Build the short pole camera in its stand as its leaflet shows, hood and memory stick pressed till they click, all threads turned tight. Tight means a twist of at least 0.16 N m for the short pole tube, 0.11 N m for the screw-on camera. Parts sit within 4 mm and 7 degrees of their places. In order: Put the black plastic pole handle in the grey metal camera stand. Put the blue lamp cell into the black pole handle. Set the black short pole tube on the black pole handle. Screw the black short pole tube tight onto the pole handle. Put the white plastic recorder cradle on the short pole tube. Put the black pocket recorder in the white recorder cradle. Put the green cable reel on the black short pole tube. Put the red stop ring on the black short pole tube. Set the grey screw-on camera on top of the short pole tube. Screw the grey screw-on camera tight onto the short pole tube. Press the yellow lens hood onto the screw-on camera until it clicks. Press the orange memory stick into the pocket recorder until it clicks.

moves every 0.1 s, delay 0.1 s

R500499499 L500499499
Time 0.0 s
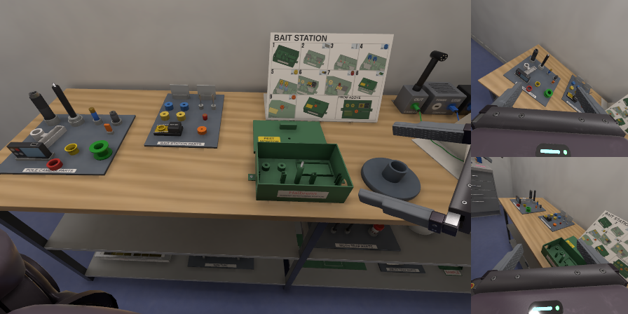C547 R549559302434537565558470576110e622583209 L372545329486553584584461538110e449482275 E521546

R500498499 L500498499
R500495499e500495500 L500495499e500495501
R500490498e500490500 L499490499e500490501
R499485498e500486500 L499485498e500485501
R499481499e500482500 L500481498e501482500
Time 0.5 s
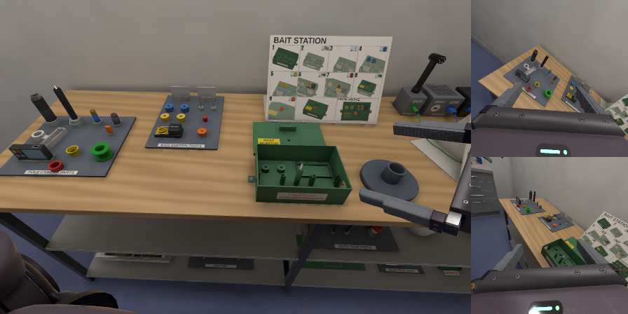C547 R549559302434537565558470576110e622582210 L372545329486553584584461538110e449482275 E521546

R500477499e501478501 L500477499e502480500
R500474499e502476503 L500474499e503480500
R500476499e501478502 L500476499e502480500
R500479499e500480500 L500479499e500480501
R500480499e499481500 L499480499e500480501
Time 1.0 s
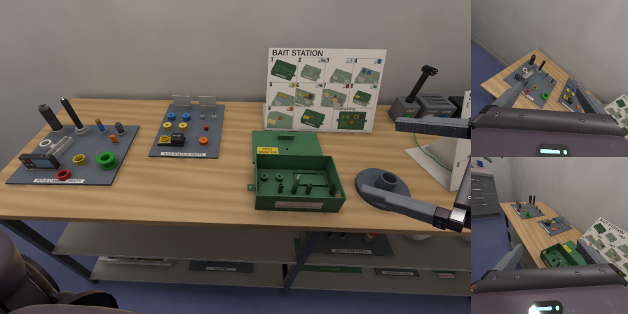C547 R549557303434537565558470576110e623581210 L373543329486553584584461538110e450482274 E521546

R499480498e500480500 L499480499e500480501
R499479498e500480500 L500479499e501480500
R500480499e500480500 L500480498e500480501
R500479499e500480500 L500479498e500480501
R500480499e500480500 L500480499e500480501
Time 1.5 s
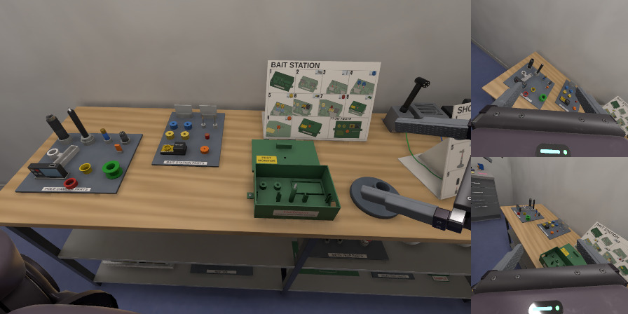C547 R549557302434537565558470576110e623581210 L372543328487553584584461538110e450482274 E521546

R500479499e500480500 L500479499e501480500
R500480499e500481500 L499480499e500480501
R500479498e500480500 L499479498e500480501
R499479498e500480501 L500479498e501480501
R499480499e500480500 L500480499e501480501
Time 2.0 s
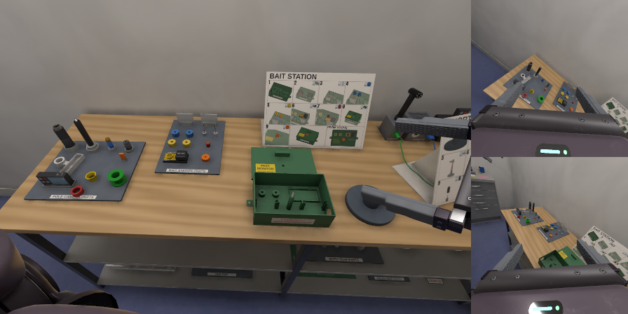C547 R549557302434537565558470576110e623581210 L372543328486553584584461538110e450482274 E521546

R500481499e500480500 L500481499e500480501
R500479499e500480500 L500479499e500480501
R500477498e500479501 L499478499e501479500
R500478498e500479500 L499479498e501479500
R500480498e500480500 L500479498e501480501
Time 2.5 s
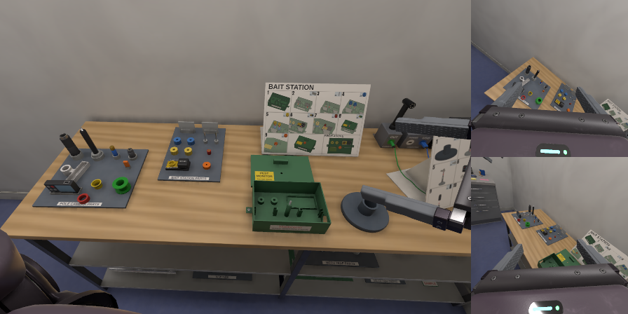C547 R549557302434537565558470576110e623581210 L372543329486553584584461538110e450482274 E521546

R499480499e500480500 L500479499e501480501
R499480499e500481500 L500480499e500480501
R500483499e499482498 L500483499e499480502
R500488498e498486497 L499488498e498483503
R500492498e499492499 L499493498e499490502
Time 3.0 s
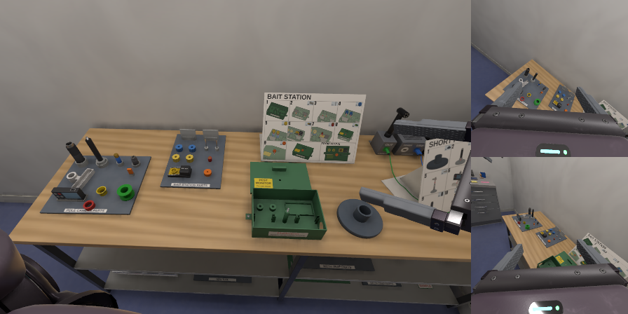C547 R549559302434537565558470576110e622582209 L372545328486553584584461538110e449482274 E521546

hold
hold
R500499499
L500498499
hold
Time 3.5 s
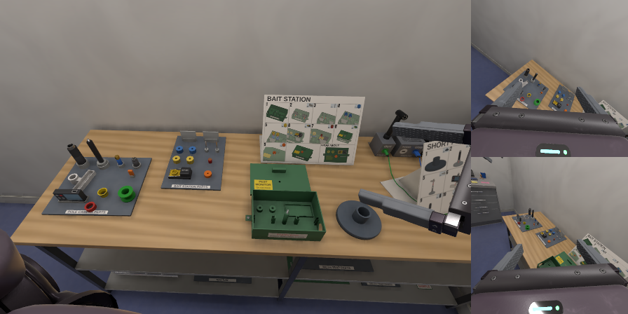C547 R549559302434537565558470576110e622583209 L372545328486553584584461538110e449482274 E521546

B500501500
B500506502
B501514505
B501524509
B501533512
B501541514
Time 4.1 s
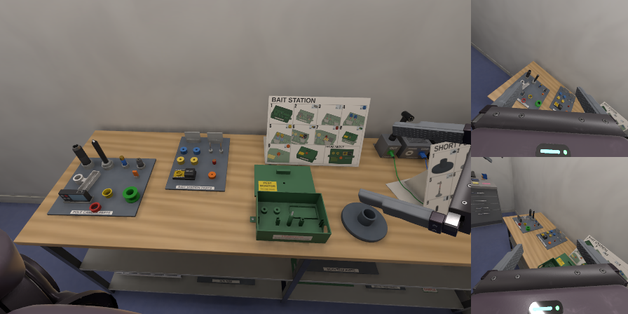C547 R548559303434537565558470576110e618583212 L372544329486553584584462538110e444482276 E521546

B502547516
B502551518
B502555520
B501558520
B501559521
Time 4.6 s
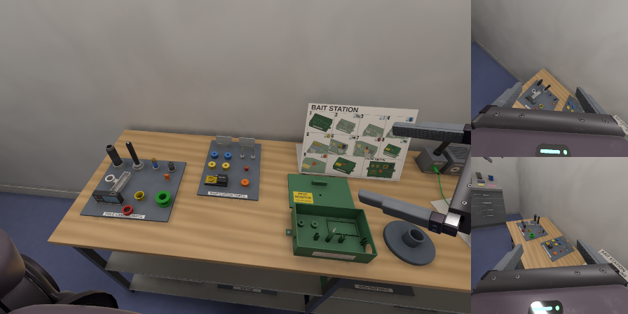C547 R549559302434537565558470576110e619583212 L372545328486553584584461538110e445482275 E521546

B502559521
B502558520
B502554519
B501550518
B501544516
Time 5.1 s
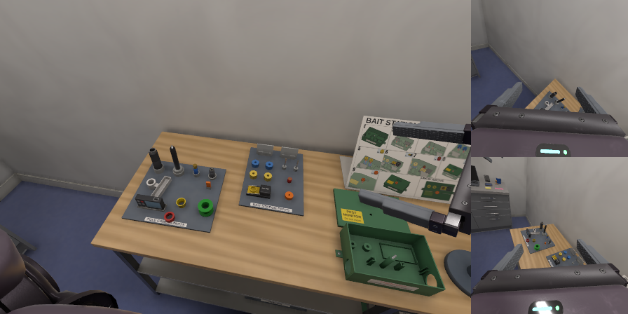C547 R549559302434538565558470576110e621583211 L373546328487553584584461538110e447482275 E521546

B501537513
B502529510
B501520507
B500511504
hold
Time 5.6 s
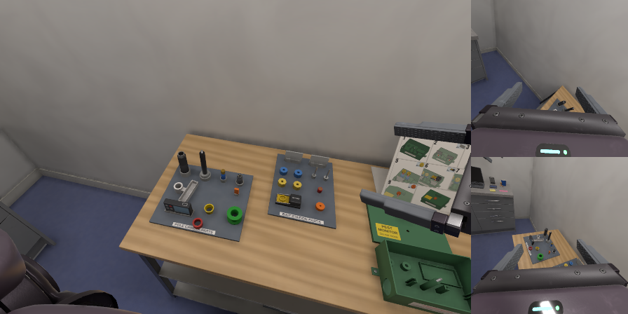C547 R549559302434538565558470576110e623583209 L373545328487553584584461538110e451482274 E521546

hold
hold
hold
hold
hold
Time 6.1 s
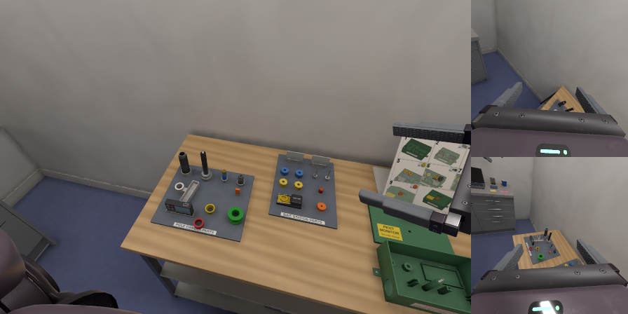C547 R548559302434537565558470576110e622583210 L372545329486553584584461538110e448482275 E521546

hold
L500500498
L500501497499500501500
R501500498 L499502497498500501500
L498504498497499501500
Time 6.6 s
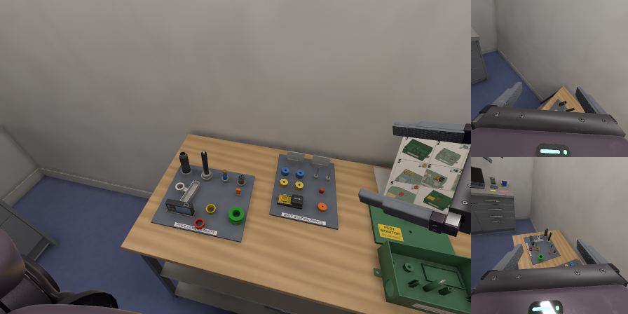C547 R549559302434537565558470576110e622583209 L372546328486554583584463538110e449482275 E521546

L497505498496499502500
L496506497495499502500
L496507496495499502500e503505512
L496508495494499503500e503506515
L495509495493499503500e504506515
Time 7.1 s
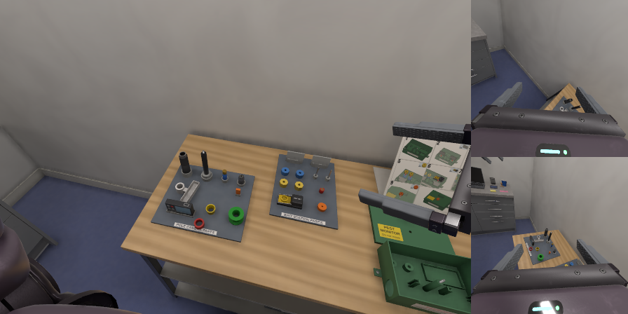C547 R549559302434537565558470576110e622583209 L371549327483560578585469543110e451484281 E521546

L494510495492499503500e504507515
L494511494491499504500e505508516
L493511493491499504500e506509517
L492511492490499505500e506511518
L491512491489499505500e507512519
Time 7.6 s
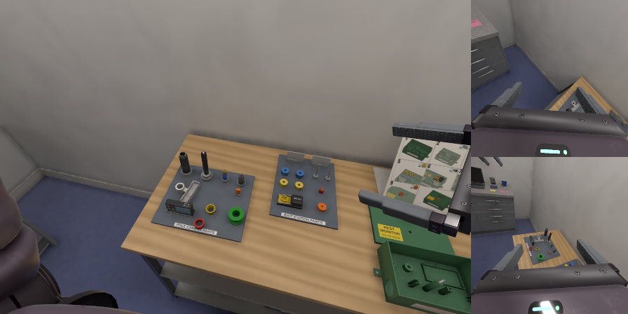C547 R549559302434537565558470576110e622583209 L367555325477570567586483548110e453489289 E521546

L491512490489498505500e507513520
L491512488488498505500e507515521
L490511487487498506500e507517522
L489510487487498507500e508519522
L489509486486498507500e507520522
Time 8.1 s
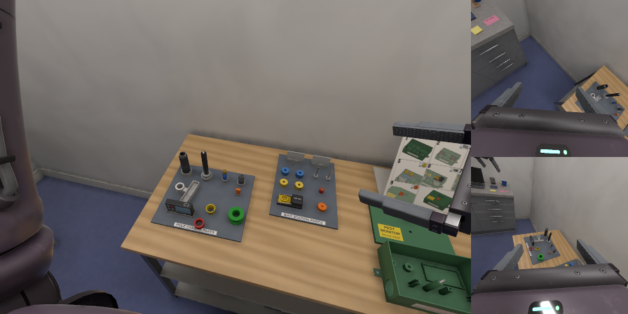C547 R549559302434537565558470576110e622583209 L362562319467581549585504553110e457497300 E521546

L488509484485498507500e507522522
L488508483484498507500e507524522
L487506483484498507500e507527522
L487504482483498508500e506529522
L487502481483498509500e507531521
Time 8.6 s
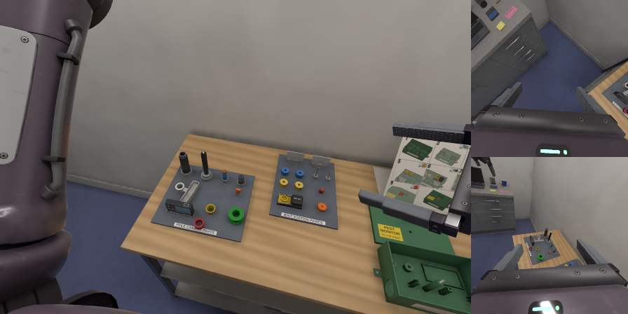C547 R549559302434537565558470576110e622583209 L355566311454586522581531550110e460510312 E521546

L487500481482498509500e506533519
L487498481482498509500e505536518
L487495481481498509500e504537517
L488493481481497510500e504540515
L488490481480497510500e503541513
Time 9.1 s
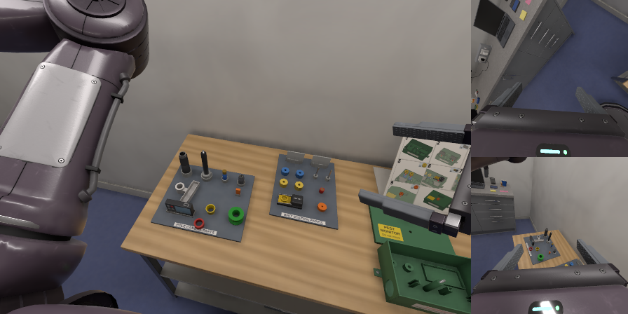C547 R549559302434537565558470576110e622583209 L348565301439579491571560537110e462530322 E521546

L489488482480498510500e502543511
L489485484479498511500e501544508
L490483486479498511500e501546507
L492480488479498511500e498546504
L494479491479498512500e497547501
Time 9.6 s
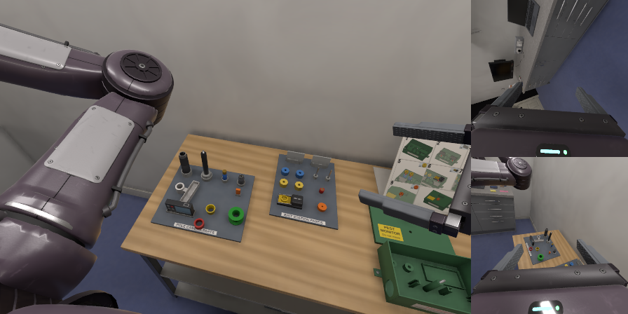C547 R548559302434537565558470576110e622583209 L343558293426555461555582511110e461553326 E521546

L495477493478498512500e496548497
L497476496478498512500e495547494
L498475500478498513500e494548490
L500475503477498513500e493547487
L502475506477498513500e492547483
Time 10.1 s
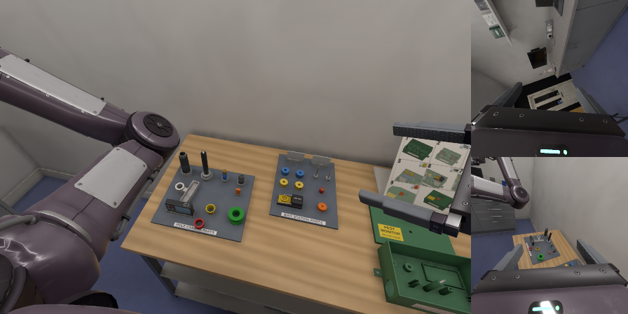C547 R548559302434537565558470576110e622583209 L341545292420516443535591476110e457579321 E521546

L505475510478498514500e489545480
L507476514477499514500e488544477
L508479517477499514500e487543473
L510482520477499514500e485540470
L512485523477499514500e484537468
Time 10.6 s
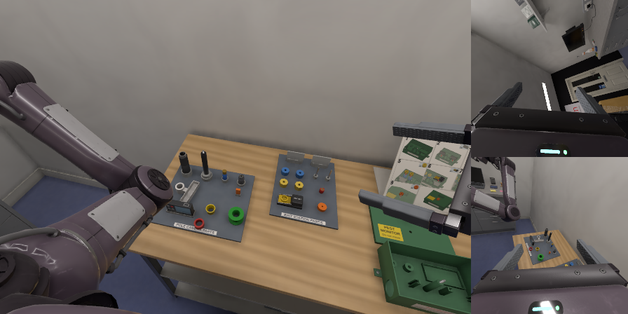C547 R548559302434537565558470576110e622583209 L344532300423469444513578439110e450603308 E521546

L514488526477500515500e483534465
L516491528477501515500e482531462
L517496530477501515500e480527460
L518501532477501515500e479524459
L520506535477502515500e478520457
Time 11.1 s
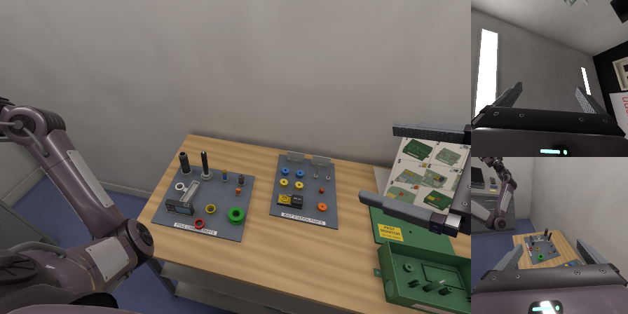C547 R549559302434537565558470576110e622583209 L353528316438429468495545411110e440619287 E521546

L525509544476505517500e476515457
L540512569474513522500e470508460
L566515603473525525500e465499475
L588516618477534523500e468490499
L600515611481537520500
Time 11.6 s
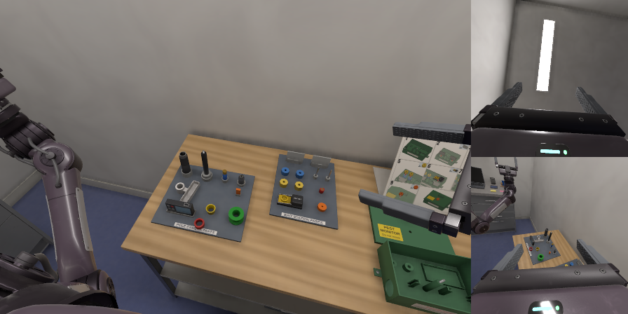C547 R549559302434537565558470576110e623583210 L378535357471406520462492408110e424622273 E521546

L605515595482537518500
L604520578482534518500
L600529563482532519500
L590540551480529520500
L578551541479525522500e477471524
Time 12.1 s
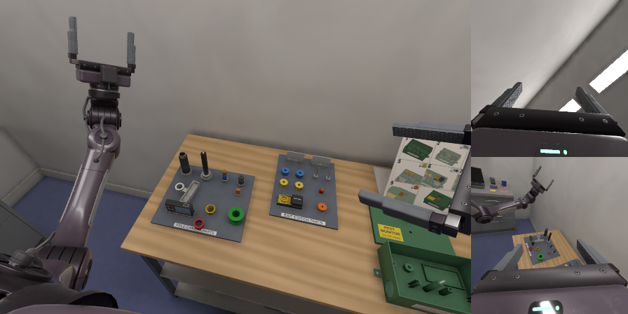C547 R548559302434537565558470576110e622583209 L433549402527419552427448457110e414611286 E521546

L563559531478521523500e477469522
L547563524479516523500e480469520
L533560517481511524500
L524552511485507525500
L520541506491505525500
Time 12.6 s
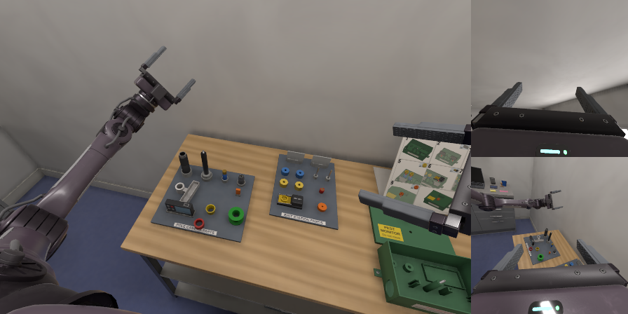C547 R548559302434537565558470576110e622583208 L461583416571463560451413505110e404596295 E521546

L521531503496504525500
L524523500499503524500e496474516
L528517497502504523500e498475515
L530513495505504522500e502480515
L529512493506505522500e504482514
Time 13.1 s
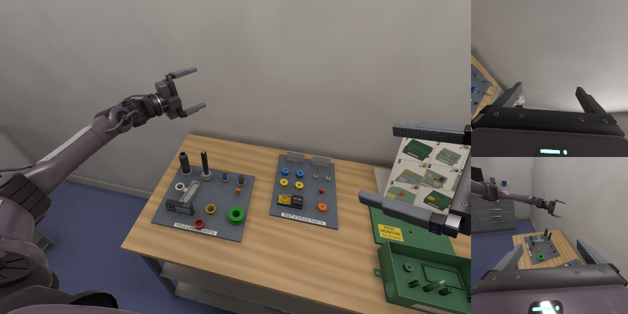C547 R548559302434537565558470576110e622583209 L474598418583501555494401510110e401583302 E521546

L526512491507505521500e503481513
L521512492507505521500e504482512
L516514492507505521500e505483512
L511514492507505520500e504484509
L505515492507504519500e502483508
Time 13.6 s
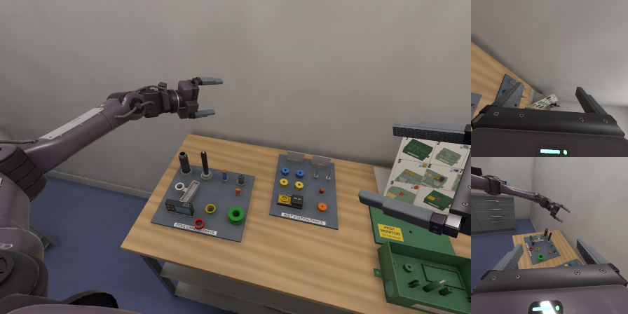C547 R548559302434537565558470576110e622583209 L485606414582527549534406495110e402573307 E521546

L500515492507504519500e502484508
L496515493507504519500e502484506
L493515494506504519500e502485504
L489514495505503518500e502486505
L486514495505503517500e501486504
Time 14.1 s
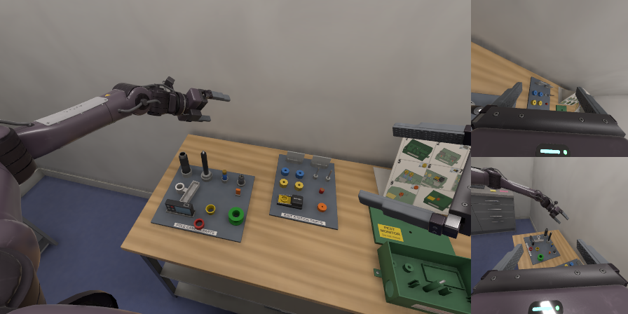C547 R548559302434537565558470576110e622583209 L484615412572549549564426481110e401564309 E521546

L484513495505504517500e501486502
L482512495505503517500e501488503
L481511496505503516500e501489503
L480511496504503515500e501488501
L479509496503502514500e500491500
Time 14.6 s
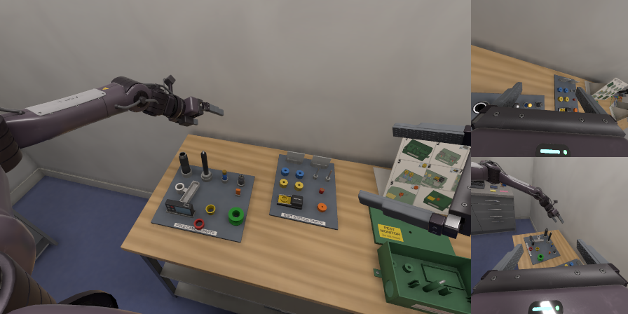C547 R548559302434537565558470576110e622583209 L474623410557565550582451470110e400557309 E521546

L479508496503502513500e500491500
L479508496503502512500e500491499
L479506496503502512500e500490500
L479506495502502512500e500493500
L480505496501502510500e500493500
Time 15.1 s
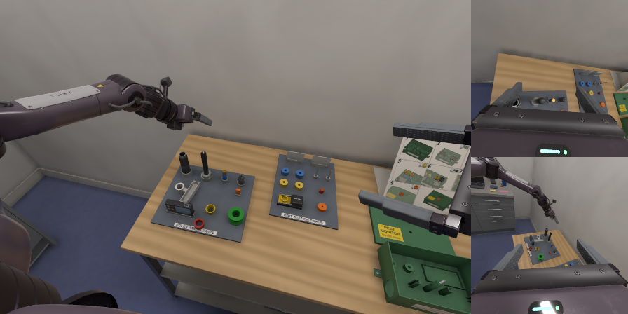C547 R548559302434537565558470576110e622583208 L462627408542574552590474465110e399552308 E521546

L482505496501502509500e500493500
L483503496501501509500e500495500
L484503496501501508500e501494500
L486502496501501507500
L487502496501501506500
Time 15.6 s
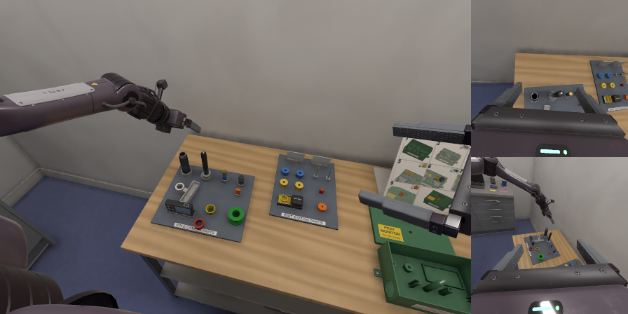C547 R548559302434537565558470576110e622582209 L452630407531579552592490462110e398549307 E521546

L488502496501501505500
L490502497500501505500
L492500497500501504500e503496503
L494500498500500503500e503494502
L496500497500500502500
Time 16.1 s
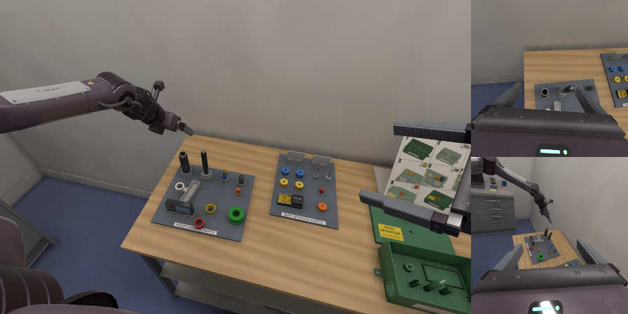C547 R549559302434537565558470576110e622583208 L447631406524581553592498460110e397548306 E521546

L498499498
hold
hold
hold
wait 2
L501498497
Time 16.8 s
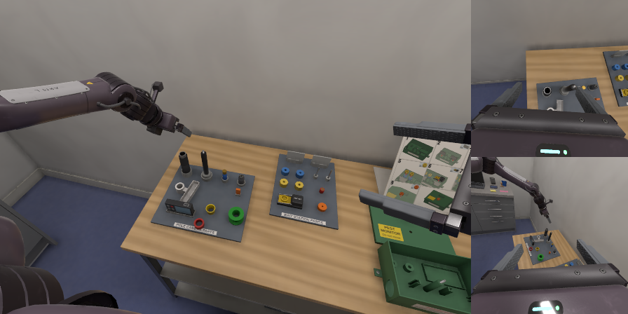C547 R548559302434537565558470576110e622582209 L446631406523582552592499460110e397547306 E521546

hold
L501498498
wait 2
E508500
E530501
E557503
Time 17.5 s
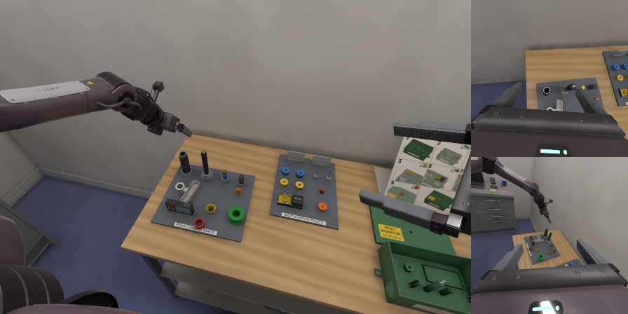C547 R550559301435537566559470575110e622582206 L449631406524582552591499458110e398547308 E522546

E572504
E566503
E543502
hold
hold
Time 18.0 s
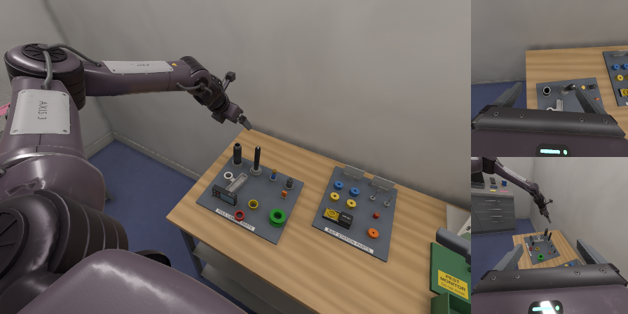C548 R570558282458537583579470554110e610582170 L506631413539582542574499433110e427547334 E540547

hold
L499499498501500500500
hold
L500498499
R498497500500500500460 L497498499500500500460
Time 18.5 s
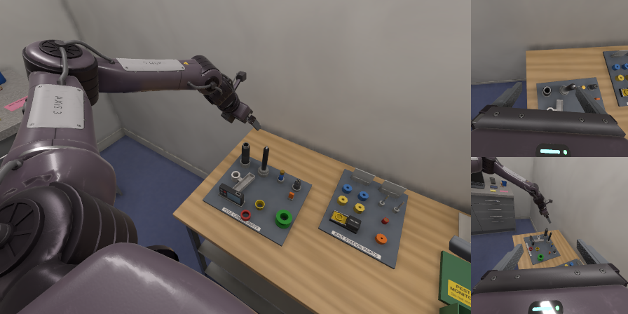C548 R570558281459537583580470552110e609582169 L508631413540582542573500432110e428547335 E541547

R493489507500501501460 L487498500500500500460
R487481514501501502460 L476499502500500500460e486508494
R481480521501501503500 L470504503e486508493
R477482526501502503460 L469513503500500500460
R476486530501502502466 L478522503500500500472
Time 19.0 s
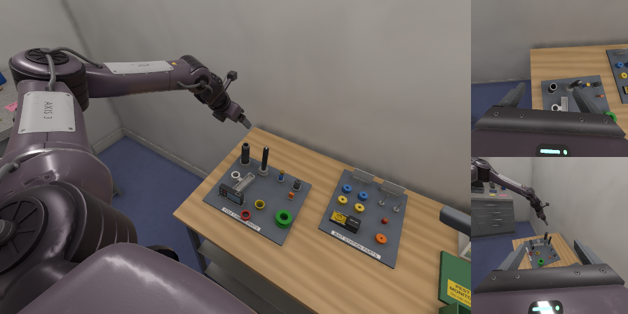C548 R564552289459535584582473551084e615577185 L498632414539582542573500432083e421550332 E541547

R475490532501501503500 L490530501
R476494533501501503500 L505532499
R476498533502502503500 L517531497501501500500
R476502532502502504500 L523528496
R477507531502502504500 L524523496
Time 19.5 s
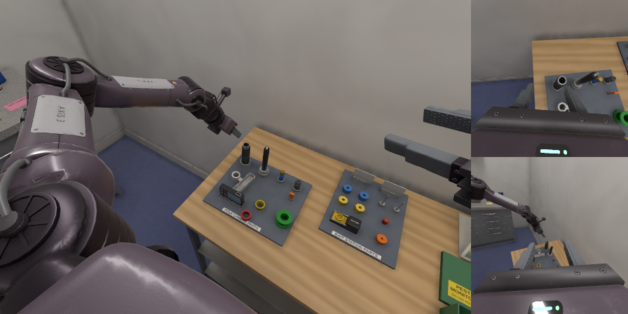C548 R550548308460532586584476548058e614575209 L498649414540582542572500431062e429555335 E541547

R480513530502503504500e486517528 L521517496
R484519528502503505500 L517513497
R490526522502502506500 L512508498
R497532515502502505500 L508505498
R505536507502503505500
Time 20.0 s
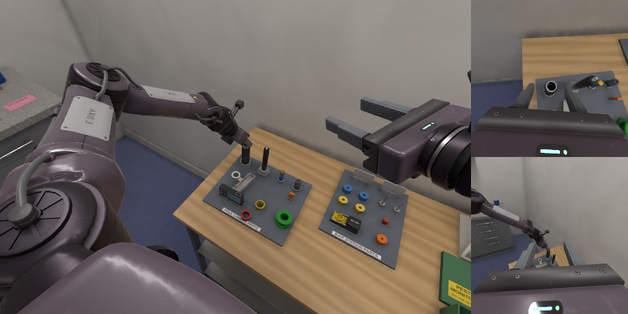C548 R542559324461526588588482544058e607587216 L508657414540582542572500431062e437558338 E541547

R511537500502502505500 L502500498
R515537494502502504500 L500499498
R518537490501502504500
R520536486501501504500
R521534484501501503500
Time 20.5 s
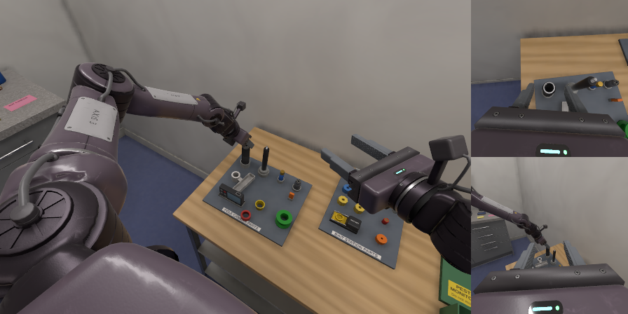C548 R549580323463521590591489540058e604599196 L509658414540581542572500431062e437558338 E541547

R522533483501501503500
R523532482501501503500
R523531481501501502500
R523531480501501502500
R524531480501501502500
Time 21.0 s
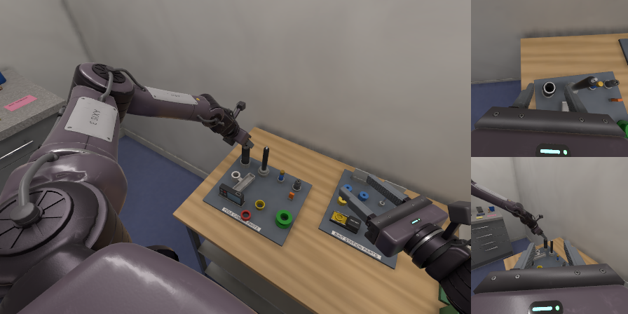C548 R561598314463518591592492538058e601599175 L508658414540581542572500431062e437558339 E541547

R524530480501501502500e493496475
R524530480501501503500
R524530480
R524530480501501502500
R523530481501501502500
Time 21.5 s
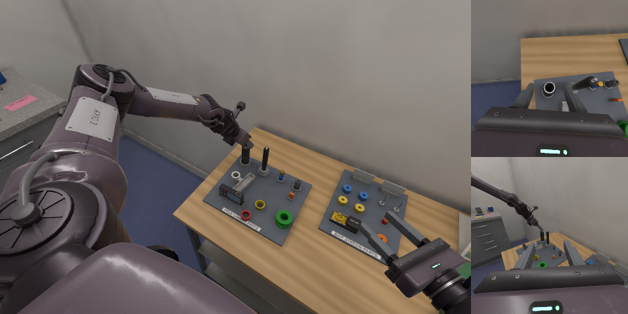C548 R575615304464515592593495537058e598595163 L508658414540581542572500431062e438558339 E541547

R522530482501501502500
R519529485501501502500
R515527489500501502500
R511523493500500502500
R507516496
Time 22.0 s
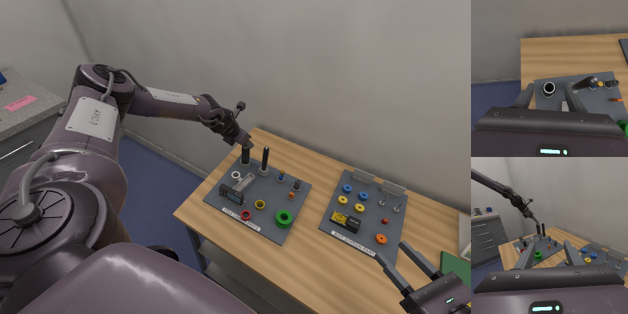C548 R585631296465512593594499535058e596595160 L508658414540582542572500431062e437558339 E541547

R503510498501501501500
R501506499
R500503499
hold
hold
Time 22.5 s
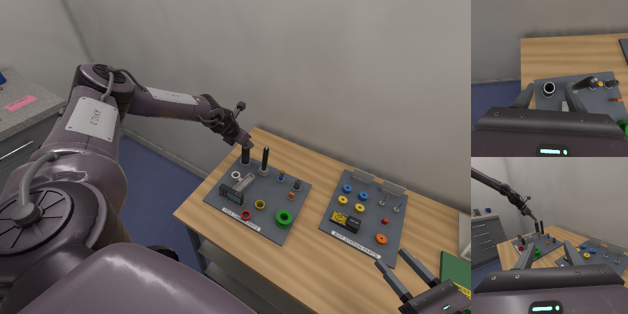C548 R587636296466511593594500535058e596597161 L508658414540582542572500431062e437558339 E541547

hold
hold
hold
R500498497
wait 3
L503508502
L507517505
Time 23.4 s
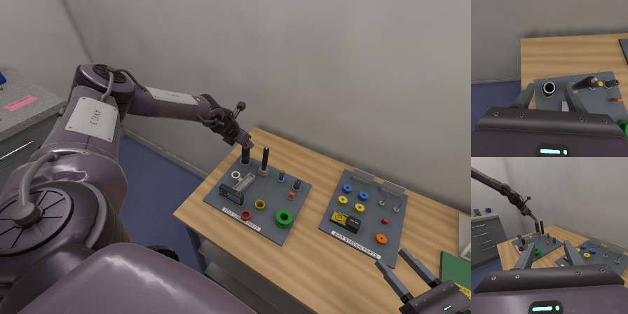C548 R587635296466511593594500535058e596597160 L509659415540581542572500431062e439559339 E541547

L507520505
L505519504
L503517502500499500500
L501516500
L501513499
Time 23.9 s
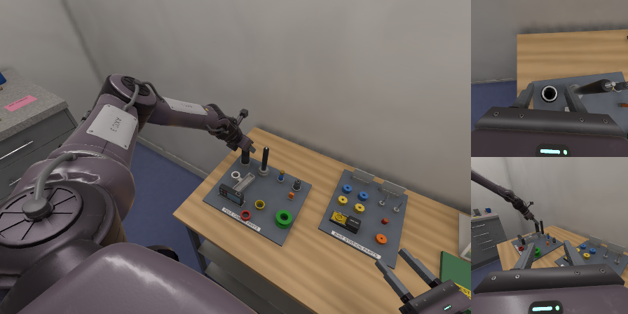C548 R587635296466511593594500535058e596596160 L511670417539582542573500432062e447566340 E541547

L500510499
L500505499
L500502499
L501500499
hold
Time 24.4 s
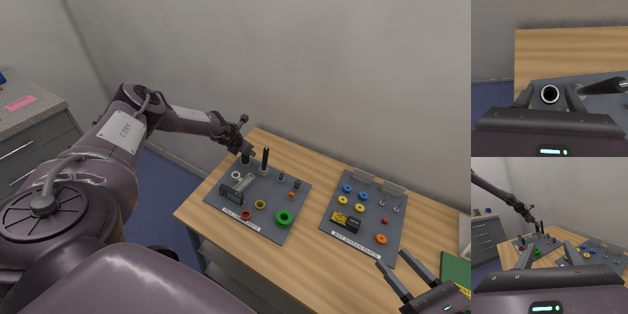C548 R587635296466511593594500535058e596596160 L512674417539582542573500432062e449569340 E541547

hold
L499499499500500500460
L499499499500500500460
L499499498500500500460
hold
L500498499
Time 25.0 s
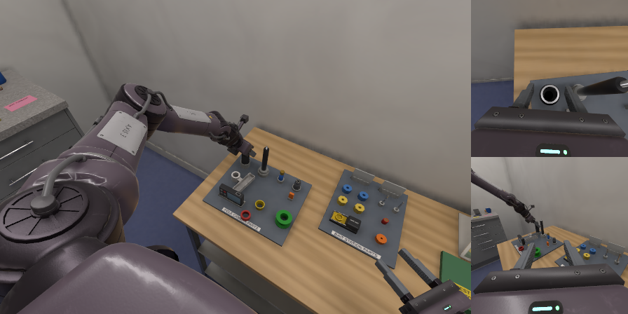C548 R587635296466511593594500535058e596596160 L512674417539582542573500432062e449569340 E541547

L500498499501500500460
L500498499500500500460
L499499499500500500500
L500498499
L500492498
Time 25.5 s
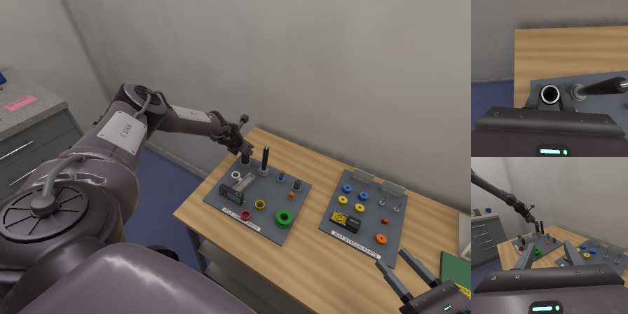C548 R587635296466511593594500535058e596597160 L512674417539582542573500432033e449569340 E541547

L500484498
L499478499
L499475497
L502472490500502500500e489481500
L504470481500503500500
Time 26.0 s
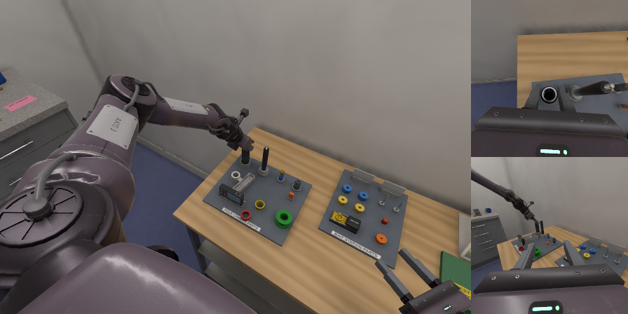C548 R587635296466511593594500535058e596597160 L512664417539582542573500431033e443561340 E541547

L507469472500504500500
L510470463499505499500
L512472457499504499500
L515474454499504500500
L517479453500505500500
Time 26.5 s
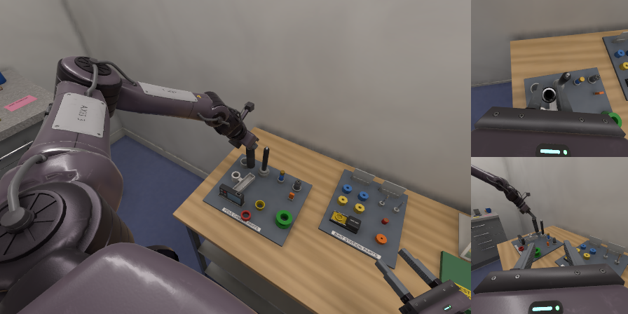C548 R587635296466511593594500535058e596596160 L517649399543581539567500426025e430553337 E541547

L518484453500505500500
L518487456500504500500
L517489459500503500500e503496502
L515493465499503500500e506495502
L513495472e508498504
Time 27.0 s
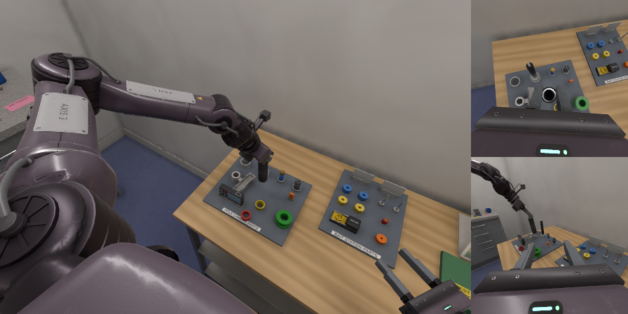C548 R587635296466511593594500535058e596597160 L526642375545582536562501421026e428551336 E541547

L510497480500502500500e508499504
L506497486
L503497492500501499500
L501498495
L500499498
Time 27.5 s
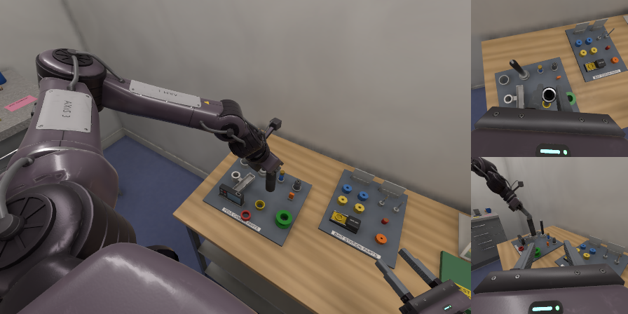C548 R587635296466511593594500535058e596597160 L530641367546582534560500420026e429551336 E541547

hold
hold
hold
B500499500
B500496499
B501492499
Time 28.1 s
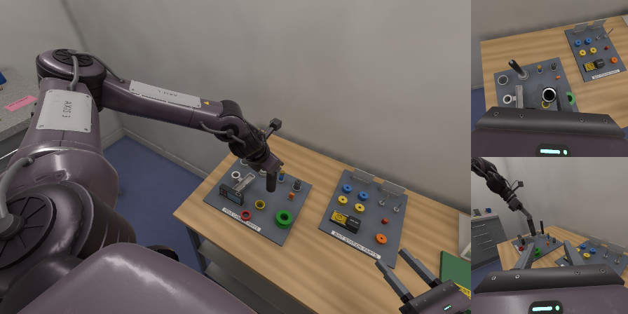C548 R587635296466511593594500535058e596597160 L530641367546582534559500420026e430551336 E541547

B502486498
B502479497
B502473497
B503468496
B504463495
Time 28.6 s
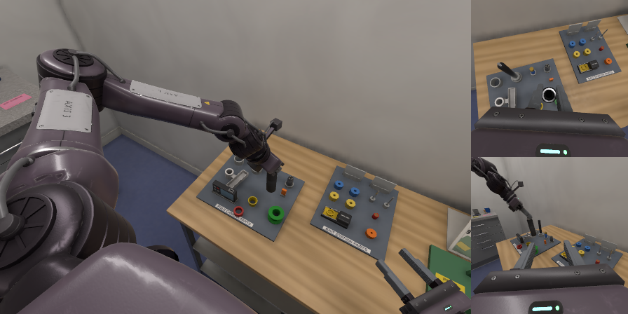C548 R587635295466511593594500535058e598596158 L531641367546582534559500420026e432551335 E541547

B504459494
B504454494
B504450494
B505446493
B505443492
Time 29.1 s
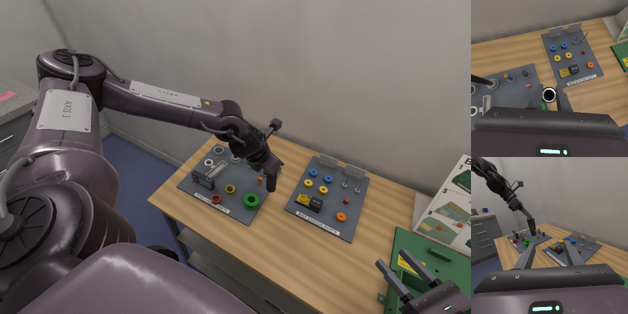C548 R587635296466511593594500535058e598596158 L531641367547582534559500420026e433551334 E541547

B505440492
B505437492
B506435491
B506434491
B506434491
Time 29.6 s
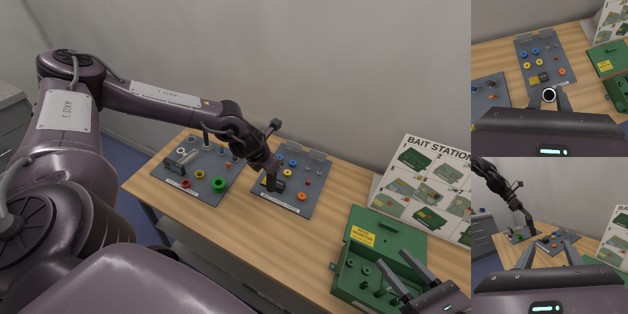C548 R587635296466511593594500535058e599597158 L530641367546582534559500420026e433551334 E541547

B506433492
B506433492
B505434491
B505436491
B506438492
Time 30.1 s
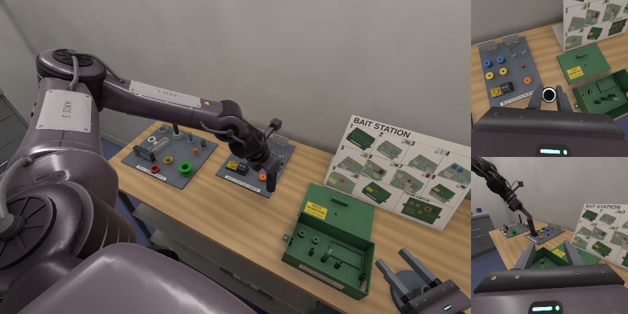C548 R586635296466511593594500535058e598597158 L530641367546582534559500420026e432551334 E541547

B506440492
B505443492
B504446493
B504450494
B504454494
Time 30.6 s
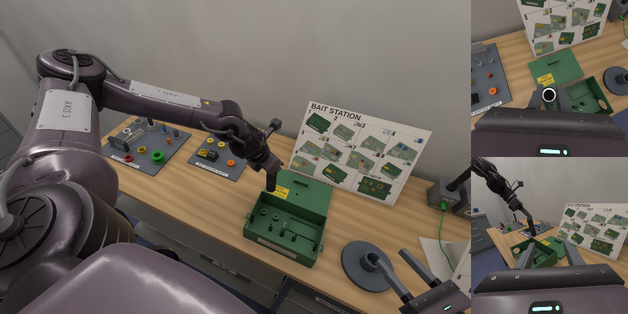C548 R586635296466511593594500535058e597597159 L530641367546582534559500420026e431551335 E541547

B504458494
B503464495
B503469496
B503474497
B502480498
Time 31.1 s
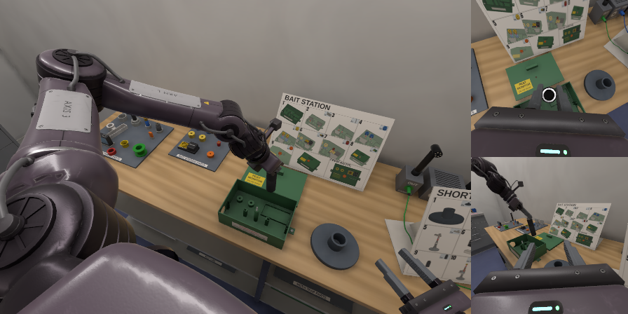C548 R586635296466511593594500535058e596597160 L530640368546582535560500420026e430551336 E541547

B501486498
B501492498
hold
hold
L505499488500501500500
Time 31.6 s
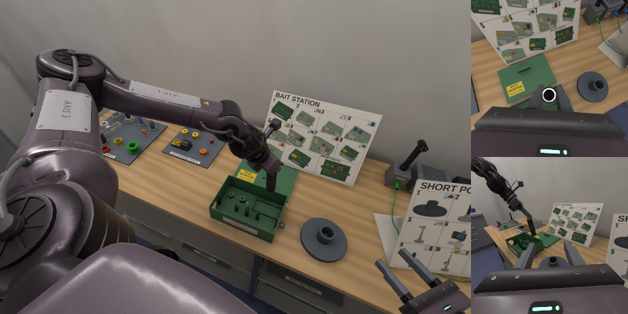C548 R586635296466511593594500535058e595597161 L530640368546582535560500420026e429551337 E541547

L514499474500502500500
L522499465500503500500
L526501461500504500500
L529504459500504500500e534501511
L531506459500504500500e541501510
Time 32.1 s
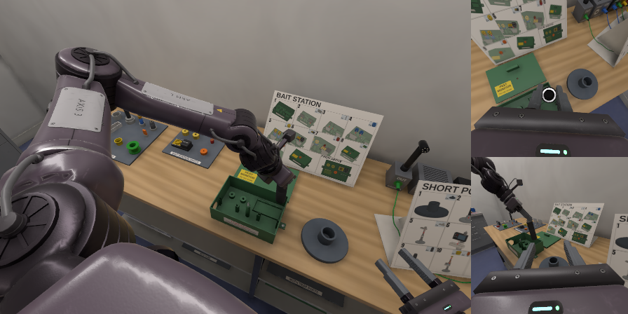C548 R587635296466511593594500535058e596597161 L541641352548582532555500417026e441551340 E541547

L532510460500504500500e545505508
L532513463500504499500e545507506
L530516468500504499500e542510502
L528518474500504500500
L523518481500503500500
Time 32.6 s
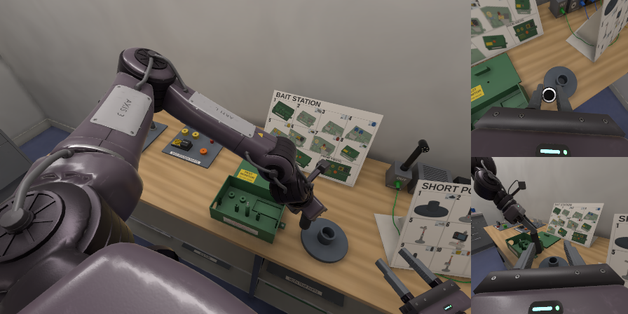C548 R586635296466511593594500535058e595596160 L558648333551581528549500413026e464555342 E541547

L518516487500503500500
L511513493
L506509497
L502505499500501499500
L500502500
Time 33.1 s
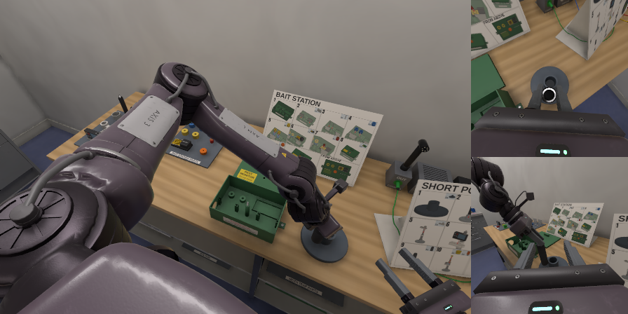C548 R586635296466511593594500535058e595596160 L566656328551582527546500411026e472560341 E541547

hold
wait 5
L499499500
L499499501
hold
hold
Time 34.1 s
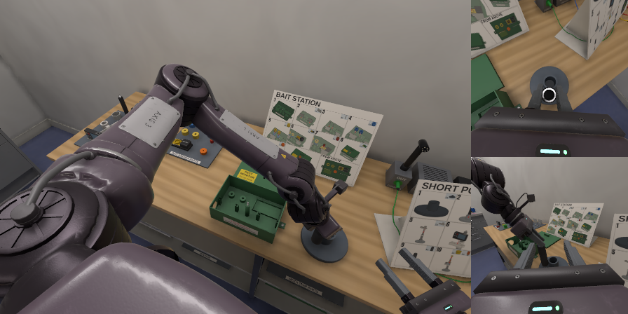C548 R586635296466511593594500535058e595596160 L566657328552582526545500411025e471560341 E541547

hold
L497502499
L496505498
L496507498
L498505499
L500503500
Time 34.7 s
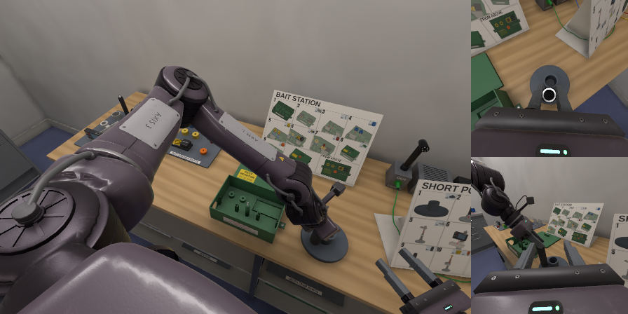C548 R586635296466511593594500535058e595596160 L565659328552581526545500411025e471561341 E541547

L501502501
hold
L500500500
hold
hold
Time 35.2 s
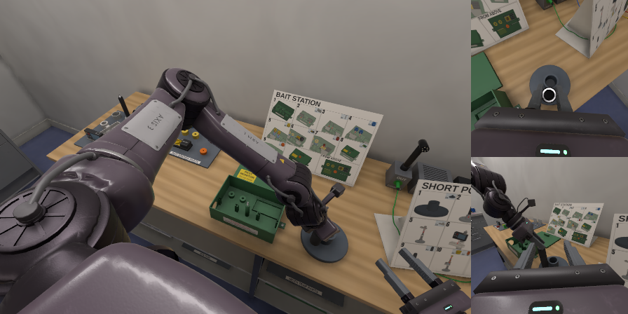C548 R586635296466511593594500535058e595596160 L566660328552581526545500411025e472562341 E541547

hold
L499499500500500500537
hold
hold
hold
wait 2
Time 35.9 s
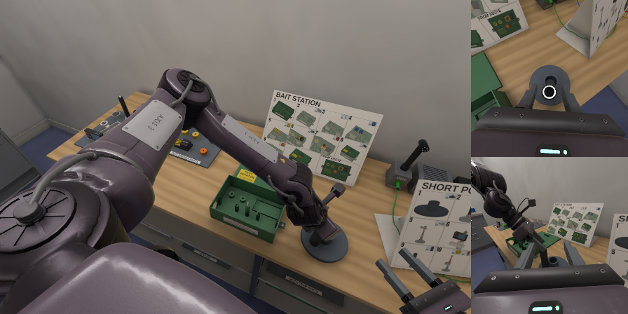C548 R586635296466511593594500535058e595596160 L566660328552581526545500411062e472562341 E541547

L499504499
L498514499
L498520499
L498521500
L499518499
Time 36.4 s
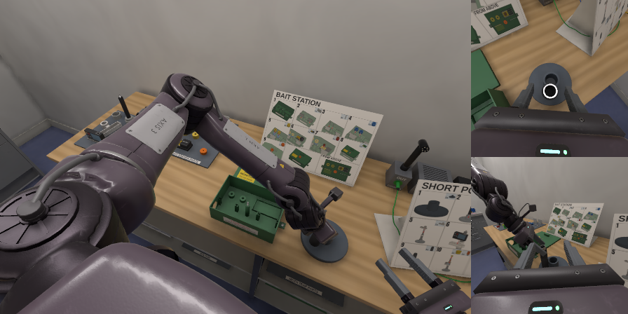C548 R586635296466511593594500535058e595596160 L566667328552582526545500411062e474566340 E541547

L499514499
L499509500
L498505499
hold
hold
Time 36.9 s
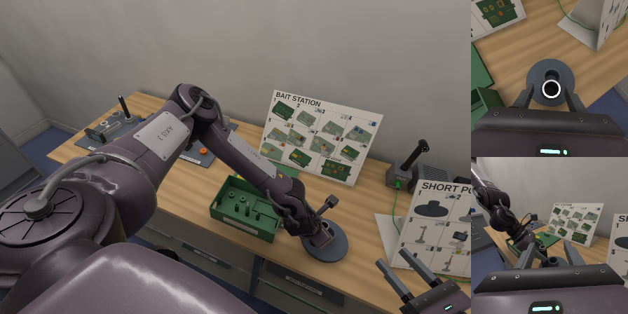C548 R586635296466511593594500535058e595596160 L566673328552582526545500411062e475569339 E541547

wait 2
L499499500500500500460
L499499500500500500460
L499499500500500500460
L499500500500500500460
L499500500500500500460
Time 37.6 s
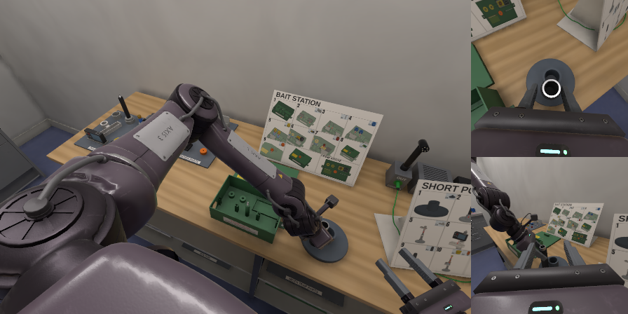C548 R586635296466511593594500535058e595596160 L566673328551582526545500411034e475569339 E541547

hold
L498495499
L497486499
L498478498e496487503
L497475497e496486503
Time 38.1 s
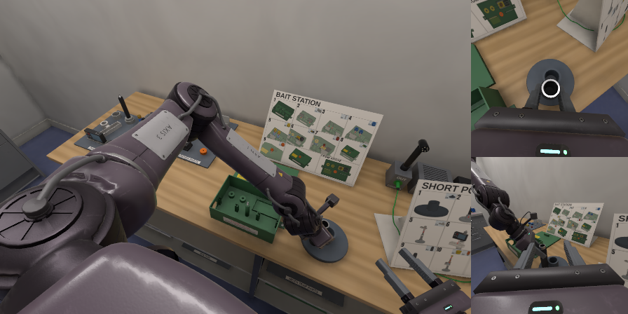C548 R586635296466511593594500535058e595596160 L565669328551582526545500411033e473566340 E541547

L498476497e497488502
L499479497
L499483498
L499488499
L499492499
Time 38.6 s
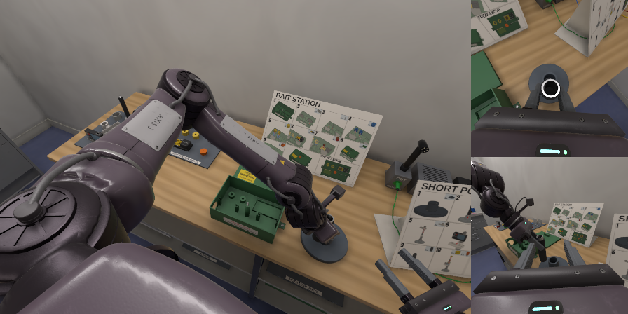C548 R586635296466511593594500535058e595597161 L565659327551582526545500411033e471561341 E541547

L499495499
hold
hold
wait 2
L501500500500500500505
L504501502
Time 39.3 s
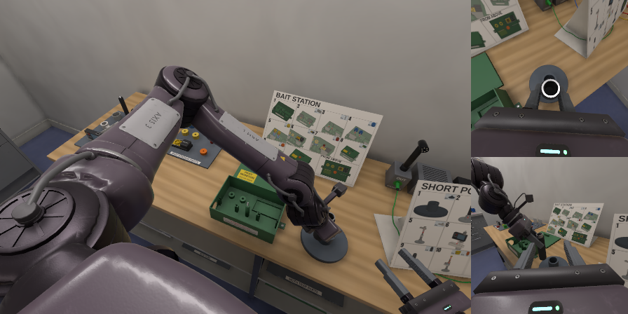C548 R586635296466511593594500535058e595597160 L565657327551582526545500411033e472561341 E541547

L510502505
L515502507500500499500
L518503507
L517504507
L511504505
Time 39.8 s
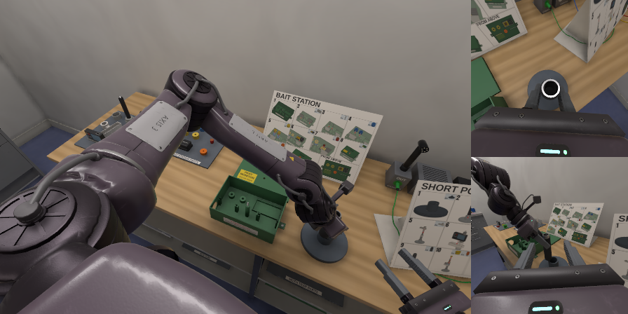C548 R586635296466511593594500535058e595597160 L573659330552582526545500411033e478563339 E541547

L505505503
L501507501500500499500
L499510501
L498516500
L499522499
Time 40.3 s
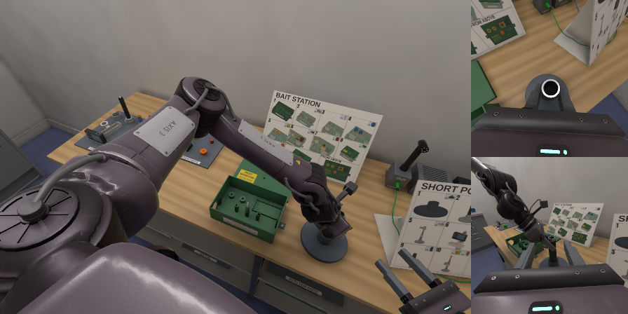C548 R586635296466511593594500535058e595597160 L576664331552581526545500411033e480566338 E541547

L499521499
L499515499
L498509499
L499504499
hold
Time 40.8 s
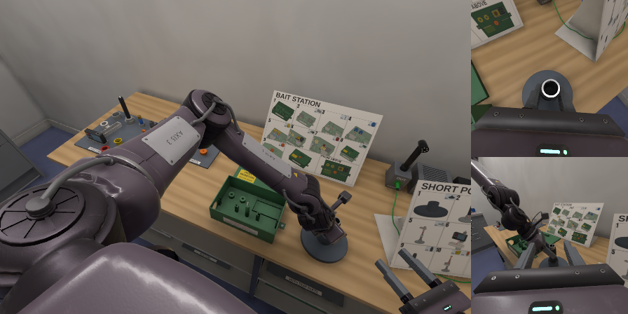C548 R586635296466511593594500535058e595597160 L576673331552581526545500411033e482571337 E541547

hold
hold
hold
L499500500500500500523
hold
hold
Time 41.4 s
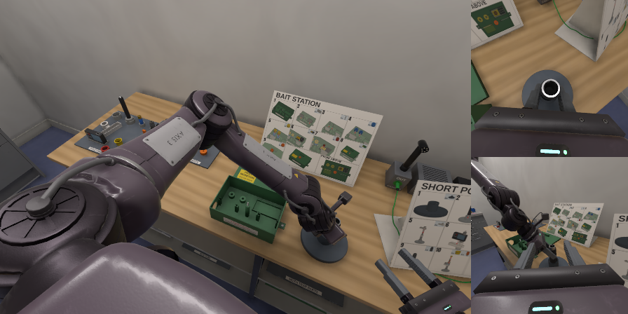C548 R586635296466511593594500535058e595597161 L576673331552581527545500411040e482571337 E541547

hold
hold
hold
L496496499
L493491497
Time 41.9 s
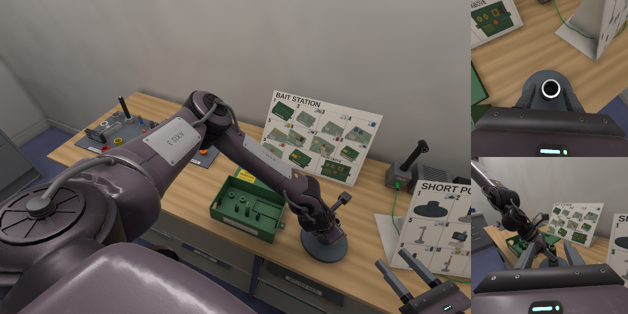C548 R586635296466511593594500535058e595597160 L575673331552581526545500411056e481570337 E541547

L490485495e493489505
L487481494e490487506
L485477493e488486506
L483475492
L479475495500498500500
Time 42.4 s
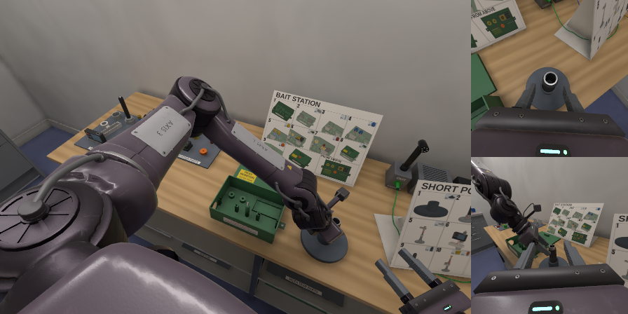C548 R586635296466511593594500535058e595596160 L569662328552581526545500411056e475563340 E541547

L472477501500496500500
L466478507500493500500
L462480512500492500500
L461482516500492500500
L462485520500492500500
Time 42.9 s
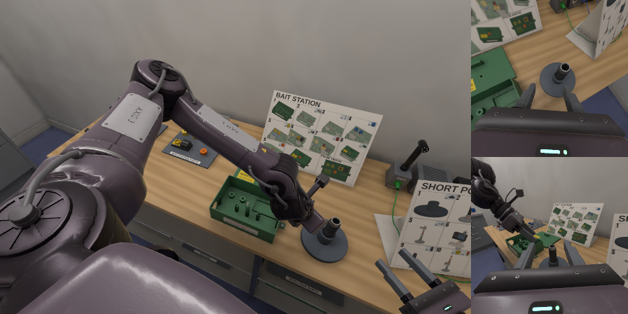C548 R587635296466511593594500535058e595596160 L551651332549581533556500417056e457557342 E541547

L466488524500492500500e466491496
L471492525500493500500e470492497
L478495524500494500500e477496495
L484498521500494500500e486498496
L488500517500495500500
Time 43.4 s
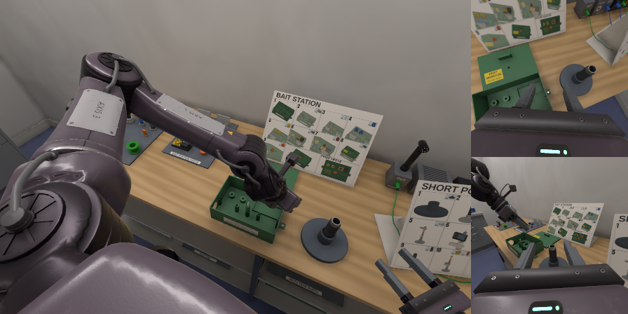C548 R587635296466511593594500535058e596597161 L537647345544581538566499425056e441554340 E541547

L492500512501497500500
L495499507
L498499503500499500500
hold
L500500500
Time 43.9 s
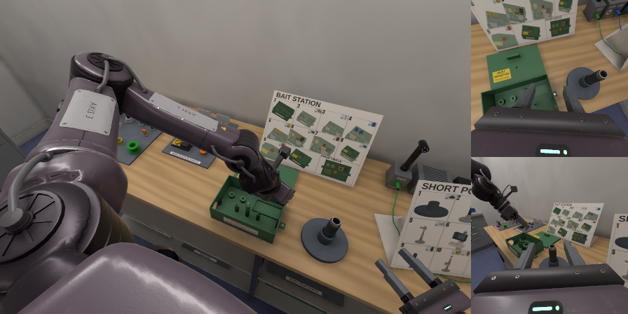C548 R587635296466511593594500535058e596597160 L535647349543581540569500427056e439554340 E541547

hold
hold
L499499499
B500501500
B499505500
B499511501
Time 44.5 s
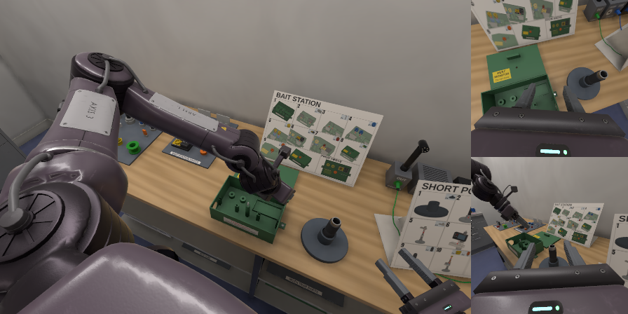C548 R586635296466511593594500535058e595597161 L535647349543581540569500427056e438554340 E541547

B498517502
B498523503
B497528504
B497533505
B496539505
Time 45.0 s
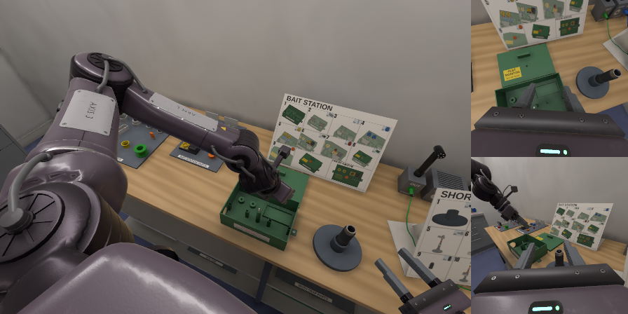C548 R586635296465511593594500535058e595597161 L534647349543581540569500427056e438554340 E541547

B496543505
B495547506
B495551507
B494555507
B494558507
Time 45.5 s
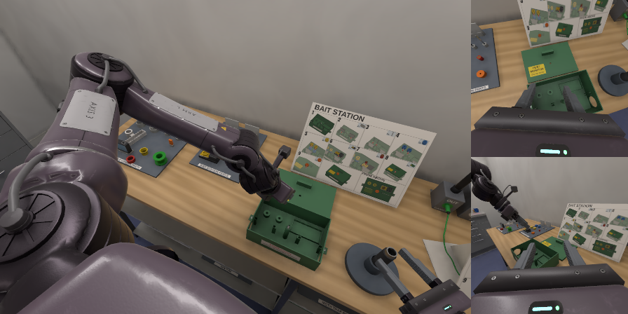C548 R586635296466511593594500535058e595597161 L535647349543581540569500427056e438554340 E541547

B493560507
B493562508
B493564508
B493566508
B493566508
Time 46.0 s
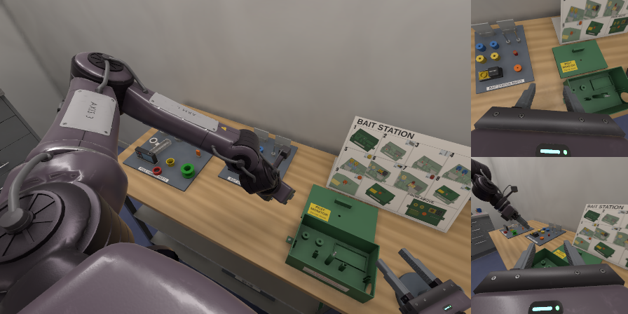C548 R587635296466511593594500535058e596597161 L535647349543581540569500427056e439554340 E541547

B493567509
B493566509
B493565508
B494563508
B494562508
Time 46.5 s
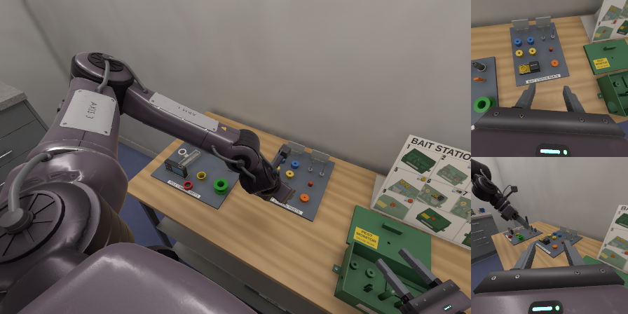C548 R587635296466511593594500535058e596597160 L535647349543581540569500427056e439554340 E541547

B494559507
B494556507
B494553507
B495550506
B496545505
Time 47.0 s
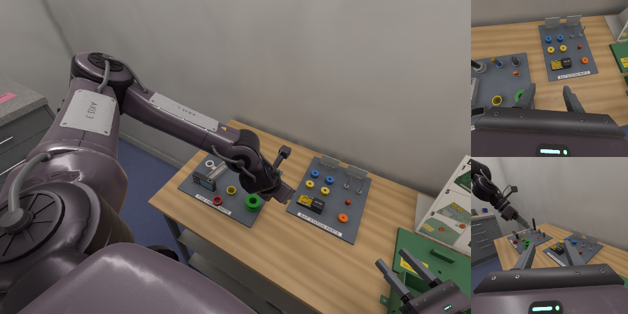C548 R587635296466511593594500535058e596597160 L535647349543581540569500427056e439554339 E541547

B496540505
B496536505
B496531504
B497526503
B498520503
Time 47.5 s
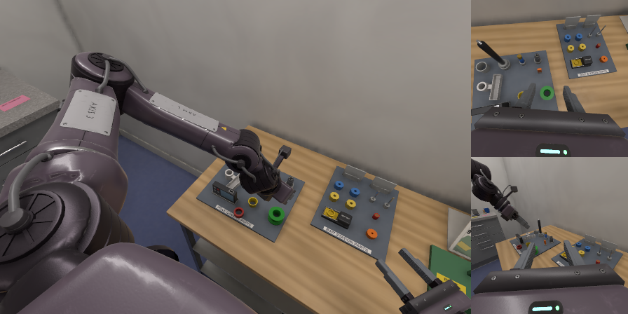C548 R587635296466511593594500535058e596596160 L535647349543581540569500427056e440554339 E541547

B499514502
B499508501
hold
hold
hold
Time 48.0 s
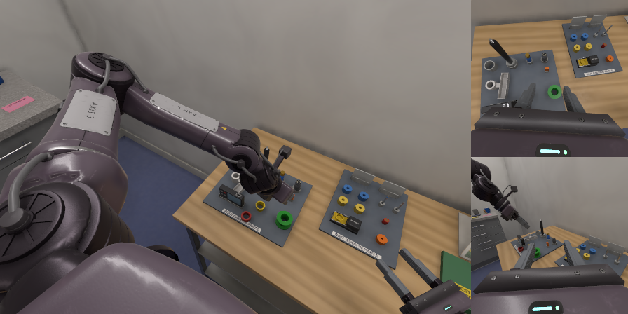C548 R587635296466511593594500535058e596596160 L535647349543581540569500427056e439554340 E541547

hold
hold
L498500502
L497503513500497500500
L496507526500494500500
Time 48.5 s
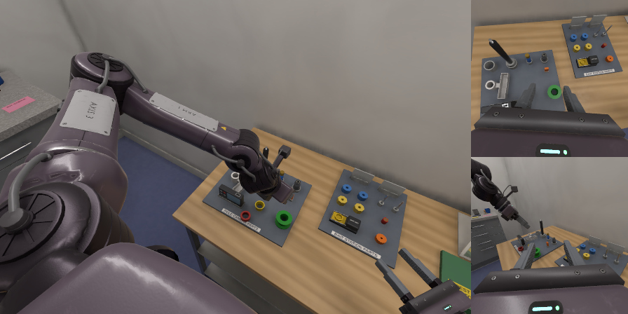C548 R587635296466511593594500535058e596597160 L534648352542581541570500429056e439554340 E541547

L498511536500493500500
L500515541500493500500
L504519543500492500500
L508522543501492500500
L512522539501493499500e532511504
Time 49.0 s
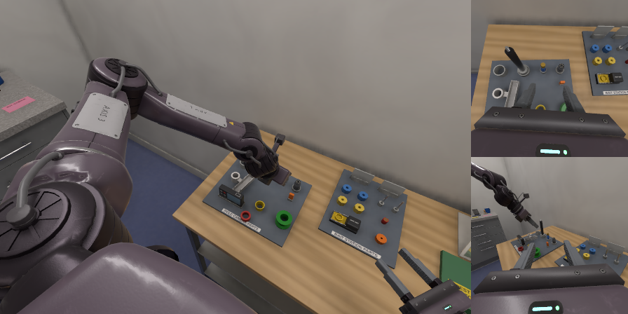C548 R587635296466511593594500535058e596597160 L536657374535581547579500439056e447558341 E541547

L513522533500493499500
L512520526500494500500
L510517520501495500500
L507512513501497500500
L504508507500498500500
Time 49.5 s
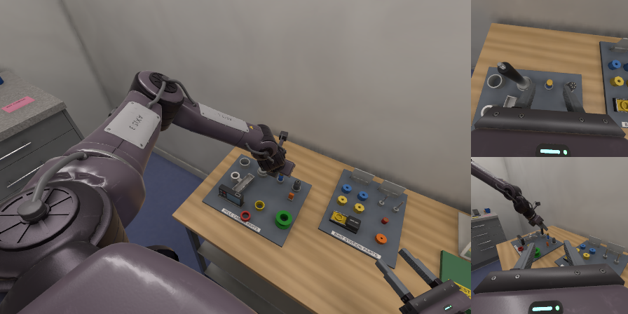C548 R586635296466511593594500535058e595596160 L542668388531581550585500447056e460564341 E541547

L502505504
L500502501500499500500
L499500500
hold
hold
L499499499
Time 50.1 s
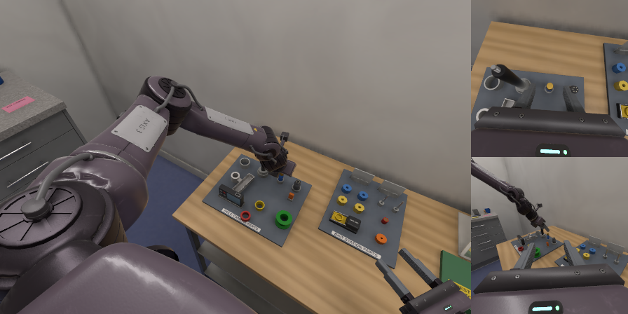C548 R586635296466511593594500535058e595596160 L543669389530581550586500449056e462566341 E541547

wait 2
L502506503501500500488
L504513506
L505516506
L505513505500500499500
L503510503
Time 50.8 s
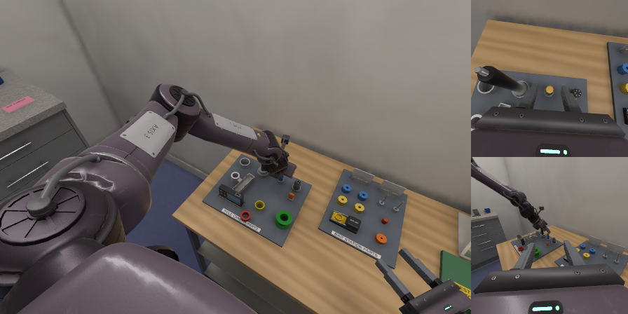C548 R586635296466511593594500535058e595596160 L545676392530581551586500449044e467570340 E541547

L501506503
L500504501
hold
L499500500
hold
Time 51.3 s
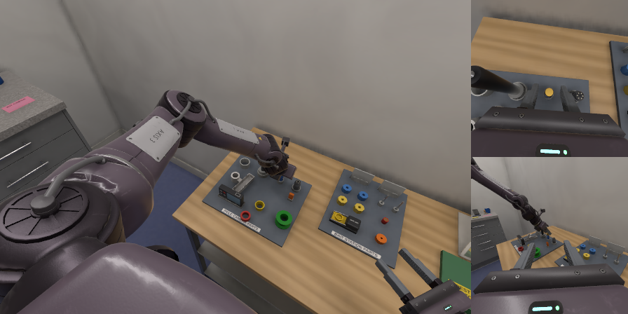C548 R586635296466511593594500535058e595596160 L546678393531580551586500449044e469572339 E541547

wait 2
L499499499500500500460
L499499499500500500460
L500499499500500500460
hold
L499499499500500500472
hold
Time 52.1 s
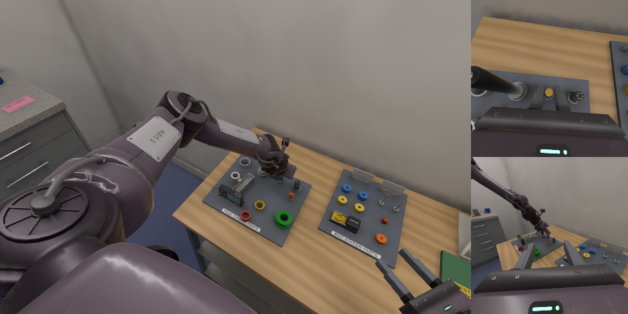C548 R586635296466511593594500535058e595596160 L546678393531581551586500449017e469572339 E541547

L499496499
L499491500
L499485500
L499482499
L502478496500502500500
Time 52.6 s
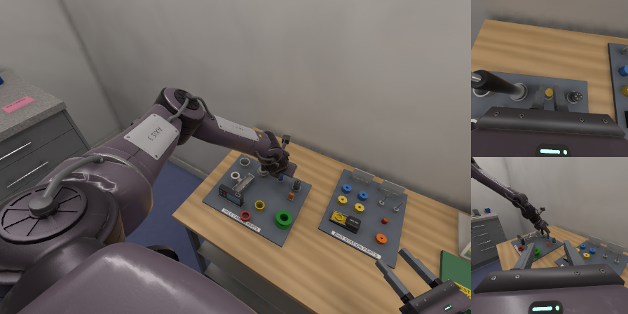C548 R586635296466511593594500535058e595596160 L546674393530581551586500449016e467569340 E541547

L506474492500505500500
L512472486500508500500
L516470479500510500500e499481503
L519469473500511500500
L521470468500512500500
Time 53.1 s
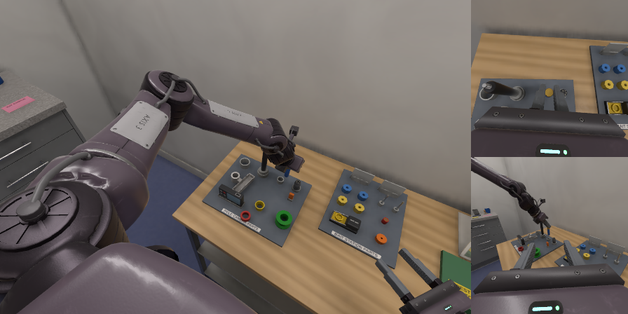C548 R586635296466511593594500535058e596596160 L552659386537580547578500438016e463559342 E541547

L520473467500512500500
L517476467500511500500
L514480470500509500500
L511484474500508500500
L508489480500506499500
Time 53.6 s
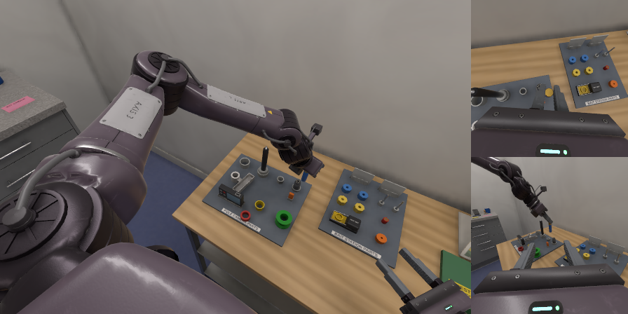C548 R586635296466511593594500535058e596596160 L562646369545580538564500424016e463553342 E541547

L504493486500504500500
L501495491500503500500
L500496495
L500498497
hold
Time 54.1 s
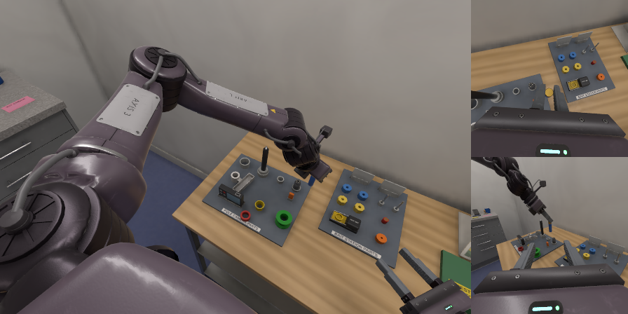C548 R586635296466511593594500535058e595596160 L564643364548580536560500420016e463552342 E541547

hold
hold
B500498500
B500495499
B501490499
B502484498
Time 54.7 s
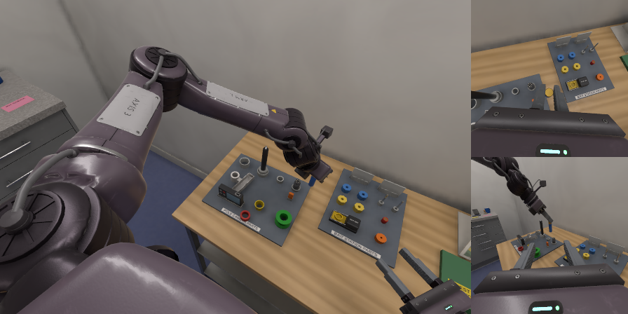C548 R587634295466511593594500535058e597596159 L564643363548580535560500420016e464552341 E541547

B502478498
B502472497
B503467497
B504463496
B504459496
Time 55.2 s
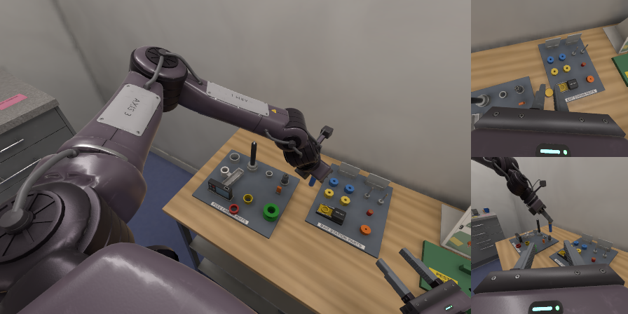C548 R587634296466511593594500535058e598596158 L564643363548580535560500420016e465552341 E541547

B504455495
B504451495
B505447494
B505444494
B505442494
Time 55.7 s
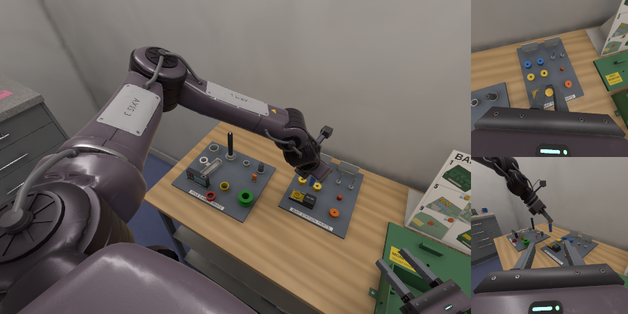C548 R587634296466511593594500535058e598596158 L564643363548580535560500420016e466552340 E541547

B505440494
B506437493
B506436493
B506435493
B505435494
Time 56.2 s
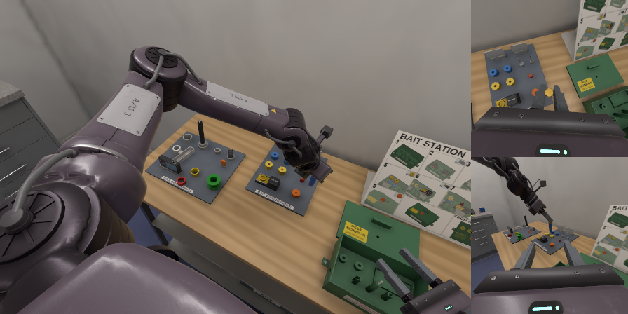C548 R586635296466511593594500535058e598596158 L564643364548580536560500420016e466552340 E541547

B505435494
B506436493
B506437493
B506438493
B505440494
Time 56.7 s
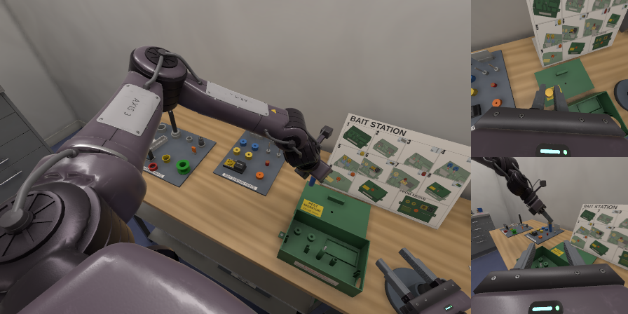C548 R586635296466511593594500535058e598596158 L564643364548580536560500420016e466552341 E541547

B505442494
B505445494
B505449495
B504453495
B504456495
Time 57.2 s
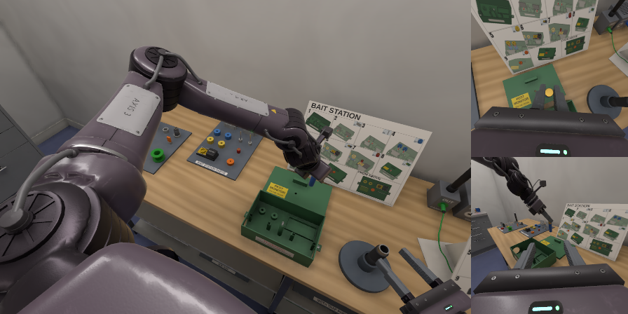C548 R586635296466511593594500535058e597596159 L564643364548580536560500420016e464552341 E541547

B504460496
B503465497
B502470497
B502475497
B502480498
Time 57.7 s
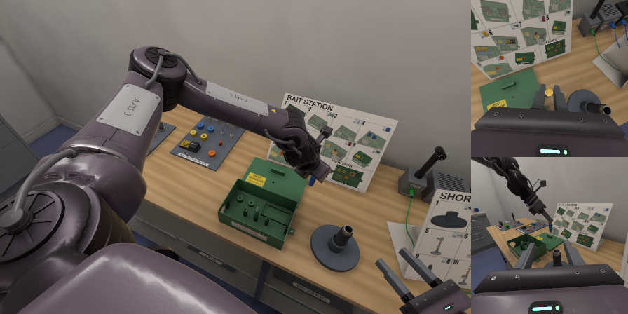C548 R586635296466511593594500535058e596596160 L563643364548580536560500420016e463552342 E541547

B501486499
B501491499
hold
hold
hold
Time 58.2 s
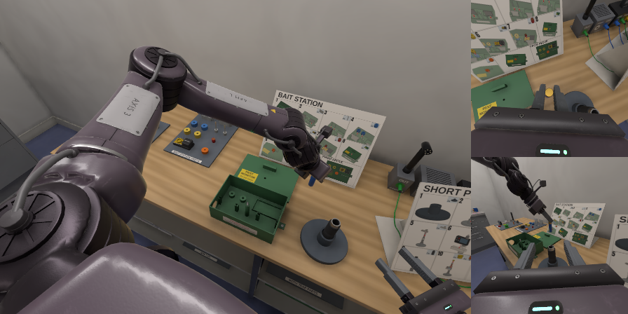C548 R586635296466511593594500535058e595596161 L564643364548580536560500420016e462552343 E541547

L501495489500503500500
L505490476500507500500
L507487467500509500500
L506487462500510500500
L505489459500512500500
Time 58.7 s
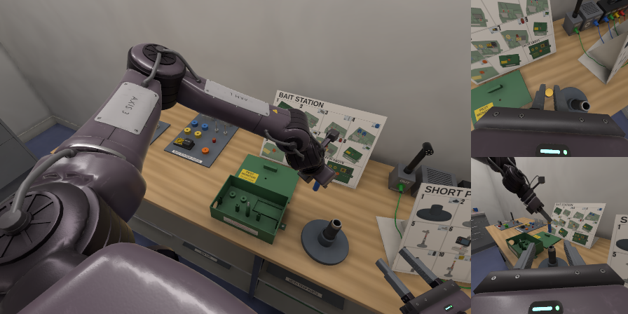C548 R586635296466511593594500535058e595596160 L566639353551580530551500414016e462550342 E541547

L503492459500512500500
L502495461500512500500
L502499466500512500500
L502503473499510500500e507499500
L501507481499508500500
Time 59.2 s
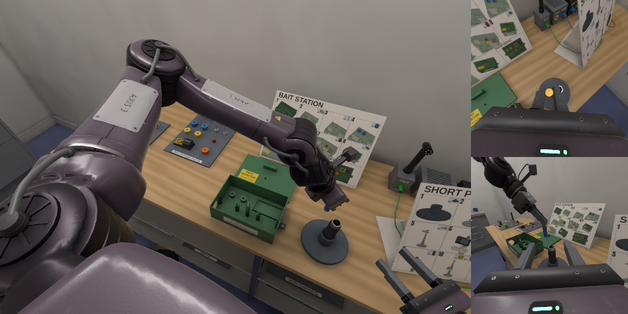C548 R587635296466511593594500535058e596596160 L568637333557580518531500405016e464549342 E541547

L501506489500505500500
L500506494500503500500
L500504497500502500500
L500502499
hold
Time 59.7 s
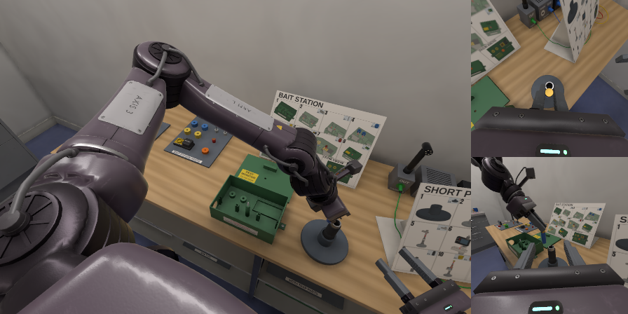C548 R586635296466511593594500535058e595596160 L569641328557581514523500403016e465551342 E541547

hold
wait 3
L500500500500500500505
L502501500
L506502500500501501500
L510503500501500501500
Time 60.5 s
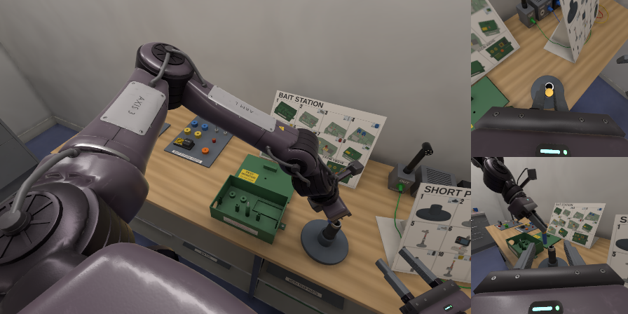C548 R587635296466511593594500535058e596596160 L571641329557581513523500403016e467551342 E541547

L511503500501500502500
L511504501
L508504501500500501500
L503505500
L500506500
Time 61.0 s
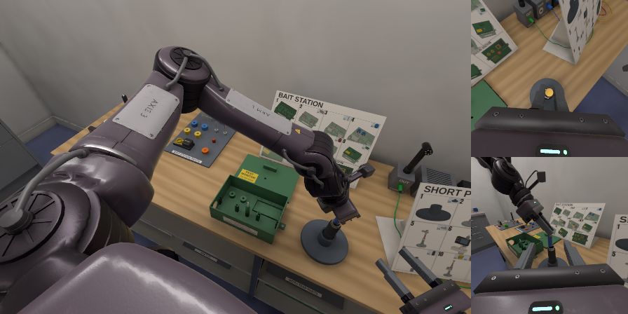C548 R586635296466511593594500535058e595596160 L576644329555583514523501403017e474552341 E541547

L498510499
L498519500
L498527500
L498525500
L499519500
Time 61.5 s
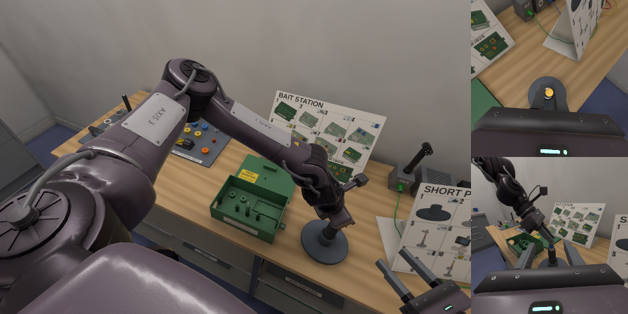C548 R586635296466511593594500535058e595596160 L576655329555583514523501403017e476558340 E541547

L499512500
L498508499
hold
L498501500500500500505
hold
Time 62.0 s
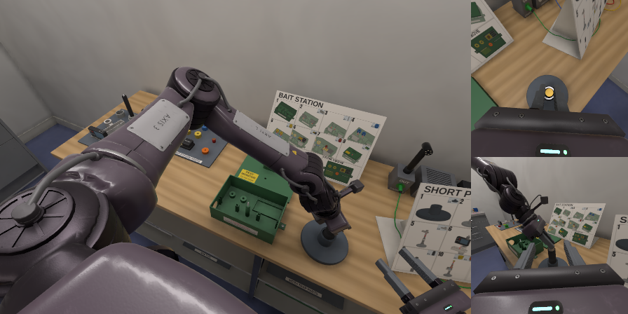C548 R586635296466511593594500535058e596596160 L576659329555582514523502403017e477561340 E541547

hold
hold
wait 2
L498501499500500501527
hold
hold
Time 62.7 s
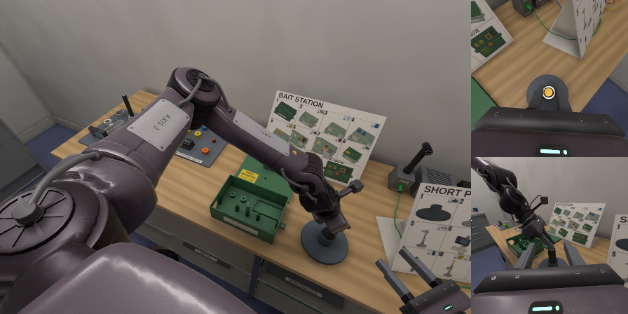C548 R586635296466511593594500535058e595596160 L576659329554583514523502403038e477561340 E541547

hold
L497496500
L493491499
L489485497e492489503
L487482496
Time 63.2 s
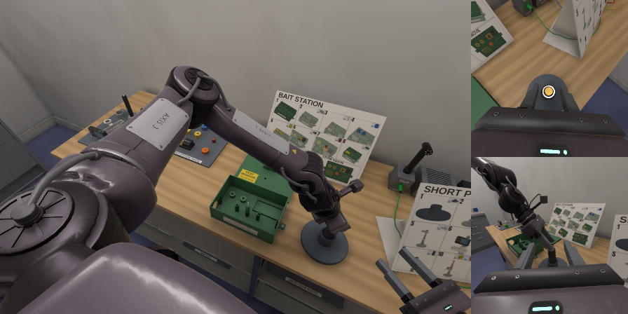C548 R586635296466511593594500535058e595596160 L574657329554583514523502403044e474558341 E541547

L482483499500498499500
L474486504500495499500
L465490511500493500500
L459493517500493500500
L457494522500492500500
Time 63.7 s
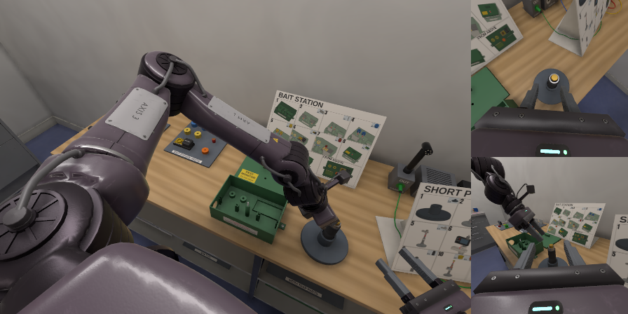C548 R586635296466511593594500535058e595596160 L561650331554582518530502405044e459554343 E541547

L457496527500491500500e460494498
L461497529500492500500
L466497530500493500500
L471498528500494500500
L478498525500495500500e477505494
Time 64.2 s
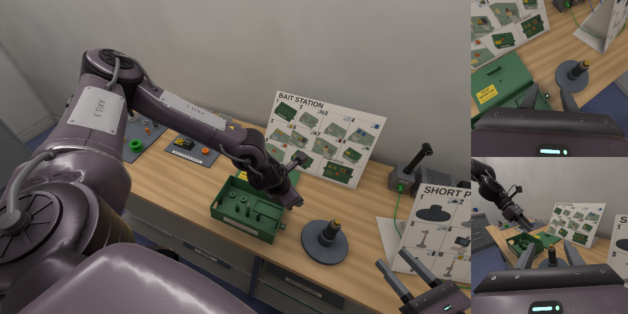C548 R587635296466511593594500535058e596597160 L540648347550582526544501410044e438553340 E541547

L484498520500496500500e484505495
L489499514500497500500e491503497
L494499508500498500500
L497499503
L499499501
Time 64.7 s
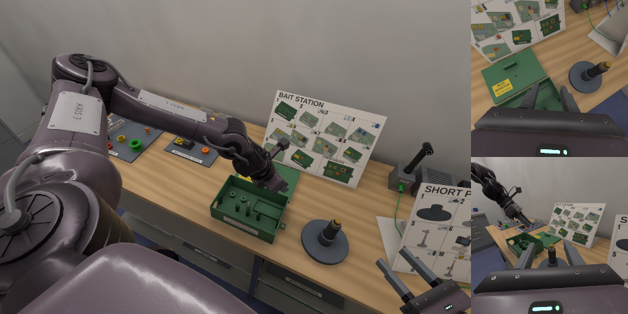C548 R587634296466511593594500535058e596596160 L534647355549582529549501413044e432553338 E541547

hold
hold
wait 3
L499499498
hold
hold
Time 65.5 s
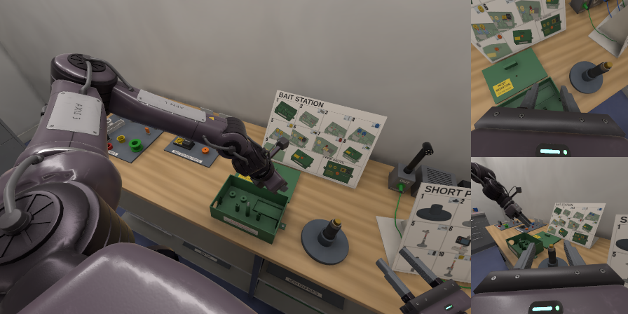C548 R587634296466511593594500535058e596596160 L534647355549582529549501413044e432553338 E541547

L500499499
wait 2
B500502500
B499507501
B499514502
B498520502
B497526503
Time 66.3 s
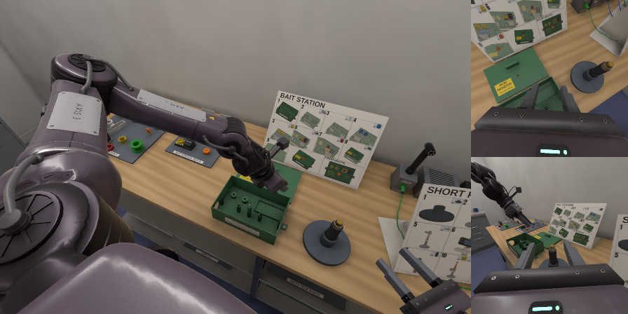C548 R586634296466511593594500535058e594596162 L533647356549582529549501413044e430553339 E541547

B497531503
B497535504
B496540504
B495545505
B495548505
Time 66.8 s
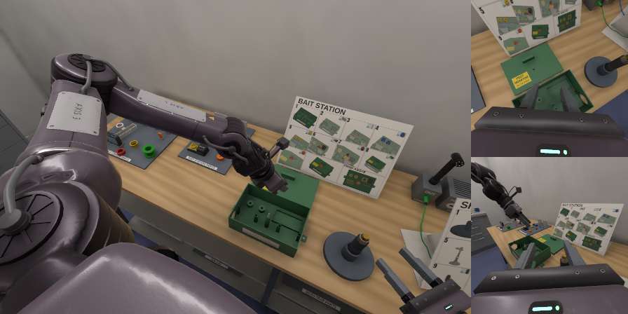C548 R586634296466511593594500535058e593596162 L534647356549582529549501413044e429553339 E541547

B495552506
B494556507
B494558507
B494560507
B494563507
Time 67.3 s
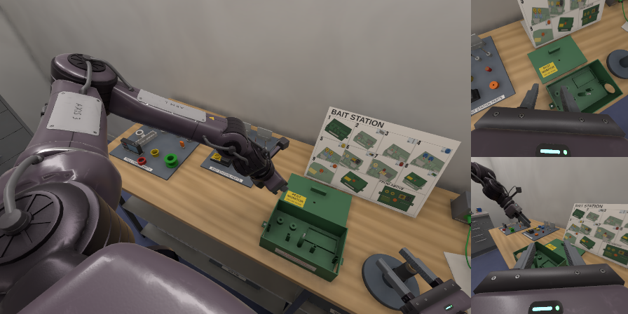C548 R587634296466511593594500535058e593596163 L534647355549582529549501413044e429553339 E541547

B493565507
B493565507
B493566507
B493566508
B493565508
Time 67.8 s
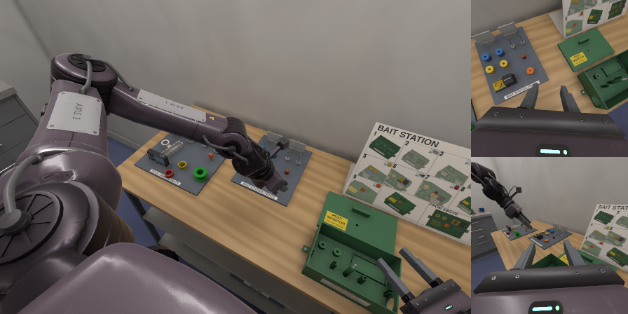C548 R587634296466511593594500535058e593596163 L534647355549582529549501413044e429553339 E541547

B494564507
B494563507
B494561507
B494558506
B494555506
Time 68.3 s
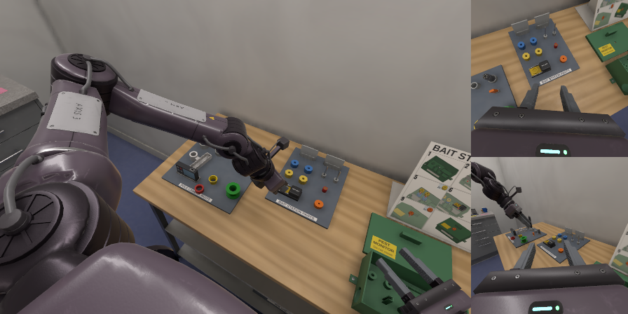C548 R587634296466511593594500535058e594596162 L534647355549582529549501413044e430553339 E541547

B495552506
B495548506
B496544505
B496540504
B496535504
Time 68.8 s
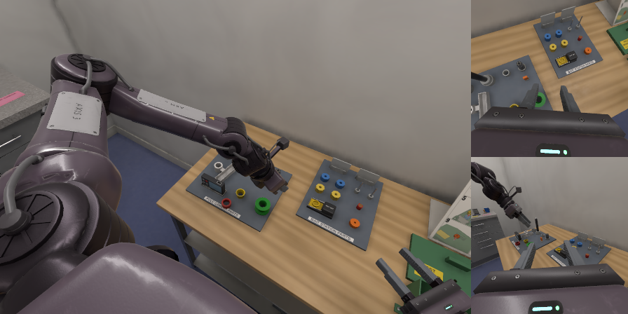C548 R587634296466511593594500535058e595596161 L534647355549582529549501413044e431553338 E541547

B497530503
B498525503
B498519502
B498513501
B499508501
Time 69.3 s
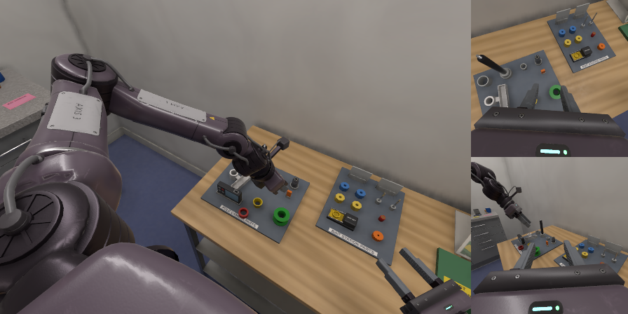C548 R587634295466511593594500535058e596596160 L534647355549582529549501413044e433553337 E541547

hold
hold
L494498512500498500500
L488497527500495500500
L485497539500493500500
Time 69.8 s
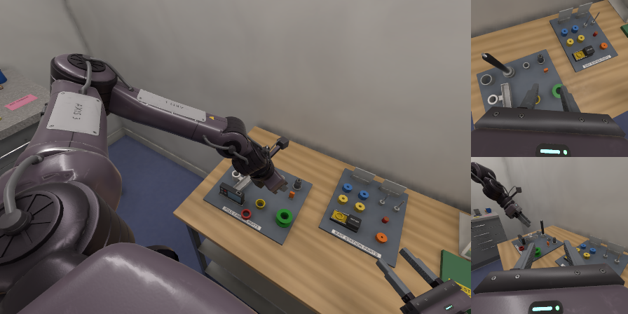C548 R587634296466511593594500535058e595596161 L532647360548582530551501414044e430553337 E541547

L485497544500492500500
L489497548500492499500
L493496550500492499500
L497497548500492500500
L499499544500492500500e523497509
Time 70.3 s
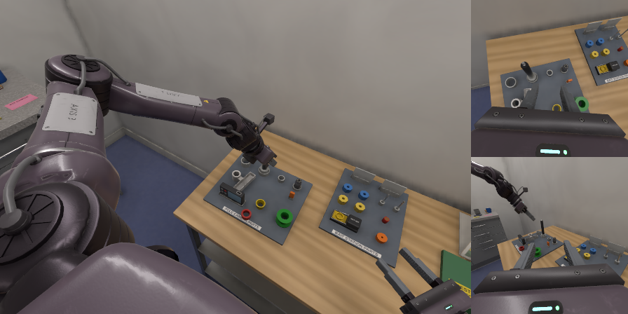C548 R587634296466511593594500535058e596596160 L527645385544582536563500423044e433554338 E541547

L502500536500493500500e524498509
L504501529501494500500
L503503519501495500500
L503503512500496500500
L502501506
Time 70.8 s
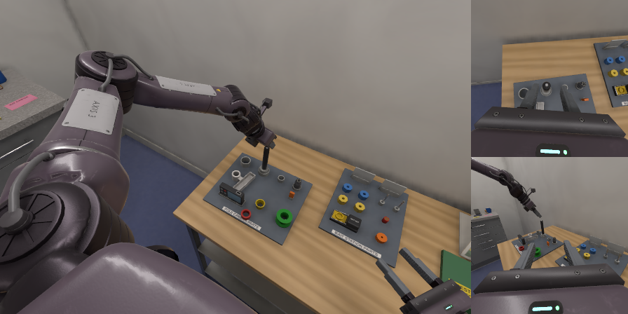C548 R587634296466511593594500535058e596596160 L528647402540582541572500430044e443554340 E541547

L500501501
hold
L499499499
hold
hold
hold
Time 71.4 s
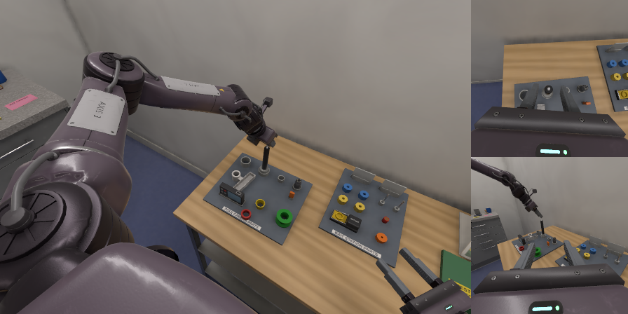C548 R587634296466511593594500535058e596596160 L529647403539582541573500431044e443554341 E541547

hold
hold
L499499499
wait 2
L499499499
hold
L500500499500500500504
L501507500
L502515501501500499500
L502518502
L501518502
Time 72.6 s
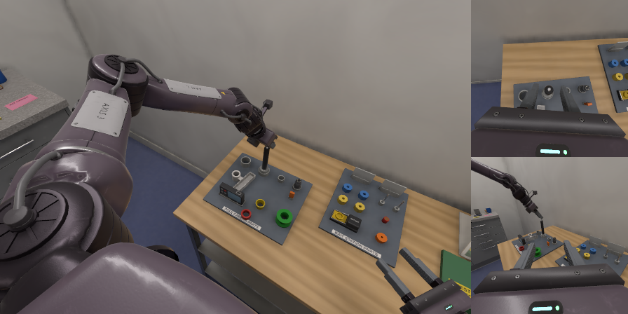C548 R587634296466511593594500535058e596596160 L529652404540582542573500431044e446557341 E541547

L502517501
L501516500
L500515499
L500513499
L500510499
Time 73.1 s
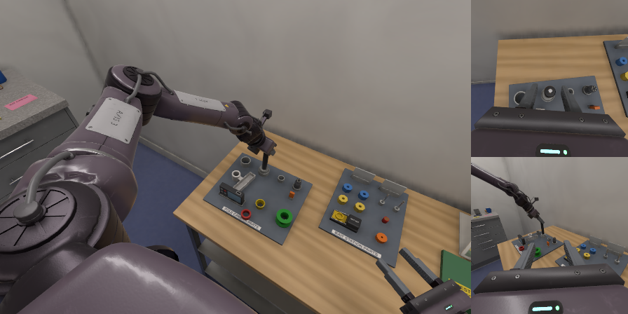C548 R587634296466511593594500535058e596596160 L530662405540582542573500431048e450562341 E541547

L500507500
L500504499
L499501499
L499500499
hold
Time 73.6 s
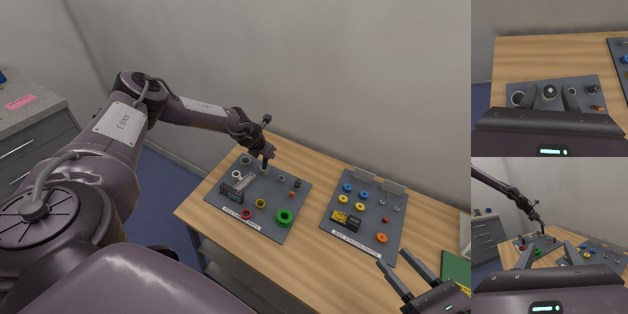C548 R587634296466511593594500535058e596596160 L530665405540582542573500431048e451563341 E541547

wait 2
L499499499500500500460
L499499499500500500460
L499499499500500500460
hold
L500499499500500500460
hold
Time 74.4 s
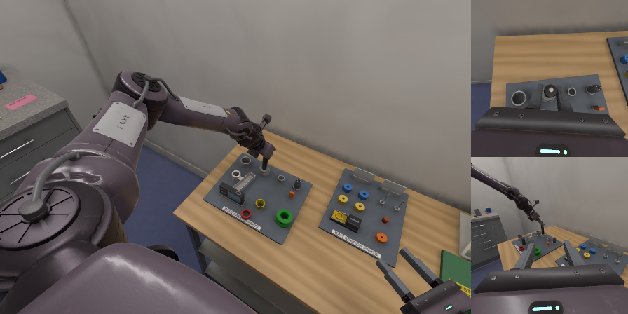C548 R587634296466511593594500535058e596596160 L530665405540582542573500431021e451563341 E541547

hold
hold
L499496499
L499490499
L499485499
L500481499
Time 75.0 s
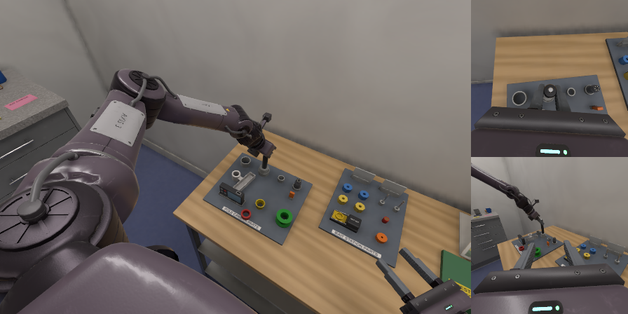C548 R586634296466511593594500535058e596596160 L530662405540582542573500431021e450562341 E541547

L505479497500501500500
L513478495500505500500
L522478492500508500500
L529476489500509500500
L534475484500510500500e518487502
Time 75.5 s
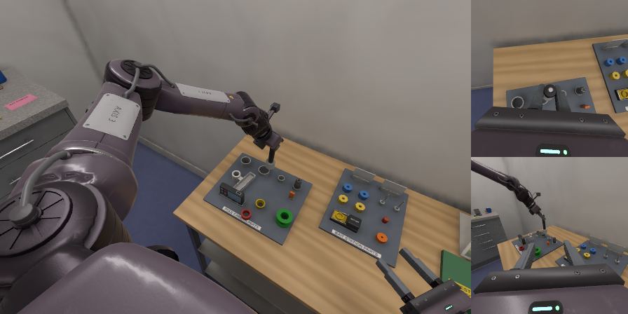C548 R587634296466511593594500535058e596596160 L539650402544582537565500424021e451557342 E541547

L537473480500510500500
L536474477500510500500
L534475474500510500500
L530477473500510500500
L526480472500509500500
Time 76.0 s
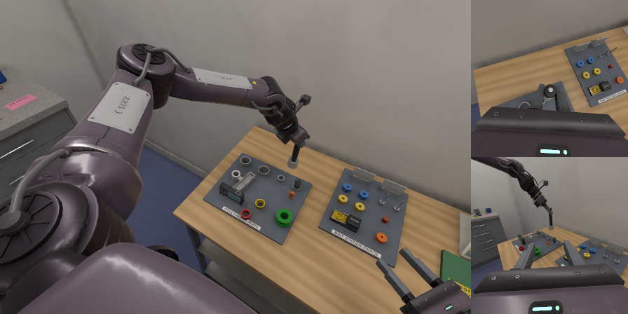C548 R586634296466511593594500535058e596596160 L558637390550582528549500413021e459550342 E541547

L521483475500508499500
L516486477500507499500
L510489482500505500500
L506493487500504500500
L503496492
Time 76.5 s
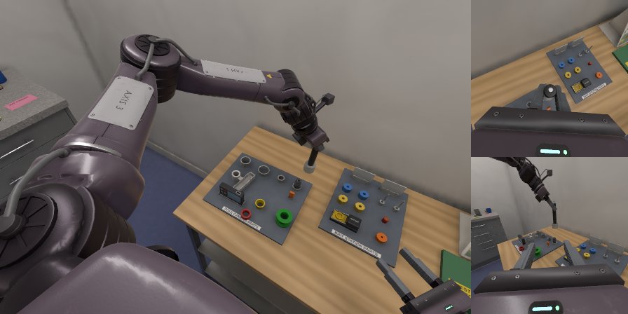C548 R586634296466511593594500535058e595596160 L566630379553582522539500408021e461547342 E541547

L501497495500501500500
hold
hold
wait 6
B500496499
B501489499
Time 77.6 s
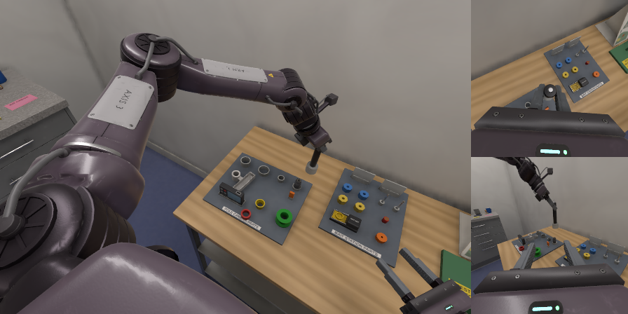C548 R586634296466511593594500535058e596596159 L567630378553582522538500408021e462547342 E541547

L500499499 B502483498
B502477497
B502472496
B503467496
B504463496
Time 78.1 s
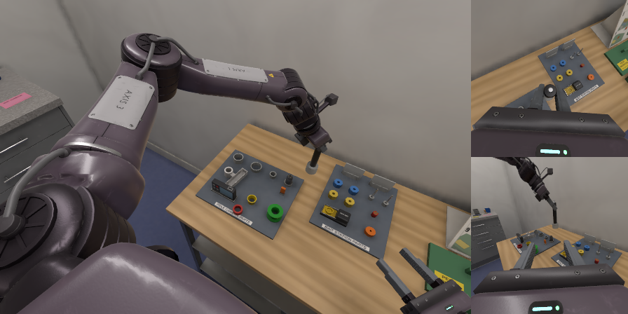C548 R587634295466511593594500535058e597596158 L567630378553582522538500408021e464547341 E541547

B504458495
B504454494
B504450493
B505447493
B505444493
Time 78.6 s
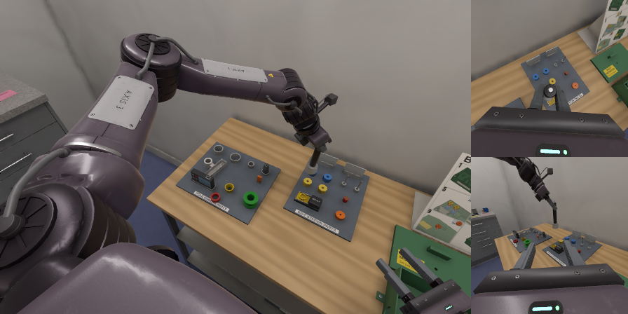C548 R587634295466511593594500535058e598596157 L567630378553582522538500408021e465547340 E541547

B505441493
B505439493
B506437492
B506436492
B506435492
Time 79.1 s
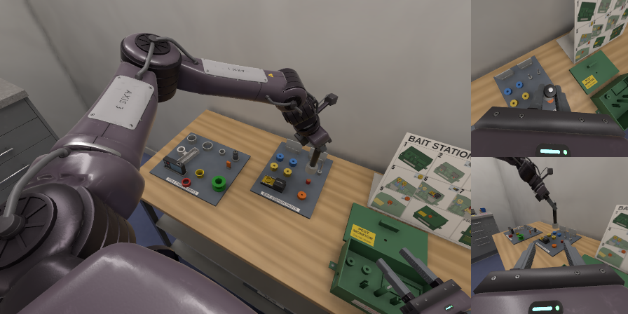C548 R586634296466511593594500535058e599596157 L567630378553582522538500408021e465547340 E541547

B505434492
B505435491
B506436491
B506437492
B506438493
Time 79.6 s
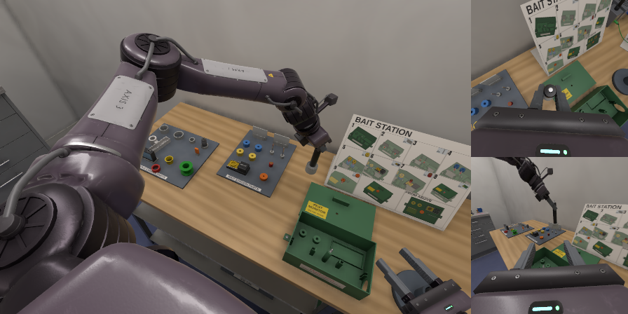C548 R586634296466511593594500535058e598596158 L567630378553582522538500408021e465547340 E541547

B505441493
L498499499 B505443493
B505446493
B504449493
B504454494
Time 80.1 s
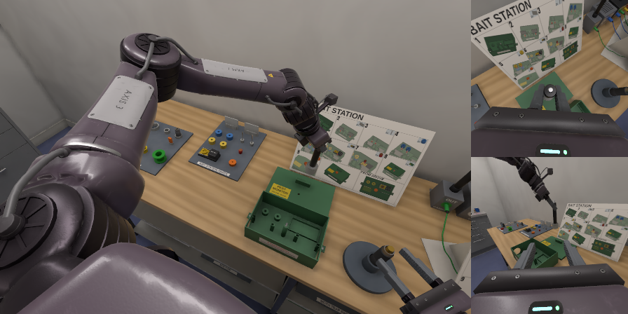C548 R586634296466511593594500535058e597596158 L567630378553582522538500408021e464547341 E541547

B504458495
B504462495
B503467496
B502472497
B502477497
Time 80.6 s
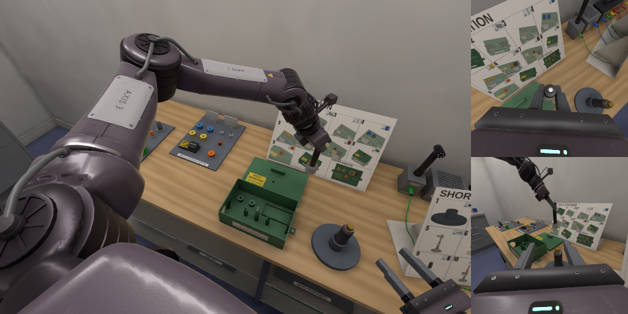C548 R586634296466511593594500535058e596596159 L566630379553582522538500408021e462547342 E541547

B501483498
B501489499
B501494499
hold
hold
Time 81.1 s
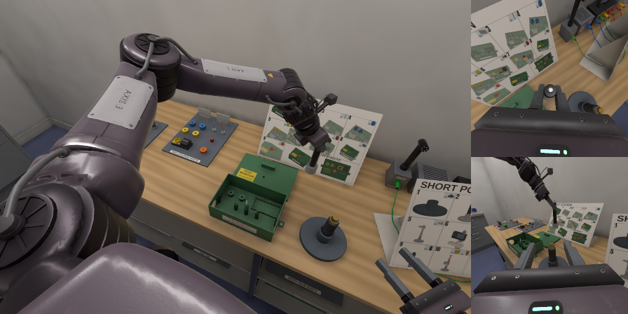C548 R586634296466511593594500535058e595596160 L567630379553582522538500408021e461547343 E541547

hold
hold
hold
hold
hold
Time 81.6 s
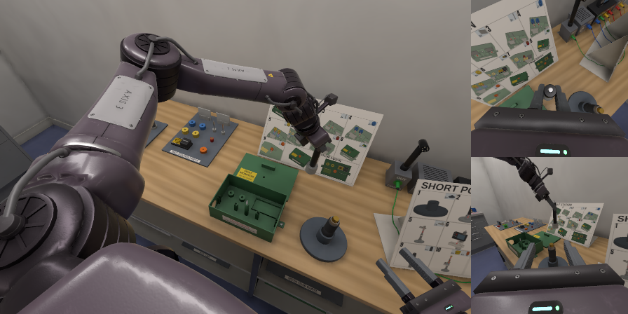C548 R586634296466511593594500535058e596596160 L567630378553582522538500408021e462547342 E541547

hold
hold
R497509506 L503494486500503500500
R494519512 L507489471500507500500
R492524516 L508486461500510500500
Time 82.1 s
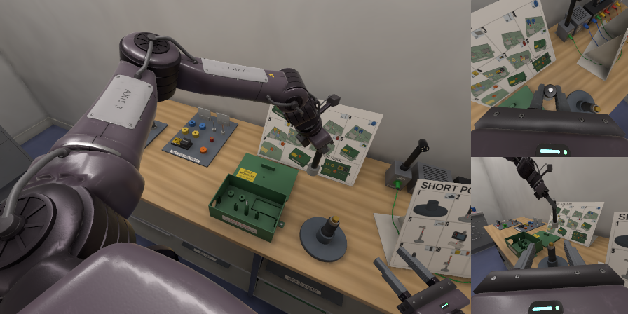C548 R586639298466511593594500535058e595599163 L569628372554582519533500406021e461546342 E541547

R492526517 L506486455500511500500
R492528519 L501488450500511500500
R492529519 L498490449500512500500
R491530519 L494494450500512500500
R492529519 L492497455500511500500e496495499
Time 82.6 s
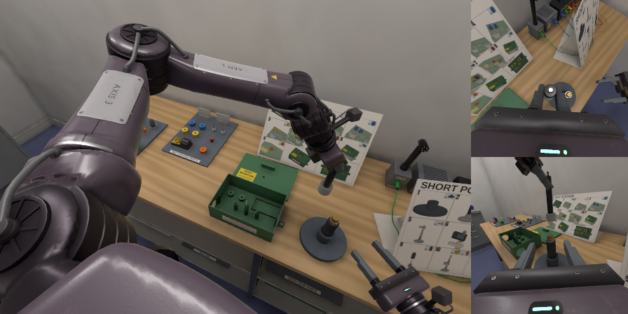C548 R581655309465511593594500535058e591610177 L569623346557582508512500401021e457543342 E541547

R493528520 L491500462499510500500
R493526519 L492503470499508500500
R492523519 L495504480500506500500
R492519518 L497504487500505500500
R492514517 L498503493
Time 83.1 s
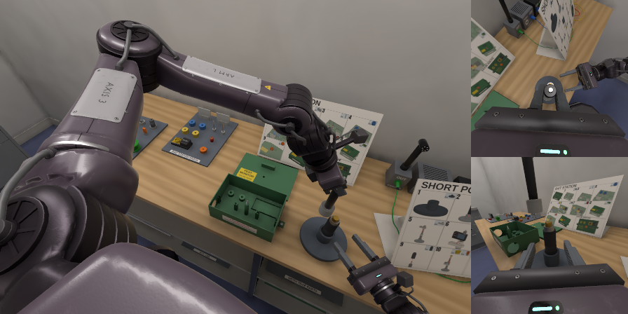C548 R578668320465511593594500535058e586615192 L566624332557582499498500400021e456543341 E541547

R493510517 L498501497500501500500
R493506517 L499500498
R493505517
R493504516
R493503515
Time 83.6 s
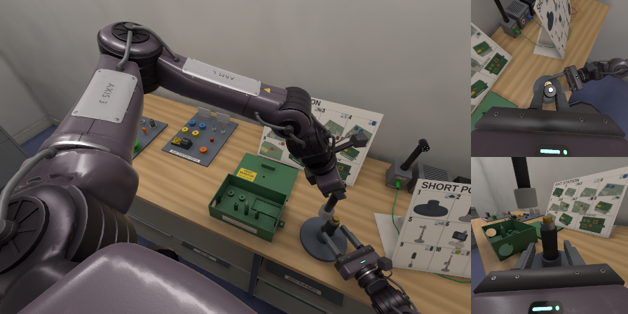C548 R574672330465511593594500535058e582617203 L566624331557582498497500400021e456543341 E541547

R495502512
R496502508
R498501504
R498499502
hold
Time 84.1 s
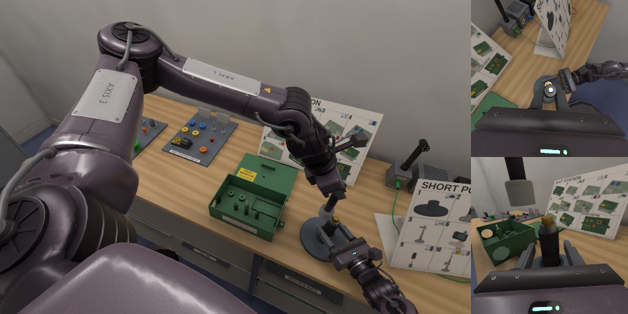C548 R572673335466511593594500535058e581617208 L566624331557582498497500400021e456543341 E541547

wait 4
L500499498
hold
hold
hold
R500499499500499500460
R500499499500499500460 L500499499
R500499499500500500460
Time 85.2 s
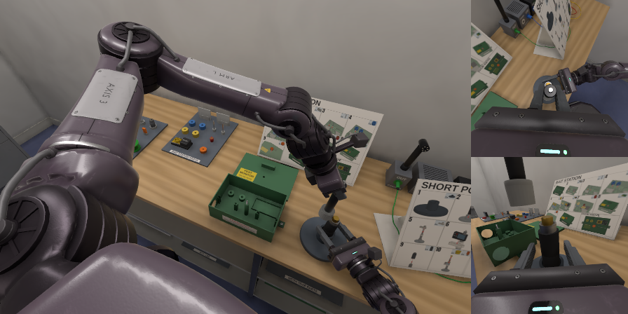C548 R572674335465511593594500535058e581617209 L566624331557582498497500400021e456543341 E541547

hold
R499499498500500500460
R499499498500500500464
hold
hold
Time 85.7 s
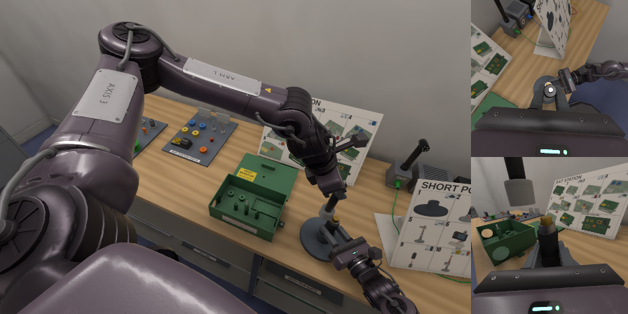C548 R572674335465511593594500535033e581617209 L566624331557582498497500400021e456543341 E541547

hold
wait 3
L501500498500500500505
L504500498
L510501498
L514502497501500499500
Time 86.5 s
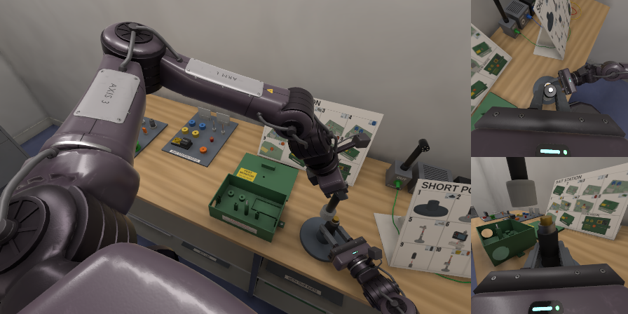C548 R572674335465512593594500535033e581617209 L569625331557582498497500400021e458543341 E541547

L516503497
L515503497
L511503498
L506504498
L501507499
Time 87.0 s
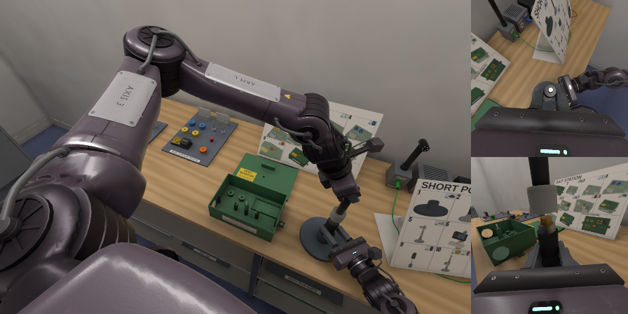C548 R572674335465511593594500535033e581617209 L575627330558582499497500400021e465544341 E541547

L499510499
L499511499
L499509499
L499505499
L499503498
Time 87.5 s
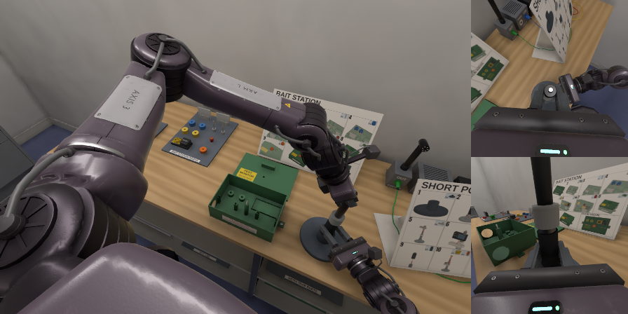C548 R572674335465511593594500535033e581617208 L575633330558582499497501400021e466547341 E541547

hold
hold
L500500499500500500518
hold
hold
hold
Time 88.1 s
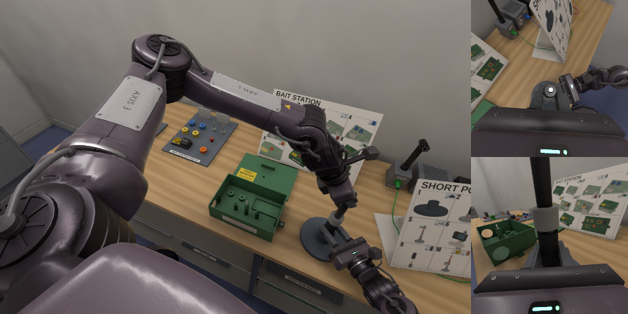C548 R572674335465511593594500535033e581617209 L576633330558582499497501400037e466547341 E541547

hold
hold
L499499498501500502500
L498500499501500507500
L499500499500500512500
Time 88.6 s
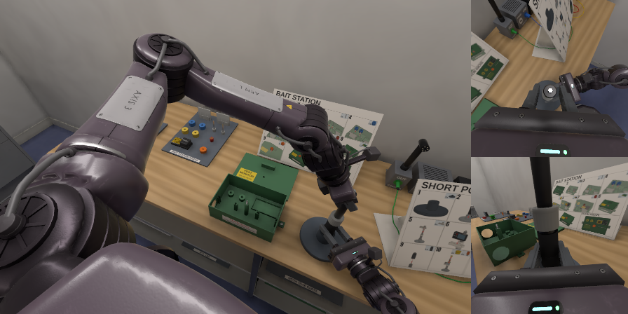C548 R572674335465511593594500535033e581617209 L575633330554584500497501400039e469546341 E541547

L499501498500500515500
L498501498501500516500
L497501499501500516500
L497500500501500517500
L497500499500500517500
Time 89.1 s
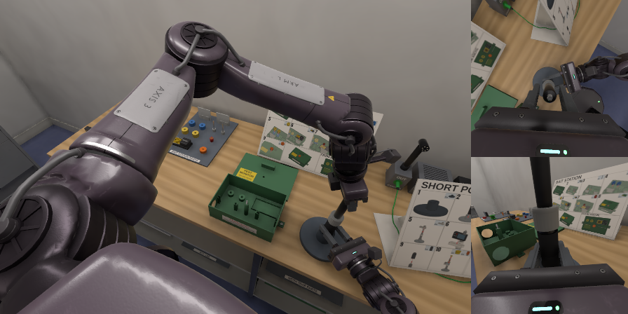C548 R572674335465511593594500535033e581617209 L574634331527596500497501400039e486541336 E541547

L498499498500500516500
L497499499501500515500
L497499499501500513500
L498499499501500509500
L498499499500488505500
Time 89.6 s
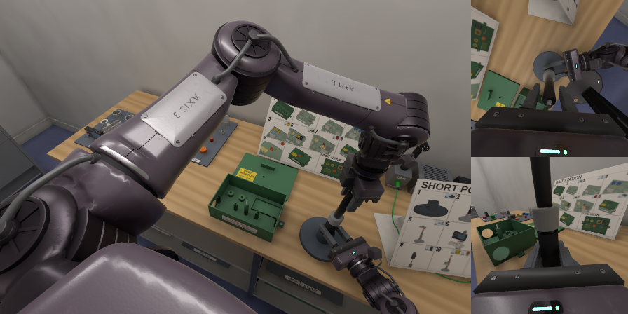C548 R572674335465511593594500535033e580617209 L574634330502600501497501400039e502539327 E541547

L498499499500467501500
L498499499500452500500e503509500
L498499500500448500500e504504498
L499500499501448499500e503501498
L499500499501448499500e502503499
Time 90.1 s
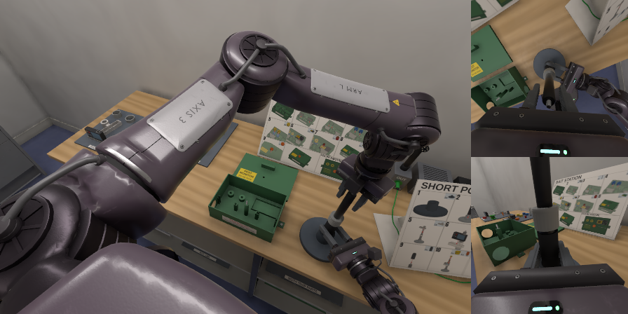C548 R572674335465511593594500535033e580617209 L574635330500600501571501430039e503542327 E541547

L499499499500447500500e503502498
L498499499500447500500e505503497
L499499499500448500500e502500498
L499499499500448499500e503501498
L499499499501448500500e503503498
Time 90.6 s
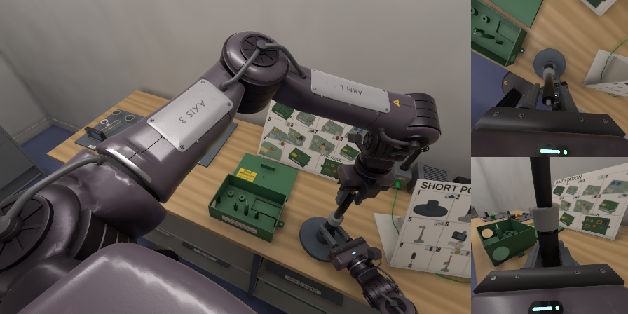C548 R572674335465511593594500535033e580617209 L574635330500600501598500522039e503542327 E541547

L498499499500447500500e503502498
L498499499500447499500e503500498
L498499499500448500500e503501498
L499499499500448500500e504501497
L499500499500448500500e503503498
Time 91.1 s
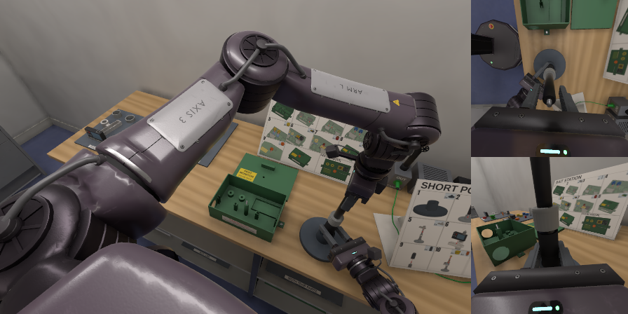C548 R572674335465511593594500535033e580617209 L574635330499600500535500594039e503542326 E541547

L499499499500447499500e502502499
L498499499500447499500e502501499
L498499499500460500500e504500497
L499499499500481500500
L499499499
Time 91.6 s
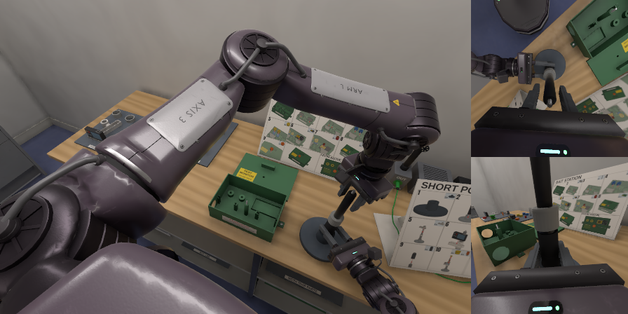C548 R572674335465511593594500535033e580617209 L574634330500600500460500592039e503541326 E541547

hold
L498500498500500500500
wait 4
L498499499
hold
hold
hold
L498499499500500500461
hold
hold
hold
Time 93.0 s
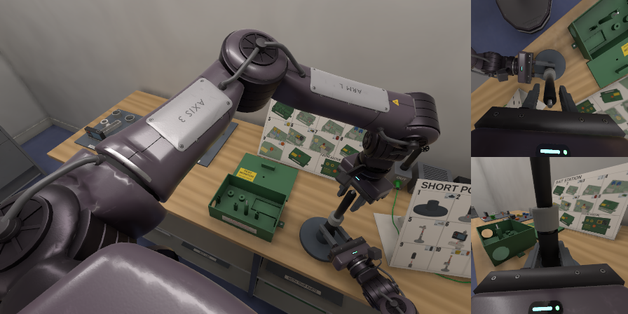C548 R572674335465511593594500535033e580617209 L573634330500600500460500592039e503541327 E541547

hold
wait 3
L499500499
L499501499
L499501499500513500500
L499501499500535500500
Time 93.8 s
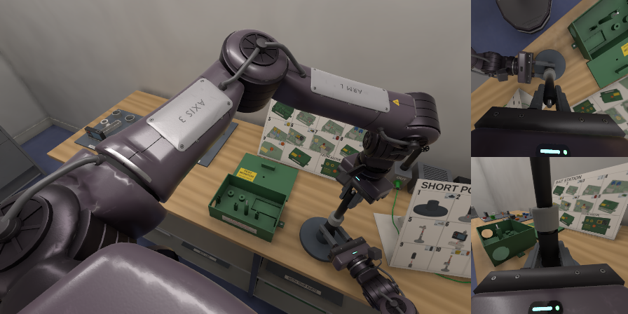C548 R572674335465511593594500535033e580617209 L573634330499600500462500592021e503541326 E541547

L499502499500550500500e506489493
L499502499500555500500
L499502499500556500500
L499501499500555500500
L499501498500555500500
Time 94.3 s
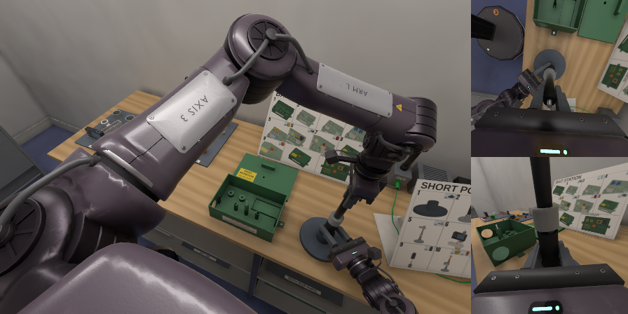C548 R572674335465511593594500535033e580617209 L573635331499600501552500585021e505534323 E541547

L499501498500556500500e503499497
L499501498500556500500e503504499
L499501499499556500500e502505500
L498501499499556500500e502504500
L498501498499556500500e502503500
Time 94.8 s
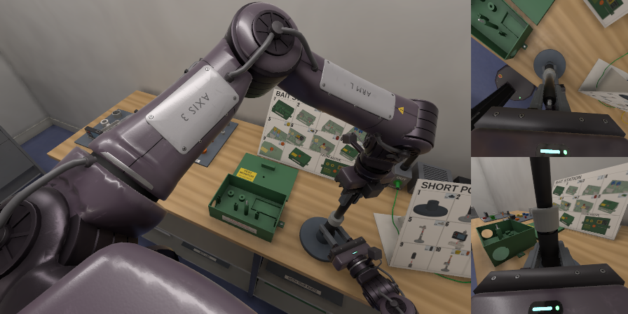C548 R572674335465511593594500535033e580617209 L573635331500600501600500498021e505533323 E541547

L498501498499555500500e502503500
L498501498499555501500e503504499
L498501498499555501500e503502498
L498501499499555501500e503502498
L498501498499556501500e503504499
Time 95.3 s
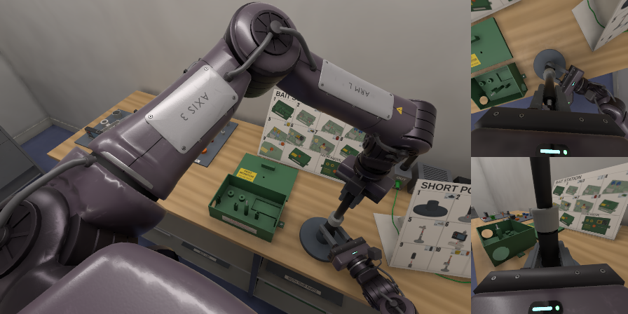C548 R572674335465511593594500535033e580617209 L573635330500600501549501413021e504532323 E541547

L498501499500556501500e503504499
L498501499500555501500e504503498
L498501499500555501500e504504498
L498501499500555501500e504504498
L498501499500555501500e505505498
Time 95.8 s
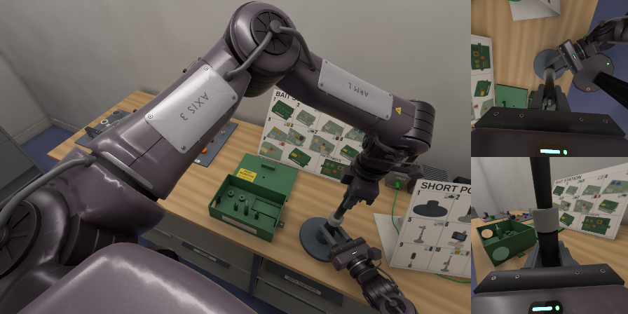C548 R572674335465511593594500535033e580617209 L574635330501600501449501414021e504533323 E541547

L498501499500555501500
L498501499500555501500
L498501499500543501500
L498501499500521501500
hold
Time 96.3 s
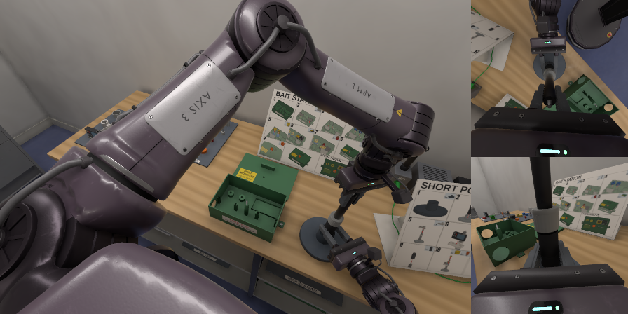C548 R572674335465511593594500535033e580617209 L573635330500600500401500487021e506529321 E541547

hold
L498501499500500500512
hold
hold
hold
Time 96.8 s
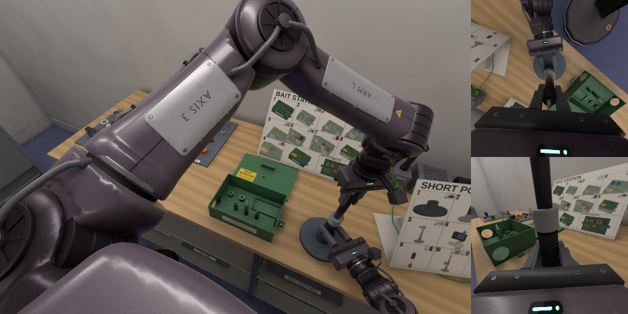C548 R572674335465511593594500535033e580617209 L573635330500600500401500489033e506529321 E541547

L499499500501496500500
L499499499501476500500
L499499499500456500500
L498499500500447499500
L498499500500445499500
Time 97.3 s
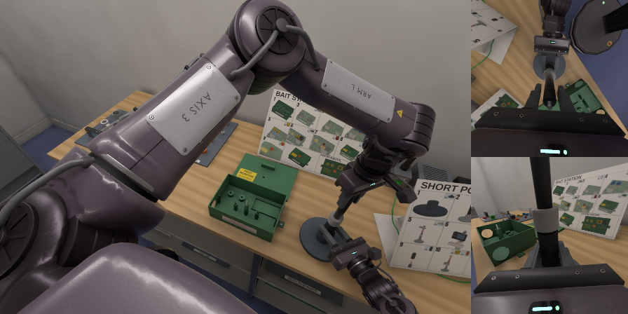C548 R572674335465511593594500535033e580617209 L573636330500600501415500447033e504533323 E541547

L498499499500445500500
L499500498500445500500
L499500498500445499500
L498499499500445500500
L499499499500445500500e503511500
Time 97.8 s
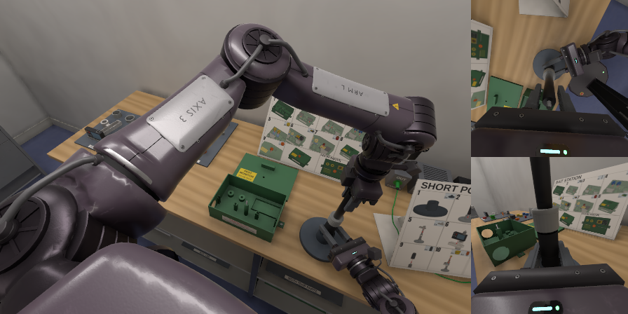C548 R572674335465511593594500535033e580617209 L573636330500600500504500400033e502542327 E541547

L499499499501446500500e502505499
L499499499501446500500e503502498
L498499499500445500500e503501498
L498500499500445499500e503501498
L499500499501445499500e503502498
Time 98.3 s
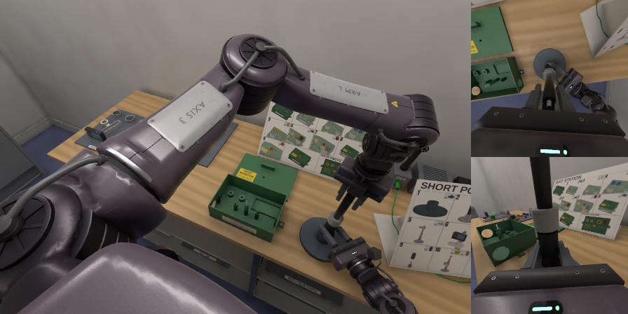C548 R572674335465511593594500535033e580617209 L573636330500600501588501453033e502543327 E541547

L499499499500445500500e504501497
L499499499500445500500e503502498
L499499499500445500500e503502498
L499499499500445499500e503501498
L498499499501445500500e503502498
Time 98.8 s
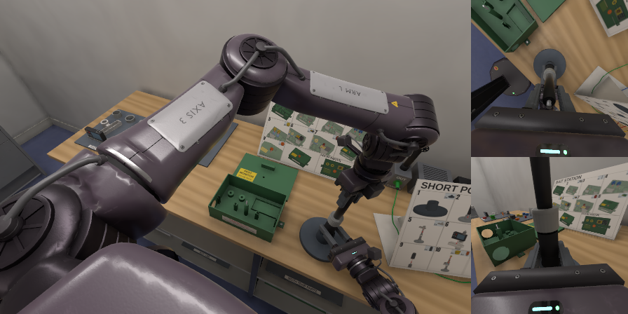C548 R572674335465511593594500535033e580617209 L573635330500600500585500552033e503542327 E541547

L498499499501445500500e503501498
L499499498500445499500e503501498
L499500498500445499500e503502498
L499499499500445500500e503503498
L499499499500449500500e503502498
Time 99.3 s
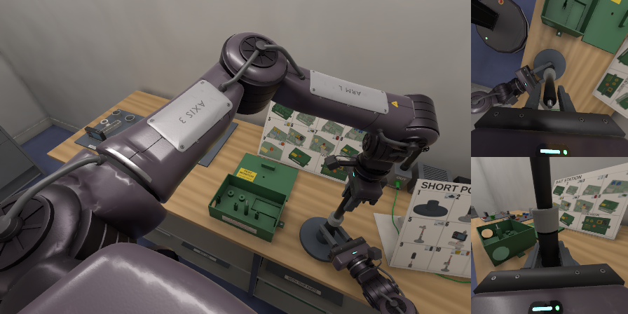C548 R572674335465511593594500535033e580617209 L573635330500600501498499600033e503542327 E541547

L498499499500468500500
L498499499500489500500
hold
hold
L498500499500500500467
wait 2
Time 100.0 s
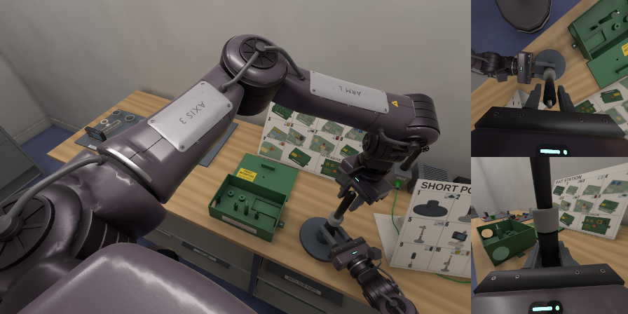C548 R572674335465511593594500535033e580617209 L573635330499600500460499591033e503543327 E541547

L499499499
hold
hold
L499499499500512500500
L499499499500535500500
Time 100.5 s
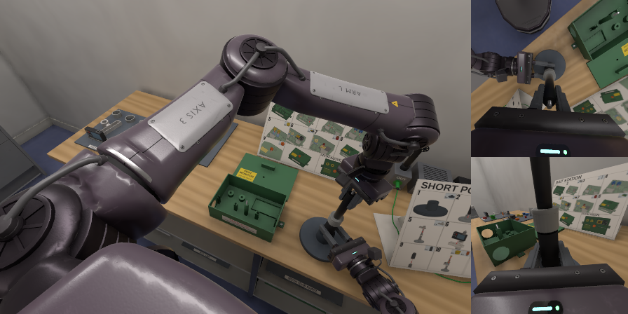C548 R572674335465511593594500535033e580617209 L573635330499600500466499594021e503543327 E541547

L499499499500550500500
L499499499500554500500e505487493
L499499498500555500500
L499499498500555500500
L499499498499555500500
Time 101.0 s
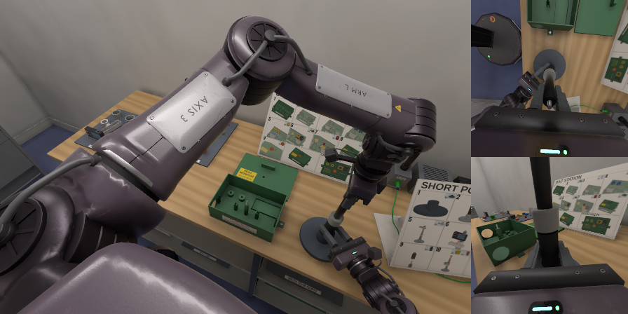C548 R572674335465511593594500535033e580617209 L573635330499600501561499579021e504536324 E541547

L499499499499555500500
L499499498499555500500e504497496
L499499498499555500500e503503499
L499499498499555501500e501506501
L498499498499555501500e502505500
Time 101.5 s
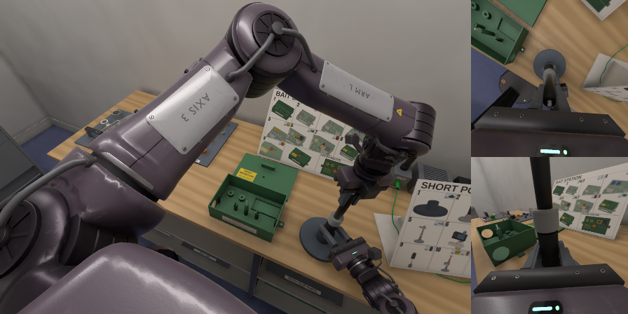C548 R572674335465511593594500535033e580617209 L573636330500600502599500487021e505533323 E541547

L498499499499555501500e502502499
L498499499499555501500e502502499
L498499499499555501500e503502498
L498499499499555501500e504502497
L498499499500555501500e503502498
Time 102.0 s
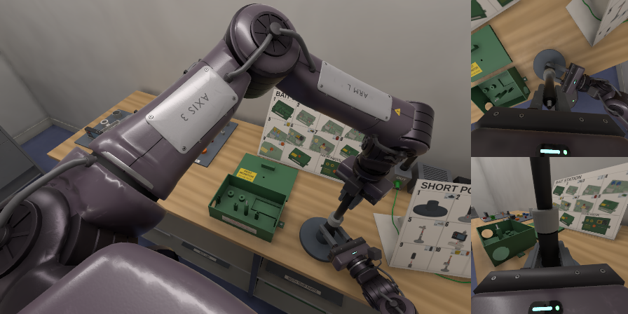C548 R572674335465511593594500535033e580617209 L573636330501600501539501408021e504533323 E541547

L498499499500555501500e504503498
L498499499500555501500e505502497
L498499499500555501500e504503498
L498499499500555501500e504503498
L498499499500555501500e504503498
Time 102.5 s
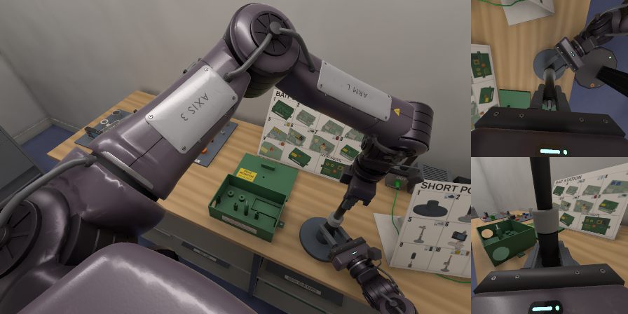C548 R572674335465511593594500535033e580617209 L573636330501600500440501420021e504533323 E541547

L498499499500555501500
L498499499500555501500
L498499499500543501500
L499499499501520501500
L499499499501505500500
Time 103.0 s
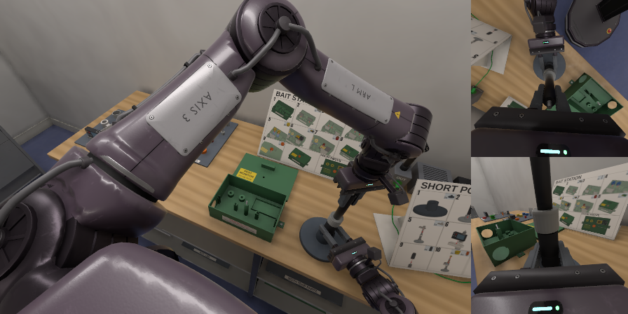C548 R572674335465511593594500535033e580617209 L573636330500600500401500488021e506530321 E541547

hold
hold
L499499500500500500512
hold
hold
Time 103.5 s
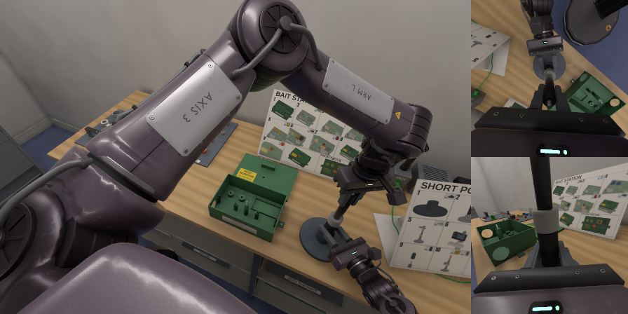C548 R572674335465511593594500535033e580617209 L573636330500600500401500488021e506530321 E541547

hold
hold
L498499499
L498499498501487500500
L499499499500465500500
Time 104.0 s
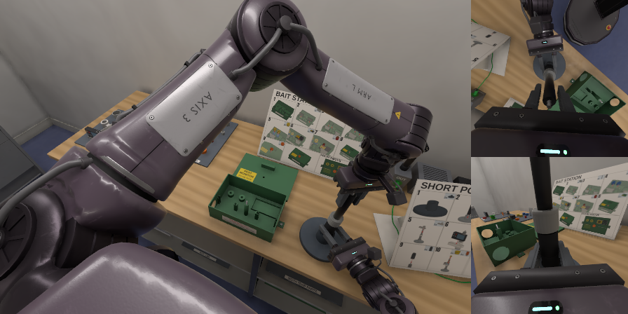C548 R572674335465511593594500535033e580617209 L573636330500600501402500481033e505530321 E541547

L499499499500451500500
L498500499500446500500
L498500499500445500500
L498499500501445499500
L499499499501445499500
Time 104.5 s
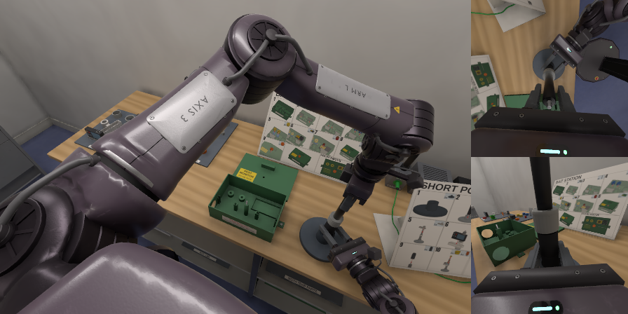C548 R572674335465511593594500535033e580617209 L573636330500600501463501407033e503538325 E541547

L499499499500445500500
L499500499500445500500
L499500499500445500500e502509500
L498499499500445499500e502502499
L498498499501446500500e503502498
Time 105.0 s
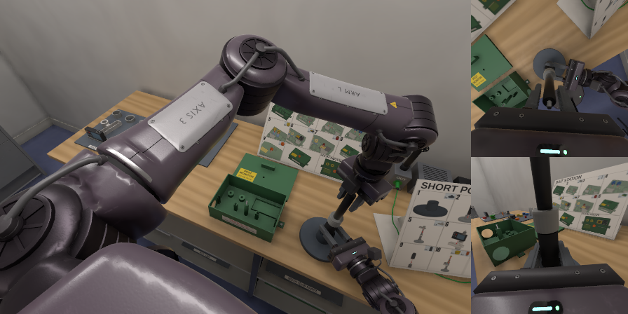C548 R572674335465511593594500535033e580617209 L573636330500600500562500421033e502543327 E541547

L499499499501445500500e504501497
L499500498500445500500e503503498
L499499499500445499500e503501498
L498500499500445499500e503500498
L498499499500445500500e503502498
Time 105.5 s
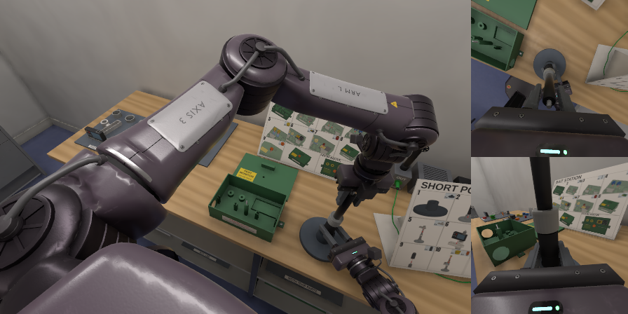C548 R572674335465511593594500535033e580617209 L573636330500600501599500513033e503542327 E541547

L499499499500445500500e504501497
L499499499500445500500e503502498
L499499499501445500500e503503498
L499499499501445500500e503502498
L498499499500445499500e502501499
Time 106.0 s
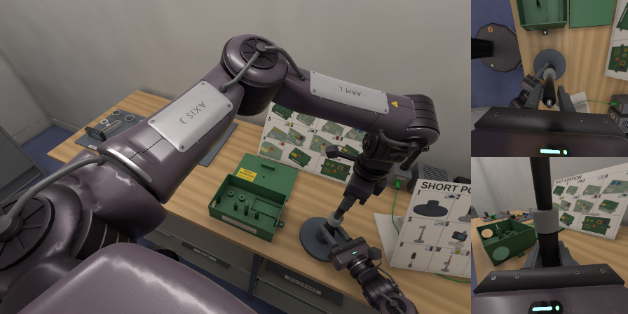C548 R572674335465511593594500535033e580617209 L573636330499600501538499592033e503543327 E541547

L498499499500445499500e502502499
L498500499500445500500e503502498
L499500498500457500500
L499499499500479500500e503502498
hold
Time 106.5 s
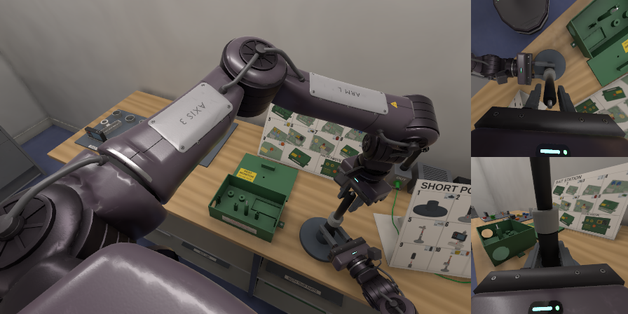C548 R572674335465511593594500535033e580617209 L573636330499600500459499591033e503543327 E541547

hold
hold
L498500499500501500467
hold
hold
L499499499
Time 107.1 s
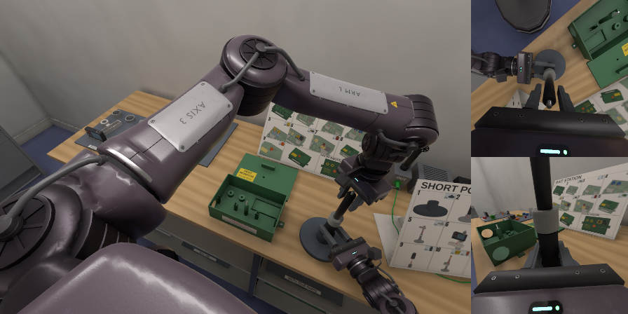C548 R572674335465511593594500535033e580617209 L573636330499600500460499592022e503543327 E541547

hold
hold
L499499499500512500500
L499499499500534500500
L499499498500550500500e506488493
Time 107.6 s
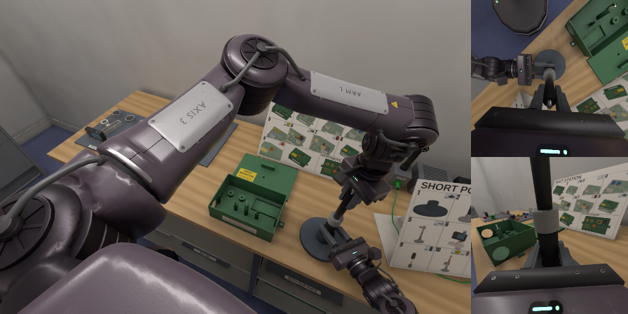C548 R572674335465511593594500535033e580617209 L573636330499600500483499598021e503542326 E541547

L499499498500555500500
L499499498500555500500
L499499499500555500500
L499499499499555500500
L499499498499555500500
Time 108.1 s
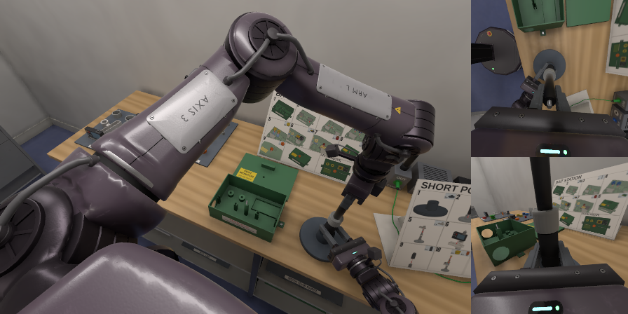C548 R572674335465511593594500535033e580617209 L573636331500600501576500565021e505534323 E541547

L499499498500555500500e504499497
L499499498500555501500e501504500
L499499499499554501500e502506500
L498499499499555501500e502505500
L498499499499555501500
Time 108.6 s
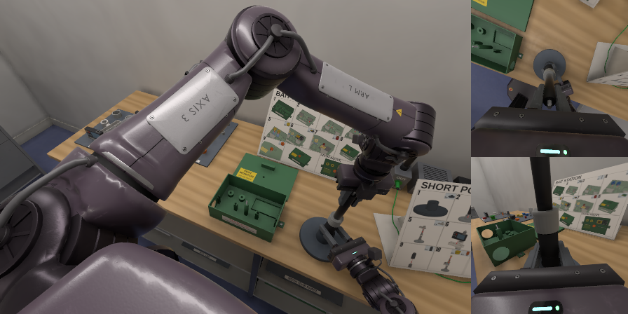C548 R572674335465511593594500535033e580617209 L573636330500600501594501467021e504534323 E541547

L498499499499555501500e503501498
L498499498500555501500e503504499
L498499499500555501500e503502498
L498499499499555501500e504501497
L498499499500555501500e504503498
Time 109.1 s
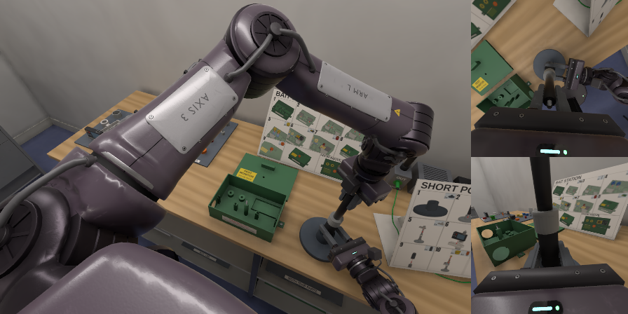C548 R572674335465511593594500535033e580617209 L573636330501600501519501402021e504533323 E541547

L498499499500555501500e504503498
L498499499500555501500e503504499
L498499499500555501500e504504498
L498499499500555501500e504502497
L498499499500555501500e504501497
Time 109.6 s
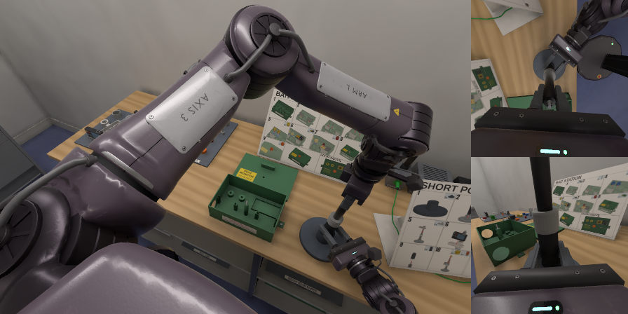C548 R572674335465511593594500535033e580617209 L573636330500600500425501434021e504533323 E541547

L499499499500555501500
L499499499500543501500
L498499499500521500500
hold
hold
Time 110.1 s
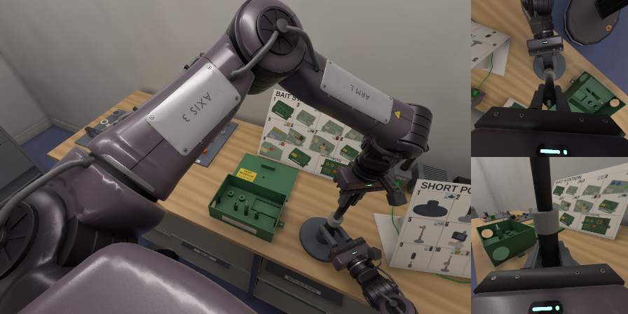C548 R572674335465511593594500535033e580617209 L573636330500600500401500488021e505531322 E541547

hold
L499499499500500500512
hold
hold
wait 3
L499499499501488500500
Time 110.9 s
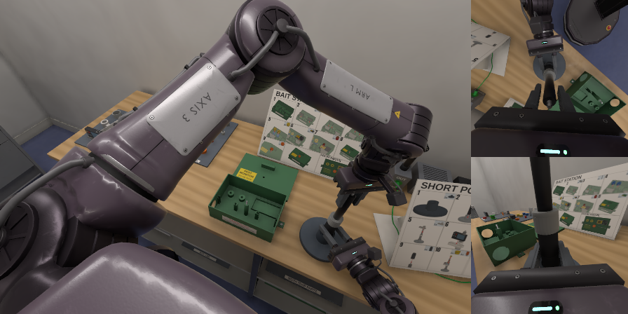C548 R572674335465511593594500535033e580617209 L573636330500600500401500488033e505531321 E541547

L499499499501465500500
L498499499500450500500
L498499500500446500500
L499499499500445499500
L499500499500445499500
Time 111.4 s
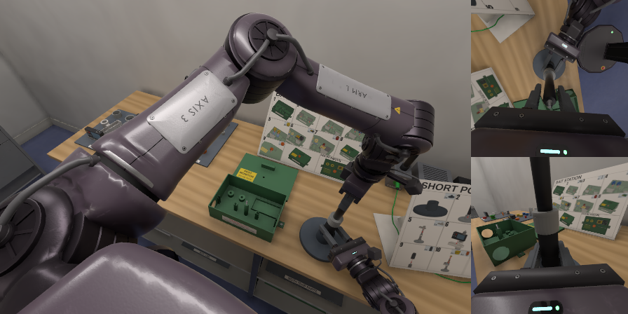C548 R572674335465511593594500535033e580617209 L573636330500600500445500417033e504538325 E541547

L498500499500445500500
L498499499500445500500
L499499499501445500500e502509500
L499499499501446500500e502505499
L499499498500446499500e503501498
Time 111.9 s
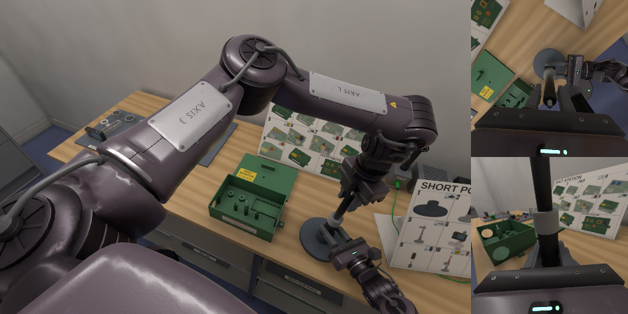C548 R572674335465511593594500535033e580617209 L573636330500600501544501410033e503543327 E541547

L498500499500445499500e503500498
L498499499500445500500e503502498
L499499499500445500500e505504497
L499500499500445500500e503502498
L499500499501445500500e503502498
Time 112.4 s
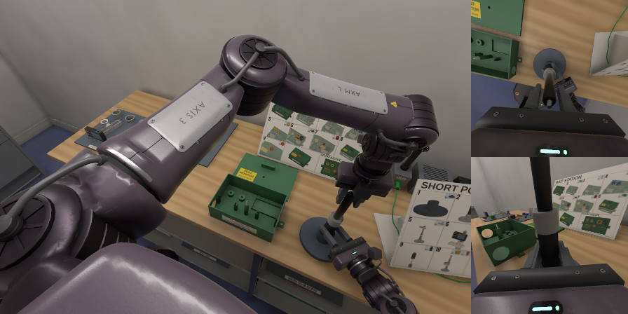C548 R572674335465511593594500535033e580617209 L573636330500600500600500493033e503543327 E541547

L498499499501445500500e504500497
L499499499500445499500e503501498
L499499499500445499500e502503499
L498499498500445500500e503502498
L498499499500445500500e504500497
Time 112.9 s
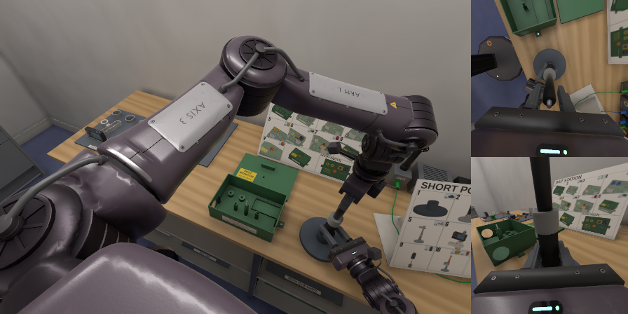C548 R572674335465511593594500535033e580617209 L573636330499600501556500583033e503543327 E541547

L499499499500445500500e504501497
L499499499500445499500e502502499
L499499499500445499500e502502499
L498500499500458500500
L499500499500480500500
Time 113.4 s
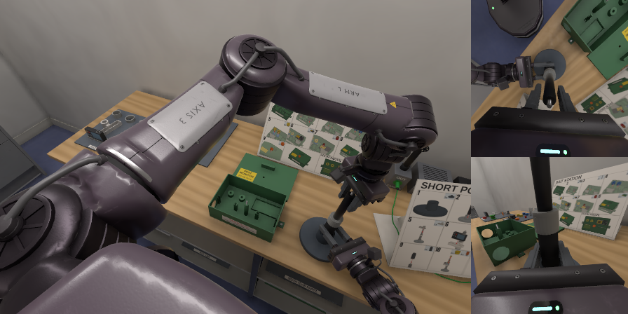C548 R572674335465511593594500535033e580617209 L573636330500600500464500593033e503544327 E541547

L499499499
hold
hold
L499499499500500500467
hold
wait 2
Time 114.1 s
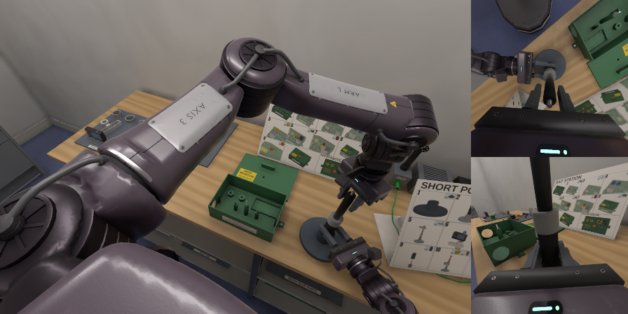C548 R572674335465511593594500535033e580617209 L573636330500600500460500591033e503544327 E541547

hold
hold
hold
hold
L498499499500512500500
L498499499500535500500e505492495
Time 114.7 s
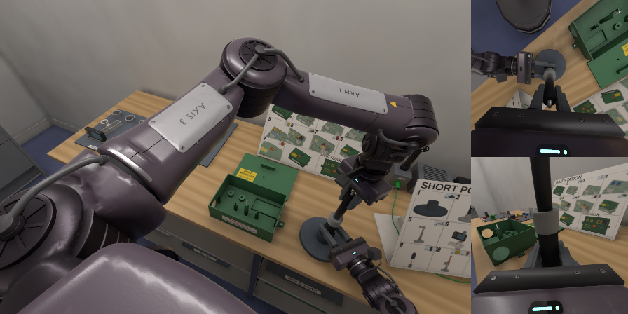C548 R572674335465511593594500535033e580617209 L573636330500600500462500592021e503544327 E541547

L499499499500550500500
L499499499500554500500e507487492
L499499499500555500500
L499499499500555500500
L499499499500555500500
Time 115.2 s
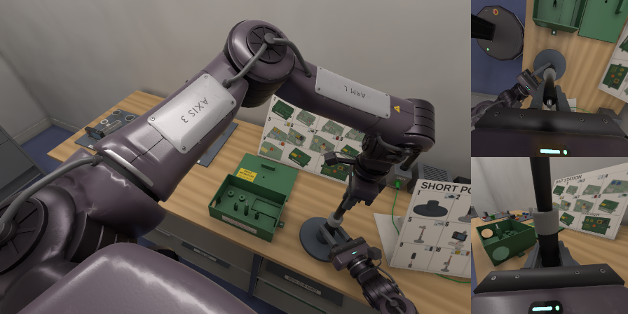C548 R572674335465512593594500535033e580617209 L573636330499600500553500585021e504536324 E541547

L499499498500555500500e504494495
L499499499500555500500e503499497
L499499499500555500500e502502499
L498499499500555500500e502504500
L498499499499555500500
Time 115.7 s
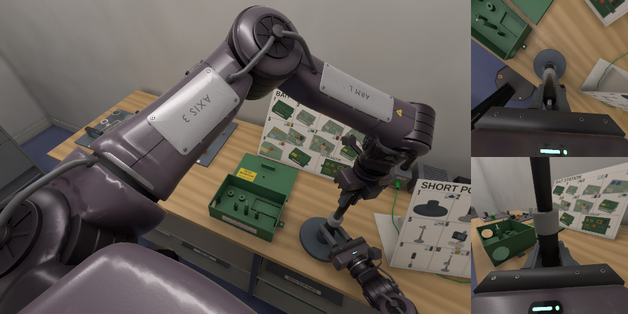C548 R572674335465511593594500535033e580617209 L573636330500600501600501497021e505534323 E541547

L499499499499555500500e503501498
L499499498500555501500e503504499
L499499498500555501500e502506500
L498499499499555501500e501504500
L498499499499555501500e503502498
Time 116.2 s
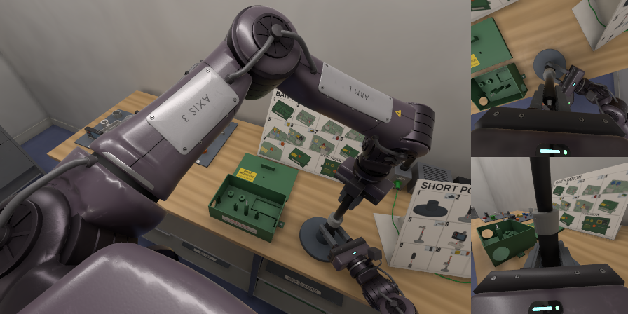C548 R572674335465511593594500535033e580617209 L573636330500600501548501412021e504534323 E541547

L498499499499555501500e503501498
L498499499500555501500e504503498
L498499499500555501500e503502498
R499499499 L498499499500556501500e504501497
L499499499500557501500e504502497
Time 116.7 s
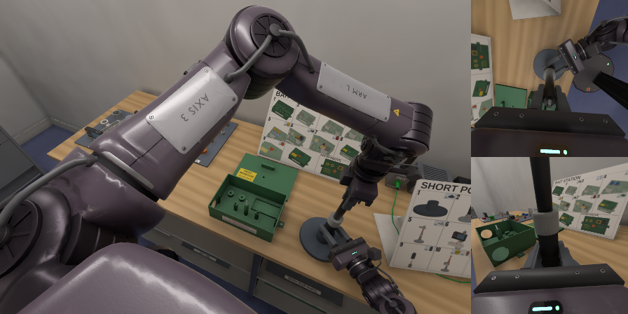C548 R572674335467511594594500534034e580617208 L573636330500600501450501413022e504534323 E541547

L500499498500557501500e504504498
L500499498499557500500
L498499499499544500500
L498499499500523500500
hold
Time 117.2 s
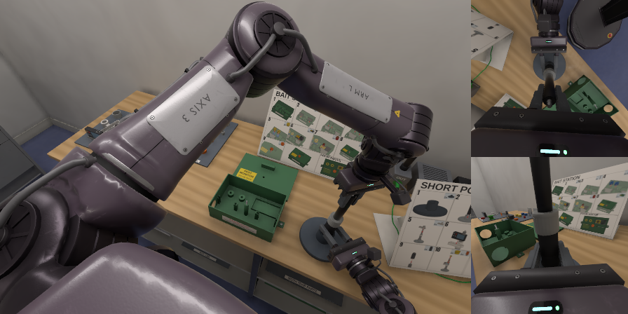C548 R572674335466511594594500534033e580617209 L573636330500600501401500485022e505532322 E541547

hold
hold
R499499499500498500525 L498499499500502500529
hold
hold
hold
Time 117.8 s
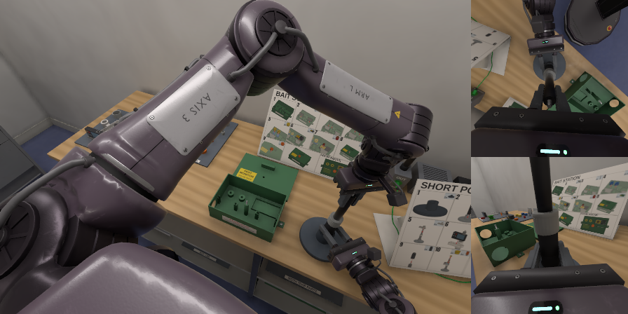C548 R572674335466511594594500534033e580617209 L573636330500600501401500487028e505532322 E541547

hold
hold
R500498493 L499496500
R504496482 L499489499
R509495473 L499482499
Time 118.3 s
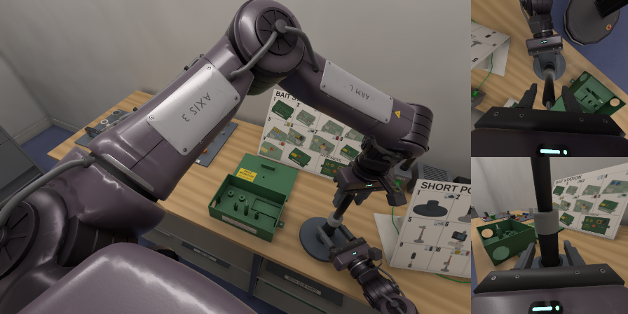C548 R573674332465511593594500535058e582617205 L573635330500600500401500489050e505530321 E541547

R511493469 L498476498
R510490468 L498472498
R510484469 L499470499
R510476471 L498475502499496500500
R510468473 L496484504498490500500
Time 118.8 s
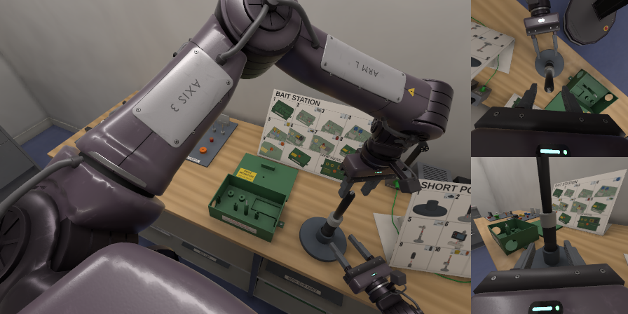C548 R579668316465512593594500535058e588613187 L573621330500600501401500488050e502523321 E541547

R509462474 L494493506497485499500
R507459476 L493498509496483499500
R506459477 L491503511496483499500
R507460479 L490506513496482498500
R506465482 L488509514497482498500
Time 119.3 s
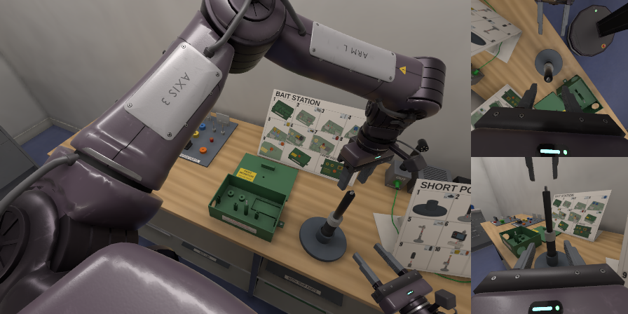C548 R584647303465512593594500535058e595602168 L571620335502600494408500460050e496526326 E541547

R504472486 L487511515497482498500
R502478489 L487512516497483497500
R501484492 L486513516497483497500
R500490495 L485514516497482497500
R500495497 L484515517497482497500
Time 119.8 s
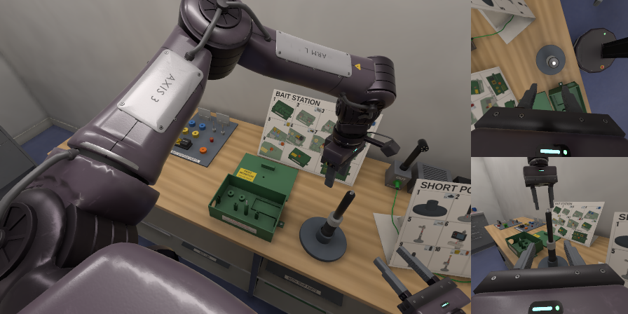C548 R587635296465512593594500535058e597595161 L564626344509599490427500431050e486532334 E541547

L484515517498483497500
L484516516498483497500
L483516516498482496500
L481516517498482496500
L482515517499482496500
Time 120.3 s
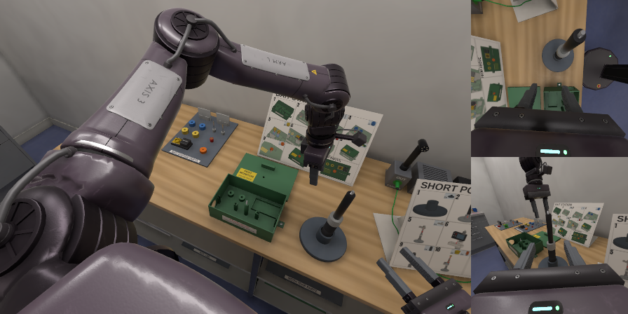C548 R587634296465511593594500535058e597594161 L556635353519598491455500411050e473540340 E541547

L482515516499483496500
L482514514499484497500
L483513513499485497500
R499499499 L485511512500486497500
L487509510500489497500
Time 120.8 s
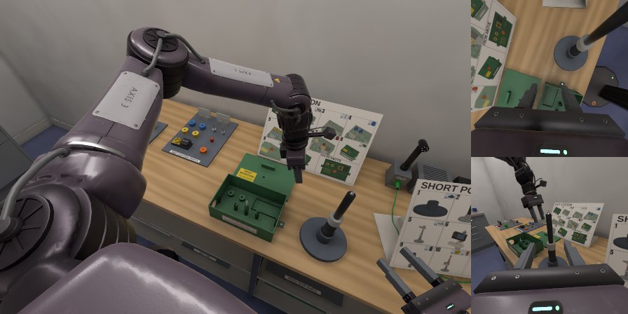C548 R587634296465511593594500535058e597594161 L547644362527596496484500401050e461547342 E541547

L490507506500492498500
L493504504500494498500
L496502502500496499500
L497501501
hold
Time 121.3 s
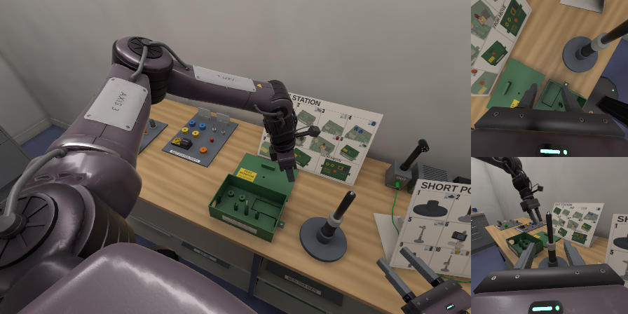C548 R587634296465511593594500535058e598594161 L543647365530595499497500400050e457549342 E541547

hold
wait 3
R498499500 L499500499
hold
hold
hold
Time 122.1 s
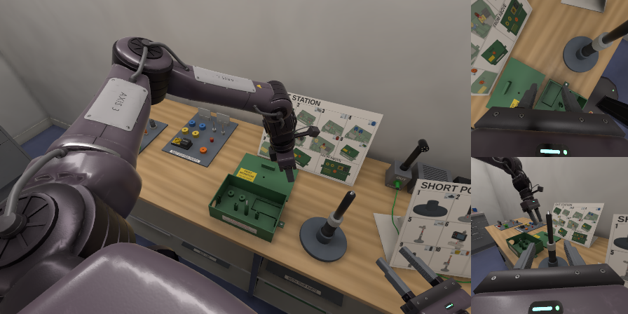C548 R587634296465511593594500535058e597594161 L543647365530595499497500400050e457549342 E541547

B500501500
B500505501
B499511501
B498518502
B497523503
B497528504
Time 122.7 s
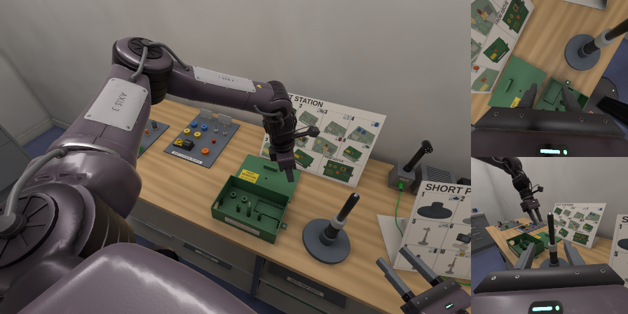C548 R586634296465511593594500535058e595595163 L542647365530595500497501400050e455549344 E541547

B497534504
B497539504
R499500500 B496543505
B495547506
B494551506
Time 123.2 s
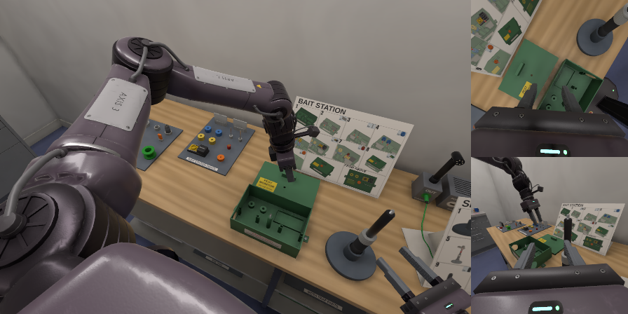C548 R586634296465511593594500535058e595595163 L543647365530595500497500400050e454549344 E541547

B494554506
B494557507
B494560507
B494563507
B493565508
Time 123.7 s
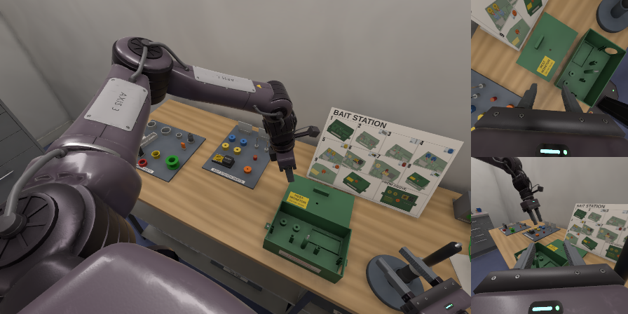C548 R586634296465511593594500535058e594595163 L543647365530595500497501400050e454549344 E541547

L498499500 B493566508
B493566508
B493566508
B493566508
B493565507
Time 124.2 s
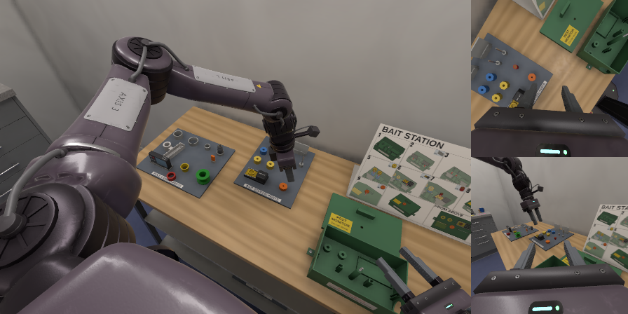C548 R586634296465511593594500535058e595594163 L543647365530595499497500400050e454549344 E541547

B494564507
B494562507
B494560507
B494557507
B494554507
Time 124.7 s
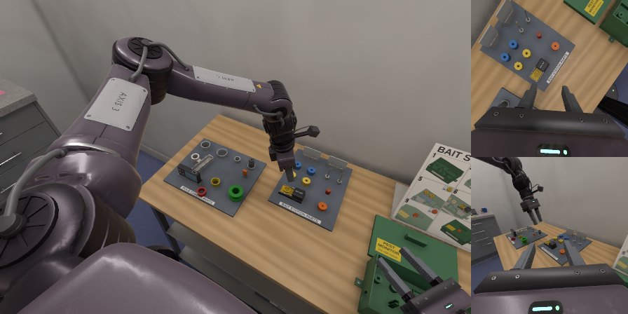C548 R587634296465511593594500535058e595595163 L543647365530595499497500400050e455549344 E541547

B495550506
B495546505
B496541505
B496536505
B497532504
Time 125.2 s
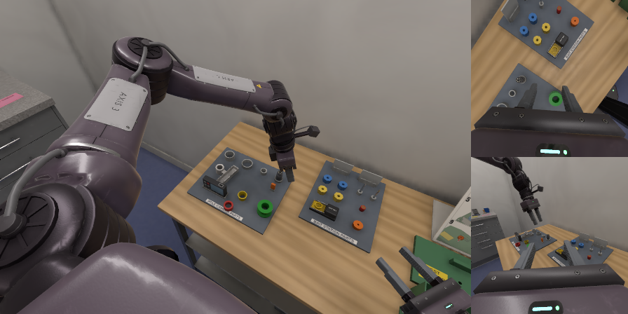C548 R587634296465512593594500535058e597595162 L543647365531595499497500400050e456549343 E541547

B497527503
B498521502
B498516502
B499510501
hold
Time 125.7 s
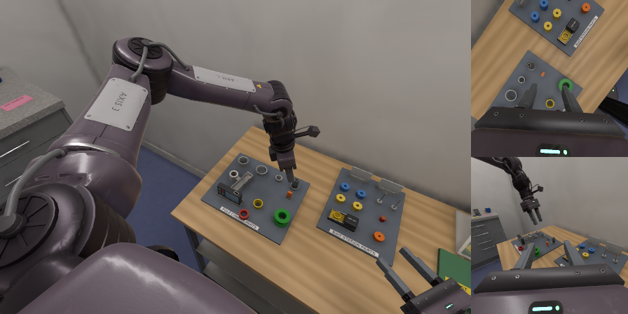C548 R587634296465511593594500535058e598594160 L543647365530595499497500400050e458549342 E541547

hold
hold
hold
hold
hold
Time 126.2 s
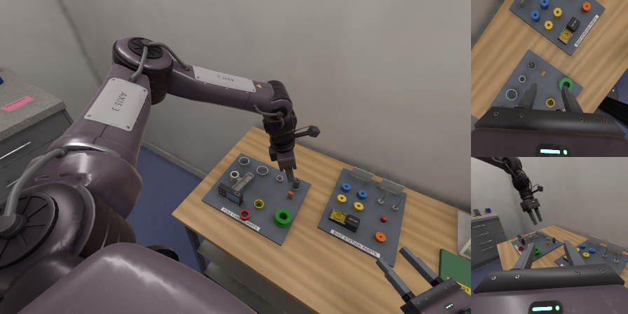C548 R586634296465511593594500535058e597595161 L543647365530595499497500400050e457549342 E541547

L493503503500496499500
L489507507500491498500
L485509510500488497500
L483510511501486497500
L481512512501484496500
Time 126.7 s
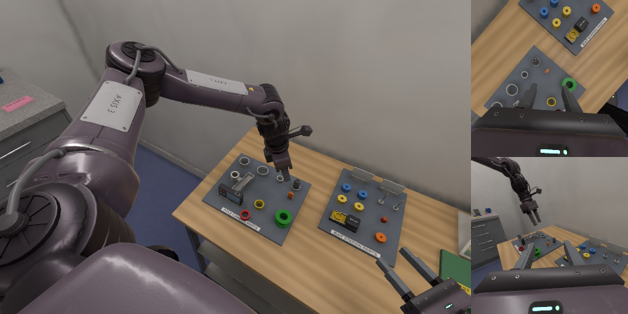C548 R586634296465511593594500535058e597595161 L538650369533594504511500401050e451552342 E541547

L480512512501483496500
L479513513501483496500
L479512513501483496500
L478512512501483497500
L478511511502483497500
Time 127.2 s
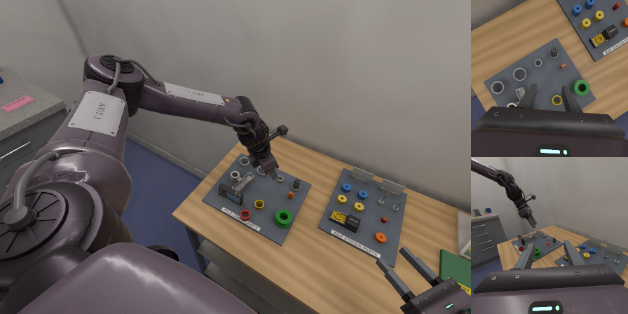C548 R587634296465511593594500535058e598595161 L528657376536592517542500409050e440556340 E541547

L478511511502484497500
L478511511502484497500
L478510510503483497500
L479510510503483497500
L479510509503483497500
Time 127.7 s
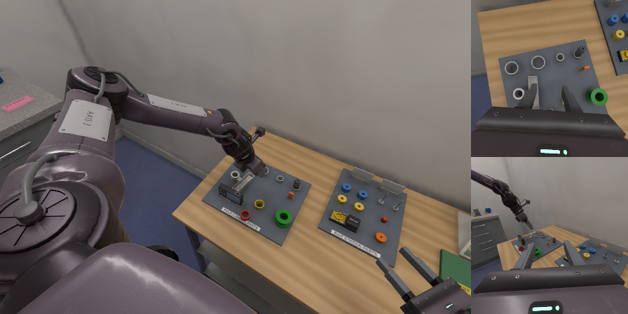C548 R587634296465511593594500535058e598595161 L516664382533589532569500427050e433560337 E541547

L478510509503483497500
L479509509503483498500e498503499
L480510508503483498500e501503500
L482510508503484498500
L482511507503484499500
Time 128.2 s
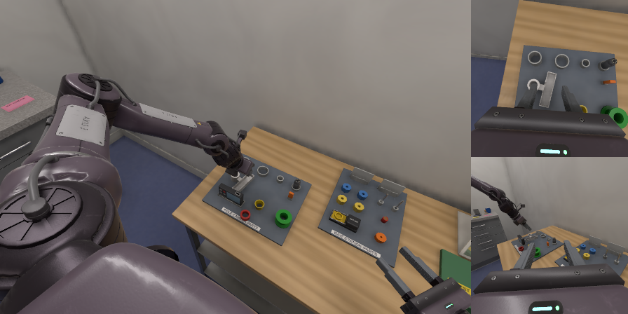C548 R587634296465511593594500535058e598595161 L505670388525585546588500453050e431563336 E541547

L485509507504485499500
L488509505503486499500
L492508504502488499500
L494507503502491500500
L496505502502494500500
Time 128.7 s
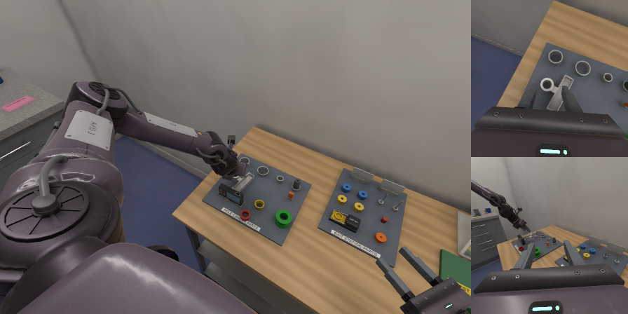C548 R587634296465511593594500535058e598595161 L498675392513582555597500477050e434566337 E541547

L498503501501496500500
L498502500501497500500
hold
hold
hold
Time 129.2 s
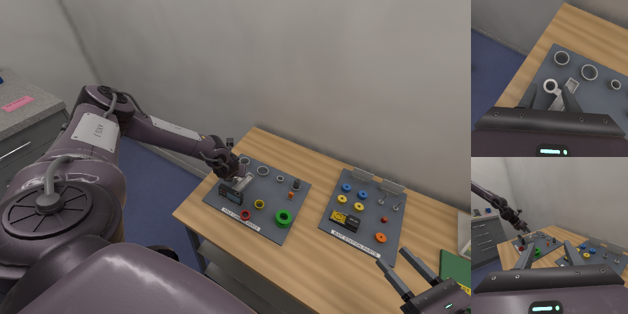C548 R587634296465511593594500535058e598595161 L497677392510581557599500483050e435568337 E541547

hold
L500499500
L500500500500500500506
L502506503
L503513506
L503515508
L502514507
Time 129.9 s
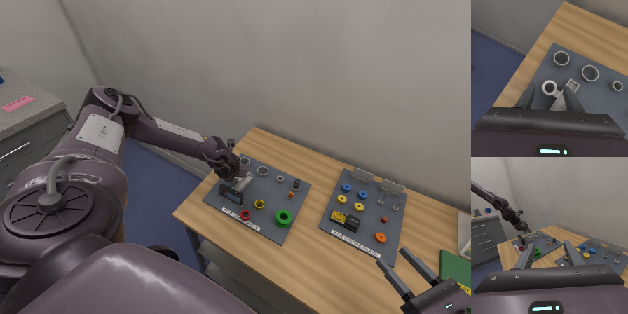C548 R587634296465511593594500535058e598595161 L498681395510582557599500483056e439570338 E541547

L502510505
L500507502
L500503501
L500501500
hold
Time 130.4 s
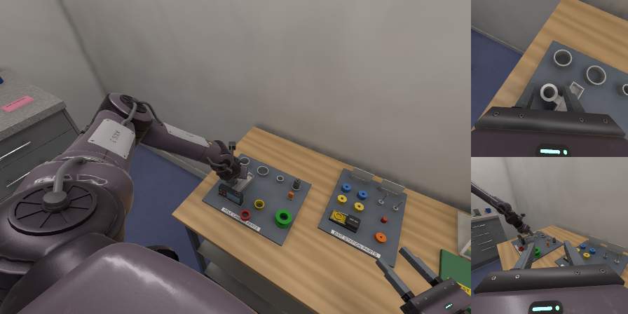C548 R587634296465511593594500535058e598595161 L499686397510582557599500483056e442573338 E541547

hold
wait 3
L500499500
hold
hold
L500499499
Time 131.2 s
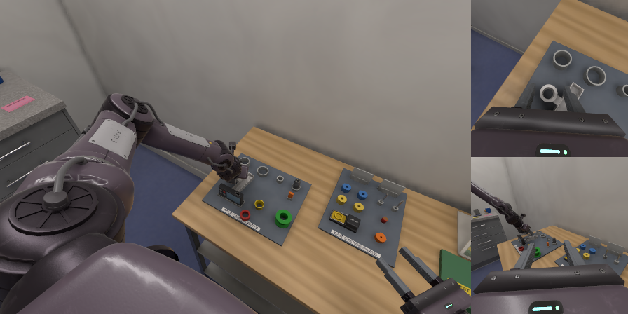C548 R587634296465511593594500535058e598595161 L499686397510582557599500483056e442573338 E541547

hold
L500498499500500500460
L500499499500500500460
L500499499500500500460
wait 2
L499499499500500500460
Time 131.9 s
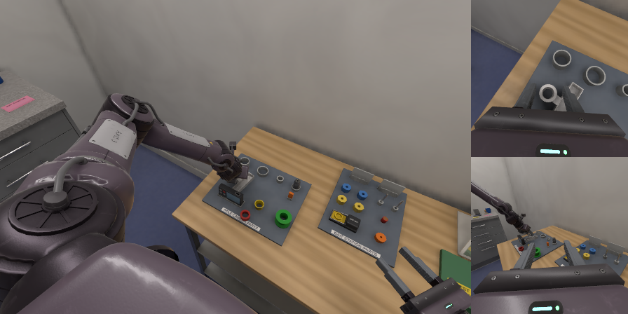C548 R587634296465511593594500535058e598595161 L499686397510582557599500483039e442573338 E541547

L499499499500500500490
L499499499500500500490
L500498499500500500490
L500494499
L500489499
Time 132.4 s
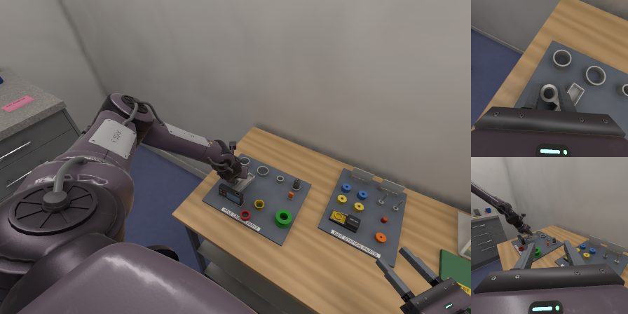C548 R587634296465511593594500535058e598595161 L499685397510582557599500483035e442573338 E541547

L499485499
L500482499500501500500
L502477496500503500500e492487501
L506471494500506500500e489485500
L510466490500509500500e485484498
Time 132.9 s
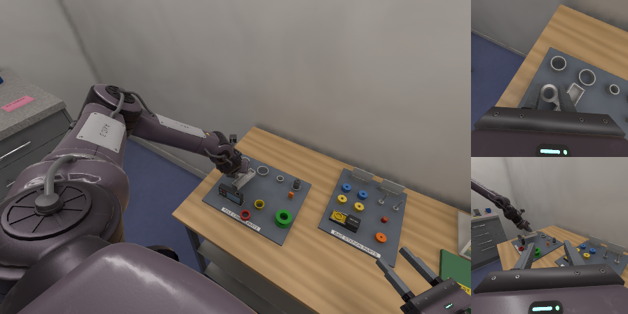C548 R587634296465511593594500535058e598595161 L500674396512582556598500478035e436566337 E541547

L514464484500512500500e485484497
L519463479500513500500
L523463475500514500500
L527464473500515500500
L529466471500515500500
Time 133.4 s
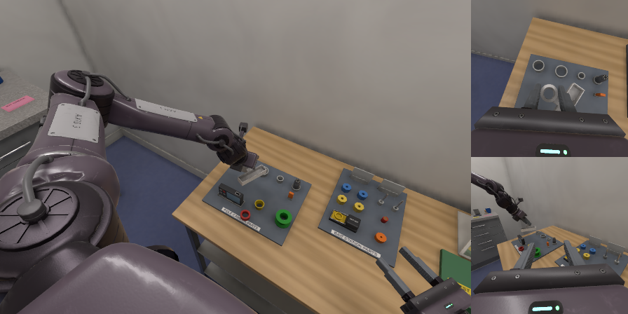C548 R587634296465511593594500535058e598595161 L512654385526582551589500454035e428559335 E541547

L529469471500514500500
L528470471500513500500
L526472473500512500500
L524475475500511500500e508492505
L520480479500510500500e509492504
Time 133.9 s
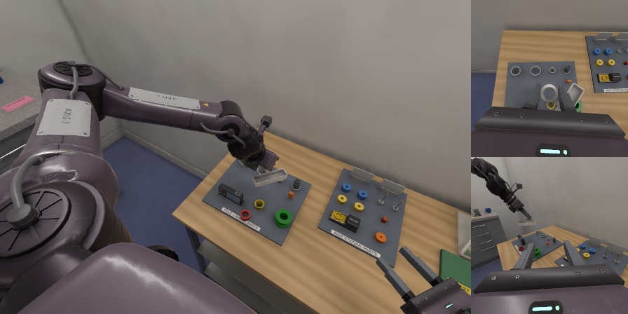C548 R587634296465511593594500535058e598595161 L527639370538582544575501434035e429555336 E541547

L516483484500508500500e508493504
L512488488499505499500
L507492492499503499500
L504495495500502500500
L502497497
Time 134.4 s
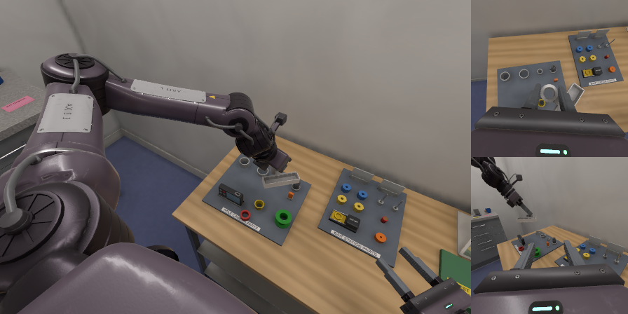C548 R587634296465511593594500535058e598595161 L533633365542582540569500427035e431553337 E541547

hold
hold
L499499499
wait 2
B500497500
B501491499
B501485498
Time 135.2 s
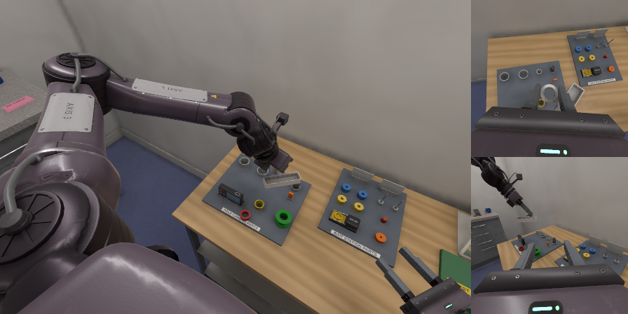C548 R587634296465512593594500535058e599595160 L533633364542582539569500427035e433553336 E541547

B502480497
B503474497
B503468496
B503463496
B504459495
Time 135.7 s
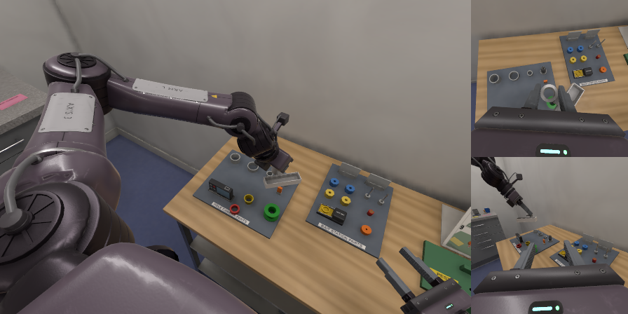C548 R587634296465512593594500535058e600595159 L533633364542582539569500427035e434553335 E541547

B505455494
B505450493
B505447494
B505443493
B505440493
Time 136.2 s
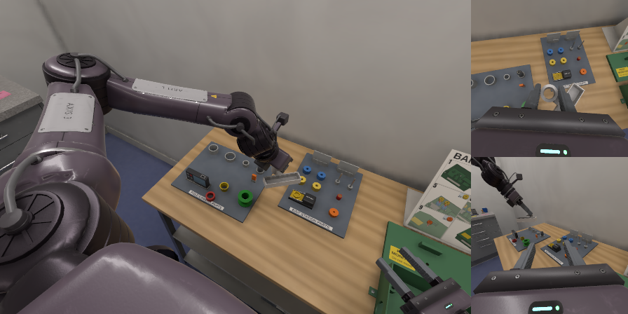C548 R587634296465511593594500535058e600595158 L533633364542582539569500427035e435553335 E541547

B505437492
B506436492
B506435492
B506434492
B506433492
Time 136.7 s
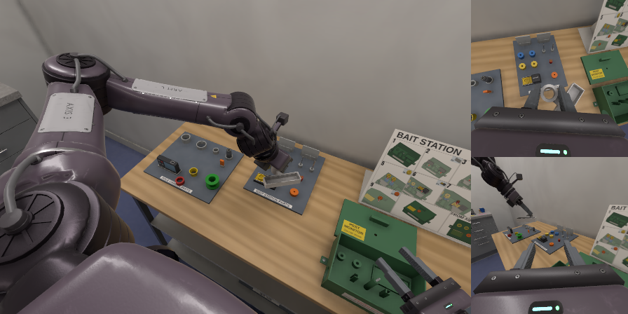C548 R587634296465511593594500535058e600595159 L533633364542582540569500427035e435553335 E541547

B506434492
B506435492
B506435492
B506437492
B505440492
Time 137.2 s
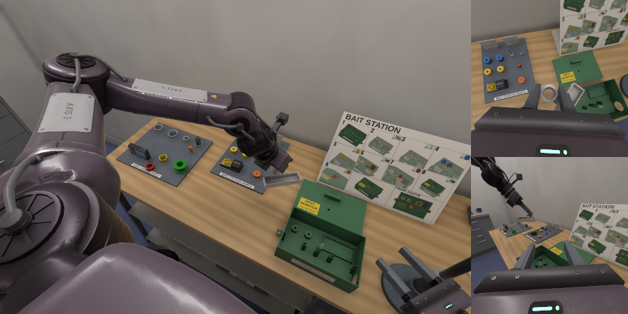C548 R587634296465511593594500535058e600595159 L533633364542582540569500427035e434553336 E541547

B505443493
B505446494
B505449494
B504453494
B504458495
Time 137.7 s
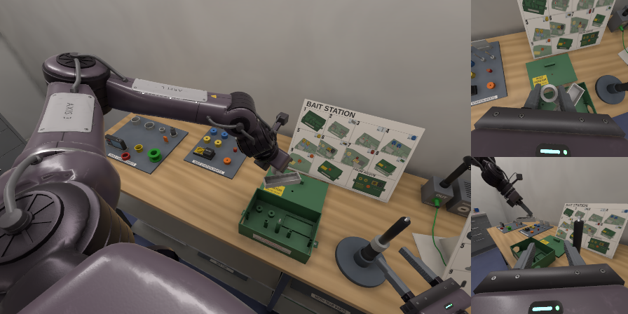C548 R587634296465511593594500535058e599595160 L533633364542582540569500427035e433553336 E541547

B504462495
B503468496
B502473497
B502479498
B502484498
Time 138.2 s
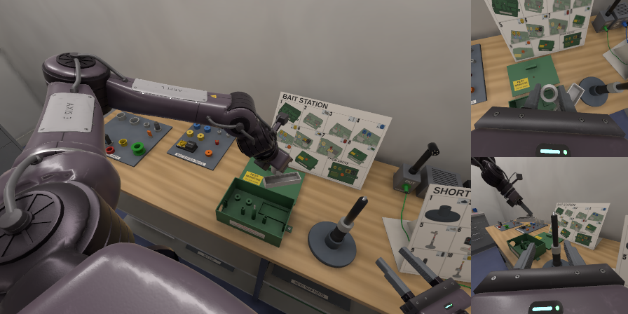C548 R586634296465511593594500535058e598595161 L532633364542582540569500427035e431553337 E541547

B501490498
hold
hold
hold
hold
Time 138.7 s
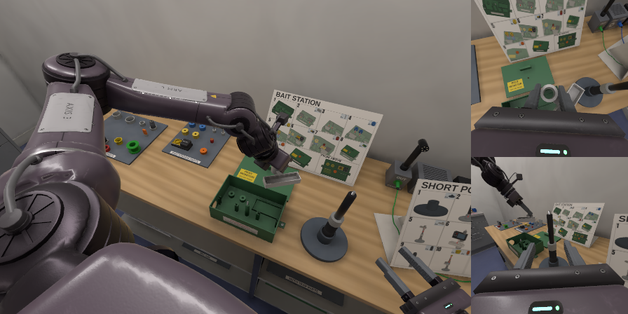C548 R587634296465511593594500535058e597595161 L533633364542582540569500427035e431553337 E541547

hold
hold
L508491491500503500500
L516484484500507500500
L522478479500509500500
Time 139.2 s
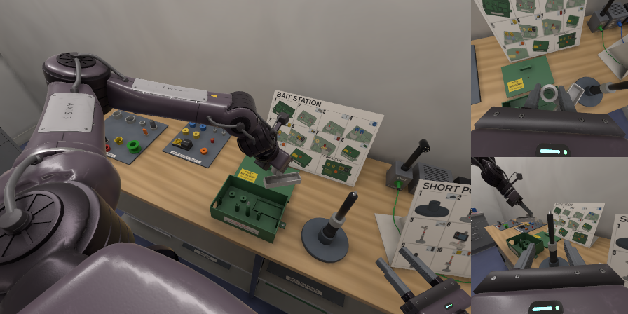C548 R587634296465511593594500535058e598595161 L535631362543582538566500425035e433552338 E541547

L525476475500511500500
L528473473500512500500
L530472472500513500500
L532471471500513500500e526486505
L533473471500513500500e528484504
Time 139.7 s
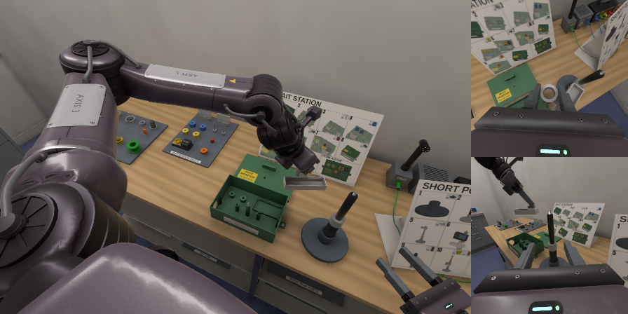C548 R587634296465511593594500535058e597595161 L550617348551582528548500412035e444546341 E541547

L534476472500514500500
L534480474500515500500
L531486477500514499500
L528494480500512499500
L523502486500510499500
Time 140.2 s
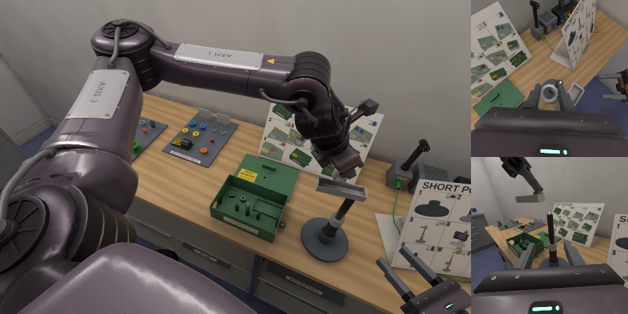C548 R587634296465511593594500535058e597595161 L569607335556582514524500403035e459542342 E541547

L518507491500508499500
L511508495500506500500
L506507497500503500500
L502505499500502500500
hold
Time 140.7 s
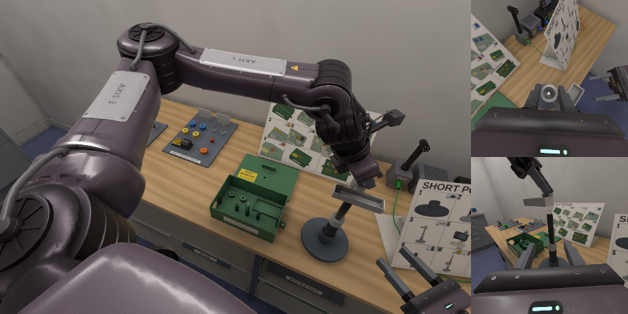C548 R586634296465511593594500535058e597595161 L577611331557582507512500401035e464544342 E541547

hold
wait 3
L499500499
hold
hold
hold
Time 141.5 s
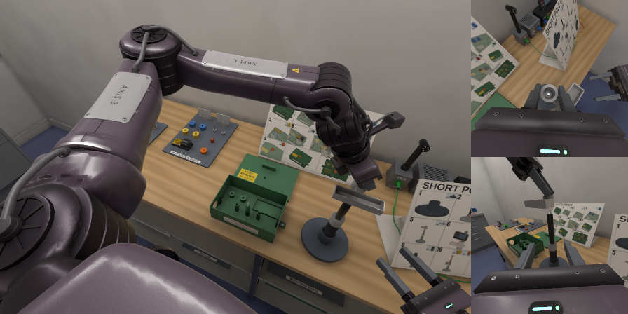C548 R587634296465511593594500535058e597595161 L577611331557582507512500401035e465544342 E541547

hold
hold
L497499500
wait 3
L499502500500499500505
L499504500
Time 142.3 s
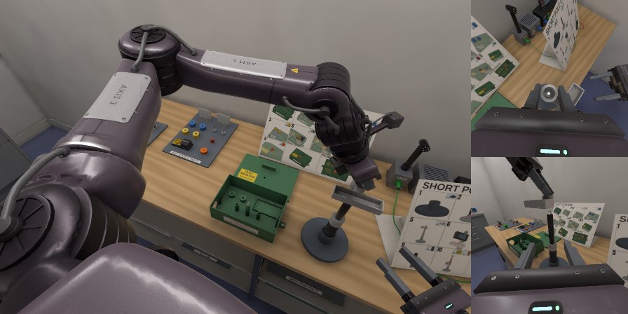C548 R587634296465511593594500535058e597595161 L577611331557582507512500401035e464544342 E541547

L498507500500498499500
L498509500
L498512500
L499513500
L499512500
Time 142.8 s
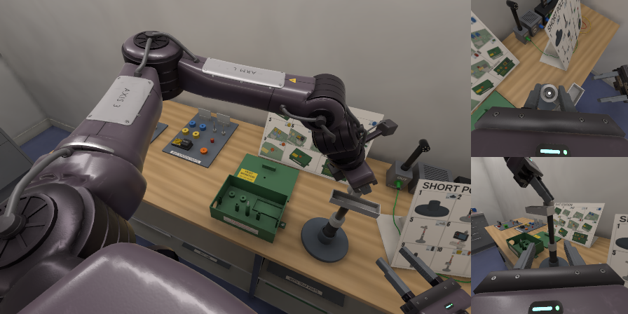C548 R587634296465511593594500535058e597595161 L577617332558581508514500401035e464547342 E541547

L499512499e503503500
L499522499e504507500
L498534499
L498540500
L498541500
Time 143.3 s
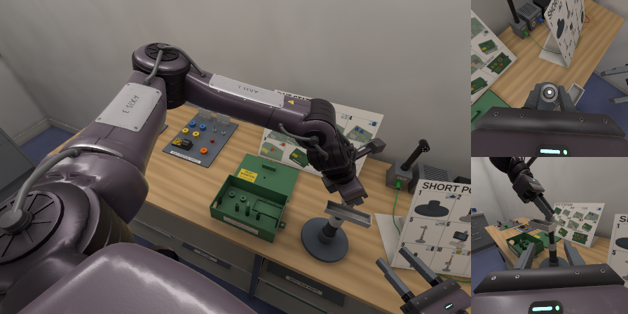C548 R587634296465511593594500535058e597595161 L577632332558581508514500401035e466553342 E541547

L498536499
L499529499
L499522500
L498516499
L498509500
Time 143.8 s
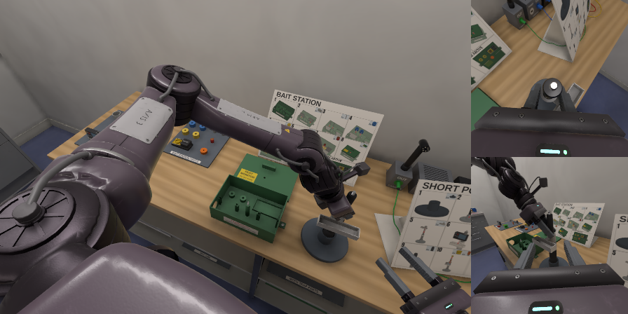C548 R586634296465511593594500535058e597595161 L577648331558581508514500401035e468561341 E541547

L499504500
L499501500
hold
hold
L498501500500500500515
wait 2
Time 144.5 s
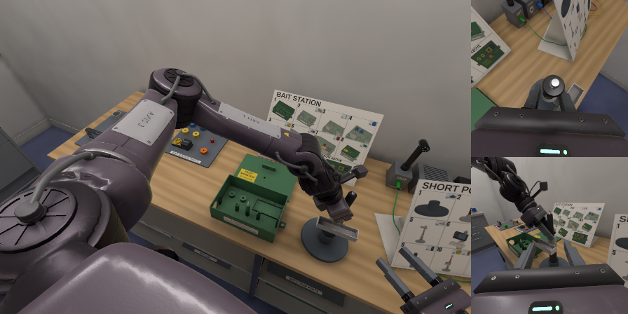C548 R587634296465511593594500535058e597595161 L577649332558581508514500401035e468562342 E541547

hold
hold
hold
L497495499
L493490498
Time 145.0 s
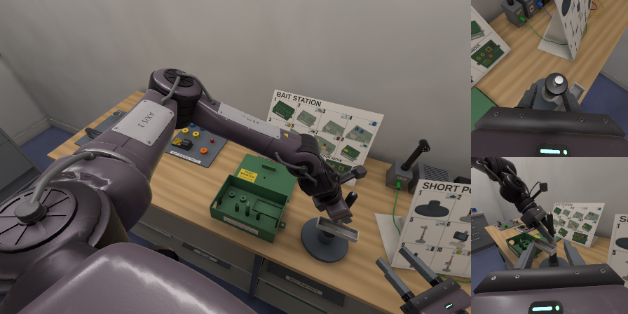C548 R586634296465511593594500535058e597595161 L576649331558581508514500401050e468561341 E541547

L488484498
L484479498
L482476498e484485502
L480474497
L475481502500502501500
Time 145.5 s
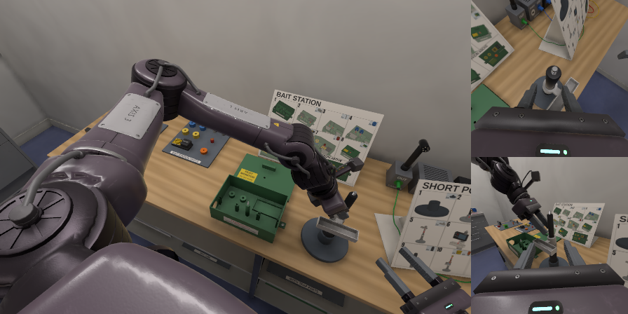C548 R586634296465511593594500535058e597595161 L569639330558581508514500401050e459555342 E541547

L467495512500507502500
L461509520499510503500
L459515524499511502500
L459519525500510502500
L459522525500509502500
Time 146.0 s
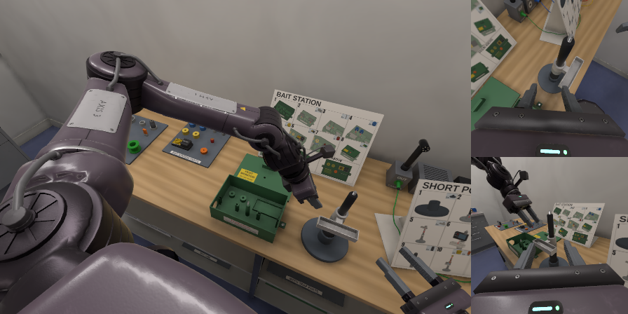C548 R587634296465511593594500535058e598595161 L551640339556583499499500400050e440555340 E541547

L462522524500509502500
L465520522500508502500e487501496
L468517519500507502500e491498496
L473514516500506501500
L480511512501504501500
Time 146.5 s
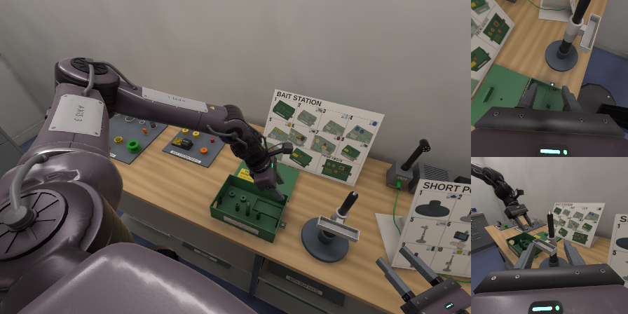C548 R587634296465511593594500535058e597595161 L531652352552585491484499401050e432556337 E541547

L486507508501503501500
L491503504
L495501501
L498500500
hold
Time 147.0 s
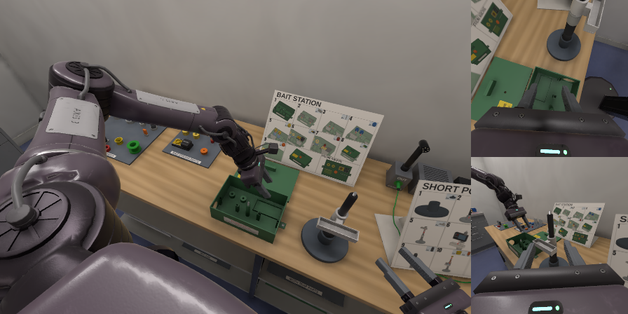C548 R587635296465511593594500535058e598595161 L526655355551585490480500402050e430556337 E541547

hold
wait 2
L500499499500501500500
L501499499
L501499499500500500500
hold
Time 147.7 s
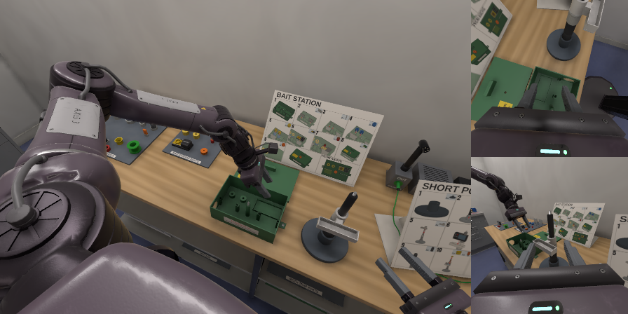C548 R587635296465511593594500535058e598595161 L526655355551585489479500402050e431556337 E541547

hold
B500502500
B499505501
B499511501
B499516502
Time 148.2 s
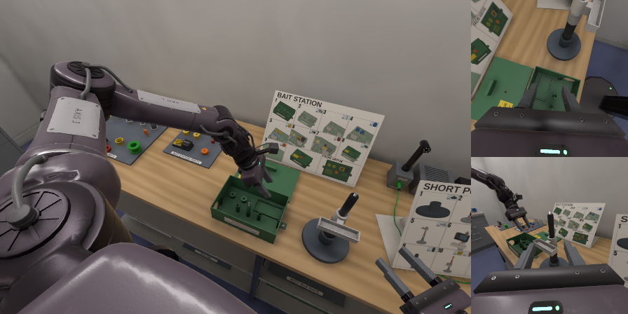C548 R586635296465511593594500535058e597595162 L526655356551586489480500402050e430556337 E541547

B498522502
B497527503
B497533504
B496537505
B496541505
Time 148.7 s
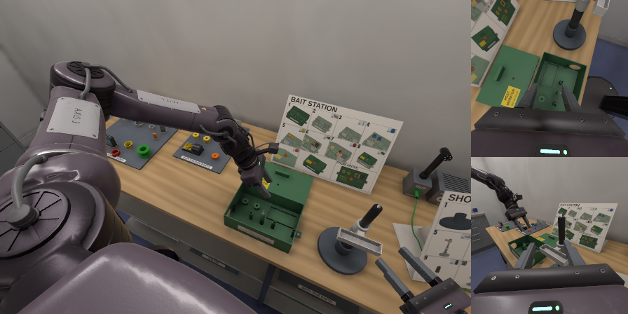C548 R586635296465511593594500535058e597595161 L526655355551586489480500402050e430556337 E541547

B496545505
B495549506
B494553506
B494556507
B494559507
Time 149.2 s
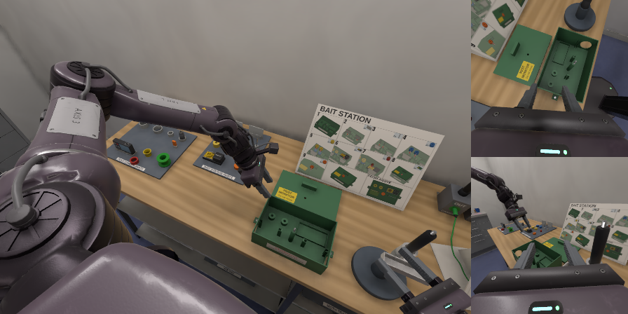C548 R587635296465511593594500535058e597595161 L526655355551586489480500402050e430556337 E541547

B494561507
B494562507
B494564508
B493565508
B493565507
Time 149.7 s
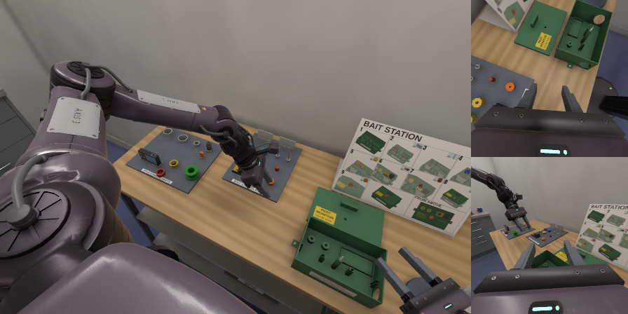C548 R587635296465511593594500535058e597595161 L526655355551586489480500402050e430556337 E541547

B493565507
B494565508
B494564508
B494561507
B494560507
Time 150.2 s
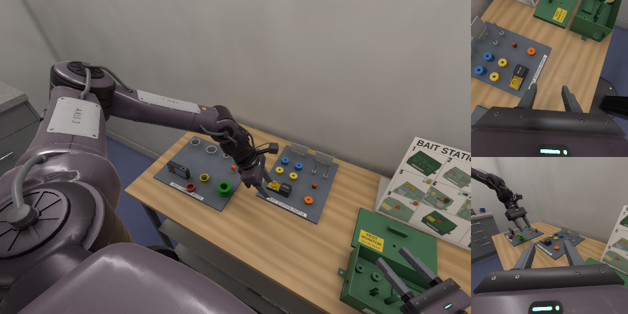C548 R587635296465512593594500535058e598595161 L526655355551585489480500402050e431556336 E541547

B494557507
B494555506
B495551506
B496548506
B496543505
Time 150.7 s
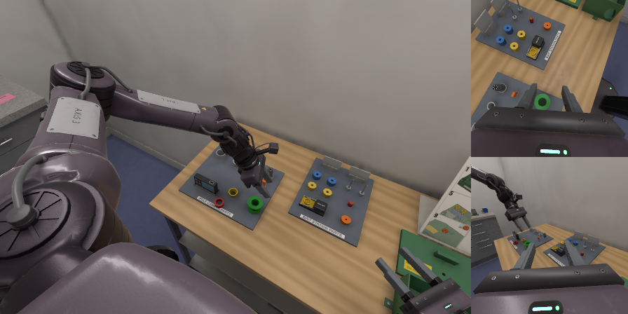C548 R587635296465512593594500535058e598595161 L526655355551585489480500402050e431556337 E541547

B496539504
B496534504
B497530504
B498525503
B498519502
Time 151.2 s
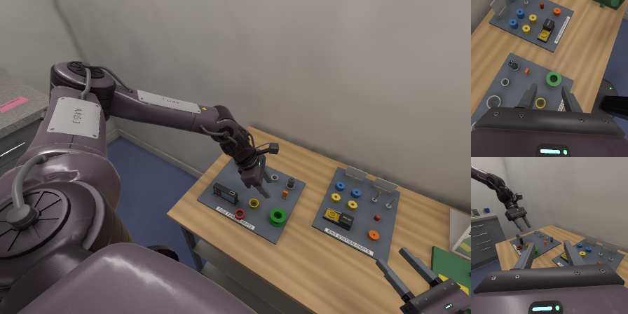C548 R587635296465511593594500535058e598595161 L526655355551585489480500402050e431556337 E541547

B498514501
B499508501
hold
hold
hold
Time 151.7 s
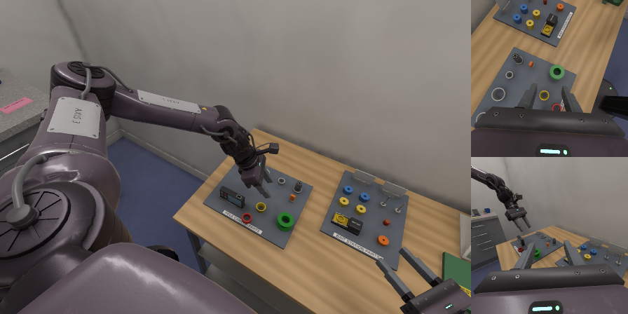C548 R587635296465511593594500535058e598595161 L526655355551585489480500402050e431556337 E541547

hold
hold
L497500501
L488504505500502500500
L478510510500505501500
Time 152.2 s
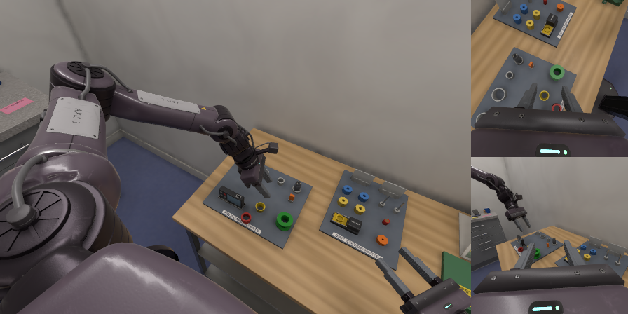C548 R587635296465511593594500535058e598595161 L524656356551586489478500402050e430556336 E541547

L469514515501507502500
L464515518501508502500
L460516519501509502500
L458517519501510502500
L460517516501510502500
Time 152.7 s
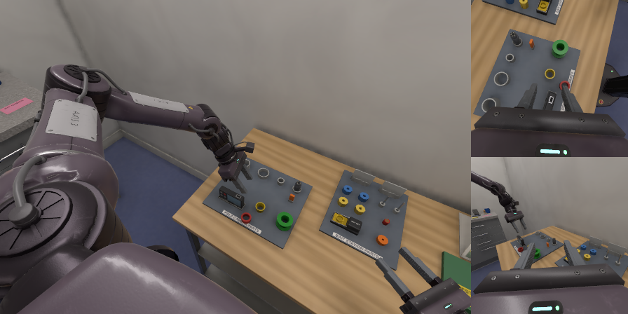C548 R587635296465511593594500535058e598595161 L505665366545587482463500407050e428558336 E541547

L464516513501509502500
L471514509501508502500
L478513506501508502500
L487511503501506501500
L493509500501504501500
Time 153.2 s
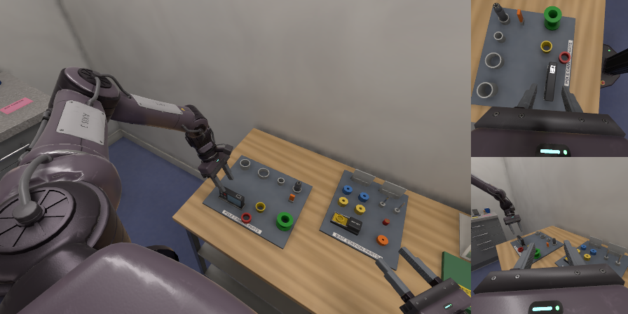C548 R587635296465511593594500535058e598595161 L490673372540589477449500414050e432560337 E541547

L497505499
L499502498
hold
hold
hold
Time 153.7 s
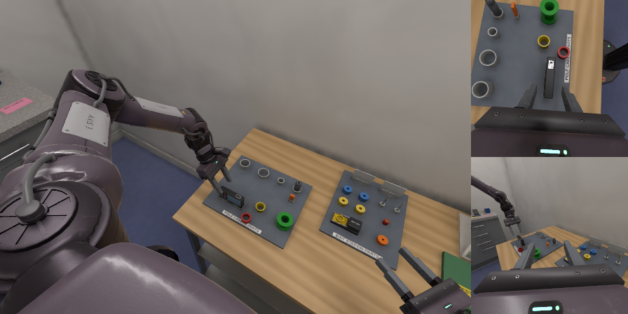C548 R587635296465511593594500535058e598595161 L489675372539589477448500415050e432560337 E541547

hold
L501499499500501500500
hold
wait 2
L505507495500500500496
L511514492
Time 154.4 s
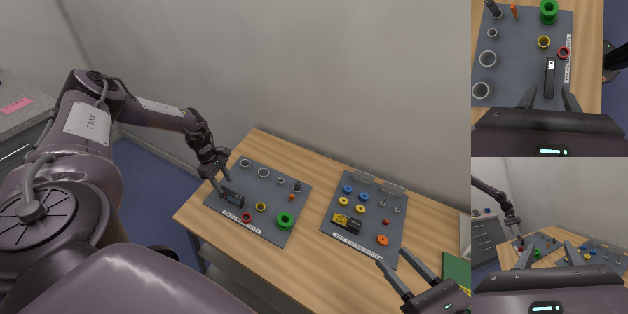C548 R587635296465511593594500535058e598595161 L490675372539589476447500415050e433561337 E541547

L511517492500500501500
L509516494
L505513495
L502509497
L501506498
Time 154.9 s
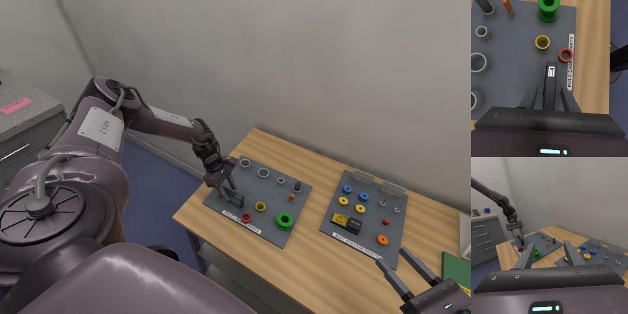C548 R587635296465511593594500535058e597595161 L494684369538589476447499415046e438566338 E541547

hold
L499500499
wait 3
L500499499500500500460
L500499499500500500460
L500499499500501500460
hold
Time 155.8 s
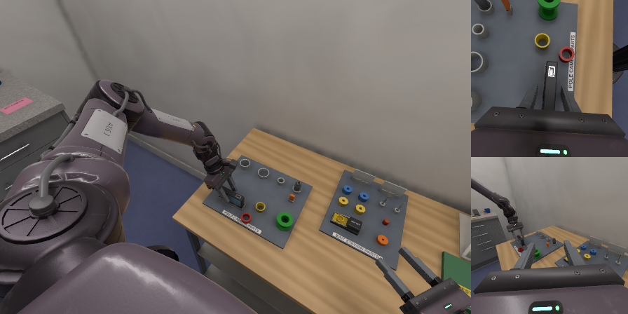C548 R587635296465511593594500535058e598595161 L495685369538589476447500415046e439566338 E541547

L500499499501500500500
L500499498501500500464
L500499498500500500500
hold
L499497499
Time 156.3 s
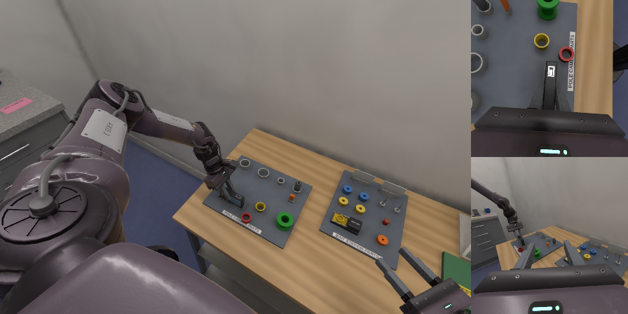C548 R587635296465511593594500535058e598595161 L495685368538590476447500415022e439566338 E541547

L499493499
L500488499
L500485499
L502480497
L506473494500499500500e493483500
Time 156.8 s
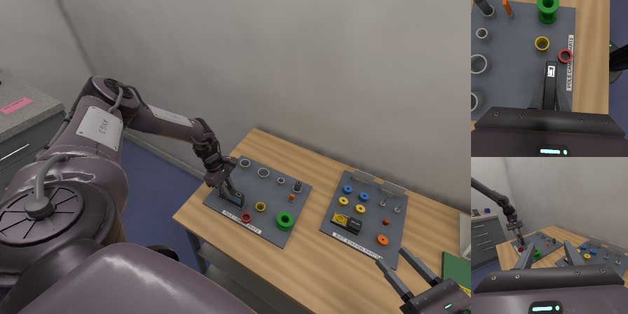C548 R587635296465511593594500535058e598595161 L495680368537590476447500415022e436563338 E541547

L512468490e491483498
L518464485500499500500e490484497
L523462480500498500500
L527462477
L530464475500499500500
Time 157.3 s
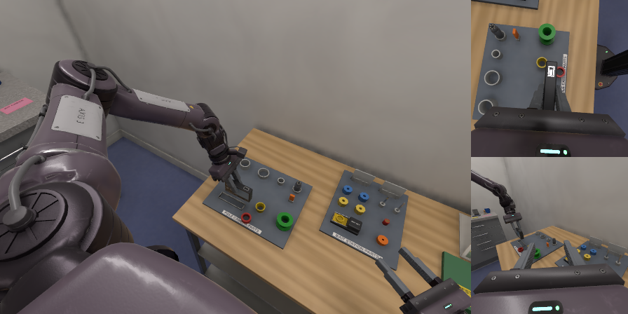C548 R587635296465511593594500535058e598595161 L504662361538590478449500414022e429554336 E541547

L533466474499498500500
L532470474
L530474474500499499500
L527478477
L523482480500499500500
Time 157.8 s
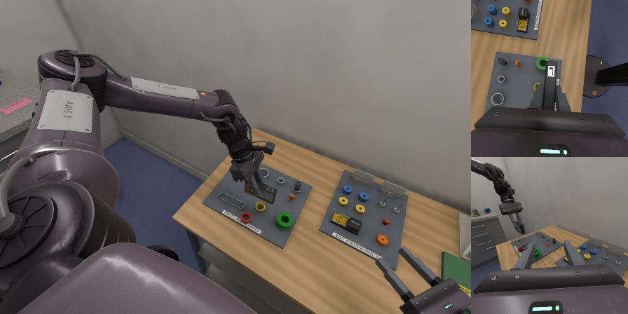C548 R587635296465511593594500535058e597595161 L521646348539590478451500413022e431551337 E541547

L518486485
L512491489
L507494493
L503497496
L501498498
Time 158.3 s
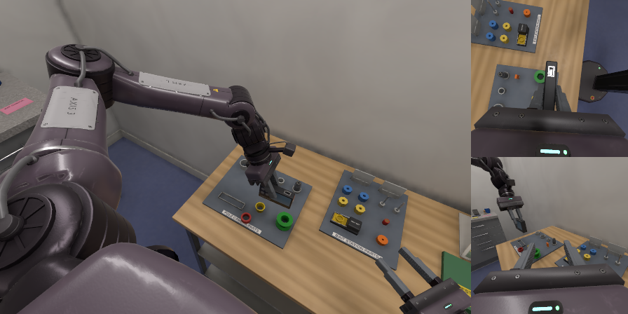C548 R587635296465511593594500535058e597595161 L528641342539590479452500412022e434550338 E541547

hold
hold
L499499499
hold
L498499499
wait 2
L499500499
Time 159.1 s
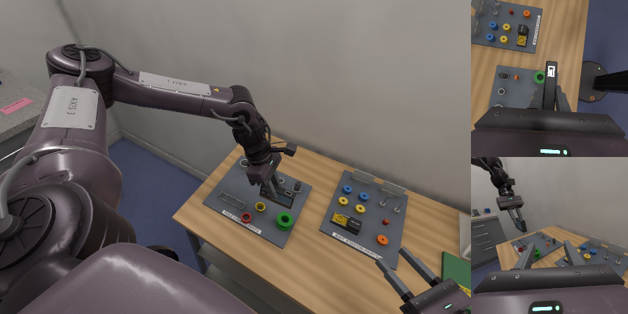C548 R587635296465511593594500535058e597595161 L528641342539590479452500412022e434550338 E541547

hold
L499499499
B500498500
B500494499
B501489499
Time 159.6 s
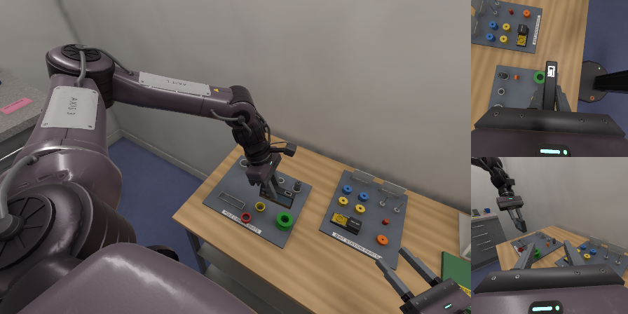C548 R587635296465512593594500535058e598595160 L529641341539590478452500412022e434550337 E541547

B502483498
B502477498
B503472497
B503466496
B503461496
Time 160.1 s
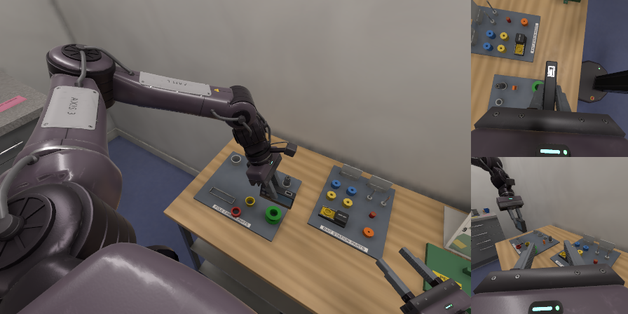C548 R587635296465511593594500535058e598595161 L529641341539590478452500412022e434550338 E541547

B504457496
B505453495
B505449494
B504445494
B505442493
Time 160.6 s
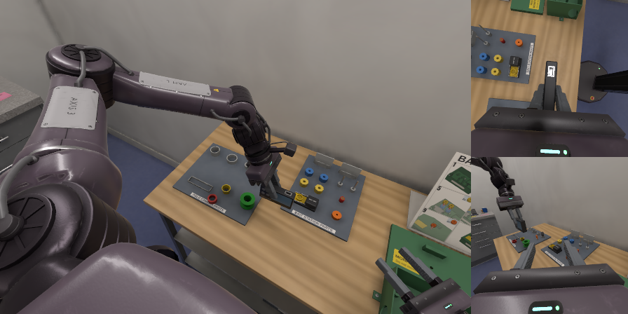C548 R587635296465512593594500535058e598595160 L529641341539590478452500412022e434550337 E541547

B505439493
B505437493
B505435493
B506434493
B506433493
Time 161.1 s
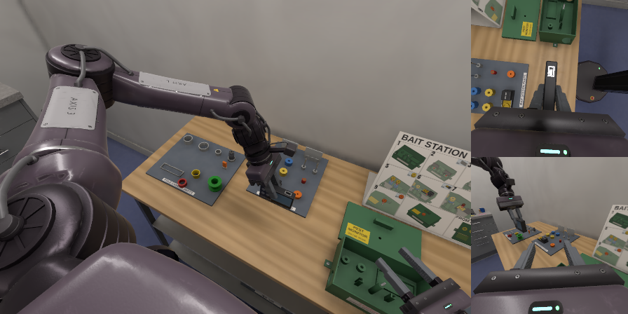C548 R587635296465511593594500535058e598595161 L528641342539590478452500412022e434550338 E541547

B506433493
B506434493
B506435493
B506436493
B505438493
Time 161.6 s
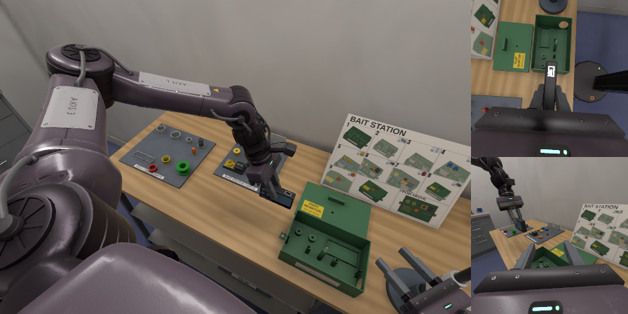C548 R587635296465511593594500535058e597595161 L528641342539590479452500412022e433550338 E541547

B505440494
B505443494
B505446494
B504450494
B504454495
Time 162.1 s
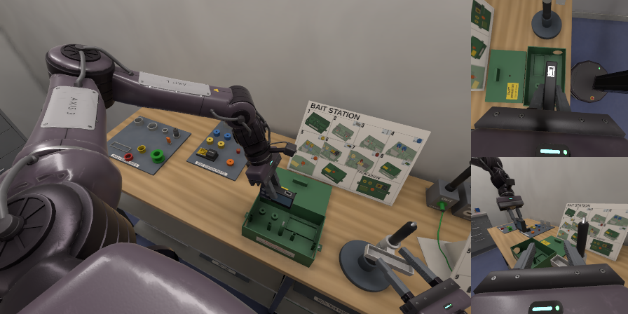C548 R586635296465511593594500535058e597595161 L528641342539590479452500412022e433550338 E541547

B504458496
B504463496
B503468496
B502473497
B501479498
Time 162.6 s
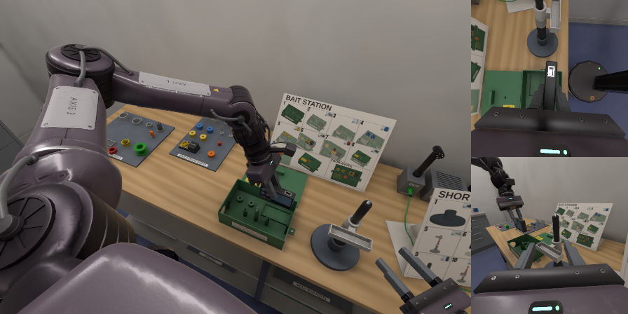C548 R586635296465511593594500535058e597595161 L528641342539590479452500412022e433550338 E541547

B501485499
B501490499
hold
hold
hold
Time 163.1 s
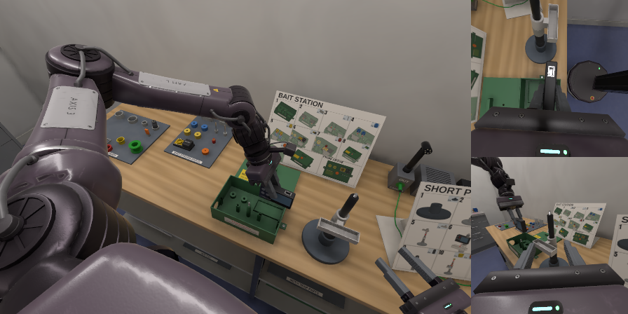C548 R586635296465511593594500535058e597595161 L528641342539590479452500412022e433550338 E541547

hold
hold
hold
L509494491
L518490484500499500500
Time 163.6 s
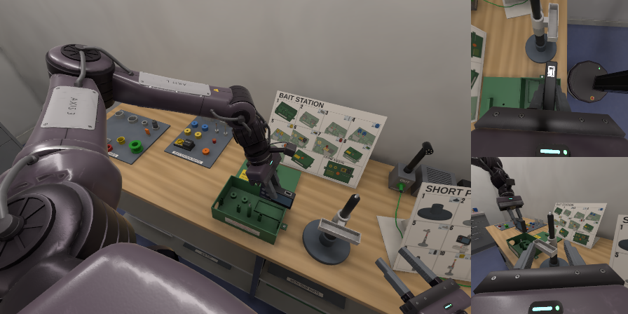C548 R587635296465511593594500535058e598595161 L530640340539590478452500412022e435550338 E541547

L526487479
L530486476500499500500
L533487473
L536489471500499499500
L537492471500498499500e538496504
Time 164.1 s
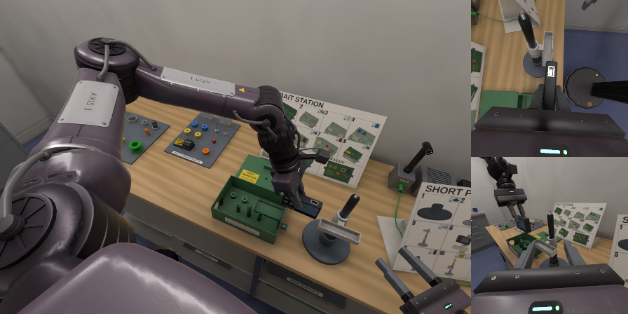C548 R587635296465511593594500535058e597595161 L547634327539590479454500411022e448548341 E541547

L535496472
L532500475
L528505478500499499500
L522508484
L516510488500499499500
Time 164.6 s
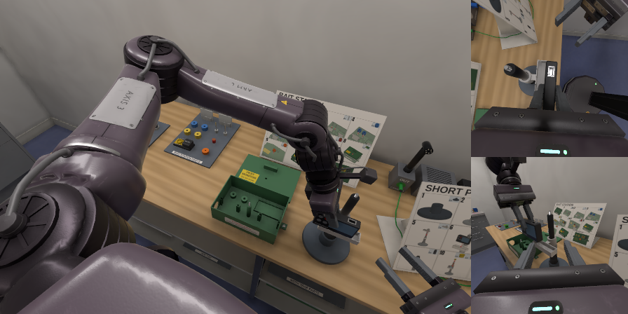C548 R586634296465511593594500535058e597595161 L564635315540589480456500410022e466549342 E541547

L510509493
L505507496
L501504498
L499502499
L499500500
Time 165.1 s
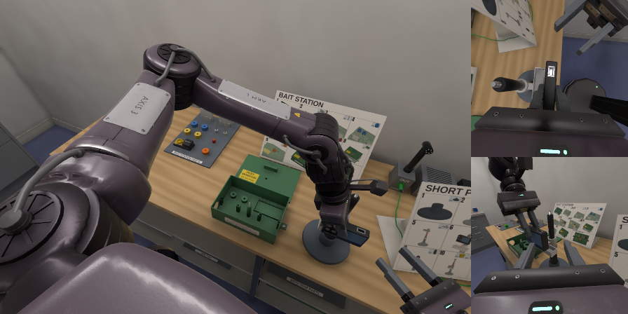C548 R586634296465511593594500535058e597595161 L567639313541589480456500410022e470551342 E541547

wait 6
L498499500
hold
L498499500
hold
hold
L499499501500500500505
L500500503
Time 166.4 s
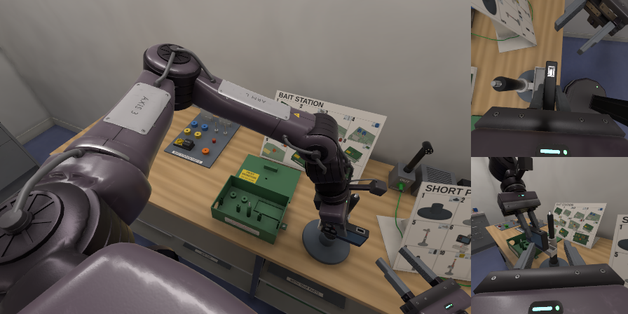C548 R586634296465511593594500535058e597595161 L567639313541589480456500410022e470551342 E541547

L502500506
L503501509
L503502510
L503502510501500500500
L502502507
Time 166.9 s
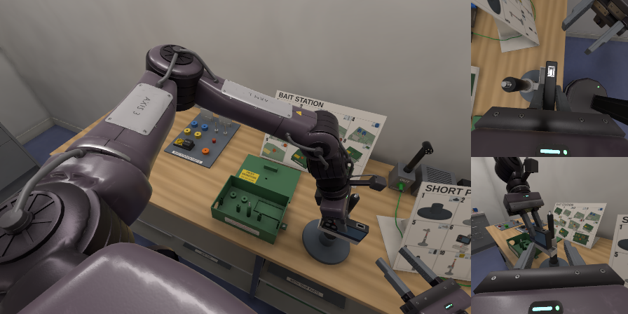C548 R586634296465511593594500535058e597595161 L569640318540589480456500410022e471551341 E541547

L500503504
L499506501
L499508500
L499510499500500500500
L499510499
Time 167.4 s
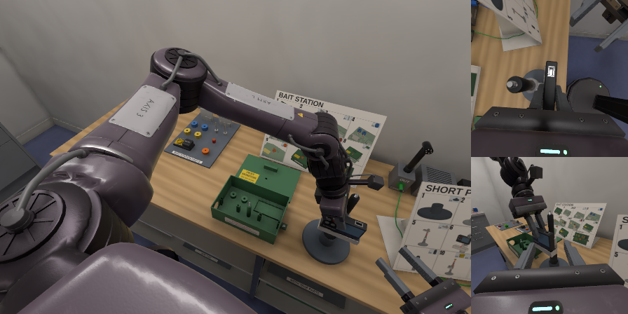C548 R586634296465511593594500535058e597595161 L570644319540590481456501410022e473553341 E541547

L499506500
L498502500
L498500500
hold
hold
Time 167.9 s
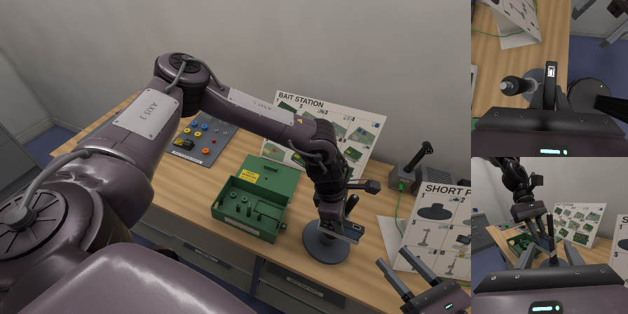C548 R586634296465511593594500535058e597595161 L570646319540590481456500410022e473554341 E541547

hold
L499500499500500500510
hold
hold
hold
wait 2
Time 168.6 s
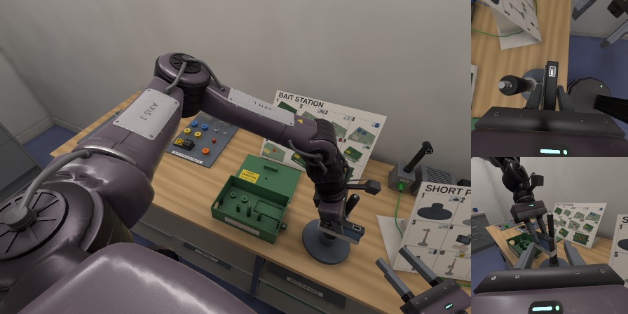C548 R586634296465511593594500535058e597595161 L570647319540590481456500410032e473555341 E541547

L497496501
L495491502
L493486502
L491482503
L490478504
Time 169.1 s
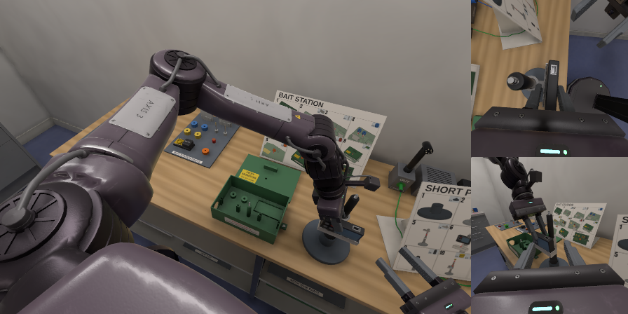C548 R586634296465511593594500535058e597595161 L568642320540590481456500410032e470552342 E541547

L488477504
L489478507500497500500
L489482511499491499500e484491501
L489486514499486498500
L488489517499484497500
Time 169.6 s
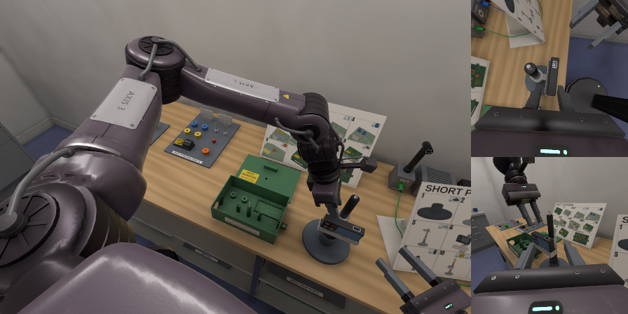C548 R587635296465511593594500535058e597595161 L563632325543589484465500406032e460548342 E541547

L486493518499484497500
L485498517500485498500
L486502514500486498500
L488505511500489498500
L491505508500492499500
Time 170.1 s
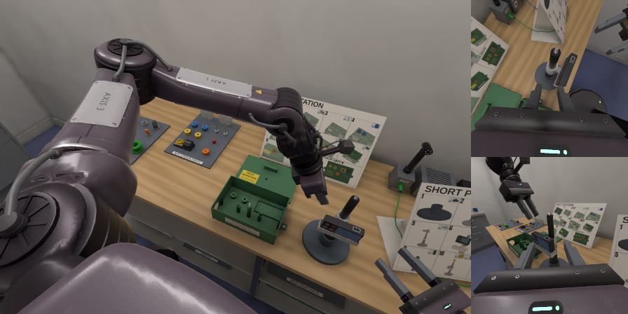C548 R587635296465511593594500535058e597595161 L556631334550587496492500400032e449550342 E541547

L493504506500494499500
L495503503500496499500
L497502501
hold
hold
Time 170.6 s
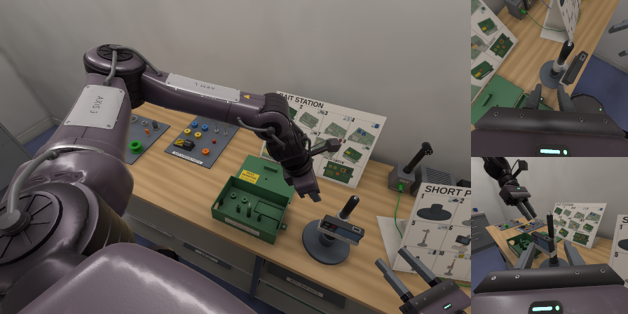C548 R587635296465511593594500535058e597595161 L554633336551586500500500400032e446551341 E541547

L499500499
hold
hold
B500502500
B499506501
B499511501
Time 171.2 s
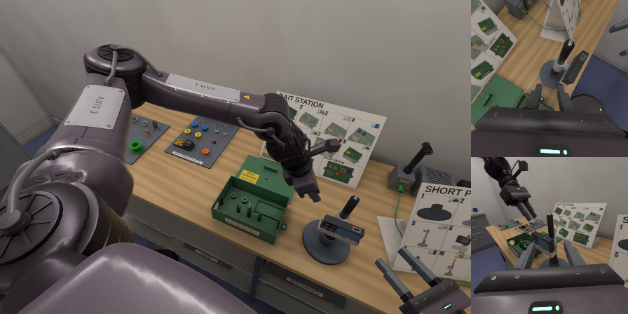C548 R586635296465511593594500535058e597595162 L553633337551586500500500400032e446551342 E541547

B498517502
B498523502
B497529503
B497534503
B496539504
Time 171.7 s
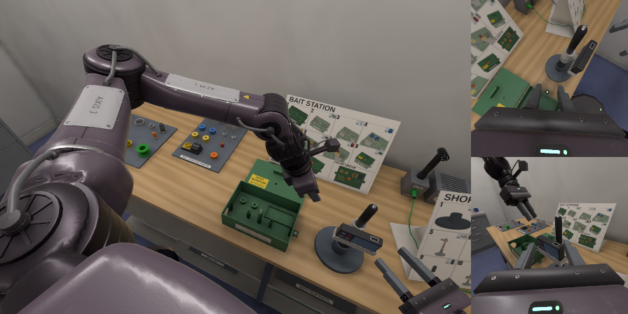C548 R586635296465511593594500535058e597595162 L553633337551586500500500400032e446551342 E541547

B496544504
B495548505
L498499500 B495552505
B494555506
B494558506
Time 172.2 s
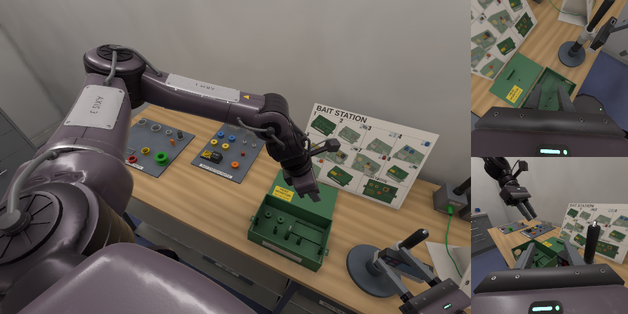C548 R586635296465511593594500535058e597595161 L553633336551586500500500400032e446551342 E541547

B494561506
B494563506
B493564506
B493566506
B493567507
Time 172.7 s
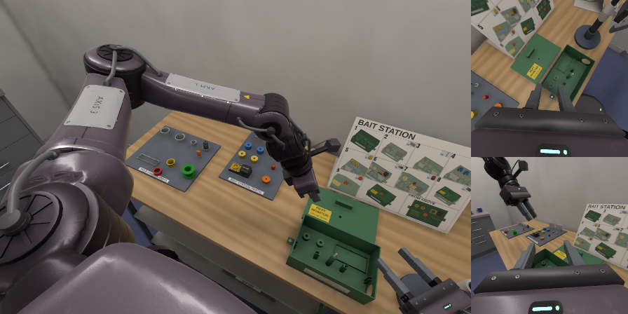C548 R586635296465511593594500535058e597595161 L553633336551586500500500400032e446551341 E541547

B493567507
B493566507
B494565506
B494563506
B494561506
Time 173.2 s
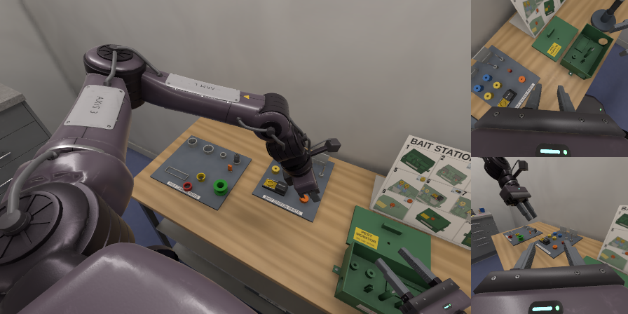C548 R587635296465511593594500535058e598595161 L554633336551586500500500400032e447551341 E541547

B494559506
B494556505
B495552505
B495549505
B495545505
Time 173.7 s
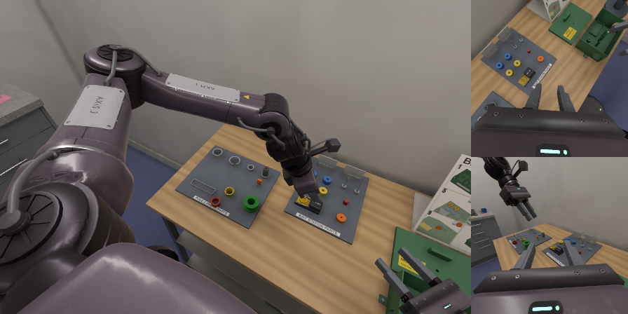C548 R587635296465511593594500535058e598595161 L554633336551586500500500400032e447551341 E541547

B496540504
B497535503
B497530503
B497524503
B498518502
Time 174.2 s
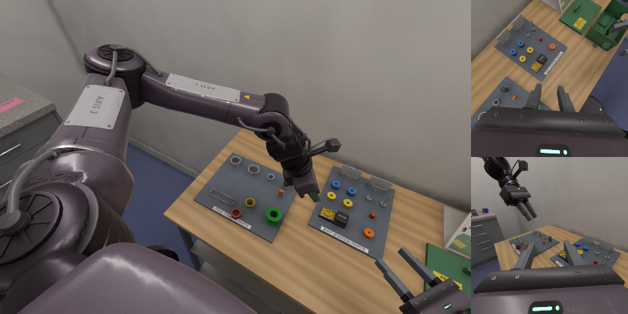C548 R587635296465512593594500535058e598595161 L554633336551586500500500400032e447551341 E541547

B499513501
B500507500
hold
hold
hold
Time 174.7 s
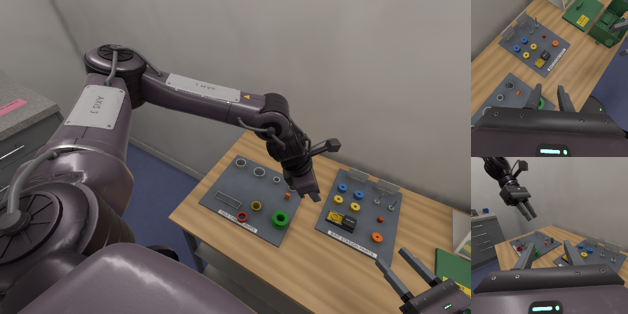C548 R587635296465511593594500535058e597595161 L554633336551586500500500400032e447551341 E541547

hold
hold
hold
hold
hold
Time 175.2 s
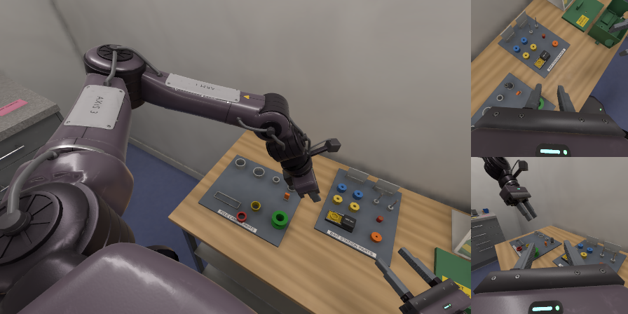C548 R587635296465511593594500535058e597595161 L553633336551586500500500400032e446551341 E541547

hold
L493506502500496499500
L487513506500492499500
L482520509500488498500
L480524510500486497500
L477530509501486498500
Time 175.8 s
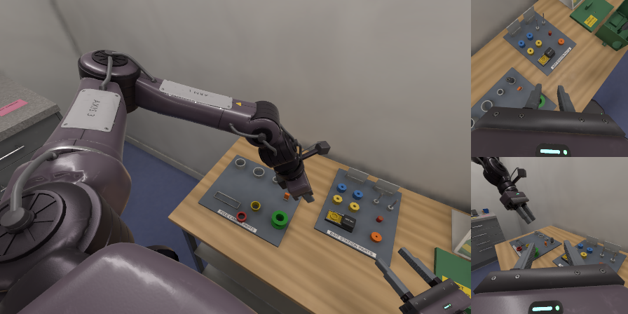C548 R587635296465511593594500535058e597595161 L548640340552585507514500401032e440555340 E541547

L477533508501486498500
L480532506501486498500
L483530506501487498500
L487525504500490498500
L490519503500492498500
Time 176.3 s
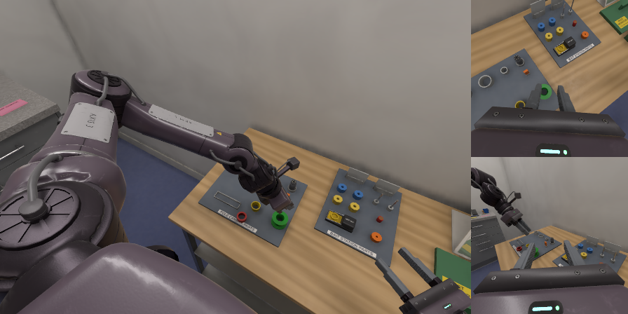C548 R587635296465511593594500535058e597595161 L538657344551583521538500408032e435563338 E541547

L493513501501494499500
L495508500501496499500
L498503500
L499501500500499500500e505498502
hold
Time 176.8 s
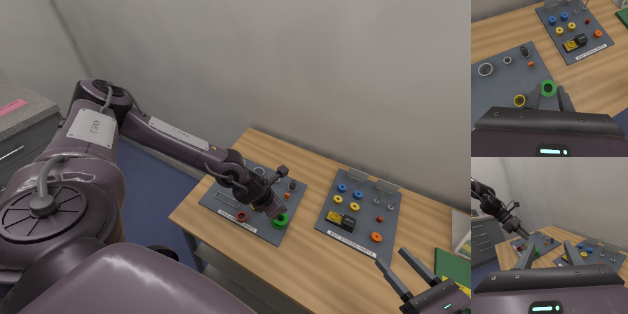C548 R587635296465511593594500535058e597595161 L535663345551582526546500411032e435564338 E541547

hold
hold
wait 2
L500499498
hold
hold
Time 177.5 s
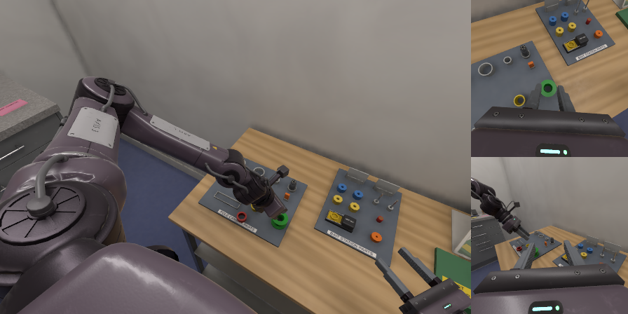C548 R587635296465511593594500535058e597595161 L535663345551582526546500411032e436564338 E541547

L500499499
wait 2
L501509500500500500540
L503520502500500500540
L503525502500500500540
L504525502500500500540
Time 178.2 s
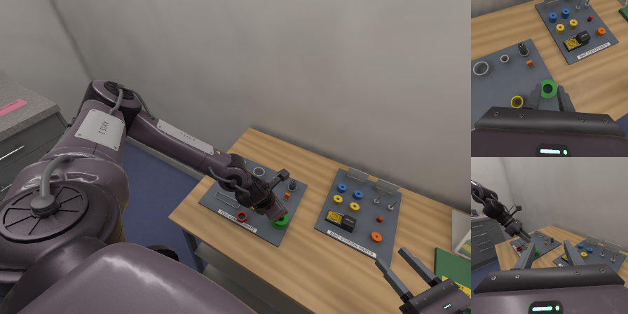C548 R587635296465511593594500535058e597595161 L537670345551582526546500411032e440568339 E541547

L503526502501500500540
L503525502501500500539
L503523501
L503520501
L502515501
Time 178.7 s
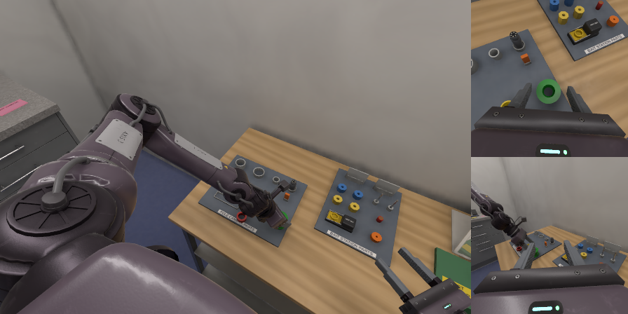C548 R587635296465511593594500535058e597595161 L539683347551582527546500411072e447575338 E541547

L502510502
L501506500
L500502500
hold
hold
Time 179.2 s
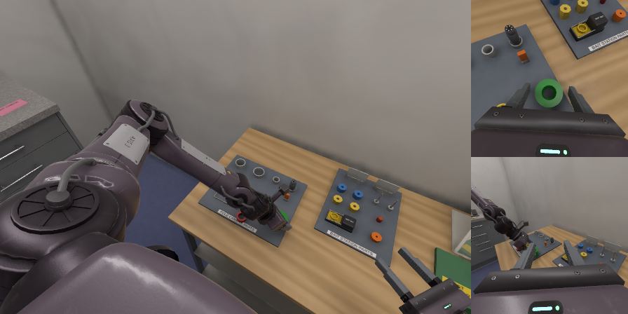C548 R587635296465511593594500535058e597595161 L540687347551582527546500411078e449577338 E541547

hold
L499499499500500500460
L499499499500500500460
L500499500500500500460
L500499500500500499460
L499499499500500499460
L498500499500500500490
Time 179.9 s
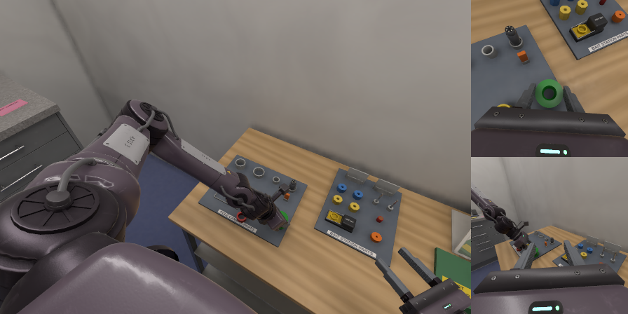C548 R587635296465511593594500535058e597595161 L540687347551582527546500411055e448577338 E541547

L499497499500500500490
L499492499500500500490
L500487500
L500484500
L501480500500499500500e498489503
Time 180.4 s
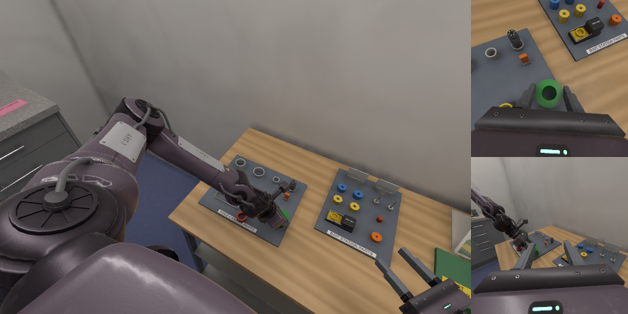C548 R587635296465511593594500535058e597595161 L540682347551582527546500411055e446574338 E541547

L503474502
L507467505500499500500
L511461506500499500500
L515457507500498501500
L517454507
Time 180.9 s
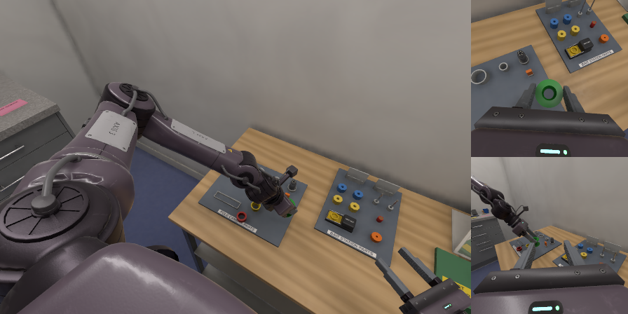C548 R587635296465511593594500535058e597595161 L545663350550582528548500413055e445566340 E541547

L518453506500498500500
L519453504e512481504
L519455501500498500500
L517458499
L514464498500498500500
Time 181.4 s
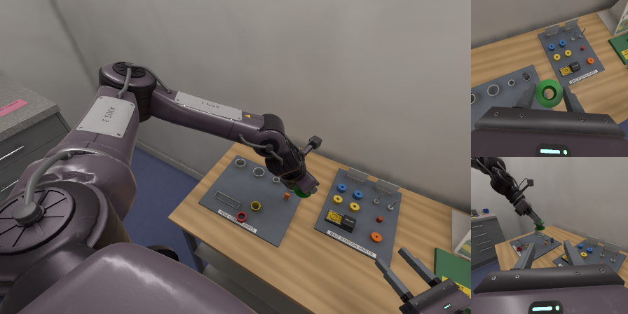C548 R587635296465511593594500535058e597595161 L555639352549582529551500414055e449557342 E541547

L512470497
L509478497
L506484497
L503489498500499500500
L501495498
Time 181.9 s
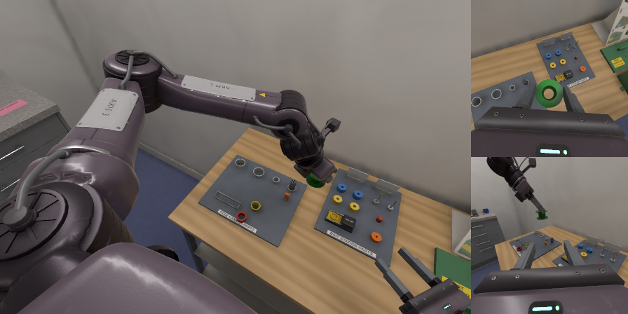C548 R587635296465511593594500535058e597595161 L560628351549582530553500415055e453553342 E541547

L500498499
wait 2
L499499499
hold
B500499500
B500495500
B501489499
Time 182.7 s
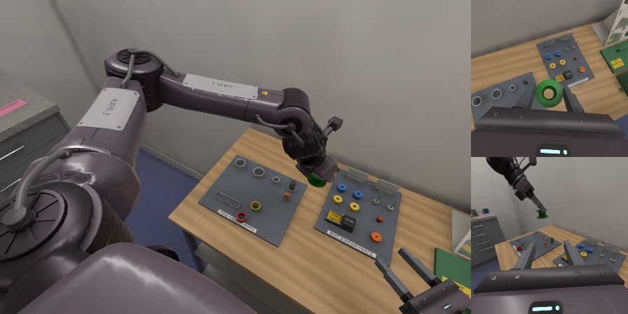C548 R587635296465511593594500535058e598595161 L560627351549582530553500415055e454553342 E541547

B502483498
B502478498
B503473497
B503468497
B503463496
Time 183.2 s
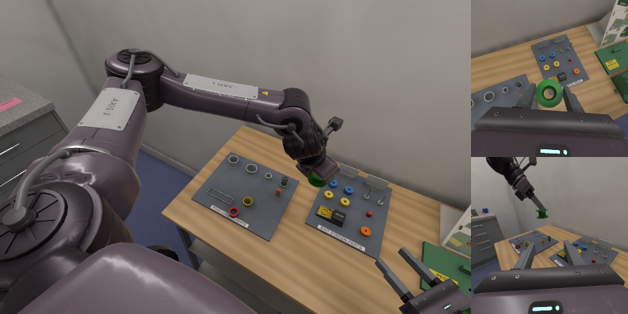C548 R587635296465511593594500535058e599595160 L560627351549582530553500415055e456553341 E541547

B504459496
B505455495
B505451495
B504447495
B505444495
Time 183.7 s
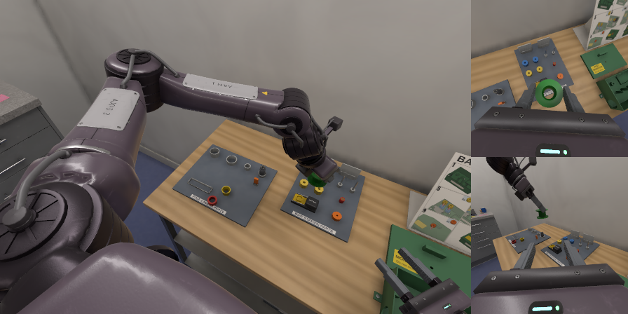C548 R587635296465512593594500535058e600595159 L560627351549582530553500415055e457553340 E541547

B505441494
B505439494
B505437493
B506436493
B506436493
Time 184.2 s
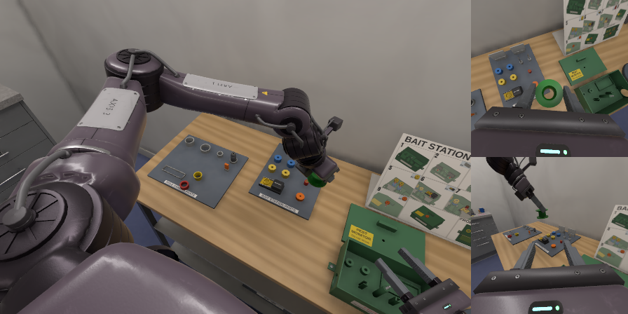C548 R587635296465511593594500535058e600595159 L560627351549582530553500415055e457553340 E541547

B506436494
B506435494
B506435494
B506437494
B505439494
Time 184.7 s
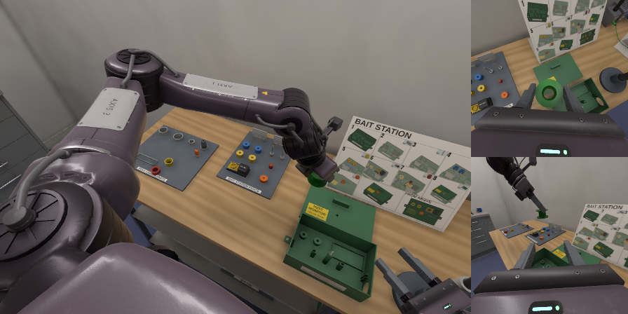C548 R587635296465511593594500535058e600595159 L560627351548582530553500415055e457553340 E541547

B505441494
B505443494
B505446494
B505450495
B504454496
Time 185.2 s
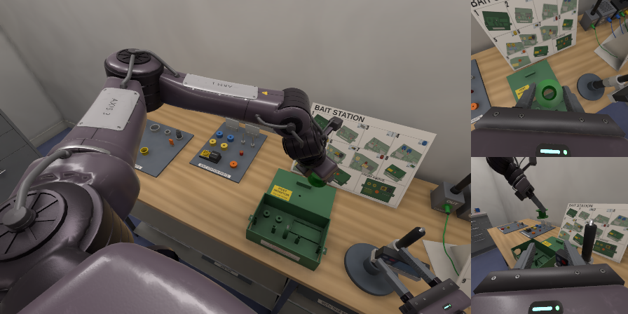C548 R586635296465511593594500535058e599595160 L560627351548582530553500415055e456553341 E541547

B504457496
B503461496
B503466496
B503472497
B502477498
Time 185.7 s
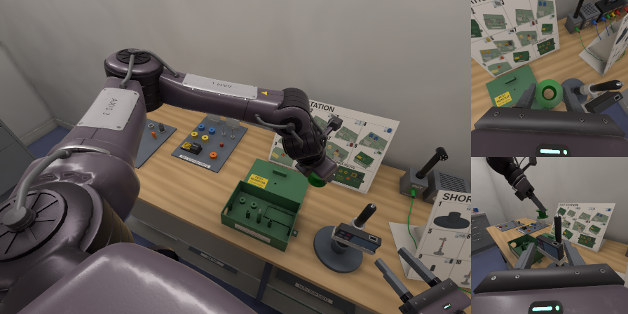C548 R586635296465511593594500535058e598595161 L560627351548582530553500415055e454553342 E541547

B501482498
B501487499
B501493499
hold
hold
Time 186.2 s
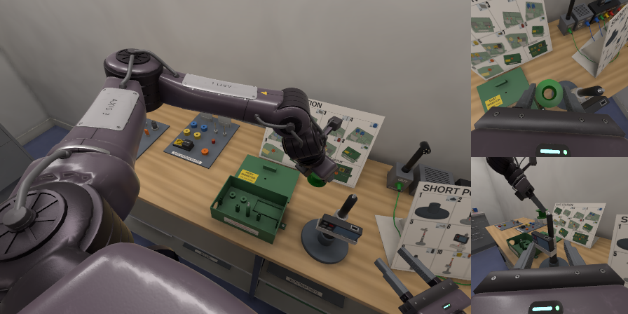C548 R586635296465511593594500535058e596595162 L560627351548582530553500415055e453553343 E541547

hold
hold
hold
hold
L506487494
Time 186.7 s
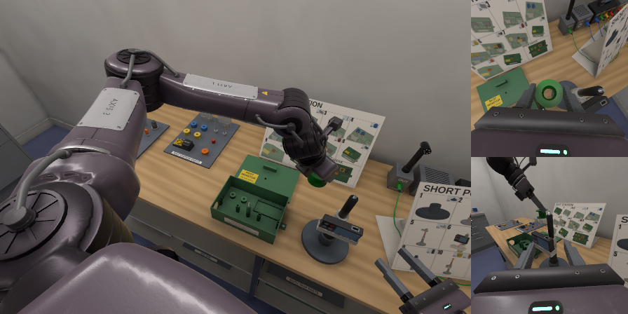C548 R587635296465511593594500535058e597595161 L560627351549582530553500415055e454553342 E541547

L512475488500499500500
L516469482500498500500
L517469477500498500500
L518472473500498500500
L518478471500498500500
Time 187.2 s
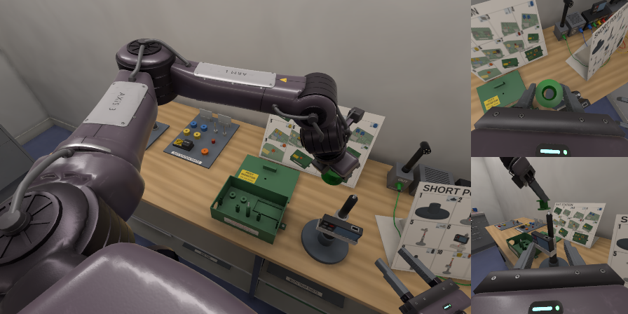C548 R587635296465511593594500535058e597595161 L568614343548582531555500417055e465547342 E541547

L515488474
L512497479500499500500
L509503486500499500500
L506505492
L502504497
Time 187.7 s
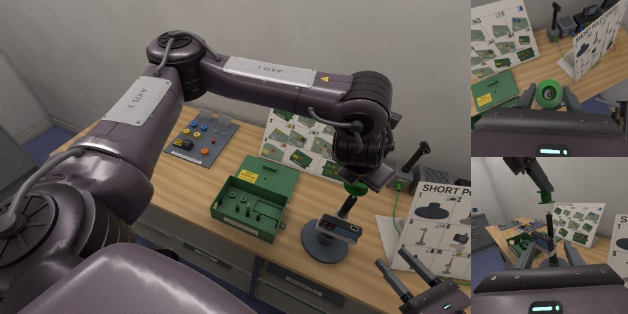C548 R586635296465511593594500535058e597595161 L575611331547582533557500418055e477546340 E541547

L500502499
hold
L498500500
hold
hold
hold
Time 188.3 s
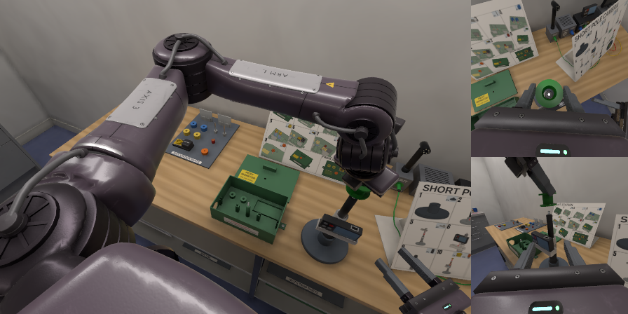C548 R586635296465511593594500535058e597595161 L576612331547582533557500418055e477546340 E541547

hold
hold
L497499500
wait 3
L498501499501500500505e503497499
L498504499501500499500
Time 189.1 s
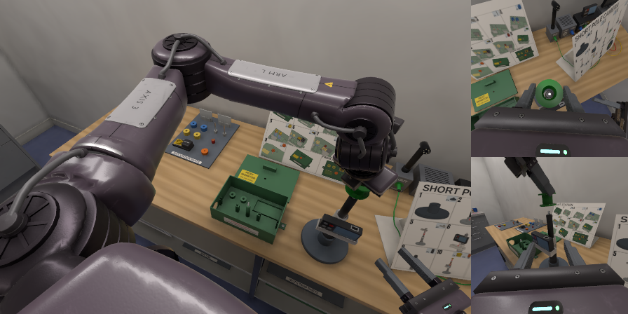C548 R586635296465511593594500535058e597595161 L576612331547582533557500418055e477546340 E541547

L499506499
L498509499
L498512499
L498513499
L499512500
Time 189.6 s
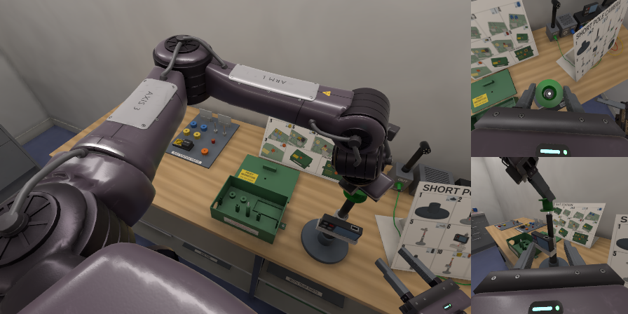C548 R586635296465511593594500535058e597595161 L576617331547581533557500418055e477548340 E541547

L499512500501500499500
L498522500
L498533500
L499535500
L499532500
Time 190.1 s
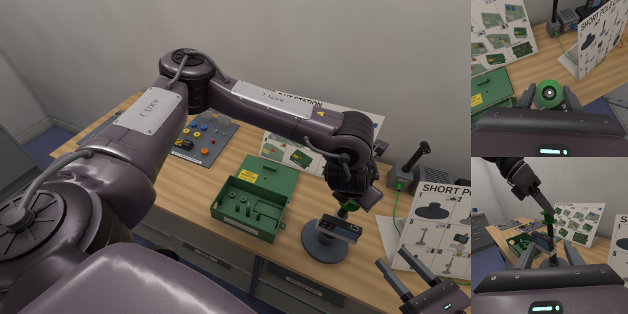C548 R586635296465511593594500535058e597595161 L576630331548581534557501418055e477555340 E541547

L499525500
L498518499
L498512499
L498507499
hold
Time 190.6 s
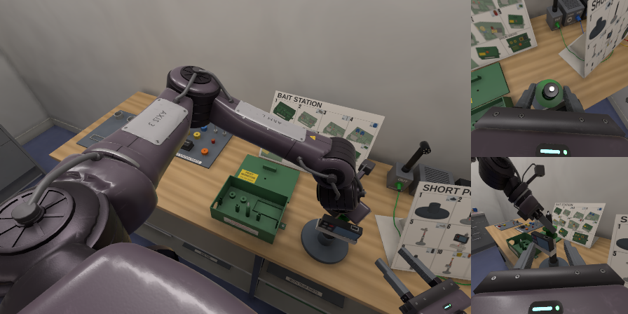C548 R586635296465511593594500535058e597595161 L576641331548581534557500418055e478560340 E541547

hold
hold
L499500500499500500513
hold
hold
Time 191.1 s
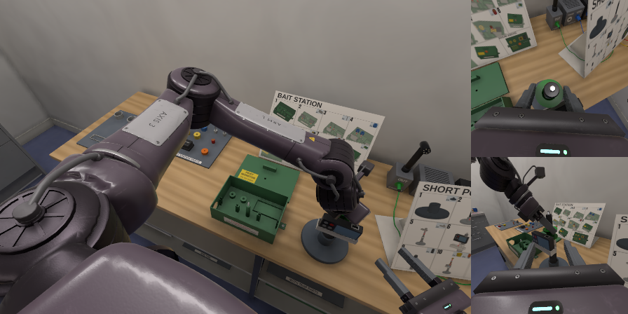C548 R587635296465511593594500535058e597595161 L576642331548581534557500418059e478560340 E541547

hold
hold
hold
L497496498
L493491496e499493500
L490485494
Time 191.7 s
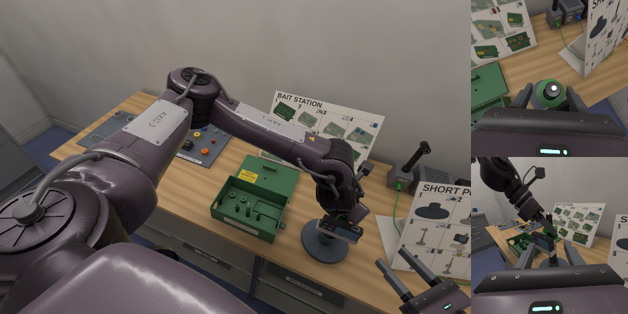C548 R586635296465511593594500535058e597595161 L575641330548581533557500418068e477559340 E541547

L488480493
L486477491
L485475490
L478481495500497501500
L468489506500493501500
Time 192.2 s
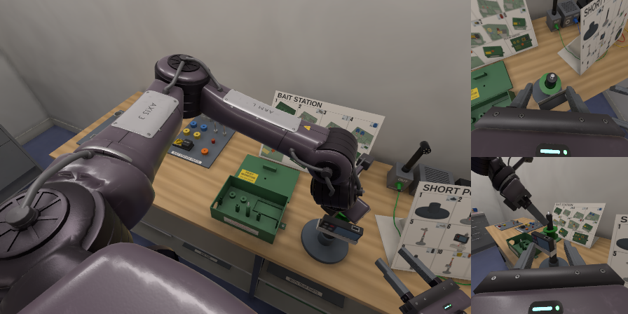C548 R586635296465511593594500535058e597595161 L569629326548581534557500418068e472553341 E541547

L460499514500491500500
L457508518500491500500
L459515518500492500500
L463519517500493500500e467505500
L468519514500494500500
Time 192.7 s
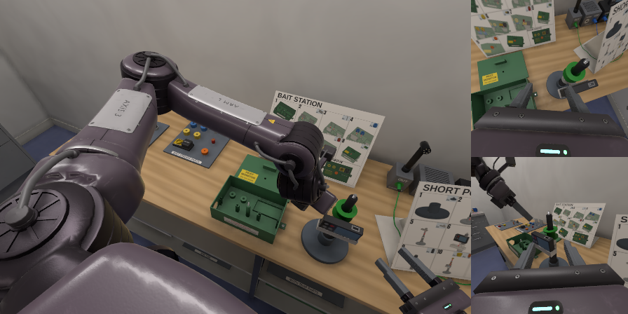C548 R587635296465511593594500535058e597595161 L548633334542581540569500428068e454555342 E541547

L474517510500495500500
L481514507500497501500
L487509505500498501500
L492506503500498500500
L496503501
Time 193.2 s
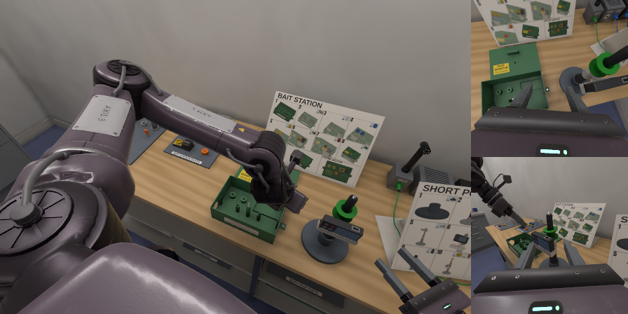C548 R587635296465511593594500535058e597595161 L537641339538582543574500433068e445558341 E541547

L497501500
hold
hold
hold
L500499499
hold
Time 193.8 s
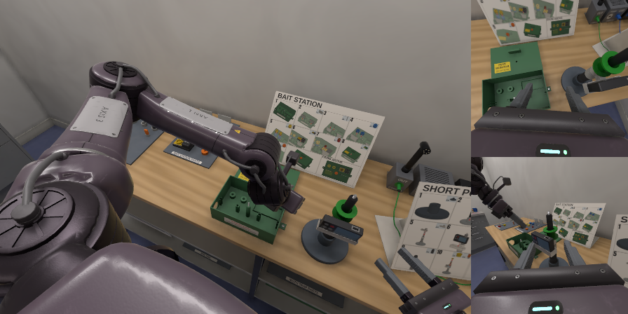C548 R587635296465511593594500535058e597595161 L536642339538582543575500433068e445558341 E541547

B500503500
B499509501
B498515502
B498521503
B498526503
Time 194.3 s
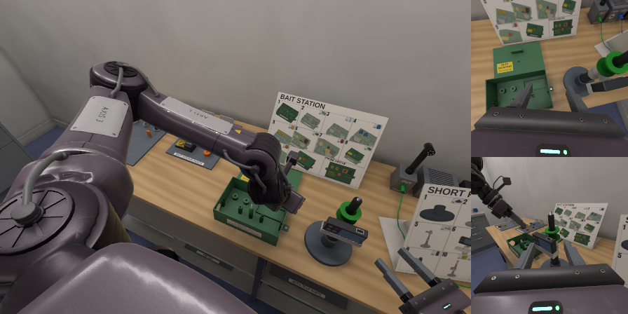C548 R586636297465511593594500535058e596595162 L536641340538581544575501433068e444558342 E541547

B497532504
B496537505
B496542505
B495546505
B495551506
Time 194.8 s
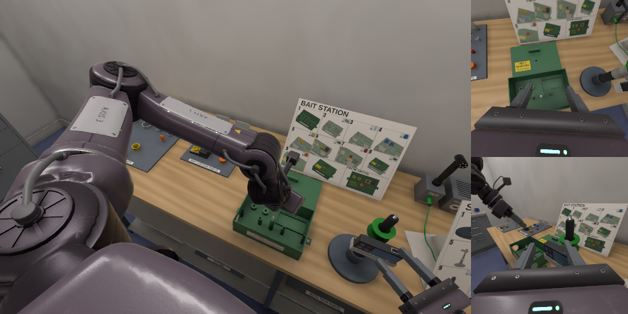C548 R586636296465511593594500535058e597595162 L536641340538582543575500433068e444558341 E541547

B494554507
B494557507
B494560508
B494563508
B493565508
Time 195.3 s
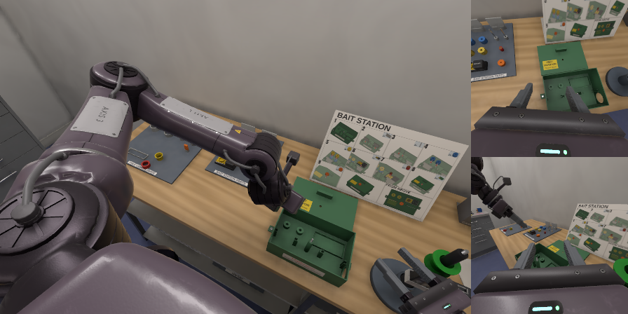C548 R586636296465511593594500535058e597595162 L536641339538581543575500433068e444558341 E541547

B493566508
B493566508
B493566508
B493567508
B493565508
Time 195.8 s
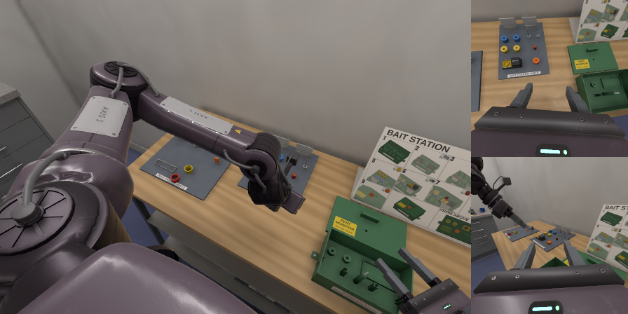C548 R587635296465511593594500535058e597595161 L537641339538581543575500433068e445558341 E541547

B493564508
B493562508
B494559507
B495556507
B495553506
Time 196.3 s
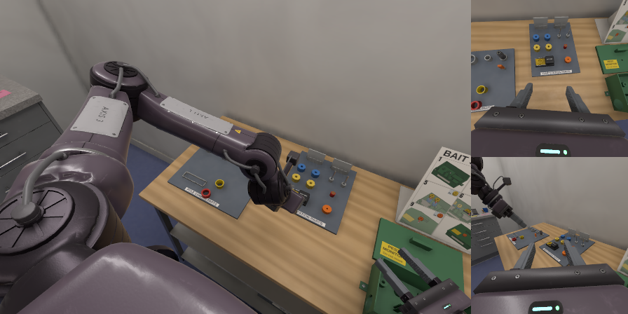C548 R587635296465511593594500535058e598595161 L537641339539581543575500433068e445558341 E541547

B495549506
B495544505
B496539505
B496535504
B497530504
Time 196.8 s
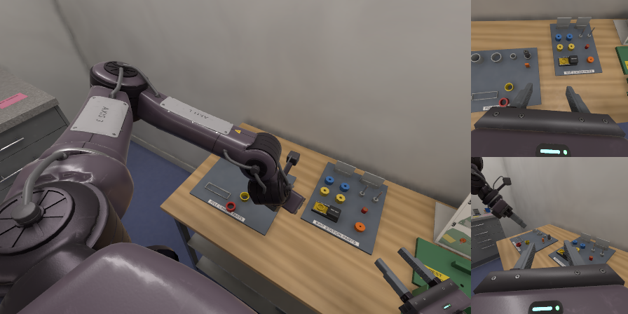C548 R587635296465511593594500535058e598595161 L537642339539581543575500433068e445558341 E541547

B498524503
B498518503
B498513502
B499507501
hold
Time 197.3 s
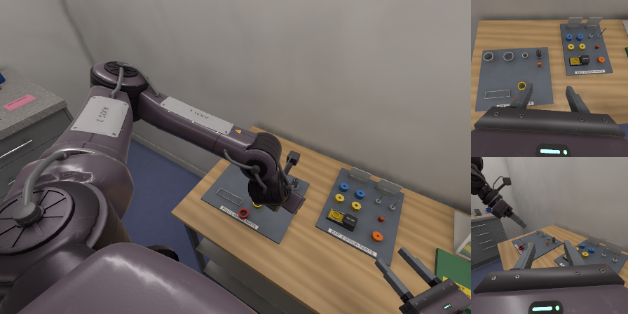C548 R587635296465512593594500535058e598595161 L537642339539581543575500433068e446558341 E541547

hold
hold
hold
hold
hold
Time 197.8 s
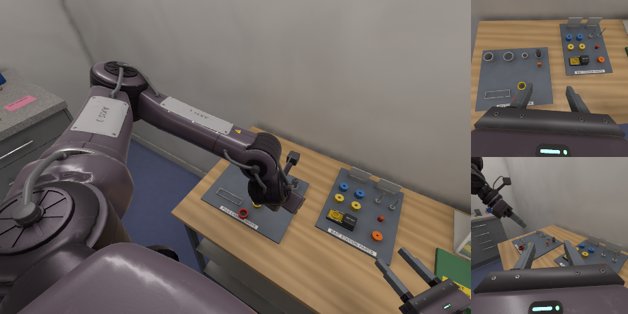C548 R587636296465511593594500535058e597595162 L536641339538582543575500433068e445558341 E541547

L490508503500498500500
L481517507500497500500
L473524509500496500500
L470527510500495500500
L468532510500495500500
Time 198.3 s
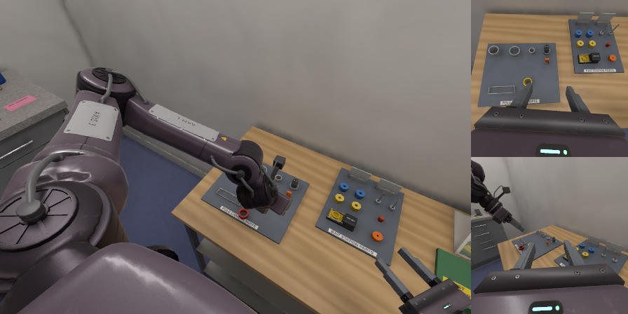C548 R587635296465511593594500535058e597595161 L526651343535582545579500438068e436561338 E541547

L468535510500495499500
L468536509500495499500
L470536508500495500500e493506496
L475534507500495500500e500509498
L479531506501495499500e498513497
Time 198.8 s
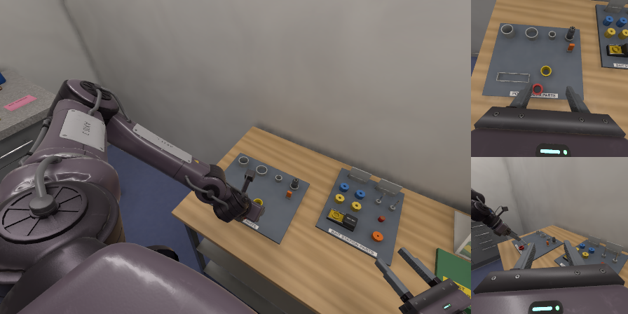C548 R587635296465511593594500535058e598595162 L511671349531582549584500446068e429565335 E541547

L483527505501496499500e500514497
L487522505500497500500
L492515504500498500500
L496510502500498500500
L498506501
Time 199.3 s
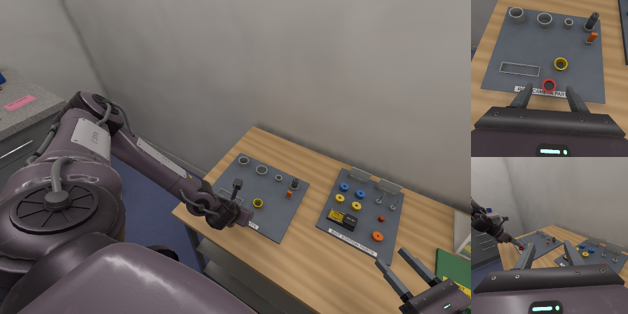C548 R587635296465511593594500535058e598595161 L504683351528582551587500451068e429570334 E541547

L499502500
L499500499
hold
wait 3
L501499499
hold
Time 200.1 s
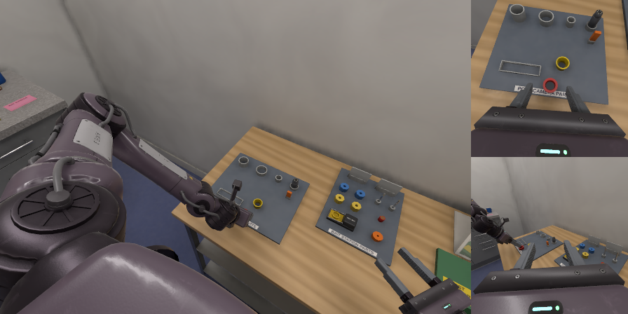C548 R587635296465511593594500535058e597595161 L504683352528582551587500451068e430571334 E541547

hold
L500500499
hold
L500500500500500500492
L502506503
L504513506
L505515507500499499500
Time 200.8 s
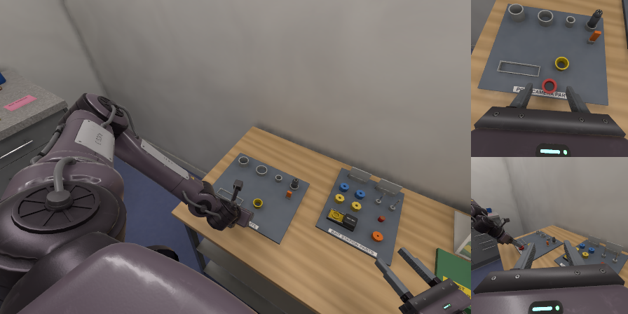C548 R587635296465511593594500535058e598595162 L505685353528582551587500451068e433572335 E541547

L504514506
L503511504500500500500
L501507503
L500504501
L500502500
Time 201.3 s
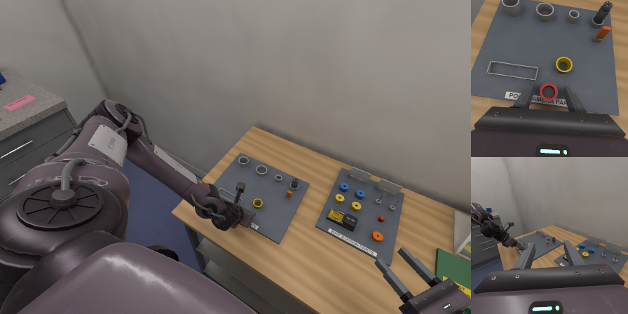C548 R587635296465511593594500535058e597595161 L507692356528581551588500452060e437576335 E541547

hold
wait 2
L499499499500500500460
L499499499500500500460
L499499499500500500460
hold
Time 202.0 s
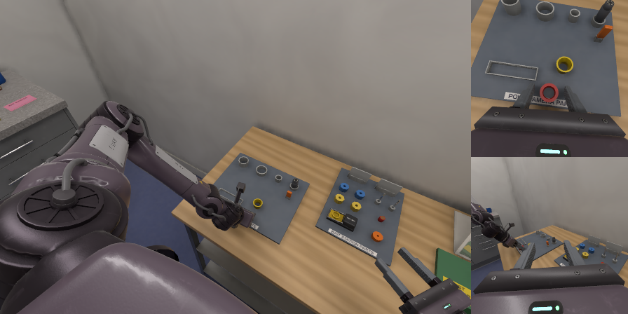C548 R587635296465511593594500535058e597595161 L507692356528582551588500452049e437576335 E541547

L500500499500500500460
L500500499500500500464
hold
hold
L499497499
L499492499
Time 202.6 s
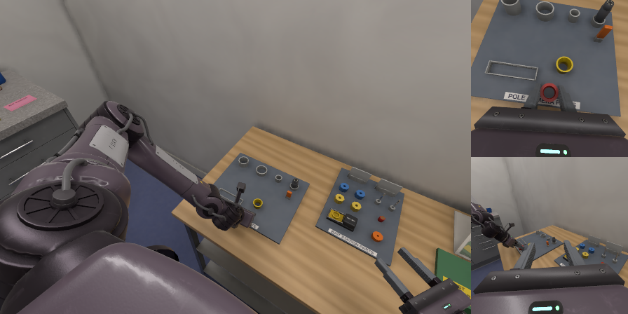C548 R587636296465511593594500535058e597595161 L507692356528582550588500452035e437576335 E541547

L500487500
L500484500
L502480499500501500500
L506475497500504500500
L512469495500506500500e495486501
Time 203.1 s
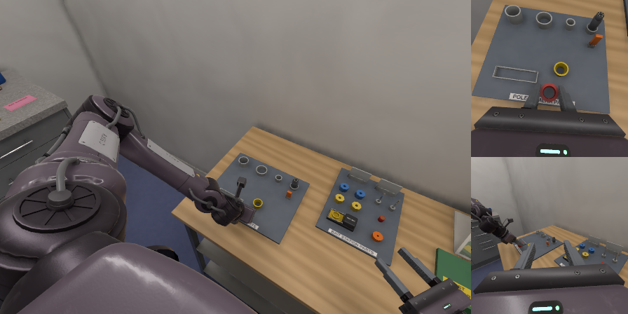C548 R587635296465511593594500535058e597595161 L509682355529582550586500450035e432571335 E541547

L517465493500506500500
L522462491500507500500
L526460490500508500500
L529459490500508500500
L530460489500507500500
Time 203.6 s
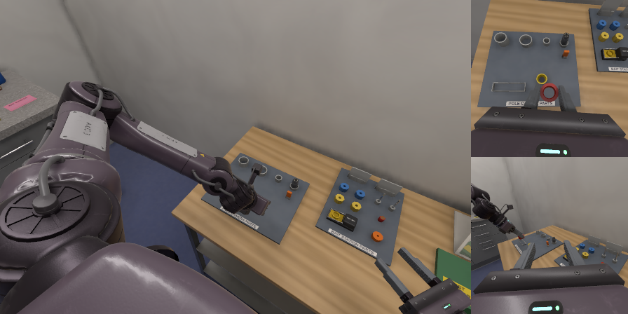C548 R587636296465511593594500535058e597595162 L522662351536582545579500438035e430564336 E541547

L529463488500507500500
L527466489500507500500e517490508
L523471491500506500500
L519477492500505500500
L515483493500503500500
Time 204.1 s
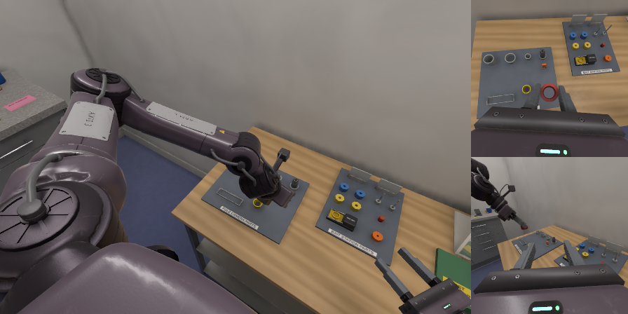C548 R587636296465511593594500535058e597595161 L535645346541582541571500429035e438560339 E541547

L510487495500502500500
L506492497
L503496498500501500500
L501498499
hold
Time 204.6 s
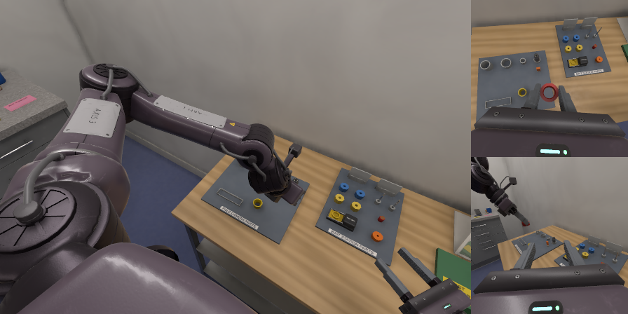C548 R587636296465511593594500535058e597595161 L539641344542582539569500428035e441559340 E541547

hold
B500498500
B500495499
B501489499
B502483498
B502477497
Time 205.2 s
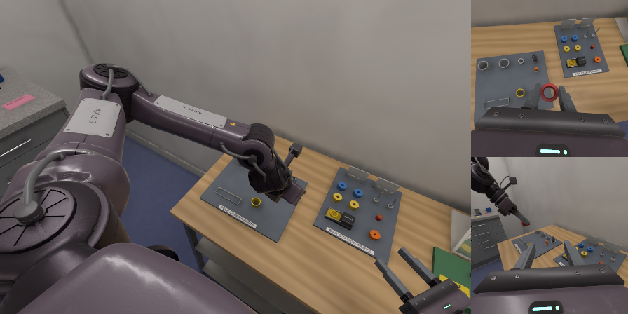C548 R587635296465512593594500535058e598595161 L539641344542582539569499428035e442559339 E541547

B503472496
B503468496
B504463495
B504458495
B504454494
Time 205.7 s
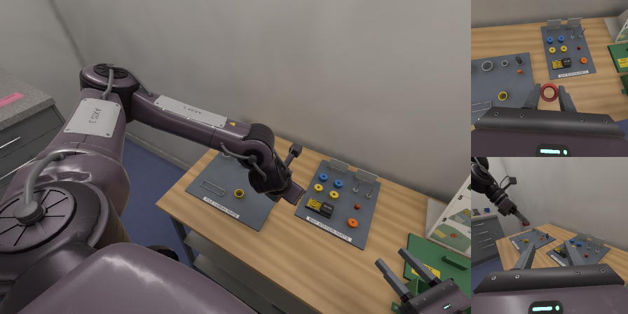C548 R587635296465512593594500535058e598595161 L539641344542582539569499428035e441559340 E541547

B504450494
B505446493
B505443493
B505441493
B505439492
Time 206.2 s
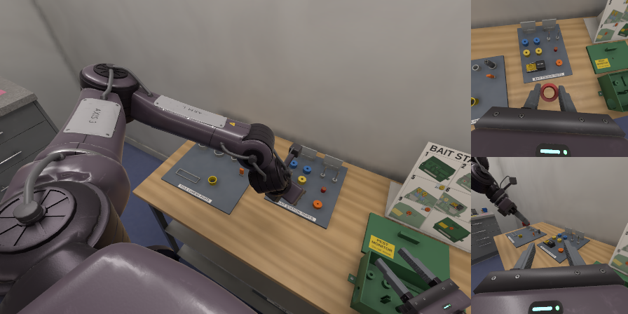C548 R587636296465511593594500535058e597595161 L539641344542582539569500428035e441559340 E541547

B506437492
B506435492
B506434492
B506434491
B506435491
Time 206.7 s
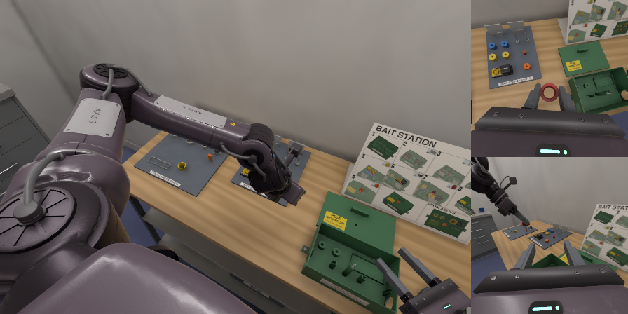C548 R587636296465511593594500535058e597595161 L539641344542582539569500428035e441559340 E541547

B506435492
B506436493
B505438492
B505441492
B505443493
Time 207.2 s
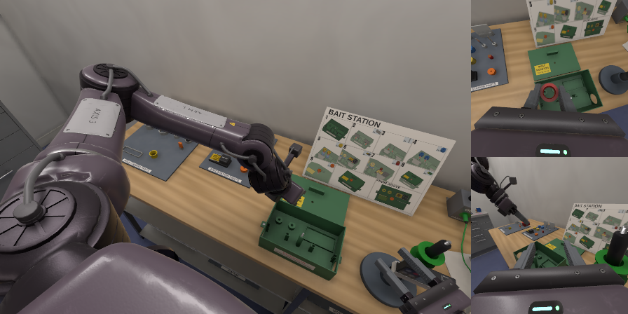C548 R586636296465511593594500535058e597595162 L539641344542582540569500428035e440559340 E541547

L498499500 B505446494
B505450494
B504453494
B504457494
B503462495
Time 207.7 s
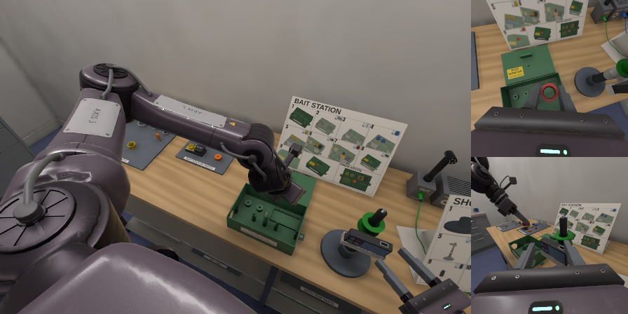C548 R586636296465511593594500535058e597595162 L539641345542582540569500428035e440559340 E541547

B503467496
B503472497
B502477497
B501483497
B501488498
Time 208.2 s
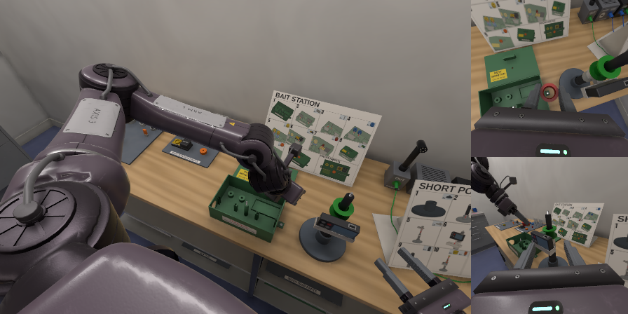C548 R586636296465511593594500535058e596595162 L539641345542582540569500428035e440559340 E541547

B501494499
hold
hold
L507490497500502500500
L517480493500504500500
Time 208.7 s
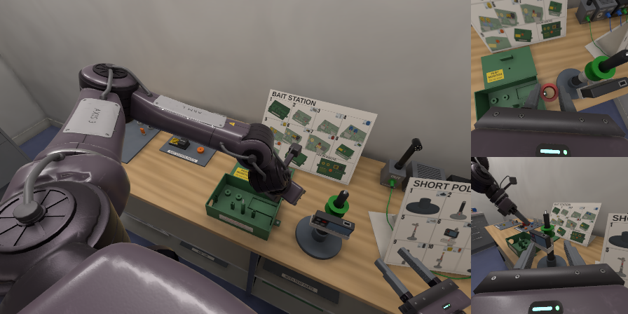C548 R587635296465511593594500535058e598595161 L541639344543582539568499427035e442558340 E541547

L525473490500506500500
L530470489500507500500
L532468488500508500500
L533469488501509500500
L532472489501509500500
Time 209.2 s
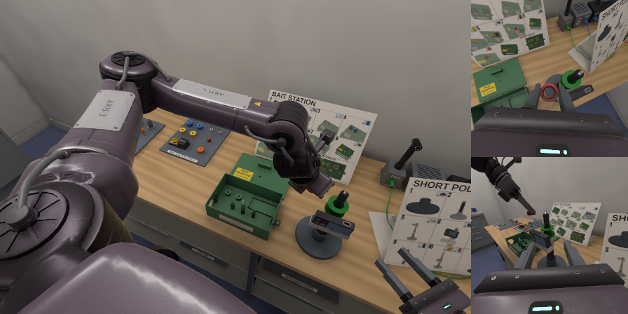C548 R587636296465511593594500535058e597595161 L557624339547582533557500418035e455553342 E541547

L530477489500508500500e527489500
L526484492500508500500e522490499
L521491494500507499500
L514497497500505499500
L509500499500503499500
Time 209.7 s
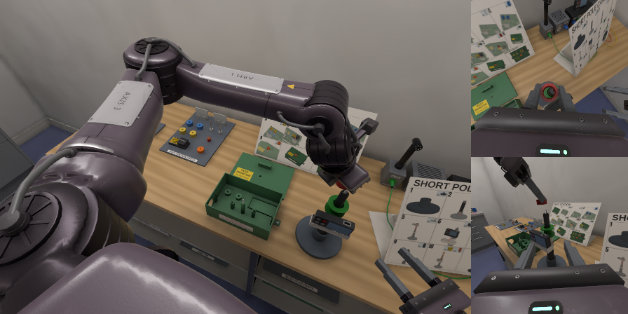C548 R586635296465511593594500535058e597595161 L570616335551581527546500411035e465549342 E541547

L504502499500502500500
L500502500500501500500
hold
hold
hold
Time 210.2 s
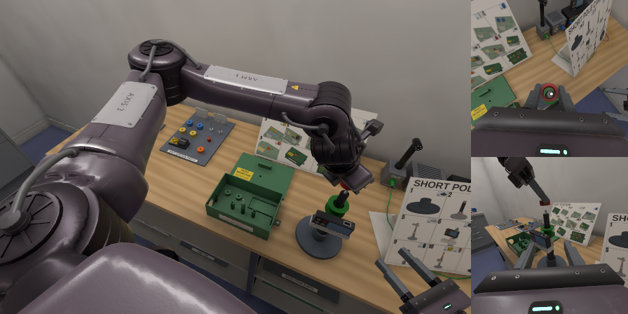C548 R587635296465511593594500535058e597595161 L571617335552581525544500410035e466549342 E541547

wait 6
L499501498501500499505
L499504496
L500507495502500499500
L500509496502500498500
L499511498
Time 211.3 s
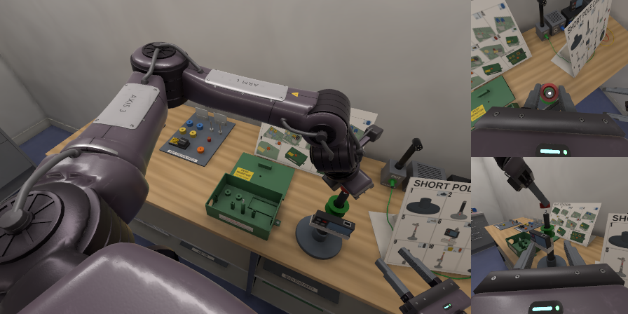C548 R587635296465511593594500535058e597595161 L572620333554580527544501410035e466551342 E541547

L499513500
L499512500
L499512500
L498519499
L498526499
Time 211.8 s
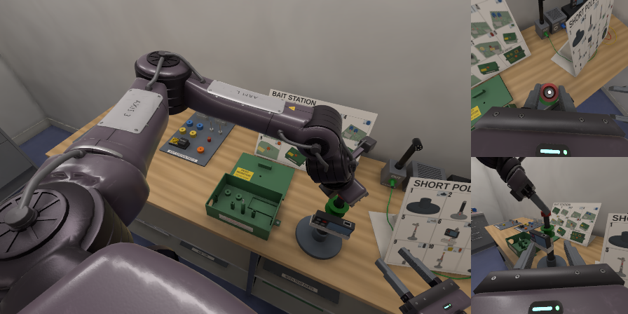C548 R587635296465511593594500535058e597595161 L572629333554580527544501410035e466555342 E541547

L499523500
L499518500
L499512500
L499506500
L498502499
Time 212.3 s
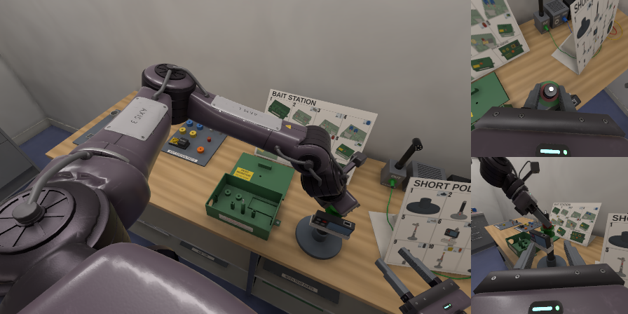C548 R587635296465511593594500535058e597595161 L572637334554579528544501410035e467560342 E541547

hold
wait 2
L499501500500500500515
hold
L498501499
hold
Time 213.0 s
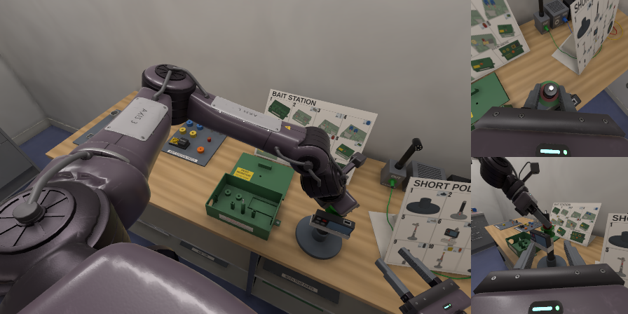C548 R587635296465511593594500535058e597595161 L572638334554579528544502410035e467560342 E541547

hold
hold
L497496498
L493490496
L489485495
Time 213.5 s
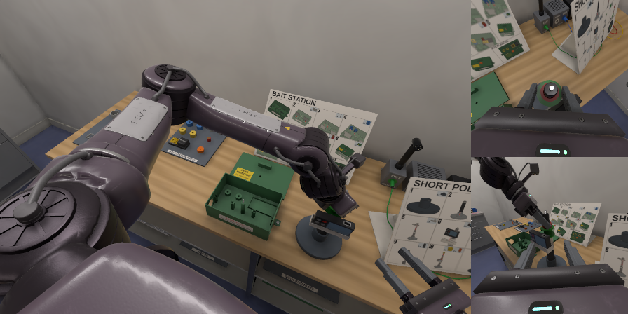C548 R586635296465511593594500535058e597595161 L571637333554579528544501410050e465559342 E541547

L486481494
L485477492
L484476492e490487501
L479482499500498501500e487487500
L472494511499494501500
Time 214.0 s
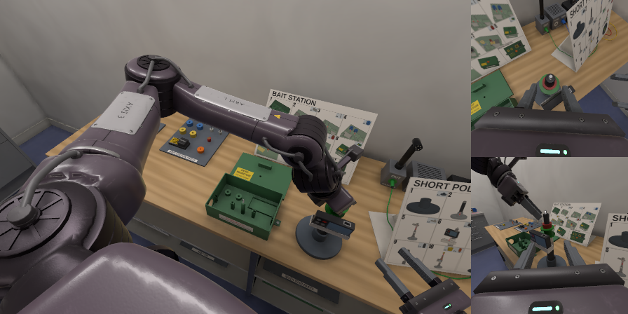C548 R587635296465511593594500535058e597595161 L564626330554579528544501410050e458554343 E541547

L469506522499492501500
L471514529499492501500
L476519531499492500500
L482521530500493500500
L487520526500494501500
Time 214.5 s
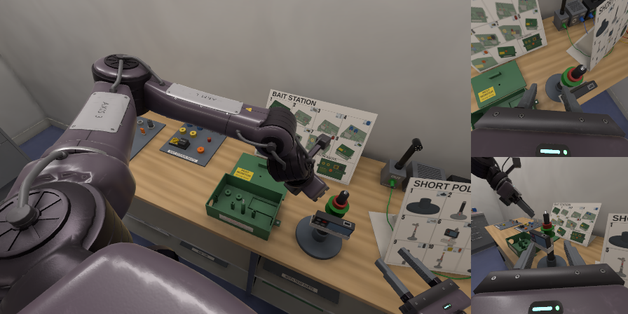C548 R587635296465511593594500535058e597595161 L550632343549581534557500418050e445557341 E541547

L492517522500495501500
L494514516500497500500
L496509511500498500500
L498505506
L499502502
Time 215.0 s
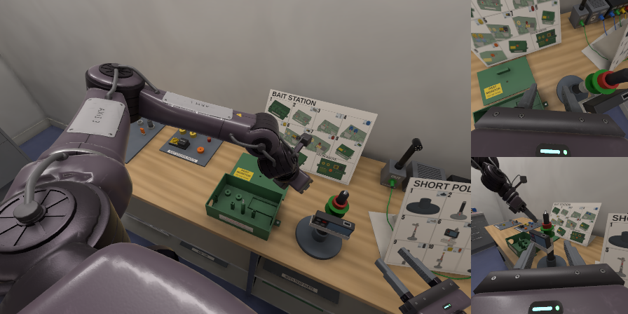C548 R587635296465511593594500535058e597595161 L546640353545581537562501422050e443559341 E541547

L499501500
L499500500500499500500
hold
hold
hold
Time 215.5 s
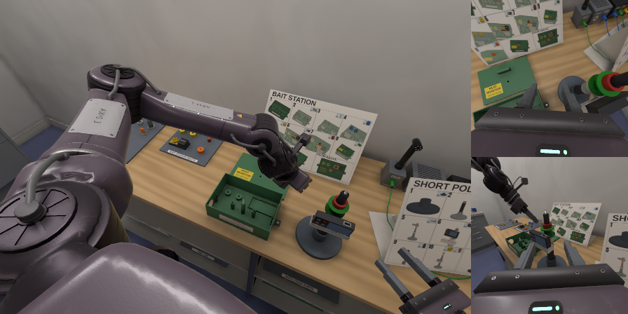C548 R587635296465511593594500535058e597595161 L546641354545581537563501422050e444559341 E541547

B500502500
B499508501
B498514502
L497499501500500499500 B498520502
B498525503
B497531504
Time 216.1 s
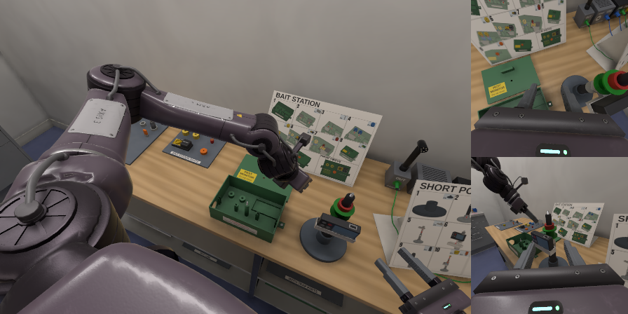C548 R586635297465511593594500535058e595595163 L546641354545581537563501422050e441559342 E541547

B496536505
B496541505
B496544505
B495549506
B495552506
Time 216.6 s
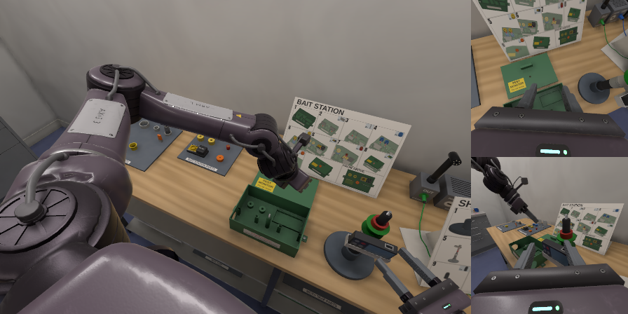C548 R586635296465511593594500535058e595595164 L546641354545581537563501422050e440559342 E541547

B494556507
B494559507
B494562507
B494563508
B493565508
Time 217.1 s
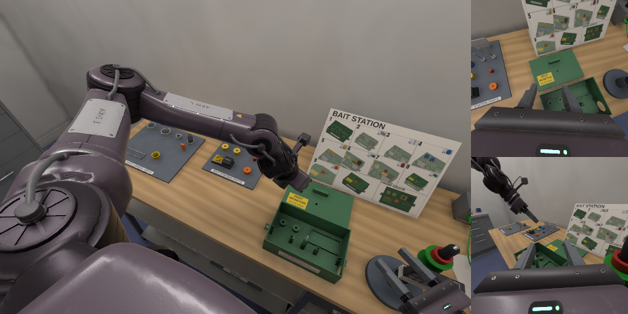C548 R587635296465511593594500535058e594595164 L546641354545581537563501422050e440559343 E541547

B493566508
B493566508
B493566508
B493566508
B493566508
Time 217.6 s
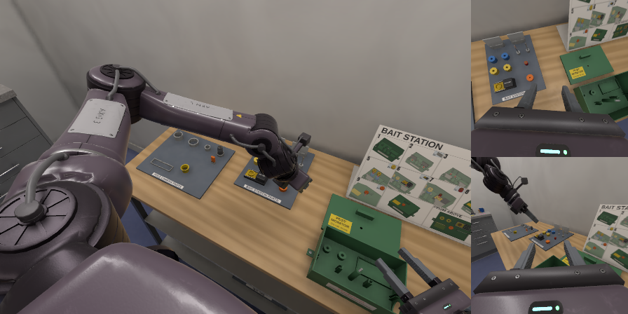C548 R587635296465511593594500535058e594595164 L546641354545581537563501422050e440559343 E541547

B493564508
B494561508
B494559507
B494557507
B495553506
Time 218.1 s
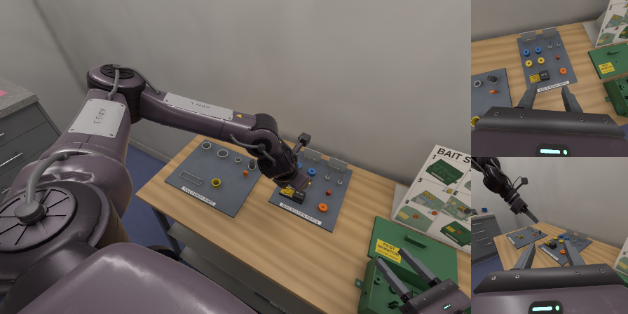C548 R587635296465511593594500535058e595595163 L546641354545581537563500422050e441559342 E541547

B496549506
B496545505
B495541505
B496536505
B497531504
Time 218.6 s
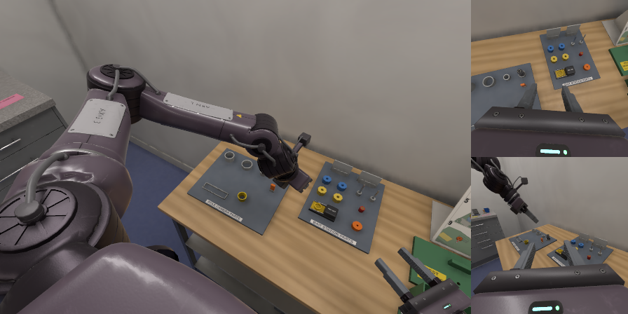C548 R587635296465512593594500535058e596595162 L547641354545581537563500422050e442559341 E541547

B498526503
B498521502
B498515502
B499509501
hold
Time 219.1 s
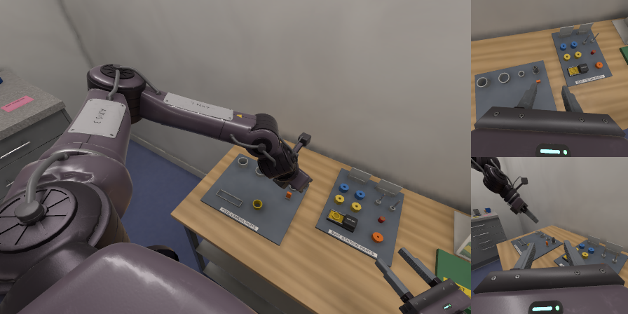C548 R587635296465512593594500535058e598595161 L547641354545581537563500422050e444559340 E541547

hold
hold
hold
hold
hold
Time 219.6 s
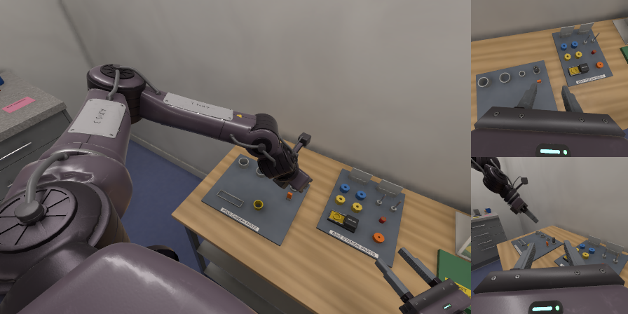C548 R587636296465511593594500535058e597595162 L546641354545581537563501422050e443559341 E541547

hold
hold
hold
L500509509500498500500
L501520520500496500500
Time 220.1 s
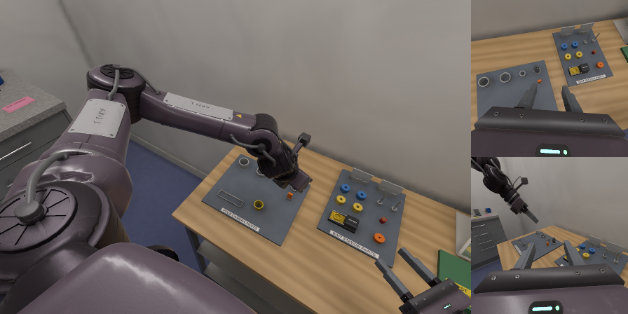C548 R587635296465511593594500535058e597595161 L547641355545581537563501422050e444560341 E541547

L503529526499495500500
L506532530499494500500
L509535531500494501500
L511536530500494501500
L513534527500494500500
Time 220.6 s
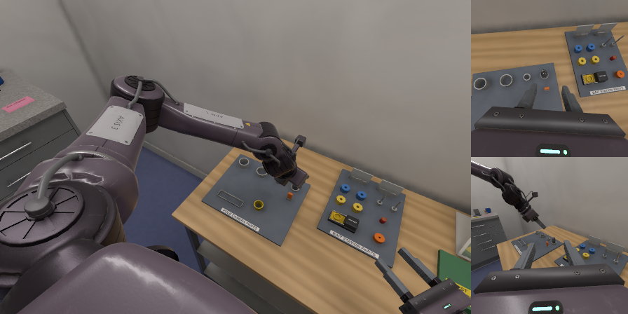C548 R587635296465511593594500535058e597595161 L550659370540582541571501430050e455568341 E541547

L514531524500494500500
L512526519500495500500
L510521514500496499500
L508516509500497499500
L505510505500498500500
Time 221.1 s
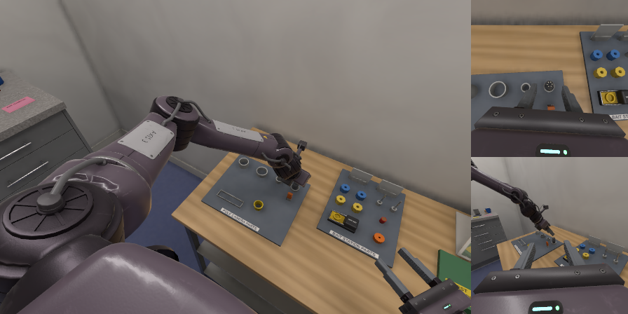C548 R586635296465511593594500535058e597595161 L557674382536582544577500437050e468577338 E541547

L502505502
L501502501500499500500
hold
hold
hold
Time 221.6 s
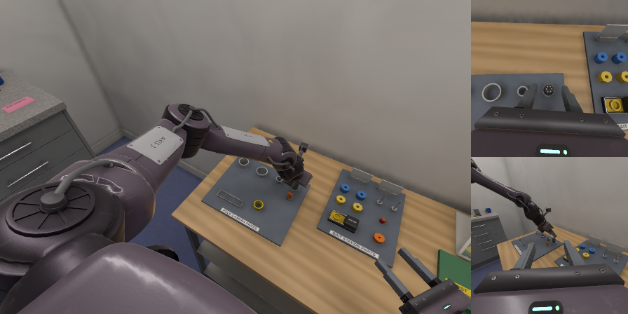C548 R586635296465511593594500535058e597595161 L558677383535582545579500438050e471578337 E541547

L500506501
L502514502
L502517502
L502515503
L501514501
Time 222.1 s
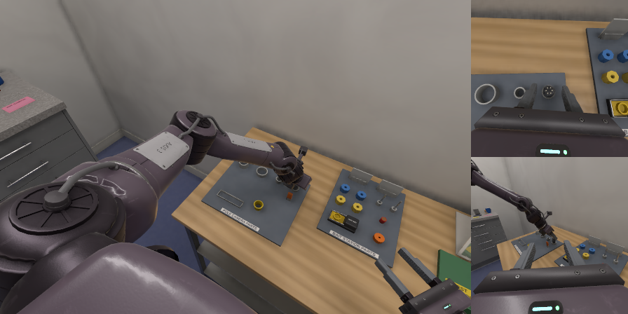C548 R586635296465511593594500535058e597595161 L559684385535582544579500438050e475582335 E541547

L500512500
L499509501
L499506500
L499503500
hold
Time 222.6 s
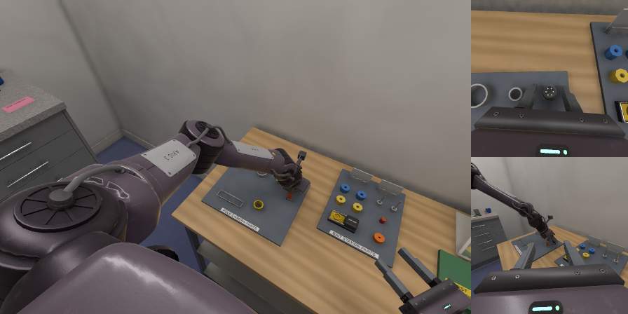C548 R586635296465511593594500535058e597595161 L560689385535582545579500438050e478585332 E541547

L499500499
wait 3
L499499499500500500460
L499499499500500500460
L499499499500500500460
hold
hold
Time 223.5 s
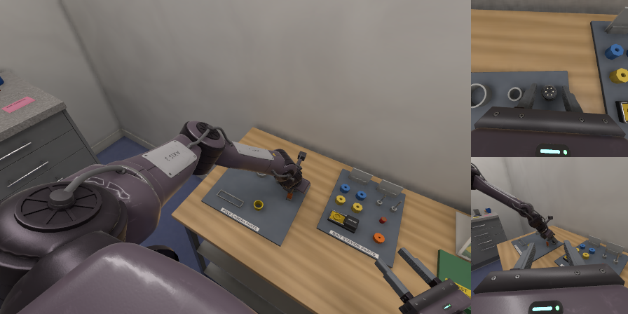C548 R586635296465511593594500535058e597595161 L560689385535582544579500438039e478585332 E541547

L499499500500500500461
hold
hold
L499496499
L499492499
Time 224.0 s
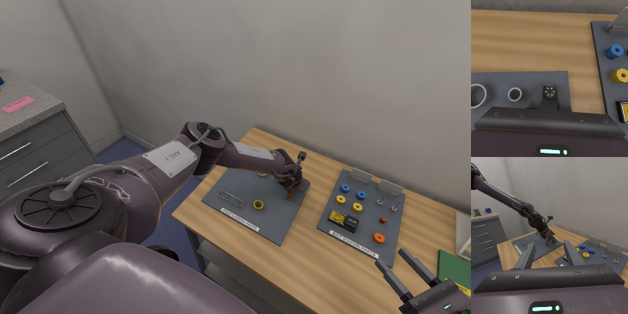C548 R586635296465511593594500535058e597595161 L560689385535583544578500438023e478585332 E541547

L499488500
L499486499
L498481497500501499500e495487507
L498475492500502499500e489483509
L497469488500503500500
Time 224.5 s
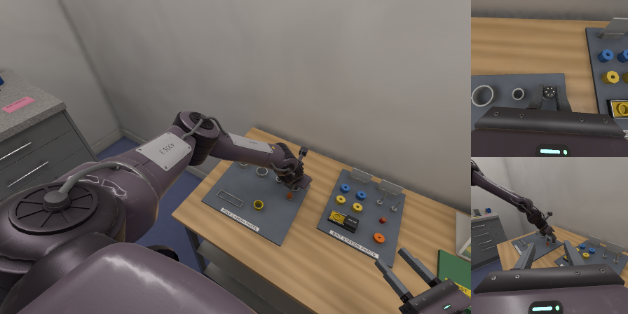C548 R586636296465511593594500535058e597595161 L560680383536582544578500437023e473579336 E541547

L497464483500504500500
L498460478500504500500
L498459474500504500500
L498459472500504500500
L499459471500504501500
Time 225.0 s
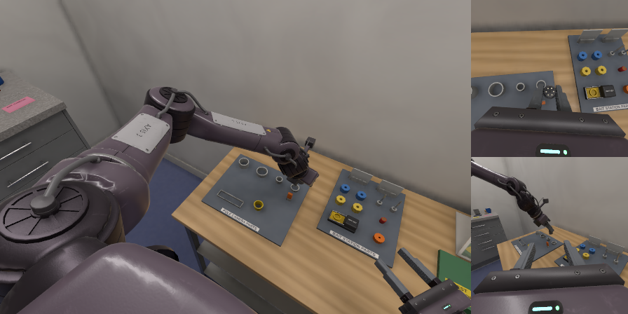C548 R586636296465511593594500535058e597595161 L559659371540582542573500431023e462568341 E541547

L500462472500504501500
L500465473500503500500
L500470476500503500500
L500476480e501490502
L501481485499502500500e503490501
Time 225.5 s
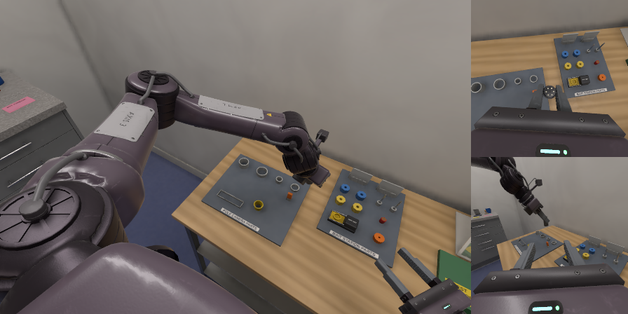C548 R587635296465511593594500535058e597595161 L559641358541582540569500427023e458561342 E541547

L500487489
L500492493500501500500
L499496496
hold
hold
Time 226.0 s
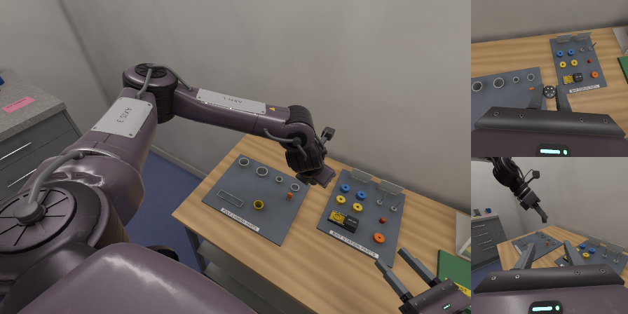C548 R587636296465511593594500535058e597595161 L560637355542582538567500426023e458559342 E541547

L499499500
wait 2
L499499499 B500499500
B500495500
B501489499
B502484498
B502478497
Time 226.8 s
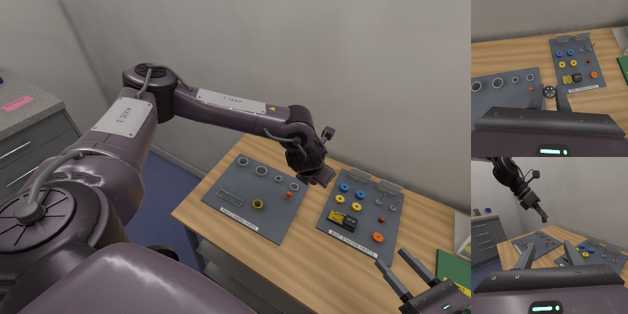C548 R587635296465512593594500535058e599595160 L560637355542582538567500426023e461559341 E541547

B502473497
B503468496
B504464496
B504460495
B504455495
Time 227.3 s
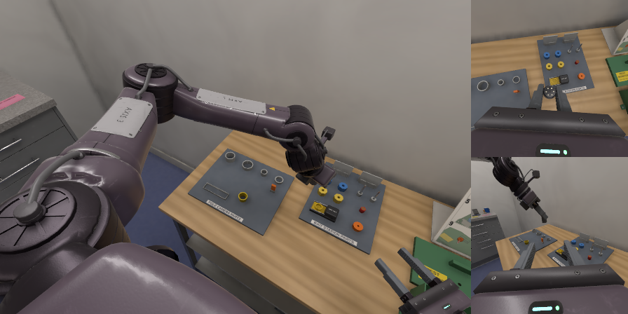C548 R587636296465511593594500535058e599595159 L560637355542582538567500426023e461559341 E541547

B504451494
B504448494
B505445493
B505442493
B505440493
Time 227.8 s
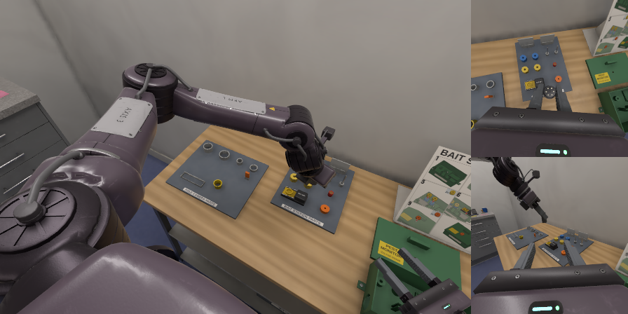C548 R587636296465511593594500535058e600595159 L560637355542582538567500426023e462559340 E541547

B505438493
B506437493
B506435492
B505435492
B505435492
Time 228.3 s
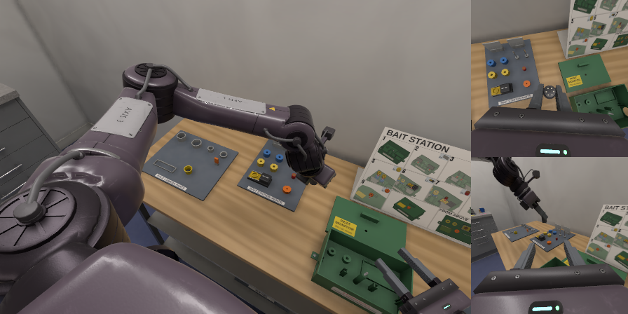C548 R587636296465511593594500535058e600595159 L560637355542582538567500426023e462559340 E541547

B506436493
B506437493
B505438493
B505440493
B505442493
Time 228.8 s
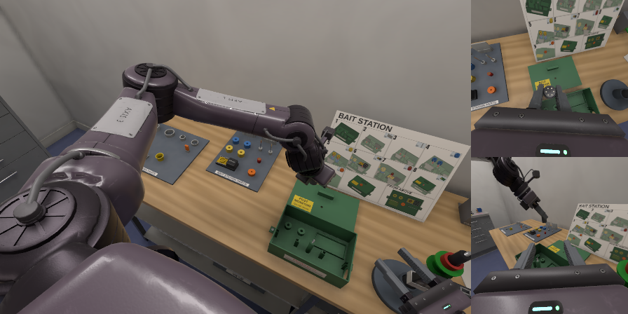C548 R586636296465511593594500535058e599595159 L560637355542582538567500426023e461559340 E541547

B505445493
B505448494
B504451494
B504455495
B503460495
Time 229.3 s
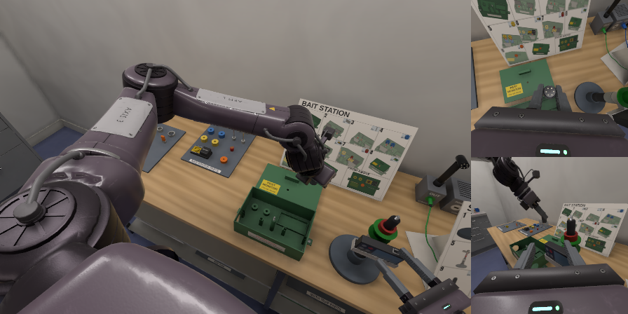C548 R586636296465511593594500535058e598595160 L559637355542582538567500426023e460559341 E541547

B503464496
B503469496
B503474497
B502479498
B501484499
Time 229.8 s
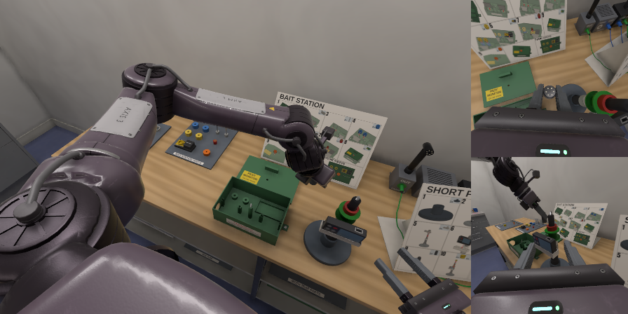C548 R586636296465511593594500535058e597595161 L559637355542582538567500426023e459559342 E541547

B501490499
B500495499
hold
hold
hold
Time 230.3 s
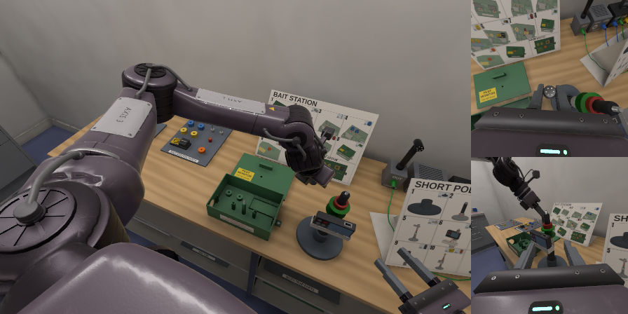C548 R586636296465511593594500535058e597595162 L559637355542582538567500426023e458559342 E541547

hold
hold
hold
hold
hold
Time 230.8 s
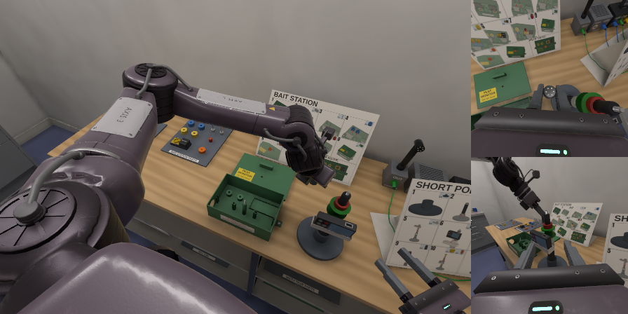C548 R587636296465511593594500535058e597595161 L560637355542582538567500426023e458559342 E541547

R496509506 L499488490500501500500
R493519513 L501476479500503500500
R491524517 L503468472500504500500
R491526519 L504466469500504500500
R491528520 L505466467500505500500
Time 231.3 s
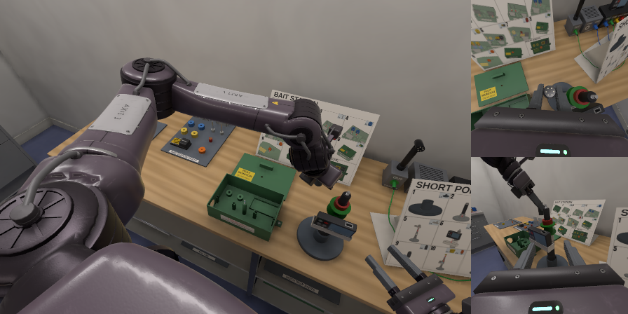C548 R584644302465511593594500535058e595603170 L561627346544582536564500423023e460555342 E541547

R491529520 L506468467500505500500
R490530520 L507475471500505500500
R490529520 L507483477500505500500
R491528520 L506492484500504500500
R491526520 L505498491500503500500
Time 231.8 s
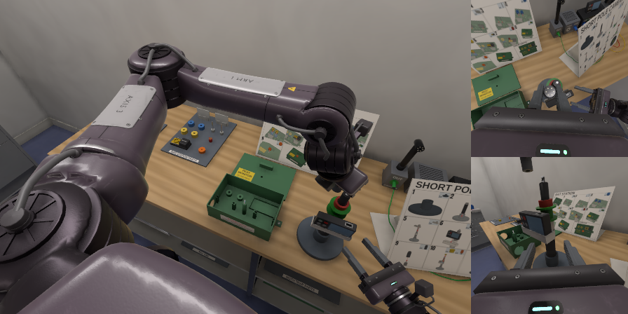C548 R579661314465511593593500535058e589612185 L565614331547582532556500417023e467550342 E541547

R490523519 L503500496
R491519519 L501501498499501500500
R492515518
R492510517
R492507517
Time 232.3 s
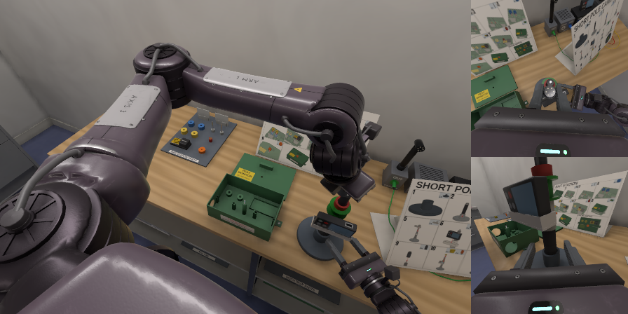C548 R575672324465511593594500535058e584616199 L566614329548582530554499416023e468551342 E541547

R493505517
R493504517
R493504516
R494502512
R496501509
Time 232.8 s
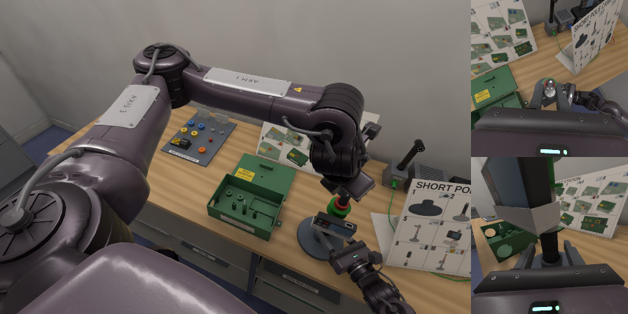C548 R571675334465511593594500535058e581617210 L566614329548582530554499416023e468551342 E541547

R498501505
R498499502
hold
hold
hold
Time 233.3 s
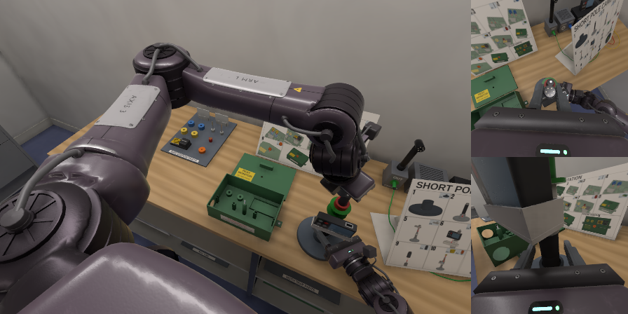C548 R570675336465511593594500535058e580617212 L566614329548582530554499416023e468551342 E541547

hold
R500499499
hold
R500499499
hold
hold
R500499498500500500460
R500499498500500500460
R500499499500500500460
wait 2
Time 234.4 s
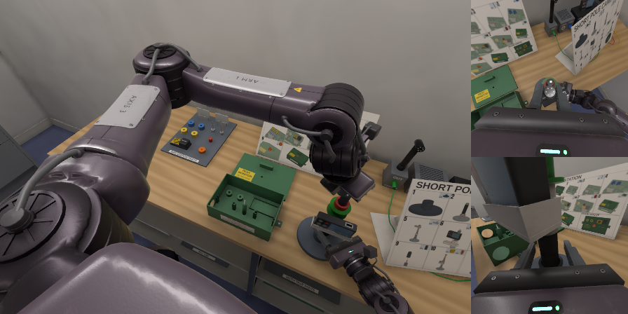C548 R571675336465511593594500535048e580617212 L566614329548582530554499416023e468551342 E541547

R499499498500500500460
R499499498501500500466
hold
R499499499500500500500
hold
hold
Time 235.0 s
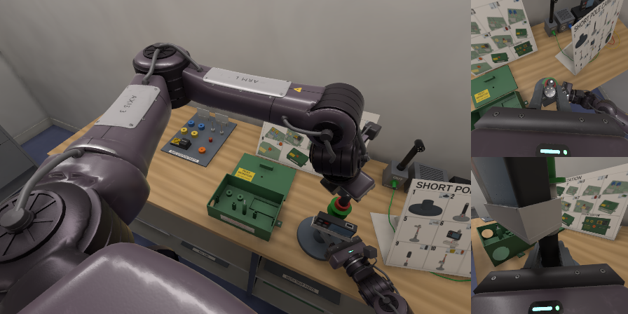C548 R570675336465511593594500535033e580617212 L566614329548582530554499416023e468551342 E541547

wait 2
L501500499501500500505
L503500500
L507501502
L511502504501500501500e512498498
L513504504e515497498
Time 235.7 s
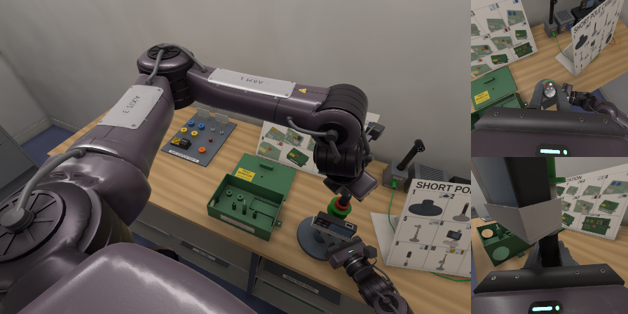C548 R570675336465511593594500535033e580617212 L569615330547582531554501416024e471550341 E541547

L513504504501500500500e513501499
L509504502501500500500
L504504501
L500506500
L499508499
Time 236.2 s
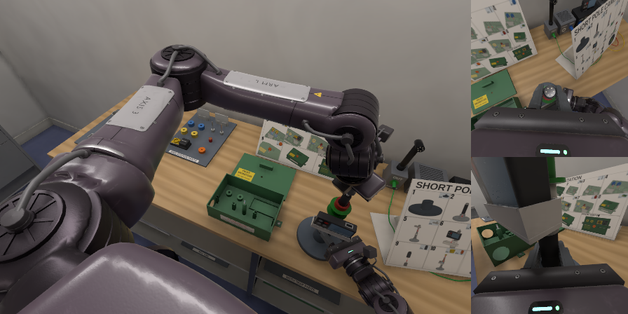C548 R570676336465511593594500535033e579617212 L574618332547582532554502416024e474551340 E541547

L499508499
L499506499
hold
hold
L499501499500500500518
hold
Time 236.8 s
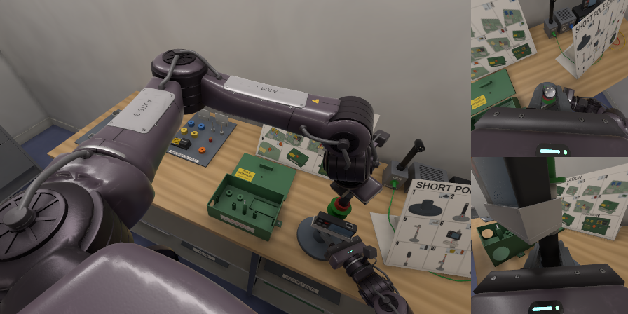C548 R570676336465511593594500535033e580617212 L574621332547582532554502416024e474553341 E541547

hold
hold
hold
hold
L499499499499500502500
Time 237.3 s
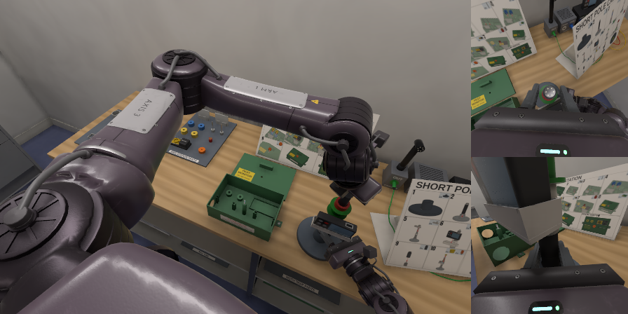C548 R570676336465511593594500535033e580617212 L573621332547582532554502416042e474553341 E541547

L499500499497500506500
L499501498494500510500
L499501498492499512500e521492494
L499500498492499513500e523485492
L497500498492500513500e523483491
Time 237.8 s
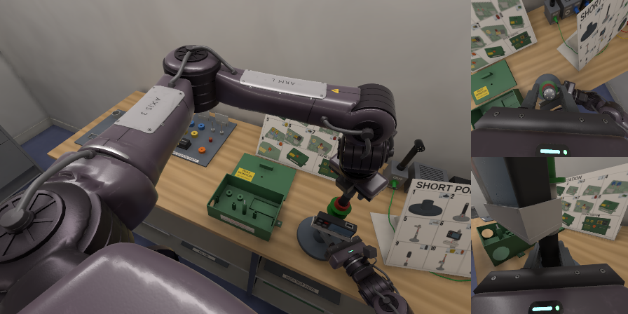C548 R570675336465511593594500535033e580617212 L573622332531592523555503416042e483548338 E541547

L497499498491500513500e524482489
L497499498491500513500e526484487
L498499498492500513500e526485485
L497500498492500513500e527487483
L498499498494499510500e524490484
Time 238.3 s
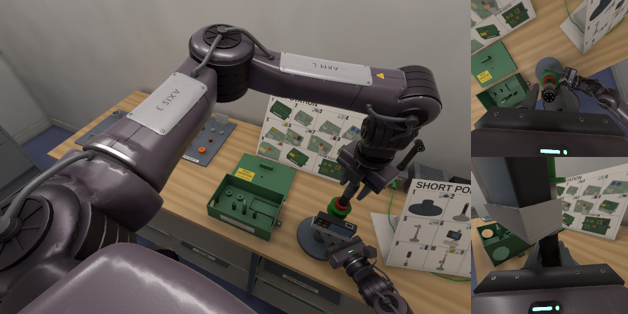C548 R570675336465511593594500535033e580617212 L572622331506600507554502416042e495539331 E541547

L498498498496499507500
L498498499497489504500e513492489
L498500499499469501500e508485490
L498499499501454499500e505483491
L498499499501450499500e504488493
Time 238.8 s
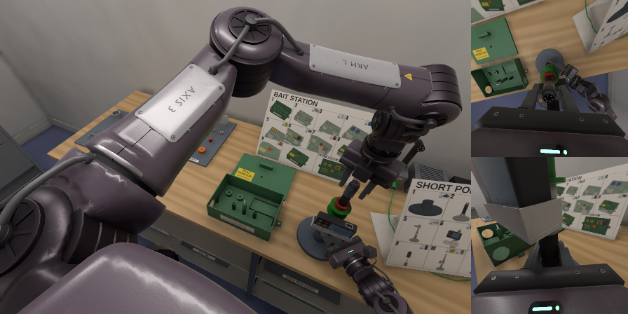C548 R570675336465511593594500535033e579617212 L572622331499600503583502445042e500533326 E541547

L499499499500450499500e504497496
L499500499500449499500e502500498
L498500499500449499500e502502499
L498499499500450499500e502502499
L499499499500450499500e503501498
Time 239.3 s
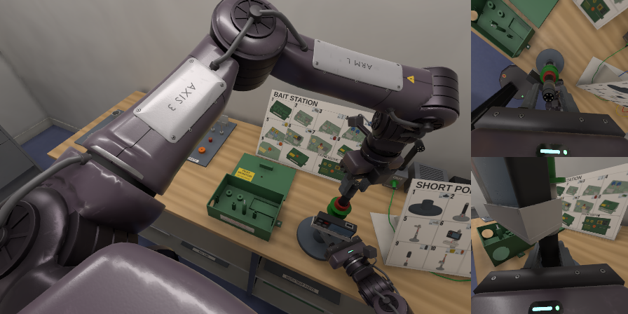C548 R570675336465511593594500535033e579617212 L572622331499600501593501536042e501531325 E541547

L499500499501449499500e503503499
L499499499501450499500e504501498
L498500499500450499500e502501499
L498499499500450499500e502502499
L499499499500449499500e502501499
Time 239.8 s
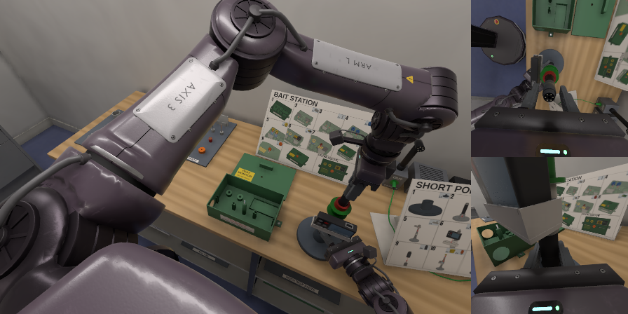C548 R570675336465511593594500535033e579617212 L572622331499600501525499597042e500531325 E541547

L499499500500449499500
L499500499500450499500e501503500
L498500499500450499500
L499498499501449499500e502507501
L499500499500460499500
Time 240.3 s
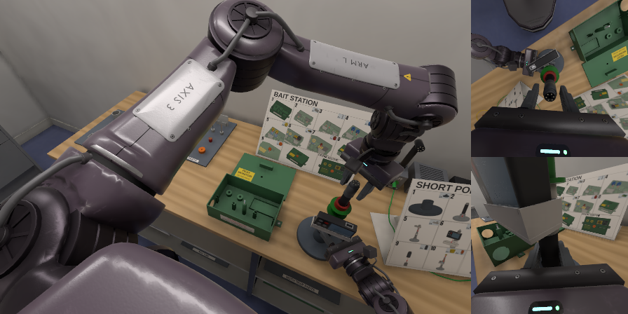C548 R570675336465511593594500535033e579617212 L572622331500600501434499576042e500533326 E541547

L499500499500482500500
L498500499500496500500
hold
L499499499
L499499499500500500460
L499499499500500500460
L499499499500500500460
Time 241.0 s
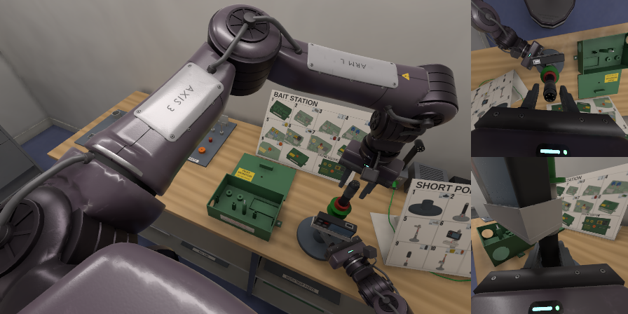C548 R570675336465511593594500535033e579617212 L572622331500600501423499564042e500534327 E541547

hold
L498499499500500500464
hold
hold
hold
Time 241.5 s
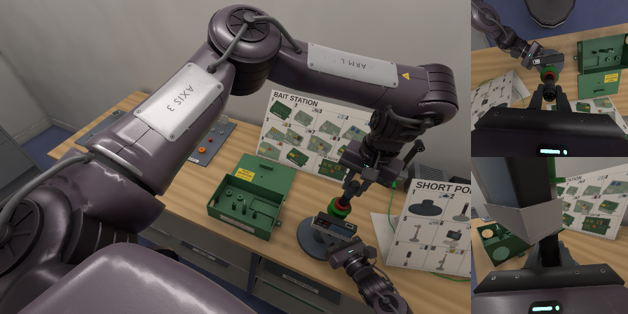C548 R570675336465511593594500535033e579617212 L572622331500600501423499564023e500534327 E541547

L499500499
L499501499
L499502499500513500500
L499502499500535500500
L499502499500550501500e505491493
L499502499500555501500
L499502499500556501500e505488491
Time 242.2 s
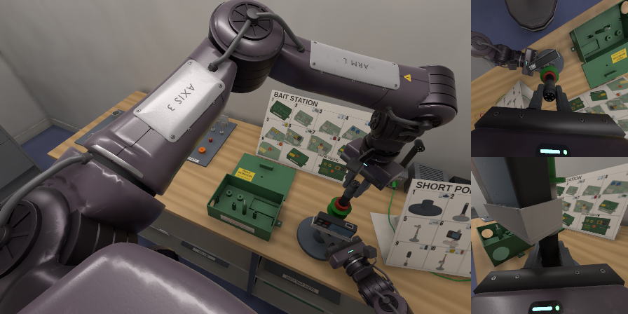C548 R570675336465511593594500535033e580617212 L572622331499600501467499594023e501530325 E541547

L498502499500556501500
L498502499500555501500
L498502499500556501500
L499502499499556501500e504498496
L499502499499556501500e503501498
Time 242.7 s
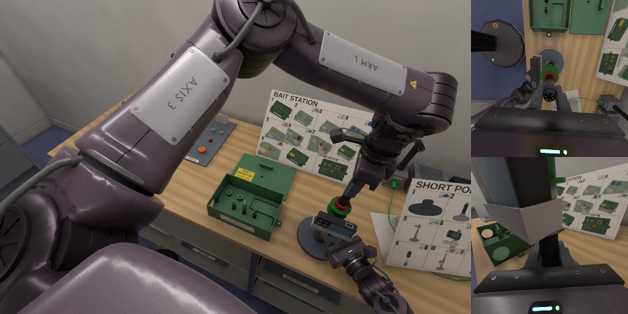C548 R570675337465511593594500535033e580617212 L572622331499600502565499576023e502524321 E541547

L498502499499556501500e502503500
L498502499499556501500e502505501
L498502499499556501500e502503500
L498502499499556501500e502502499
L498502499499555501500e502503500
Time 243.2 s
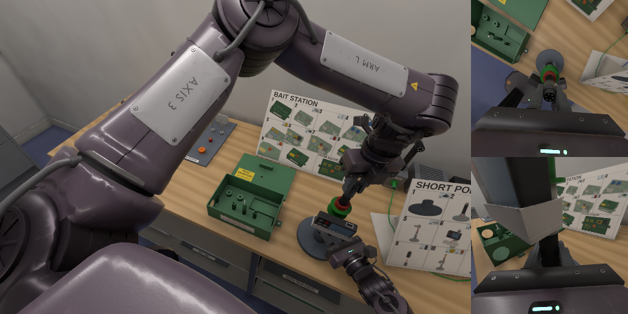C548 R570676336465511593594500535033e580617212 L572622331499600503598501482023e502524321 E541547

L499502499499555501500e502505501
L499502499499556501500e502503500
L498502499500556501500e503502499
L498502499500556501500e502503500
L499502499499556501500e502505501
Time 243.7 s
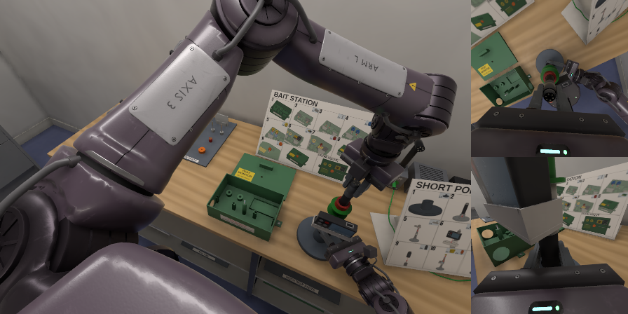C548 R570675336465511593594500535033e579617212 L572622331500600503534503406023e501524321 E541547

L499502499499556501500e503504500
L499502499500556501500e503502499
L499502499500556501500e503503499
L499502499500556501500e503505500
L499502499500543501500
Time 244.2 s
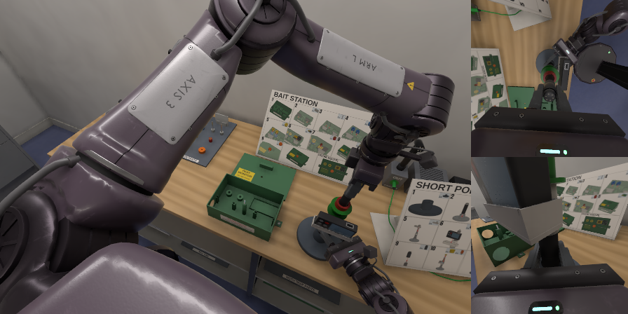C548 R570675336465511593594500535033e580617212 L572622331500600502435502424023e501524322 E541547

L499502499500521501500
hold
hold
R499499499 L498502499500500500512
hold
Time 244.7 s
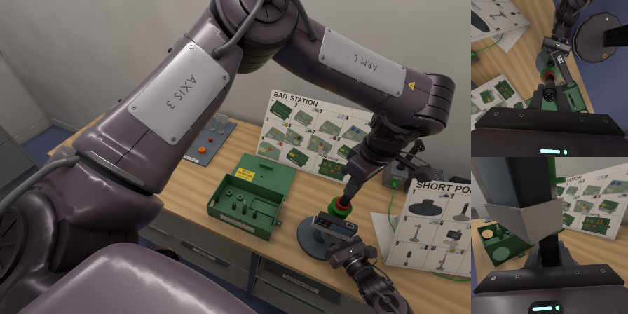C548 R570675336465511593594500535033e579617212 L572622331500600502416501445023e501523321 E541547

hold
hold
L499501499
hold
L499499499500496500500
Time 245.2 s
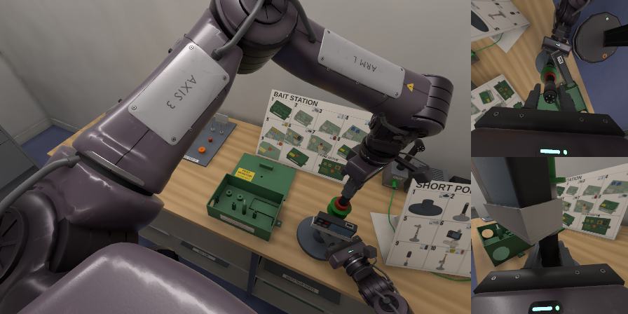C548 R570675336465511593594500535033e579617212 L572623331500600502416501445035e501523321 E541547

L499499499500477499500
L498499499500456499500
L498500499501447499500
L499500499501446499500
L499499499500445499500
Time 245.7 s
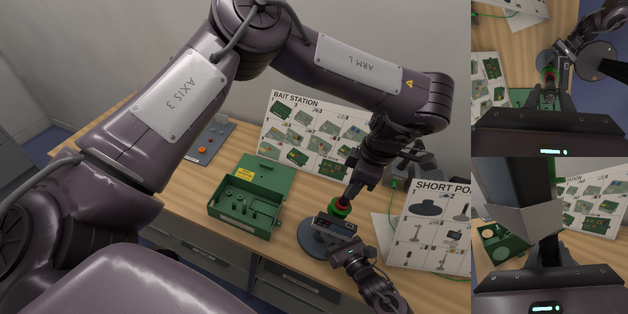C548 R570675336465511593594500535033e580617211 L572623331500600503467502406035e501529324 E541547

L498499499500445499500e502511503
L498500499500445499500e503507501
L499499499501445499500e504503498
L499499499501445499500e504500497
L499499499500445499500e504502498
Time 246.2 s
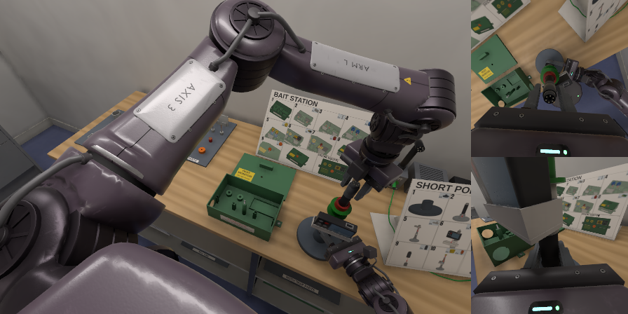C548 R570675336465511593594500535033e580617212 L572623331499600503565502424035e501531325 E541547

L499500499500445499500e503502498
L498500499500445499500e503503499
L498499499500445499500e503502499
L499499499500445499500e504499497
L499500499501445499500e504502498
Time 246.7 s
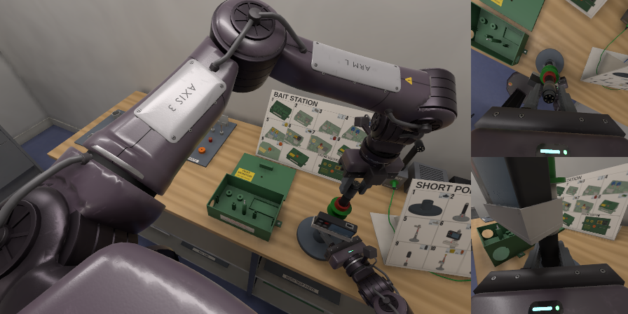C548 R570676336465511593594500535033e579617212 L572623331499600501598501518035e501531325 E541547

L499499499501445499500e503503499
L499499499500445499500e502502499
L498499499500445499500e502502499
L498500499500445499500e503503499
L499500499500445499500e502502499
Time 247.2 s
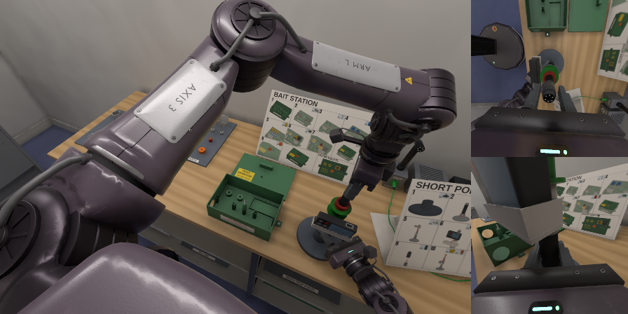C548 R570675336465511593594500535033e579617212 L572623331499600501534499594035e501532326 E541547

L499499499500445499500e502502499
L499499499500445499500e502501499
L499499499500446499500
L499499499501449499500e501509502
L498500499500468500500
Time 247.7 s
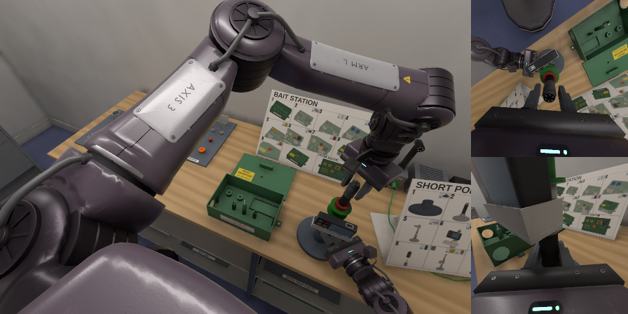C548 R570675336465511593594500535033e580617212 L572623331500600501436499577035e500534327 E541547

L499500499500489500500
hold
hold
L498499498500500500465
hold
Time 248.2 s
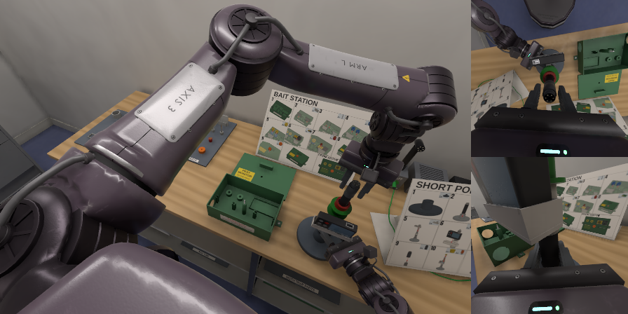C548 R570675336465511593594500535033e579617212 L572623331500600501423499564035e500534327 E541547

hold
hold
hold
hold
L499499499500504500500
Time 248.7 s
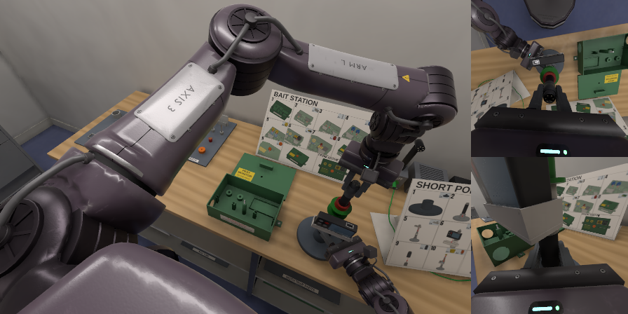C548 R570675336465511593594500535033e579617212 L572623331500600501423499564023e500534327 E541547

L499499499500524500500
L499499499500544500500
L499500499500553501500e505488492
L499500499500555501500
L499500499499555501500
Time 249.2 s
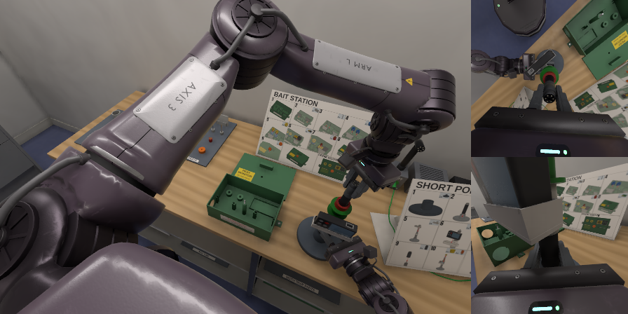C548 R570675336465511593594500535033e579617212 L572623331499600502488498599023e501529324 E541547

L499500499499555501500e505489491
L499500499499555500500
L499500499499555500500e503495495
L499500499499555501500e503501498
L499500499499555501500e503503499
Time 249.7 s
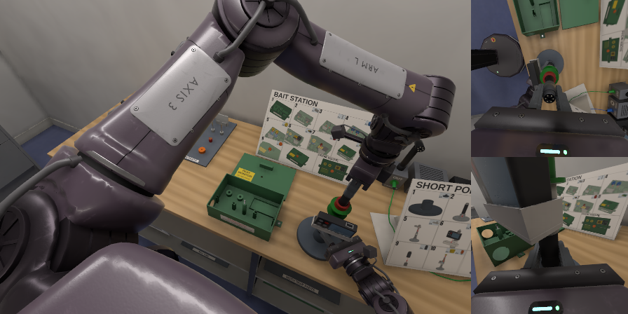C548 R570676336465511593594500535033e579617212 L572623331499600502580500560023e502524321 E541547

L499500499499555501500e502505501
L499500498499555501500e502505501
L498500499499554501500e502503500
L498500499499555501500e502501499
L498500499499555501500e503501498
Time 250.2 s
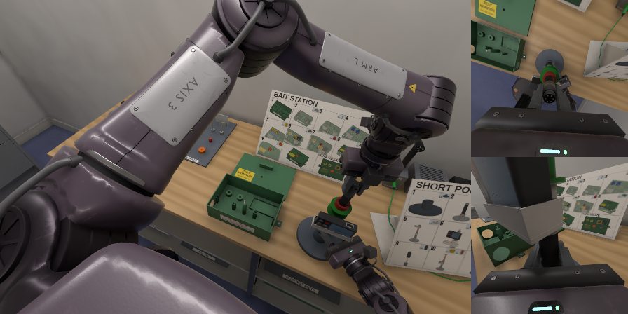C548 R570675336465511593594500535033e579617212 L572623331499600503592502462023e502524321 E541547

L499500499499555502500e503501498
L499500499499555502500e503503499
L499500499500555502500e502504500
L498500499500555501500e502502499
L498500499500555501500e503501498
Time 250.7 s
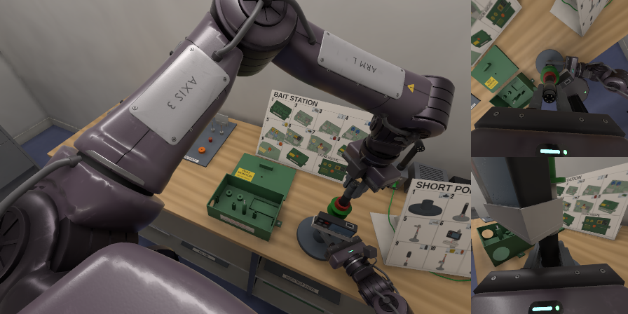C548 R570675336465511593594500535033e579617212 L572623331500600503513503401023e501524321 E541547

L498500499500555502500e503503499
L499500499500555502500e504504499
L499500500500555502500e504502498
L499500499500551501500e503502499
L498500499500532501500
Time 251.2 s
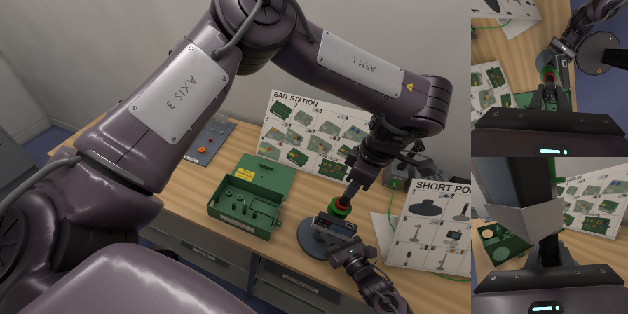C548 R570676336465511593594500535033e579617212 L572623331500600502422502437023e501524322 E541547

hold
L499500499500502500500
hold
L499500500500500500512
hold
hold
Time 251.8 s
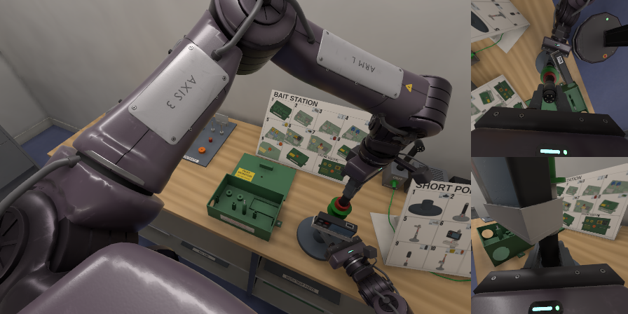C548 R570676336465511593594500535033e579617212 L572623331500600502416501445023e501524321 E541547

hold
hold
hold
L499499499501496500500
L499499499501477500500
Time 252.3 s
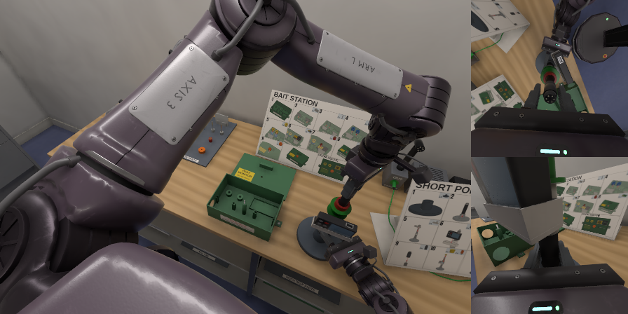C548 R570676336465511593594500535033e579617212 L572623331500600502417501445035e501524321 E541547

L499499499500456499500
L498499499500447499500
L498499499500445499500
L499499499500445499500
L499499499501445499500
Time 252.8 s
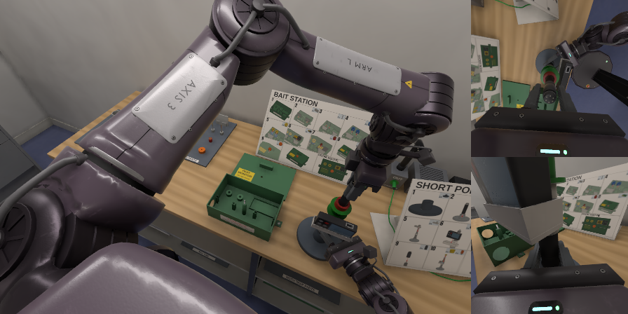C548 R570676336465511593594500535033e579617212 L572623331500600502487502401035e501531325 E541547

L498500499501445499500e503506500
L498500499500445499500e503501498
L499499499500445499500e504500497
L499499499501445499500e504500497
L499499499501445499500e503501498
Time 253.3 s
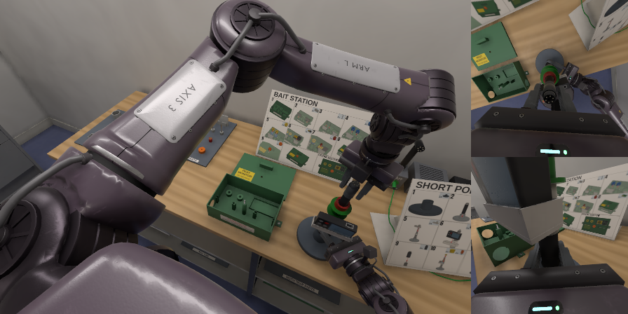C548 R570675336465511593594500535033e579617212 L572623331499600502579502439035e501532325 E541547

L499499499500445499500e502503499
L498500499500445499500e503502498
L498500499500445499500e503500498
L499499498500445499500e503503499
L499499499500445499500e503503499
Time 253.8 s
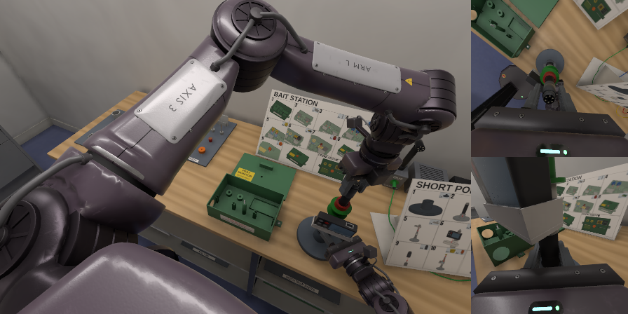C548 R570676336465511593594500535033e579617212 L572623331499600502593500538035e501532325 E541547

L498500499500445499500e502504500
L499499499501445499500e502502499
L499499499501445499500e503500498
L499499499500445499500e504501498
L498500499500445499500e502502499
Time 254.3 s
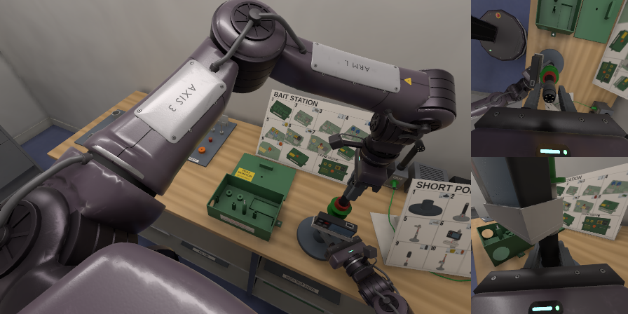C548 R570676336465511593594500535033e579617212 L572623331499600502514498599035e501532326 E541547

L498500499500445499500e502502499
L499499499500445499500e502504500
L499499499500449499500
L499499499500468499500
hold
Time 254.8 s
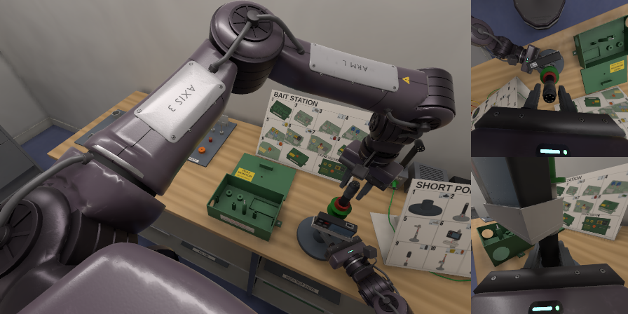C548 R570675336465511593594500535033e579617212 L572623331500600501426499567035e500534327 E541547

hold
hold
L499499499500500500465
hold
hold
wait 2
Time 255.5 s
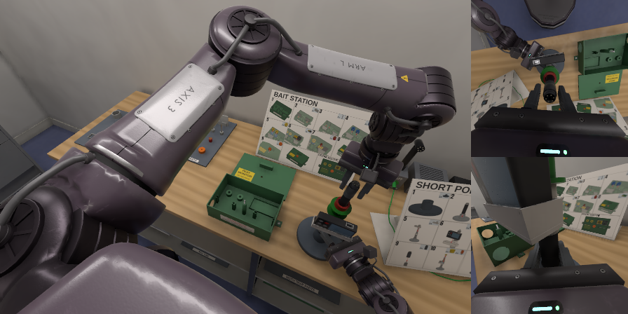C548 R570675336465511593594500535033e579617212 L572623331500600501423499564025e500534327 E541547

hold
L498500499500512500500
L498500499500535501500e504492494
L499500499500550501500
L499500499500554501500
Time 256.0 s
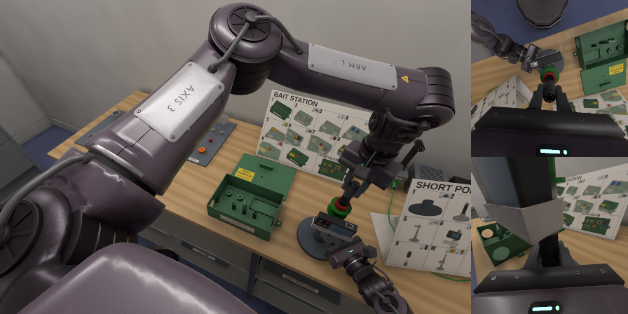C548 R570675336465511593594500535033e580617212 L572623331500600501449499586024e501531325 E541547

L499500499500555501500e506488491
L499500499500555501500
L499500499500555501500
L498500499500555500500
L498500500500555500500e502499498
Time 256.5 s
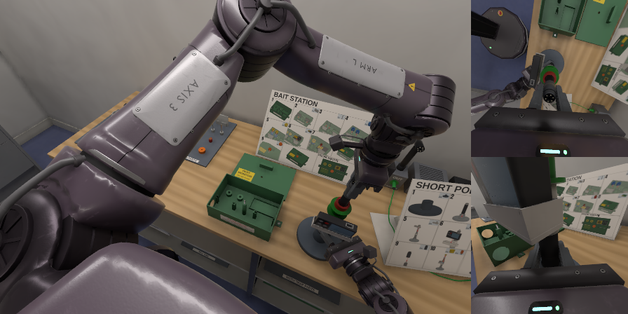C548 R570676336465511593594500535033e579617212 L572623331499600502549499587024e502524321 E541547

L499500500499555501500e503505500
L499500500499555501500e503503499
L499500499500555501500e502501499
L499500498500555501500e502503500
L499500499499555501500e501503500
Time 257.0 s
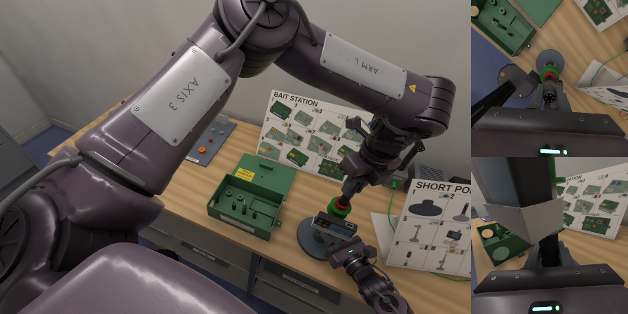C548 R570676336465511593594500535033e579617212 L572623331499600503600501502024e502525321 E541547

L499500500499555501500e502502499
L499500499499555501500e502503500
L499500499499555501500e502503500
L499500499499555501500e502503500
L498500499499555501500e503502499
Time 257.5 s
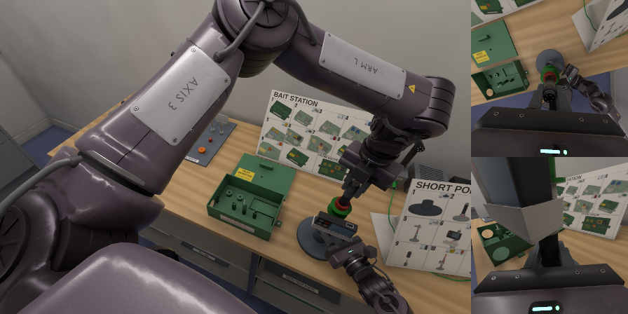C548 R570675336465511593594500535033e579617212 L572623331500600503552503415024e502524321 E541547

L498500498499555501500e503502499
L499500498500555501500e502503500
L499500499500555501500e503503499
L499500499499555502500e504502498
L499500499500555502500e503503499
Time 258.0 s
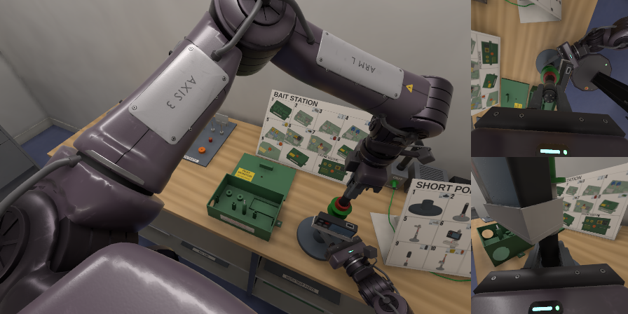C548 R570675336465511593594500535033e579617212 L572623331500600502452502412024e501524322 E541547

L499500499500543501500
L498500499500520501500
L499500499500505500500
hold
hold
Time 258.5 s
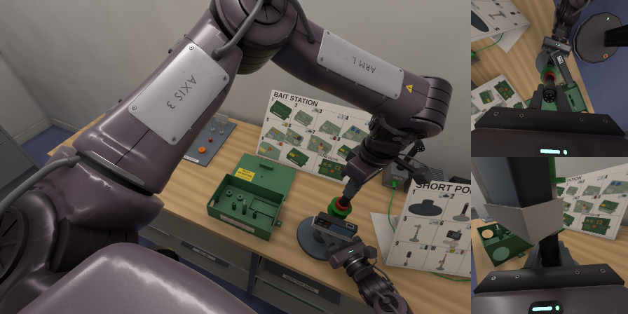C548 R570675336465511593594500535033e579617212 L572623331501600502416502445024e501523321 E541547

L499500499500500500512
hold
hold
hold
hold
hold
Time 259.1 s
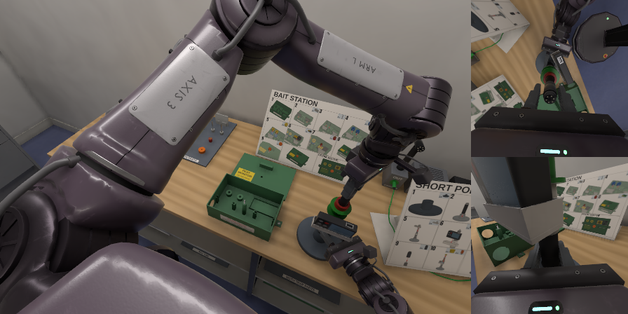C548 R570675336465511593594500535033e579617212 L572623331500600502416501445036e501523321 E541547

L498499499500487500500
L498499499500465499500
L499499500500450499500
L499499500500446499500
L498500499500445499500
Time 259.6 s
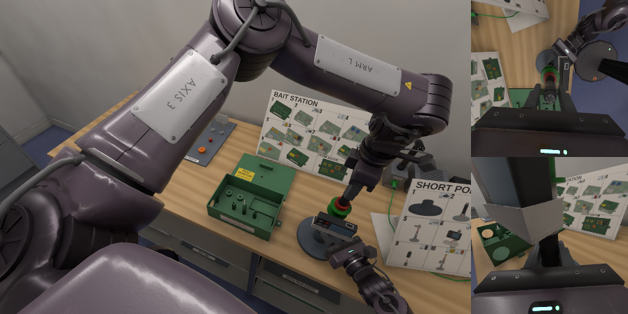C548 R570675336465511593594500535033e579617212 L572623331500600502467502406036e501528324 E541547

L498500499501445499500
L499499499501445499500e504510501
L499499498500445499500e504505499
L499499499500445499500e504500497
L499499499500445499500e505501497
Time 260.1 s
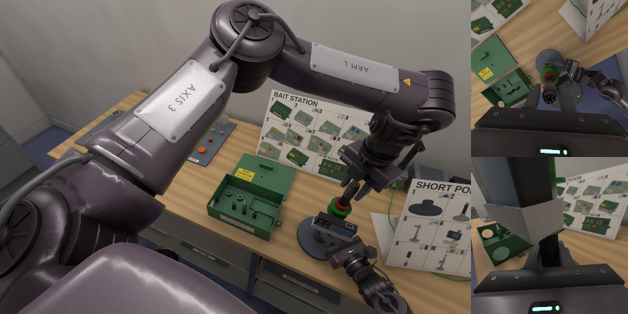C548 R570675336465511593594500535033e579617212 L572623331499600502565502424036e501532326 E541547

L499499499500445499500e504502498
L498500499500445499500e504501498
L498500499501445499500e503501498
L499499499501445499500e504503498
L499499499500445499500e503502498
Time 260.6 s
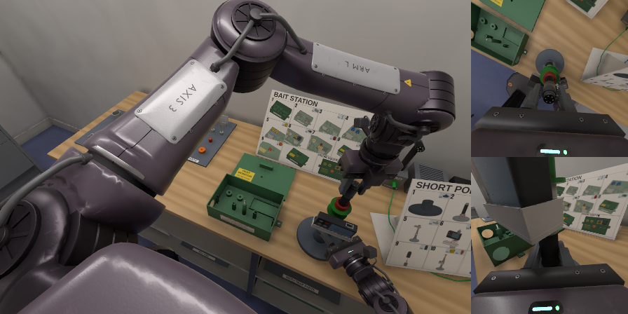C548 R570675336465511593594500535033e579617212 L572623331499600502598501518036e501532325 E541547

L499499499500445499500e503501498
L498499498500445499500e503502499
L498500498500445499500e502501499
L498500499500445499500e502504500
L499499500500445499500e503503499
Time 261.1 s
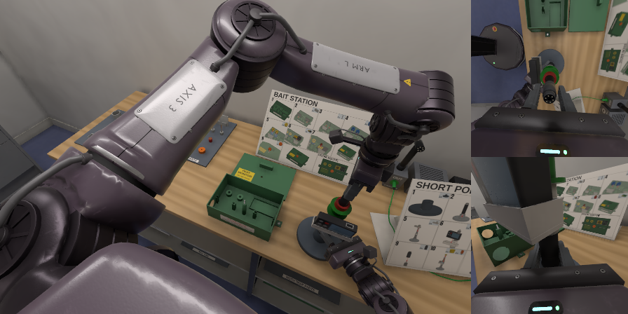C548 R570675336465511593594500535033e579617212 L572623331499600501534499594036e501532326 E541547

L499499500500445499500e502502499
L499499499501445499500e503503499
L499500498501445499500e502502499
L499500499500445499500e502504500
L499499499500458499500
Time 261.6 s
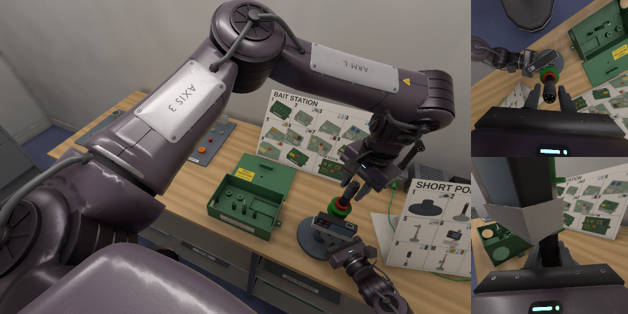C548 R570675336465511593594500535033e579617212 L572623331500600501436499576036e500533326 E541547

L498499499500480499500
hold
L499499499500500500500
hold
hold
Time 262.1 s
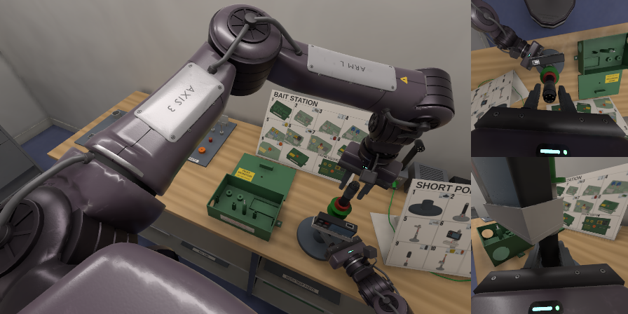C548 R570675336465511593594500535033e579617212 L572623331500600501423499564036e500534327 E541547

L499500499500500500465
hold
hold
hold
hold
hold
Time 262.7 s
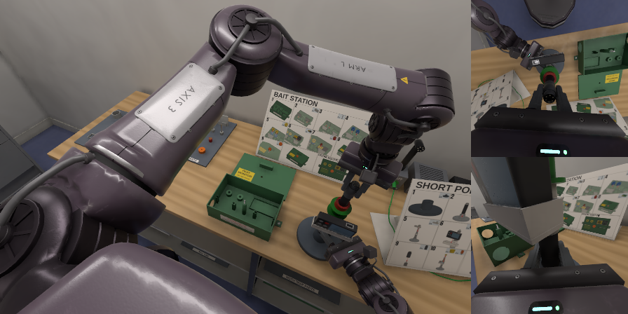C548 R570675336465511593594500535033e579617212 L572624331500600501423499564024e500534327 E541547

L499499499500513500500
L499499499500535500500
L499499499500549501500e505489492
L499499499500554501500
L499499499500555501500
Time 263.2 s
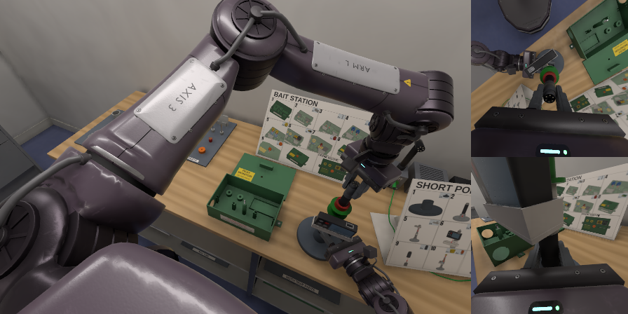C548 R570675336465511593594500535033e580617212 L572623331499600501478499598024e501530324 E541547

L499499499500555501500e505488491
L498499499500555501500
L498499499499555501500e504496495
L499499499499555501500e503501498
L499499499499555501500e503503499
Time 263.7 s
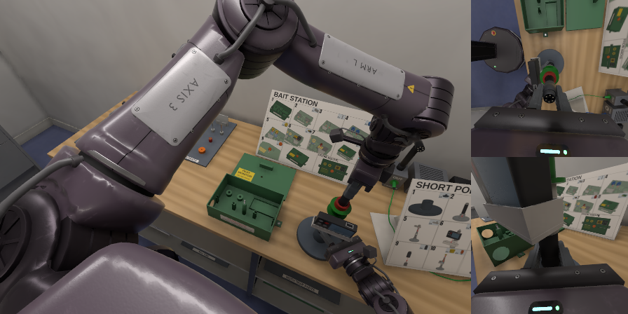C548 R570676336465511593594500535033e579617212 L572624331499600502573500568024e502525321 E541547

L498499499499555501500e502502499
L498499499499555501500e502501499
L498499499499555501500e502502499
L499499499500555501500e502503500
L499499499500555501500e503503499
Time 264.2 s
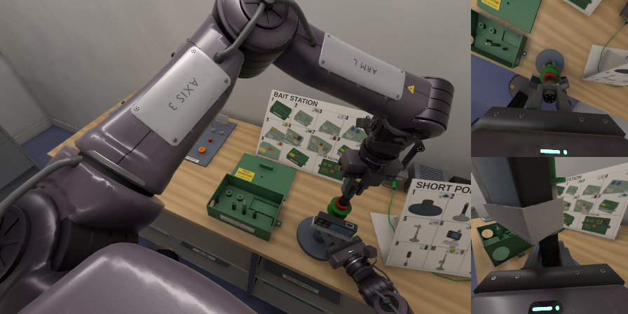C548 R570675336465511593594500535033e579617212 L572624331499600503596501471024e502525322 E541547

L499499499499555501500e503501498
L499499499499555501500e502502499
L499499499500555501500e502503500
L499499499500555501500e502503500
L499499499500555501500e503500498
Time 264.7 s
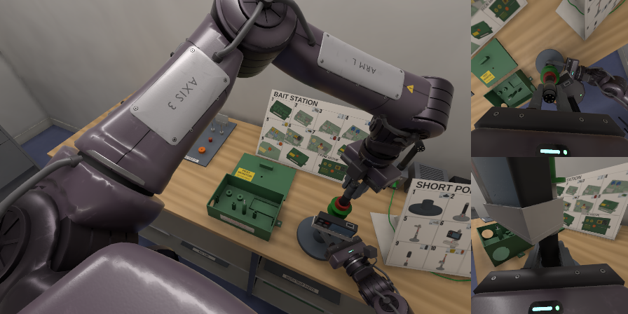C548 R570675336465511593594500535033e579617211 L572624331500600503524503403024e501525322 E541547

L499499499500555501500e503500498
L499499499500557501500e503501498
L499499499500557502500e503500497
L499499499500557501500e503502499
L499499499500545501500e502503500
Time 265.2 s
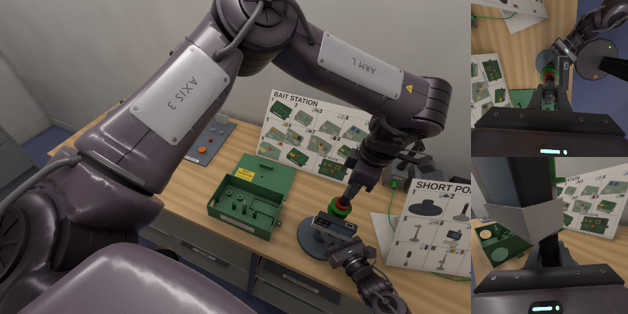C548 R570675336466511594594500534033e579617211 L572624331500600502429502429025e501524322 E541547

L498499499500523500500
hold
hold
hold
R499499499500498500525 L499500500500501500527
hold
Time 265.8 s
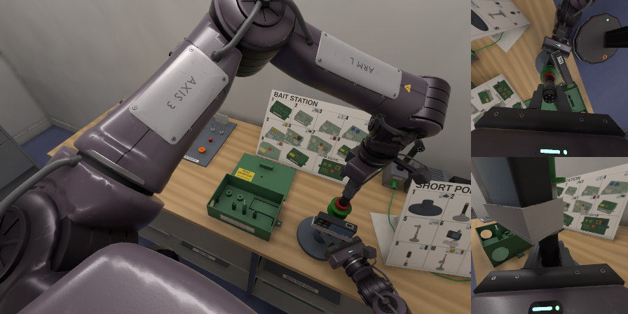C548 R570675336466511593594500534033e579617212 L572624331500600501417501444024e501525322 E541547

hold
L499499499
L499499499501501500500
R498498499500500500500
R501498492 L498494498
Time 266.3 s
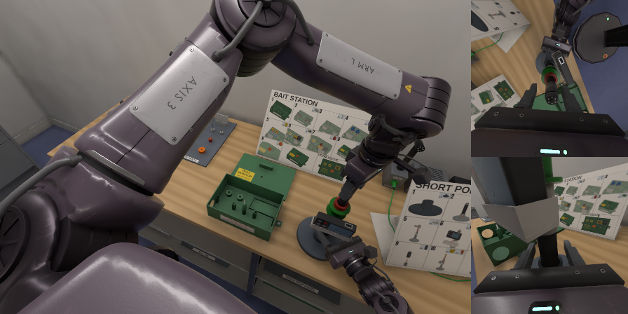C548 R570675336465511593594500535058e579617212 L572624331500600502416501445051e501524322 E541547

R505497482 L499486498
R509495473 L499478499
R510493469 L499472498
R511489468 L498473500499497499500
R510484469 L495479504497492498500
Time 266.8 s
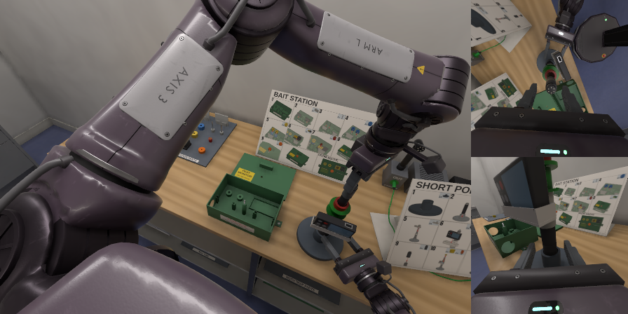C548 R575672323465511593594500535058e585616197 L572612331501600502417502444051e498519321 E541547

R510477471 L492486509496488497500
R510469473 L489491513496485496500
R508462474 L486497515496484496500
R508458475 L483503516495484495500
R507458477 L481508517496483495500
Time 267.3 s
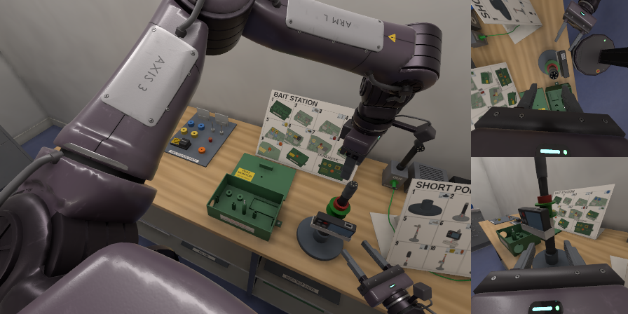C548 R581655308465511593594500535058e593607176 L566609338509599495436502423051e487520328 E541547

R506461479 L480512518496483495500
R505466482 L479515517496483494500
R504472485 L478518516497483494500
R503478489 L477520515498484494500
R502485492 L478520514498486495500
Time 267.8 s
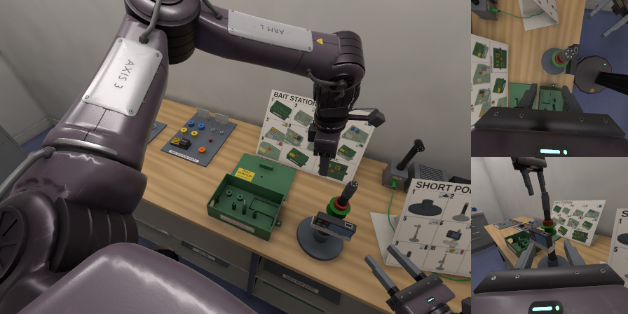C548 R584638299465511593594500535058e597597164 L556618348521598494464502407051e469528337 E541547

R501490495 L480519511498488495500
R501494497 L484517508499490496500
L487513506500492497500
L491509504500494498500
R499499499 L494506502500496499500
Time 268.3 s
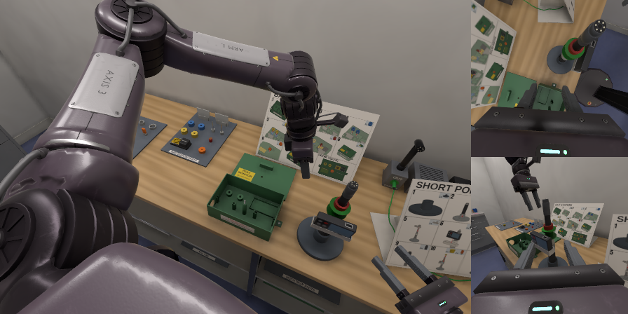C548 R585636297465511593594500535058e598595162 L548627352529596496481502402051e458535340 E541547

L497503501500498499500
hold
hold
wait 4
R498500500
hold
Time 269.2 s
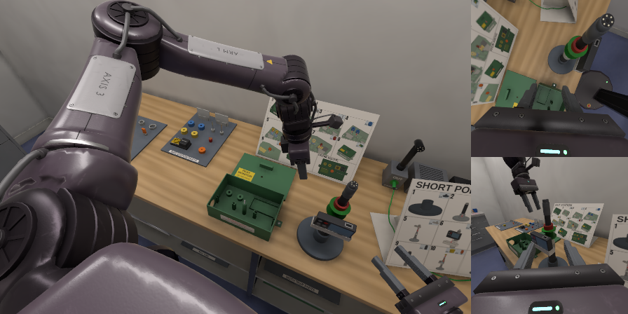C548 R585635297465511593594500535058e598595163 L547627353529596496483502401051e457536340 E541547

R499499499
hold
hold
B500503500
B499508501
B499514502
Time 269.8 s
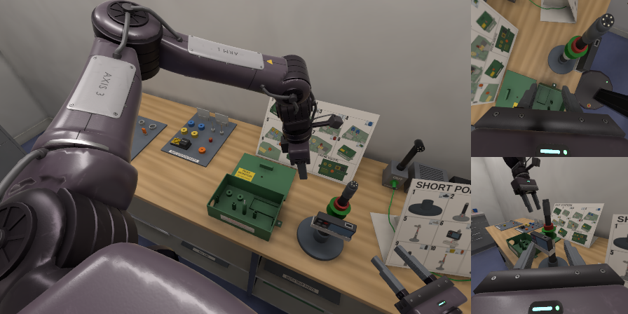C548 R585636298465511593594500535058e597595163 L547627353529596497483502401051e456536341 E541547

B498520503
B498525503
B497530503
B497536504
B496540505
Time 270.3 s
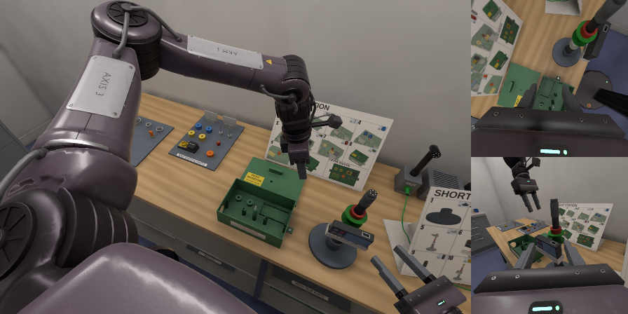C548 R585635298465511593593500535058e596595164 L547627353529596496483502401051e454536342 E541547

B495544506
B495548506
B495553506
B495556507
B494558507
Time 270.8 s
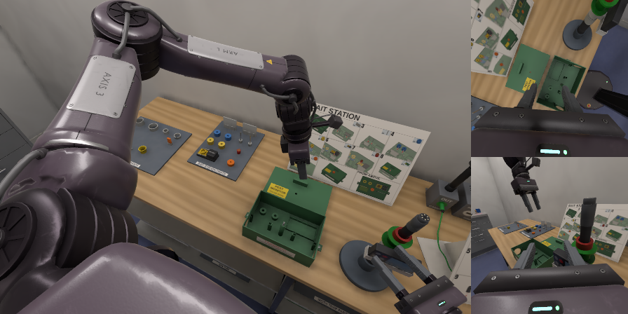C548 R585636298465511593594500535058e595595165 L547627353529596497483502401051e453536343 E541547

B494561507
L498499499 B494563508
B494565508
B493566508
B493567508
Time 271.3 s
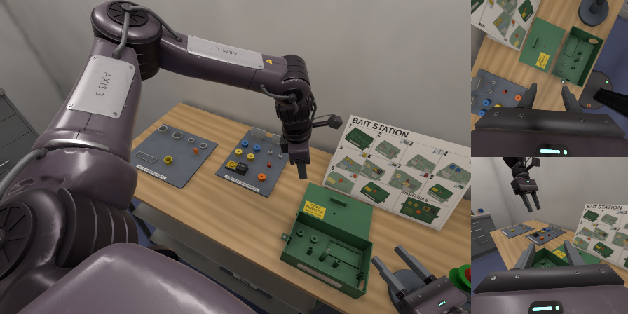C548 R585635297465511593594500535058e595595165 L547627353529596496483502401051e453536342 E541547

B493567508
B493566508
B493565508
B494564508
B494562508
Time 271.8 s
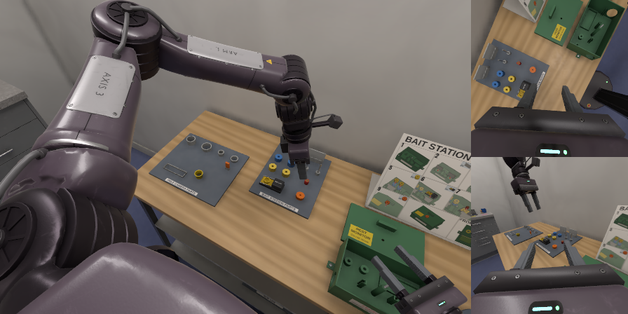C548 R585635297465511593594500535058e596595165 L547627353529595496483502401051e454536342 E541547

B494560508
B495557507
B495554506
B495551506
B495547506
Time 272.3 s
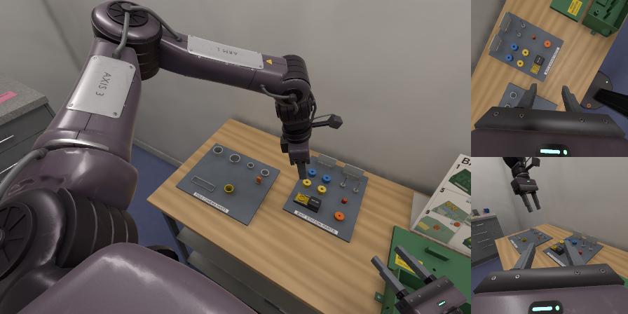C548 R585635297465511593594500535058e596595164 L547627353530595496483501401051e455536341 E541547

B496542505
B496537504
B497533504
B497528504
B498523503
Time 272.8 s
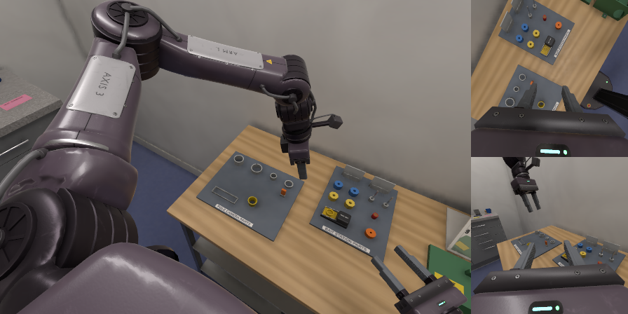C548 R585635297465511593594500535058e598595163 L547627353530595496483502401051e456536341 E541547

B499517502
B499511501
B499505501
hold
hold
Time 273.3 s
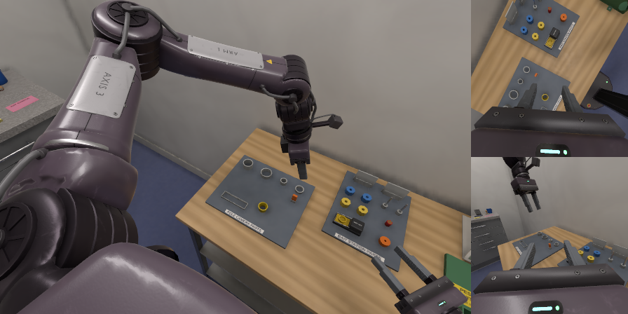C548 R585635297465511593594500535058e599595162 L547627353530595496483501401051e458536340 E541547

hold
hold
hold
L492508502500495498500
L485518504500491496500
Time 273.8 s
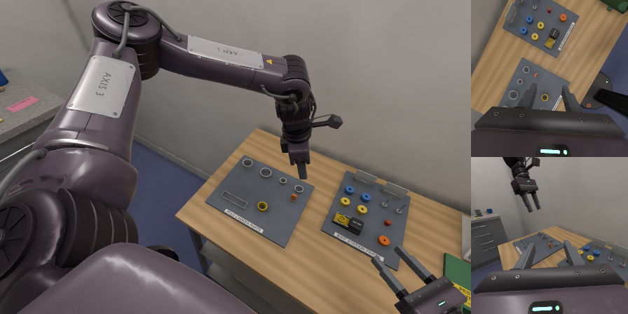C548 R585636297465511593594500535058e598595163 L547628353530595497484502401051e455537340 E541547

L480526506499488495500
L478530507499486494500
L476535506500484494500
L476538505501483494500e472528497
L476540504501483493500
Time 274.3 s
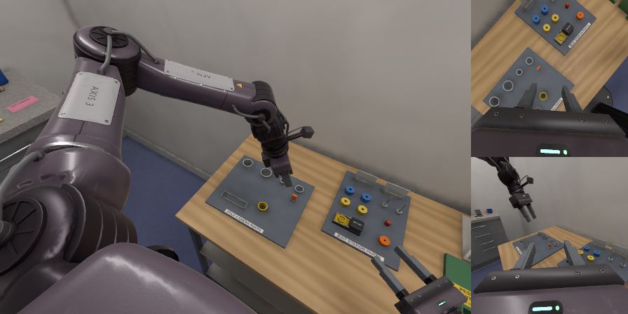C548 R585635297465511593594500535058e598595162 L536644356539592505510501401051e441549340 E541547

L476541504501483493500
L477541502502483494500
L479541501502483494500
L483539500502484494500
L486537500502486495500e500523497
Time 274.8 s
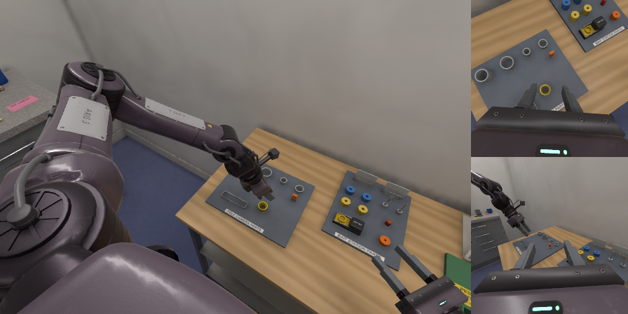C548 R585635298465511593594500535058e599595163 L524667358545587521542501409051e433560337 E541547

L491531500502488496500
L495525500502490496500
L499517500502493497500
L500511499501496499500
L501505500501498499500
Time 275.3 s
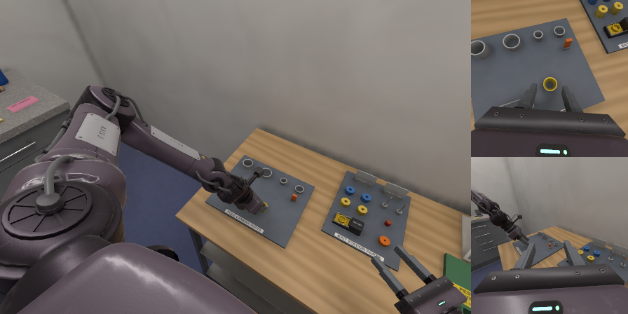C548 R585636298465511593594500535058e598595163 L521682359546583533558500419051e436569337 E541547

hold
L500500499500499500500
hold
hold
hold
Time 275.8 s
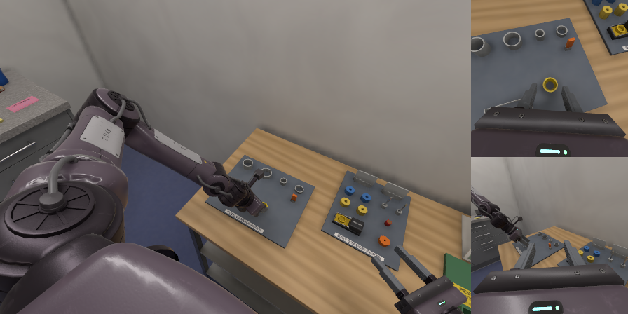C548 R585636298465511593594500535058e598595163 L521683359545582534560500420051e436570337 E541547

hold
hold
L500499499
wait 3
L504506501500500500509
L508513504
L509515504
L507514503500501500500
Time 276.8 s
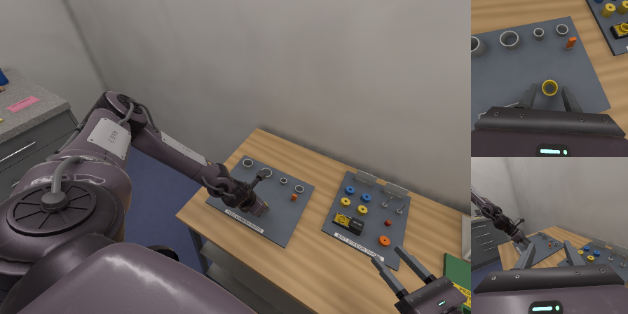C548 R585636298465511593594500535058e598595163 L524688361545583534560500420055e441573338 E541547

L505510502
L502507501
L501504500
L500502500
hold
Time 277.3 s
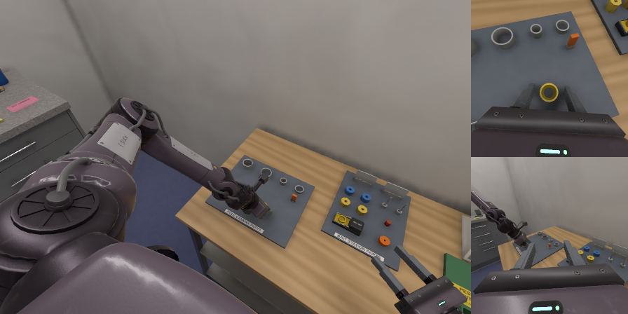C548 R585636298465511593594500535058e598595163 L526692362546583533559500419060e444576338 E541547

hold
hold
L499499499501500500460
L499499499501500500460
L499500499500500500460
hold
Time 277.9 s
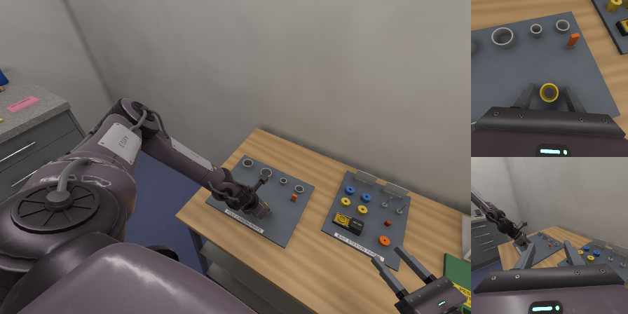C548 R585636298465511593594500535058e598595163 L526692362546582534559500419053e444576337 E541547

L500499499500500500460
L500499499500500500462
hold
hold
L499496499
L499492499
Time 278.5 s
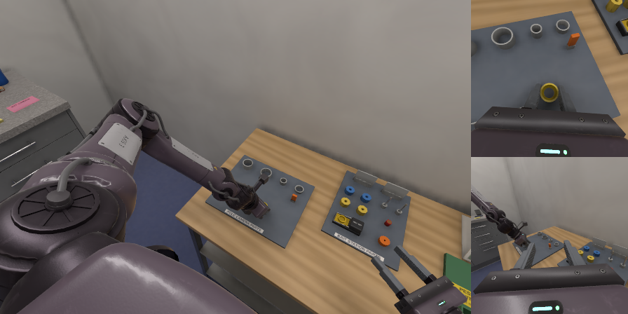C548 R585636298465511593594500535058e598595163 L526692362545583533559500419034e444576337 E541547

L500487500
L500484500
L501480497
L504474491500502500500
L510468486500503500500
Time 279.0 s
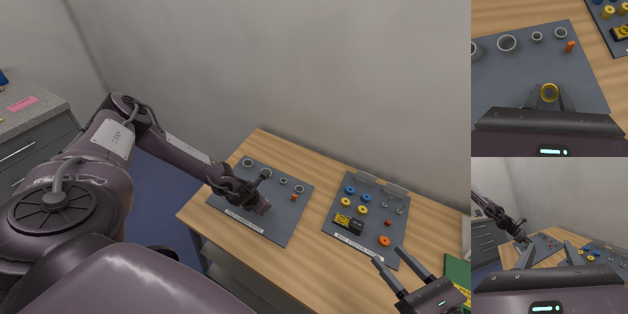C548 R585636298465511593594500535058e598595163 L526683361546582533559500419034e439571338 E541547

L514464481500503500500e497486502
L517462477500503500500e500485503
L519460476500503500500e503486503
L520460476500503500500
L520462478500503500500
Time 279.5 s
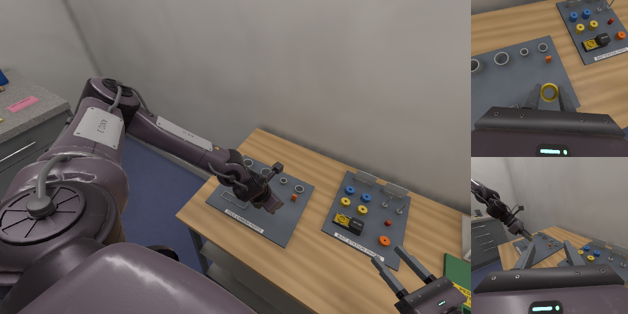C548 R585636298465511593594500535058e598595163 L535663350548582531554500416034e438563339 E541547

L517467481
L514472485500501500500
L511479489500502500500
L508485492
L504491494
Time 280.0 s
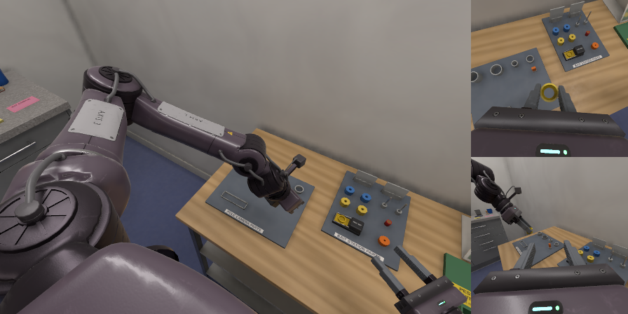C548 R585636298465511593594500535058e598595163 L543648342549582529551500414034e442559340 E541547

L502495497
hold
hold
L499499499
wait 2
B500498500
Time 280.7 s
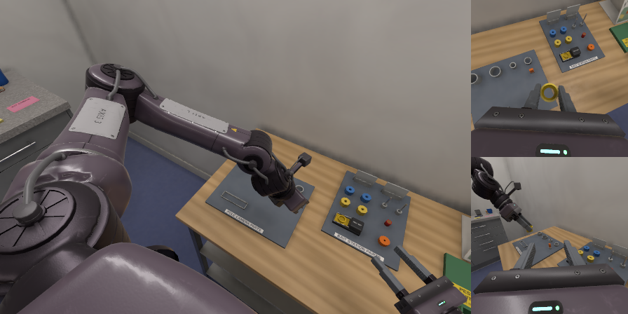C548 R585636298465511593594500535058e598595163 L545646341549582529551500414034e442559340 E541547

B500495499
B501490499
B502484498
B502478497
B502472496
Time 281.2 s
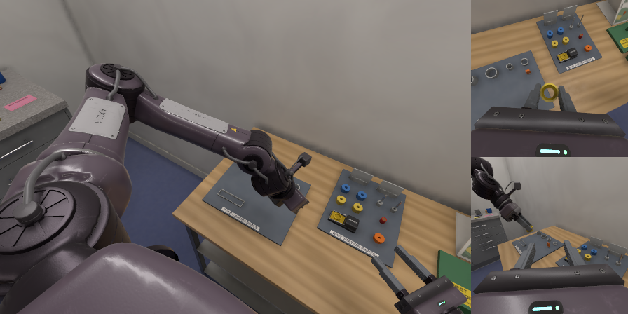C548 R586636297465511593594500535058e599595162 L545646340549582529551500414034e443559340 E541547

B503467496
B504463495
L500499499 B504459495
B504455494
B504451494
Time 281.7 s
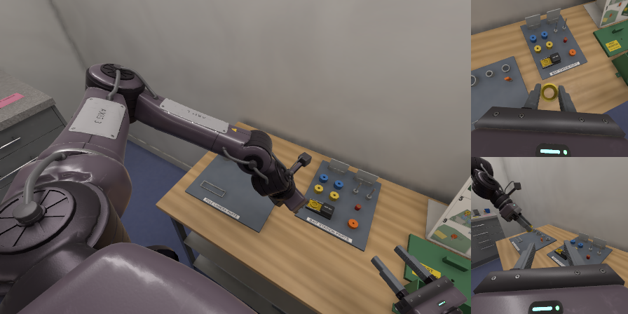C548 R585636297465511593594500535058e599595162 L545646340549582529551500414034e443559340 E541547

B504447493
B505444493
B505441492
B505439492
B505437492
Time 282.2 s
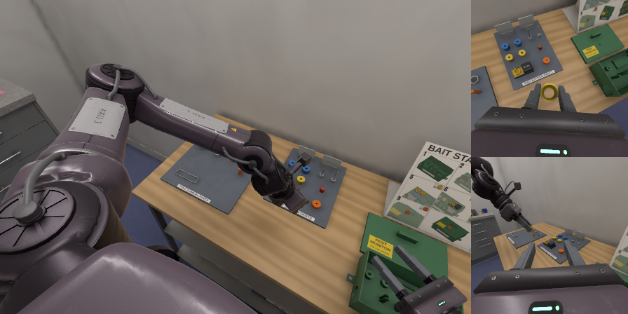C548 R585636297465511593594500535058e598595163 L545646341549582529551500414034e442559340 E541547

B506436492
B506434492
B506434492
B505434491
B505435491
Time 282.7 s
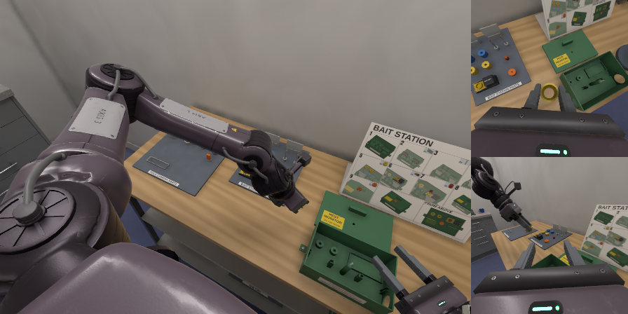C548 R585636298465511593594500535058e598595163 L544646341549582529551500414034e442559340 E541547

B506436492
B506437492
B505438492
B505441492
B505444493
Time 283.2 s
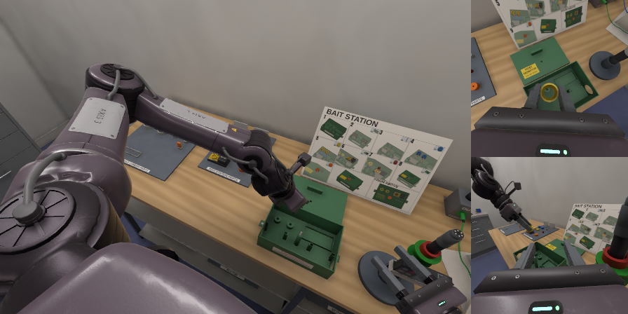C548 R585636298465511593594500535058e598595163 L544646341549582529551500414034e442559341 E541547

B505447493
B504450494
B504455494
B503459495
B503463495
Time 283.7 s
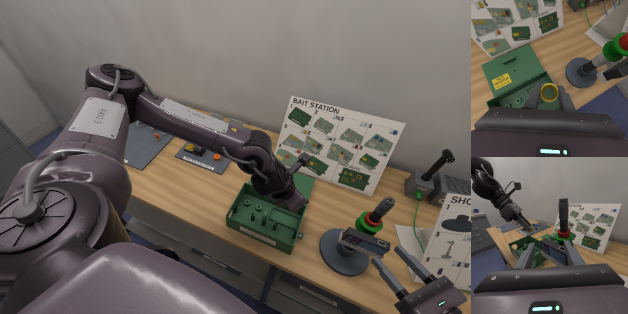C548 R585636298465511593594500535058e598595163 L544646341549582529551501414034e442559341 E541547

B503468496
B503473497
B502478497
B501483498
B501489499
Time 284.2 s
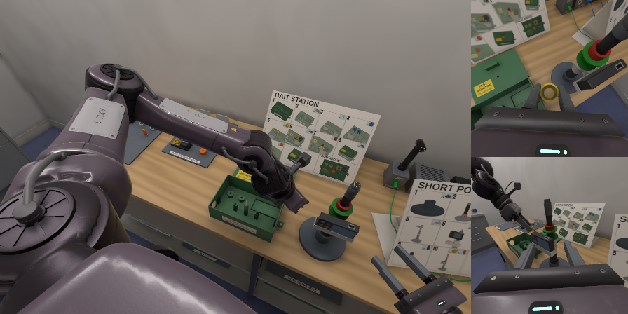C548 R585636298465511593594500535058e597595163 L544646341549582529551500414034e442559341 E541547

B501495500
hold
hold
hold
hold
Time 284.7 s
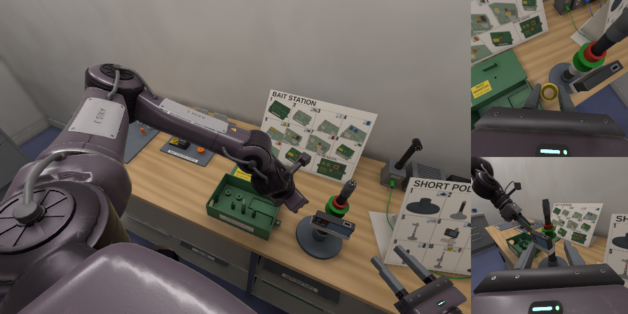C548 R585636297465511593594500535058e599595162 L545646341549582529551500414034e443559340 E541547

hold
R497509505 L505487494
R494519513 L511474490500501500500
R492524517 L515466488500502500500
R492527518 L517461487500502500500
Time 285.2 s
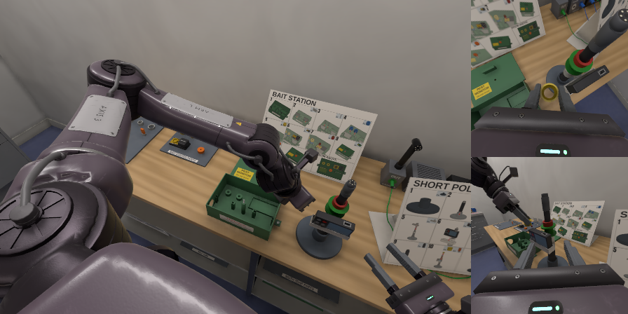C548 R583643303465511593593500536058e597601168 L549637337550582528549500413034e446556341 E541547

R491529519 L519457487500502500500
R491530518 L520455486500503500500e525477503
R491529518 L520457488e525477501
R491529519 L519461490500502501500
R491529520 L516469493500502501500
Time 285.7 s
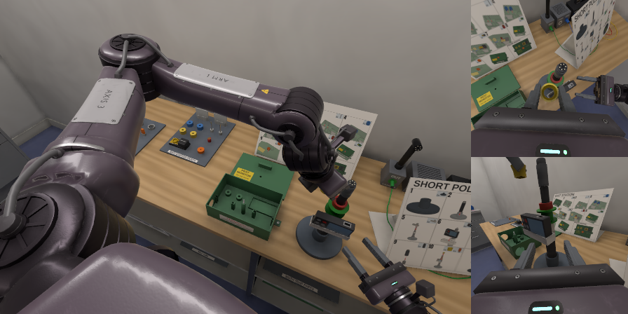C548 R579659313465510593593500536058e591611183 L560614331550583526546500411034e457545342 E541547

R491527519 L514476496500502500500
R492523519 L510486499
R491519518 L507493500500501499500
R492514517 L504497500
R492510517 L501499499500501500500
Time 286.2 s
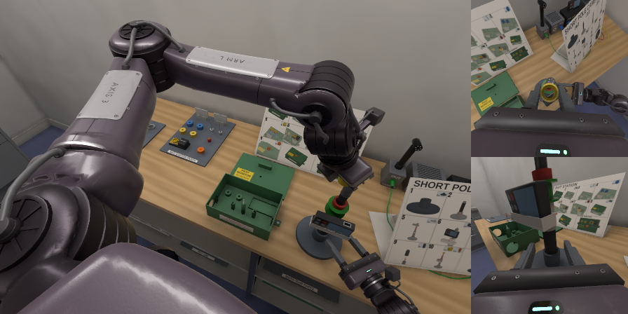C548 R574672324465511593593500536058e585616197 L565607330551582525544500410034e462542341 E541547

R493507517
R493505517 L499500499
R493504517
R493503516
R494502512
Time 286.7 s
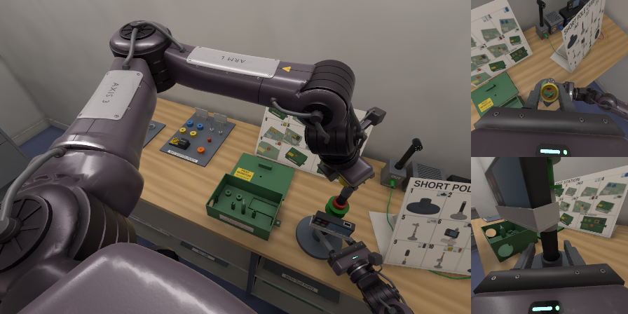C548 R571675334465511593593500536058e581617209 L565607330551582524543500410034e462542341 E541547

R495502508
R498500505
R499499502
hold
hold
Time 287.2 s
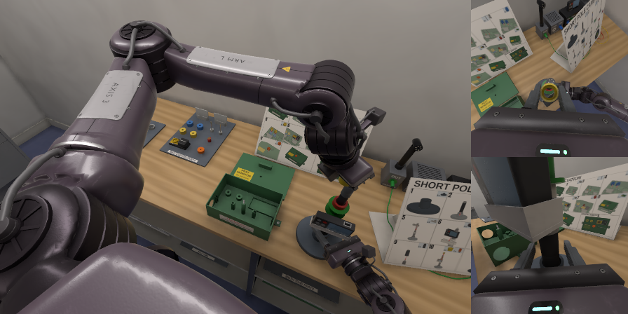C548 R569676337465511593594500535058e580616212 L565607330551582524543500410034e462542341 E541547

hold
R499499499500500500460
R499499499500499500460
R499499499500499500460
R500499499500500500460
R499499498500500500460
hold
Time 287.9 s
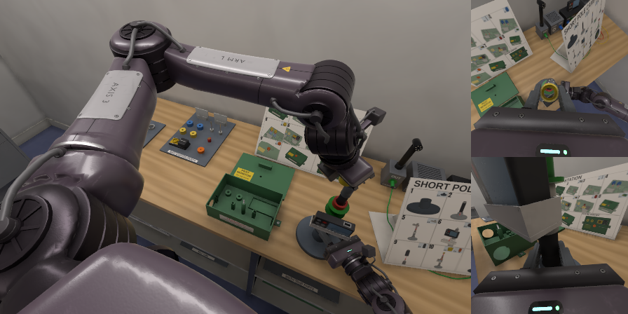C548 R570676337464511593593500536033e580616213 L565607330551582524543500410034e462542341 E541547

R499499498
hold
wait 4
L501500499
L503501500
L507502500501500500500
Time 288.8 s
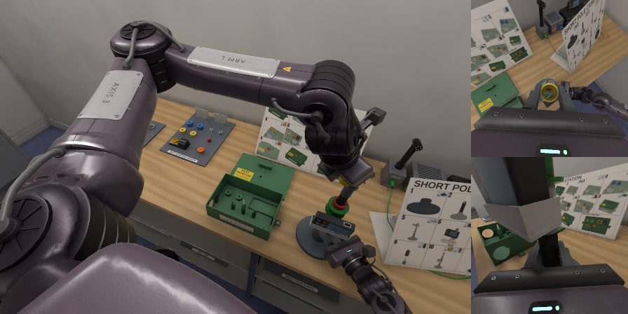C548 R570676337464511593593500536033e580616213 L566608331551583524543500410034e462542341 E541547

L511502501
L512503502501500500500
L512504502501500500500
L508504502
L504505500501500500500
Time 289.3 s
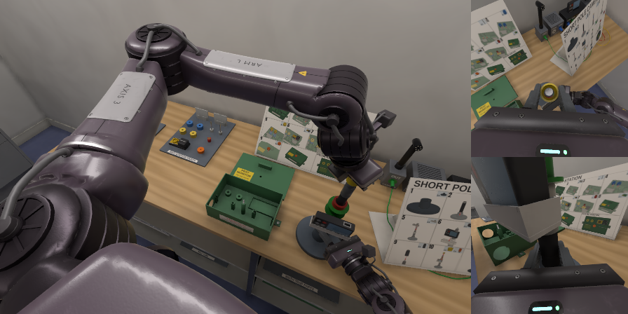C548 R569676337464511593593500536033e580616212 L572610332551582525543501410034e468543341 E541547

L501507499
L499508499
L499507499
L499505499
hold
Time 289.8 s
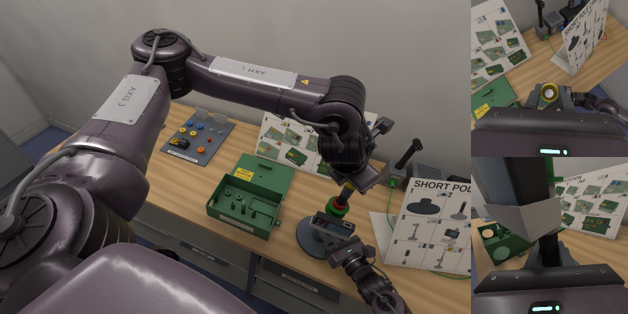C548 R570676337464511593593500536033e580616212 L572614332551582526543502410034e469545341 E541547

hold
L499503499
L500506499
L499509499
R498499498 L499512499
L498514499
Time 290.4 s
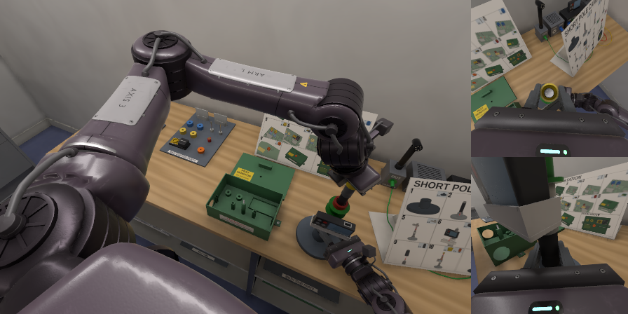C548 R570676337464511593593501536033e580616213 L573614333552581527543502410034e469546341 E541547

L498516499
L497517499
L497518500
hold
L497516500
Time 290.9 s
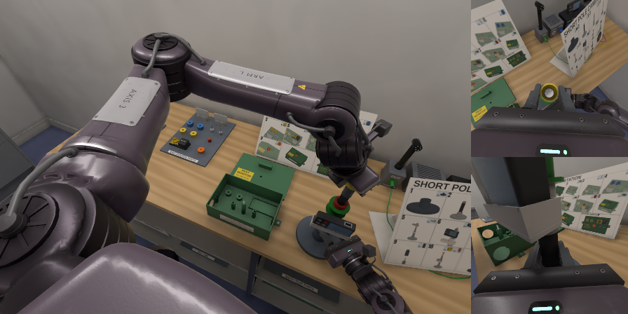C548 R570676337464511593593501536033e580616214 L574615333553580527543502410035e469547342 E541547

L497512499
L497509499
L498506499
L498503499
L498502499
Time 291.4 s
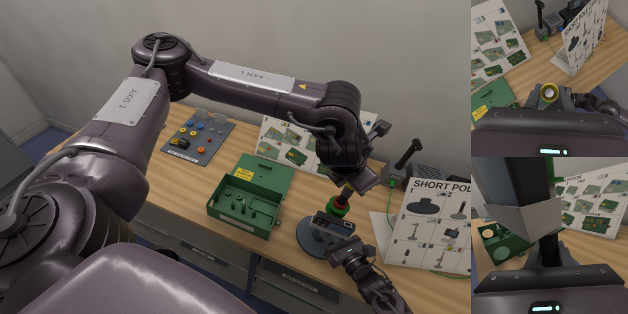C548 R570676337464511593593501536033e580616213 L573615333552581526543502410034e469546341 E541547

hold
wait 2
L499501499
L499499499
L499498499
L499497499
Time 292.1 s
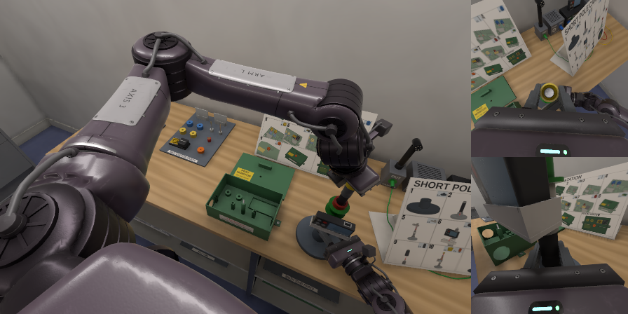C548 R569676337464511593593500536033e580616212 L572615332551582526543502410034e468546341 E541547

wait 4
R499499498501500500525 L499497499501500500520
hold
hold
hold
R498499498500500500500
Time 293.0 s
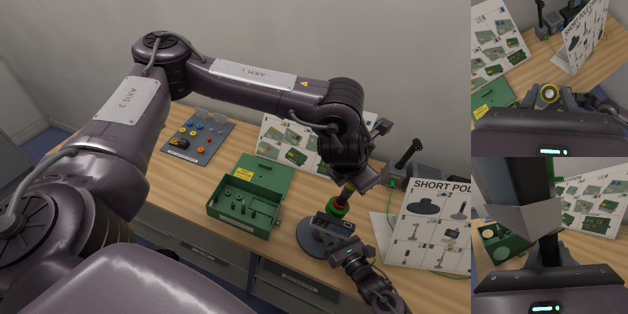C548 R569676337464511593593500536036e580616212 L573614333551582526543502410054e469546341 E541547

hold
hold
hold
R502498493 L497497498
R506496482 L494491496
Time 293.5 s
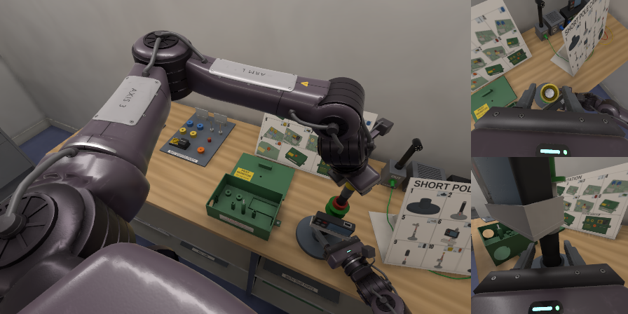C548 R569676336464511593593500536058e580616211 L572614333551582526543502410054e468546341 E541547

R510495473 L491485494
R512493469 L489481492e494488499
R512490468 L485485493500498500500
R512484469 L478494497499495500500
R511477470 L472505502499493500500
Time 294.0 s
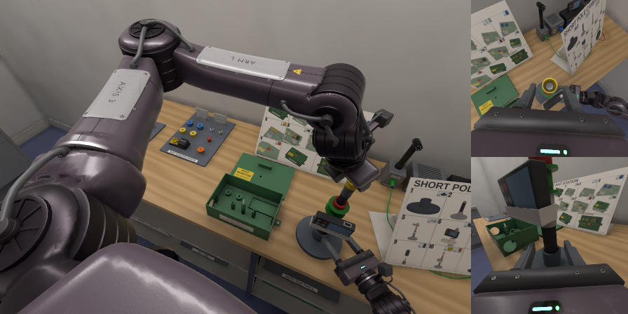C548 R575672322464511593593500536058e587615194 L566607330550582527545502411054e463541341 E541547

R510469472e512488464 L470514507500491500500
R509462474 L470523510500491501500
R509458475 L472530512500491501500
R509458477 L477532514500492500500
R508461479 L482531515499493500500
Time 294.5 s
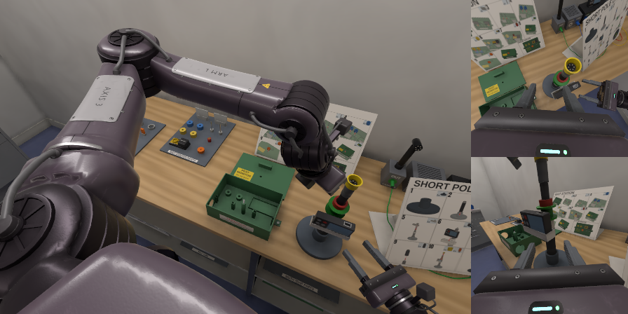C548 R581653307465511593593500536058e595605174 L551619336545583534559502419054e453548342 E541547

R506466482 L486527514499494500500
R505471485 L489522511500495500500
R504478488 L492516508501496500500
R503485492 L495511506
R501491495 L497507503500499500500
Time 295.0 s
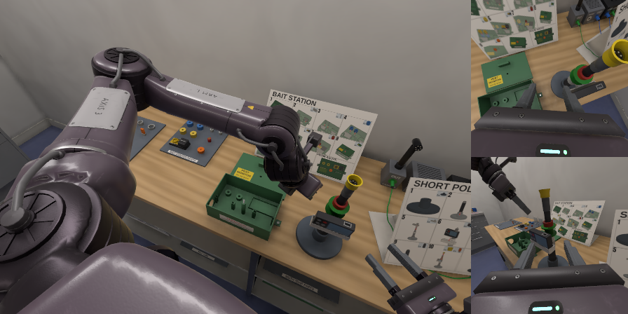C548 R585637299464511593593500536058e598596164 L545631342541583538566502425054e449553342 E541547

R500495497 L498503501
R500497498
hold
hold
hold
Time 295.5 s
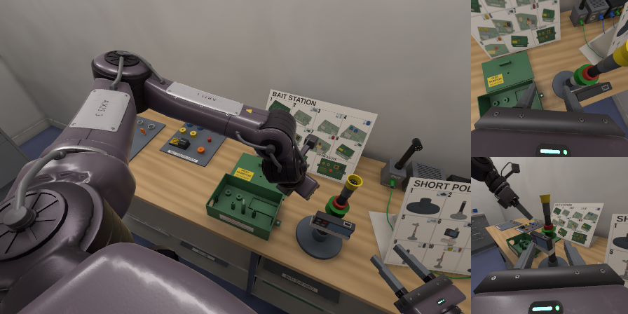C548 R585636298464511593593500536058e598595163 L545633343541583538567501425054e448554342 E541547

hold
hold
L498500500
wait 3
B500502500
B499505501
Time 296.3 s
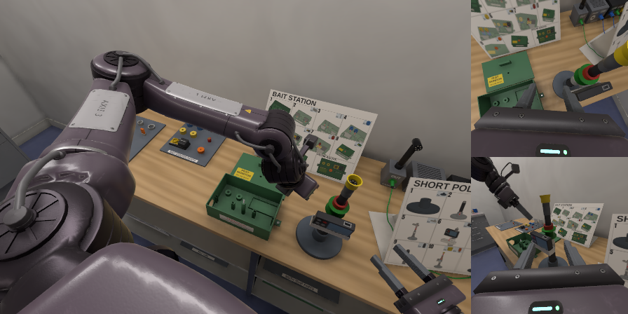C548 R585636298464511593593500536058e598595164 L545633343541583538567501425054e448554342 E541547

B499511501
B498517502
R497499501 B498523503
B497529504
B497534504
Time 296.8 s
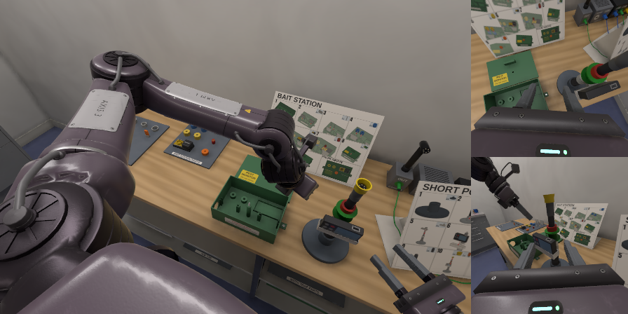C548 R585636299464511593593500536058e596595165 L544633343541583538567502425054e445554343 E541547

B496538505
B496543506
B495547506
B495551506
B495554507
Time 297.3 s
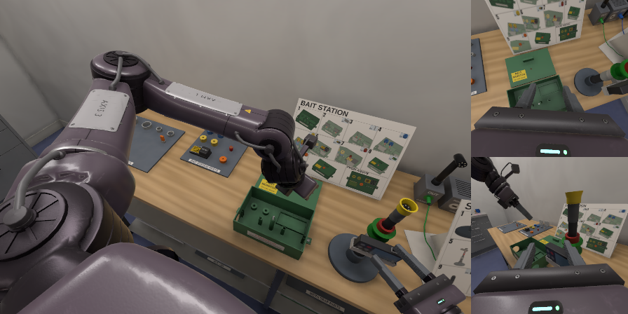C548 R585636298464511593593500536058e596595166 L544633343541583538567502425054e444554344 E541547

B494558507
B494561507
B493563508
B493565508
B493566508
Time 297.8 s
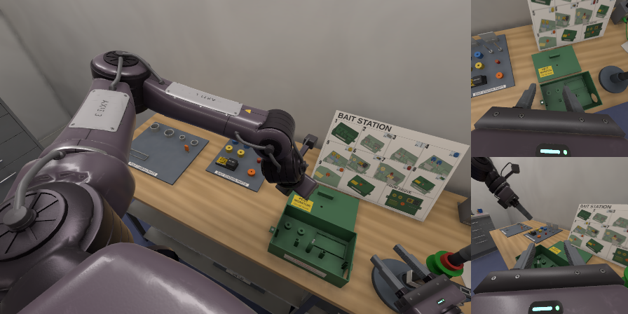C548 R585636298464511593593500536058e595595166 L544633343541583538567501425054e444554344 E541547

B493567508
B493567509
B493566509
B493566508
B493565508
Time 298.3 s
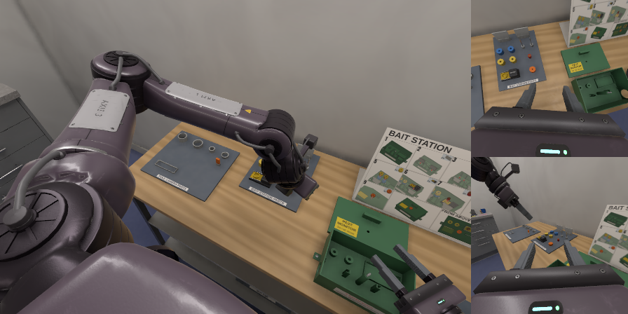C548 R585636298464511593593500536058e596595166 L545633343541583538567501425054e445554343 E541547

B494563508
B494560508
B494558507
B495555507
B495551506
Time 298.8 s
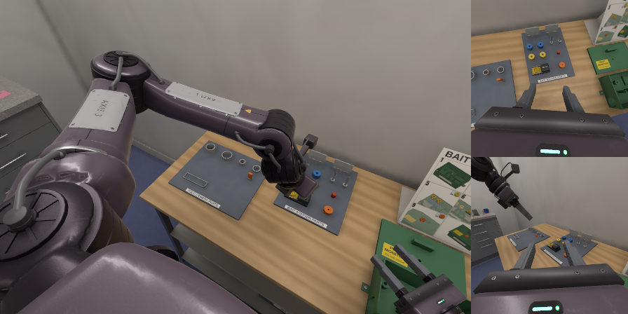C548 R585636298464511593593500536058e597595165 L545633343541583538567501425054e445554343 E541547

B495546506
B496543505
B496538505
B497533504
B497528504
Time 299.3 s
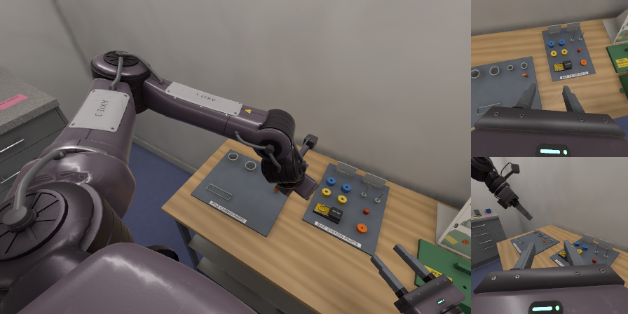C548 R585636298464511593593500536058e598595164 L545633343541583538567501425054e447554342 E541547

B498522503
B498516502
B499511501
hold
hold
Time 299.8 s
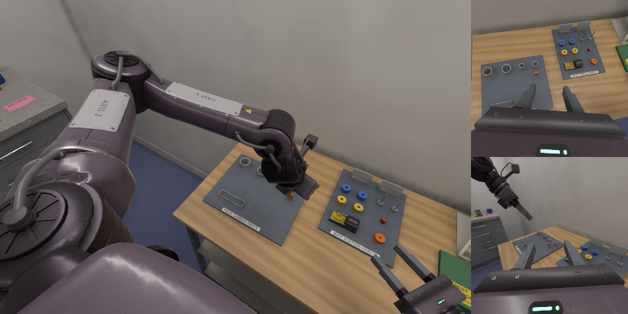C548 R585636298464511593593500536058e599595163 L545633343541583538567501425054e449554341 E541547

hold
hold
hold
hold
hold
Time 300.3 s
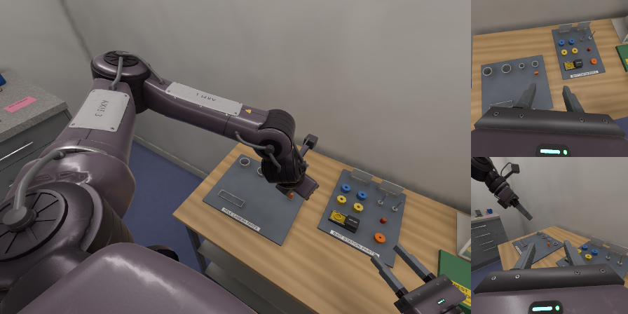C548 R585636298464511593593500536058e598595164 L544633343541583538567502425054e448554342 E541547

hold
hold
L498510505500498500500
L497522511500496500500
L496531516500494500500
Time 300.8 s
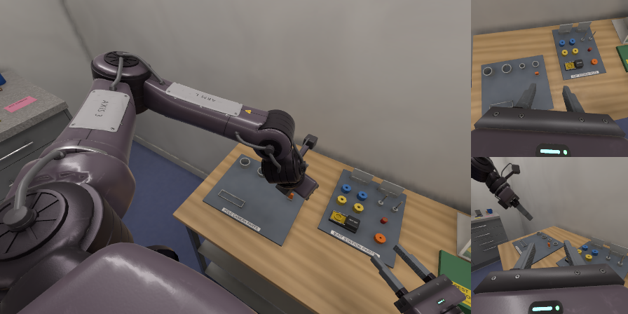C548 R585636298464511593593500536058e598595164 L544636345540583539568502427054e448556342 E541547

L497534520500494500500
L500537522499494500500
L502539522499493499500
L504540522500493499500e518515500
L505539522500493500500
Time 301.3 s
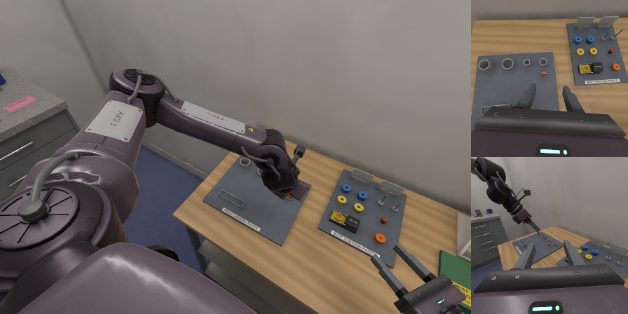C548 R585636298464511593593500536058e599595163 L544657356535583543577501436054e454564341 E541547

L507534520500494500500
L508531517500494499500
L507525513500495499500
L506520510500496500500
L504514507500497500500
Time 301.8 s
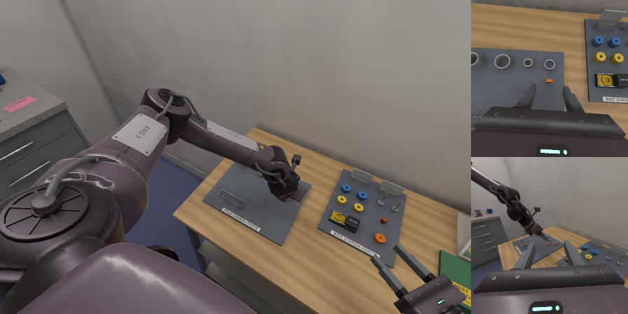C548 R585636298464511593593500536058e598595163 L548674366530584546583500445054e464573339 E541547

L503509503
L501505501
L500502501
hold
L499499499
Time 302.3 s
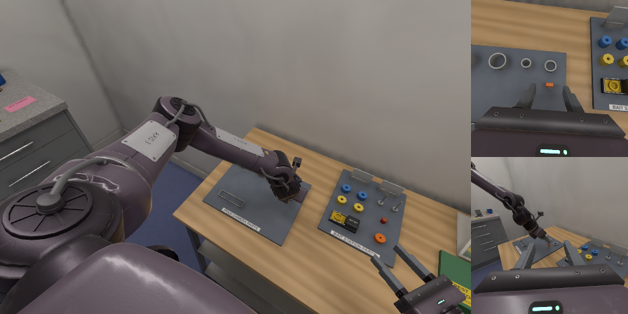C548 R585636298464511593593500536058e598595163 L550679368529584546584500446054e466575339 E541547

L499499499500499500500
hold
hold
hold
L502506503500500500491
L504513507
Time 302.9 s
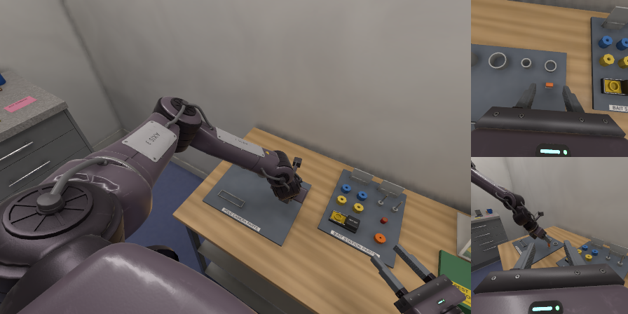C548 R585636298464511593593500536058e598595163 L551680369529584547585500447054e468576338 E541547

L504515508
L504513507
L502510505500500499500
L501508502
L499504501
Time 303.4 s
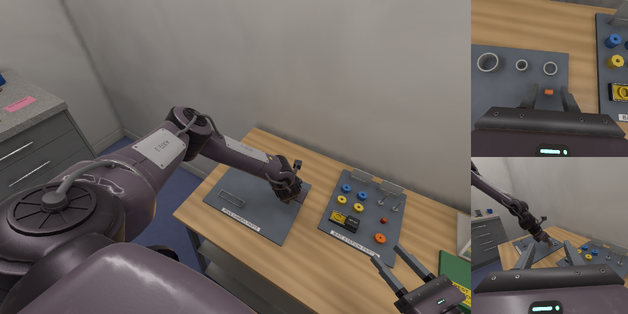C548 R585636298464511593593500536058e598595163 L553687372529584546585500447045e472580336 E541547

L499501500
hold
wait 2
L499499500500500500460
L499499500500500500460
L499499499500500500460
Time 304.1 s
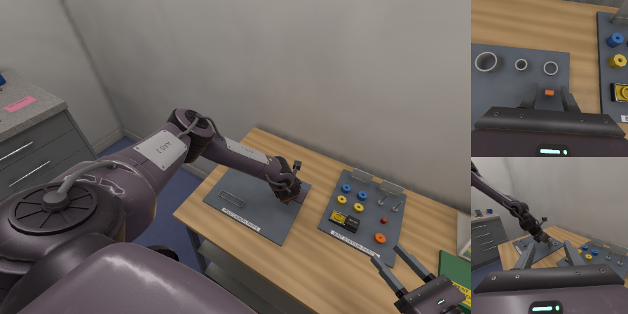C548 R585636298464511593593500536058e598595163 L553687373529584546585500447040e472580336 E541547

L499499499500500500461
hold
hold
L499497500
L499493499
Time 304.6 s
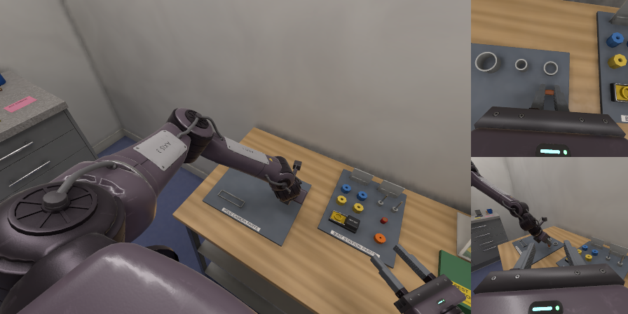C548 R585636298464511593593500536058e598595163 L553687372529584546585500447017e472580336 E541547

L499489499
L499486500
L497482497
L493476490
L488471483500499500500e485483507
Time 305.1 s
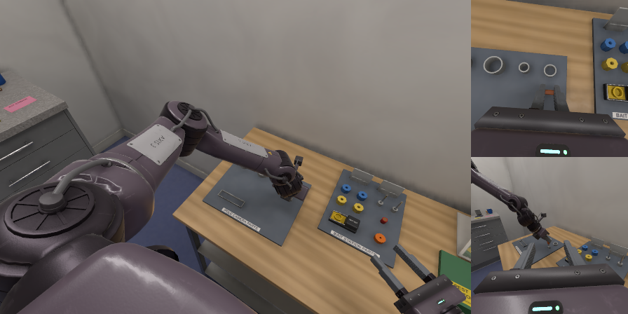C548 R585636298464511593593500536058e598595163 L551678371529584546585500447017e467575338 E541547

L485468477
L484465472500499500500
L484463467500498500500
L485464465
L488465463500499501500
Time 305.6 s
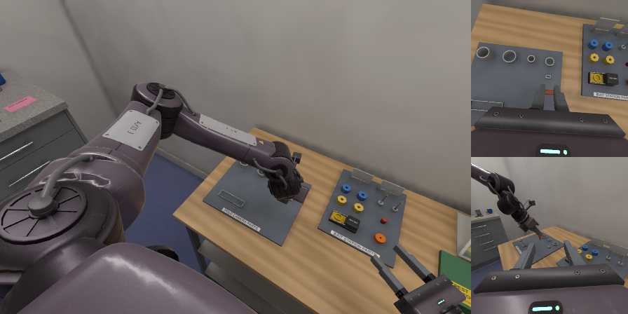C548 R585636298464511593593500536058e599595163 L544659355529583547586499449017e456567341 E541547

L492466464500498501500
L495469466
L498474469
L501478473500499500500e522490501
L501483480e522487500
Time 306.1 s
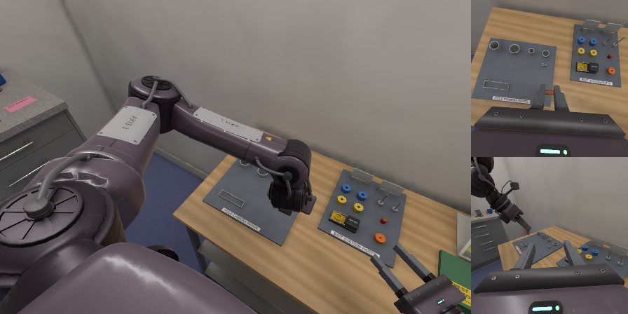C548 R585636298464511593593500536058e598595164 L542644338528583548587499451017e461564342 E541547

L501488486500499500500e518489499
L500493491e512491500
L500496495e508492500
L499498497e505495499
hold
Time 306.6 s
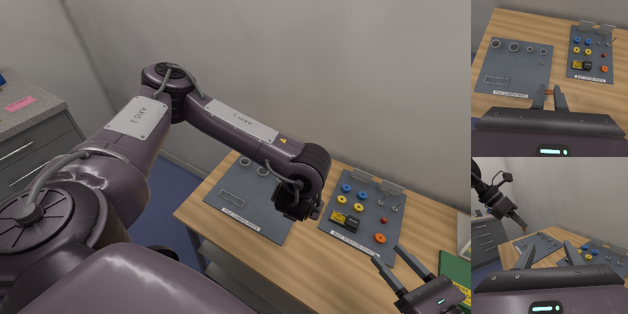C548 R585636298464511593593500536058e598595163 L542640334527583548587500451017e467559342 E541547

hold
hold
B500499500
B500495499
B501490499
B502484498
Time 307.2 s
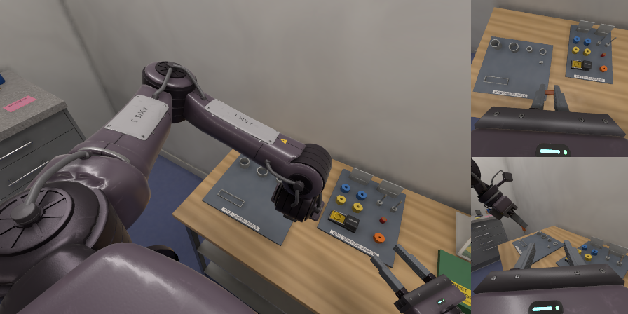C548 R585636298464511593593500536058e599595163 L543640333527583548587499451017e468559341 E541547

B502478497
B503473497
B503469496
B503464495
B503459495
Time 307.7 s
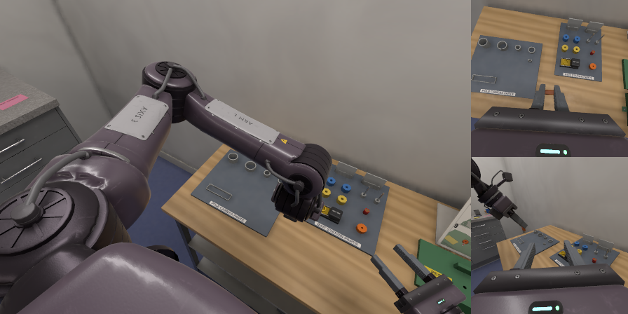C548 R585636298464511593593500536058e599595163 L542640333527583548587499451017e467559341 E541547

B504456495
B505452494
B505448493
B505445493
B505442493
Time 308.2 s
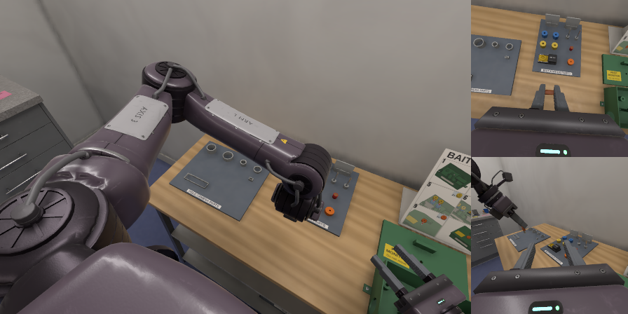C548 R585636298464511593593500536058e599595163 L542640333527583548587499451017e467559341 E541547

B505441493
B505439492
B506437492
B506436492
B506436492
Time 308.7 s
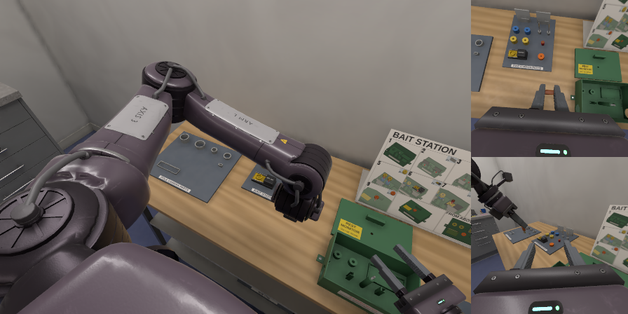C548 R585636298464511593593500536058e599595163 L542640333527583548587499451017e467559342 E541547

B505436492
B505436492
B506437492
B506439492
B505441493
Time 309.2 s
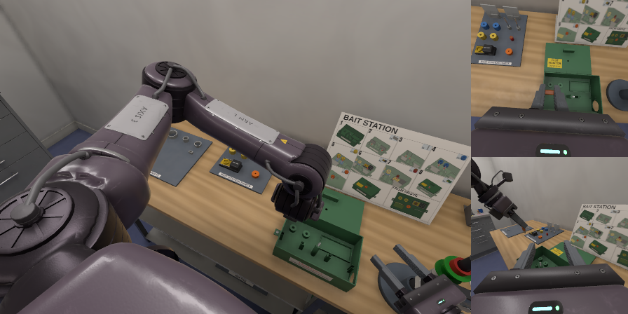C548 R585636298464511593593500536058e598595164 L542640334527583548587500451017e467559342 E541547

B505443493
B505445493
B505448493
B504452494
B504456495
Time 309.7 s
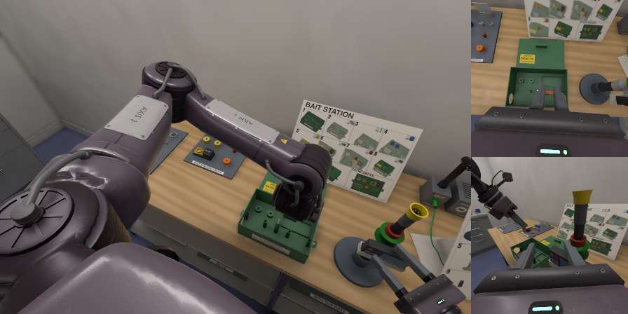C548 R585636298464511593593501536058e598595164 L542640334527583548587500451017e466559342 E541547

B504460495
B503465496
B503470496
B502474497
B502479497
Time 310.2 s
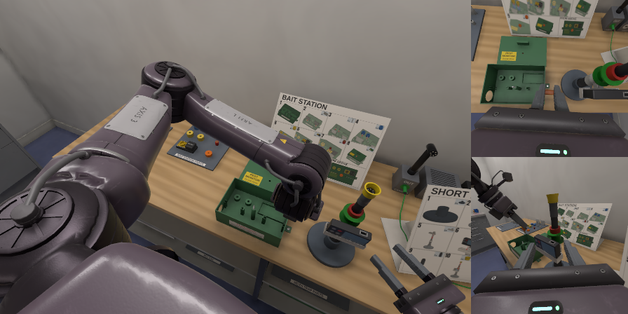C548 R585636298464511593593500536058e598595164 L542640334527583548587500451017e466559342 E541547

B501484498
B501490499
B501495500
hold
hold
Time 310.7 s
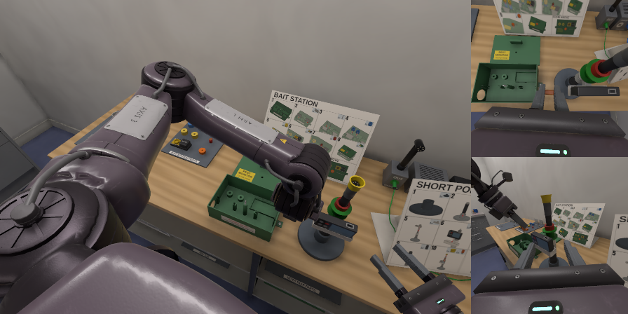C548 R585636298464511593593500536058e598595164 L542640334527583548587500451017e466559342 E541547

hold
hold
hold
R497509505 L504492489e515488499
R494519512 L509484480500499500500e533475496
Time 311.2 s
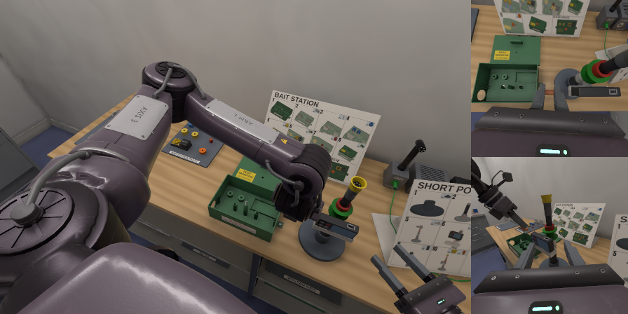C548 R585637299464511593593500536058e598596165 L543639332528583548587499451017e469557342 E541547

R493525516 L516480474500498500500e547465489
R493527516 L521479471500498501500e551460482
R493529517 L526479470500498501500e551460475
R492529517 L531482472500498500500e548463469
R491530518 L533488477500498500500e542469467
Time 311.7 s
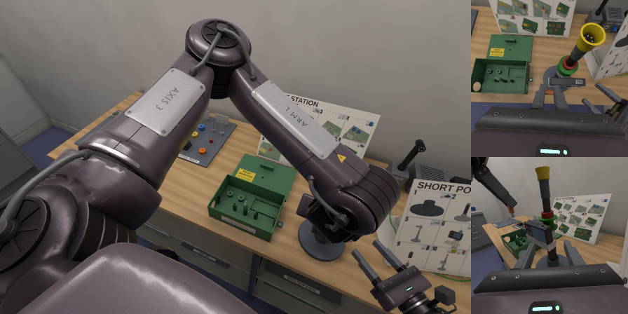C548 R581653309464510593593501536058e593607177 L556629317525583549589500454017e496536330 E541547

R492530518 L532493483500498500500e534477468
R492528519 L528499489e526485473
R492527519 L522503494499499500500e519492479
R492522518 L515504498e513499487
R491519517 L508504500500499500500
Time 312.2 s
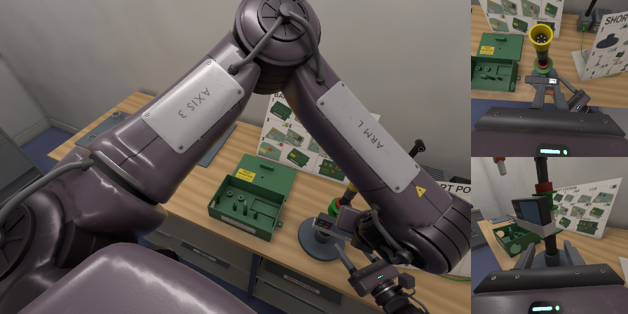C548 R577668319464510593593500536058e588614192 L570628312523584549590500457017e509528317 E541547

R492513517 L503503500
R492510517 L500502500
R492507517
R492505518
R492504517
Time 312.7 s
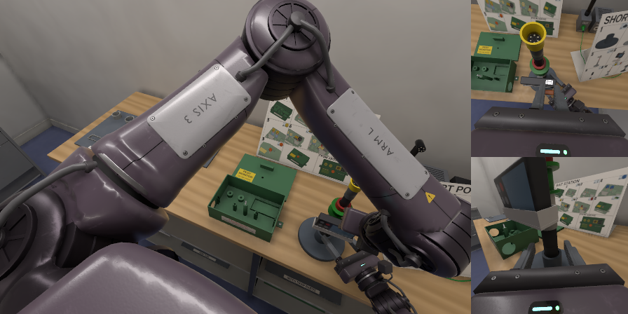C548 R573674329464510593593500536058e583616204 L572630312523584550591500458017e510529316 E541547

R493503515
R494502512
R495501509
R497500505
R499500502
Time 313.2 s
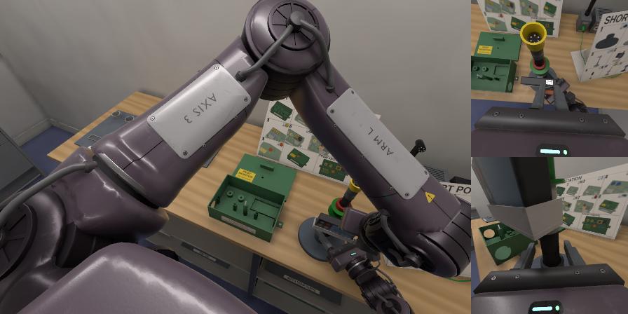C548 R571676335464511593593500536058e581616211 L572630312523584550591500458017e511529316 E541547

hold
hold
hold
R498499499500501499460
R498499500500501499460
R499499500500500500460
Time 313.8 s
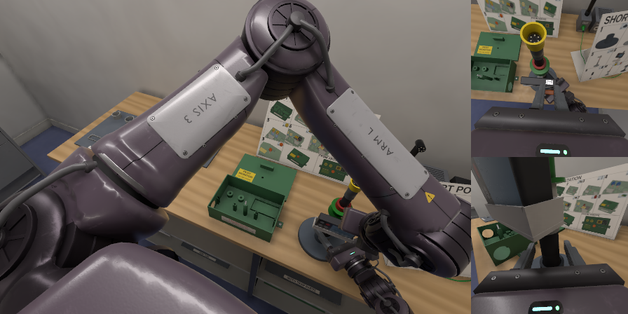C548 R571676335465511593594500535058e580616211 L572630312523584550591500458017e510529316 E541547

hold
hold
R499499499500500500460
R499499499500500500465
hold
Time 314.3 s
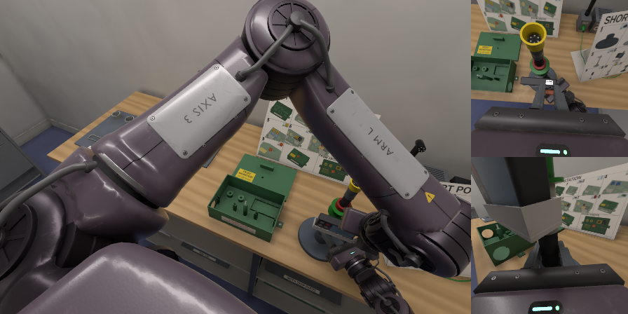C548 R571676335465511593594500535033e580616211 L572630312523584550591500458017e510529316 E541547

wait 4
L499500500
L500500501501500499500
L501501503
L501502506502500499500
L502502508502500498500
L503502508502500498500
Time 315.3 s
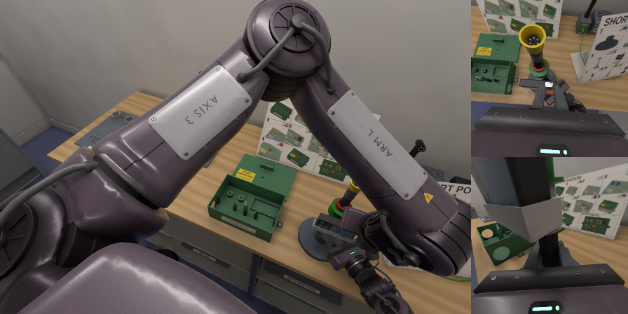C548 R571676335465511593594500535033e580616211 L573631314524582552591500458017e511530316 E541547

L503502508502500498500
L502503507502500499500
L501504505502500499500
L500505502
L499507500
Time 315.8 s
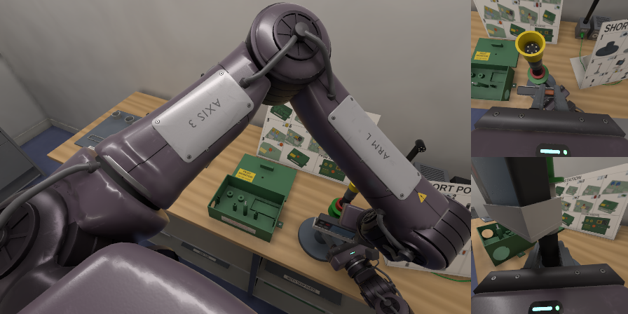C548 R571676335465511593594500535033e580616211 L575633318526580554591499458017e512532316 E541547

L499509500
L499509500
L499506499
L499503499
hold
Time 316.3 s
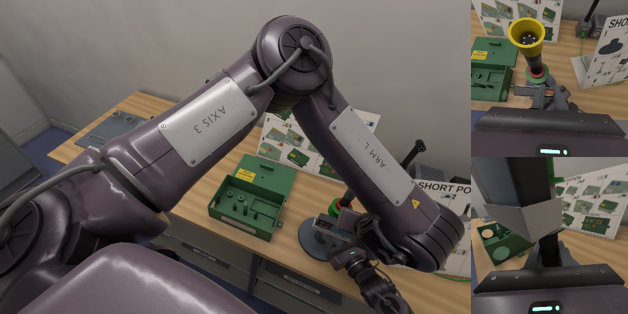C548 R571676335465511593594500535033e580616211 L575637318526580554591499458017e513535316 E541547

hold
hold
L498502500
L498505500
L498506500
L498508500
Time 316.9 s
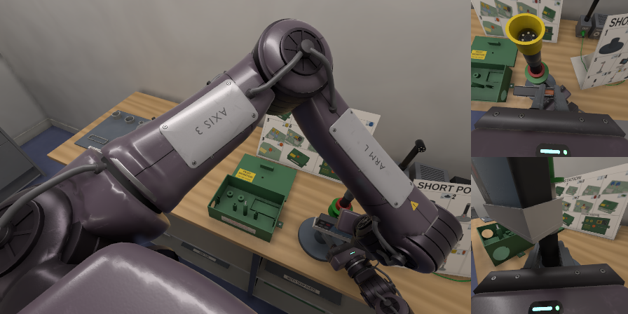C548 R571676335465511593594500535033e580616212 L575638318526579555591499458017e513536316 E541547

L498510501
L498511501
L497512502
hold
L497512502
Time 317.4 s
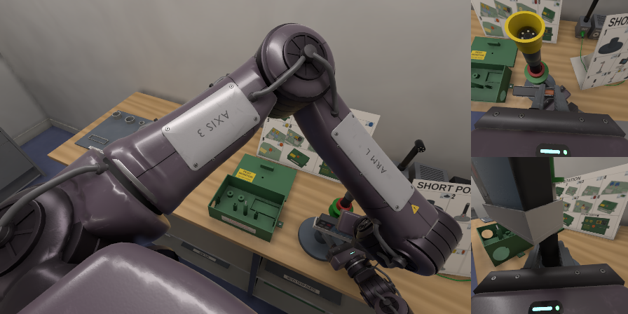C548 R572676336465510593594500535033e580616213 L576638318527579556591500458017e514536316 E541547

hold
L497509502
L496506502
L496504502
L497501501
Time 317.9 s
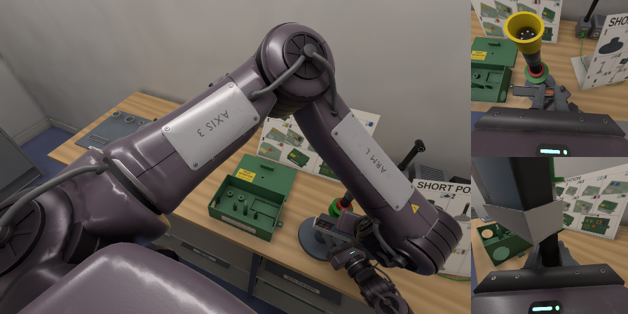C548 R571676336465511593594500535033e580616212 L576638318526579555591499457017e514536316 E541547

L497501500
R498499499
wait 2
L497501500
L497500500
L498498500
L498496499
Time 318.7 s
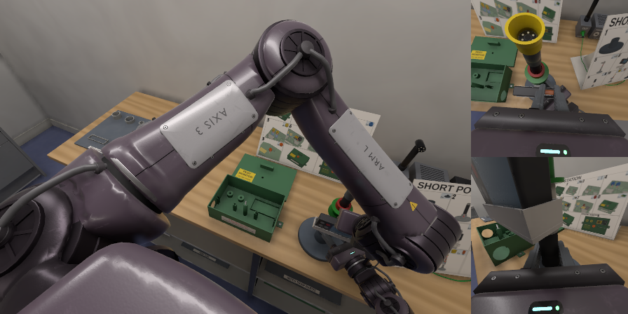C548 R571676335465511593594500535033e580616211 L575638318526579555590499457017e513535316 E541547

L498495499
L498495499
hold
hold
hold
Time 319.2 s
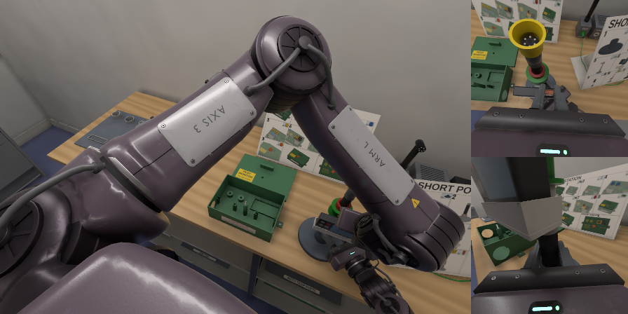C548 R571676335465511593594500535033e580616211 L575636318526580554591499458017e512535316 E541547

L499501499
L498502499
L498502500
L498502500
L499502499
L499501499
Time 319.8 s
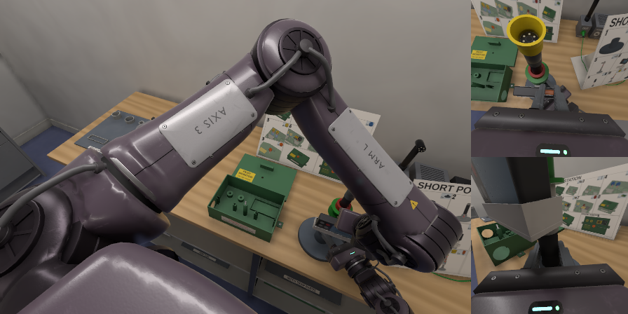C548 R571676335465511593594500535033e580616211 L575638318526580554591499458017e513536316 E541547

hold
hold
R498499499500500500525 L498501500499500500514
hold
hold
hold
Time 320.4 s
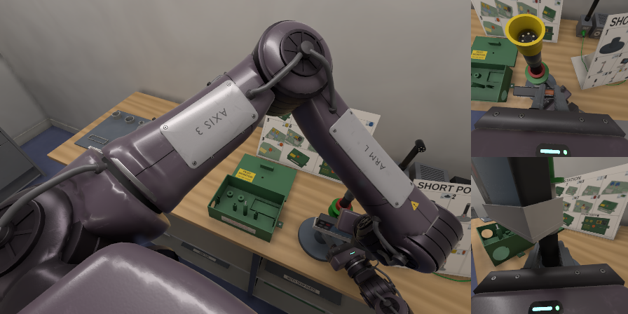C548 R571676335465511593594500535040e580616211 L575638318526580555591500458017e513536316 E541547

hold
hold
hold
hold
R501498493 L496494496
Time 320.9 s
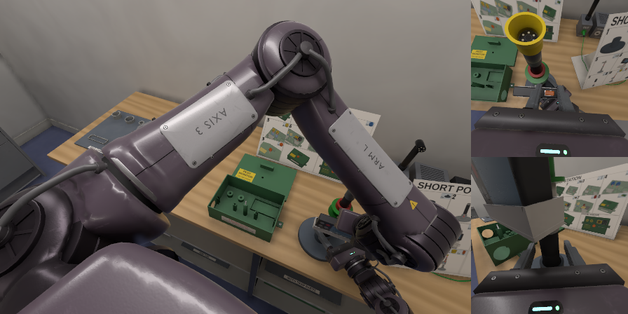C548 R571676335465511593594500535058e580616211 L575638318526580554591500458031e513536316 E541547

R505497483 L491486491e498490498
R509496473 L485481489e495484499
R511495468 L479480489e490484504
R511494466 L474482494e488482504
R511494467 L470485499e487477501
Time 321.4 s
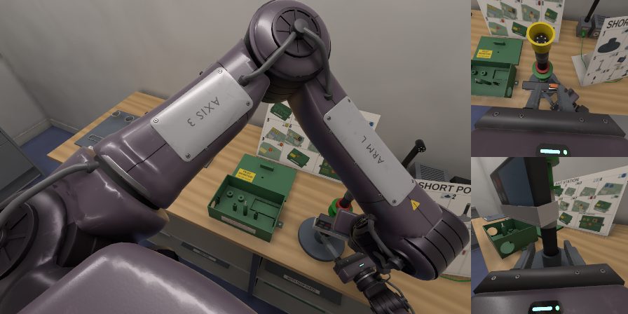C548 R575674323465511593594500535058e585616197 L568630314526580554591499457031e509527317 E541547

R510494470 L470489501e486481503
R509494474 L473492502e486489506
R506495480 L478495503
R504496486 L485496503
R502497491 L490498501
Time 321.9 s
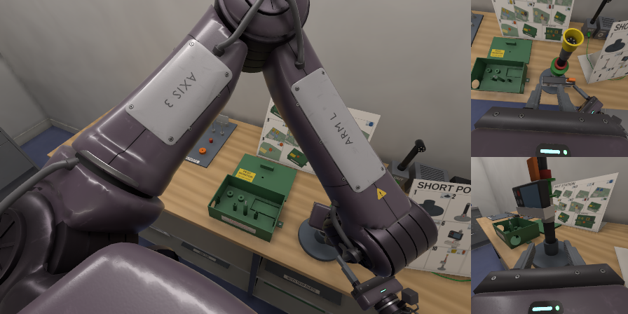C548 R581671309465511593594500535058e589612185 L555626315526580554591499458031e502520319 E541547

R501498495 L494499500
L497499500
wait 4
R498499500 L498500500
hold
hold
L498499500
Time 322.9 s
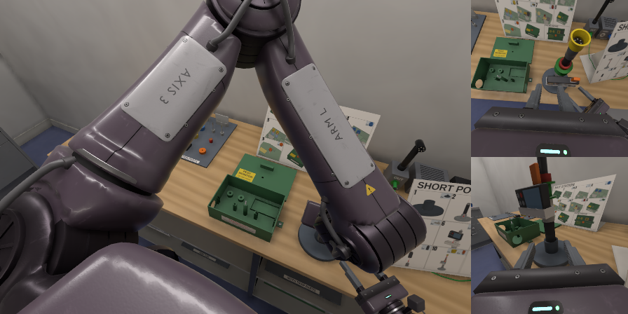C548 R582671308465511593594500535058e589612184 L553625315526580554591500458031e501520320 E541547

hold
R498499502
R494500512
R491501522
R489501528
R489502528499499500500
R489503525
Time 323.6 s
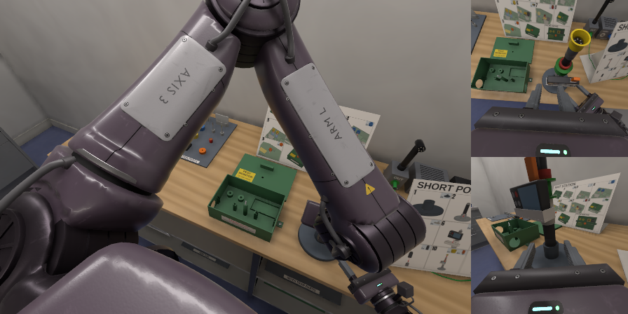C548 R578672317465511593593500536058e587614194 L553625315526580554591500458031e501520320 E541547

R490503522
R491503520
R492503520
R492504519
R492503517
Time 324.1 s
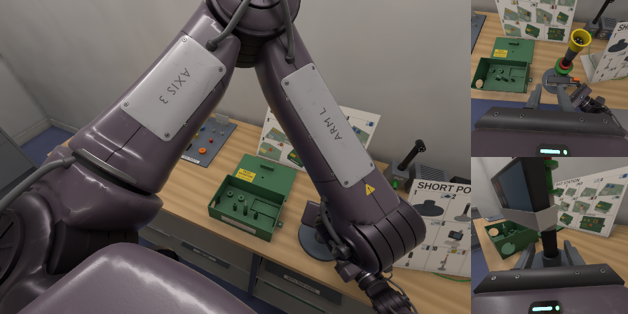C548 R574674330464511593593500536058e583616206 L553625315526580554591499458031e501520320 E541547

R493503513
R495501510
R497500506
R498500502
hold
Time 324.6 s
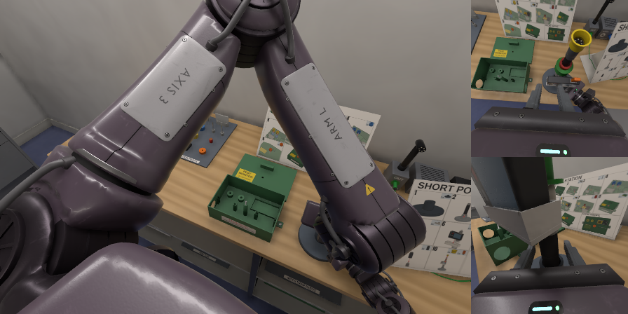C548 R571675335464511593593500536058e581616212 L553625315526580554591499458031e501520319 E541547

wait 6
R499499499500500500460
R499499499500500500460
R499499499500500500460
hold
hold
R499499499500500500460
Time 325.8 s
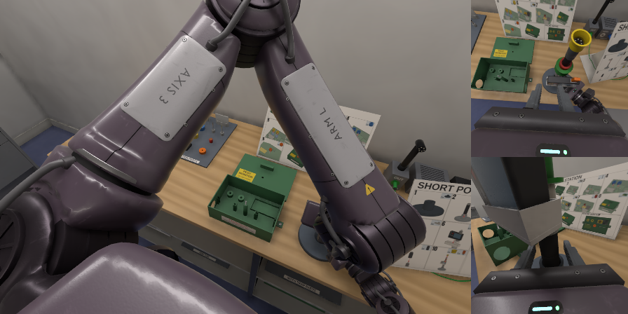C548 R571675335464511593593501536042e581616212 L553625315526580554591499458031e501520319 E541547

R499499499500500500465
R499499499
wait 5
R499499499499500500500
R499500500
R499500500498500500500
hold
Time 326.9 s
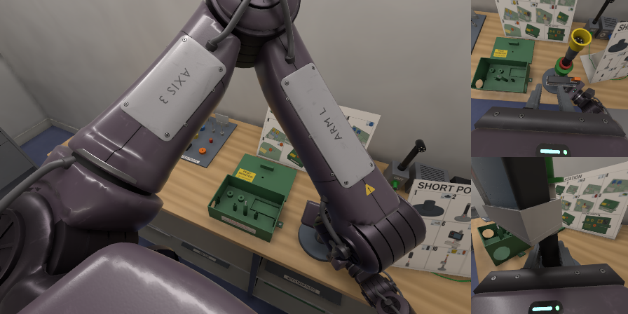C548 R571676336464512593593501536033e581616212 L553625315526580554591499458031e501520320 E541547

R499500499498500500500
hold
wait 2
R499499498500500500525
hold
hold
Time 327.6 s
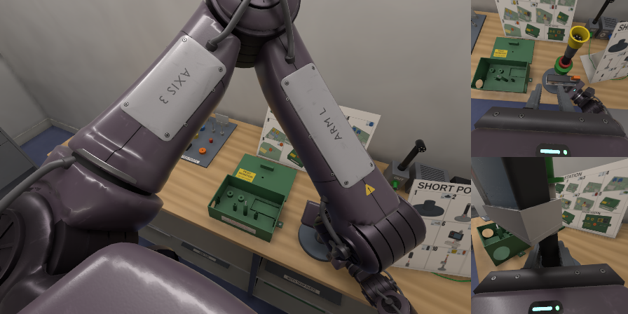C548 R571676336464513592593501536033e582616211 L553625315526580554591499458031e501520319 E541547

hold
hold
hold
hold
hold
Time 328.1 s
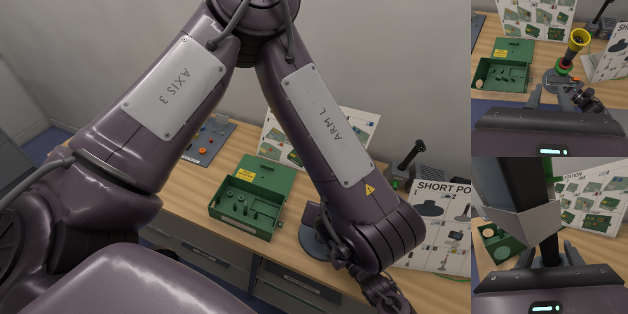C548 R571676336464514592593502536058e582616211 L553625315526580554591499458031e501520320 E541547

R502498494
R506497483
R509495473
R510494468
R512493466e508497469
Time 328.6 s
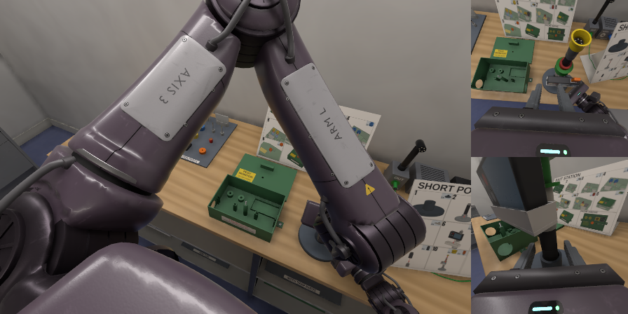C548 R575674327464514592593502536058e586615200 L553625315526580554591499458031e501520319 E541547

R512493466
R510494470
R508494475
R506494480
R504495486
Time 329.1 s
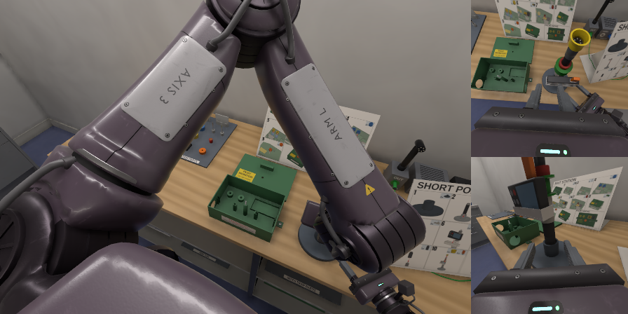C548 R581672311464514592593502536058e590612186 L553625315526580554591500458031e501520320 E541547

R502497491
R500498495
R500499498
hold
hold
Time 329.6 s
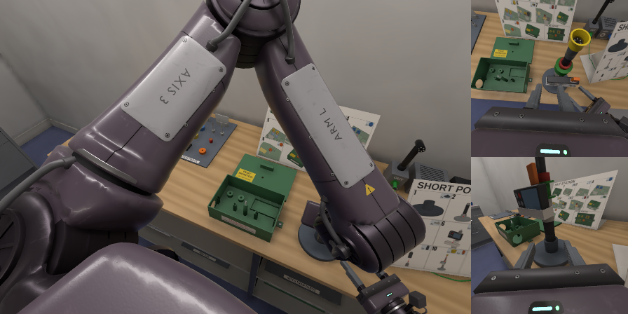C548 R582671308464514592593502536058e590611184 L553625315526580554591500458031e501520320 E541547

hold
hold
hold
R498499500
hold
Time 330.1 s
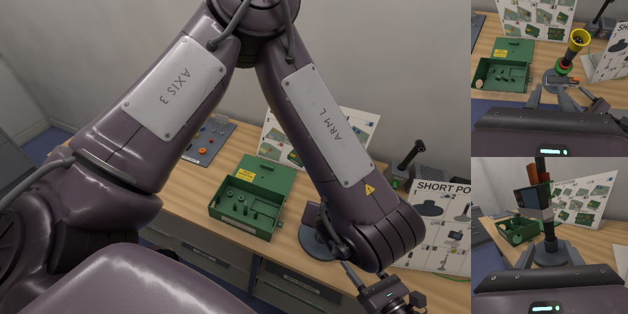C548 R582671308464514592593502536058e590611184 L553625315526580554591500458031e501520320 E541547

hold
hold
hold
hold
hold
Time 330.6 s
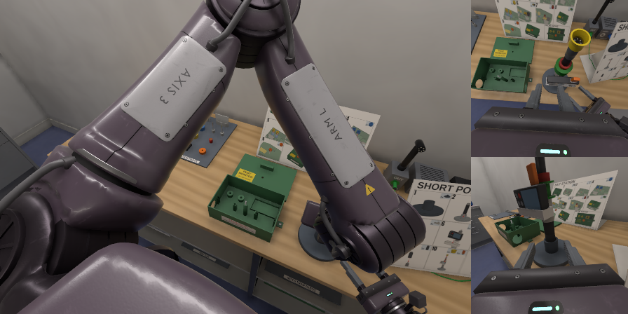C548 R582671308464514592593502536058e590611184 L553625315526580554591500458031e501520320 E541547

done
